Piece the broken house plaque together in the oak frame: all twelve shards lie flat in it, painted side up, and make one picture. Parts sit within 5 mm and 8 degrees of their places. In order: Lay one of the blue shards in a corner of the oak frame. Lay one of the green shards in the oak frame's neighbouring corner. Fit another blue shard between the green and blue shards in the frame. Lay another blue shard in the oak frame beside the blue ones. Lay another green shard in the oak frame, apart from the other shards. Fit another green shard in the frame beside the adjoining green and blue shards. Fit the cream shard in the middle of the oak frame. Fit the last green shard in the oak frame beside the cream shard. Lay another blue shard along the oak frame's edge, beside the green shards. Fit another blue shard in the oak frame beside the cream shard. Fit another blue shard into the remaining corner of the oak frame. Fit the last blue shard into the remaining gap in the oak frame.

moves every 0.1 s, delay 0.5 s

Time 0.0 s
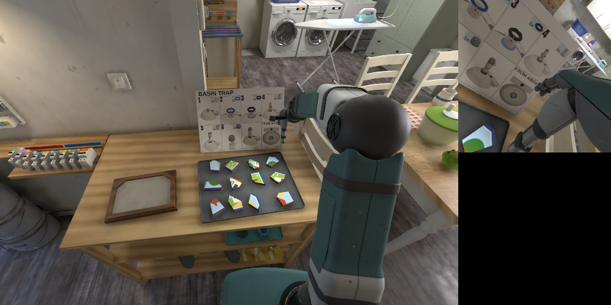C547 R558642411501600500509500600096t515488623i521606624m504606625e551548304

hold
R500498500
R500492500e500493500
R500485500e500484500
R500479500e500479500
R500475500e500478498
R500474500e500478498
R500477500e500479499
R501480500e500480500
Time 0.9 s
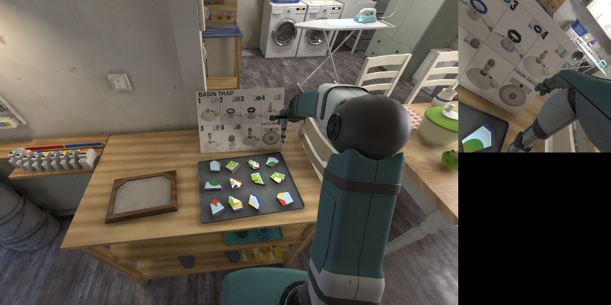C547 R558641411501600500509500600096t515488623i521606624m504606625e551548304

R501481500e500480500
R500481500e500480500
R500480500e500480500
R500480500e500480500
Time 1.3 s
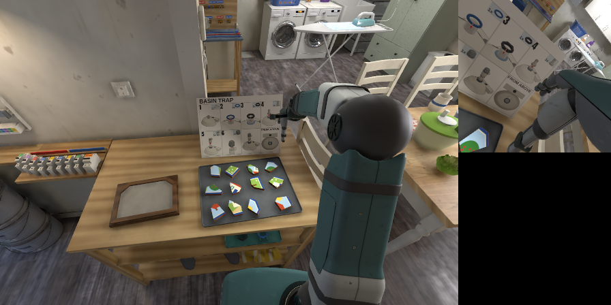C547 R558640411501600500509500600096t515488623i521606624m504606625e551548304

R500481500e500480500
R500481500e500480500
R500484500e500481502
R500491500e500486502
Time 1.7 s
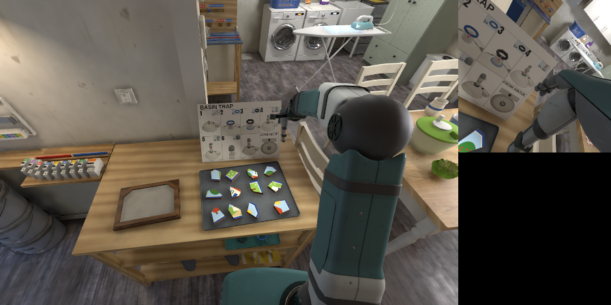C547 R558640411501600500509500600096t515488623i521606624m504606625e551548304

hold
hold
hold
hold
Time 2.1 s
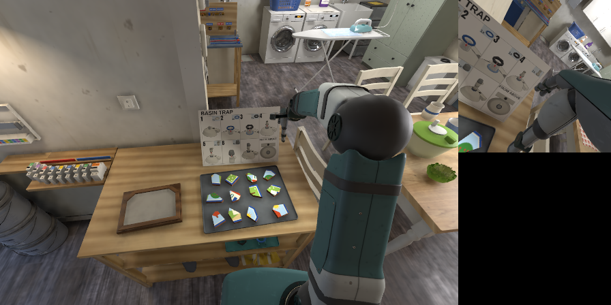C547 R558640411501600500509500600096t515488623i521606624m504606625e551548304

hold
B500500503
B500500512
B500500526
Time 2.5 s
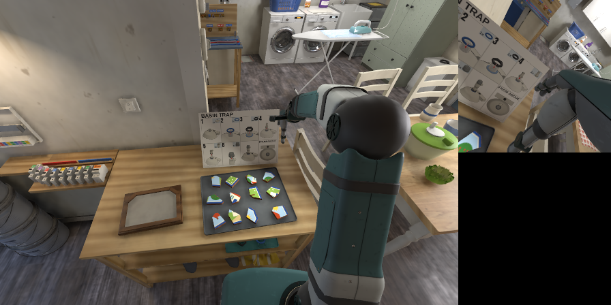C547 R558642411501600500509500600096t515488623i521606624m504606625e551548305

R499500499 B500500540
R498500499 B500500551
B500500560
B500500568
R500499500 B500500574
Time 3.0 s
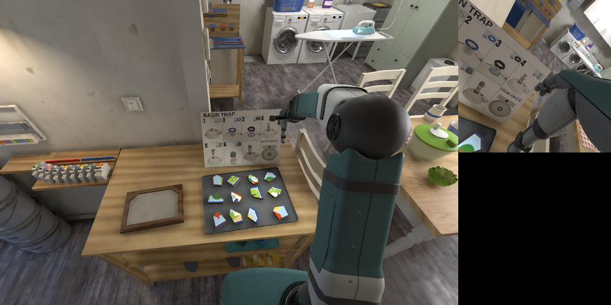C547 R558642411501600500509500600096t515488623i521606624m504606625e551548304

B500500576
R499500500 B500500576
B500500573
R500500500 B500500568
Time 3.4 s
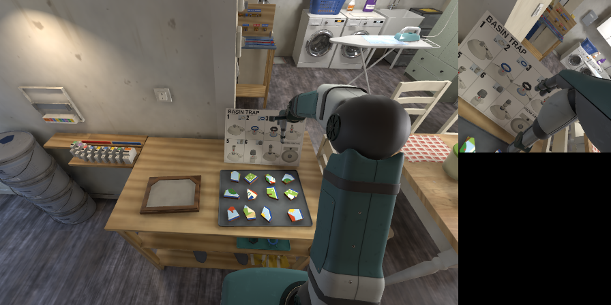C547 R557642411501600500509500600096t515488623i521606624m504606625e552548304

B500500560
B500500550
R501500500 B500500539
B500500527
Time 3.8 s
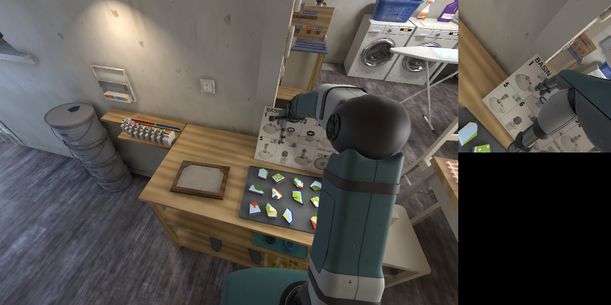C547 R557642411501600500509500600096t515488623i521606624m504606625e552548304

R501500500 B500500513
R501500500
hold
hold
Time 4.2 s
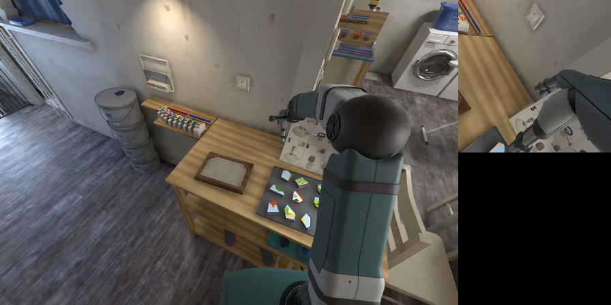C547 R557642411501600500509500600096t515488623i521606624m504606625e551548304

hold
hold
Rm500497500
Ri498500500m500480498
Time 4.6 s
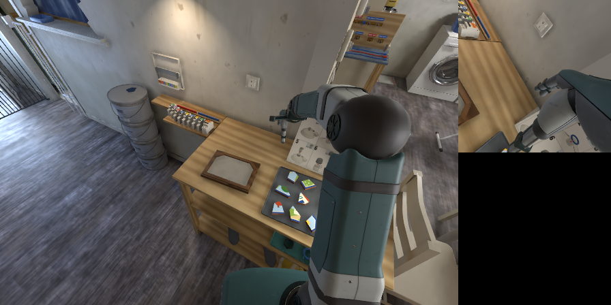C547 R558642411501600500509500600096t515488623i521606624m504606625e551548304

Ri496500500m500453483
Ri495500500m502444459
Rm502459454
Ri498500500m502483466
hold
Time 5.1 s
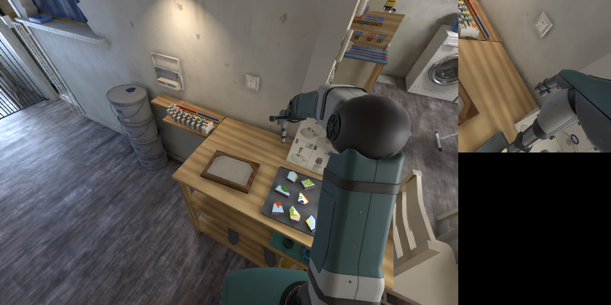C547 R558642411501600500509500600096t515488623i521606624m504604625e551548304

hold
R506504496498500499500t500502501i499498501
R514509490495499498500t500512501i499489501
R526516482491498497500i500489501
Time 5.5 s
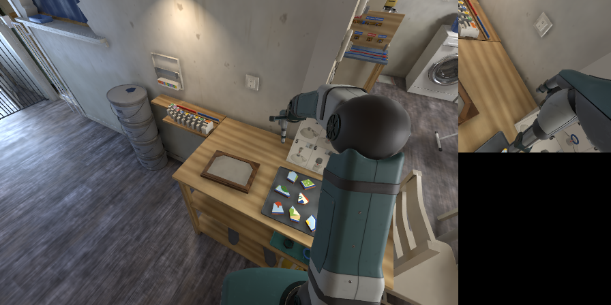C547 R558642411501600500509500600072t515488623i516604624m506545583e551548304

R537522475487498496500t500512501i500492501
R544526470485498496500t500508499i500495500
R547528468484497497500t500498499i500497500
R548529467484497498500t500504501i500487500m500500498
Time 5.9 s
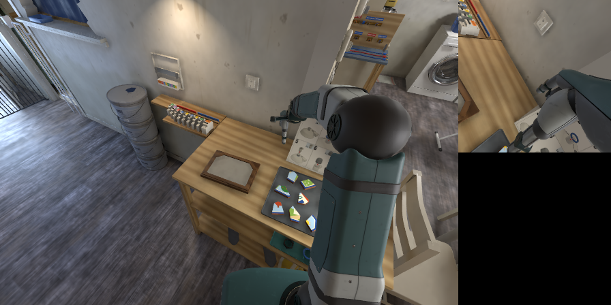C547 R559643410502600498509502600070t515489623i515604624m506543575e551548305

R549529467484497499500t500501500i500499500m500500499
R550529467484497501500t500513500i500490500m500500498
R549529467485497502500t500499499i500505500m500500501
R547528468486497503500t500498499
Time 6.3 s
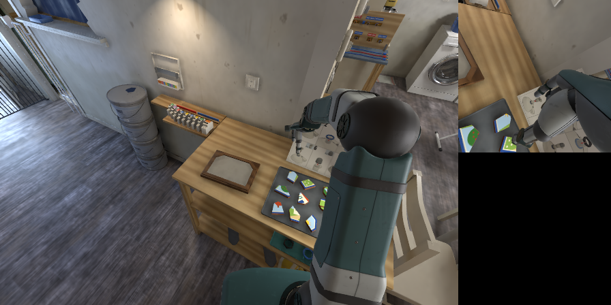C547 R575653398507598479506520598050t515503625i515592626m506543575e556549306

R544525470487498504500
R533519478491499504500
R520512486494499503500
R509505493
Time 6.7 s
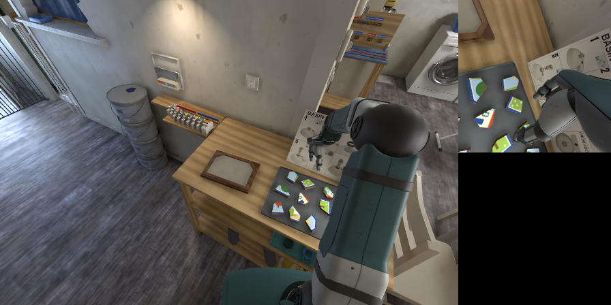C547 R596665383509590457502543590041t515508625i515584626m506543573e566555310

hold
R500500500
hold
hold
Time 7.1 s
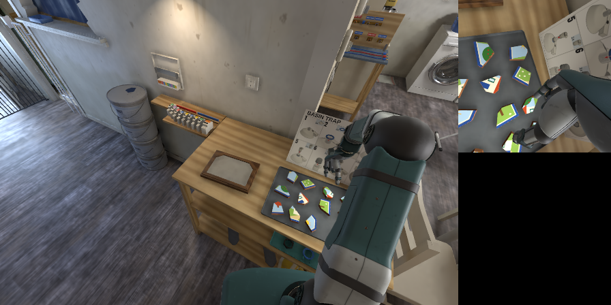C547 R611675371505582443497557582048t515504624i515590626m506543574e577564314

hold
R504502496500504500500
R510504491501509500500
R520506482501518500500
R529508473501526500500
R535511466501532500500
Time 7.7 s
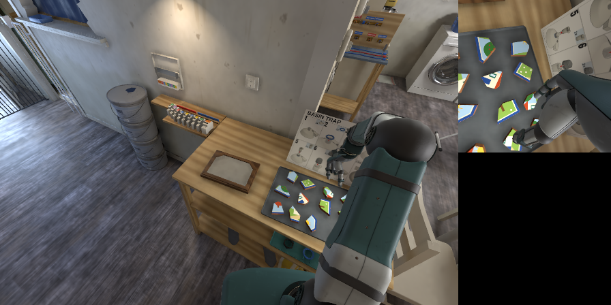C547 R613675370505581442496558581048t515504624i515590626m506543574e579565314

R538512463501535500500
R539513461502537500500
R539513461502536500500
R536511464502533500500
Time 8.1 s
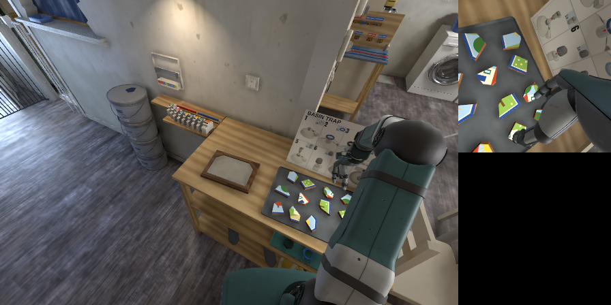C547 R619677365494582443512557581048t515504624i515590626m506543574e582565312

R531510468501529500500
R522507477501521500500
R513504486501513500500
R506502494
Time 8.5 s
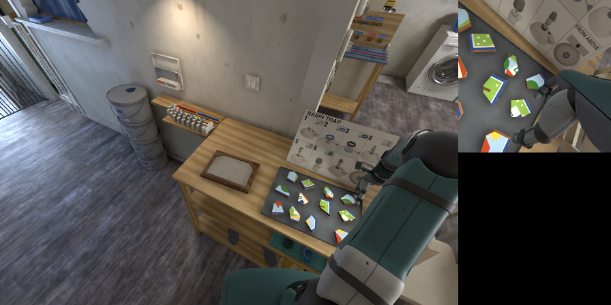C547 R634683349466583456551556565048t515504624i515590626m506543574e592565305

R502501498500501500500
R500500500500500500500
R500500500
R499500500
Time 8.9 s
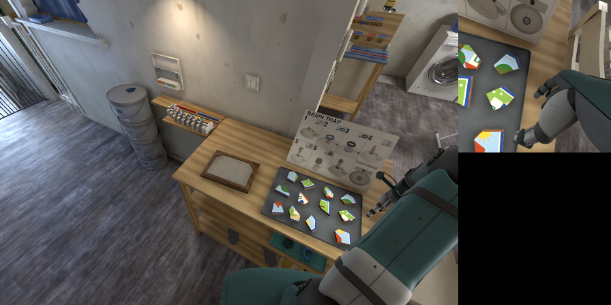C547 R645686338452583473572555542048t515504624i515590626m506543574e599566298

R494500503502499497500
R486500508505497493500
R473500514510494488500
R460501520515491483500
R450502525519488479500
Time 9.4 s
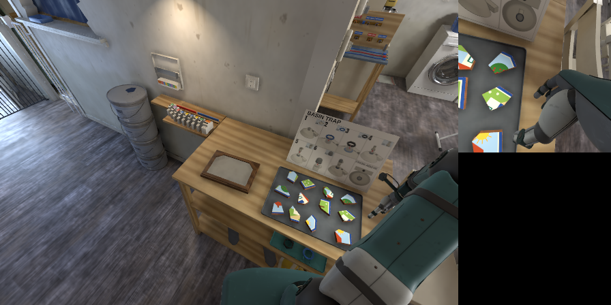C547 R646687337451584475573555540048t515504624i515590626m506543574e600567297

R445502528522487478500
R447503527523488480500
R454503524521489484500
R466502517515492489500
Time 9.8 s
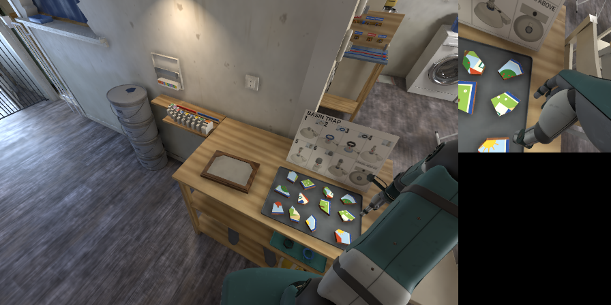C547 R638688342464592481577540550048t515504624i515590626m506543574e595562297

R478502511510495494500
R490501506505498497500
R496501503
hold
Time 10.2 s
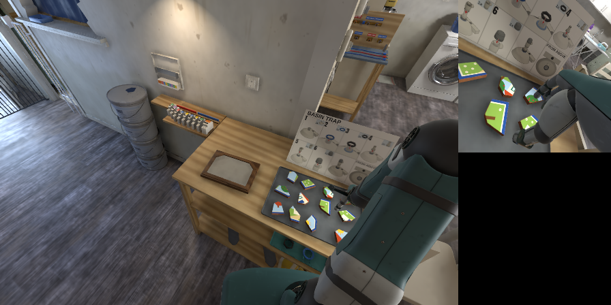C547 R618689353495600508571498570048t515504624i515590626m506543574e583555300

hold
hold
hold
R500498500
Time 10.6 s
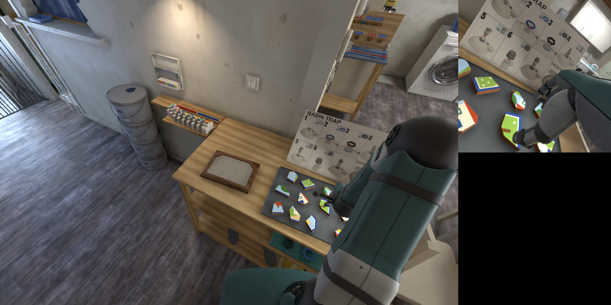C547 R610689357503598520566483573048t515504624i515590626m506543574e580557305

R500491500e500491500
R500483500500500500500e501483501
R500480500e501480502
R500484500e501483501
R500490500e500490500
hold
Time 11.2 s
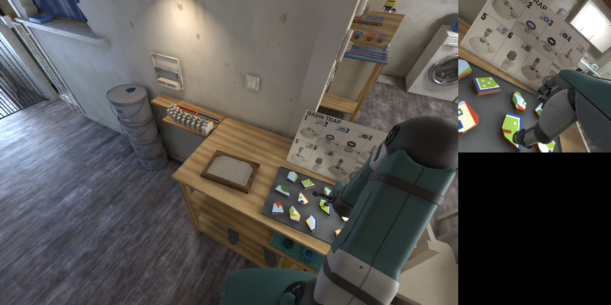C547 R610689358503598520566483573048t515504624i515590626m506543574e580556305

hold
hold
hold
R495504495501503503500t500498500i500502500
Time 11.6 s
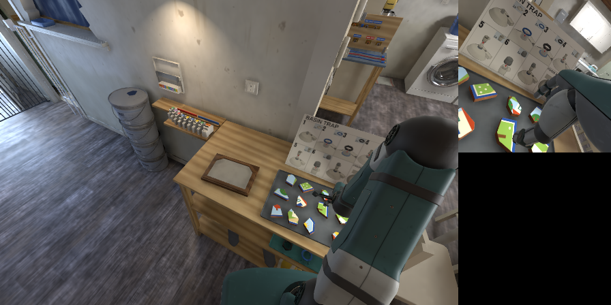C547 R610689358503598520566483573048t515504624i515590626m506543574e580558306

R489511488502506506500
R481521478504511511500
R473531470506516516500
R470537466508518517500
R471537467509517516500
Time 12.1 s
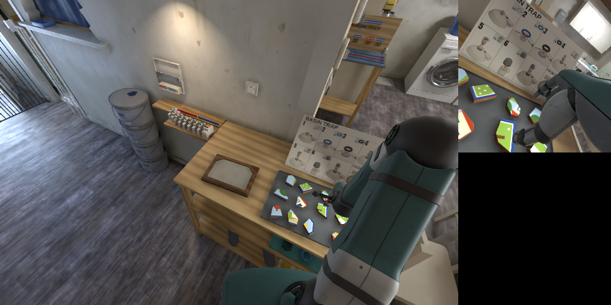C547 R610689358502598521566483573048t515504624i515590626m506543574e580558306

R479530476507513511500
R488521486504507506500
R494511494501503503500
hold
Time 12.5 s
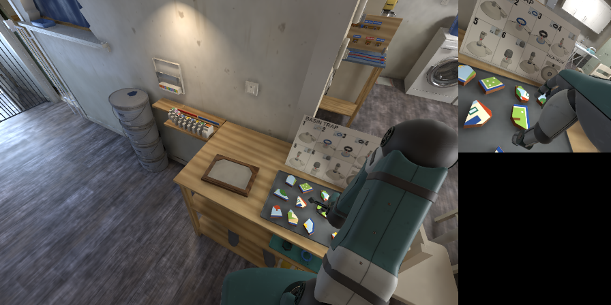C547 R600700348489595529581492558051t515502624i515592626m506543574e584567312

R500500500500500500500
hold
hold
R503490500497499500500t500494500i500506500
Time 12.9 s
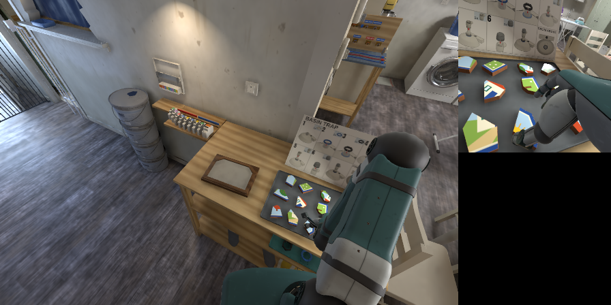C547 R592710339481590539590499544051t515502624i515592626m506543574e588578318

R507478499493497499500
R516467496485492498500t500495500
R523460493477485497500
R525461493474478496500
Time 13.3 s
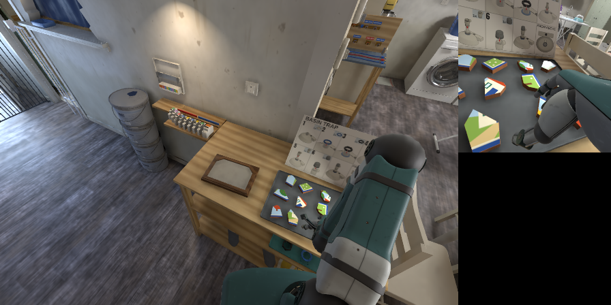C547 R592711339481590539590500544051t515502624i515592626m506543574e588579319

R523467493476475495500
R518477495483478496500
R512487497489484497500
R506494498495491498500
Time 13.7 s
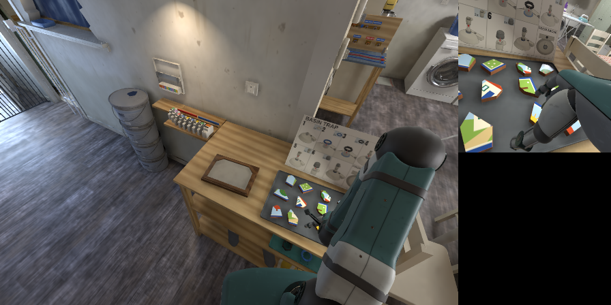C547 R595703338480594528587504548059t515496624i515598626m506543574e585566311

hold
hold
hold
R500504500502505501500t500506500i500496500
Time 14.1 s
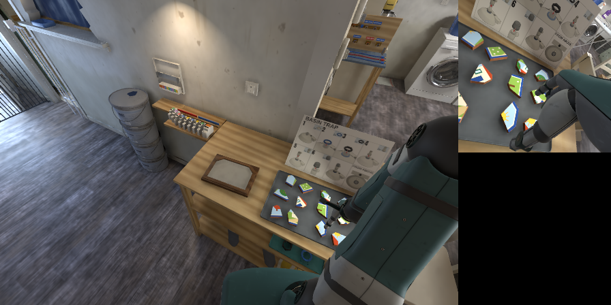C547 R605690334484598490569518570060t515496624i515598626m506543574e578549295

R500509500505511502500
R500522500511518502500t500506500
R499535501517524502500t500504500i500497500
R498544501520524502500i500497500
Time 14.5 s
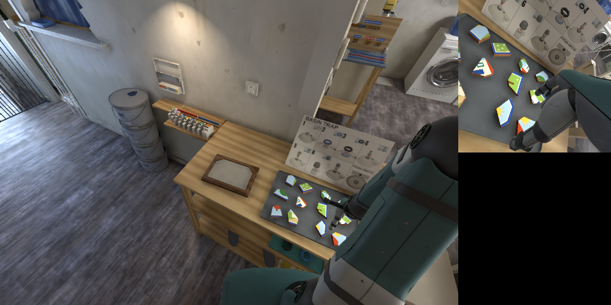C547 R606688333487598485563520575060t515496624i515598626m506543574e578548294

R498546500521521501500i500497500
R497536499516514500500t500508500i500495500m500500499
R498523499510507499500t499500500i500499500m500501500
R499512499505503499500t500499500
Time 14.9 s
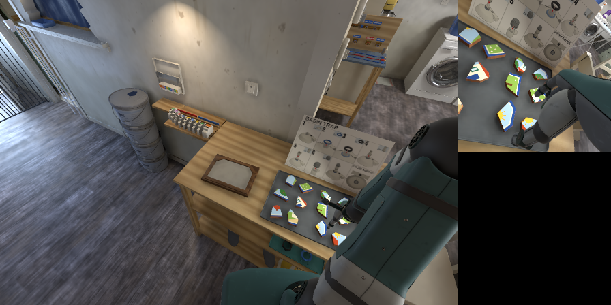C547 R606693334483598495573516566052t515502624i515594626m506543574e581552297

hold
hold
Rm500499500
R500500501
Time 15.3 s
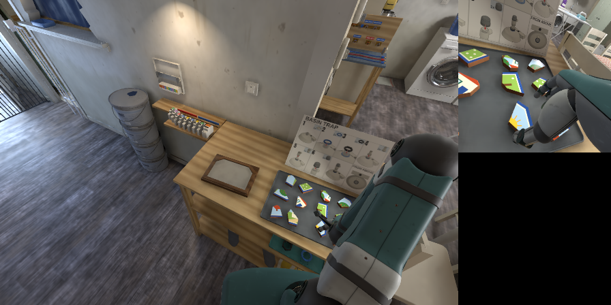C547 R605711335484595528590502543044t515507624i515589626m506543574e594576311

R498499506499500503500
R496499510497502507500
R495500512495506513500
R496502513494509516500
R497507508495507511500
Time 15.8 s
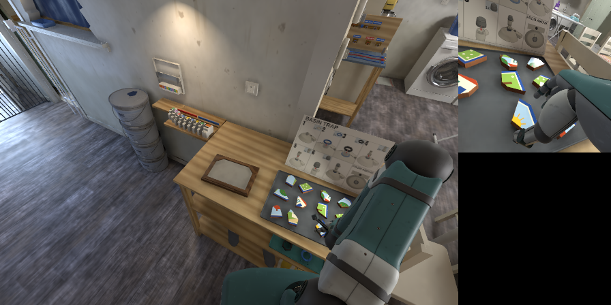C547 R605713335486594531591500541048t516504624i515590626m506544574e595577312

R496511503
R492508500499499501500
R486503499500497500500
R481500498500496500500
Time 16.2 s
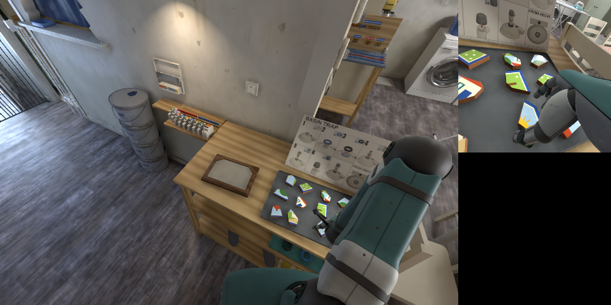C547 R603713338477593528592511538047t516504624i515590626m506543574e592574312

R478500497500496500500
R478499495500496500500
R478500492500496500500
R482499492500497500500
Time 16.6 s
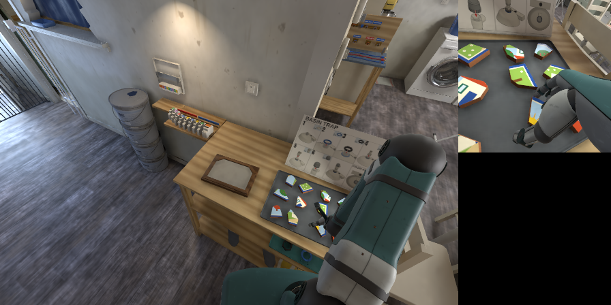C547 R601716340469592525592523532047t516504624i515590626m506543574e591575314

R487498492501498500500
R496493494506502497500
R506489495512506494500
R517492489517510492500
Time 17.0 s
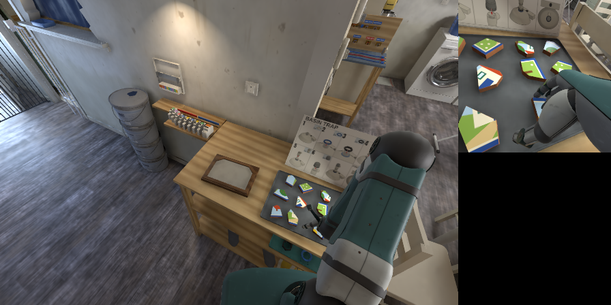C547 R592716339467592524590523537048t516504624i515590626m506543574e587575317

R524496484518513491500
R523499485512511493500
R517500489506508497500
R509500494
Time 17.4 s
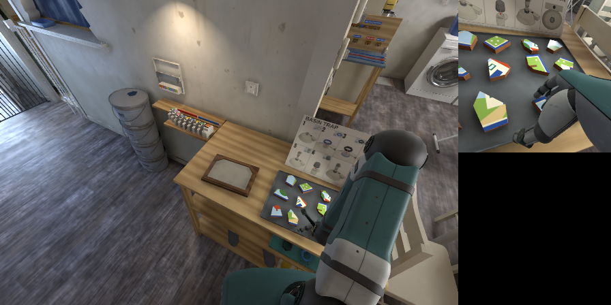C547 R587715336469591526590519540048t516504624i515590626m506543574e586575318

hold
R501500499
hold
R501501500t500505500i500497500
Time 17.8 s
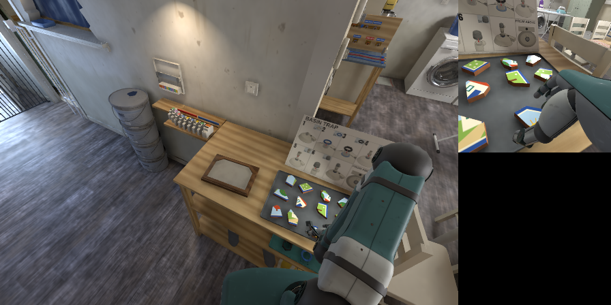C547 R596712331484586549596502528048t516504624i515590626m506543574e595585317

R500506499502501500500
R499512498503502500500i500497500
R499516499503502501500t500504500i500497500
R499515499t500504500i500497500
R499509499501501500500t500504500i500496500
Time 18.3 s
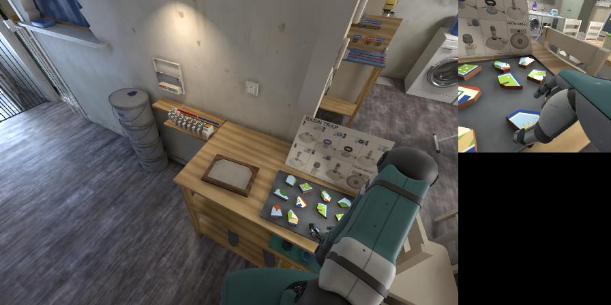C547 R598712330487585552597500524047t516504624i515590626m506543574e598586316

Rt500504500i500496500
R500501500i500496500
Rt500503500i500496500
Rt500498500i500496500
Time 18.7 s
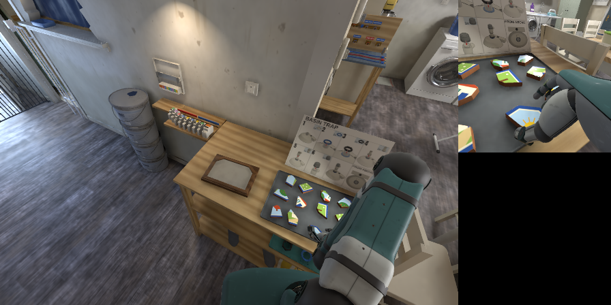C547 R598717330488583554598500522041t516509624i515587626m506543574e599593317

Ri500495500
Ri500495500
Ri500494500
Ri500494500
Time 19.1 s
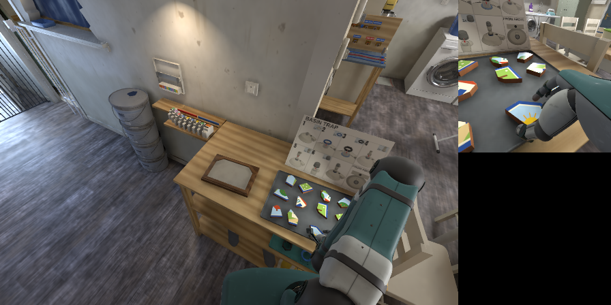C547 R598719329488582555598500521034t515514624i515581626m506543574e600596318

Ri500494500
Ri500493500
R500500500499499500500i500493500
R500499501496497499500t500503500i500497499
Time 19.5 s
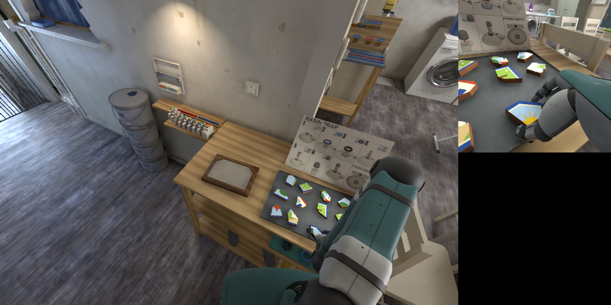C547 R598719329488582555598500521033t515512624i515576626m506543574e600597318

R500499502492493498500t500508499i500495498m500500498
R501499506486486495500t500509499m500500497
R502498509481480493500t500509500i501494499m500500497
R502498508480476491500t500508500i501493499m500500497
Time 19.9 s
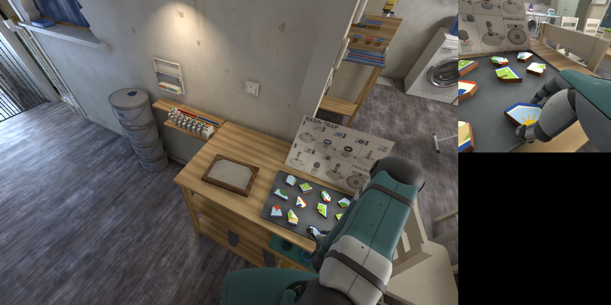C547 R598719329488583555598500521030t515511624i515570626m506543574e600596318

R501498506481474489500i501492499m500500497
R499498505483473488500m500500497
R498499504486475488500m500500497
R498500502490481491500
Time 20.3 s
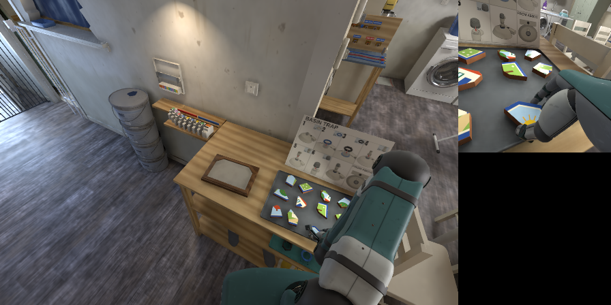C547 R598719331485591539593499536028t516513624i515569625m506543572e598591317

R499500501494487494500m500500497
R499500501497493497500
hold
Rm500501499
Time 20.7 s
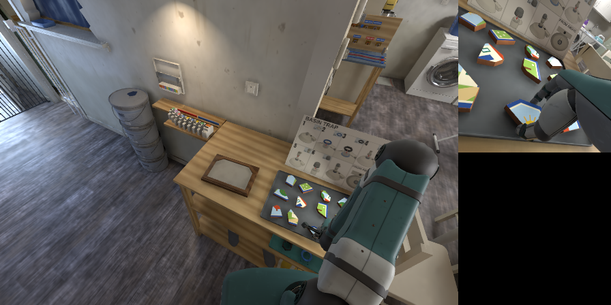C547 R599719332492599509573500568028t516514625i515569626m506543569e593581316

hold
hold
R500500500499498498500
R500499500499496497500
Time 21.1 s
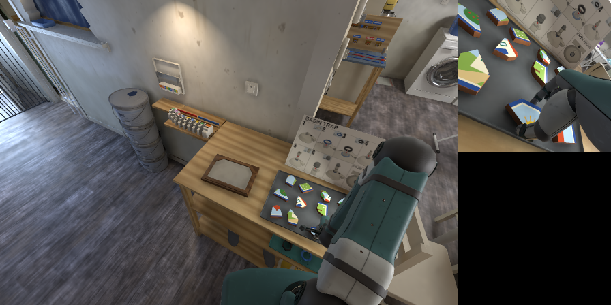C547 R598719332500600500560500580028t516514625i515569626m506543565e591579316

R499493501499497499500
R496486503500499501500
R485482513502499503500
R473481525503497505500
R463484535503494505500
R457488539503492505500
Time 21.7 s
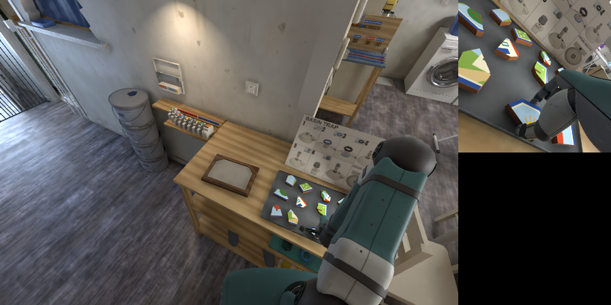C547 R598719332502600499558500581028t516513625i515568626m506544565e591579316

R454491541503490505500
R453493543502490504500
R453495543502489503500
R452496543501488502500
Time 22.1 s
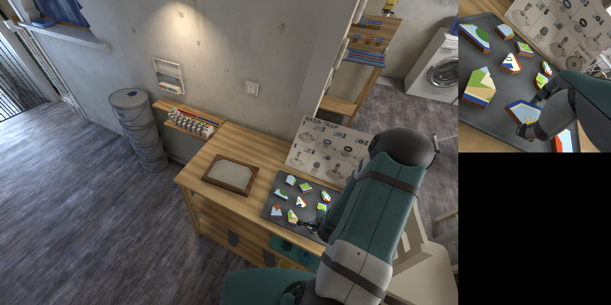C547 R592712338498600501556500583028t515513625i515568626m506544565e584571317

R452496543501488501500
R452497543501488501500
R452498543500488501500
R452498543500489500500
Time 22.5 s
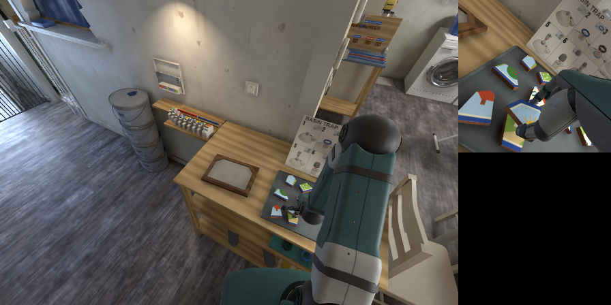C547 R574708355491600504544500590028t515513625i515568626m506544565e568568321

R452498542501489500500
R452499542501490500500
R453499542500491500500
R453500542500492500500
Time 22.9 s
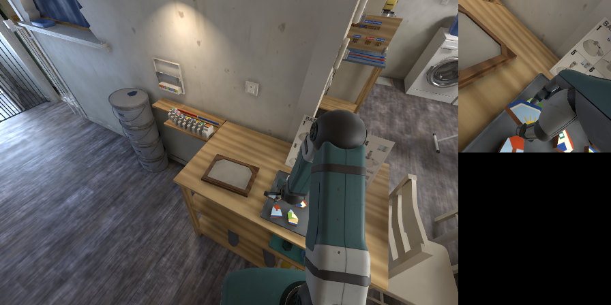C547 R554706373488599503527500596028t515513625i515568626m506544565e554568325

R453500542501492501500
R453500542501493500500
R453501542501493500500
R454502541501494500500
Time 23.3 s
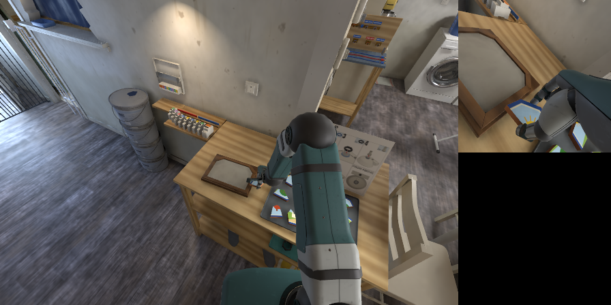C547 R534706392488599501511500599028t515513625i515568626m506544565e543573328

R458503539501495501500
R462504535501496500500
R472505525501497500500
R484504515501498500500
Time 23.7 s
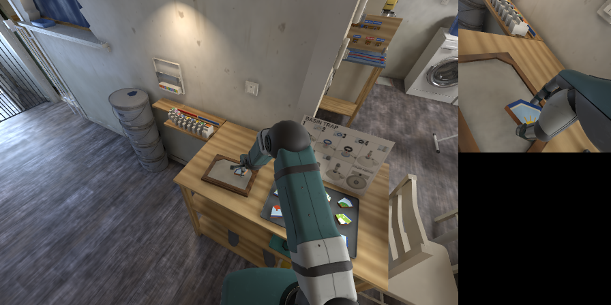C547 R515706410488599499499501600028t515513625i515568626m506544565e533581332

R493502507
hold
hold
hold
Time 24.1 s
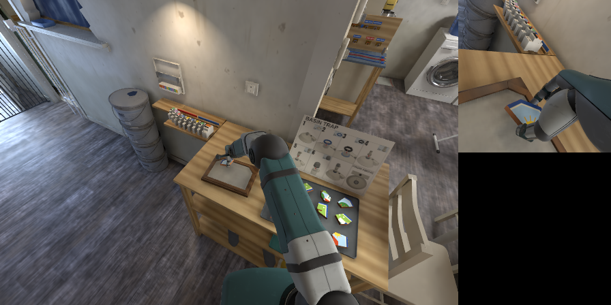C547 R496707426488599498491501600028t515513625i515568626m506544565e525596335

R498501501500501501500
R496502501
R495503501
R496503501501500501500
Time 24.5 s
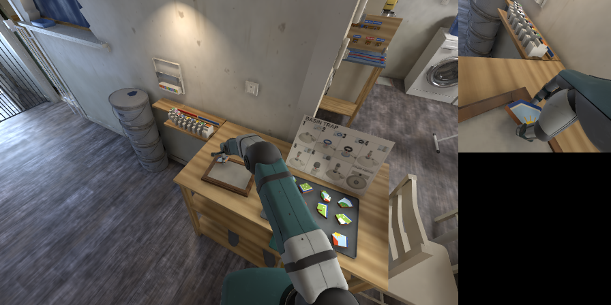C547 R492708430488599499489500599028t515513625i515568626m506544565e523602336

R498504501
R500506500
R500507500
R500507500
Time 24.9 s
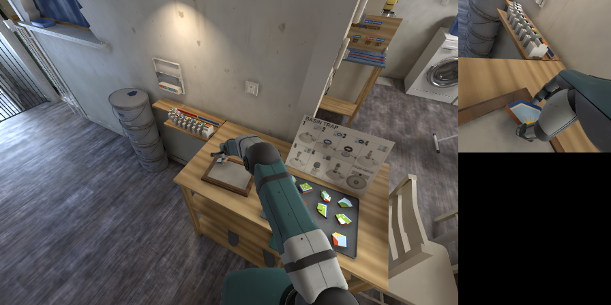C547 R491709430487599499490500599028t515513625i515568626m506544565e523603336

R500505502
R499503504
hold
hold
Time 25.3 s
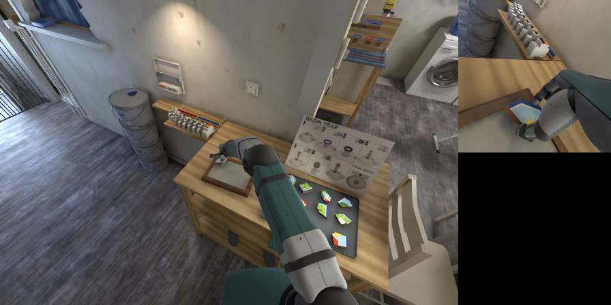C547 R490712431486599499490499599028t515513625i515568626m506544565e522605337

R500499500
hold
Rt499506500i500495499
Rt500502500i500498500
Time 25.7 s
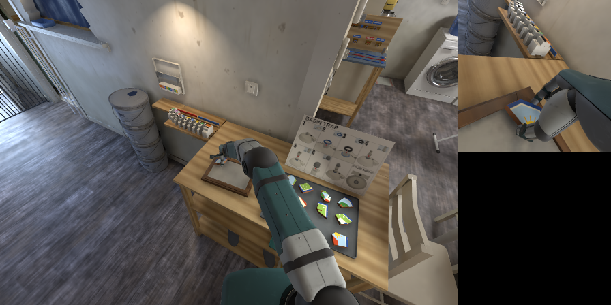C547 R489714432486599499490499599028t515513625i515568626m506544565e522608337

R500499500t500499500i500501500
Rt501497500i501503500
R501497500t500495500i500505500
R504490499499501500500t500485499i500521499m500499504
R510484496t500489500m500500506
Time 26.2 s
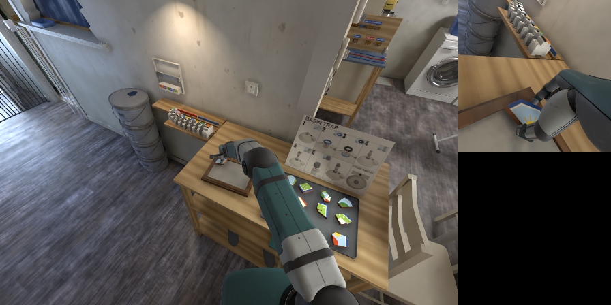C547 R489714432486599499490499599028t515513625i515569626m506544565e522608337

R528483489500500497500t500496500m500500506
R546486482501498494500t500502500i500504500m500500505
R556490477501496491500m500500504
R560494475501494489500
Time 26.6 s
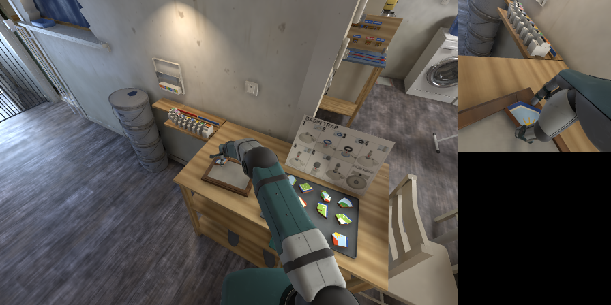C547 R490713432486599499490499599034t515510625i515573626m506544565e522608337

R561497475501492487500
R562499475502492487500
R563500475502492486500
R562501476503492486500
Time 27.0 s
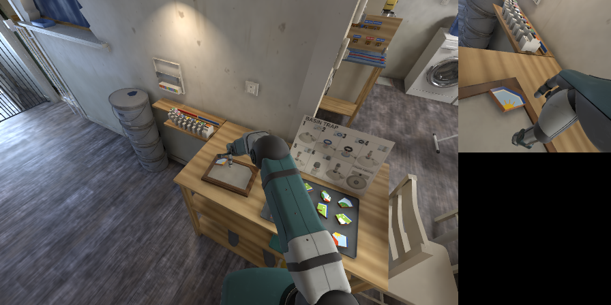C547 R504706426492600500489499599050t515502625i515591625m506544572e527596336

R562502476503493486500
R562503475503494486500
R563504474504495486500
R563505474505496485500
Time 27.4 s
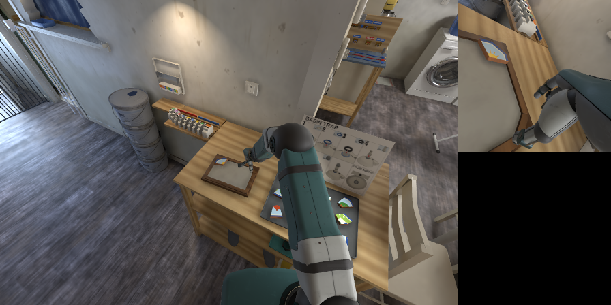C547 R530705416510599504478499598049t515503624i515590626m506544574e538583333

R563505475505497485500
R562506475505499486500
R561508476505500486500
R556509478504501487500
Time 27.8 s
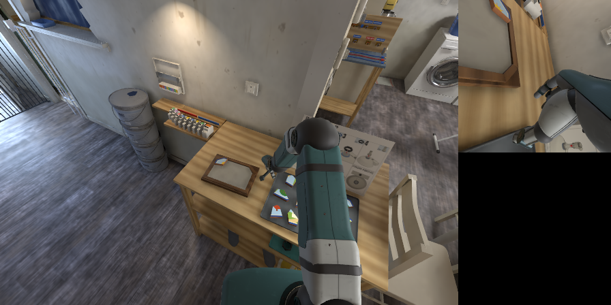C547 R557706405530595511468500595049t515503624i515590626m506544574e549578331

R542509483503501490500
R528508488502501493500
R514505494
hold
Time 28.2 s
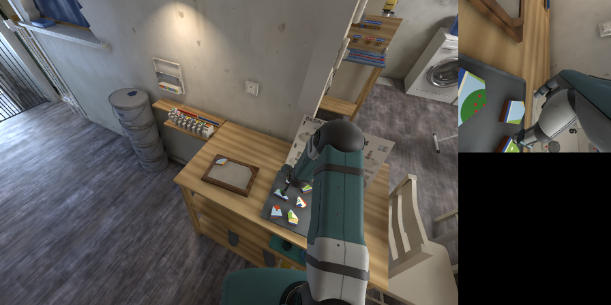C547 R586708394551584520464499593049t515503624i515590626m506544574e565579329

hold
hold
R501508500t500505500i500496500
R501515500
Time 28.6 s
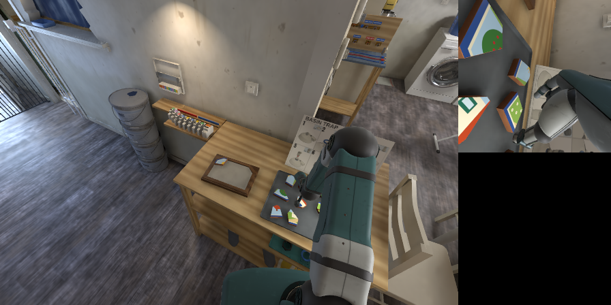C547 R599711389560577522466500594049t515503624i515590626m506544574e572583329

R500518500i500496500
R500517500t500504500i500496500
R500511499t500504500i500496500
Rt500504500i500496500
Rt500504500i500496500
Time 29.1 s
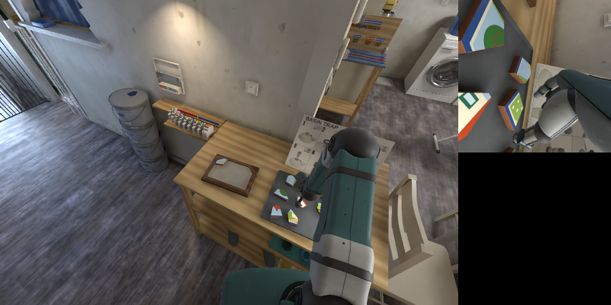C547 R600712389560577522466500594048t515504624i515589626m506544574e573584329

Rt500504500i500495500
Ri500495500
Rt500503500i500495500
Rt500504500i500495500
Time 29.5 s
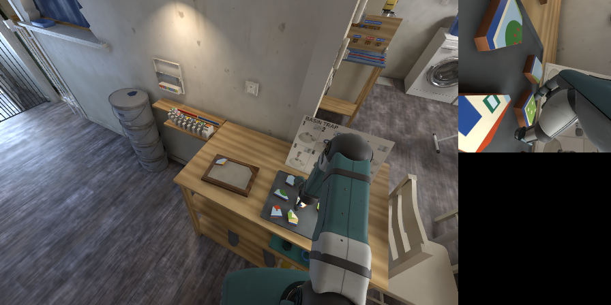C547 R600719388560577521466500594040t515510624i515584626m506544574e574590331

Rt500504500i500495500
Rt500504500i500494500
Rt500502500i500497500
Rt501506499i501493499m500500498
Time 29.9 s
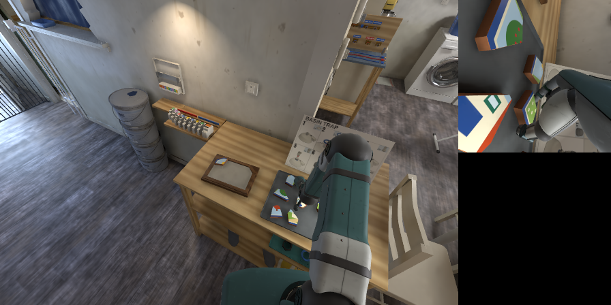C547 R600719388560577521466500594032t515514624i515578626m506544574e574590331

Rm500500497
R500499501499503504500t501509499i501492499m500500497
R501499502498507509500m500500497
R503498502496514517500m500500497
R503498502495520522500t500508499m500500497
R504498502497524524500
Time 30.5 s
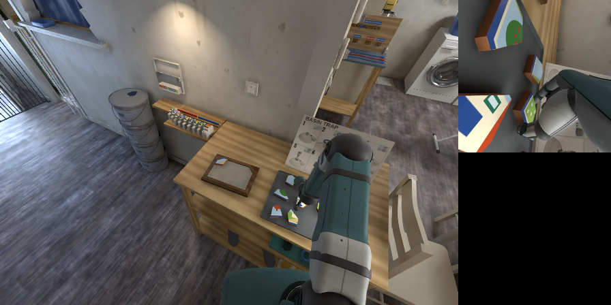C547 R600719388560577521466500594028t515516624i515574626m506544572e574590331

R504498502499526524500m500500497
R504499501501528523500
R504499501503529522500
R504500499506529520500t501507499i500492498m500501498
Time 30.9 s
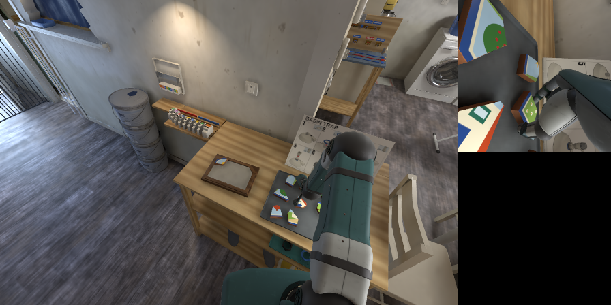C547 R600719389547588510480499598027t515517624i515574626m506544569e574588330

R503500499508529519500
R503500498510529518500
R503501497512529518500
R502501496515528517500
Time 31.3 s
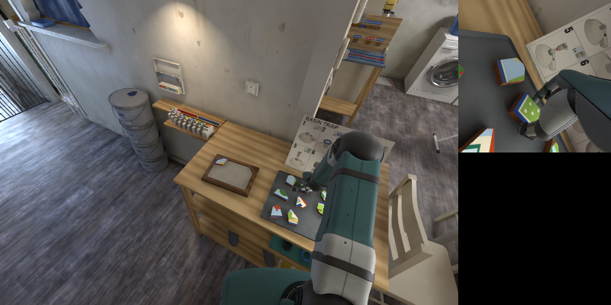C547 R600719389515599497520500598027t514517624i515574626m506544566e576586329

R502501496517527516500
R502502495520525515500
R501503495523523514500
R500504495525521514500
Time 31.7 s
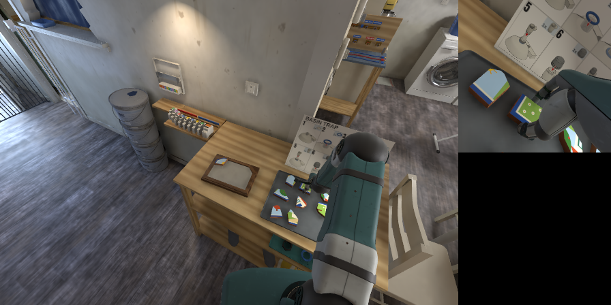C547 R601719389487599510560500580028t515517624i515574625m506545564e579586328

R500504495526517512500
R500503496521512508500
R500503498514507505500
R500502499508503503500
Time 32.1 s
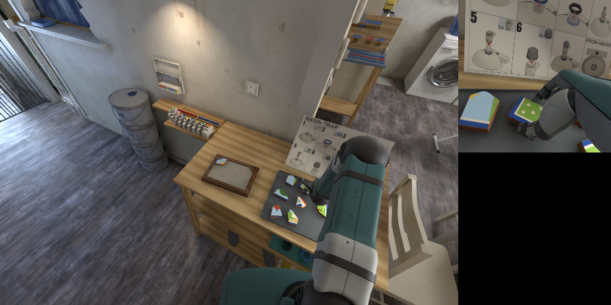C547 R601719388475584548588499548028t515517624i515573625m506545564e581591328

R500500500503501501500
R500500500
hold
R500499500
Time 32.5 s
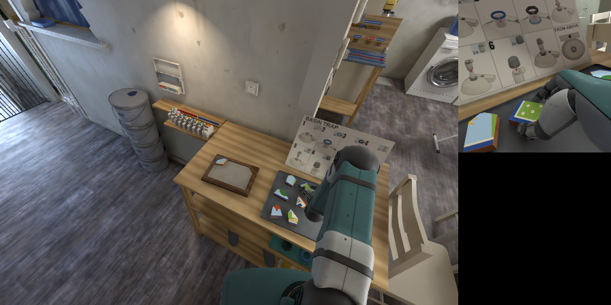C547 R601719388476563574595500531028t515517624i515573625m506545564e583600330

R499492501499499500500
R495485502498498499500
R479480504497494499500
R462479507495490498500
R450482510494487498500
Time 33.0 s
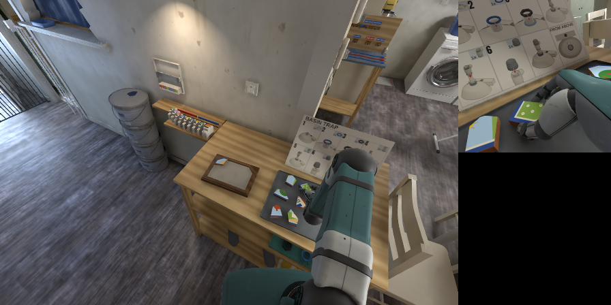C547 R601719388477560577596500529028t515517624i515573625m506545564e583603331

R442487512495486498500
R438491513496485498500
R437492513497485498500
R437494512498486499500
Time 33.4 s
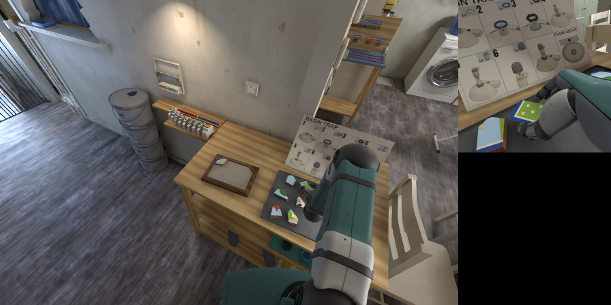C547 R594713389473563573594500535028t515517624i515573625m506545564e577593331

R437496512499486500500
R436497512500487500500
R436497512500487500500
R436498512500487500500
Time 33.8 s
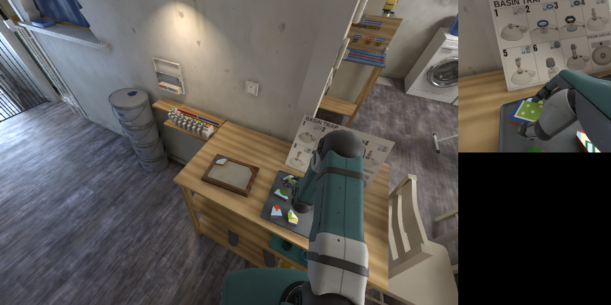C547 R574708393463568563586500551028t515517624i515573625m506545564e567587333

R436498512500488500500
R436500511500488501500
R437500511500488501500t499508499
R437501512500489500500
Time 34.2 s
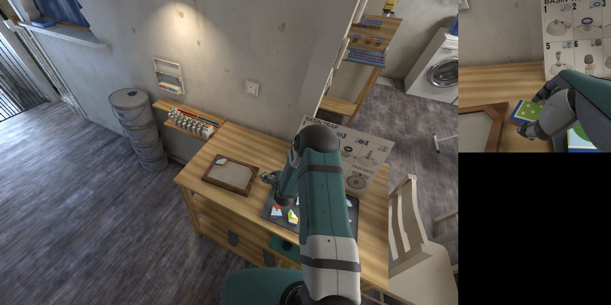C547 R547706397452570553574500567028t515517624i515573625m506545564e551585334

R438502511500489500500
R441503510501490500500
R447504509500491500500
R462504507500494500500
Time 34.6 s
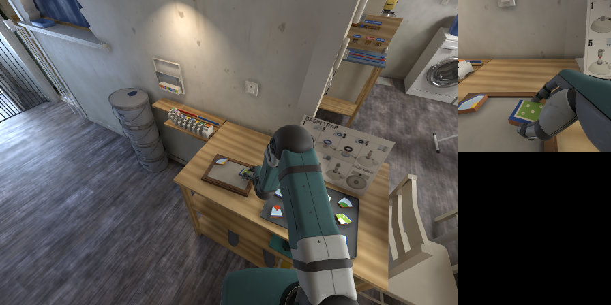C547 R520706402443570543560500580028t515517624i515573625m506545564e537586334

R477504504500497501500
R489502501
R497501500500499500500
hold
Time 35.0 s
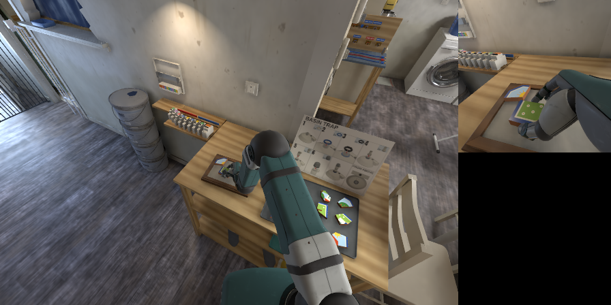C547 R494707407437570533546500589028t514517624i515573625m506545564e524590333

hold
R501501500501501501500
R501502500501501502500
R501503501
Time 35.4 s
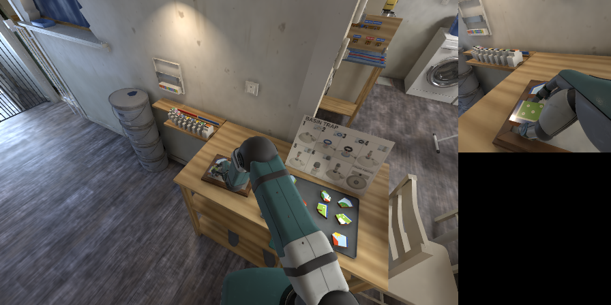C547 R481709409434570529541500591028t513517624i515574625m506545564e518594333

R500503501t502508499
R500504500500500501500
R500505500
R501507500
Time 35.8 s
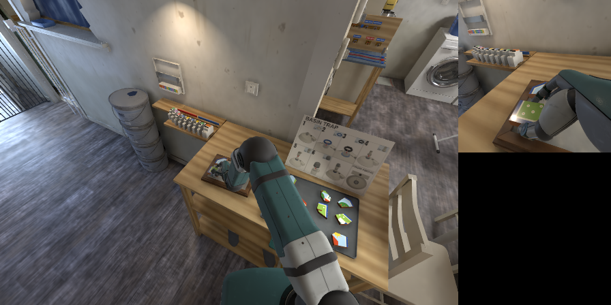C547 R482709409434569530541500591028t513517624i515574625m506545564e518594333

R500507500
R498506499500500501500
R497504498
hold
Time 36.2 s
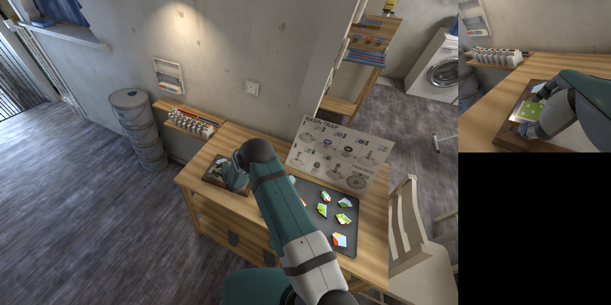C547 R482710409434568530542500591028t514517624i515573625m506545564e518596333

hold
R500500500
hold
Rt500506500i501494500
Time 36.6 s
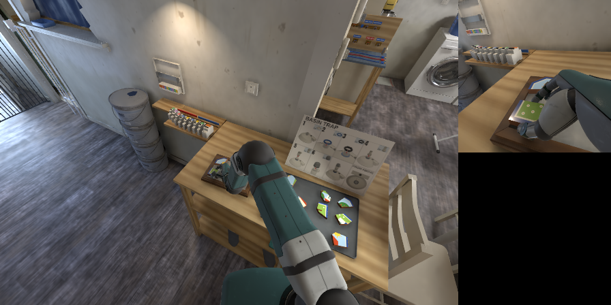C547 R481714409433568530542500591028t515517624i515573625m506545564e518599334

Rt500502500i500498500
R500499500t500499500i500501500
R500498500t500497500i500503500
R501497499t500495500i500505500
R504491499t500484500i500517500m500499504
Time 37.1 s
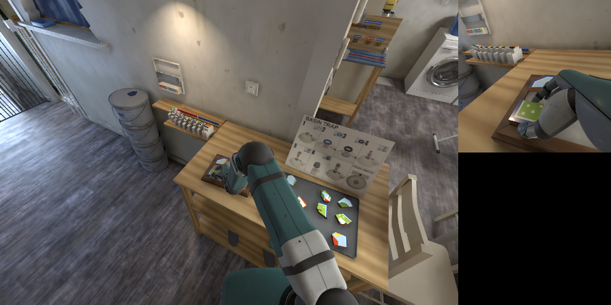C547 R481714409433568530542501591028t515517624i515574625m506545564e518599334

R510484499500501500500t501483500i501520500m500499507
R529481498498502496500m500499507
R549484496495503491500m500500506
R561488495493501486500
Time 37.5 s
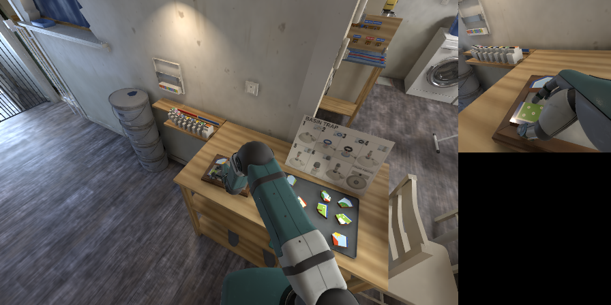C547 R481713409433568530542500591031t514515624i514576625m506545564e518599334

R564492495492499483500
R565495496491496480500m500500501
R566498497490493479500
R566499497491490478500
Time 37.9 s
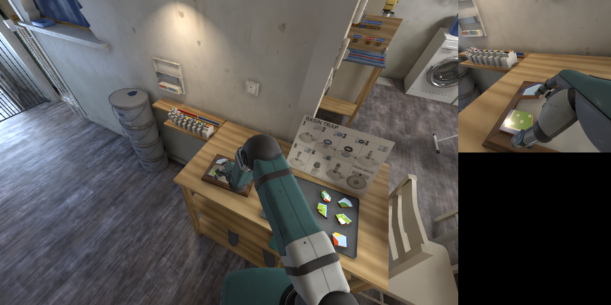C547 R490707408437571531544500590057t515498625i515596626m506544571e521592333

R566500497492487478500
R566501496493484477500
R566502496494481476500
R566504495496479475500
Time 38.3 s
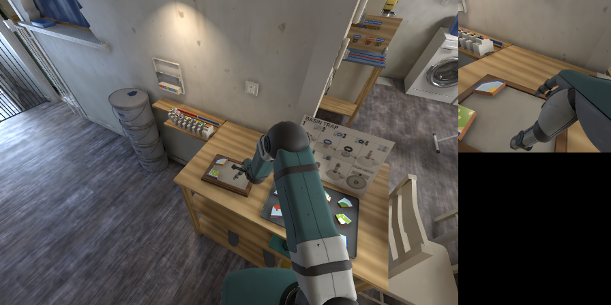C547 R517705406457588520541500591058t515497624i515596626m506544574e534581332

R565506495498479475500
R561508494499480476500
R555509494501483478500
R541509495502488484500
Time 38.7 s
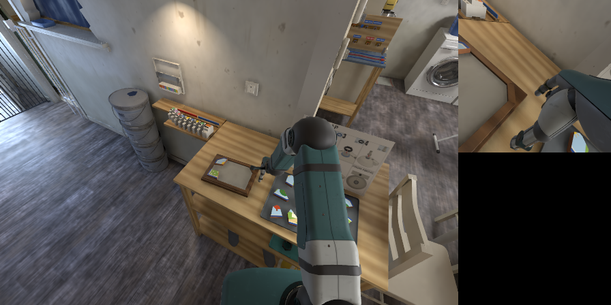C547 R546706403487599504522499598058t515497624i515597626m506544574e547577331

R526508496501493490500
R513504498
hold
hold
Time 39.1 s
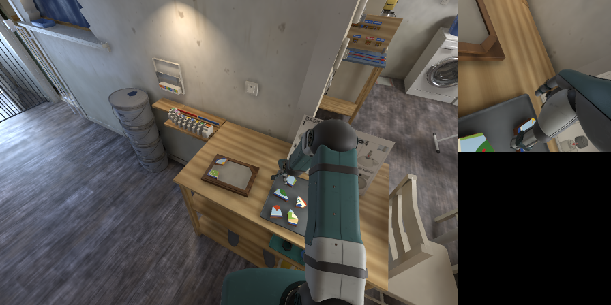C547 R576709401525597503489500599058t515497624i515597626m506544574e561579330

R500500500500500500500
hold
R497500496497497499500
R494500493493494498500
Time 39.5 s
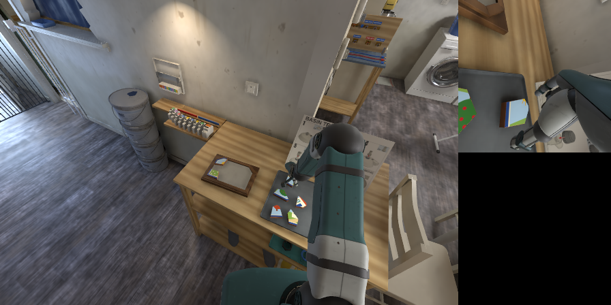C547 R583711400533594506482500598058t515497624i515597626m506544574e565581330

R495503494487490496500
R498506497483487495500
R500511498488490497500
R502513498495497499500
R506509498499501500500
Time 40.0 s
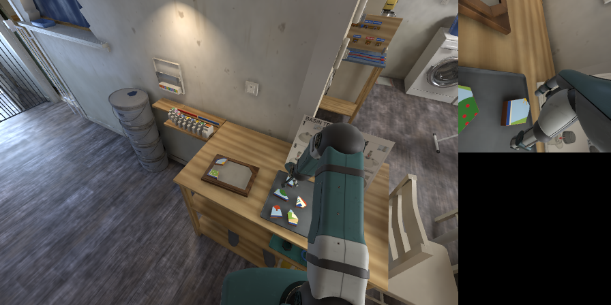C547 R583711399534594504480504598058t515497624i515597626m506544574e564581330

R512503498500503500500
R517500497500504500500
R521500495500504500500
R522500491500504500500
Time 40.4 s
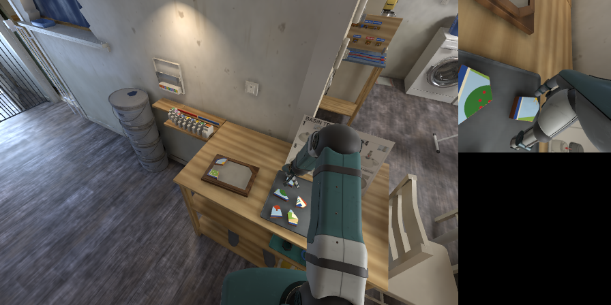C547 R582714397540591492467522592058t515497624i515597626m506544574e564583331

R521500488500504500500
R519500485500505500500
R516500482500504500500
R513500479500504500500
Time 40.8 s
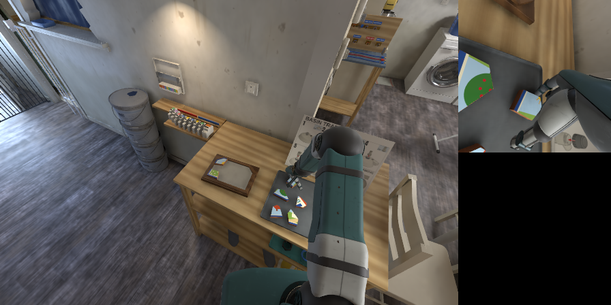C547 R588716396539592490471523593059t515497624i515597625m506544574e566585331

R510499479500503500500
R507499480500503500500
R504499482
R501495490503500498500
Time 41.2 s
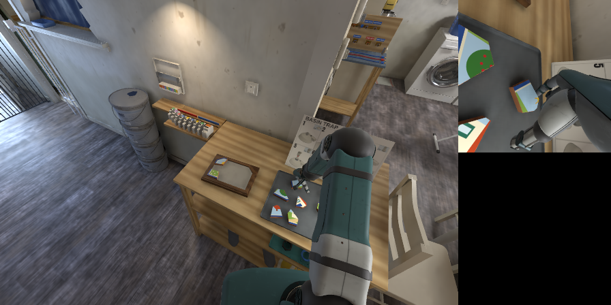C547 R597716389538592487477523595059t515497624i515597625m506544574e572583329

R497490500508498496500
R487491509515495493500
R478496512519493491500
R477499512514493494500
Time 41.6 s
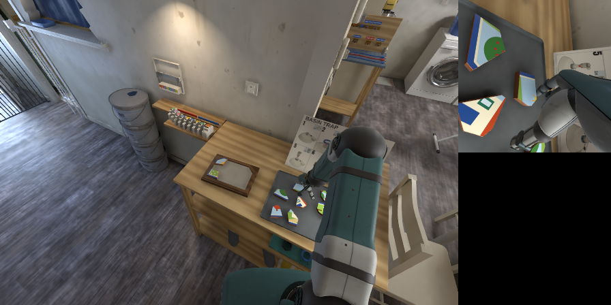C547 R599716381538592486481522596059t515497624i515597625m506544574e574581327

R482500510507495497500
R490500507
hold
hold
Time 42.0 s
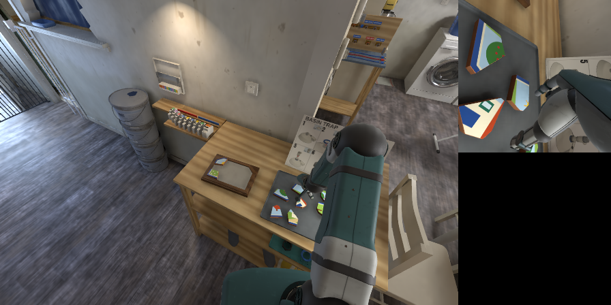C547 R596712383545589503478508597059t515497624i515597625m506544574e573578326

hold
hold
R497500493499499500500
R494499484498498499500
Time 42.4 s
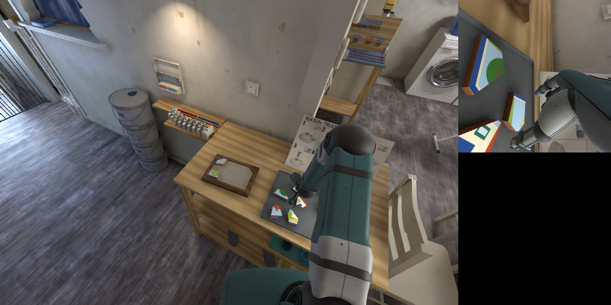C547 R590712387548586514472500596059t515497624i515597625m506544574e569580329

R491499475492494497500
R490500471486490495500
R492505477486489495500
R496509486489491496500
R501510496494495498500
R504508503
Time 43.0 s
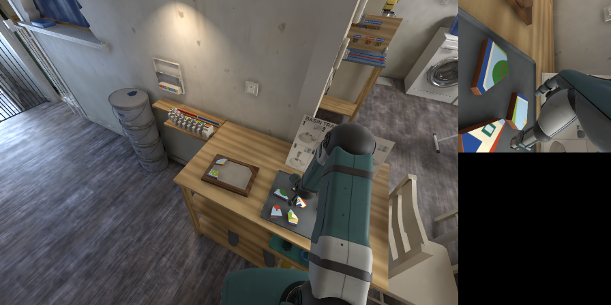C547 R589712384548586514471501596059t515497624i515597625m506544574e568579328

R506504511
R506500515
R503494511503504502500
R500488507507508504500
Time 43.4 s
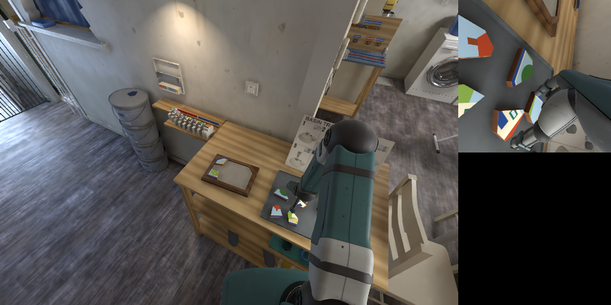C547 R586714374553585505457522588059t515497624i515597625m506544574e567577327

R503489513512513507500
R509494521514515508500
R512498522511511505500
R510499517505505502500
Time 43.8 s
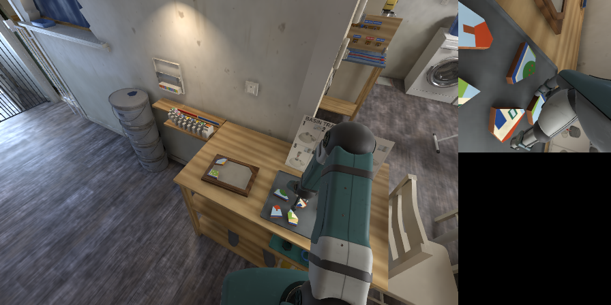C547 R588716378554584505457522588059t515497624i515597625m506544574e568579328

R505499509
R502499503501500500500
hold
R500500500500500500500
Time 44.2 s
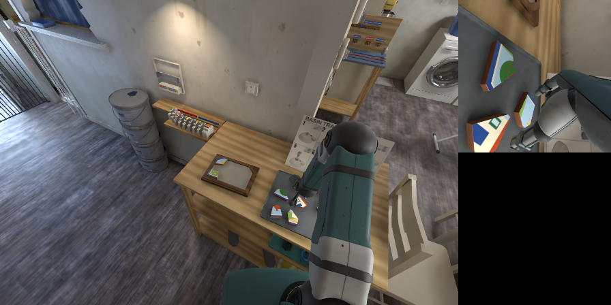C547 R589712384547588509472505596059t515497624i515597625m506544574e569578328

hold
hold
R500507500t500505500i500495500
R501513500
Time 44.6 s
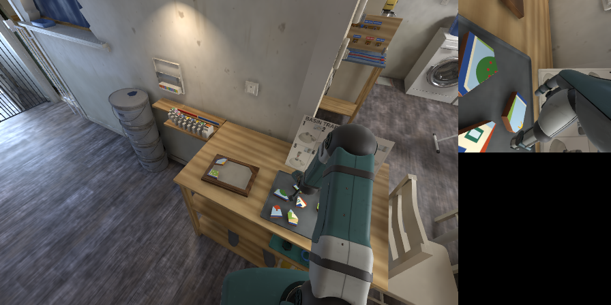C547 R592712389546588511476500597059t515497624i515597625m506544574e570580329

R501516500
R501514500500501500500t500504500i500496500
R501509499t500504500i500496500
Rt500504500i500495500
R500501500500500500500t500504500i500496500
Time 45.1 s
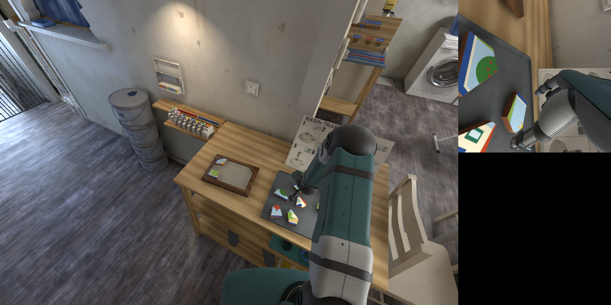C547 R592713389546588511476500597057t515498625i516596626m506544574e570581329

R499500500t500504500i500496500
Rt500504500i500495500
Rt500504500
Rt500504500i500495500
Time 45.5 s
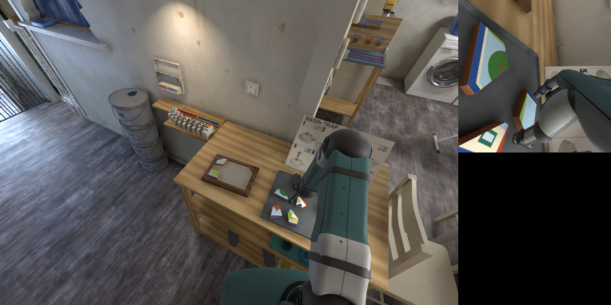C547 R593719389545588511477500597048t515504625i516589626m506544574e571586331

Ri500495500
Rt500501500i500498500
Rt500505500i500494500m500500498
Rt500506500m500500497
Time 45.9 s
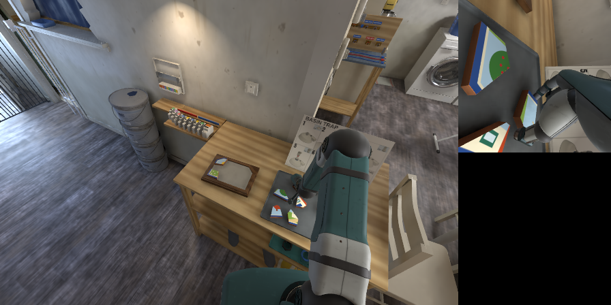C547 R592719389545588511477500597041t515508625i516585626m506544574e571586331

Rt500507500i500494500m500500497
Ri500494499m500500497
Rm500500497
R500499500t501507499m500500497
R499492500
R495484502500499500500m500500497
R478479506500496500500
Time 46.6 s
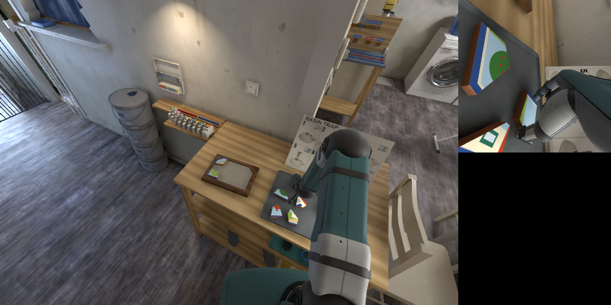C547 R592719388545588511477500597037t515510625i515581625m506544570e571586331

R459479511500492501500
R446483515500489501500t500506500i501493500m500501498
R440487517500488500500
R438492516499487501500
R436494517500487501500
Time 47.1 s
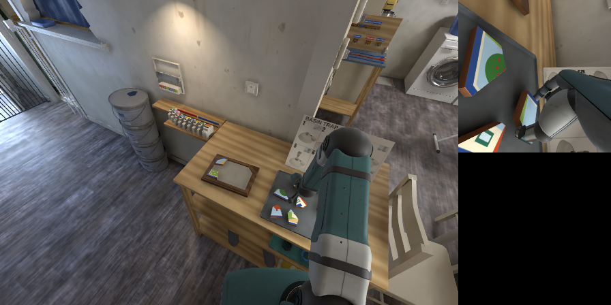C547 R590714389545588512475500597037t516511624i515581625m506544567e568581330

R435495517500488501500
R436496517500488500500
R436497517500488500500
R435498517500488500500
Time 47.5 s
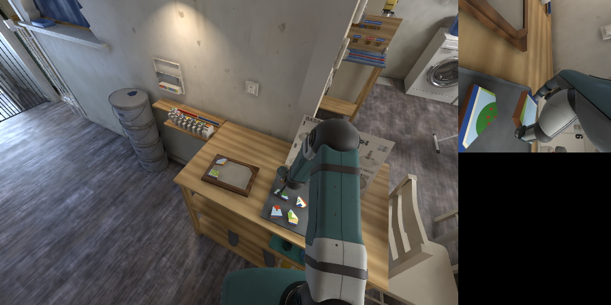C547 R571708395543589518462500593038t516510624i515581625m506545565e558577330

R435499517500489501500
R435500517500489501500
R435501517500489500500
R436502516500490500500
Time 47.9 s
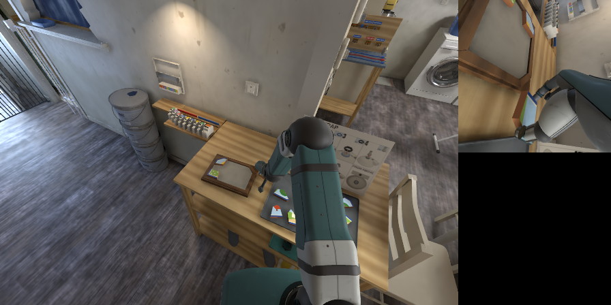C547 R541706403538589525444500583038t516510624i516581625m506545564e540578331

R439503515501491501500
R445504513501492501500
R459505510500494500500
R475505506500497500500
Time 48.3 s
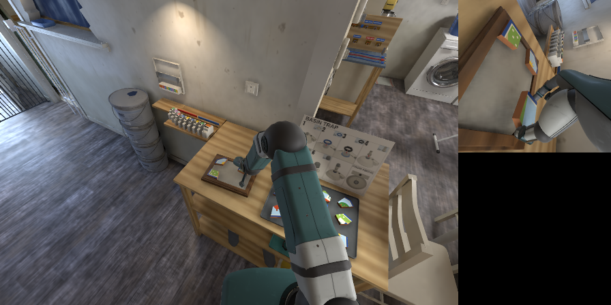C547 R514706411533589531431501572038t516510624i516581625m506545564e527583331

R488503502
Rt499507500
R499499499501500500500
hold
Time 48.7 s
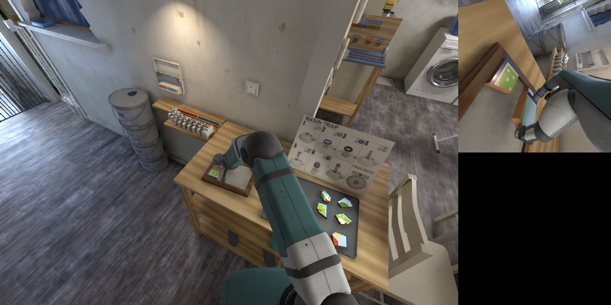C547 R492707417529589535423500564038t516510624i516581626m506545564e519589332

hold
R501500501
R501501501
R501503500
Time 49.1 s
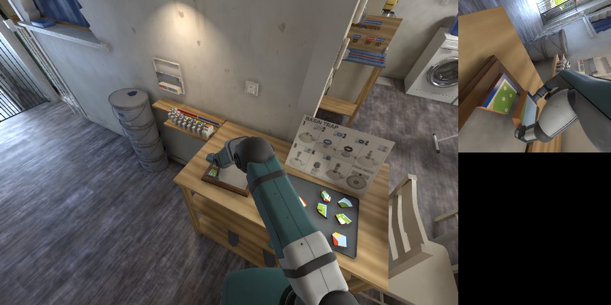C547 R485708419528589536421500561038t515510624i516581626m506545564e516593332

R500504500
R500505500
R500506500
R499506500
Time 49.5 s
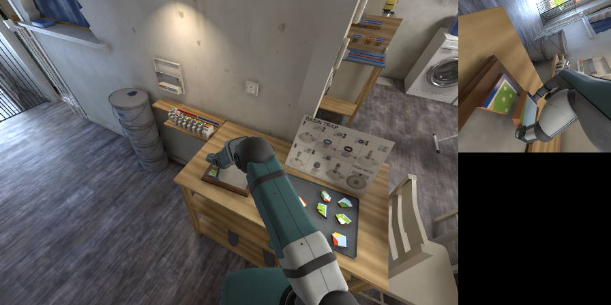C547 R485709419528589536421500561038t515510624i516581626m506545564e516593332

R498506500501499500500
R497506501
R497505501
hold
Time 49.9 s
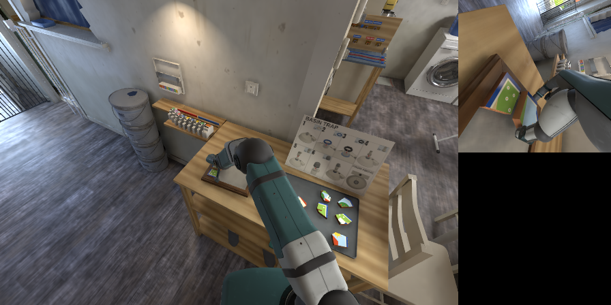C547 R485711419528589536421500561038t515510624i516581626m506545564e516595332

R499500500
hold
hold
Rt501505500i500495500
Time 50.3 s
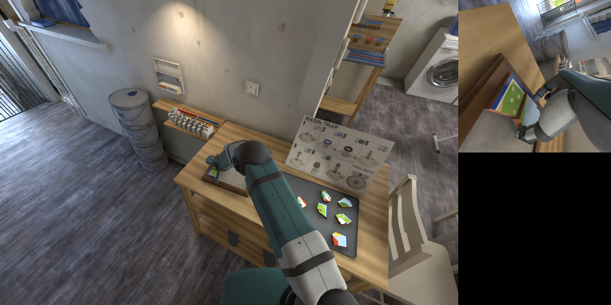C547 R484713420528589537420499560038t515510624i516581626m506545564e516597333

R500499500t500502500i500498500
R500498500t500499500i500501500
R501497499t500497500i500503500
R504491497t500495500i500505500
R510484493499502500500t500487500i500515500m500499504
R527483482497506502500t500489500i500513500m500499507
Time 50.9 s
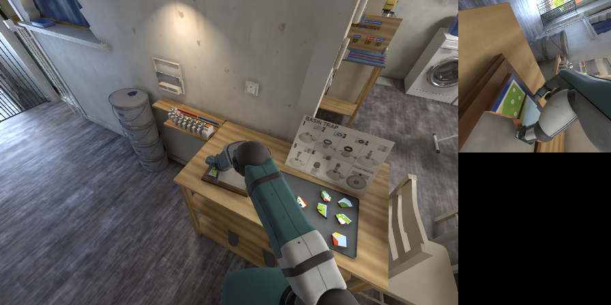C547 R484714420527589537420499560038t515510624i516581626m506545564e515598333

R544486471495511504500t500493500m500499507
R554490464493516506500m500500506
R558493463492520508500
R559496463492524510500
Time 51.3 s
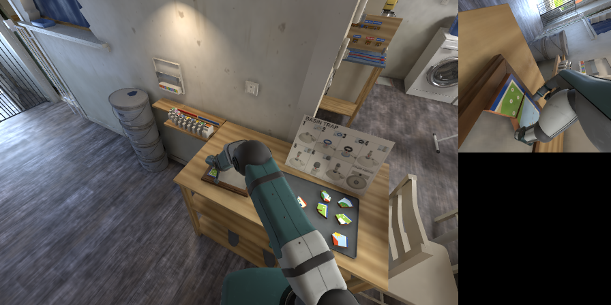C547 R484712419528589537420499560042t515507625i516584626m506545564e516596332

R560497462492527512500m500500501
R562498462492529513500
R562499462494531514500
R562500461496533515500
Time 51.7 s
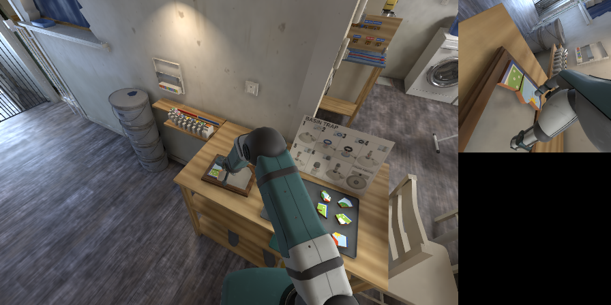C547 R500706408527592527430499572058t515497625i515597626m506544572e523582330

R563501460497535516500
R564501459499537516500
R564502459502538516500
R563503458505539515500
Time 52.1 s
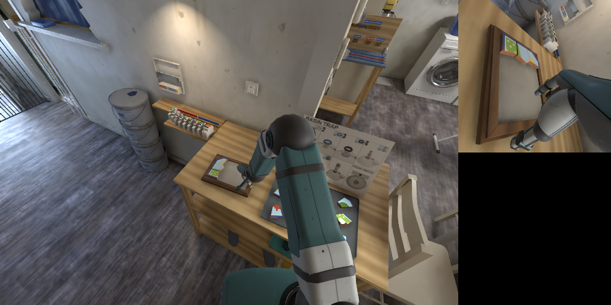C547 R524705391517598508462499592058t515497625i515597626m506544574e535572327

R563503456507539515500
R563504455509539514500
R562505454511539513500
R561505454513538511500
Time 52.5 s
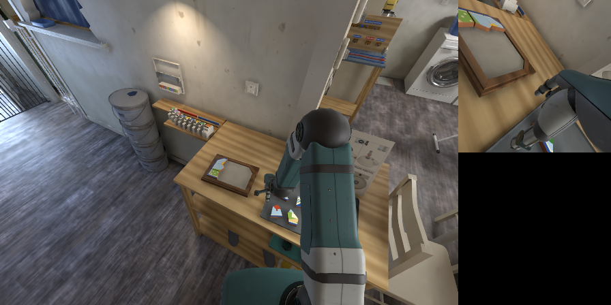C547 R551705371492600502520499598058t515497625i515597626m506544574e554566323

R560506454514537509500
R559507454515536507500
R558507454516534505500
R554508456516531502500
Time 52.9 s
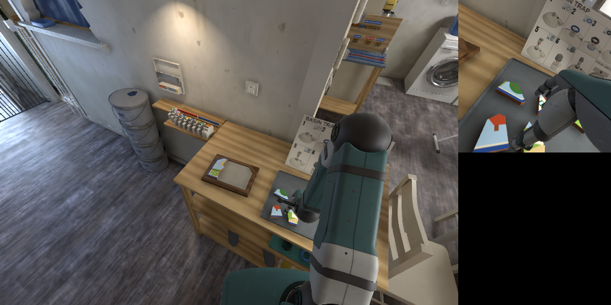C547 R573705356478596520565499576058t515497625i515597626m506544574e569568321

R548509460515527500500
R536509470511520500500
R524508481507513499500
R512505490
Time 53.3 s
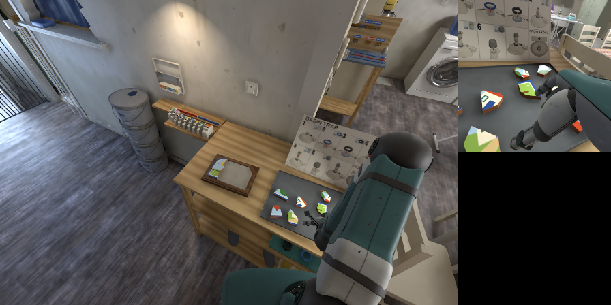C547 R597707339483585550595500531058t515497625i515597626m506544574e591578316

R504502496501502499500
hold
hold
R501508500t500504500i499496500
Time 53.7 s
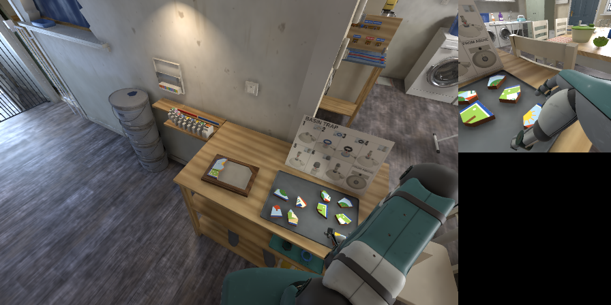C547 R617710324504573569600500493058t515497625i515597626m506544574e609591306

R501516500
R501518500i500496500
R500517500t500503500i500497500
R500511499t500503500i500497500
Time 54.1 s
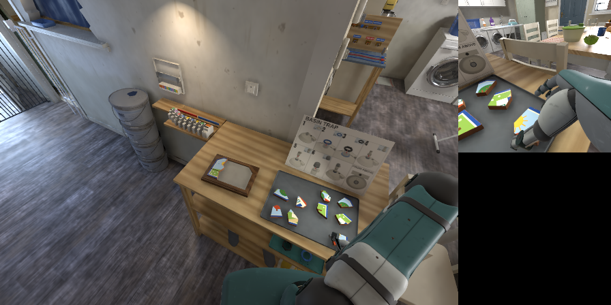C547 R620711322509570571599500488058t515497625i515597626m506544574e612594304

Rt500503500i500497500
R500500500t500503500i500497500
Rt500503500i500497500
Rt500503500i500497500
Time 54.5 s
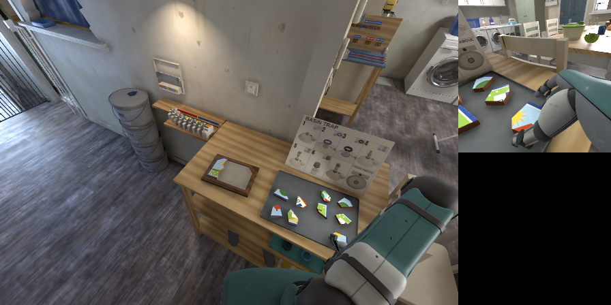C547 R620716322509570571599499488053t515501625i515593626m506544574e613599305

Rt500503500i500497500
Rt500503500i500497500
Rt500503500i500497500
Rt500503500i500497500
R500500500499500501500t500503500i500496500
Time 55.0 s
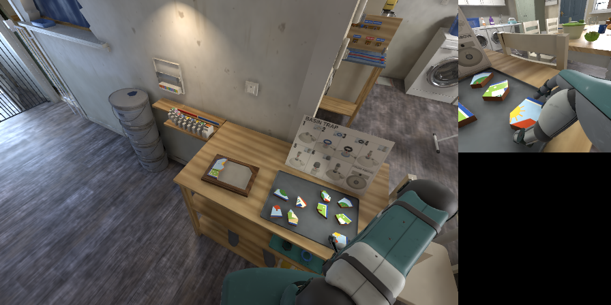C547 R620719322509570571599499488045t515506625i515587626m506544574e613602305

R500499501494497501500
R501498502488493501500t500501500i500499500
R501498503480487500500t501505500i501495500m500500497
R502497504474480499500
R502497505472476497500t500506500i501494500m500500497
R501498505475474496500i500494499m500500497
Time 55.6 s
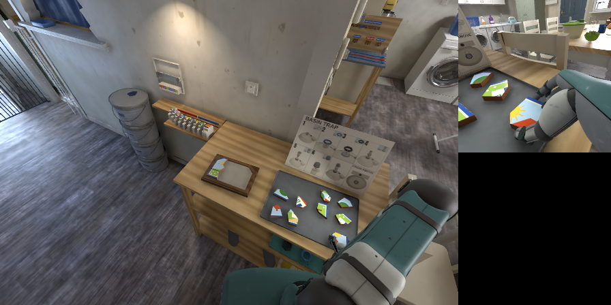C547 R620719322508572569599500489040t515509625i515583626m506544574e613602305

R500498503481479496500m500500497
R500499502488485497500t500506499m500500497
R500500501494492498500m500500497
hold
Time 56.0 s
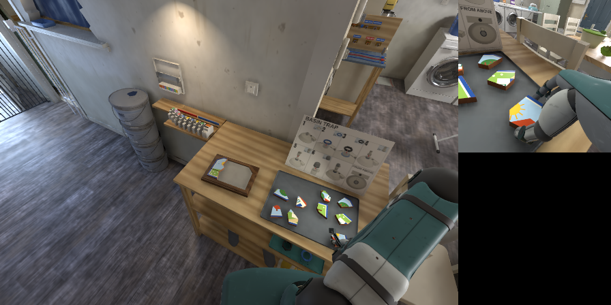C547 R620719322496590544599499512039t516510625i516582626m506544572e610589304

Rt500506500m500500497
hold
hold
R500499501498497499500
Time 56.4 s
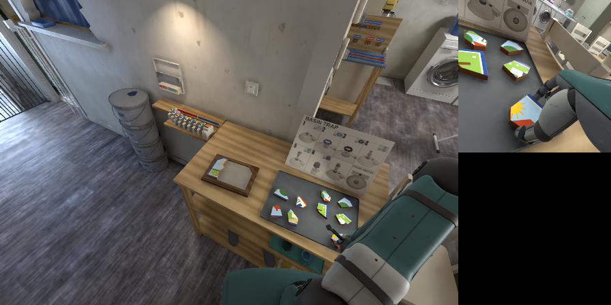C547 R620719322492598519592500539038t515510624i515582625m506544568e606580303

R499498501497495499500
R498492502
R495485504501500500500
R482482515504499502500
R467481528506496503500
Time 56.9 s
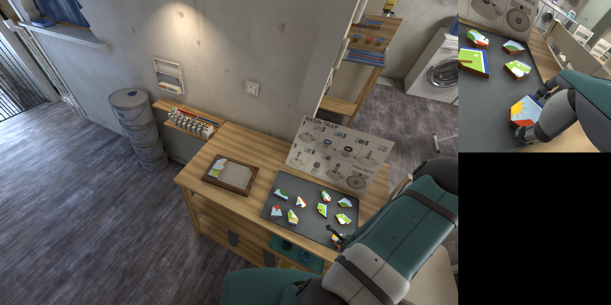C547 R620719322492598519592500539038t515510624i515582625m506544565e606580303

R457485537506492503500
R452489542505489503500
R450492544504487503500
R449494544503486503500
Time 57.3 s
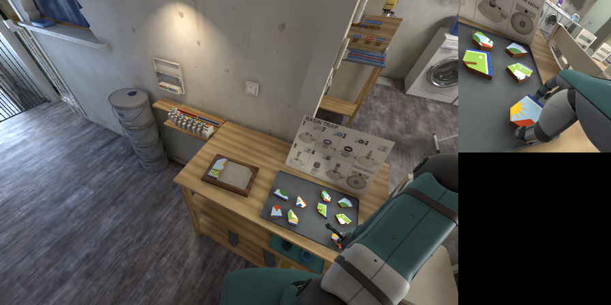C547 R619715323492598516590500543038t515510624i515582625m506544565e604576303

R449495545503485502500
R448495545502485502500
R448496545501485502500
R447497545501484501500
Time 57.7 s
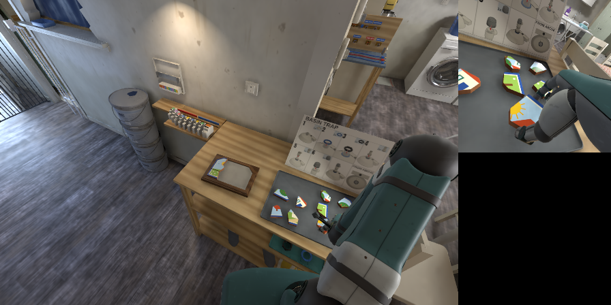C547 R603709337486596523585500552038t515510624i515582625m506544565e591571311

R447498546501484500500
R447499546500485500500
R448499545500487501500
R448499545501488501500
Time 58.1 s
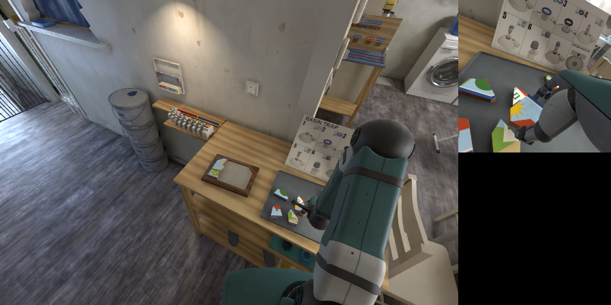C547 R582707356479595522572500569038t515510624i515582625m506544565e574569320

R447499544501488500500
R447500544500488500500
R448500545500489500500
R449500545500490500500
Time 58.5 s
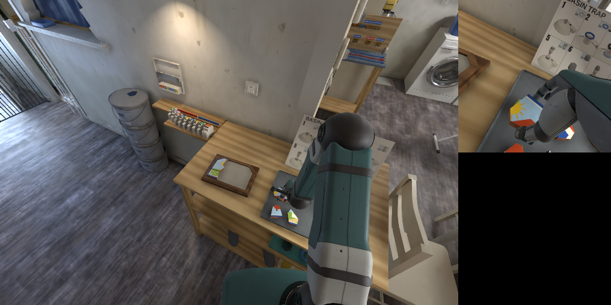C547 R561706375474595517555500584038t515510624i515582625m506544565e559570325

R449501544501491501500
R449502544501492501500
R451503542500493500500
R456503538500494500500
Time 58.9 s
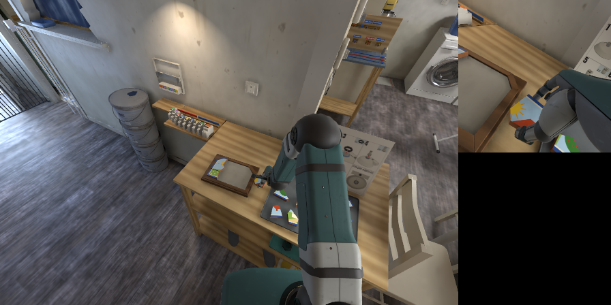C547 R539706394471595512539500592038t515510624i515582625m506544565e546574329

R468504527501496500500
R481504517501497500500
R491502508
R498500503
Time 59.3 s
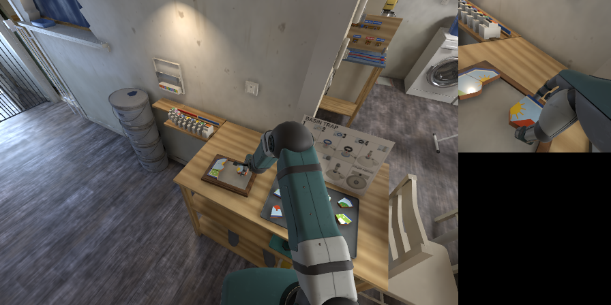C547 R517706412469595508526500597038t515510624i515582625m506544565e535583333

hold
R501500500
hold
R501501500
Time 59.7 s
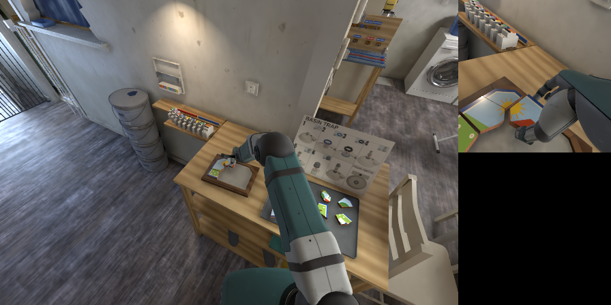C547 R503708424469595505519501598038t515510624i515582625m506544565e529593335

R501501500501501501500
R501502500
R501504500
R501505500
R500506500
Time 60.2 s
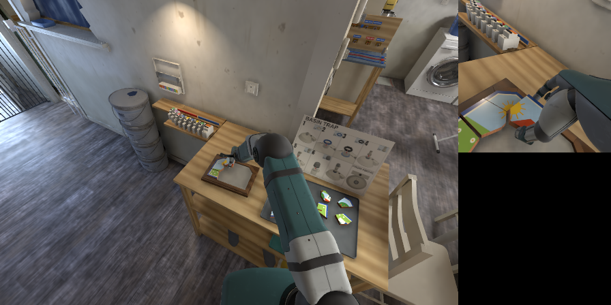C547 R502708425469595506519500598038t515510624i515582625m506544565e529594336

R499506500
R498507500
R498506502
R499504504500501501500
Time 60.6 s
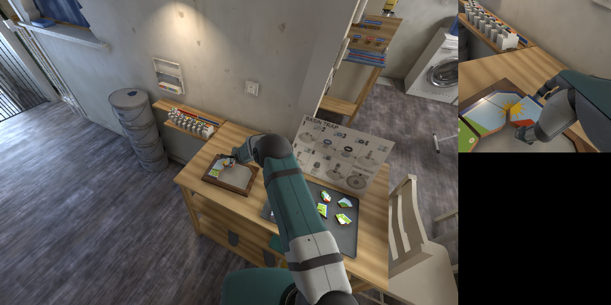C547 R502710425468595507520500598038t515510624i515582625m506544565e529595336

hold
R500501500500500500500
R500500500
hold
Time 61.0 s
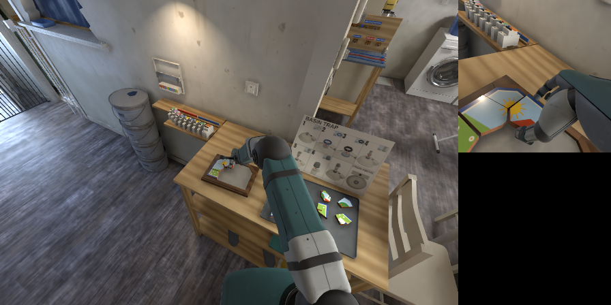C547 R502712425468595507520500598038t515510624i515582625m506544565e529597337

Rt500505500i501496500m500501500
Rt500502500i500499500m500501500
R500499500t500499500i500501500m500499500
R500498500t500497500i500503500m500499500
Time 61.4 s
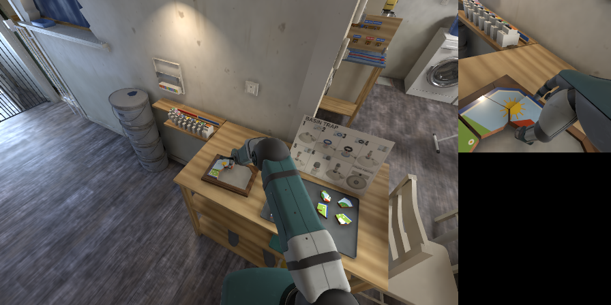C547 R502714426468594507520500598038t515510624i515582625m506544565e528599337

R501497500t500495500i500505500
R503491498t500493500i500508500m500500504
R508485495500501500500t500496500m500500506
R525483485499502499500m500500506
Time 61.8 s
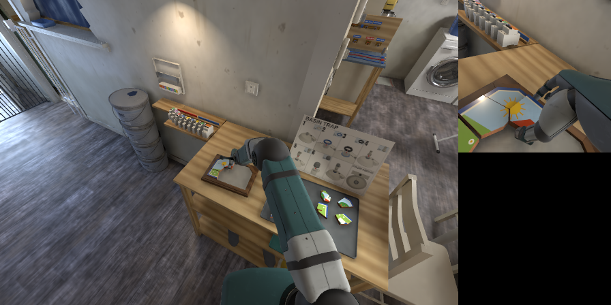C547 R502714426468594507520500598039t515509624i515582625m506544565e528599337

R542486474499503497500m500500505
R551490469499503496500m500500504
R554493467498502494500
R556496466498501493500
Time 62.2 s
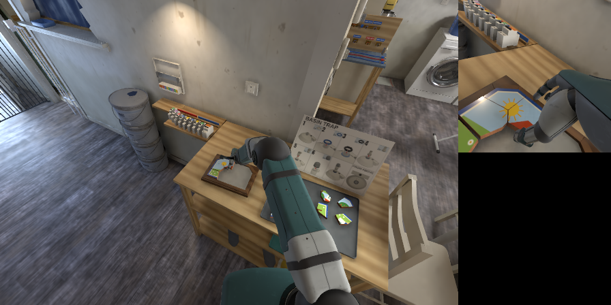C547 R502712426468594507520500598046t515505624i515587625m506543565e529597336

R556498466498501493500
R556499466497501493500
R557500466497501492500
R557501466497501492500
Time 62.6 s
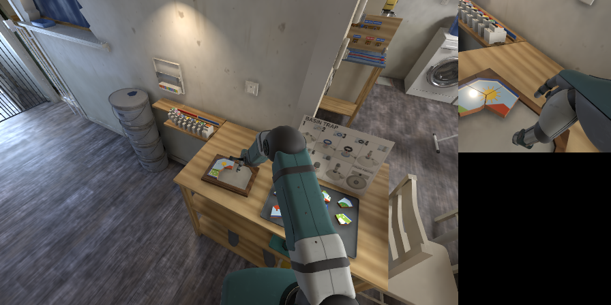C547 R517706417471595508524499597050t515503624i515591625m506543573e535585334

R557502467497501492500
R557502467497502492500
R558503466498502492500
R558503466498502492500
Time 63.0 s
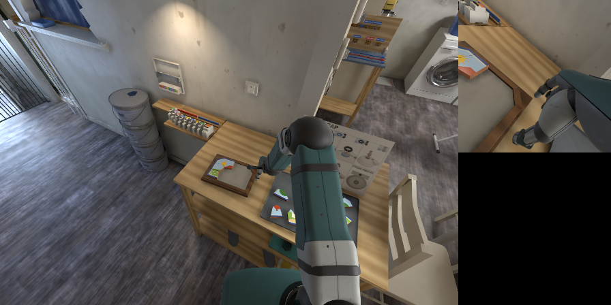C547 R541704402481598506526499597050t515503624i515591625m506543574e547576330

R558504466497502492500
R557505466497502492500
R557505466497503492500
R556506467497503492500
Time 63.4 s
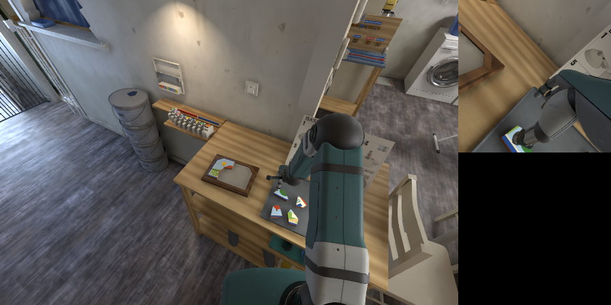C547 R565705387493600502528500596050t515503624i515591625m506543574e559571326

R552507469497503492500
R539508477498502494500
R525507485498501496500
R513504492499501498500
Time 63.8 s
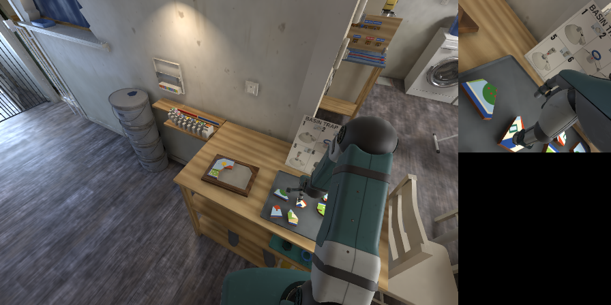C547 R589707373505600499531500595050t515503624i515591625m506543574e572570321

hold
hold
hold
R507500500501502499500
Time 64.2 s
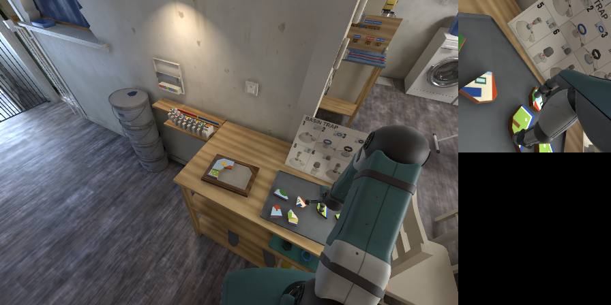C547 R610710361515599495535500594050t515503624i515591625m506543574e584572317

R514500499504504498500
R519502496511507495500
R520505494516508493500
R514512495513506494500
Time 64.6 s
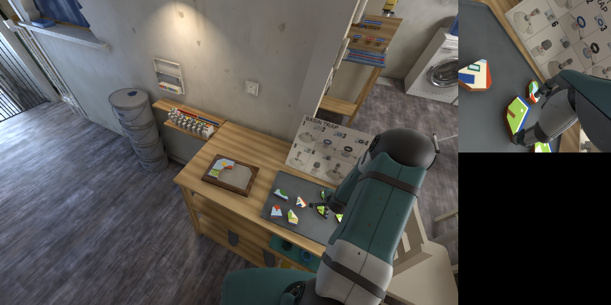C547 R613711359516598494536500593050t515503624i515591625m506543574e586573316

R506516496507503496500
R498512499
R492505502501498499500
R486501502500497500500
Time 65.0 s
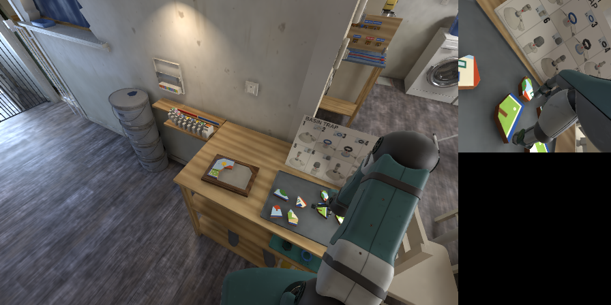C547 R618711358519598501541491591050t515503624i515591625m506543574e589575315

R481500502500496500500
R479500503500496500500
R478500505500495500500
R479500508500495500500
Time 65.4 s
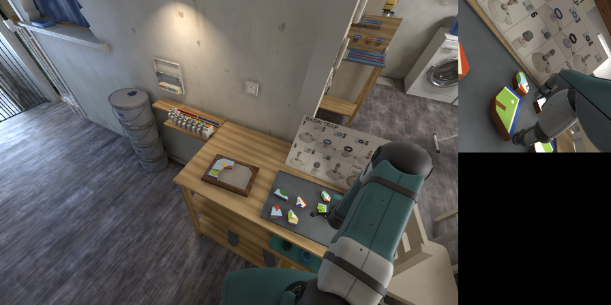C547 R622716357526596512545477587050t515503624i515591625m506543574e593584317

R479500510500495500500
R480500513500495501500
R481500515499495500500
R484500516500495500500
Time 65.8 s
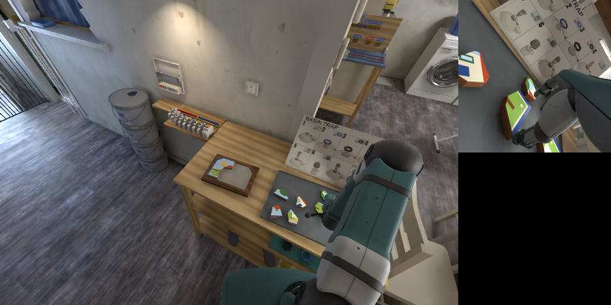C547 R613716359525596514539477589050t515503624i515591625m506543574e589584321

R488499515500496500500
R492494509498496500500
R497489502495496499500
R503490499487492496500
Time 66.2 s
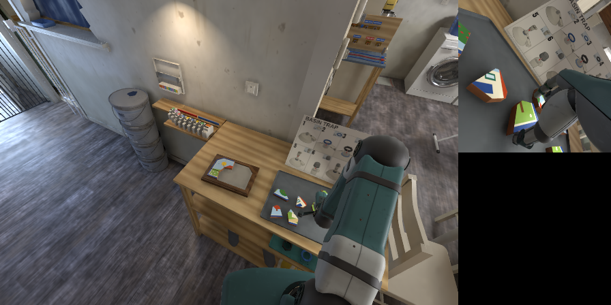C547 R605716364524596515532477592050t515503624i515591625m506543574e584584324

R509493498481487494500
R513495496485490495500
R513497495492496497500
R509499497
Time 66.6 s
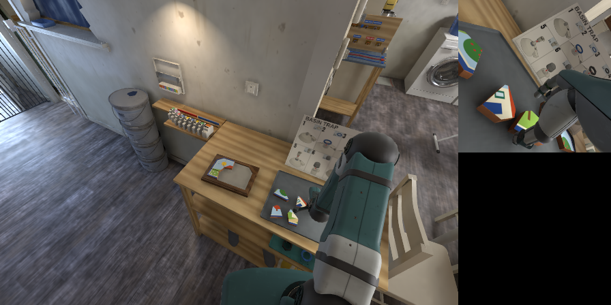C547 R601715368523596515527479594050t515503624i515591625m506543574e581582325

hold
hold
hold
R500506499500501501500t500505500i500494500
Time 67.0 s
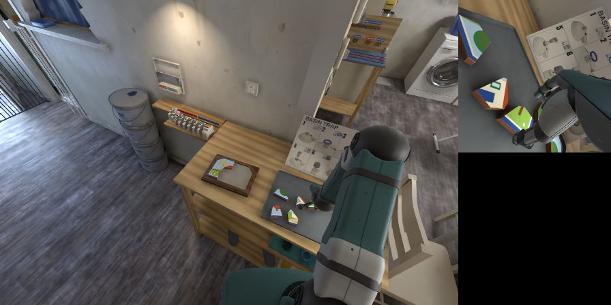C547 R604712366529596499513497599050t515503624i515591625m506543574e580575321

R500513499500502502500
R501516499i500494500
R500515499500501501500t500504500i500494500
R500509499t500504500i500494500
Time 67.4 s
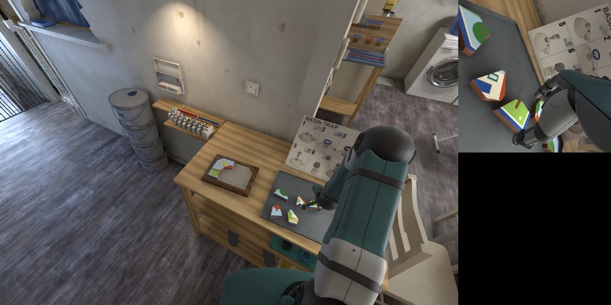C547 R606712366530595497512500599050t515503624i515591625m506543574e581575320

Rt500504500i500494500
Rt500504500i500495500
Rt500504500i500495500
Ri500495500
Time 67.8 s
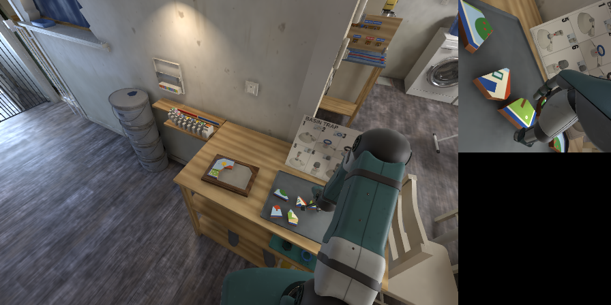C547 R606716365528596496514500599043t515507624i515585625m506543574e582579322

Rt500504500i500496500
Rt500504500i500496500
Rt500501500i500499500
Rt501504500i501496500m500500499
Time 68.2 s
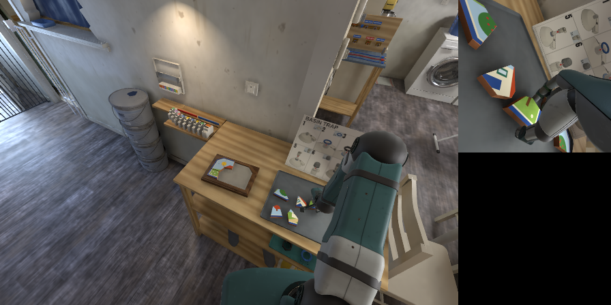C547 R606719365528596496514500599035t515511624i515578625m506543574e583581323

R500500500500501500500t501506499i501494499m500500497
R501500500501505504500t501507499i501493499
R502500499502510508500t500507499i500493499m500500497
R504499499504518513500m500500497
R506499498506526517500m500500497
R508500497508530518500m500500497
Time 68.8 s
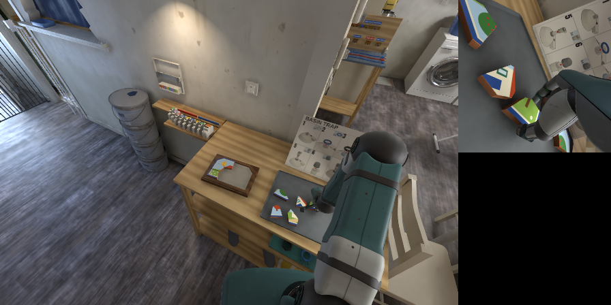C547 R606719365528596496514500599030t515514625i515574625m506543574e583581323

R508500495510531518500
R508500494513531517500i501493499m500500497
R506501494516530515500
R504502494518529514500
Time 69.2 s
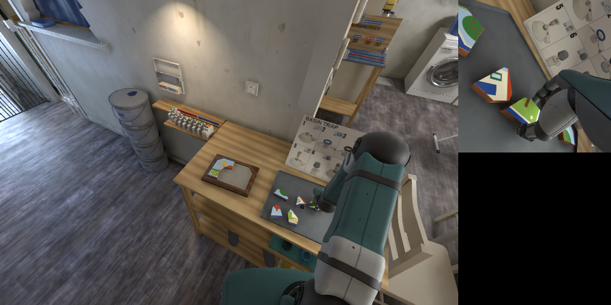C547 R607719365516599495530500596029t515515624i515573625m506543570e584580322

R503502495521528514500m500501499
R501502495523526512500
R500503495524522511500
R500503495521516507500
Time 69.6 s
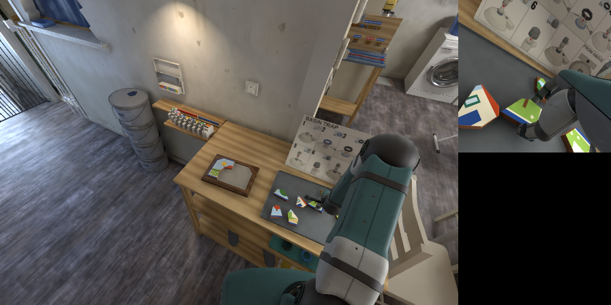C547 R609719364490599510569500573029t515515624i515573625m506543567e587581320

R500502497515510504500
R500501498508505502500
hold
R500500500
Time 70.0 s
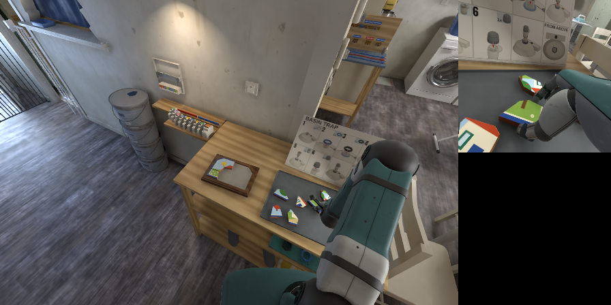C547 R609719363482587545592500539029t515515624i515574625m506544565e591587321

hold
hold
R500500500502501501500
R500499500503502501500
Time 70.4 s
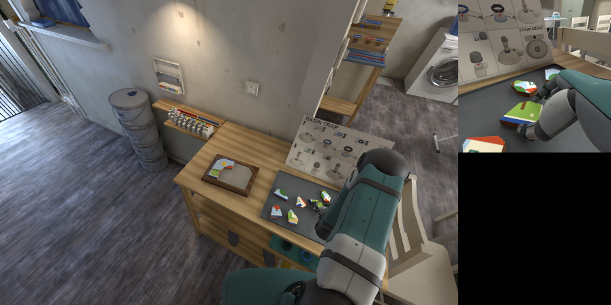C547 R609719362485573566597500522029t515515624i515573625m506544565e593595323

R499492500
R495485502499498500500
R480479508495492499500
R463477514493487498500
R449480519493483497500
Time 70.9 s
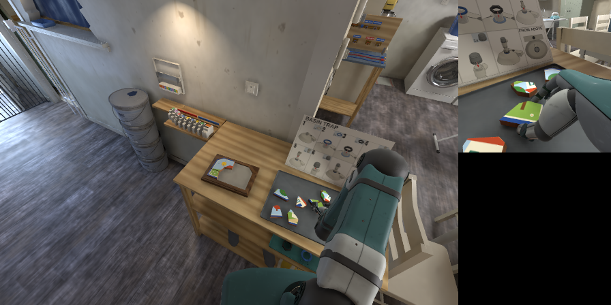C547 R610719363485572567598500522029t515515624i515573625m506544565e593595323

R442486521494481497500
R438491522496482498500
R437493523498483499500
R436495523499484500500t502507500
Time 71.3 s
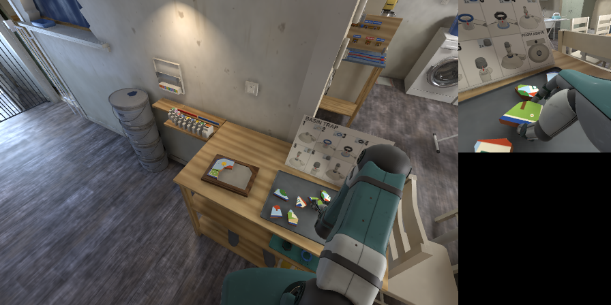C547 R606714364483574566597500525029t514515624i515573625m506544565e590589323

R435496523500484500500
R435498522500485500500
R435499522500485501500
R435500522500485501500
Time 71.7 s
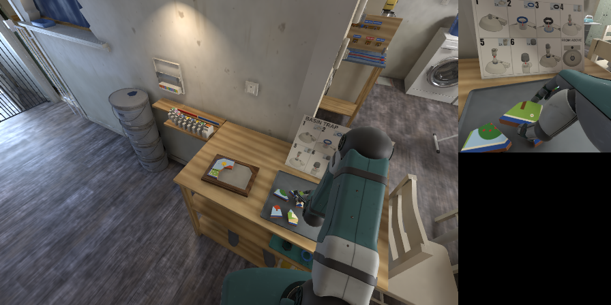C547 R579707373469580551585500552029t515515624i515573625m506544565e570578327

R436501522500486500500
R439503521501487500500
R445504519501489501500
R459505514500492501500
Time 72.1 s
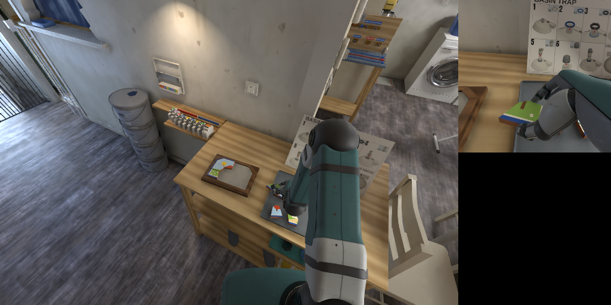C547 R556706381460580544573500568029t516515625i515573625m506544565e557578330

R475505508500495500500
R488504503
hold
Rt500507499
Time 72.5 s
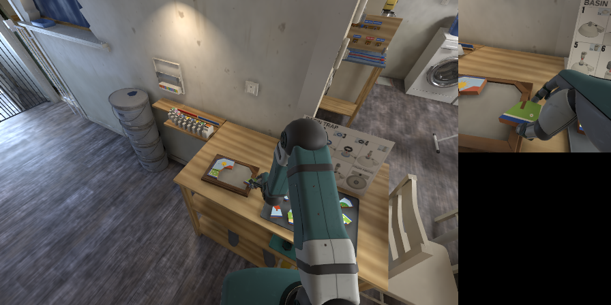C547 R530706390451580534558500582029t516515625i515573625m506544565e542579332

hold
R500500500500500500500
R500500500500499499500
R500501500
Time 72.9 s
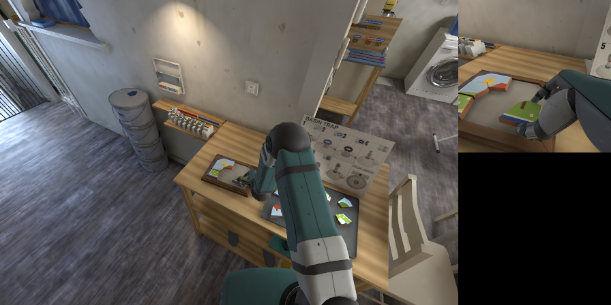C547 R517708394449580530551500586029t516515625i515573625m506544565e535582333

R500502500500499498500
R501503501499499498500
R501503501
R500504500
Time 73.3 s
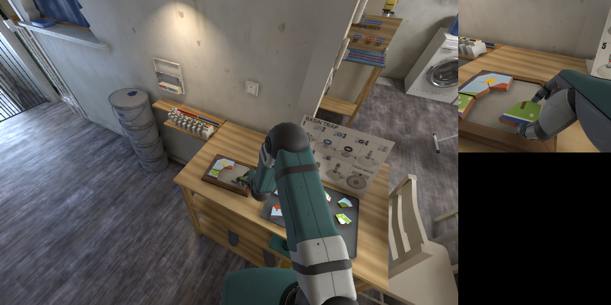C547 R517709394448580530550500586029t515515624i515573625m506544565e535582333

R500505499
R500506499
R500506500
R500505499
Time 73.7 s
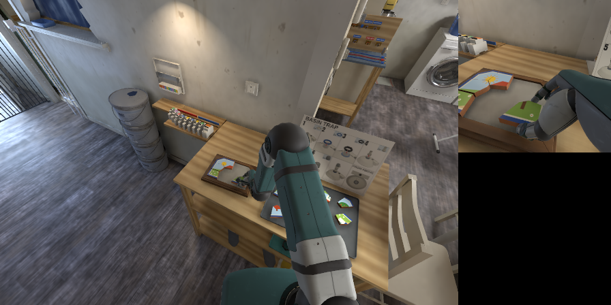C547 R517710394450582529549499587029t515515624i515573625m506544565e535583333

R501504497
R502503496
hold
hold
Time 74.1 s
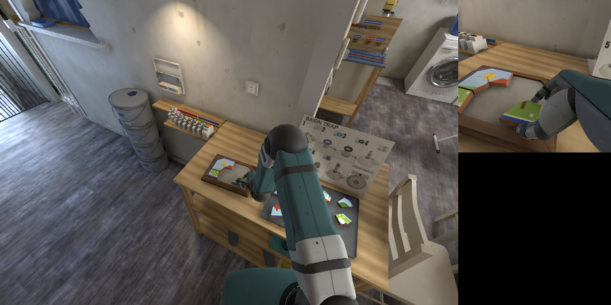C547 R517712394450582528549499587029t515515624i515573625m506544565e535585334

R500500500
hold
Rt499505499i500494499
Rt500502500i500498500
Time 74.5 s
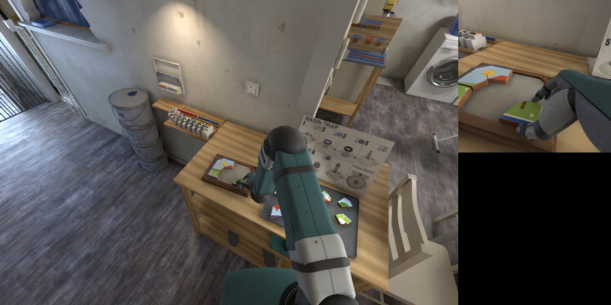C547 R518714393450582529549499587029t515515624i515573625m506544565e535587334

R500499500t500499500i500501500
Rt500497500i500503500
R501497499t500495500i500505500
R502490498t500486500i500517500m500499504
R507483495500500498500t500489500i500515500m500500506
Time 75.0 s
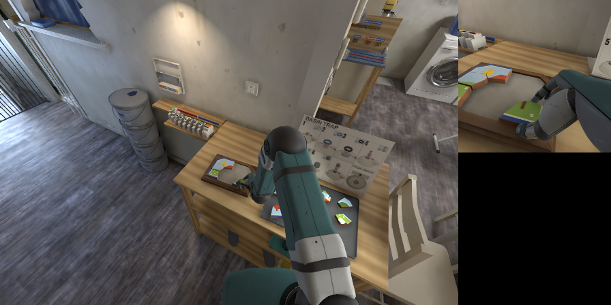C547 R518714393450582529549499587029t515515624i515573625m506544565e535587334

R522480483496498492500t500493500m500499507
R537482470492495486500m500500506
R546487463490489479500
R549493461489482474500
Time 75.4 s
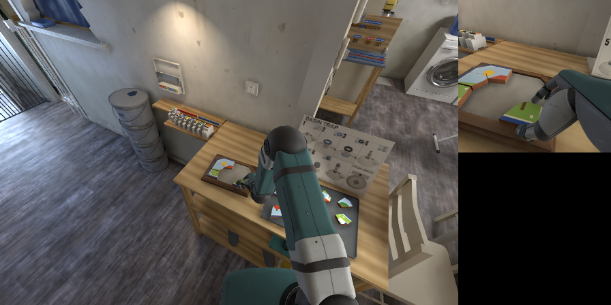C547 R518713392450582529549499587035t515511624i515578626m506544565e535585334

R549499461490476470500
R548502460492471468500
R549504459496469467500
R548507458499470467500
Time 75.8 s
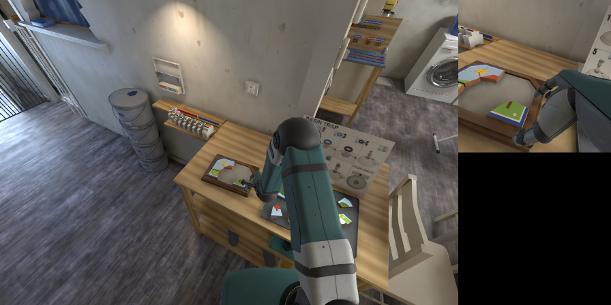C547 R527706385458588522546499589050t515502625i515591625m506543572e540575329

R545510460502474469500
R540511465504480472500
R529511474504487480500
R518509484503493487500
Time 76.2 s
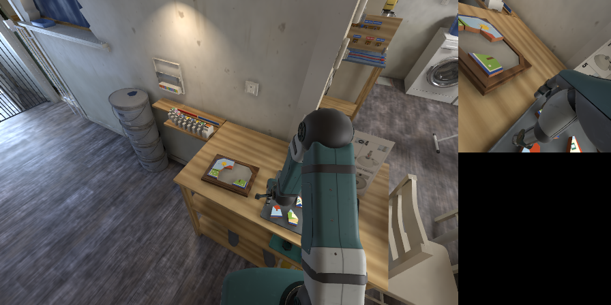C547 R548705368495600502513498599051t515502625i515591625m506544574e550566324

R510506492
R504502497
hold
R501500500500500500500
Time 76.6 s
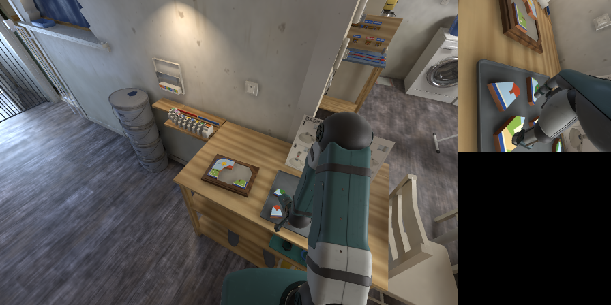C547 R568709351538592511474499597051t515502625i515591625m506544574e561571325

R500500499
R497500495497498499500
R493500491494494498500
R493503490488489494500
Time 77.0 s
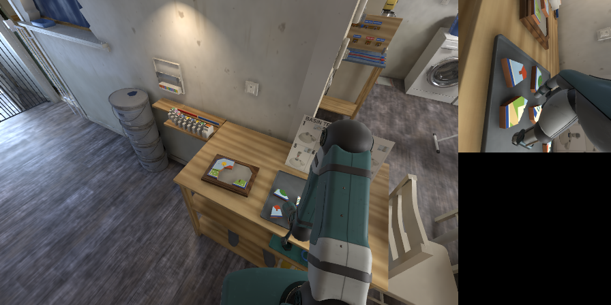C547 R573711347547587516468500595051t515502625i515591625m506544574e565576328

R496506493484485492500
R498511496488489495500
R501514498495496498500
R507510501498501500500
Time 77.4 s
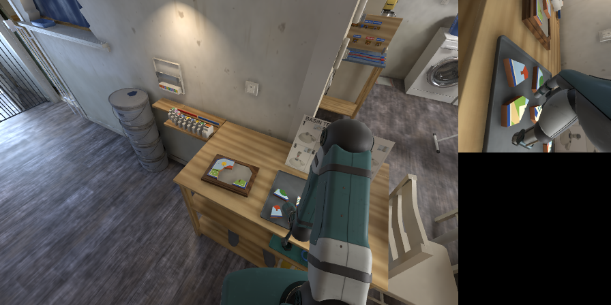C547 R573711345548587514466503594051t515502625i515591625m506544574e565576328

R513504503500504500500
R518500503500505500500
R522500503500506500500
R521499502500506500500
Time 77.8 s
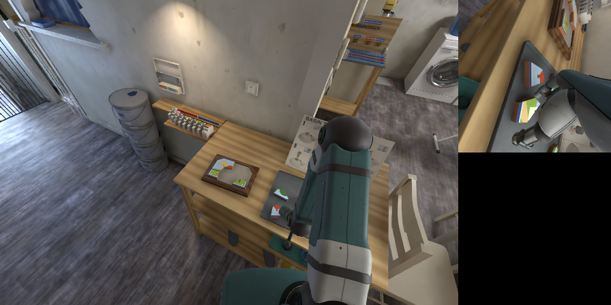C547 R571714342553584508452522585051t515502625i515591625m506544574e563574327

R516497500501505500500
R507492500508506500500
R498488501515506500500
R495491501516505500500
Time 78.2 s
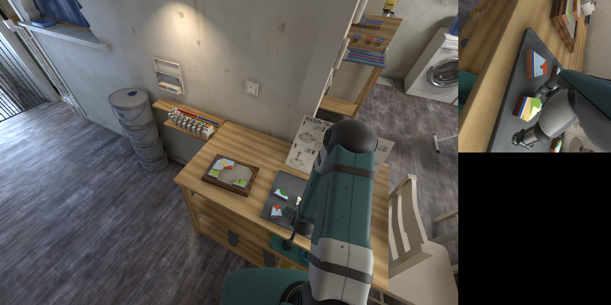C547 R577716344554584504457523587051t515502625i515591625m506544574e567576327

R497497502514503500500
R499500502508502499500
R499500501503500500500
hold
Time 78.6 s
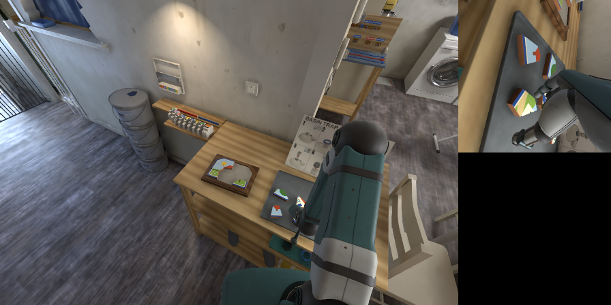C547 R582713344554584509466512593051t515502625i515591625m506544574e571576326

hold
R501507500500499499500t500504500i500495500
R501514500501499498500
R500516501t500504500i500495500
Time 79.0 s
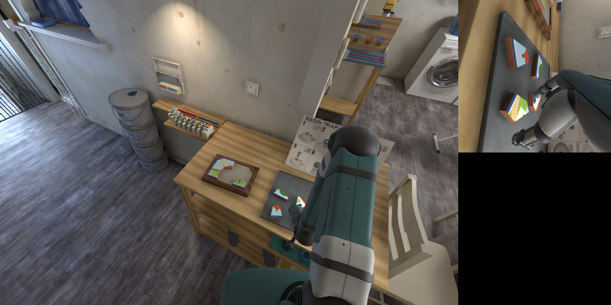C547 R581712345554582517469500595051t515502625i515591625m506544574e571580328

R499515501500499499500t500504500i500495500
R499509500t500504500i500495500
R500503500t500504500i500495500
Rt500504500i500495500
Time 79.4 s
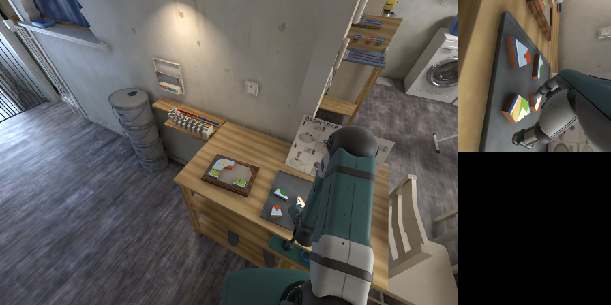C547 R581714345555581518468500595048t515504625i515589625m506544574e571582329

Ri500495500
Rt500504500i500495500
Ri500495500
Rt500504500i500495500
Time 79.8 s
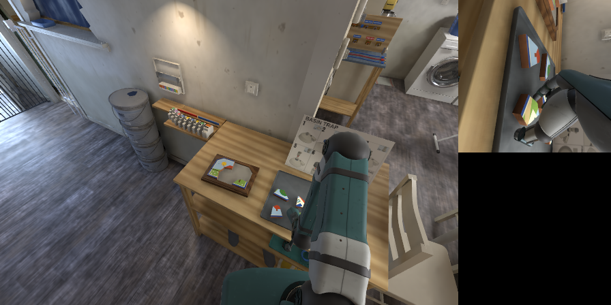C547 R581719345556581519467500595040t515508625i515583625m506544574e572589331

Rt500504500i500495500
Rt501500500i500499500
Rt501504499i501496499
Rt501506499i501493499m500500497
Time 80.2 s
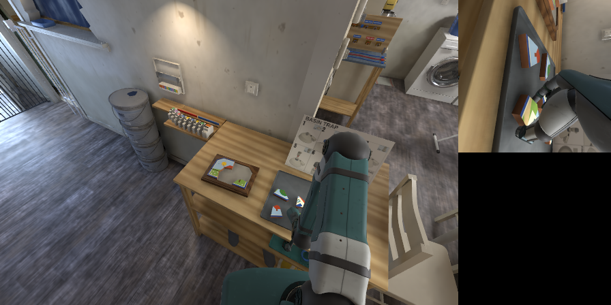C547 R581719346556581519467500595034t515512625i515577625m506544574e572589332

R500500500500501501500t500506499
R501499501498505506500t499507500i500493499m500500497
R502499501497509511500m500500497
R502499501497512513500t500507500m500500497
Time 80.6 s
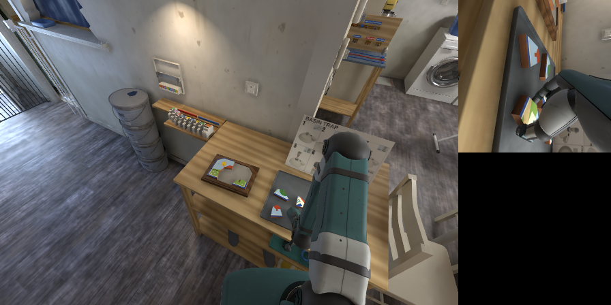C547 R581719346556581519467500595031t515513625i515575626m506544574e572589332

R502499502497512512500m500500497
R501499501498508508500
Rm500500497
hold
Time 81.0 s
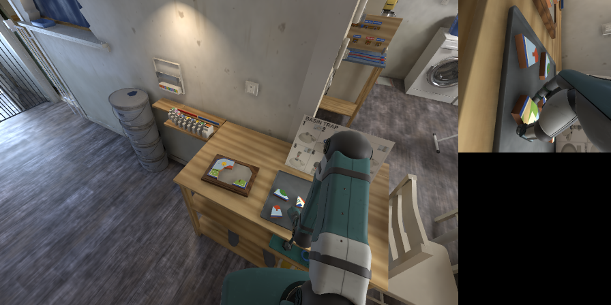C547 R581719346552584515472500596029t515515624i515573625m506544571e572588331

hold
R499493501500498499500t501509499i501491499m500501498
R496485503501496497500t501510499i501490499
R485481509502489494500t501511498i501489498m500501498
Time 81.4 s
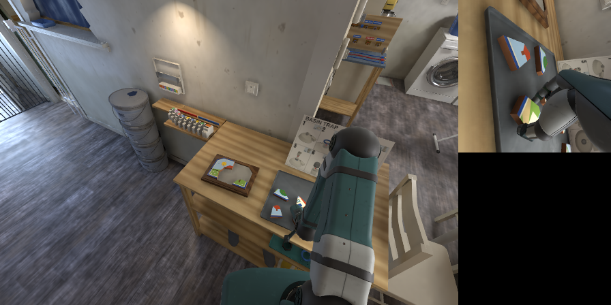C547 R581719346541591506486500599029t514515625i515573625m507544567e573582328

R471481516502482491500
R459484523503477490500
R451488528504476490500
R447491532504478493500
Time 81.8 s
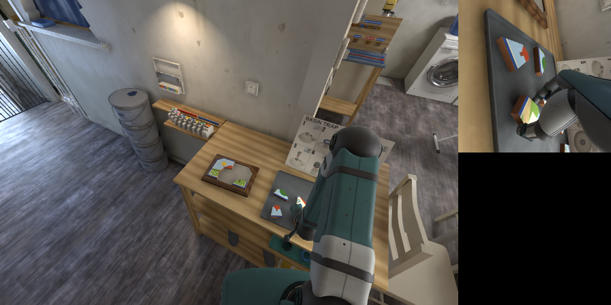C547 R581717346542591507484500599029t515515625i515573625m507544565e572581328

R445493534504480495500
R445495534503483497500
R444496535501485499500
R443497535500487500500
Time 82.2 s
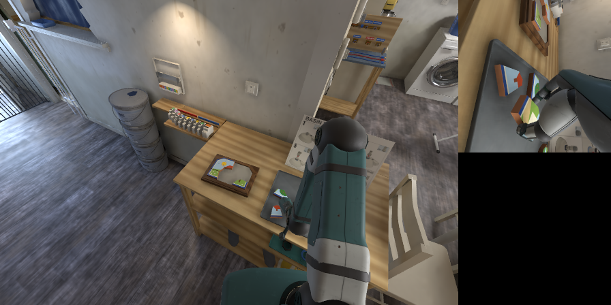C547 R568709354549584522458500591029t515515624i515572625m507545563e562575328

R443498535500488501500
R444499535500489501500
R444500535500490501500
R444501534500490501500
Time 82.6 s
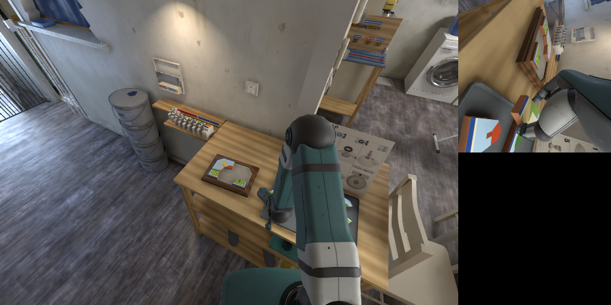C547 R546707369546579540434500575029t515515624i515572625m507545563e545574329

R444502534500491500500
R447503532500492500500
R452504529500493501500t499511499i502489498
R464505521501496501500
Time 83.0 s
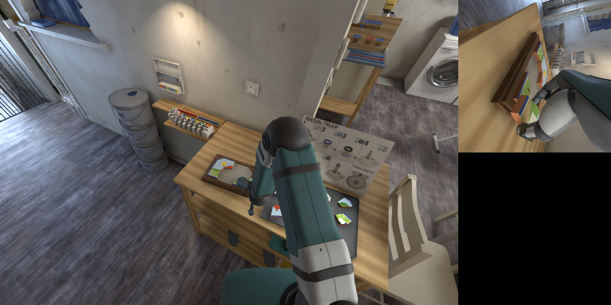C547 R522706385538579547422500563029t515515624i515572625m507545563e532575328

R478505512501497501500
R489503505
hold
hold
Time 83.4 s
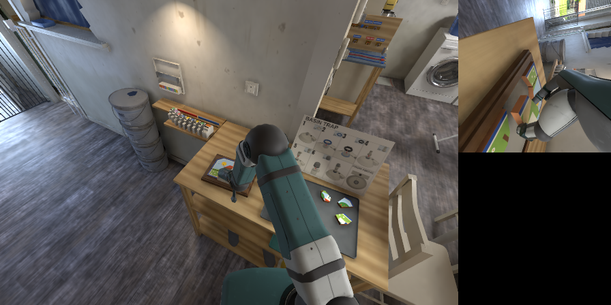C547 R500707400532580551415501553029t515515624i515572625m507545563e521580328

hold
hold
R500500500499500500500
R500500500498500499500
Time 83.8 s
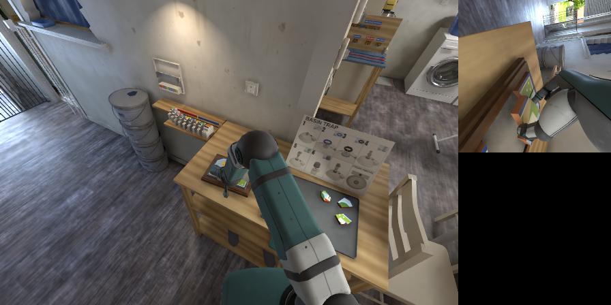C547 R491709405530579553413500549029t514515624i515572625m507545563e517586329

R499500500498500499500
R499501500498500499500
R500503500
R500504500
R499505500
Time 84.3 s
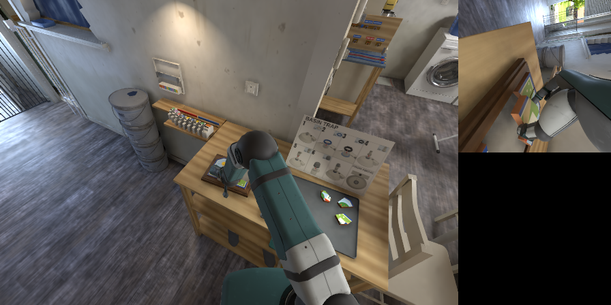C547 R491709405530580552413501549029t514515624i515572625m507545563e517586329

R498505500
Rt502511499
hold
R500499500500500500500
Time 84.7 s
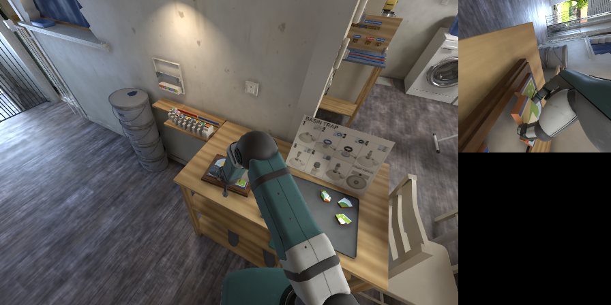C547 R491710405531581550413502549029t514515624i515572625m507545563e517586329

hold
hold
hold
R500499500
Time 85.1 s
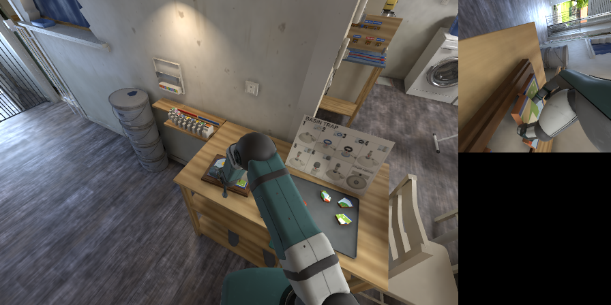C547 R491712405531581550413502549029t515515624i515572625m507545563e516588330

R499499500
hold
hold
R499500500
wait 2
R500500500
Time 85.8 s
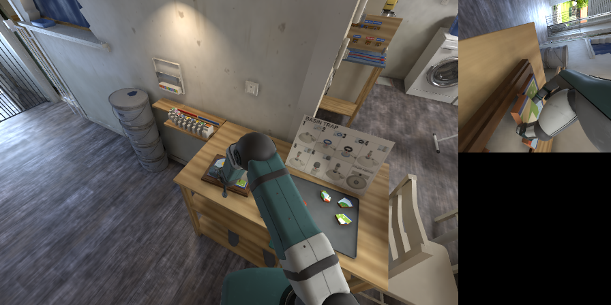C547 R490711405531581550413502549029t516515624i515572625m507545563e516588330

Rt499511499
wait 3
R500499499
R501499498
R501499498
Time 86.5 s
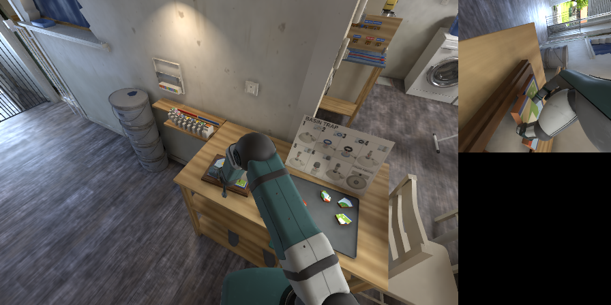C547 R490712405530581550413502549029t516515624i515572625m507545563e516588330

hold
R500500499
hold
hold
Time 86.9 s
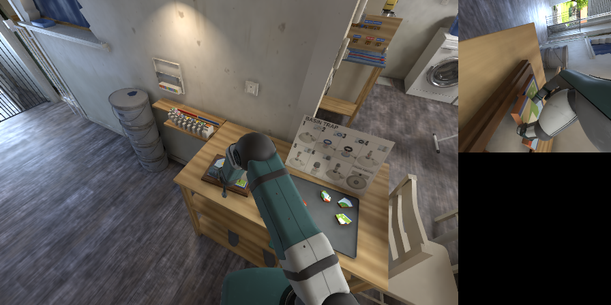C547 R490711405530581550413502549029t515515625i515572625m507545563e516588330

R500500500
hold
hold
R500494500
R500489500
R500491500
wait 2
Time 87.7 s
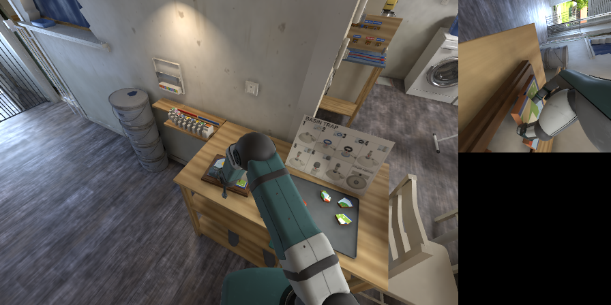C547 R490712404530581550413502549029t515515625i515572625m507545563e516587330

hold
R501500499t502511499
R502500499500500499500
R503500500
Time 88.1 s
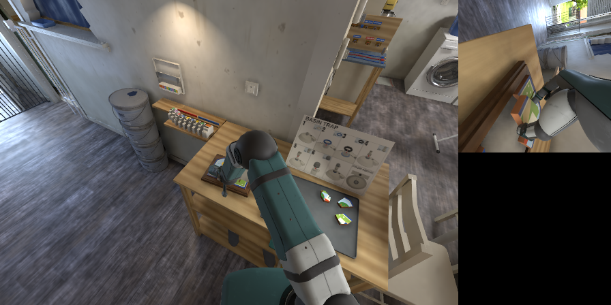C547 R490709404530581550413502549029t515515625i515572625m507545563e516585329

R503501500
R502503500
R501505500t499511498
R499506500
R499506500
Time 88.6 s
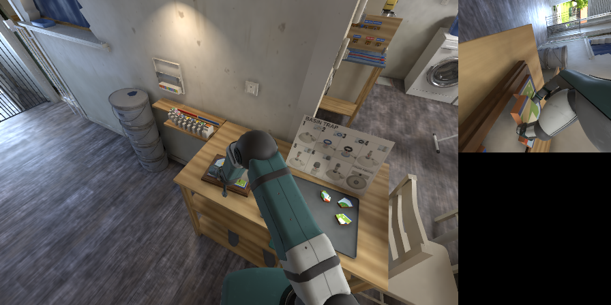C547 R490709404531581550413503549029t516515625i515572625m507545563e516585329

R499503500
hold
hold
R500499500
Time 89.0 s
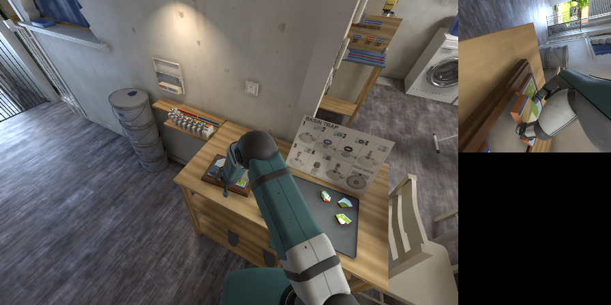C547 R491710404531581550413503549029t516515625i515572625m507545563e516586329

hold
R499499500
R499499499500499500500
hold
R500500500
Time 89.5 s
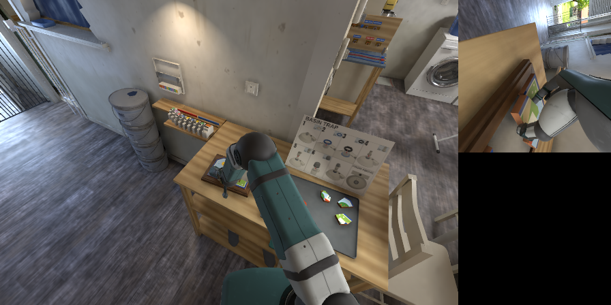C547 R491711404531581550413503549028t515515624i515572625m507545563e516587330

R500500500500500500500
R500501500
hold
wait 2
R500499500
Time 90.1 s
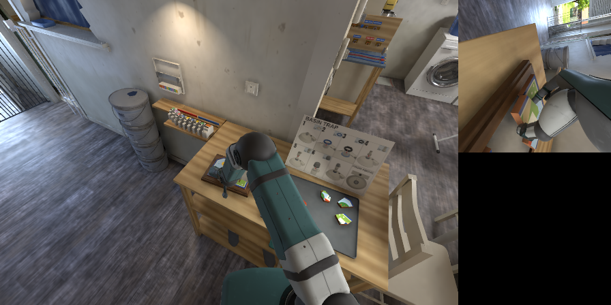C547 R490711404531581551412503548028t515515624i515572625m507545563e516587329

R500498499
hold
R500499499
R500500499
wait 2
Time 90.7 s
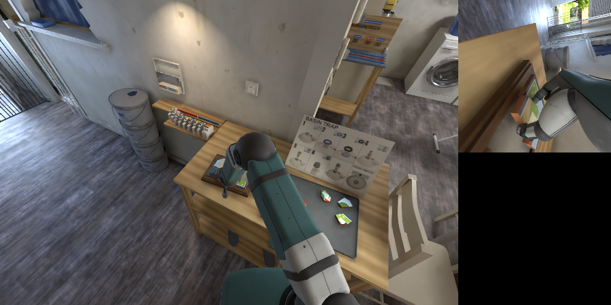C547 R490712404531581551412503548028t515515624i515572625m507545563e516587330

R500500500
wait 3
R501497500
R501494500
R500492499
R500492499
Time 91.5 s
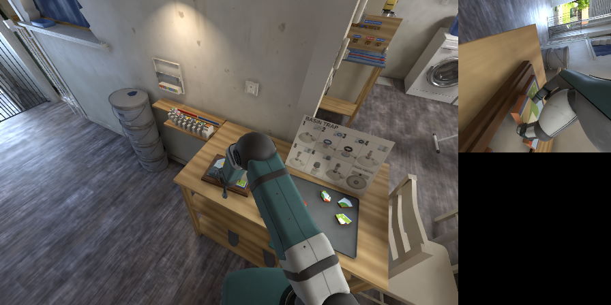C547 R490711404531581551412503548028t515515624i515572625m507545563e516587329

hold
hold
hold
hold
R501499500
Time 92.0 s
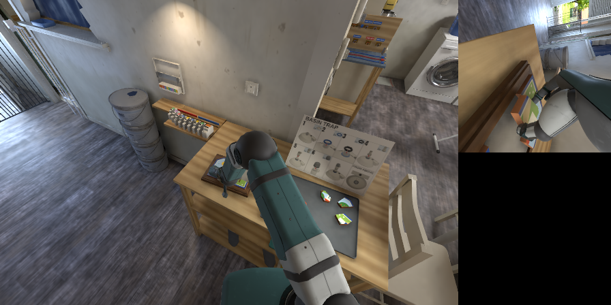C547 R490709404531581551412503548028t515515624i515572625m507545563e516585329

R502500499
R503500499500500499500
R502502499
R500503500
R500505500
R500505500
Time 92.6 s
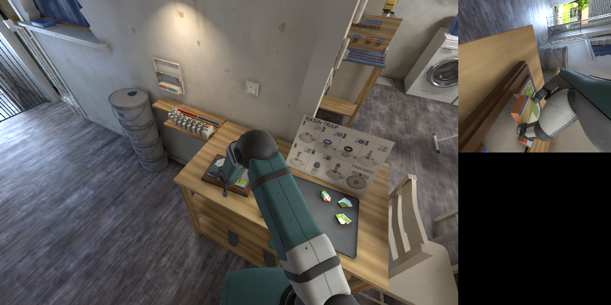C547 R490708404531581551412503548028t515515624i515572625m507545563e516584328

R499505500
R499504500
R499502500
hold
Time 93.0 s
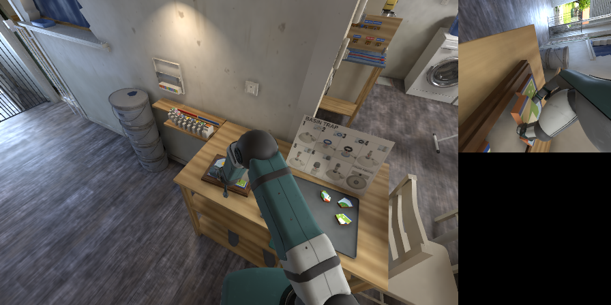C547 R491709404531580551412504548028t515515624i515572625m507545563e516585329

hold
hold
R500499500
R500498500
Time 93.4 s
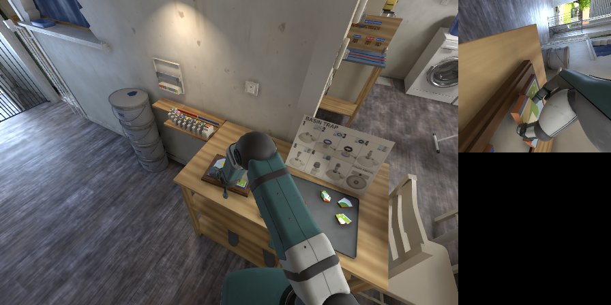C547 R491711404531580551412504548028t515515624i515572625m507545563e516587329

R499499500500500500500
hold
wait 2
R500500499
hold
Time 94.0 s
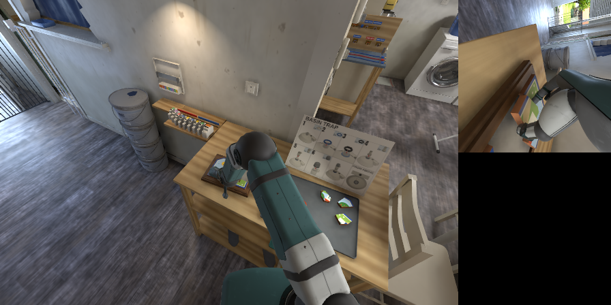C547 R491711404531580551412504548028t515515624i515572625m507545563e516587329

hold
R500500500
hold
hold
R500499500
hold
R500499499
R500499498
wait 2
R500501500
hold
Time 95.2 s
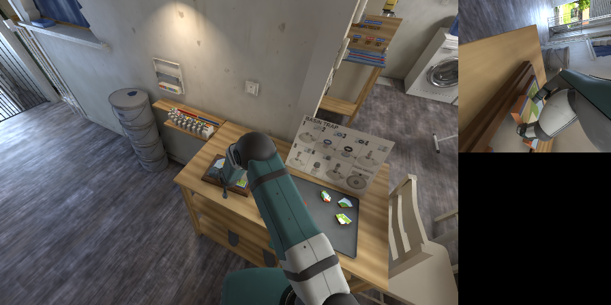C547 R490711403531581551412504548028t515515624i515572625m507545563e516587329

hold
hold
Rt500505500i500494499
R500499500t500501500i500499500
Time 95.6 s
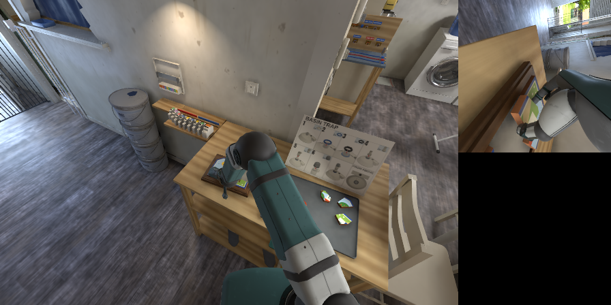C547 R490711403531581551412504548028t515515624i515572625m507545563e516586329

R500498500t500498500i500502500
Rt500496500i500505500
Rt500495500i500508500m500499503
Rt500499500m500499506
Ri500504500
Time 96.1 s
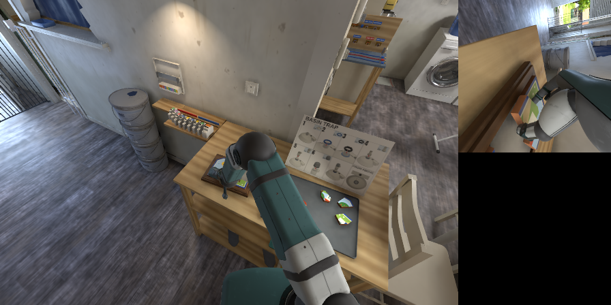C547 R490711403531581551412504548029t515515624i515573625m507545563e516587329

Rm500500506
R500499499t500496500i500505500m500500505
R500498499m500500505
R500496500
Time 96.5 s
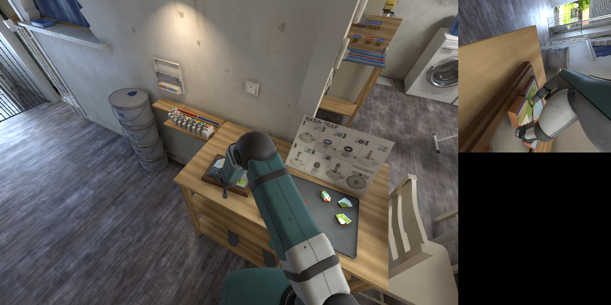C547 R490711403531581551412504548036t515511624i515579626m507544565e516586329

R500491500499501501500
R500487499497504504500
R500487497493511510500
R499489495489517515500
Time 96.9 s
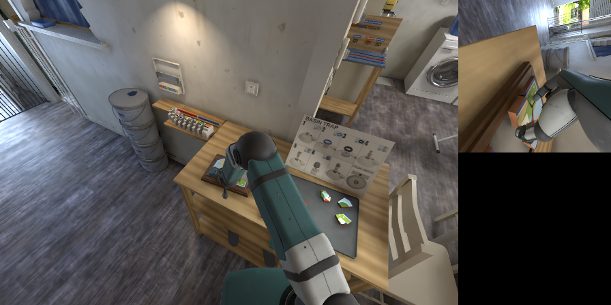C547 R490711403531581551412504548039t515510624i515583626m507544572e516586329

R498492494486521517500
R498495494486522517500
R499496494487522516500
R499497494487523516500
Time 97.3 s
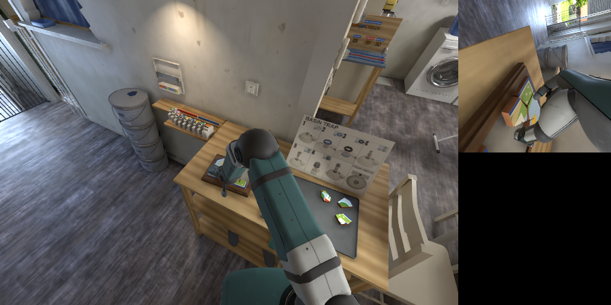C547 R490707402530583547414501552042t515508624i515586626m507544574e516583328

R499499494486524516500
R499499494487524515500
R499500493488524514500
R500501492488525514500
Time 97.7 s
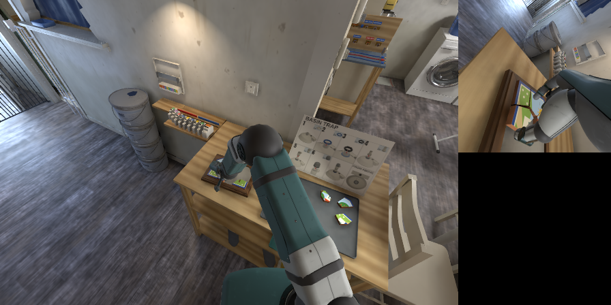C547 R489704398516597518438495579042t515508624i515586626m507544574e518578326

R500502492488525514500
R500503492488525513500
R499504492488525512500
R499504492489525511500
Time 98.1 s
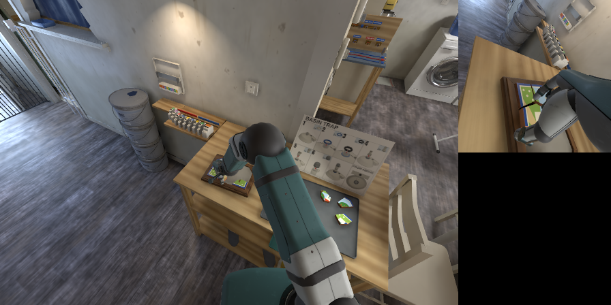C547 R488704395498600499466500594042t515508624i515586626m507544574e519577326

R500505493491520509500
R500506495494514506500
R500508498497507503500
R500509499
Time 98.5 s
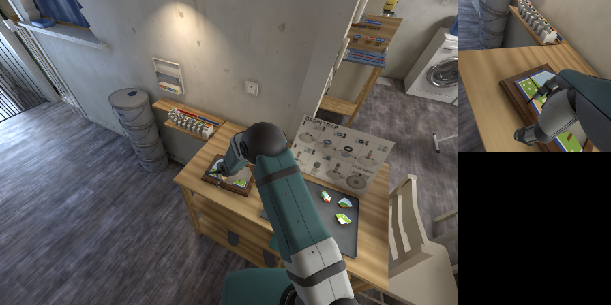C547 R486705391476596486502515599042t515508624i515586626m507544574e519577326

R501510500
R501509500
R501505501
hold
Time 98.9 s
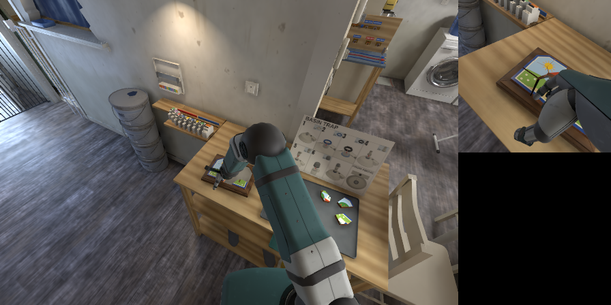C547 R485707389460590484525527593042t515508624i515586626m507544574e519577326

R501500502
R501500503
R502500503500501500500
R502500502
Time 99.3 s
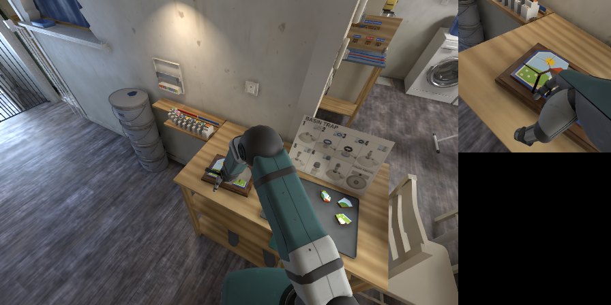C547 R486711388460590484525528593042t515508624i515586626m507544574e518580327

R501500502
R501500502
hold
R500499500
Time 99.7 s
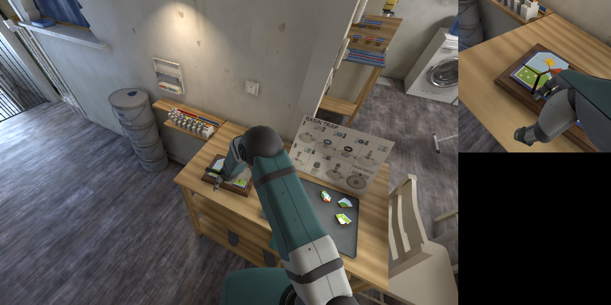C547 R486711390460590484526528593042t515508624i515586626m507544574e519581328

R499494498i500501499
R499489498
R505486505500501500500
R511487514500503500500
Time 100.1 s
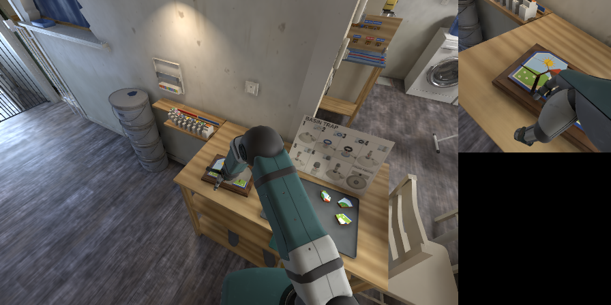C547 R486711390460590484526528592042t515508624i515585626m507544574e519581328

R514492520500504500500i500500501
R515495522500504500500
R515497522500504500500
R516499522500504500500
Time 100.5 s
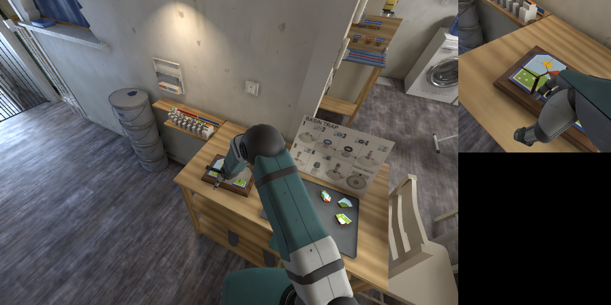C547 R486708390460590484526528592043t515507624i515586625m507544574e519579327

R514500519500503500500
R510499514500502500500
R506499507
hold
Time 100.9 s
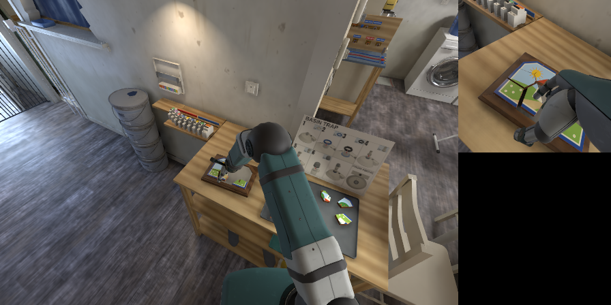C547 R492704398459590487531528591043t515507624i515586626m507544574e523579328

hold
hold
R500497497
R499495494
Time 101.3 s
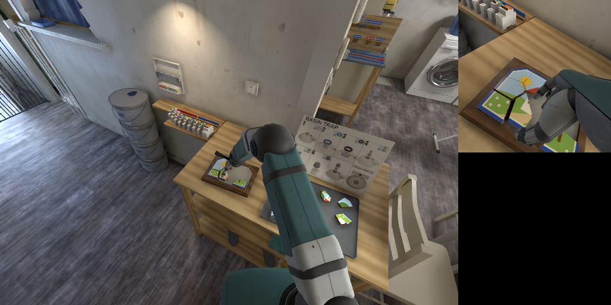C547 R497704406459590488535528589043t515507624i515586626m507544574e526582330

R499503493
R499514494
R499517496
R500514499
R500512500
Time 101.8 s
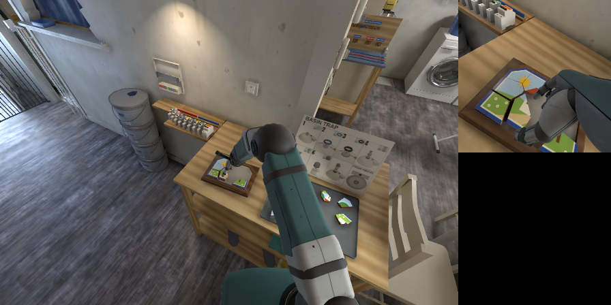C547 R497704405459590488535528589043t515507624i515586626m507544574e526581330

R500512500
R500507500
R499502499
R499500498500499500500
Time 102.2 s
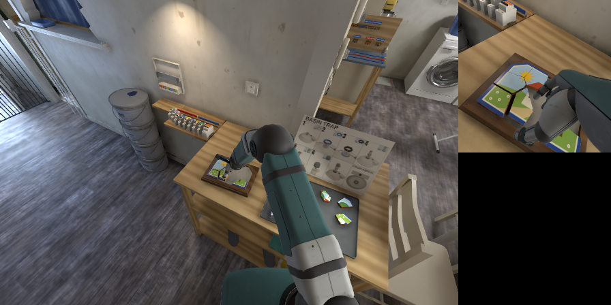C547 R497708403459590488535528589043t515507624i515586626m507544574e525583331

R498500498
R498500499
R497500499
R497500498500499500500
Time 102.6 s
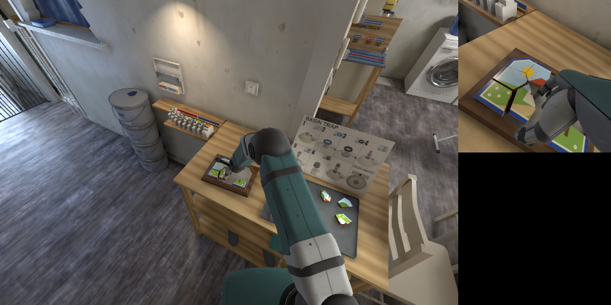C547 R497712403459590488535528589043t515507624i515586626m507544574e525586332

R498500498
R498500498
R498500498
R498500498
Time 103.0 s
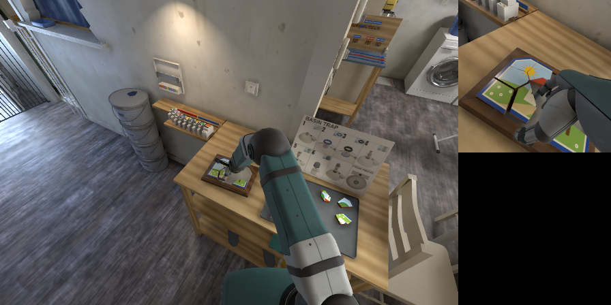C547 R496712402459590488534528590043t515507624i515586626m507544574e524586332

R498500499500499500500
hold
R500499500500500500500
R504496502500501500500
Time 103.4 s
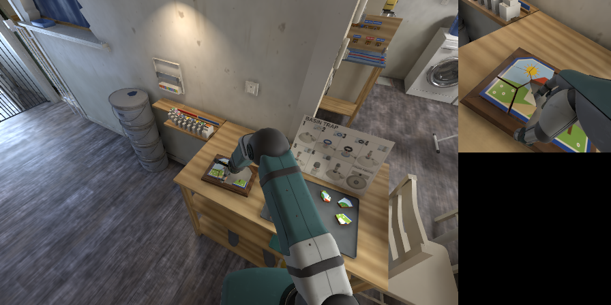C547 R495712402459590487533528590043t515507624i515586626m507544574e524586332

R507491505500502500500
R508485507
R507481508500501500500
R506485509500502500500
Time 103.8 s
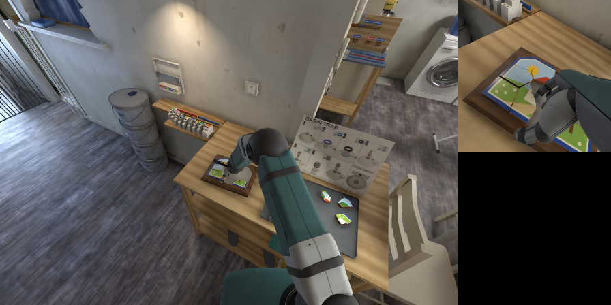C547 R494712401459590487533528590043t515507624i515586626m507544574e524586332

R506492511
R504497508
hold
hold
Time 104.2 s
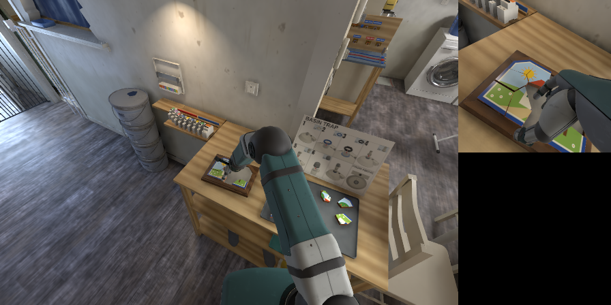C547 R496709403459590488534528590043t515507624i515586626m507544574e525584331

hold
R510498495501500499500t500494500i500506500
R522497490502500499500
R539498482503500497500
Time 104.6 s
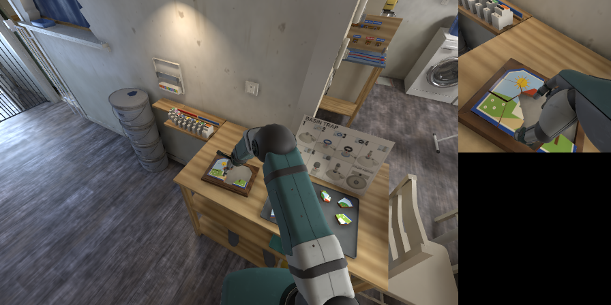C547 R499704407459590488536528589043t515507624i515586626m507544574e527582331

R552500476504499495500
R560501473504499494500
R563501471504500494500
R564502471503501494500
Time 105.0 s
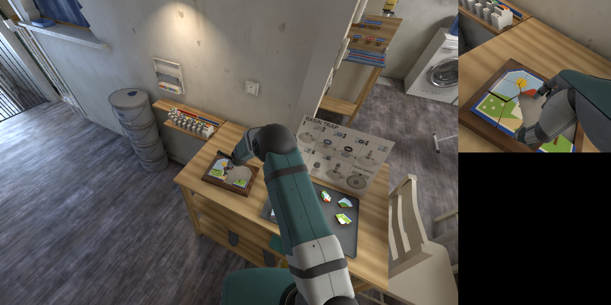C547 R500704406459591489536527589044t515506624i515587626m507544574e528581330

R564503471503502493500
R564504472503502493500
R565504472503503492500
R565504471502504492500
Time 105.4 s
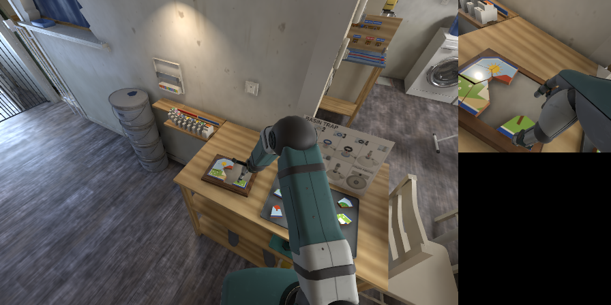C547 R521704397465593494537520591052t515502624i515592626m507544574e537574328

R564505471501505492500
R563507472501505492500
R560509474501504492500
R546509480500503494500
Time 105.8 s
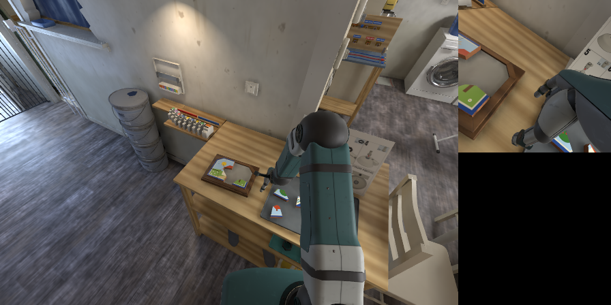C547 R548705385474597500541511591052t515502624i515592626m507544574e551570326

R529508486500502496500
R515505493500501498500
hold
hold
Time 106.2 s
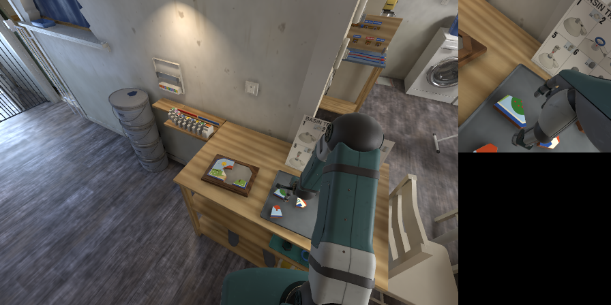C547 R578708372487599504548503588052t515502624i515592626m507544574e570570322

hold
R501507500t500505500i500497500
R501515500
R500519500t500505500i500497500
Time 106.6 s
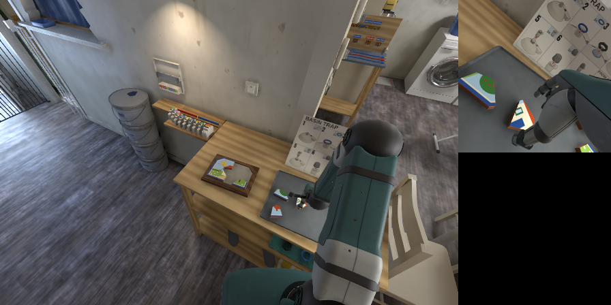C547 R588711367492600505551500586052t515502624i515592626m507544574e574572322

R500517500t500505500i500497500
R500510500t500504500i500497500
Rt500504500i500497500
Rt500504500i500497500
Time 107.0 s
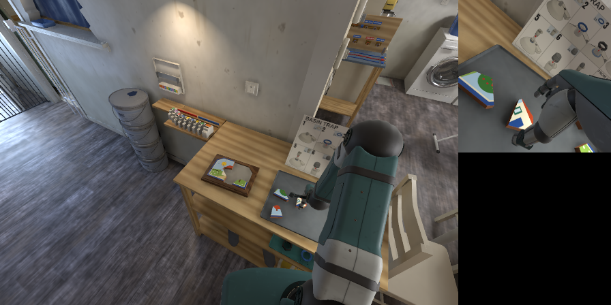C547 R589712367492600505551500586051t515502624i515592626m507544574e575573322

R500500500t500504500i500497500
Rt500504500i500496500
R500500500500500500500t500503500
Rt500503500i500496500
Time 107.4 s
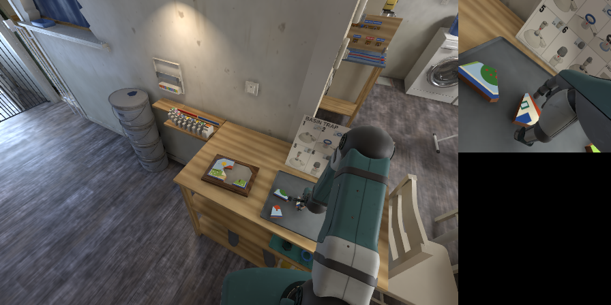C547 R589718367492600504551500586042t515508624i515588626m507544574e576579325

Rt500503500i500496500
Rt500498500i500496500
Ri500495500
Ri500495500
Ri500494500
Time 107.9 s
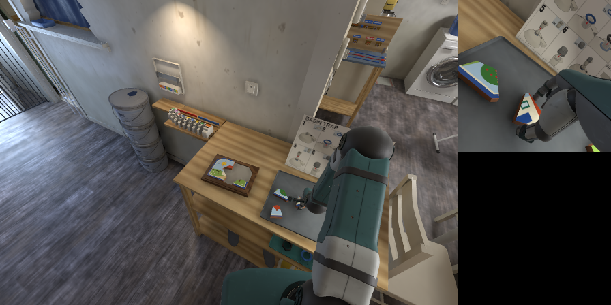C547 R589718367492600505551500586035t515514624i515583626m507544574e576579325

R500500500499497498500i500494500
R499500500498492495500t500501500i500498500
R498500501496486491500t500506500i500496499m500500499
R498500501495482489500t500509499i500494498m500500497
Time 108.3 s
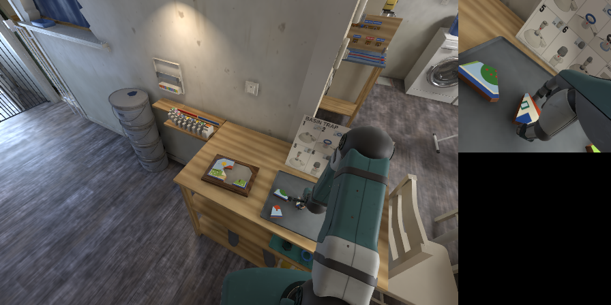C547 R589718367492600505551500586032t515514624i515578626m507544574e576579325

R498500501496484490500
R498500501498489493500t500508499i501493499m500500497
R499500500m500500497
R500500500500499499500m500500497
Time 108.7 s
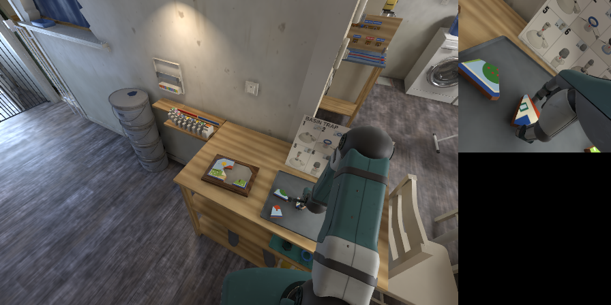C547 R589718367495600503546500589032t515512624i515573626m507544574e576579326

Rm500500497
hold
Rt500508500i501491499m500500497
R499500499499497498500t500510499i501490498m500500497
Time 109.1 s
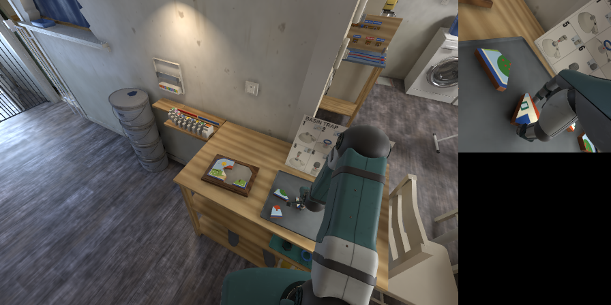C547 R589718367510599498525500597029t515515624i515573625m507544571e574579326

R499499500499495497500m500500497
R499492500t501511499i501489498m500501497
R496484502500501502500
R481479510501503506500
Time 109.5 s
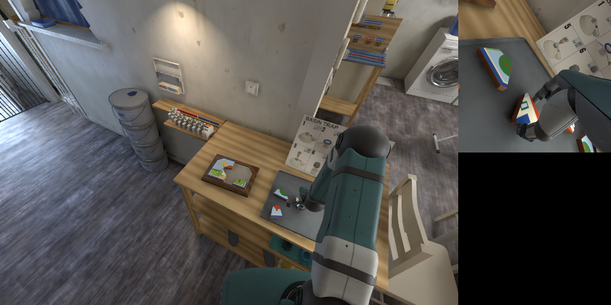C547 R589718367511599498524500597029t515515624i515573625m507544567e574579326

R464478519502503509500
R452482526502501509500
R445487529502498508500
R442491530501494506500
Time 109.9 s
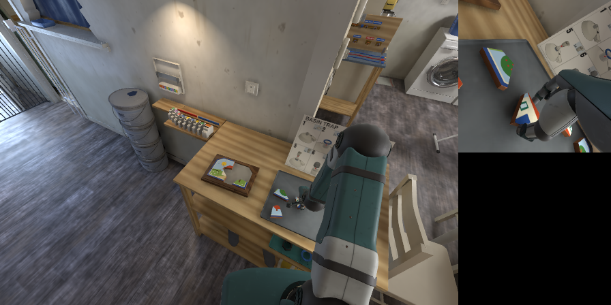C547 R588716367513599497520500598029t515515624i515572625m507545564e574578325

R440493530501491503500
R439495530501488502500
R439497531500487501500
R439498531500488500500
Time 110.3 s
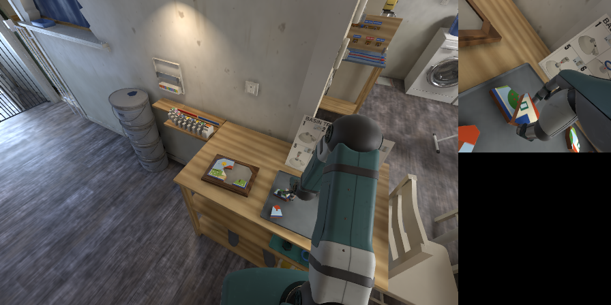C547 R572708376501600500523500597029t515515624i515572625m507545563e565571324

R438499531500488500500
R438501530501489500500
R440502529501489500500
R443503528501491500500
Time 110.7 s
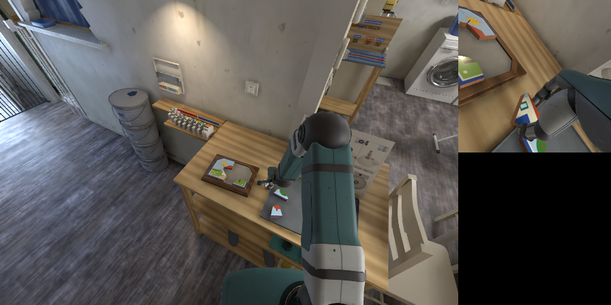C547 R547706389497600500509500600029t515515624i515572625m507545563e551571327

R448504526500492501500
R461505519500494500500
R476505511
R489503504501499501500
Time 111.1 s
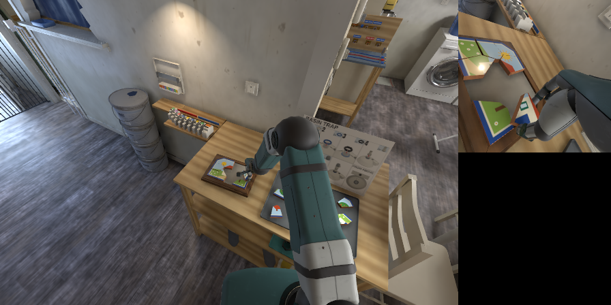C547 R522706402497600500491500600029t515515624i515572625m507545563e537576330

hold
hold
R500500500
hold
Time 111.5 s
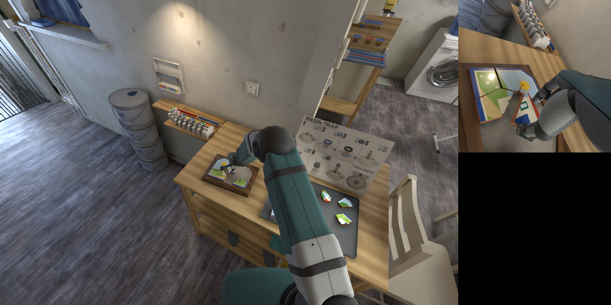C547 R503708411497600498480501598029t515515624i515572625m507545563e528584332

R501500500
R501500501
R501502501
R501503501
R501503501
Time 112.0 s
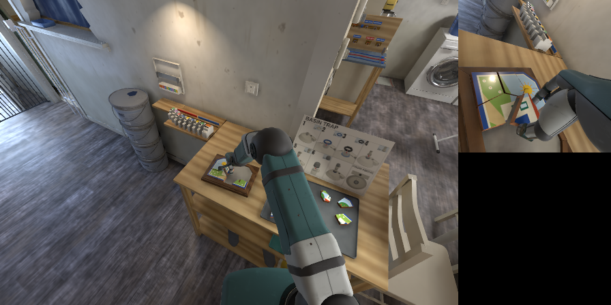C547 R501708412496600499480500598029t515515624i515572625m507545563e526586332

R501504500
R500505500
R499504501
R499503501
hold
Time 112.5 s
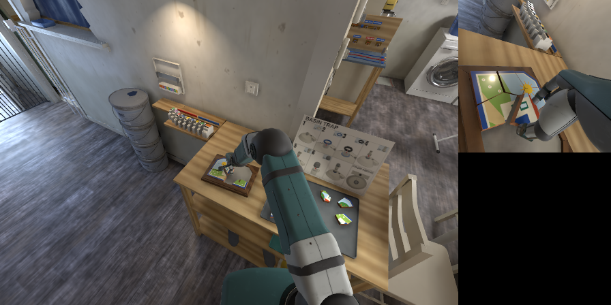C547 R501709413496600499480500598029t515515624i515572625m507545563e526587333

hold
R500499500
hold
hold
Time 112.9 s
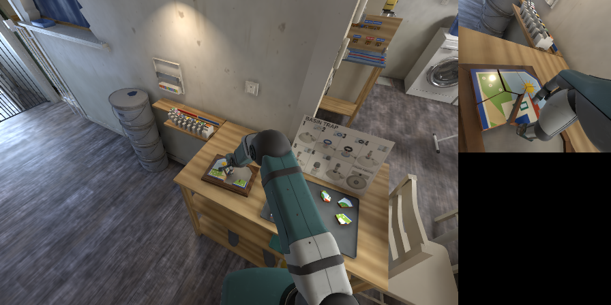C547 R501711413496600499480500598029t515515624i515572625m507545563e526589333

R500499500t500506499i501495499
Rt500499500i500499500
R500498500t500498500i500502500
R500498500t500496500i500504500
Rt500496500i500509500m500499503
Rt500499500i500507500m500499507
Rt500501500m500498507
Rt500502500m500499507
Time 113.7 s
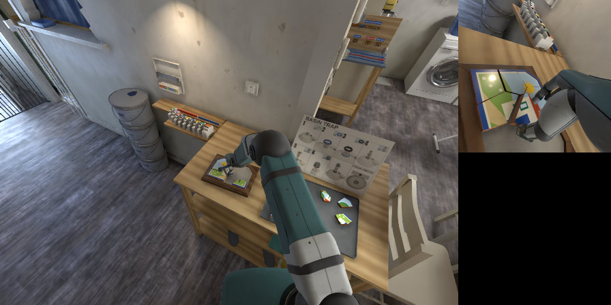C547 R501711413496600499480500598031t515513624i515573625m507545563e526589333

Rt500497500i500505500m500500505
R500498500
R500496500
R500491499499501501500
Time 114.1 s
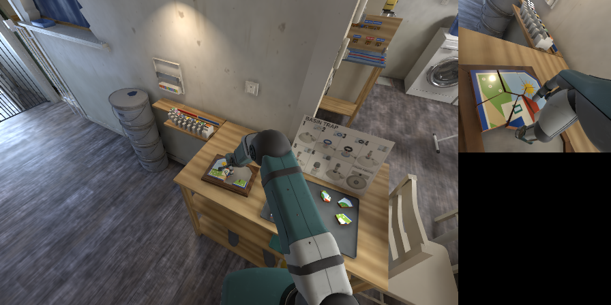C547 R501711413496600499480500598036t515511624i515581625m507543569e526589333

R500487496498503502500
R500486488495510507500
R499489480492518511500
R498494476490522513500
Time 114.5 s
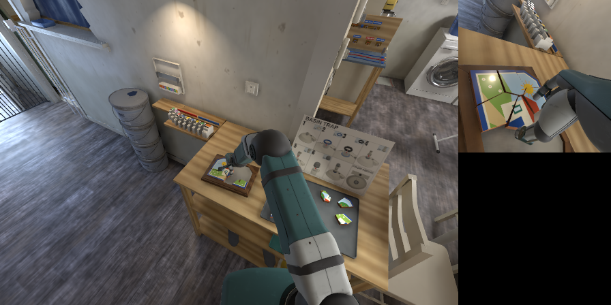C547 R501710413496600499480500598040t515509624i515585625m507543573e526588333

R498498475489524514500
R498503475489524513500
R498505476490522511500
R498507481493517508500
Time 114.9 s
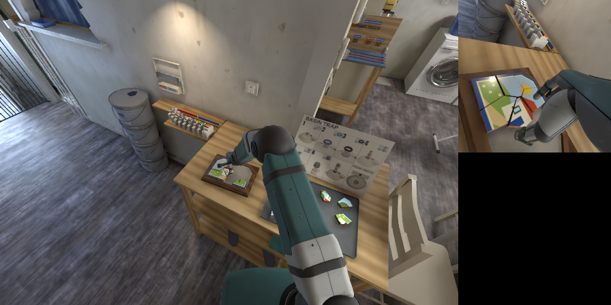C547 R500705408486599494494505600042t515508624i515586625m507543574e526582331

R499507489496511505500
R500509495498505502500
R500511499
R500513500
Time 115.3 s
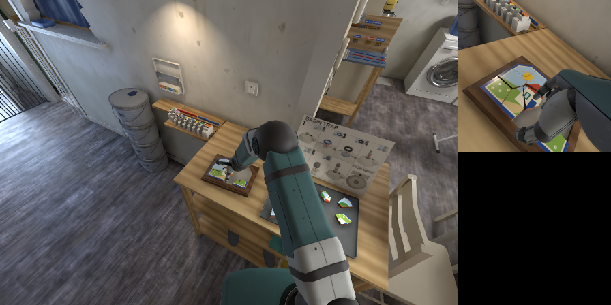C547 R499705398467594488523520595042t515508624i515586625m507543574e526578329

R500512500
R500507501500500500500
hold
R499500502
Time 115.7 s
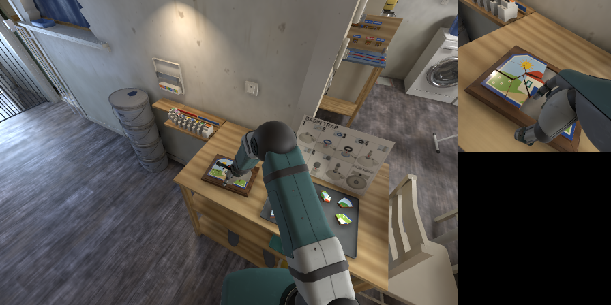C547 R498708394459590488534527590042t515508624i515586625m507543574e525578329

R499500503
R499500503
hold
hold
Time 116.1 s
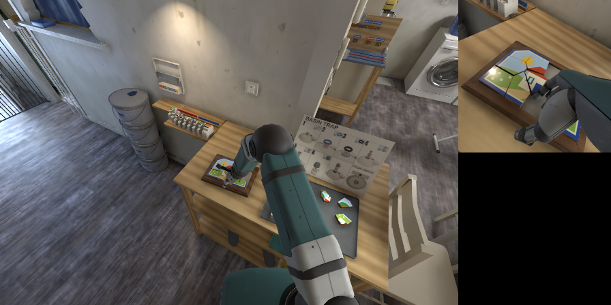C547 R498712394459590488534528590042t515508624i515586625m507543574e525582330

R500498500
R502491500
R504484501
R508483510500502500500
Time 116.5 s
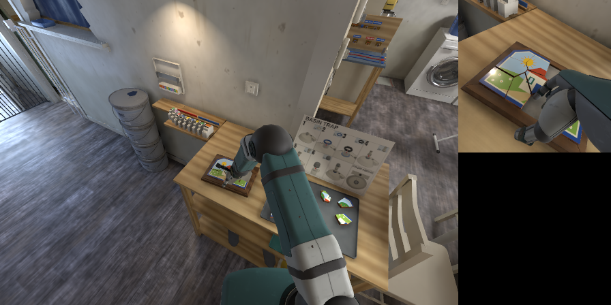C547 R498712395459590488534528590042t515508624i515586625m507543574e525582330

R510486521500503500500
R512491527500503500500
R513496529500503500500
R511498525500503500500
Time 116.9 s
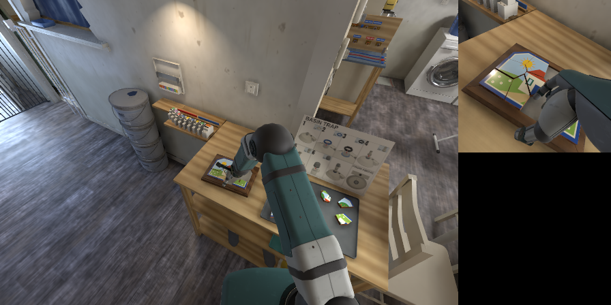C547 R498710395459590488534527590042t515508624i515586625m507543574e525581330

R509499520500503500500
R506499512
hold
hold
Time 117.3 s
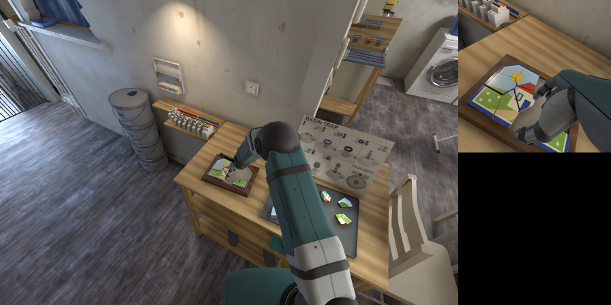C547 R502705404458590490538527588042t515508624i515586625m507543574e528580330

hold
R509499495501501500500t500490500i500510500
R521498489501502500500
R538498480502504499500
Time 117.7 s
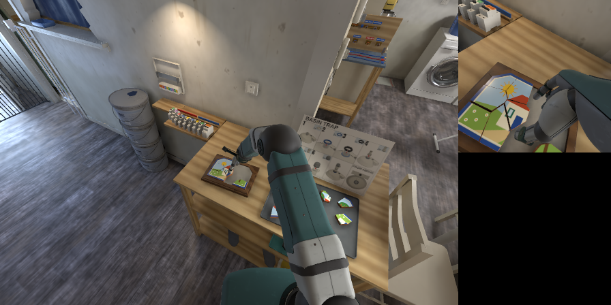C547 R505704411458590491541528587042t515508624i515586625m507543574e530584332

R553499473503506499500
R560500468503508499500
R563501467503509499500
R563502468503510498500
R563502467503510498500
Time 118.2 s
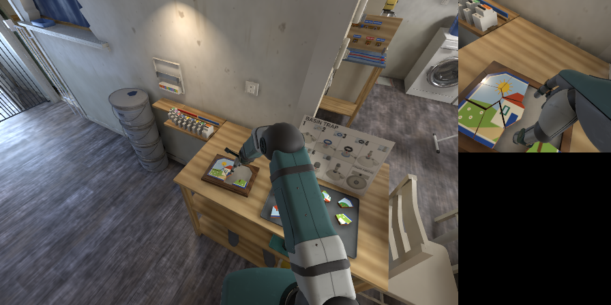C547 R510704409458591492542527587052t515501625i515593626m507543574e532581332

R564502467503511497500
R564502467503511497500
R564503467503512497500
R564503467502513497500
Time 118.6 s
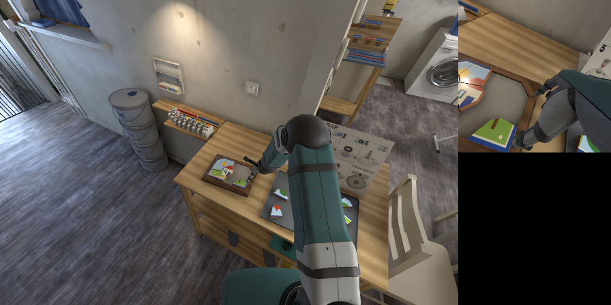C547 R534704397459591502552522583056t515498624i515595625m507543574e544573328

R564503467502513497500
R565504466502513496500
R564504466502513496500
R564504467502514496500
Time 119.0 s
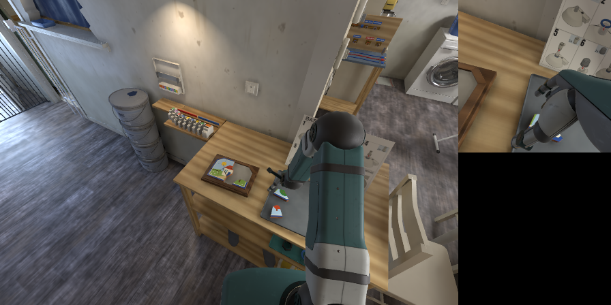C547 R560704383463592512565516574056t515498624i515595625m507543574e558569325

R564505466501514496500
R564506467501514496500
R563506468501513496500
R559507469501512496500
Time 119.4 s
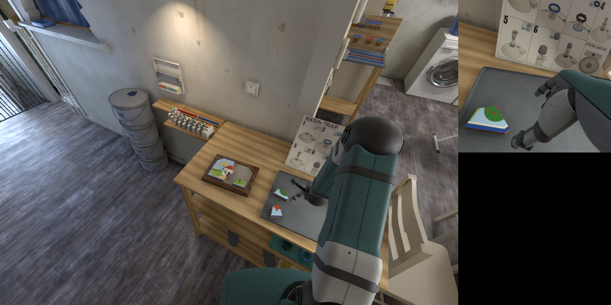C547 R587706370471593522579510561056t515498624i515595625m507543574e574569320

R545507476500509497500
R530507484500506498500
R515504492
R506501497
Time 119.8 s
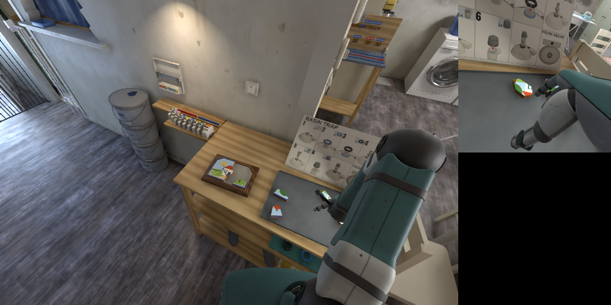C547 R616708355482594530591504542056t515498624i515595625m507543574e593573310

hold
hold
R499500493499502502500
R497500486499505505500
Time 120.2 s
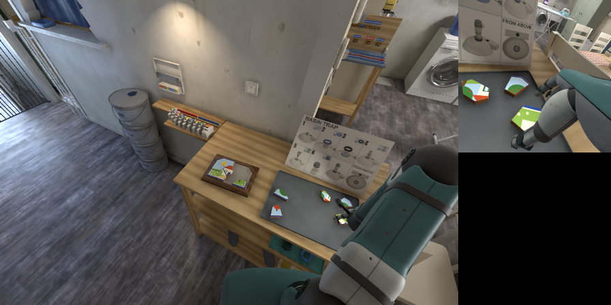C547 R632711347489594533595501531056t515498624i515595625m507543574e600576306

R497502485498510512500
R499505487496514517500
R500511491497511514500
R499515496498505507500
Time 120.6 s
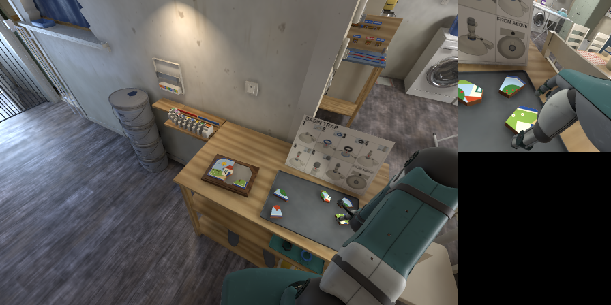C547 R633711346489594533595500531056t515498624i515595625m507543574e601576306

R498511503
R498504510500498500500
R498500514500497500500
R498499517500496500500
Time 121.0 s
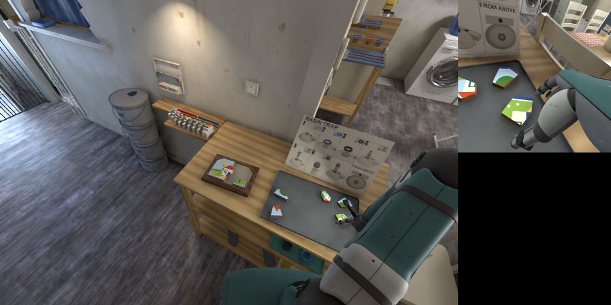C547 R632712340479592532597516517056t515498624i515595625m507543574e601574303

R495500520500496500500
R491500522500495500500
R487500521500495500500
R483500518500495500500
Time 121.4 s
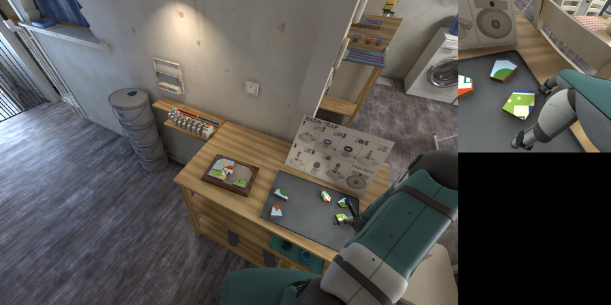C547 R631716341474592531597523513056t515498624i515595625m507543574e602577305

R480500514500494500500
R479499511500494500500
R477499508501495500500
R476500505501496500500
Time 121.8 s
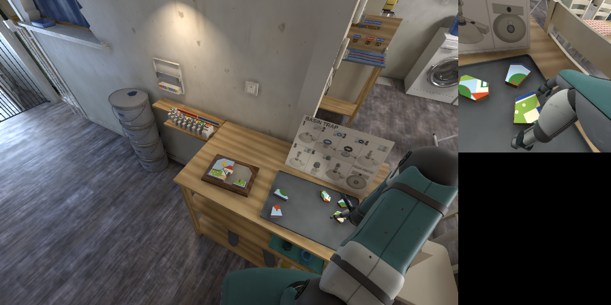C547 R628716350472592529595523520056t515498624i515596625m507543574e599578309

R476500501500496500500
R476500497500496500500
R477500493500497500500
R478500491500497500500
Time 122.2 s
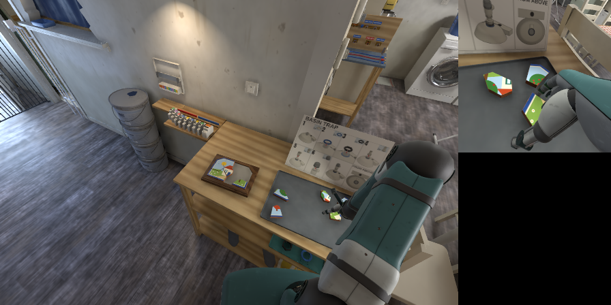C547 R621716355470592526594523527056t515498624i515596625m507543574e595578312

R481500490
R485499490500499500500
R491496493
R496492496502501499500
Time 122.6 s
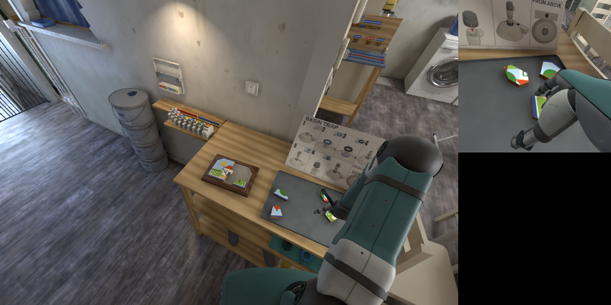C547 R611716355469592525592522533056t515498624i515596625m507543574e591576315

R504492497512508497500
R511495494522515494500
R521499489525517493500
R529501485522516492500
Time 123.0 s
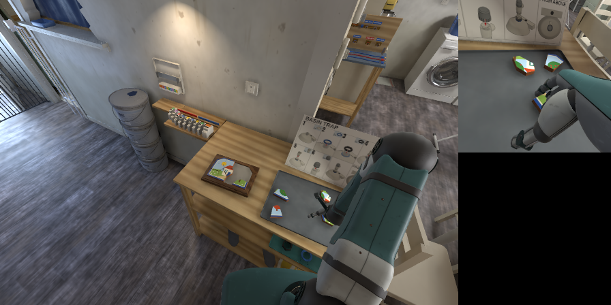C547 R603716351468592525591522536056t515498624i515596625m507543574e589575316

R528501487514512494500
R521500491507508497500
R511500495
hold
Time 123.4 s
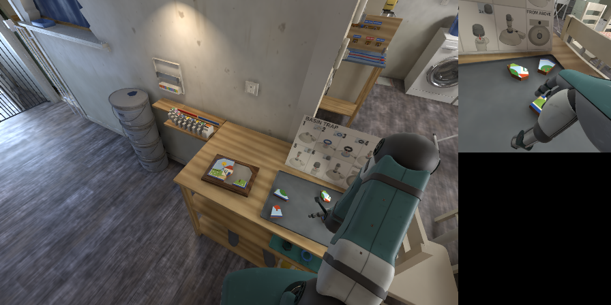C547 R605713350476587542595512528056t515498624i515596625m507543574e591577316

hold
hold
R497499497499502504500
R494499495499505510500
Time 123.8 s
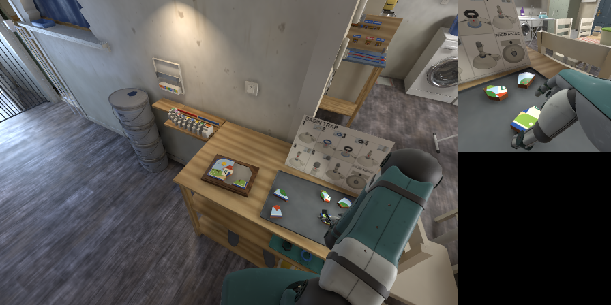C547 R616712346492577564599500513056t515498624i515596625m507543574e599587314

R494503497499509515500
R496507499499510516500
R496509501499507511500
R495509503500502504500
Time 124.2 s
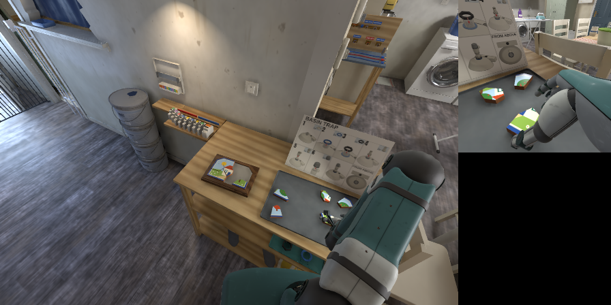C547 R617712345493577564599500511056t515498624i515596625m507543574e600587314

R494505507500498501500
R494500509500496499500
R498493505503495492500
R502489500506495486500
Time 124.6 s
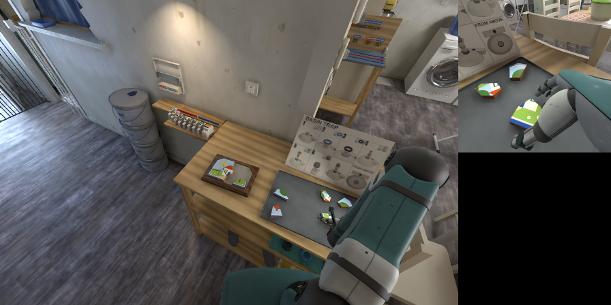C547 R614715344484575564598522499056t515498624i515596625m507543574e598583313

R505491498507496485500
R505496499506497488500
R503499500504498493500
hold
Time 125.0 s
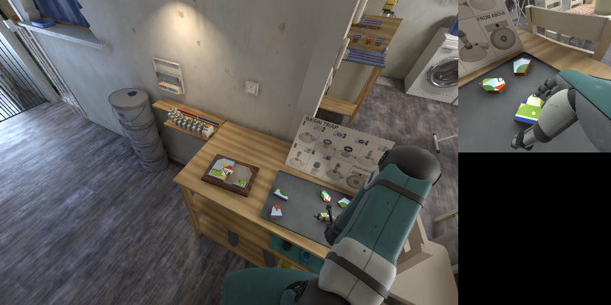C547 R612715347483575564598521502056t515498624i515596625m507543574e597584315

hold
R500501499503502500500t500505500i500495500
R501504499507504500500
R501510498511505501500i500495500
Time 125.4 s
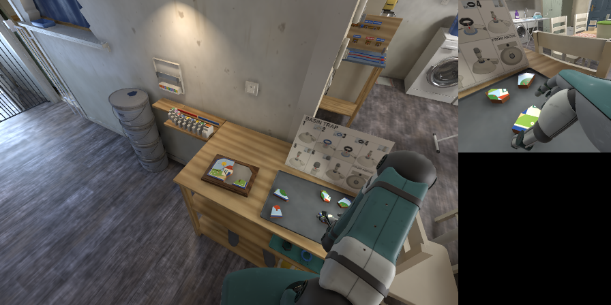C547 R614712346493571570600501509056t515498624i515596625m507543574e599589316

R500515498513506501500t500504500i500495500
R500516498509504500500t500504500i500495500
R500513499t500504500i500495500
R500507499t500504500i500495500
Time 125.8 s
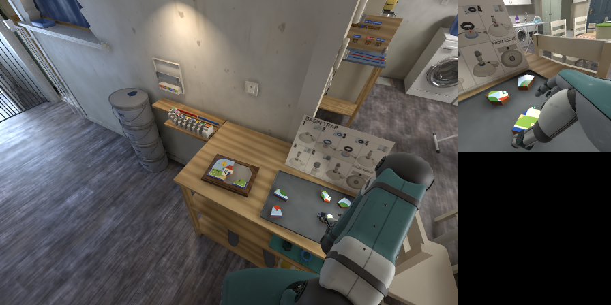C547 R614712346495568573600500508053t515501625i515593625m507543574e600591316

Rt500504500i500495500
Rt500504500i500495500
R500500500t500503500i500495500
Rt500504500i500495500
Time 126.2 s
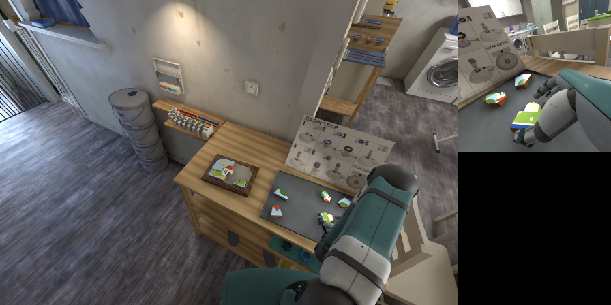C547 R614718346499557582600500501044t515506624i515586625m507543574e602606318

Ri500495500
Rt500501500i500498500
R500500500499500500500t501505500i501495500m500500498
R500500501496498500500t501506499i501494499m500500497
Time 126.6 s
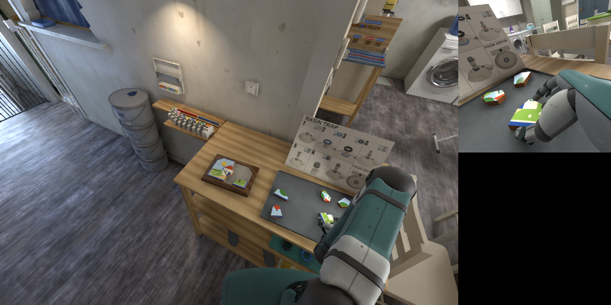C547 R615719346499557582600500501037t515510624i515580625m507543574e602606318

R500499501491497500500t500508499i500493499m500500497
R501498502485493499500i500493499m500500497
R501497503481490498500m500500497
R501497502483491498500t500507500m500500497
R501498502488493499500m500500497
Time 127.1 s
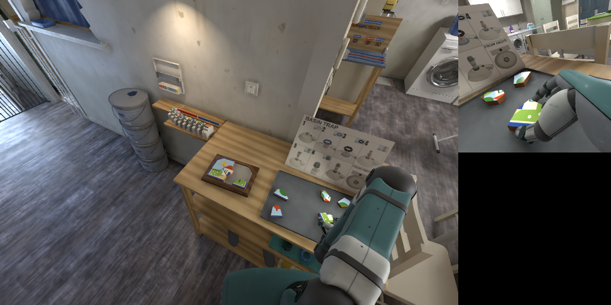C547 R615719346499558581600500502035t515511625i515578626m507544573e602606318

hold
Rm500500497
hold
hold
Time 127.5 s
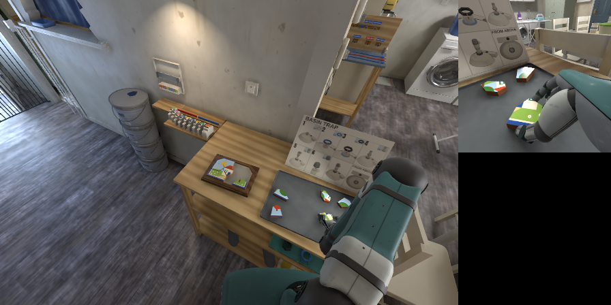C547 R615719346492575566599499512034t515512624i515578625m507544569e601596317

R500500500498499500500t500509499i501490499m500501499
R500499500497498500500t500510499m500501499
R499493501499499500500t500511499i501489499m500501499
R495486502502500500500m500501499
R481481509505498501500
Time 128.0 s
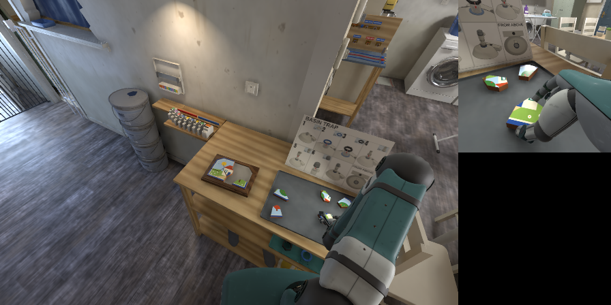C547 R615719346490580559599500517034t515512624i515578625m507544565e600591316

R464480516507495501500
R452484523508491502500
R446489526507489502500
R444492528506487502500
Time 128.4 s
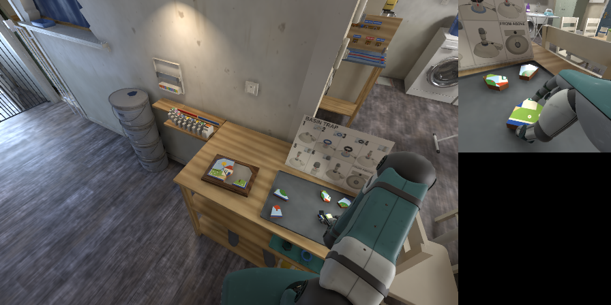C547 R615718346489581557598500518034t514512624i515577625m507545564e599589316

R443494529504486502500
R443495529503485501500
R442496529501484501500
R442497530501484501500
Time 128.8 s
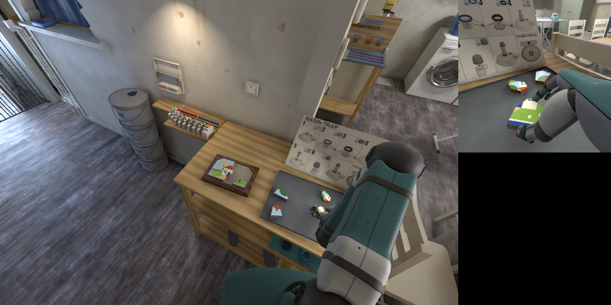C547 R601710353484575564597500525034t514512624i515577625m507545563e590585321

R442497530501484500500
R442498529500485500500
R441499529500485501500
R441500529500486501500
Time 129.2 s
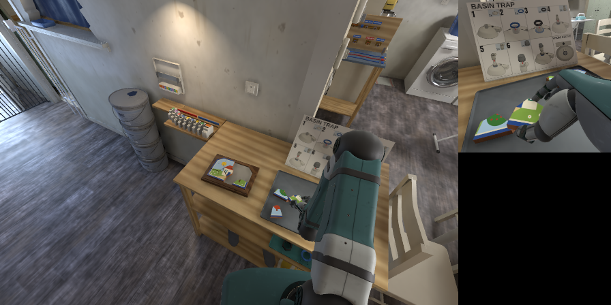C547 R578707365469571563590500544034t514512624i515577625m507545563e574585329

R442501529500487500500
R442501529500487500500
R443502529500488500500t502511499
R446503527500490500500
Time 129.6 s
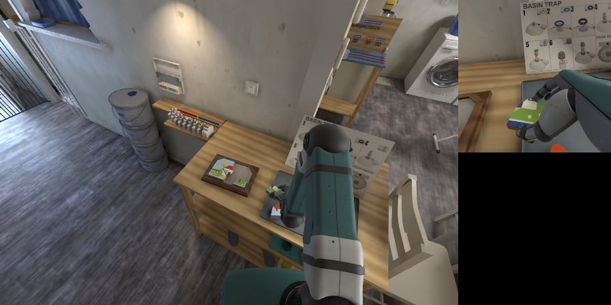C547 R553706377456571555578499563034t514512624i515577625m507545563e556583333

R451504524500491500500
R464504517500494500500
R479504510500496500500
R491503505
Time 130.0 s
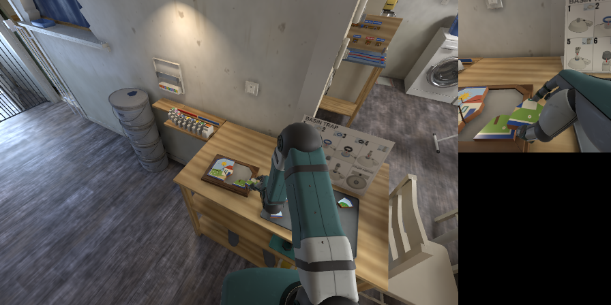C547 R528706389446571545564500577034t514512624i515577625m507545563e541584334

R497501502
hold
hold
hold
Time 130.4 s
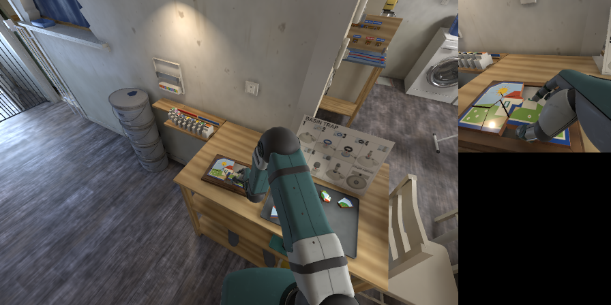C547 R508708399440571538553500585034t515513624i515577625m507545563e530587334

R502500500499501501500
R502501500
R501502500
R501504500499500500500
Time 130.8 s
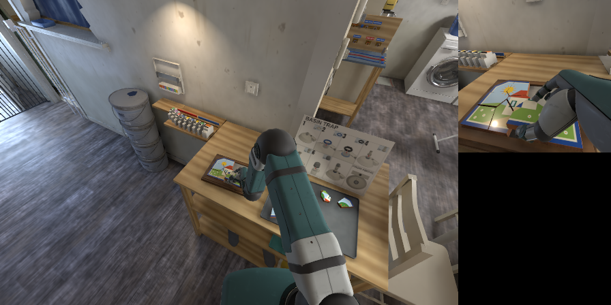C547 R505709400439571537552500586034t515513624i515577625m507545563e529589334

R500505500
R500506500
R499506499
R500506499
R500507499500500501500
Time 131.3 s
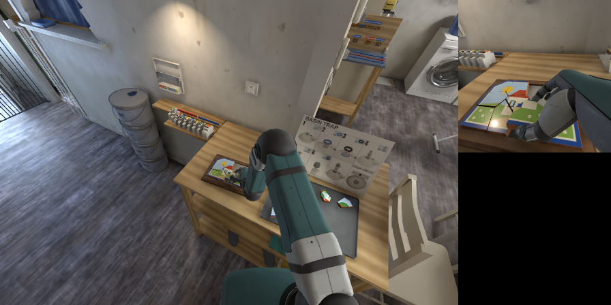C547 R506709400439570537552501585034t515513624i515577625m507545563e529589334

R499505499
R498503498501500501500
hold
hold
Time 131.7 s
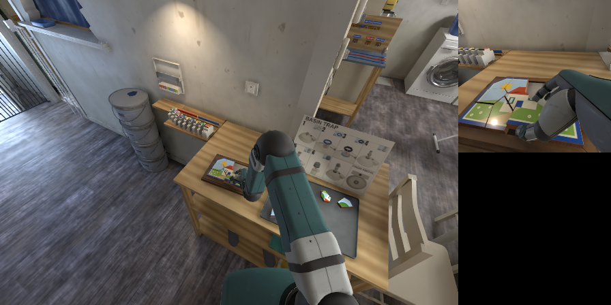C547 R506712400439571536552502585034t515513624i515577625m507545563e529591335

R500500500
hold
hold
hold
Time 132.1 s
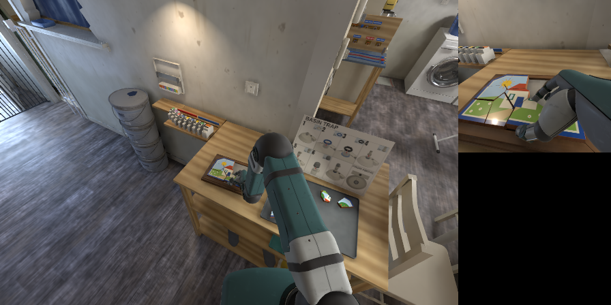C547 R505714399439570537553502585034t515513624i515577625m507545563e528593335

Rt500505500i500495500
R500499500t499500500i500499500
Rt500498500i500502500
R500497499t500496500i500504500
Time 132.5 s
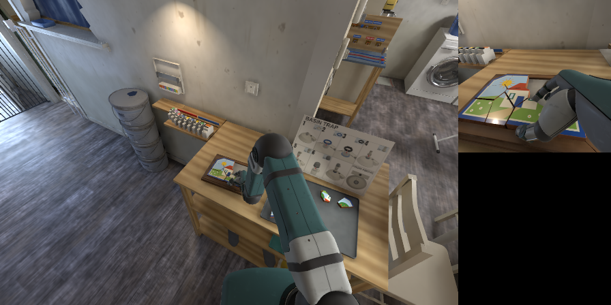C547 R505714399438570537553501585034t515513624i515577625m507545563e528593336

R503489498t501490500i501512500m500499503
R510481497499501498500t500492500i500512500m500498506
R529478492494498490500i500508500m500498508
R547481486488494479500t500499500m500499507
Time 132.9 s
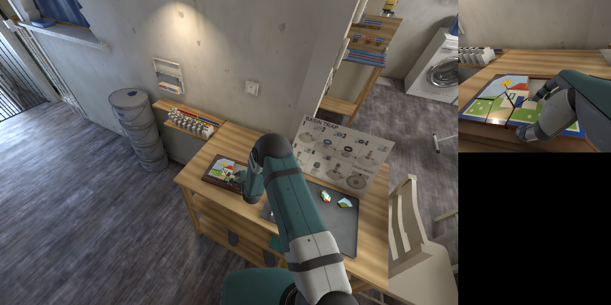C547 R505714399438570537553502585036t514511624i515579626m507545563e528593335

R556487484486486471500m500500505
R558493484485478466500
R554498484488471465500
R550501485492467465500
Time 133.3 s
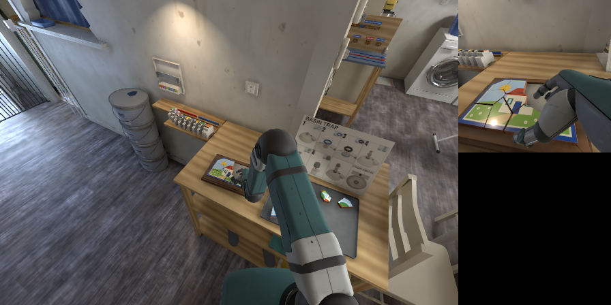C547 R509709398441572536553501585049t515503624i515590626m507544567e530589334

R547504485497465466500
R545506483501465467500m500500501
R543509482505468468500
R540510483507473470500
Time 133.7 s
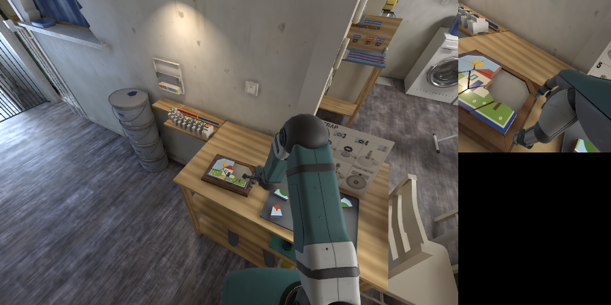C547 R533705390473596509531500595049t515503624i515591626m507543573e541574329

R532511487507482477500
R521510492505490486500
R510506496503495493500
hold
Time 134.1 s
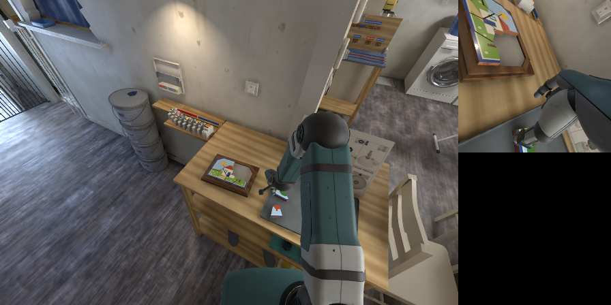C547 R554707383520598505480499598049t515503624i515591626m507543574e550571327

R502500499
hold
hold
hold
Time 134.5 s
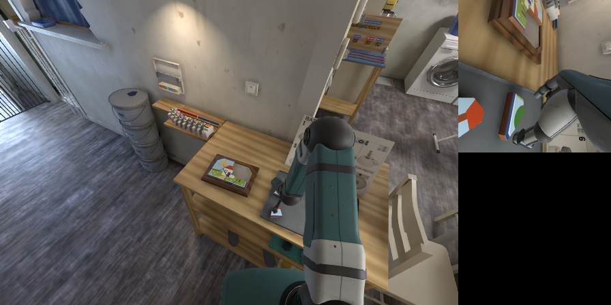C547 R566711379545587522457500590049t515503624i515591626m507543574e556576329

R497500499504502502500
R496502498509504504500
R497507497513506506500
R499511497515507506500
R502513500510505504500
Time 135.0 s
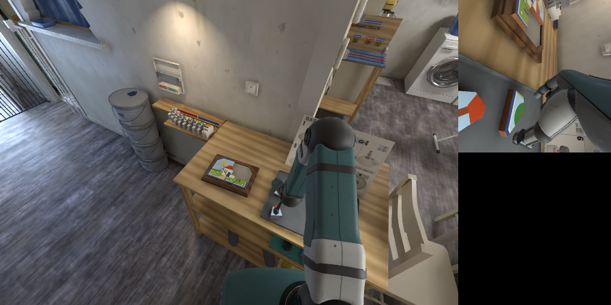C547 R566711379545586522457500590049t515503624i515591626m507543574e556576330

R503512503
R507507507501501500500
R511502509501502500500
R514500513500503500500
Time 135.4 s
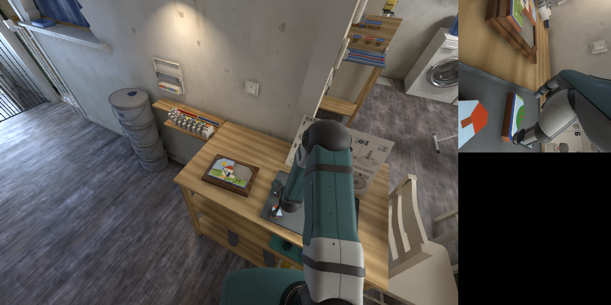C547 R565712378542586529462487592049t515503624i515591626m507543574e556581332

R516500516500503500500
R515499519500502500500
R512499521
R509499522500501500500
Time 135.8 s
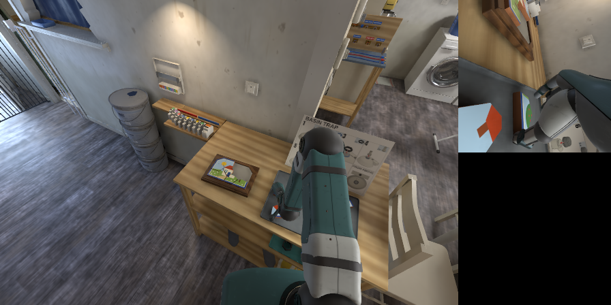C547 R567717380541584535468477592049t515503624i515591626m507543574e559589335

R505500523
R502500523500499500500
R499499520
R499494512498499500500
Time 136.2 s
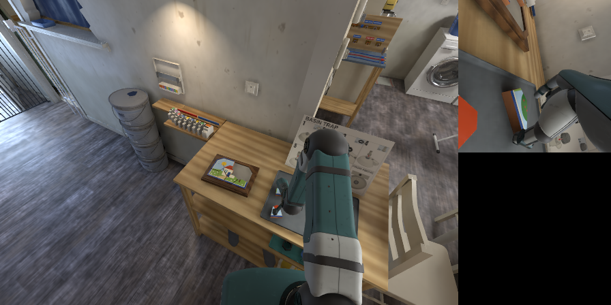C547 R574717387542584533471477593049t515503624i515591626m507543574e561589334

R498489501495499501500
R491489490487498501500
R484492483481496502500
R483495482484496501500
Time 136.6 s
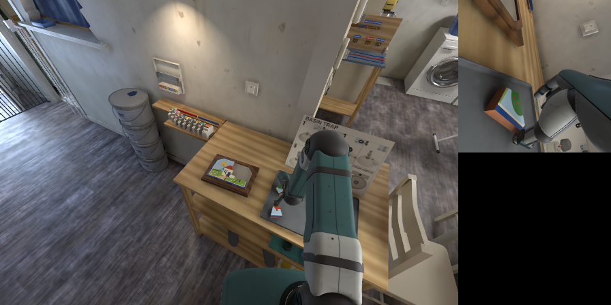C547 R576717396542584533472478593049t515503624i515591626m507543574e562590335

R487497484492497501500
R493499490
R497500497
hold
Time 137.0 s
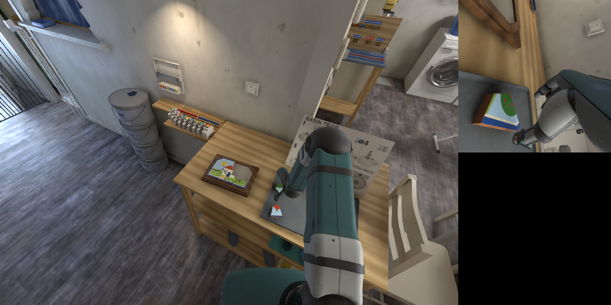C547 R573713396540589523469490595049t515503624i515591626m507543574e559582332

hold
R500506499t500505500i500497500
R501513498500499499500
R501516498
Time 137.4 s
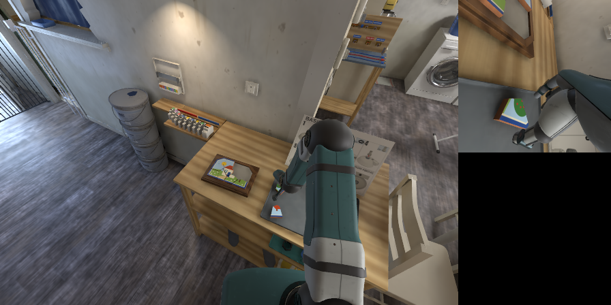C547 R568712390539591514466500594049t515503624i515591626m507543574e557579331

R501515498t500504500i500497500
R501509499t500504500
R500503499t500504500i500497500
Rt500504500i500497500
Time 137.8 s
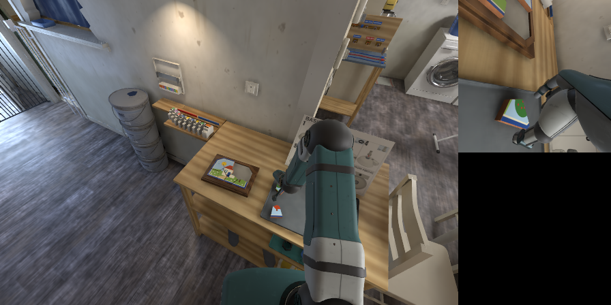C547 R568713390539591514466500594048t515504624i515590626m507543574e557579331

Rt500503500i500497500
Rt500503500i500497500
Rt500503500i500497500
Rt500503500i500497500
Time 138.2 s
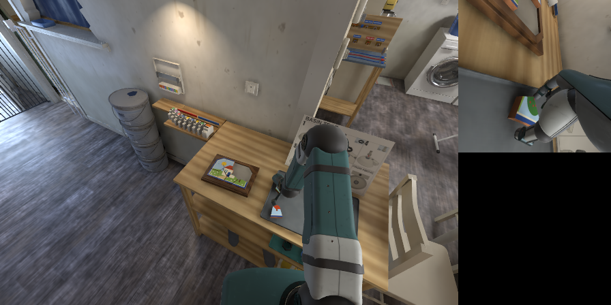C547 R569719389539591514465500594041t515509624i515587626m507543574e558584333

Rt500503500i500496500
Rt500503500i500495500
Rt500504500i500495500
Ri500494500
Rt500499500i500498500
R500500499501497497500t501503499i501495499m500500499
R499500499503494494500t501507499i501493499m500500497
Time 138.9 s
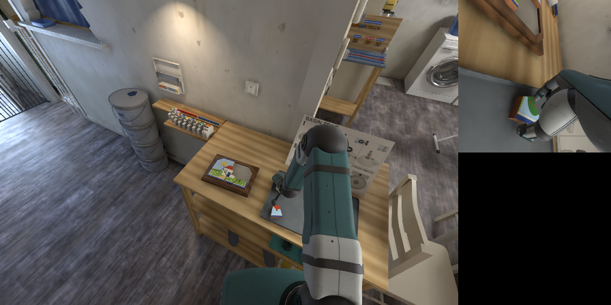C547 R568719389539591515465500594032t515516624i515580626m507543574e558584333

R499501498505490490500
R498502498507487486500t500508499i500494499m500500497
R498502498507489487500i500493499m500500497
R499501498505493491500m500500497
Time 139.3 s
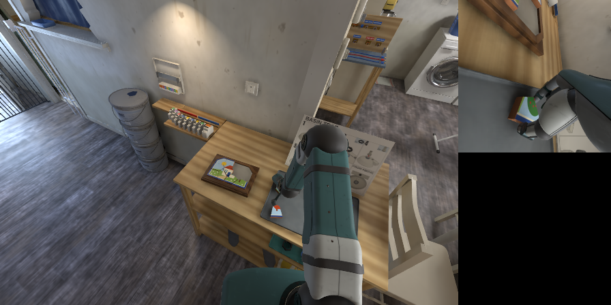C547 R568719389540591515465500594028t515517625i515576626m507543574e558584333

R500501499503496495500m500500497
hold
R500500500500500500500m500500497
hold
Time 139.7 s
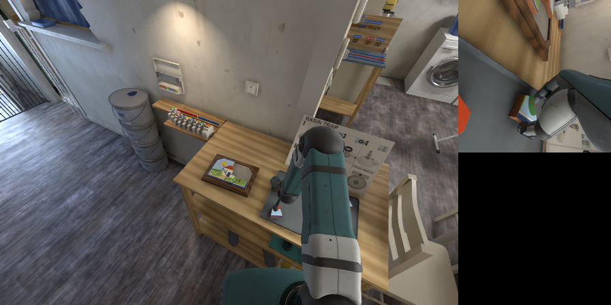C547 R568719389550581529450500587025t515519624i515574625m507543571e557587334

R500499500t500508499i501492499m500501497
R500493500t501509499i502491499
R498485502499500501500m500501498
R486476506497500504500t501510498i501490498m500501498
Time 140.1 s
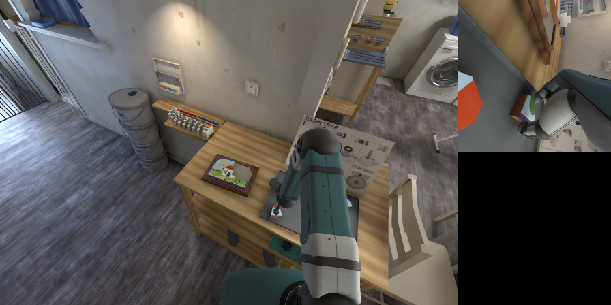C547 R568719389554577534446500584025t515519624i515574625m507543567e556589335

R471472512496499506500
R457476517497495505500
R448484520498492503500
R444492521498490502500
R443497520499490501500
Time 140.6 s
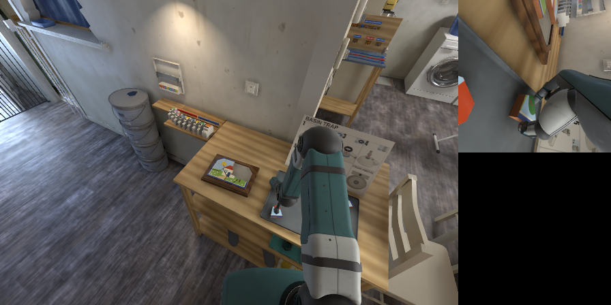C547 R568716389553578534446500584024t515520624i516573626m507544564e556586334

R446501519500490501500
R452504517501491500500
R465506511500494500500
R479506506500496500500
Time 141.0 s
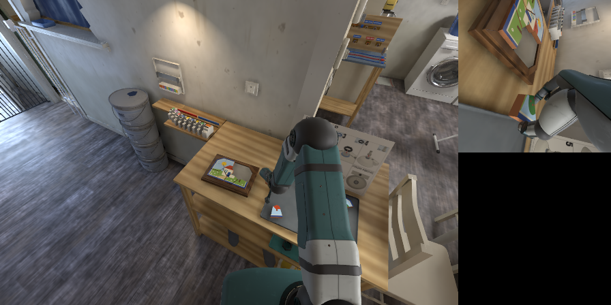C547 R551707396546582534441500581025t515520624i515573625m507545563e547577331

R490504502
hold
R498500500
hold
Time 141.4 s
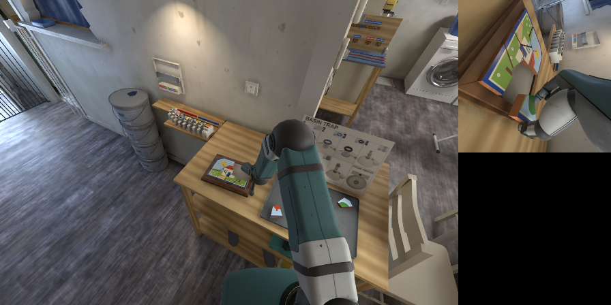C547 R529707404540583539430500571025t515520624i515573625m507545563e535580331

hold
hold
R501500500
R501500501501501501500
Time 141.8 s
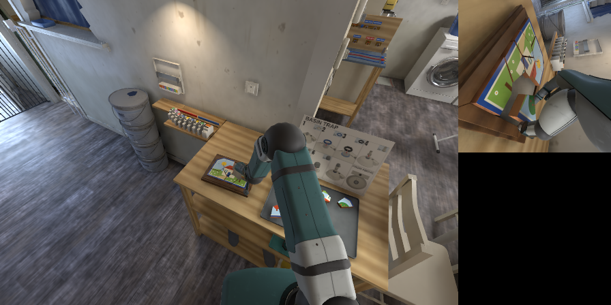C547 R523709406539583540427501569025t515520624i515573625m507545563e532582332

R501501501
R501502501
R501504500
R500505500
R500505499
R500506499500500501500t499510499
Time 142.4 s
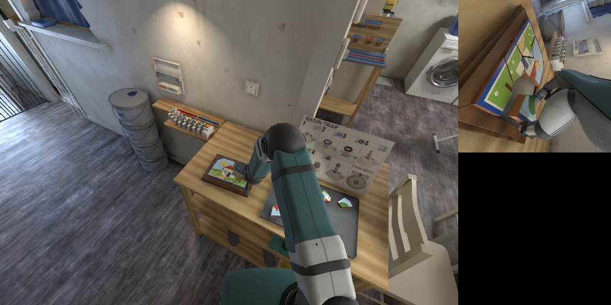C547 R523709406538583541428500569025t515520624i515573625m507545563e532583332

R500506499
R500506499
R501505498500500500500
R503503497
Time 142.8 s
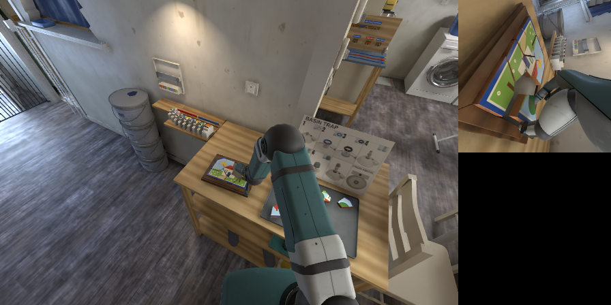C547 R524711406538583541428499569025t515520624i515573625m507545563e533584333

hold
R501500499
R500500500t502510498i501490498
hold
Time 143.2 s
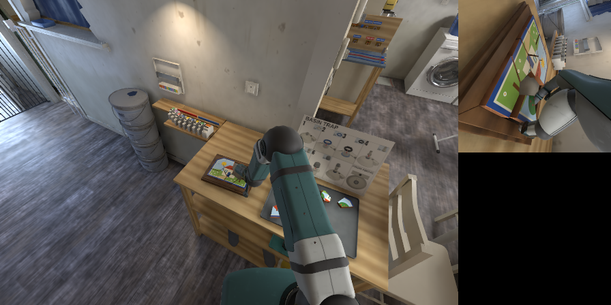C547 R524713406538583541428499570025t514520624i515573625m507545563e532586334

R500500500t502508499i501493499
Rt500502500i500498500
R500499500t500499500i500501500
Rt500496500i500503500
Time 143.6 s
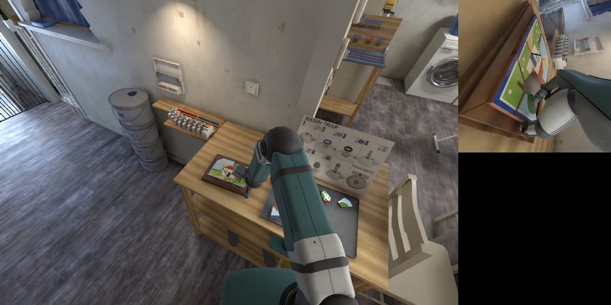C547 R524714405538583541428499570023t514521624i515572625m507545563e533587334

R500498500t500495500i500505500
R501491498t500484500i500517500m500499505
R503483494499502501500t501480500i500520500m500499506
R513480481496507505500t501484500m500500506
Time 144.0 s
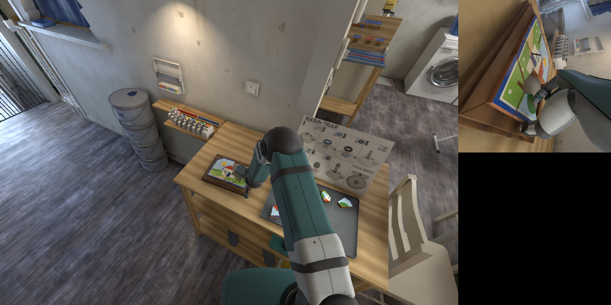C547 R524714406538583541428499570023t514521624i515572625m507545563e533587334

R524481466492513509500m500500506
R532487456489521514500m500499505
R536493452488527518500m500499504
R538499452489532520500
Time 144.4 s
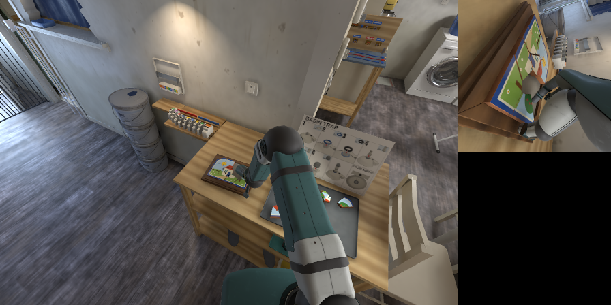C547 R524712405538583541428499570033t514514624i515579625m507545564e533585333

R537502453491535521500
R535505455495537522500
R534506458498537521500
R531508461500535519500
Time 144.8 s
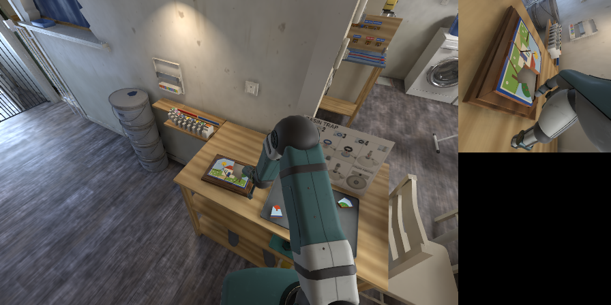C547 R533705392533591525443498582056t515498624i515595625m507544572e538573328

R526510466501530516500
R519510475502521511500
R512508485502513506500
R506505493501506503500
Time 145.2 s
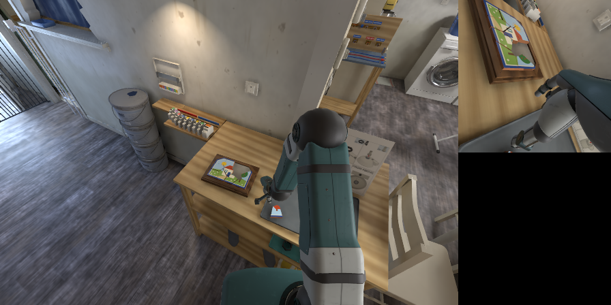C547 R548706369505600502498498600056t515498624i515595625m507543574e550567324

hold
hold
R501500500
R500500501
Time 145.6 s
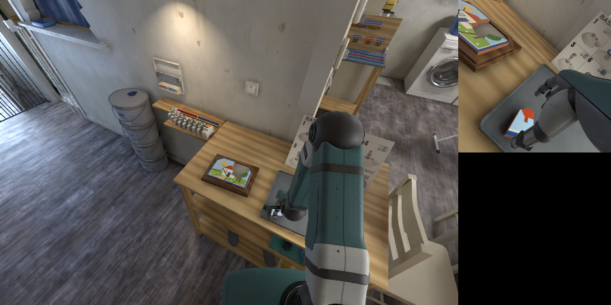C547 R555710357486599505534500594056t515498624i515595625m507543574e556570326

R495500506501498499500
R490500511504496498500
R486502515511493496500
R484505514517491494500
R488512509514493495500
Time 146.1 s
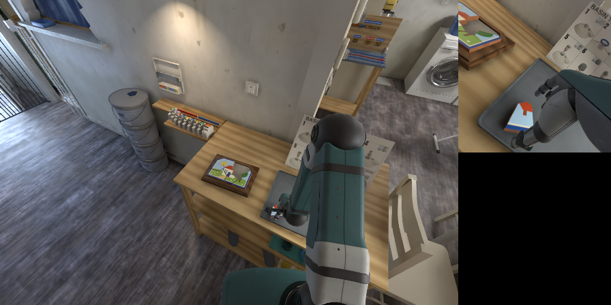C547 R557711355484598507539500592056t515498624i515595625m507543574e558572326

R494516504507497498500
R502511499503501500500
R509504495501503500500
R512500492500504500500
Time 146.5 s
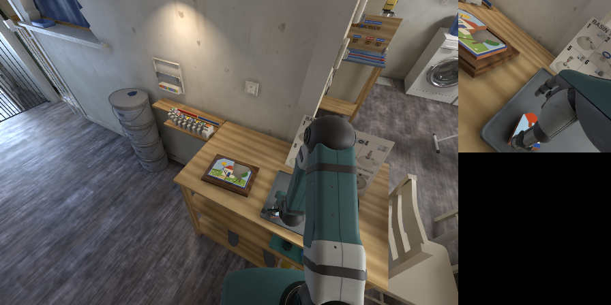C547 R553711361487598517531488594056t515498624i515595625m507543574e555574329

R513500490500504500500
R517500489500505500500
R520500489500506500500
R523500491500507500500
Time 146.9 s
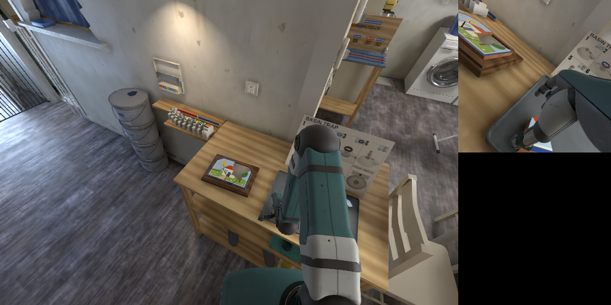C547 R552716362490596526528477593056t515498624i515595625m507543574e554585334

R524500493500507500500
R524500496500507500500
R525500499499506500500
R525500503499506500500
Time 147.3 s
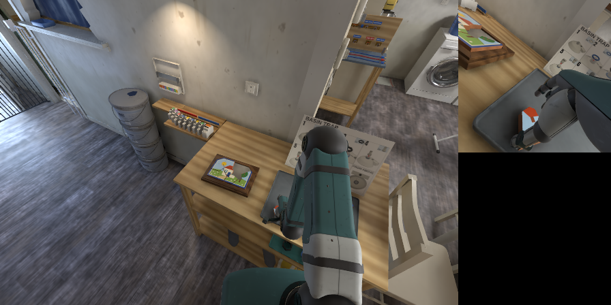C547 R558716358491596527534477591056t515498624i515595625m507543574e559586334

R524500506500506500500
R523500509500505499500
R521500511500504499500
R519500515500503500500
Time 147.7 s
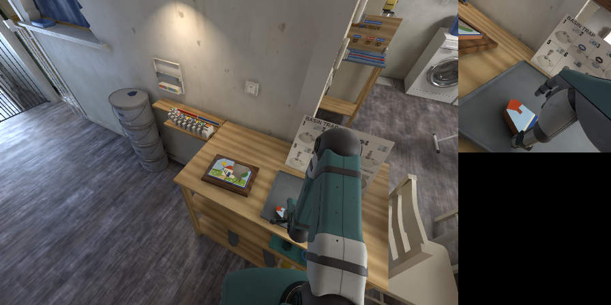C547 R569716356494596528544478587056t515498624i515595625m507543574e568586332

R516499518500502500500
R513499520
R510499520
R506499518
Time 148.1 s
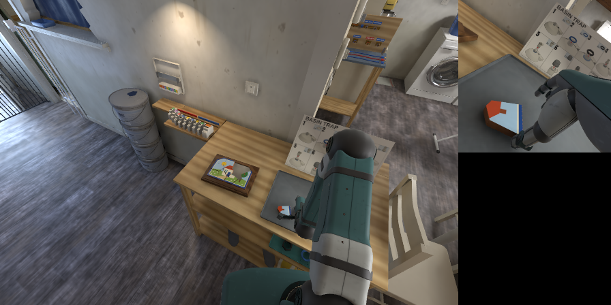C547 R578716359496596528550478584056t515498624i515595625m507543574e573585330

R502498514
R498493504497502504500
R492488494493504508500
R479490487491504512500
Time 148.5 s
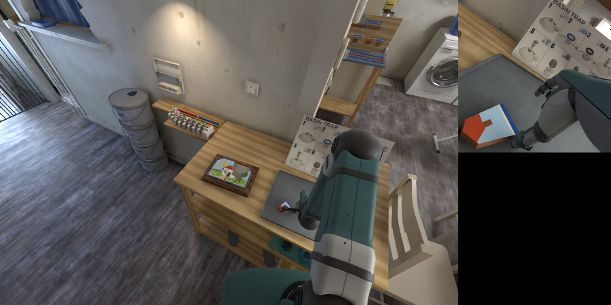C547 R584716366497596528552478583056t515498624i515595625m507543574e575584329

R467494485490503512500
R469497488493500508500
R477499493497498503500
R487500496499498501500
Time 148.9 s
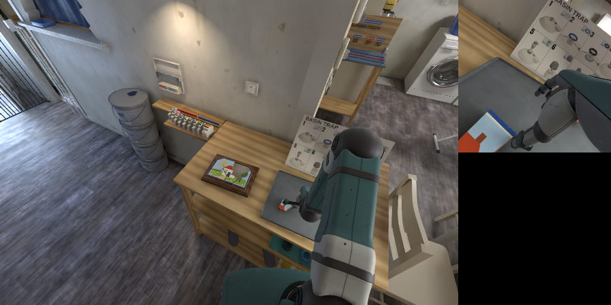C547 R584714370493597525554483582056t515498624i515595625m507543574e574582328

hold
hold
hold
hold
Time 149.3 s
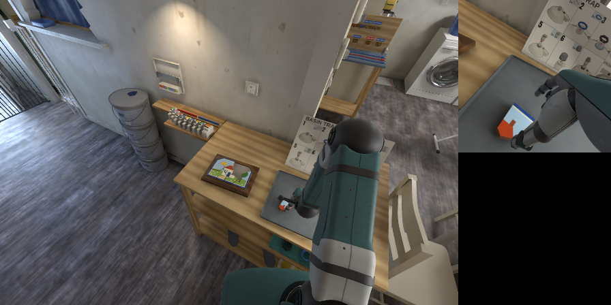C547 R572712364481597514557499582056t515498624i515595625m507543574e568574325

R499507500t500505500i500494500
R498513499500499500500
R498516499t500505500i500494500
R499514499500499500500t500505500i500494500
R499509499t500505500i500494500
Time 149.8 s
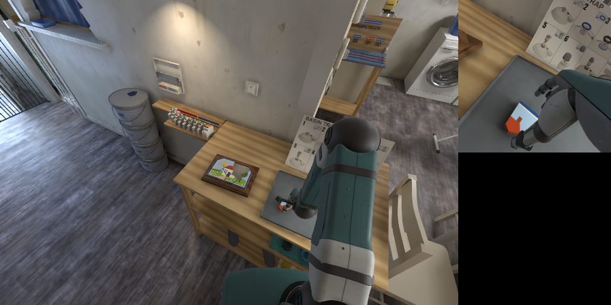C547 R570712364480597514556500583056t515498624i515595625m507543574e566574326

Ri500494500
Rt500504500i500495500
Rt500504500i500495500
Rt500504500i500495500
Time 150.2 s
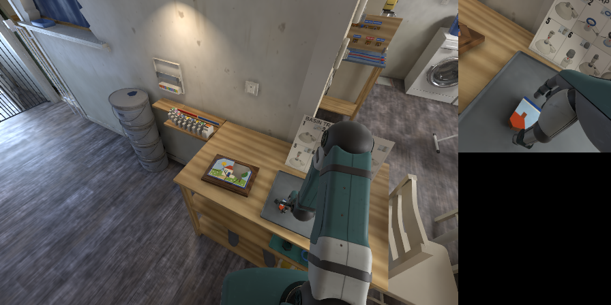C547 R569717363480597513555500583048t515503624i515589625m507543574e566578328

Rt500504500i500495500
Rt500499500i500499500
Rt500504500i500496500m500500499
Rt501506500i501494500m500500497
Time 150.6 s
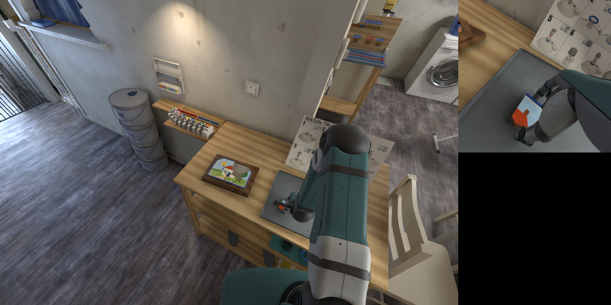C547 R569719363480597513555500584040t515508624i515582625m507543574e567580329

hold
R501500499501503502500t501508499i501493499m500500497
R501500499503507504500m500500497
R501501498507512508500m500500497
R501501498509515510500t500507500m500500497
R501501498508513509500
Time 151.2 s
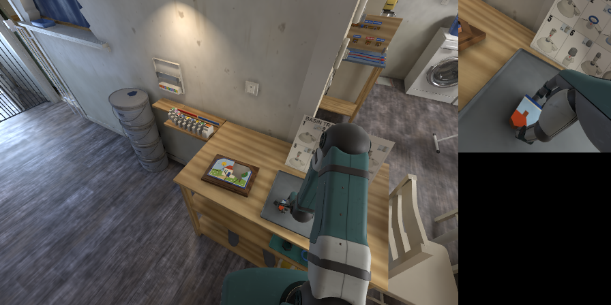C547 R569719363480597513555500584036t515510625i515578626m507543572e567580329

R501501498506509506500m500500497
R501500499503504503500
R500500500
R500500500
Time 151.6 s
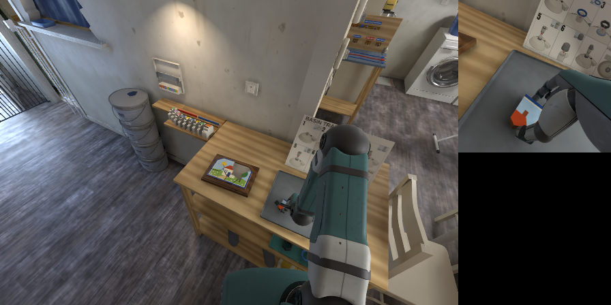C547 R569719363473593525567500574035t515511624i515578625m507544568e568583330

hold
R500498500
R499492501
R497485503499497499500
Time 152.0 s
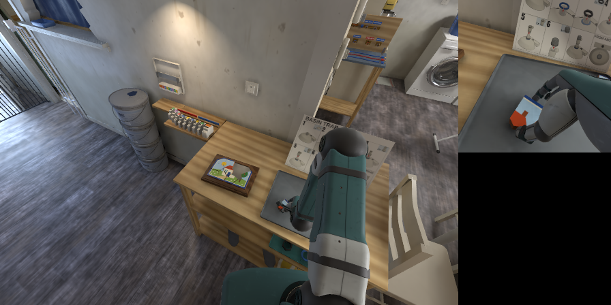C547 R569719363470590532573500568035t515511624i515578625m507544565e568585331

R487479514496491496500
R476477527495485494500
R465480538495482494500
R457485545496481495500
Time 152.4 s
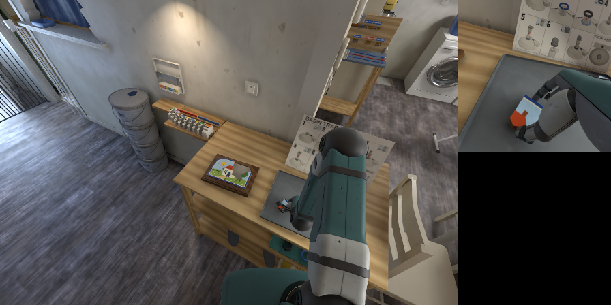C547 R569718363470590532573500568035t515511624i515578625m507544565e568585331

R455490547497483496500
R455493547499487498500
R454495547500489500500
R453497547500491500500
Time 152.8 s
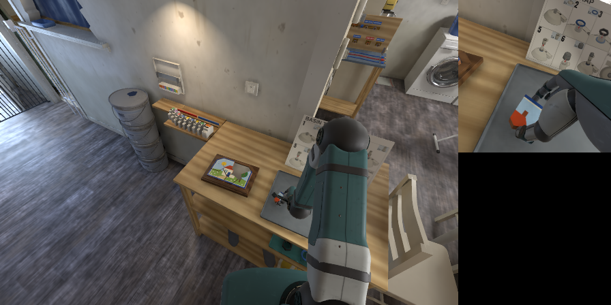C547 R560709373471593521559500581035t515511624i515578625m507544565e559574327

R454499546500491500500
R455501546501492500500
R457503544501493501500
R461504539501495501500
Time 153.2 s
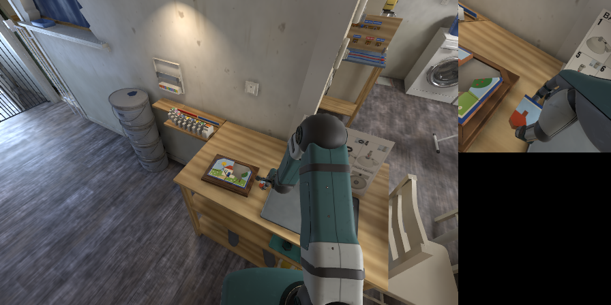C547 R544706391472595513542500591035t515511624i515578625m507544565e550573328

R472505528501496501500
R484506517
R493504508501499500500
hold
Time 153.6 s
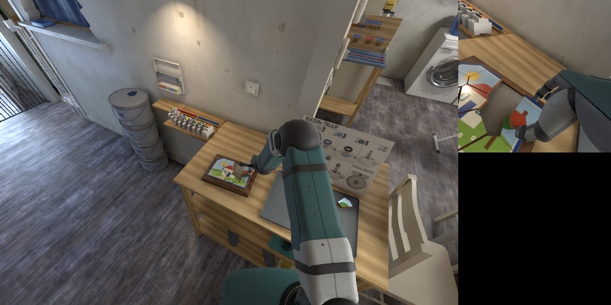C547 R525706410471595509530500596035t515511624i515578625m507544565e540580332

hold
hold
R501500500
R501501500
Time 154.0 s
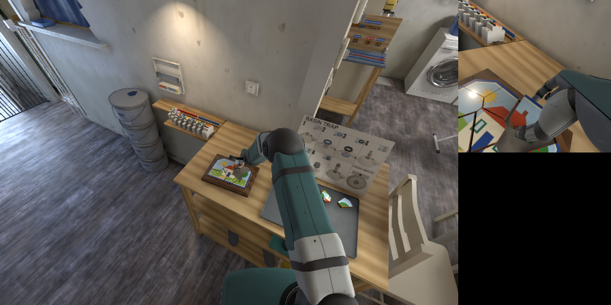C547 R514708421470595508524500597035t515511624i515578625m507544565e534590335

R500502500
R500504500
R500505500
R500506499
R500507499
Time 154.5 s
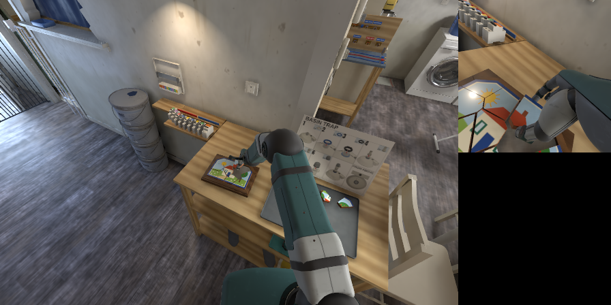C547 R514708421470595508524500597035t515511624i515578625m507544565e534590335

R499507500
R498506502
R498505503
hold
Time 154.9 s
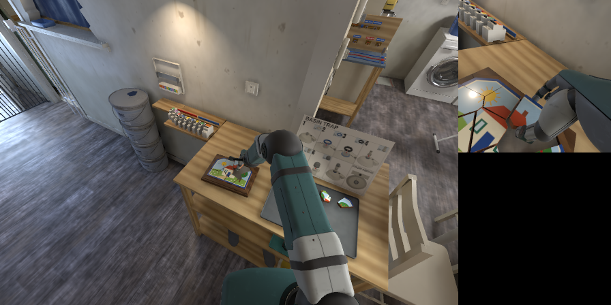C547 R514710421470595508524500597035t515511624i515578625m507544565e534591336

hold
Rt502508500m500501499
hold
Rt501506500i500495500
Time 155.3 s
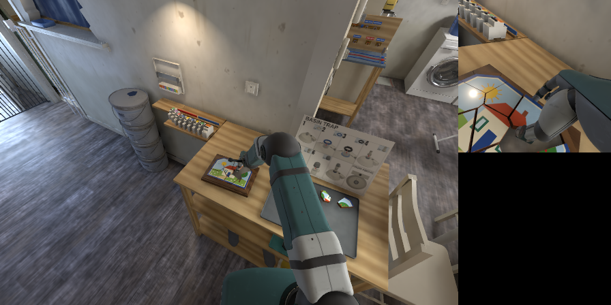C547 R513713422470595508524500597035t515511624i515578625m507544565e534594336

Rt500502500i500498500m500500501
R500499500t499499500i500501500m500499501
R500498500t499497500i500503500
R501497500t499495500i500505500
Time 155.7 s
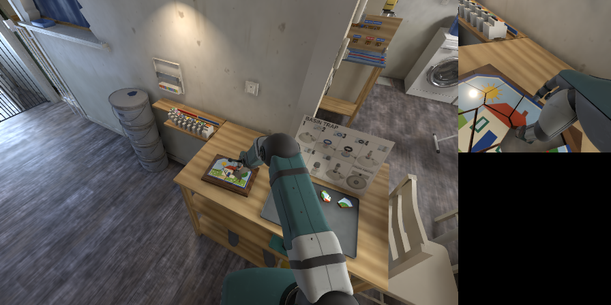C547 R513714422470595508524500597035t516511625i515578625m507544564e534594337

R505491498500501500500t500485500i500518500m500500504
R512484495500502500500t500489500i500516500m500500506
R531483486500506501500m500500506
R550486478501511502500m500500505
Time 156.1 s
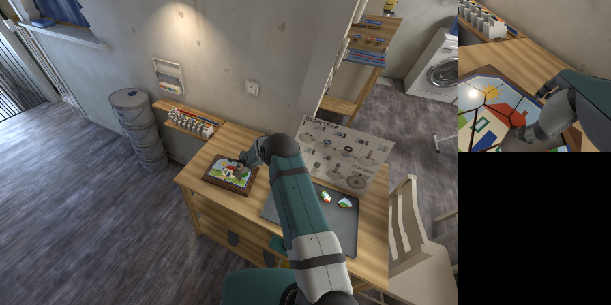C547 R513713422470595508524500597037t515510625i515579625m507544565e533594337

R562491473501515504500
R566495472501517504500m500500502
R566498471502517504500
R567499471502518504500
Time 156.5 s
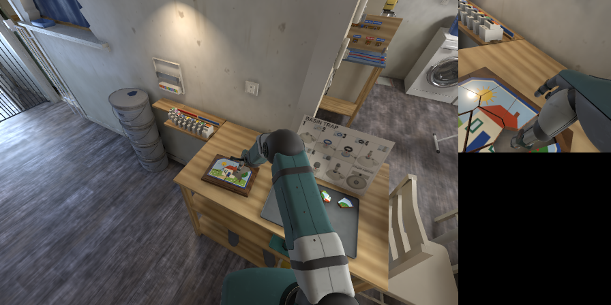C547 R517709420470595509527499596057t515497625i515595626m507543570e535590336

R567500471503519504500
R567501470503519504500
R567502470503519504500
R567502471504519504500
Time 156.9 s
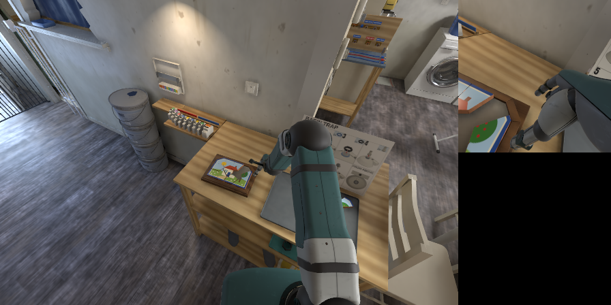C547 R546705408467592520550499587058t515497625i515597625m507543573e550579332

R568503471504519503500
R568504470505519503500
R567505469505520503500
R567505470505519503500
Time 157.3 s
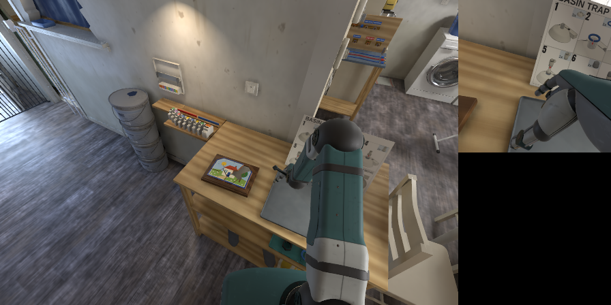C547 R570705397468589531570500572058t515497625i515597625m507543574e561577329

R567505470505519502500
R566506470506518501500
R564507470506518501500
R560509472505516501500
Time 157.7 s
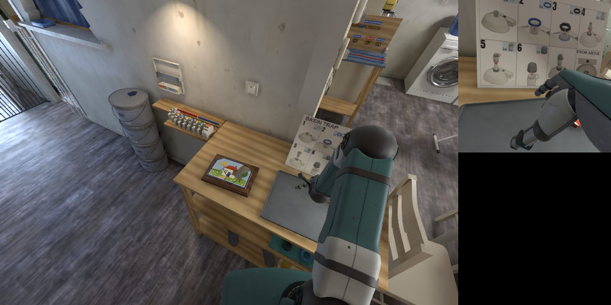C547 R598706385474585546587500549058t515497625i515597625m507543574e577578324

R546508479504512500500
R530507486503508500500
R515505493
hold
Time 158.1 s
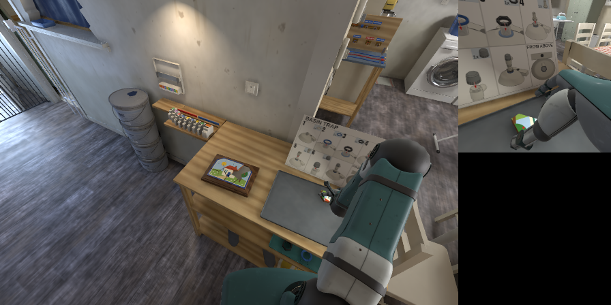C547 R629708372487579560598500520058t515497625i515597625m507543574e595583316

hold
R501500499
hold
hold
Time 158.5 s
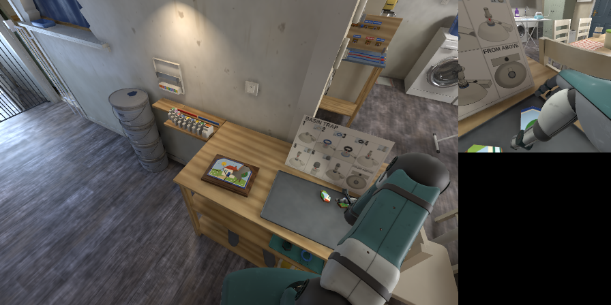C547 R643711366495576564600500508058t515497625i515597625m507543574e602587312

R505500494500501498500
R511500487500501495500
R514502483501499488500
R513506484502497481500
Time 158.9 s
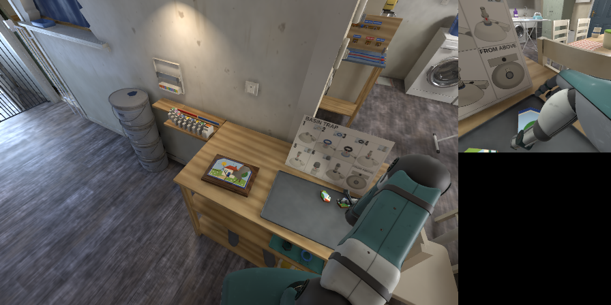C547 R644711366495577564600500507058t515497625i515597625m507543574e602588312

R509512490501497485500
R504516497501499493500
R499511505501499498500
R496504512500498500500
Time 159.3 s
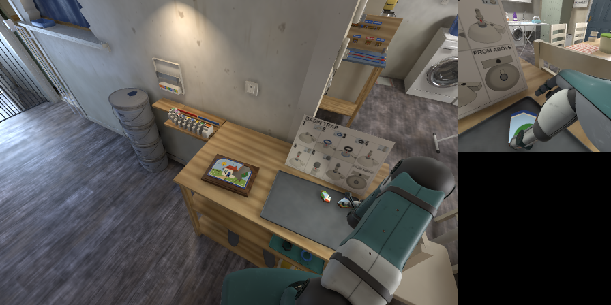C547 R647711362500577564600494507058t515497625i515597625m507543574e604588311

R494500518500497500500
R493499520500496500500
R494496516
R496492510501499502500
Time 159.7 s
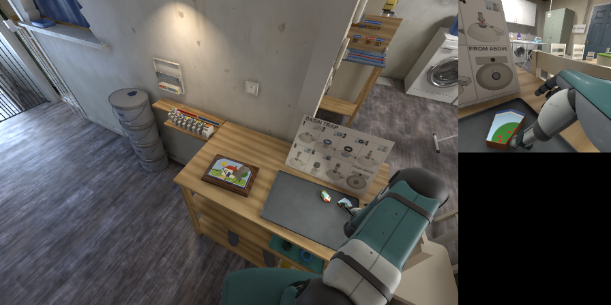C547 R650716359511575566597477510058t515497625i515597625m507543574e608598310

R495491505505505511500
R493492503508509519500
R491495506507508516500
R491497509505504510500
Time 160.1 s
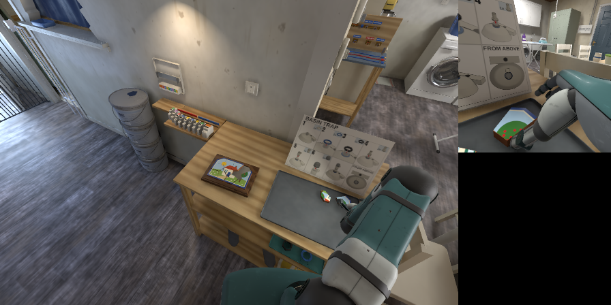C547 R648716366507575566596477515058t515497625i515597625m507543574e606599313

R494498507
hold
hold
hold
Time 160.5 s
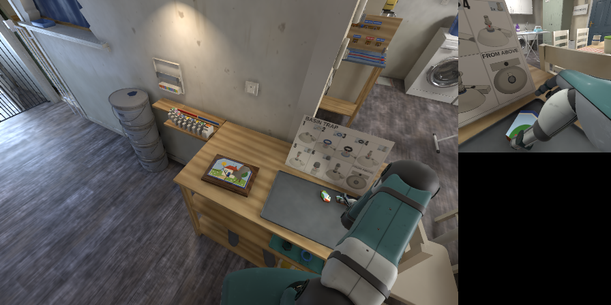C547 R645713370499569572600496505058t515497625i515597625m507543574e603594314

R500501500497499500500t500501500i500498500
R499503499495498500500t500505501i500494501m500500499
R500508499493497500500t500501500i500499500m500500501
R500513500492496500500t500504501i500496501m500500499
R500514500t500498500i500501500m500500501
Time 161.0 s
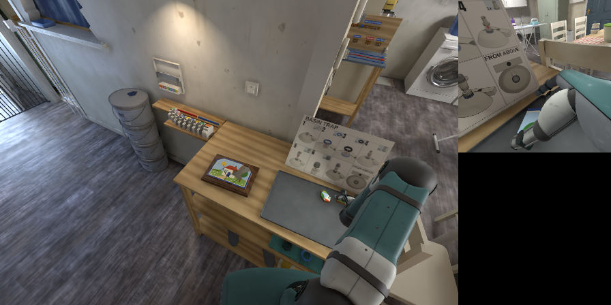C547 R643712371497567574600500504058t515497625i515597625m507543574e602593315

R500511500t500502500i500496500m500500499
R500506500t500503500i500496500m500500497
hold
Rt500499499i500503499m499500502
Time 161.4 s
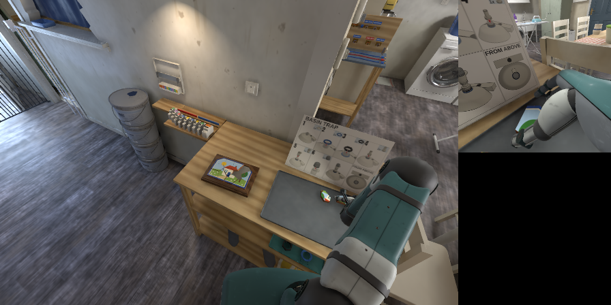C547 R643714371495572569600500507053t515500625i515593626m507543573e602593315

Rt500498500i500500499m500500503
Rt500500499i500498499m500500503
Rt500502499i500495500
Rt500502499i500494500
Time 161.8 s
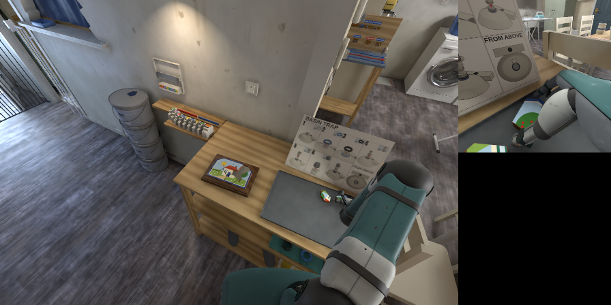C547 R643719371494575566600500509051t515501625i515590626m507543573e603596315

Rt500504500i500494500
Rt500505500i500495500
Rt500506500i500495500
Rt499500500i500499500
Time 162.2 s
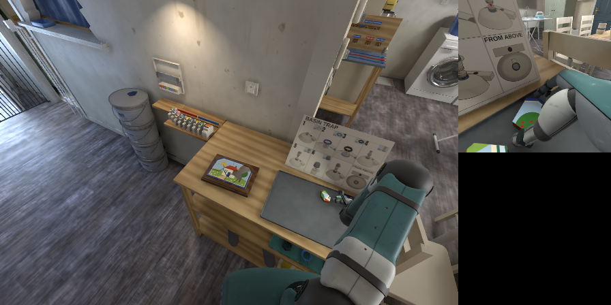C547 R643719371494575566600500509050t515501625i515589625m506543574e603596315

Rt500503500i500495500m500500499
Rt500506500i500493500m500500497
hold
Rt500508500i500493499m500500497
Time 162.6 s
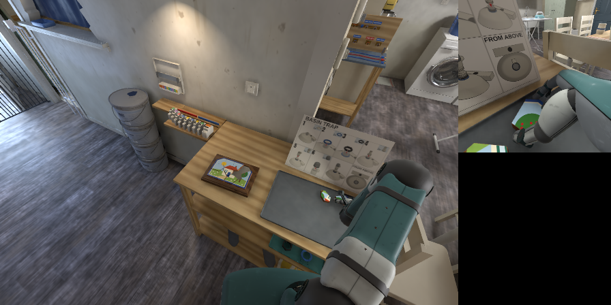C547 R643719371494575566600500509042t515506624i515583625m506543574e603596315

Rm500500497
Rt501507500m500500497
Ri501493500m500500497
hold
Rt500507500m500500497
R500500500501500500500
R500501499506503500500
R499502498512506500500m500501498
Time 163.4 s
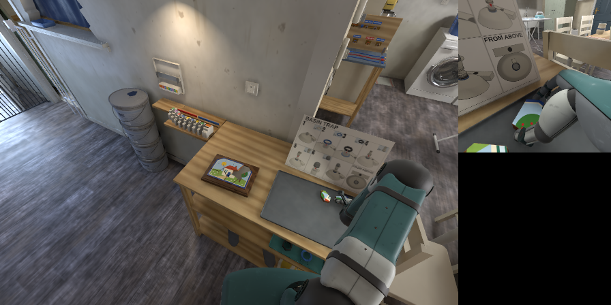C547 R643719371494575566600500509041t515507624i515581625m506543569e603596315

R499502497516507500500
R499503498516507500500
R499502499510504500500
hold
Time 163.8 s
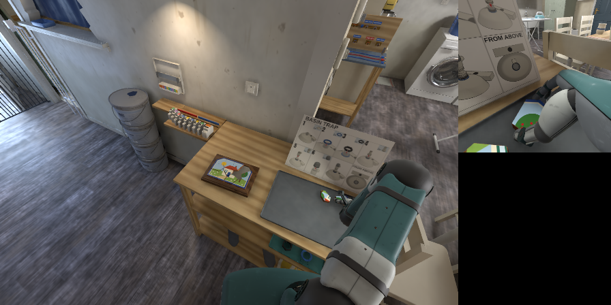C547 R643719371494574566600500509041t515507624i515581625m507543566e603596315

hold
hold
R499492501499500500500t500509500i500490499
R495484503498498500500t500510500
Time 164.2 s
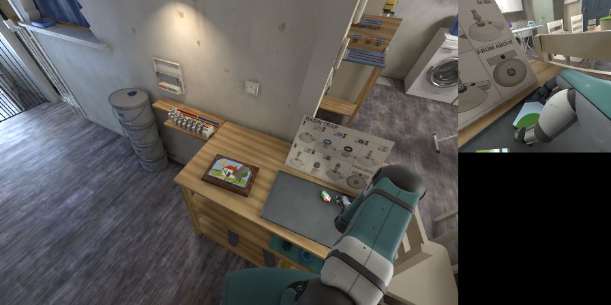C547 R643719371501560580600500499041t515507624i515581625m507544564e604604316

R478479509497495500500t501511500i501489499m500501499
R460479516496491500500
R447483521495487500500
R441488523495486499500
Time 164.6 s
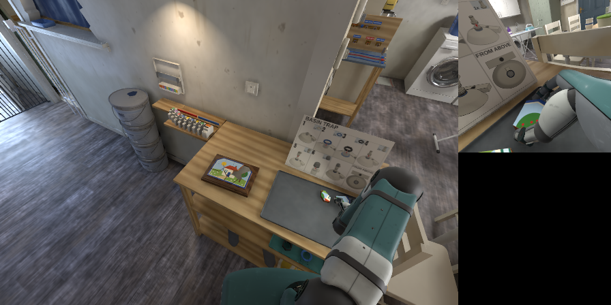C547 R643719371502557582600500498041t515507624i515581625m507544564e604605317

R439491524496485499500
R438493525498486500500
R437494526499486500500
R436496525499486500500
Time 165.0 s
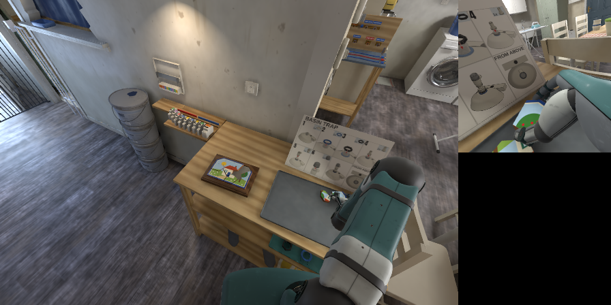C547 R633712374495560580600500506041t515507624i515581625m506545563e599595319

R436497525500486500500
R437497525500486500500
R437498526500486500500
R437499526500487501500
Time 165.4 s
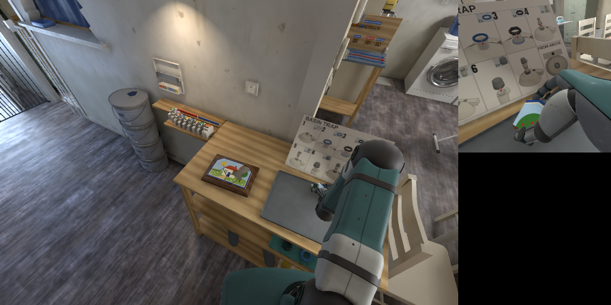C547 R608707384480565573596500526041t515507624i515581625m506545563e585589325

R436500525500487501500
R436500524500487500500
R437501524500487500500
R438502524500488500500
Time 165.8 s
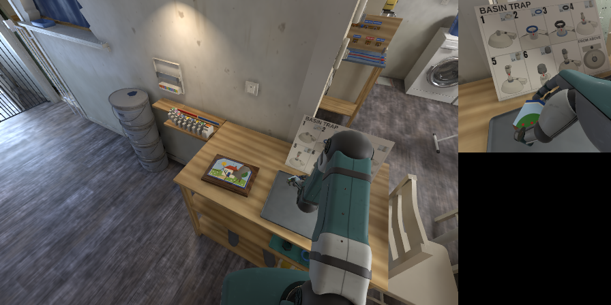C547 R581706394466566567589499545041t515507624i515581625m506545563e571587331

R440503522500489501500
R446503520500490501500
R461504515500493500500
R475505509501496500500
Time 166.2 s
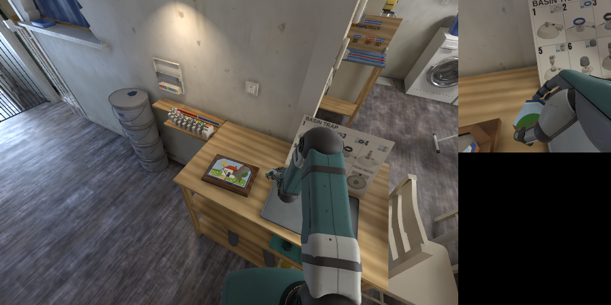C547 R554706404454566559579500562041t515507624i515581625m506545563e555588335

R489502504501498500500
hold
R500499500
hold
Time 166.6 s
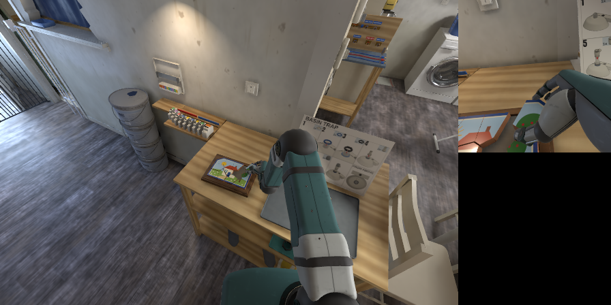C547 R529707414444566551567500574041t515507624i515581625m506545563e542592337

hold
R500501500
R500502500
R500503500
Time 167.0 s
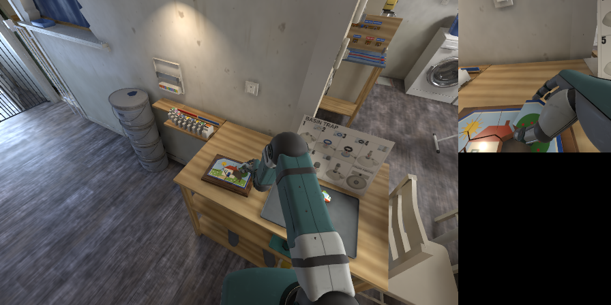C547 R522709416442566549564500577041t515507624i515581625m506545563e539594337

R500503501
R500504501500500499500
R500505500
R499505499500500500500
R499505499
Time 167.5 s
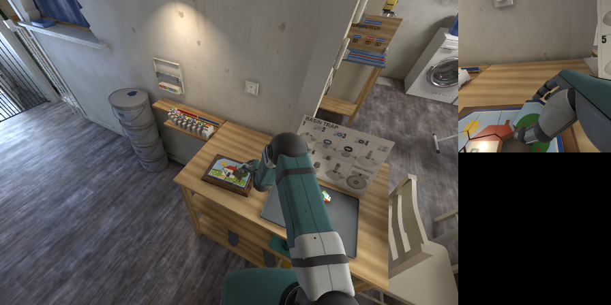C547 R522709416442566549564500577041t515507624i515581625m506545563e539594337

R500505499
R501505500
R501504501
R502503501
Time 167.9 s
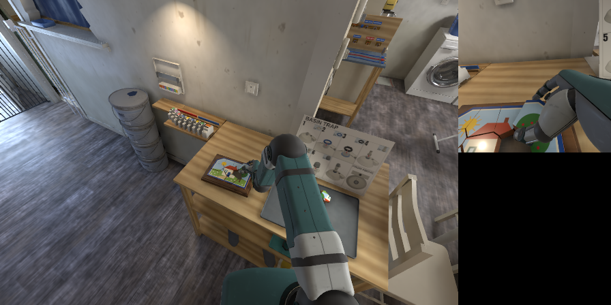C547 R522711416442566548564499577041t515507624i515581625m506545563e538596338

R502502500
hold
hold
Rt500508500i500492499
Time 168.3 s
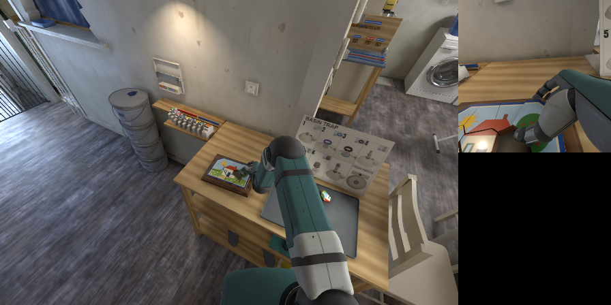C547 R522714416442566548564499577041t515507624i515581625m506545563e538598338

R500499500t500503500i500497500
Rt500499500i500501500
R501497500t500497500i500503500
R504490499500501500500t500495500i500505500
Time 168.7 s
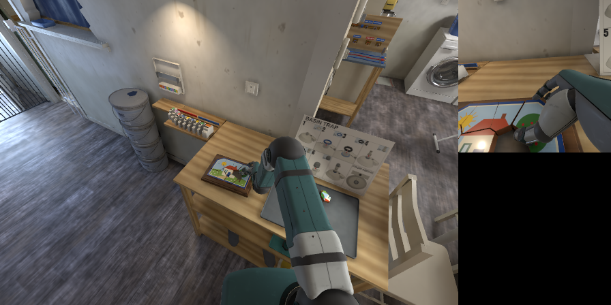C547 R523714417443566549564499577041t515507624i515581625m506545563e539599339

R510483496499502500500t500487500i500516500m500499505
R528481488498504498500t500491500i500513500m500500506
R547484480496506495500t500496500m500500506
R559489475494506493500m500500505
R562493474492506492500m500499505
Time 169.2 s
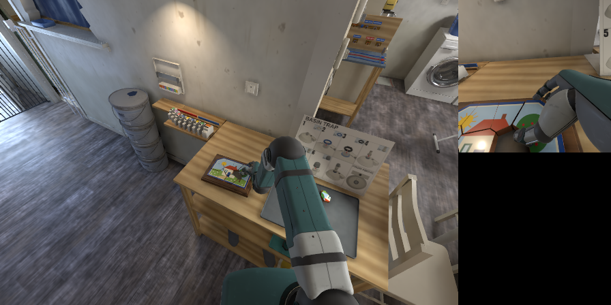C547 R523714417443566549564499577044t515505624i515582625m506545563e539599338

R563496475491506492500t500501500
R563498475491505491500
R564499475490504491500
R565500475489504491500m500500501
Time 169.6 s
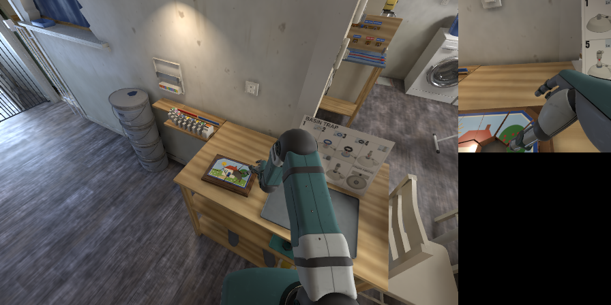C547 R535707412447569550568499573060t515495625i515596625m506545569e545589336

R565501475489503491500
R565503475489502491500
R565503475489501491500
R564504475489499491500
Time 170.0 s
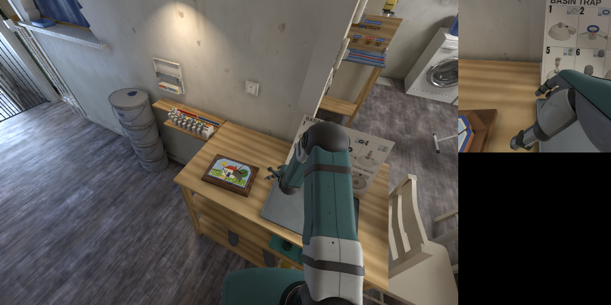C547 R561705401460580544574499567058t515497625i515596625m506544573e559581331

R562506475490498491500
R559508477490497491500
R545508482492497493500
R529507488495498496500
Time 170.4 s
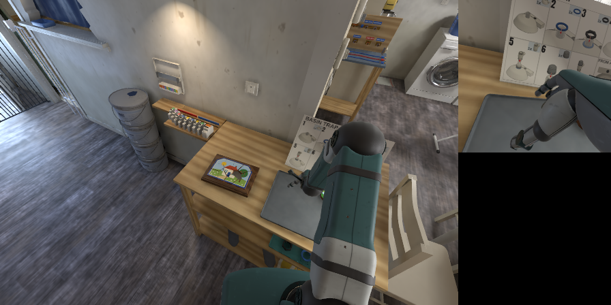C547 R588706390473591532577500564058t515497625i515596625m506544574e572576325

R514504494
R505502498500500499500
hold
hold
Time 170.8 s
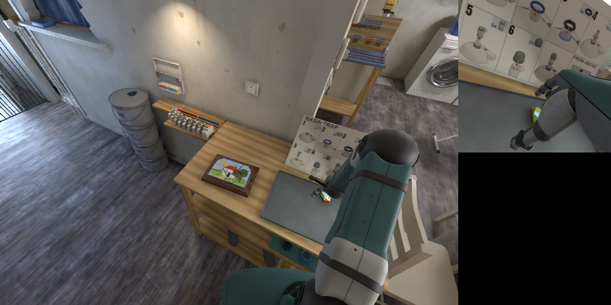C547 R614709379485597517575500566058t515497625i515596625m506544574e585577320

R497499499497501503500
R493500498494502506500
R492503500491505511500
R493507502489507513500
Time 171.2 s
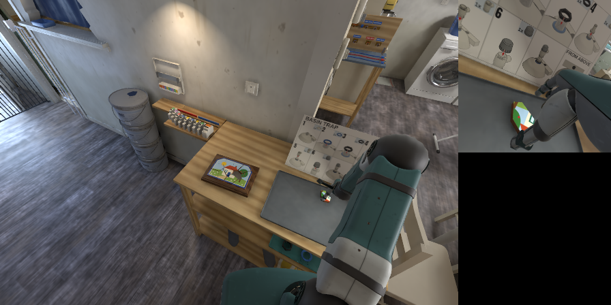C547 R622711376488598513574500567058t515497625i515596625m506544574e589579318

R495511502492505509500
R496512500
R492508499
R488503499500498500500
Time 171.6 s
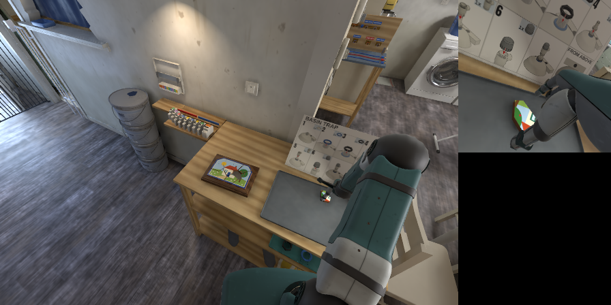C547 R621711375484598509575506566058t515497625i515596625m506544574e589578318

R483500498500497500500
R479500496500497500500
R478500494500497500500
R479500491500497500500
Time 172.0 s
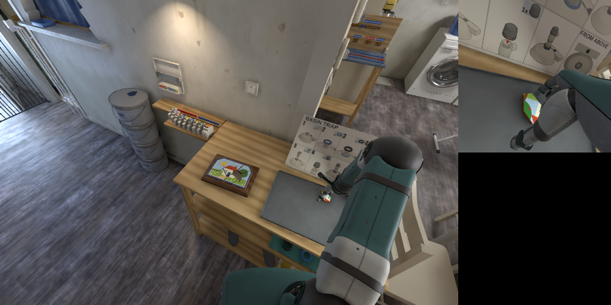C547 R618715375472596500577523559058t515497625i515596625m506544574e589582320

R481499488500498500500
R483500485500498500500
R485500482500499500500
R488500480
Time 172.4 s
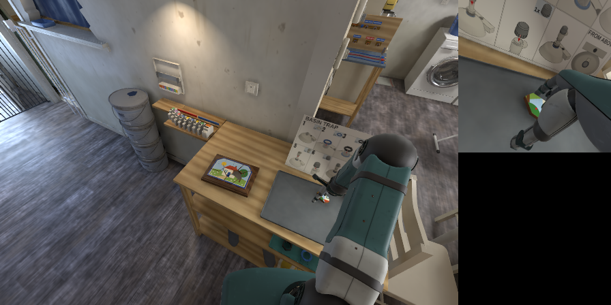C547 R611716374472596499575523562058t515497625i515597625m506544574e586580321

R492500479500501500500
R495500480500502500500
R497497485
R499494491501502500500
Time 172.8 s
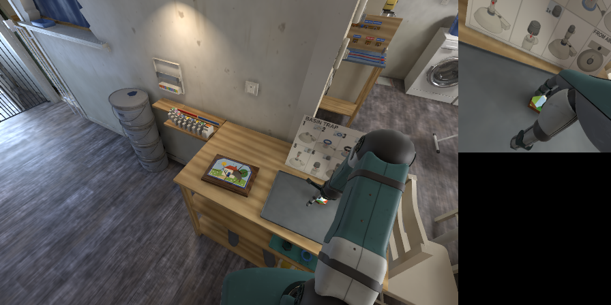C547 R603716369472596498573522565058t515497625i515597625m506544574e583577321

R501493497506510502500
R504493502514518503500
R509496504522523502500
R515499503527525502500
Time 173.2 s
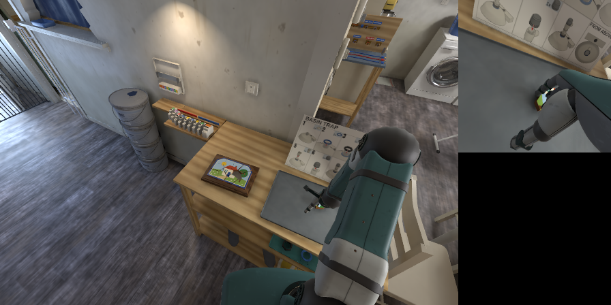C547 R599716360472596499574522564058t515497625i515597625m506544574e583574319

R524501502526522500500
R531501502522517498500
R528501502514511498500
R521500501506506499500
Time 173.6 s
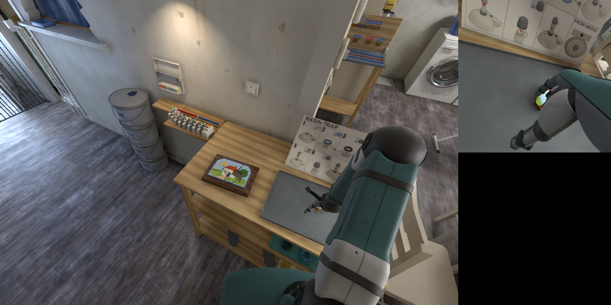C547 R600713359471595513582517555058t515497625i515597625m506544574e583573318

R511500500
R505500500500501500500
hold
hold
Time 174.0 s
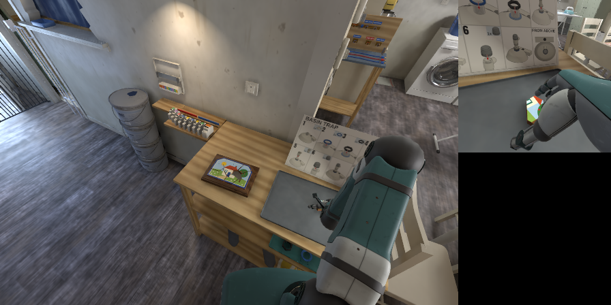C547 R611712362483581556596501528058t515497625i515597625m506544574e591584319

R499500499498498499500t500504500i500495500
R497502500496497499500
R497508501494495498500i500495500
R498514501493494498500t500503500i500495500
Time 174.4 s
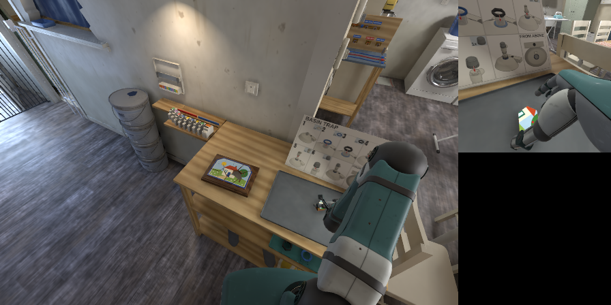C547 R615712363485579559597500525058t515497625i515597625m506544574e593584318

R499515500495496499500t500503500i500495500
R500511500t500503500i500495500
R500506499t500503500i500495500
Rt500503500i500495500
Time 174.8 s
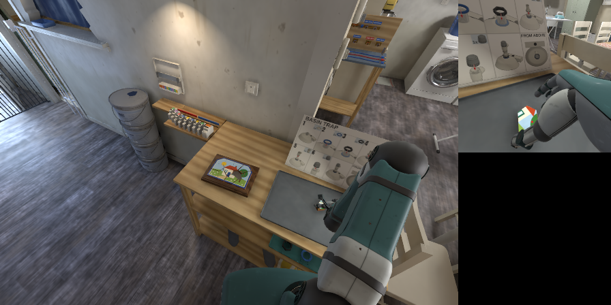C547 R614713363484582555596500528053t515501625i515592625m506544574e593584319

Rt500503500i500495500
R500500500t500503500i500495500
Rt500503500i500495500
Rt500503500i500495500
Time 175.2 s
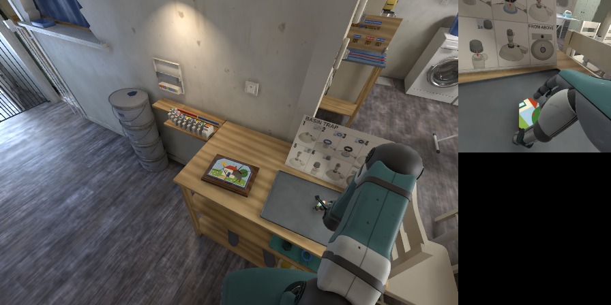C547 R614718363483585550595500532047t515503625i515587625m506544574e593587320

Rt500500499i500498500
R500500500499499499500t500504500i500495500m500500498
R500499501496496498500t501506500i501494499m500500497
R500499502491491496500t501508500i501493499m500500497
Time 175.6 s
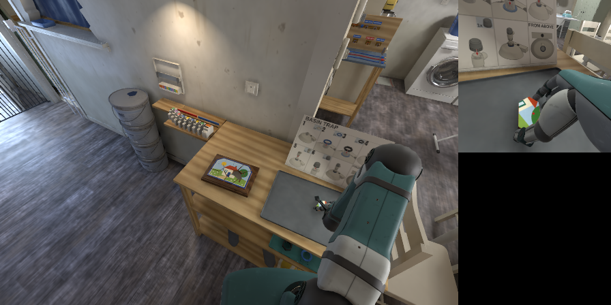C547 R614719363483585550595500532041t515507625i515581625m506544574e593588320

R500498504484483492500i501493499m500500497
R499498504480476489500t500508500m500500497
R498498504479471486500m500500497
R498499504481469485500m500500497
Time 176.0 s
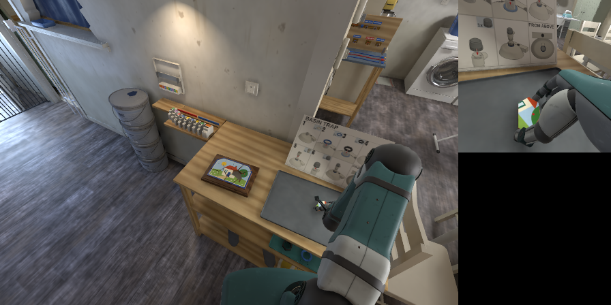C547 R614719363483585549595500533040t515506624i515579625m506544574e593588320

R497499504484469483500
R497500503487470483500m500500497
R497500501491477486500
R498500501495484490500
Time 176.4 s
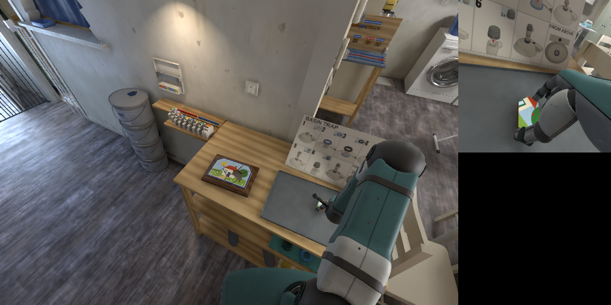C547 R614719363484595526584499554039t516508624i515578625m506544570e591583319

R499500501497492495500
R499500500
R499500500500500500500
hold
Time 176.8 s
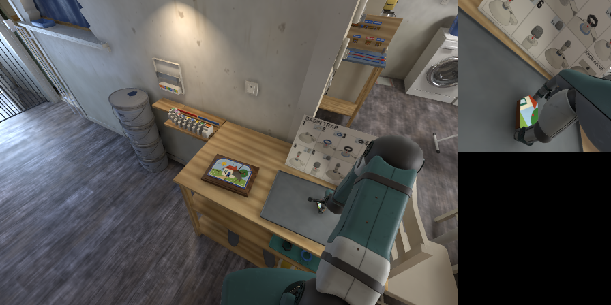C547 R614719363503600499552499586039t515508624i515578625m507544567e588581319

hold
R500500500499496497500
R499499500498493495500
R498493500
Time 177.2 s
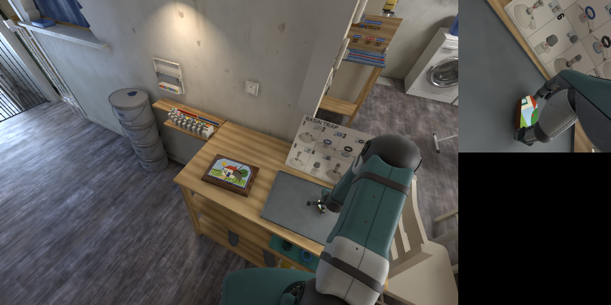C547 R614718364513599495538500592039t515508624i515578625m507544565e587580320

R496485502500500501500
R482480509502503505500
R464479515503503508500
R451482521503501509500
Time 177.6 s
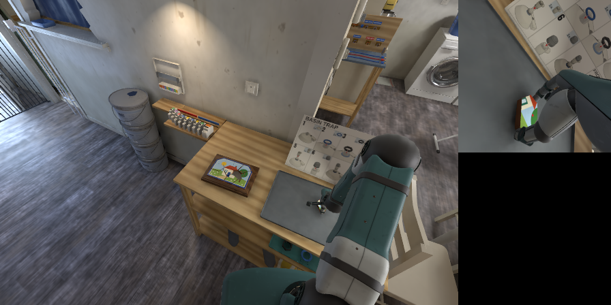C547 R614718364514599495536500593039t515508624i515578625m507544565e587581320

R444487524503498508500
R441491525502495506500
R440493526501492505500
R439495527501489503500
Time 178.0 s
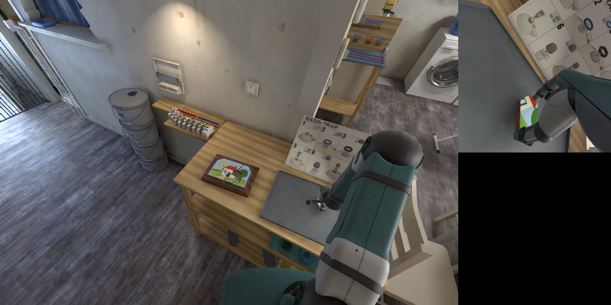C547 R610713365514599495534500594039t515508624i515578625m507544565e584576319

R438496527501487501500
R437498527500486500500
R437498527500486500500
R437499526500487500500
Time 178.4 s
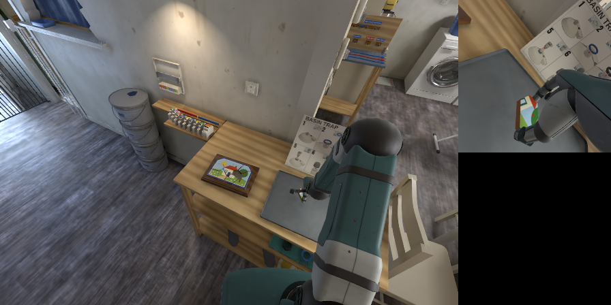C547 R584707376502600499530500595039t515508624i515578625m507544565e567570323

R437500526500487500500
R437501526500488500500
R438502525501488500500
R441503523501489500500
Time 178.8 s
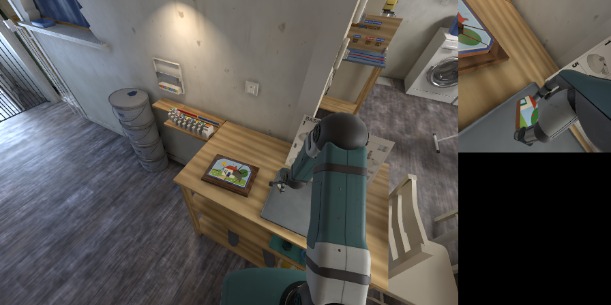C547 R559706388501600500512500599039t515508624i515578625m507544565e553571327

R447504522500491501500
R462505516500494501500
R476505509501496501500
R488503504
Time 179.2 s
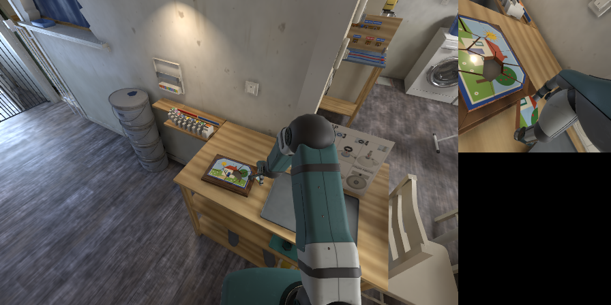C547 R533706399501600500493501600039t515508624i515578625m507544565e539576330

hold
R499499500500500500500
hold
hold
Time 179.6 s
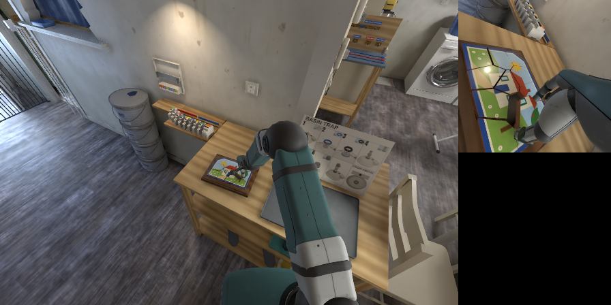C547 R515707406501600500481501598039t515508624i515578625m507544565e532581331

R501500500
R501501500
R500503500
R500504501
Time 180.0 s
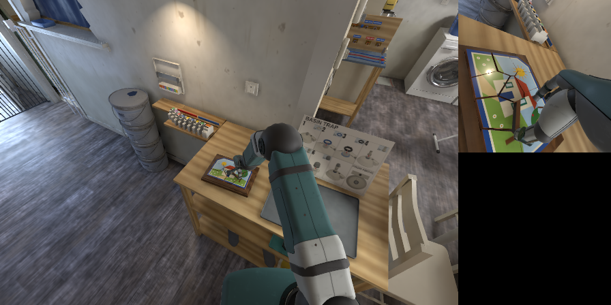C547 R512708408501600500480500598039t515508624i515578625m507544565e531582332

R500504501
R501504500
R501504499500501501500
R501503499
R500502500
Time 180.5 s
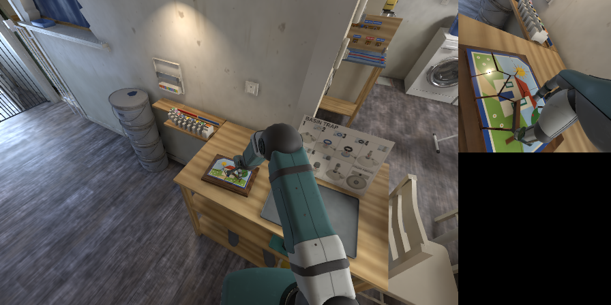C547 R512709408501600500480500598039t515508624i515578625m507544565e531583332

hold
hold
hold
Rt501504500i500497500
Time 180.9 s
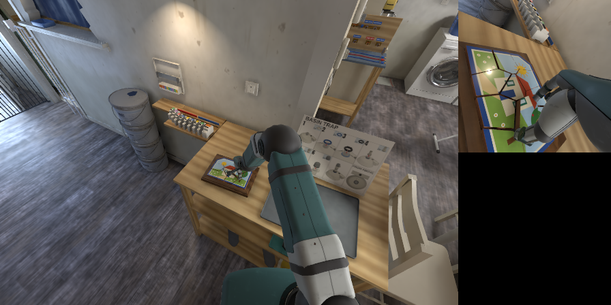C547 R512711408500600500480500598039t515508624i515578625m507544565e531584333

R500498500t500501500i500499500
Rt500498500i500502500
R501498500t500495500i500504500
Rt500494500i500509500m500500502
Rt500497500m500499505
Rt500502500i500505500m500500506
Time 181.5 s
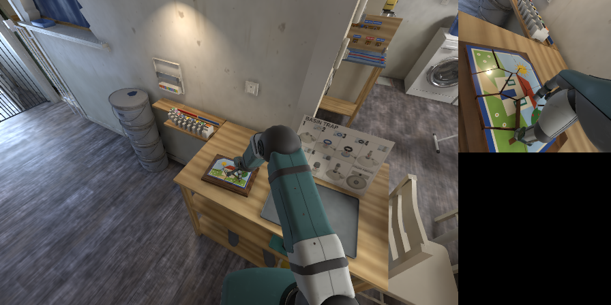C547 R512711408500600500481500598039t515508624i515579625m507544565e531585333

Rm500500506
Rt500499500i500504500m500500504
R500498500
R500496500
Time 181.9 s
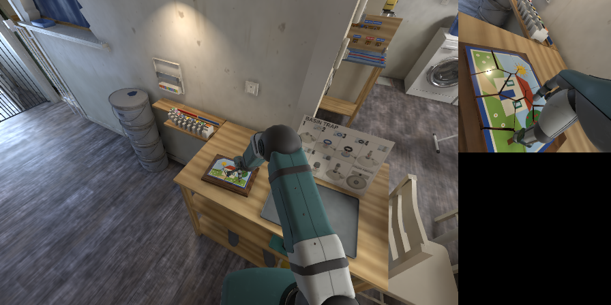C547 R512711408500600500481500598045t515504624i515583625m507544566e531584333

R500490500m500500501
R501482500
R505467503500498498500
R510456507500494494500
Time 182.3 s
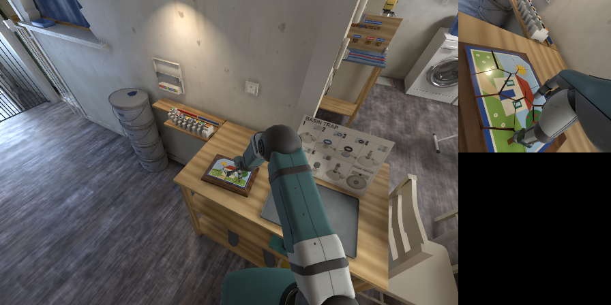C547 R512711408500600500481500598047t515504624i515589625m507544573e531584333

R514455509500489490500
R515460511501486488500
R512472509501487489500
R508484506500491492500
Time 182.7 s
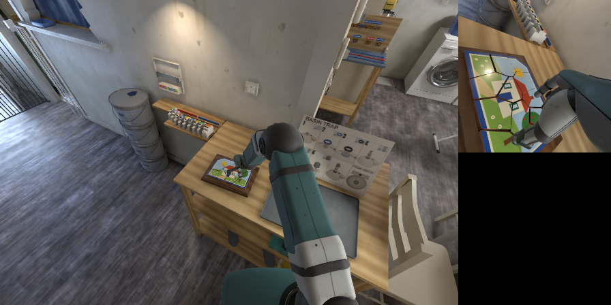C547 R512706408500600500481500598051t515502624i515592625m506543574e531581331

R504493503500495496500
hold
R501500500
hold
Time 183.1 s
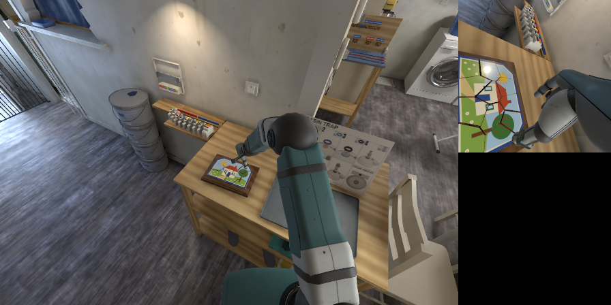C547 R518688412513599502467502594051t515502624i515592625m506543574e534570326

hold
hold
hold
hold
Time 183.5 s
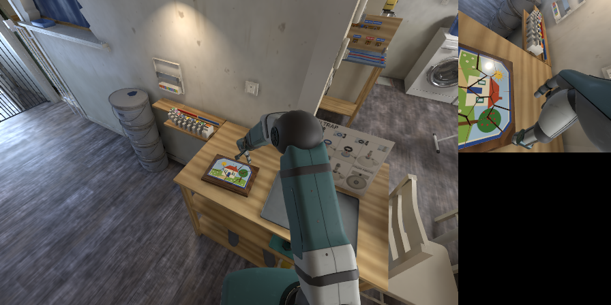C547 R520684413520598504459504591051t515502624i515592625m506543574e535568324

hold
hold
hold
hold
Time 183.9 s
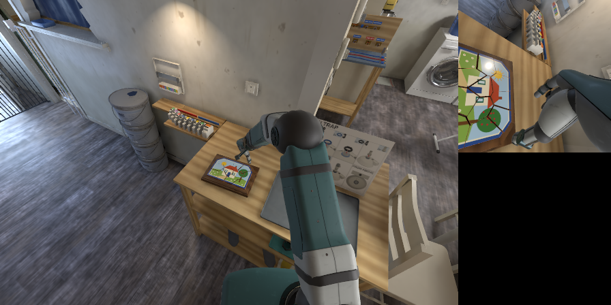C547 R520684413520598504459504591051t515502624i515592625m506543574e535568324

hold
hold
hold
hold
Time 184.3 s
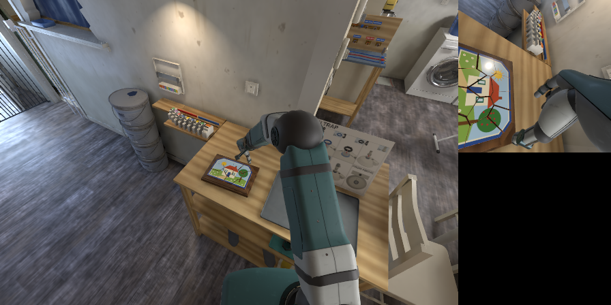C547 R520684413520598504459504591051t515502624i515592625m506543574e535568324

done
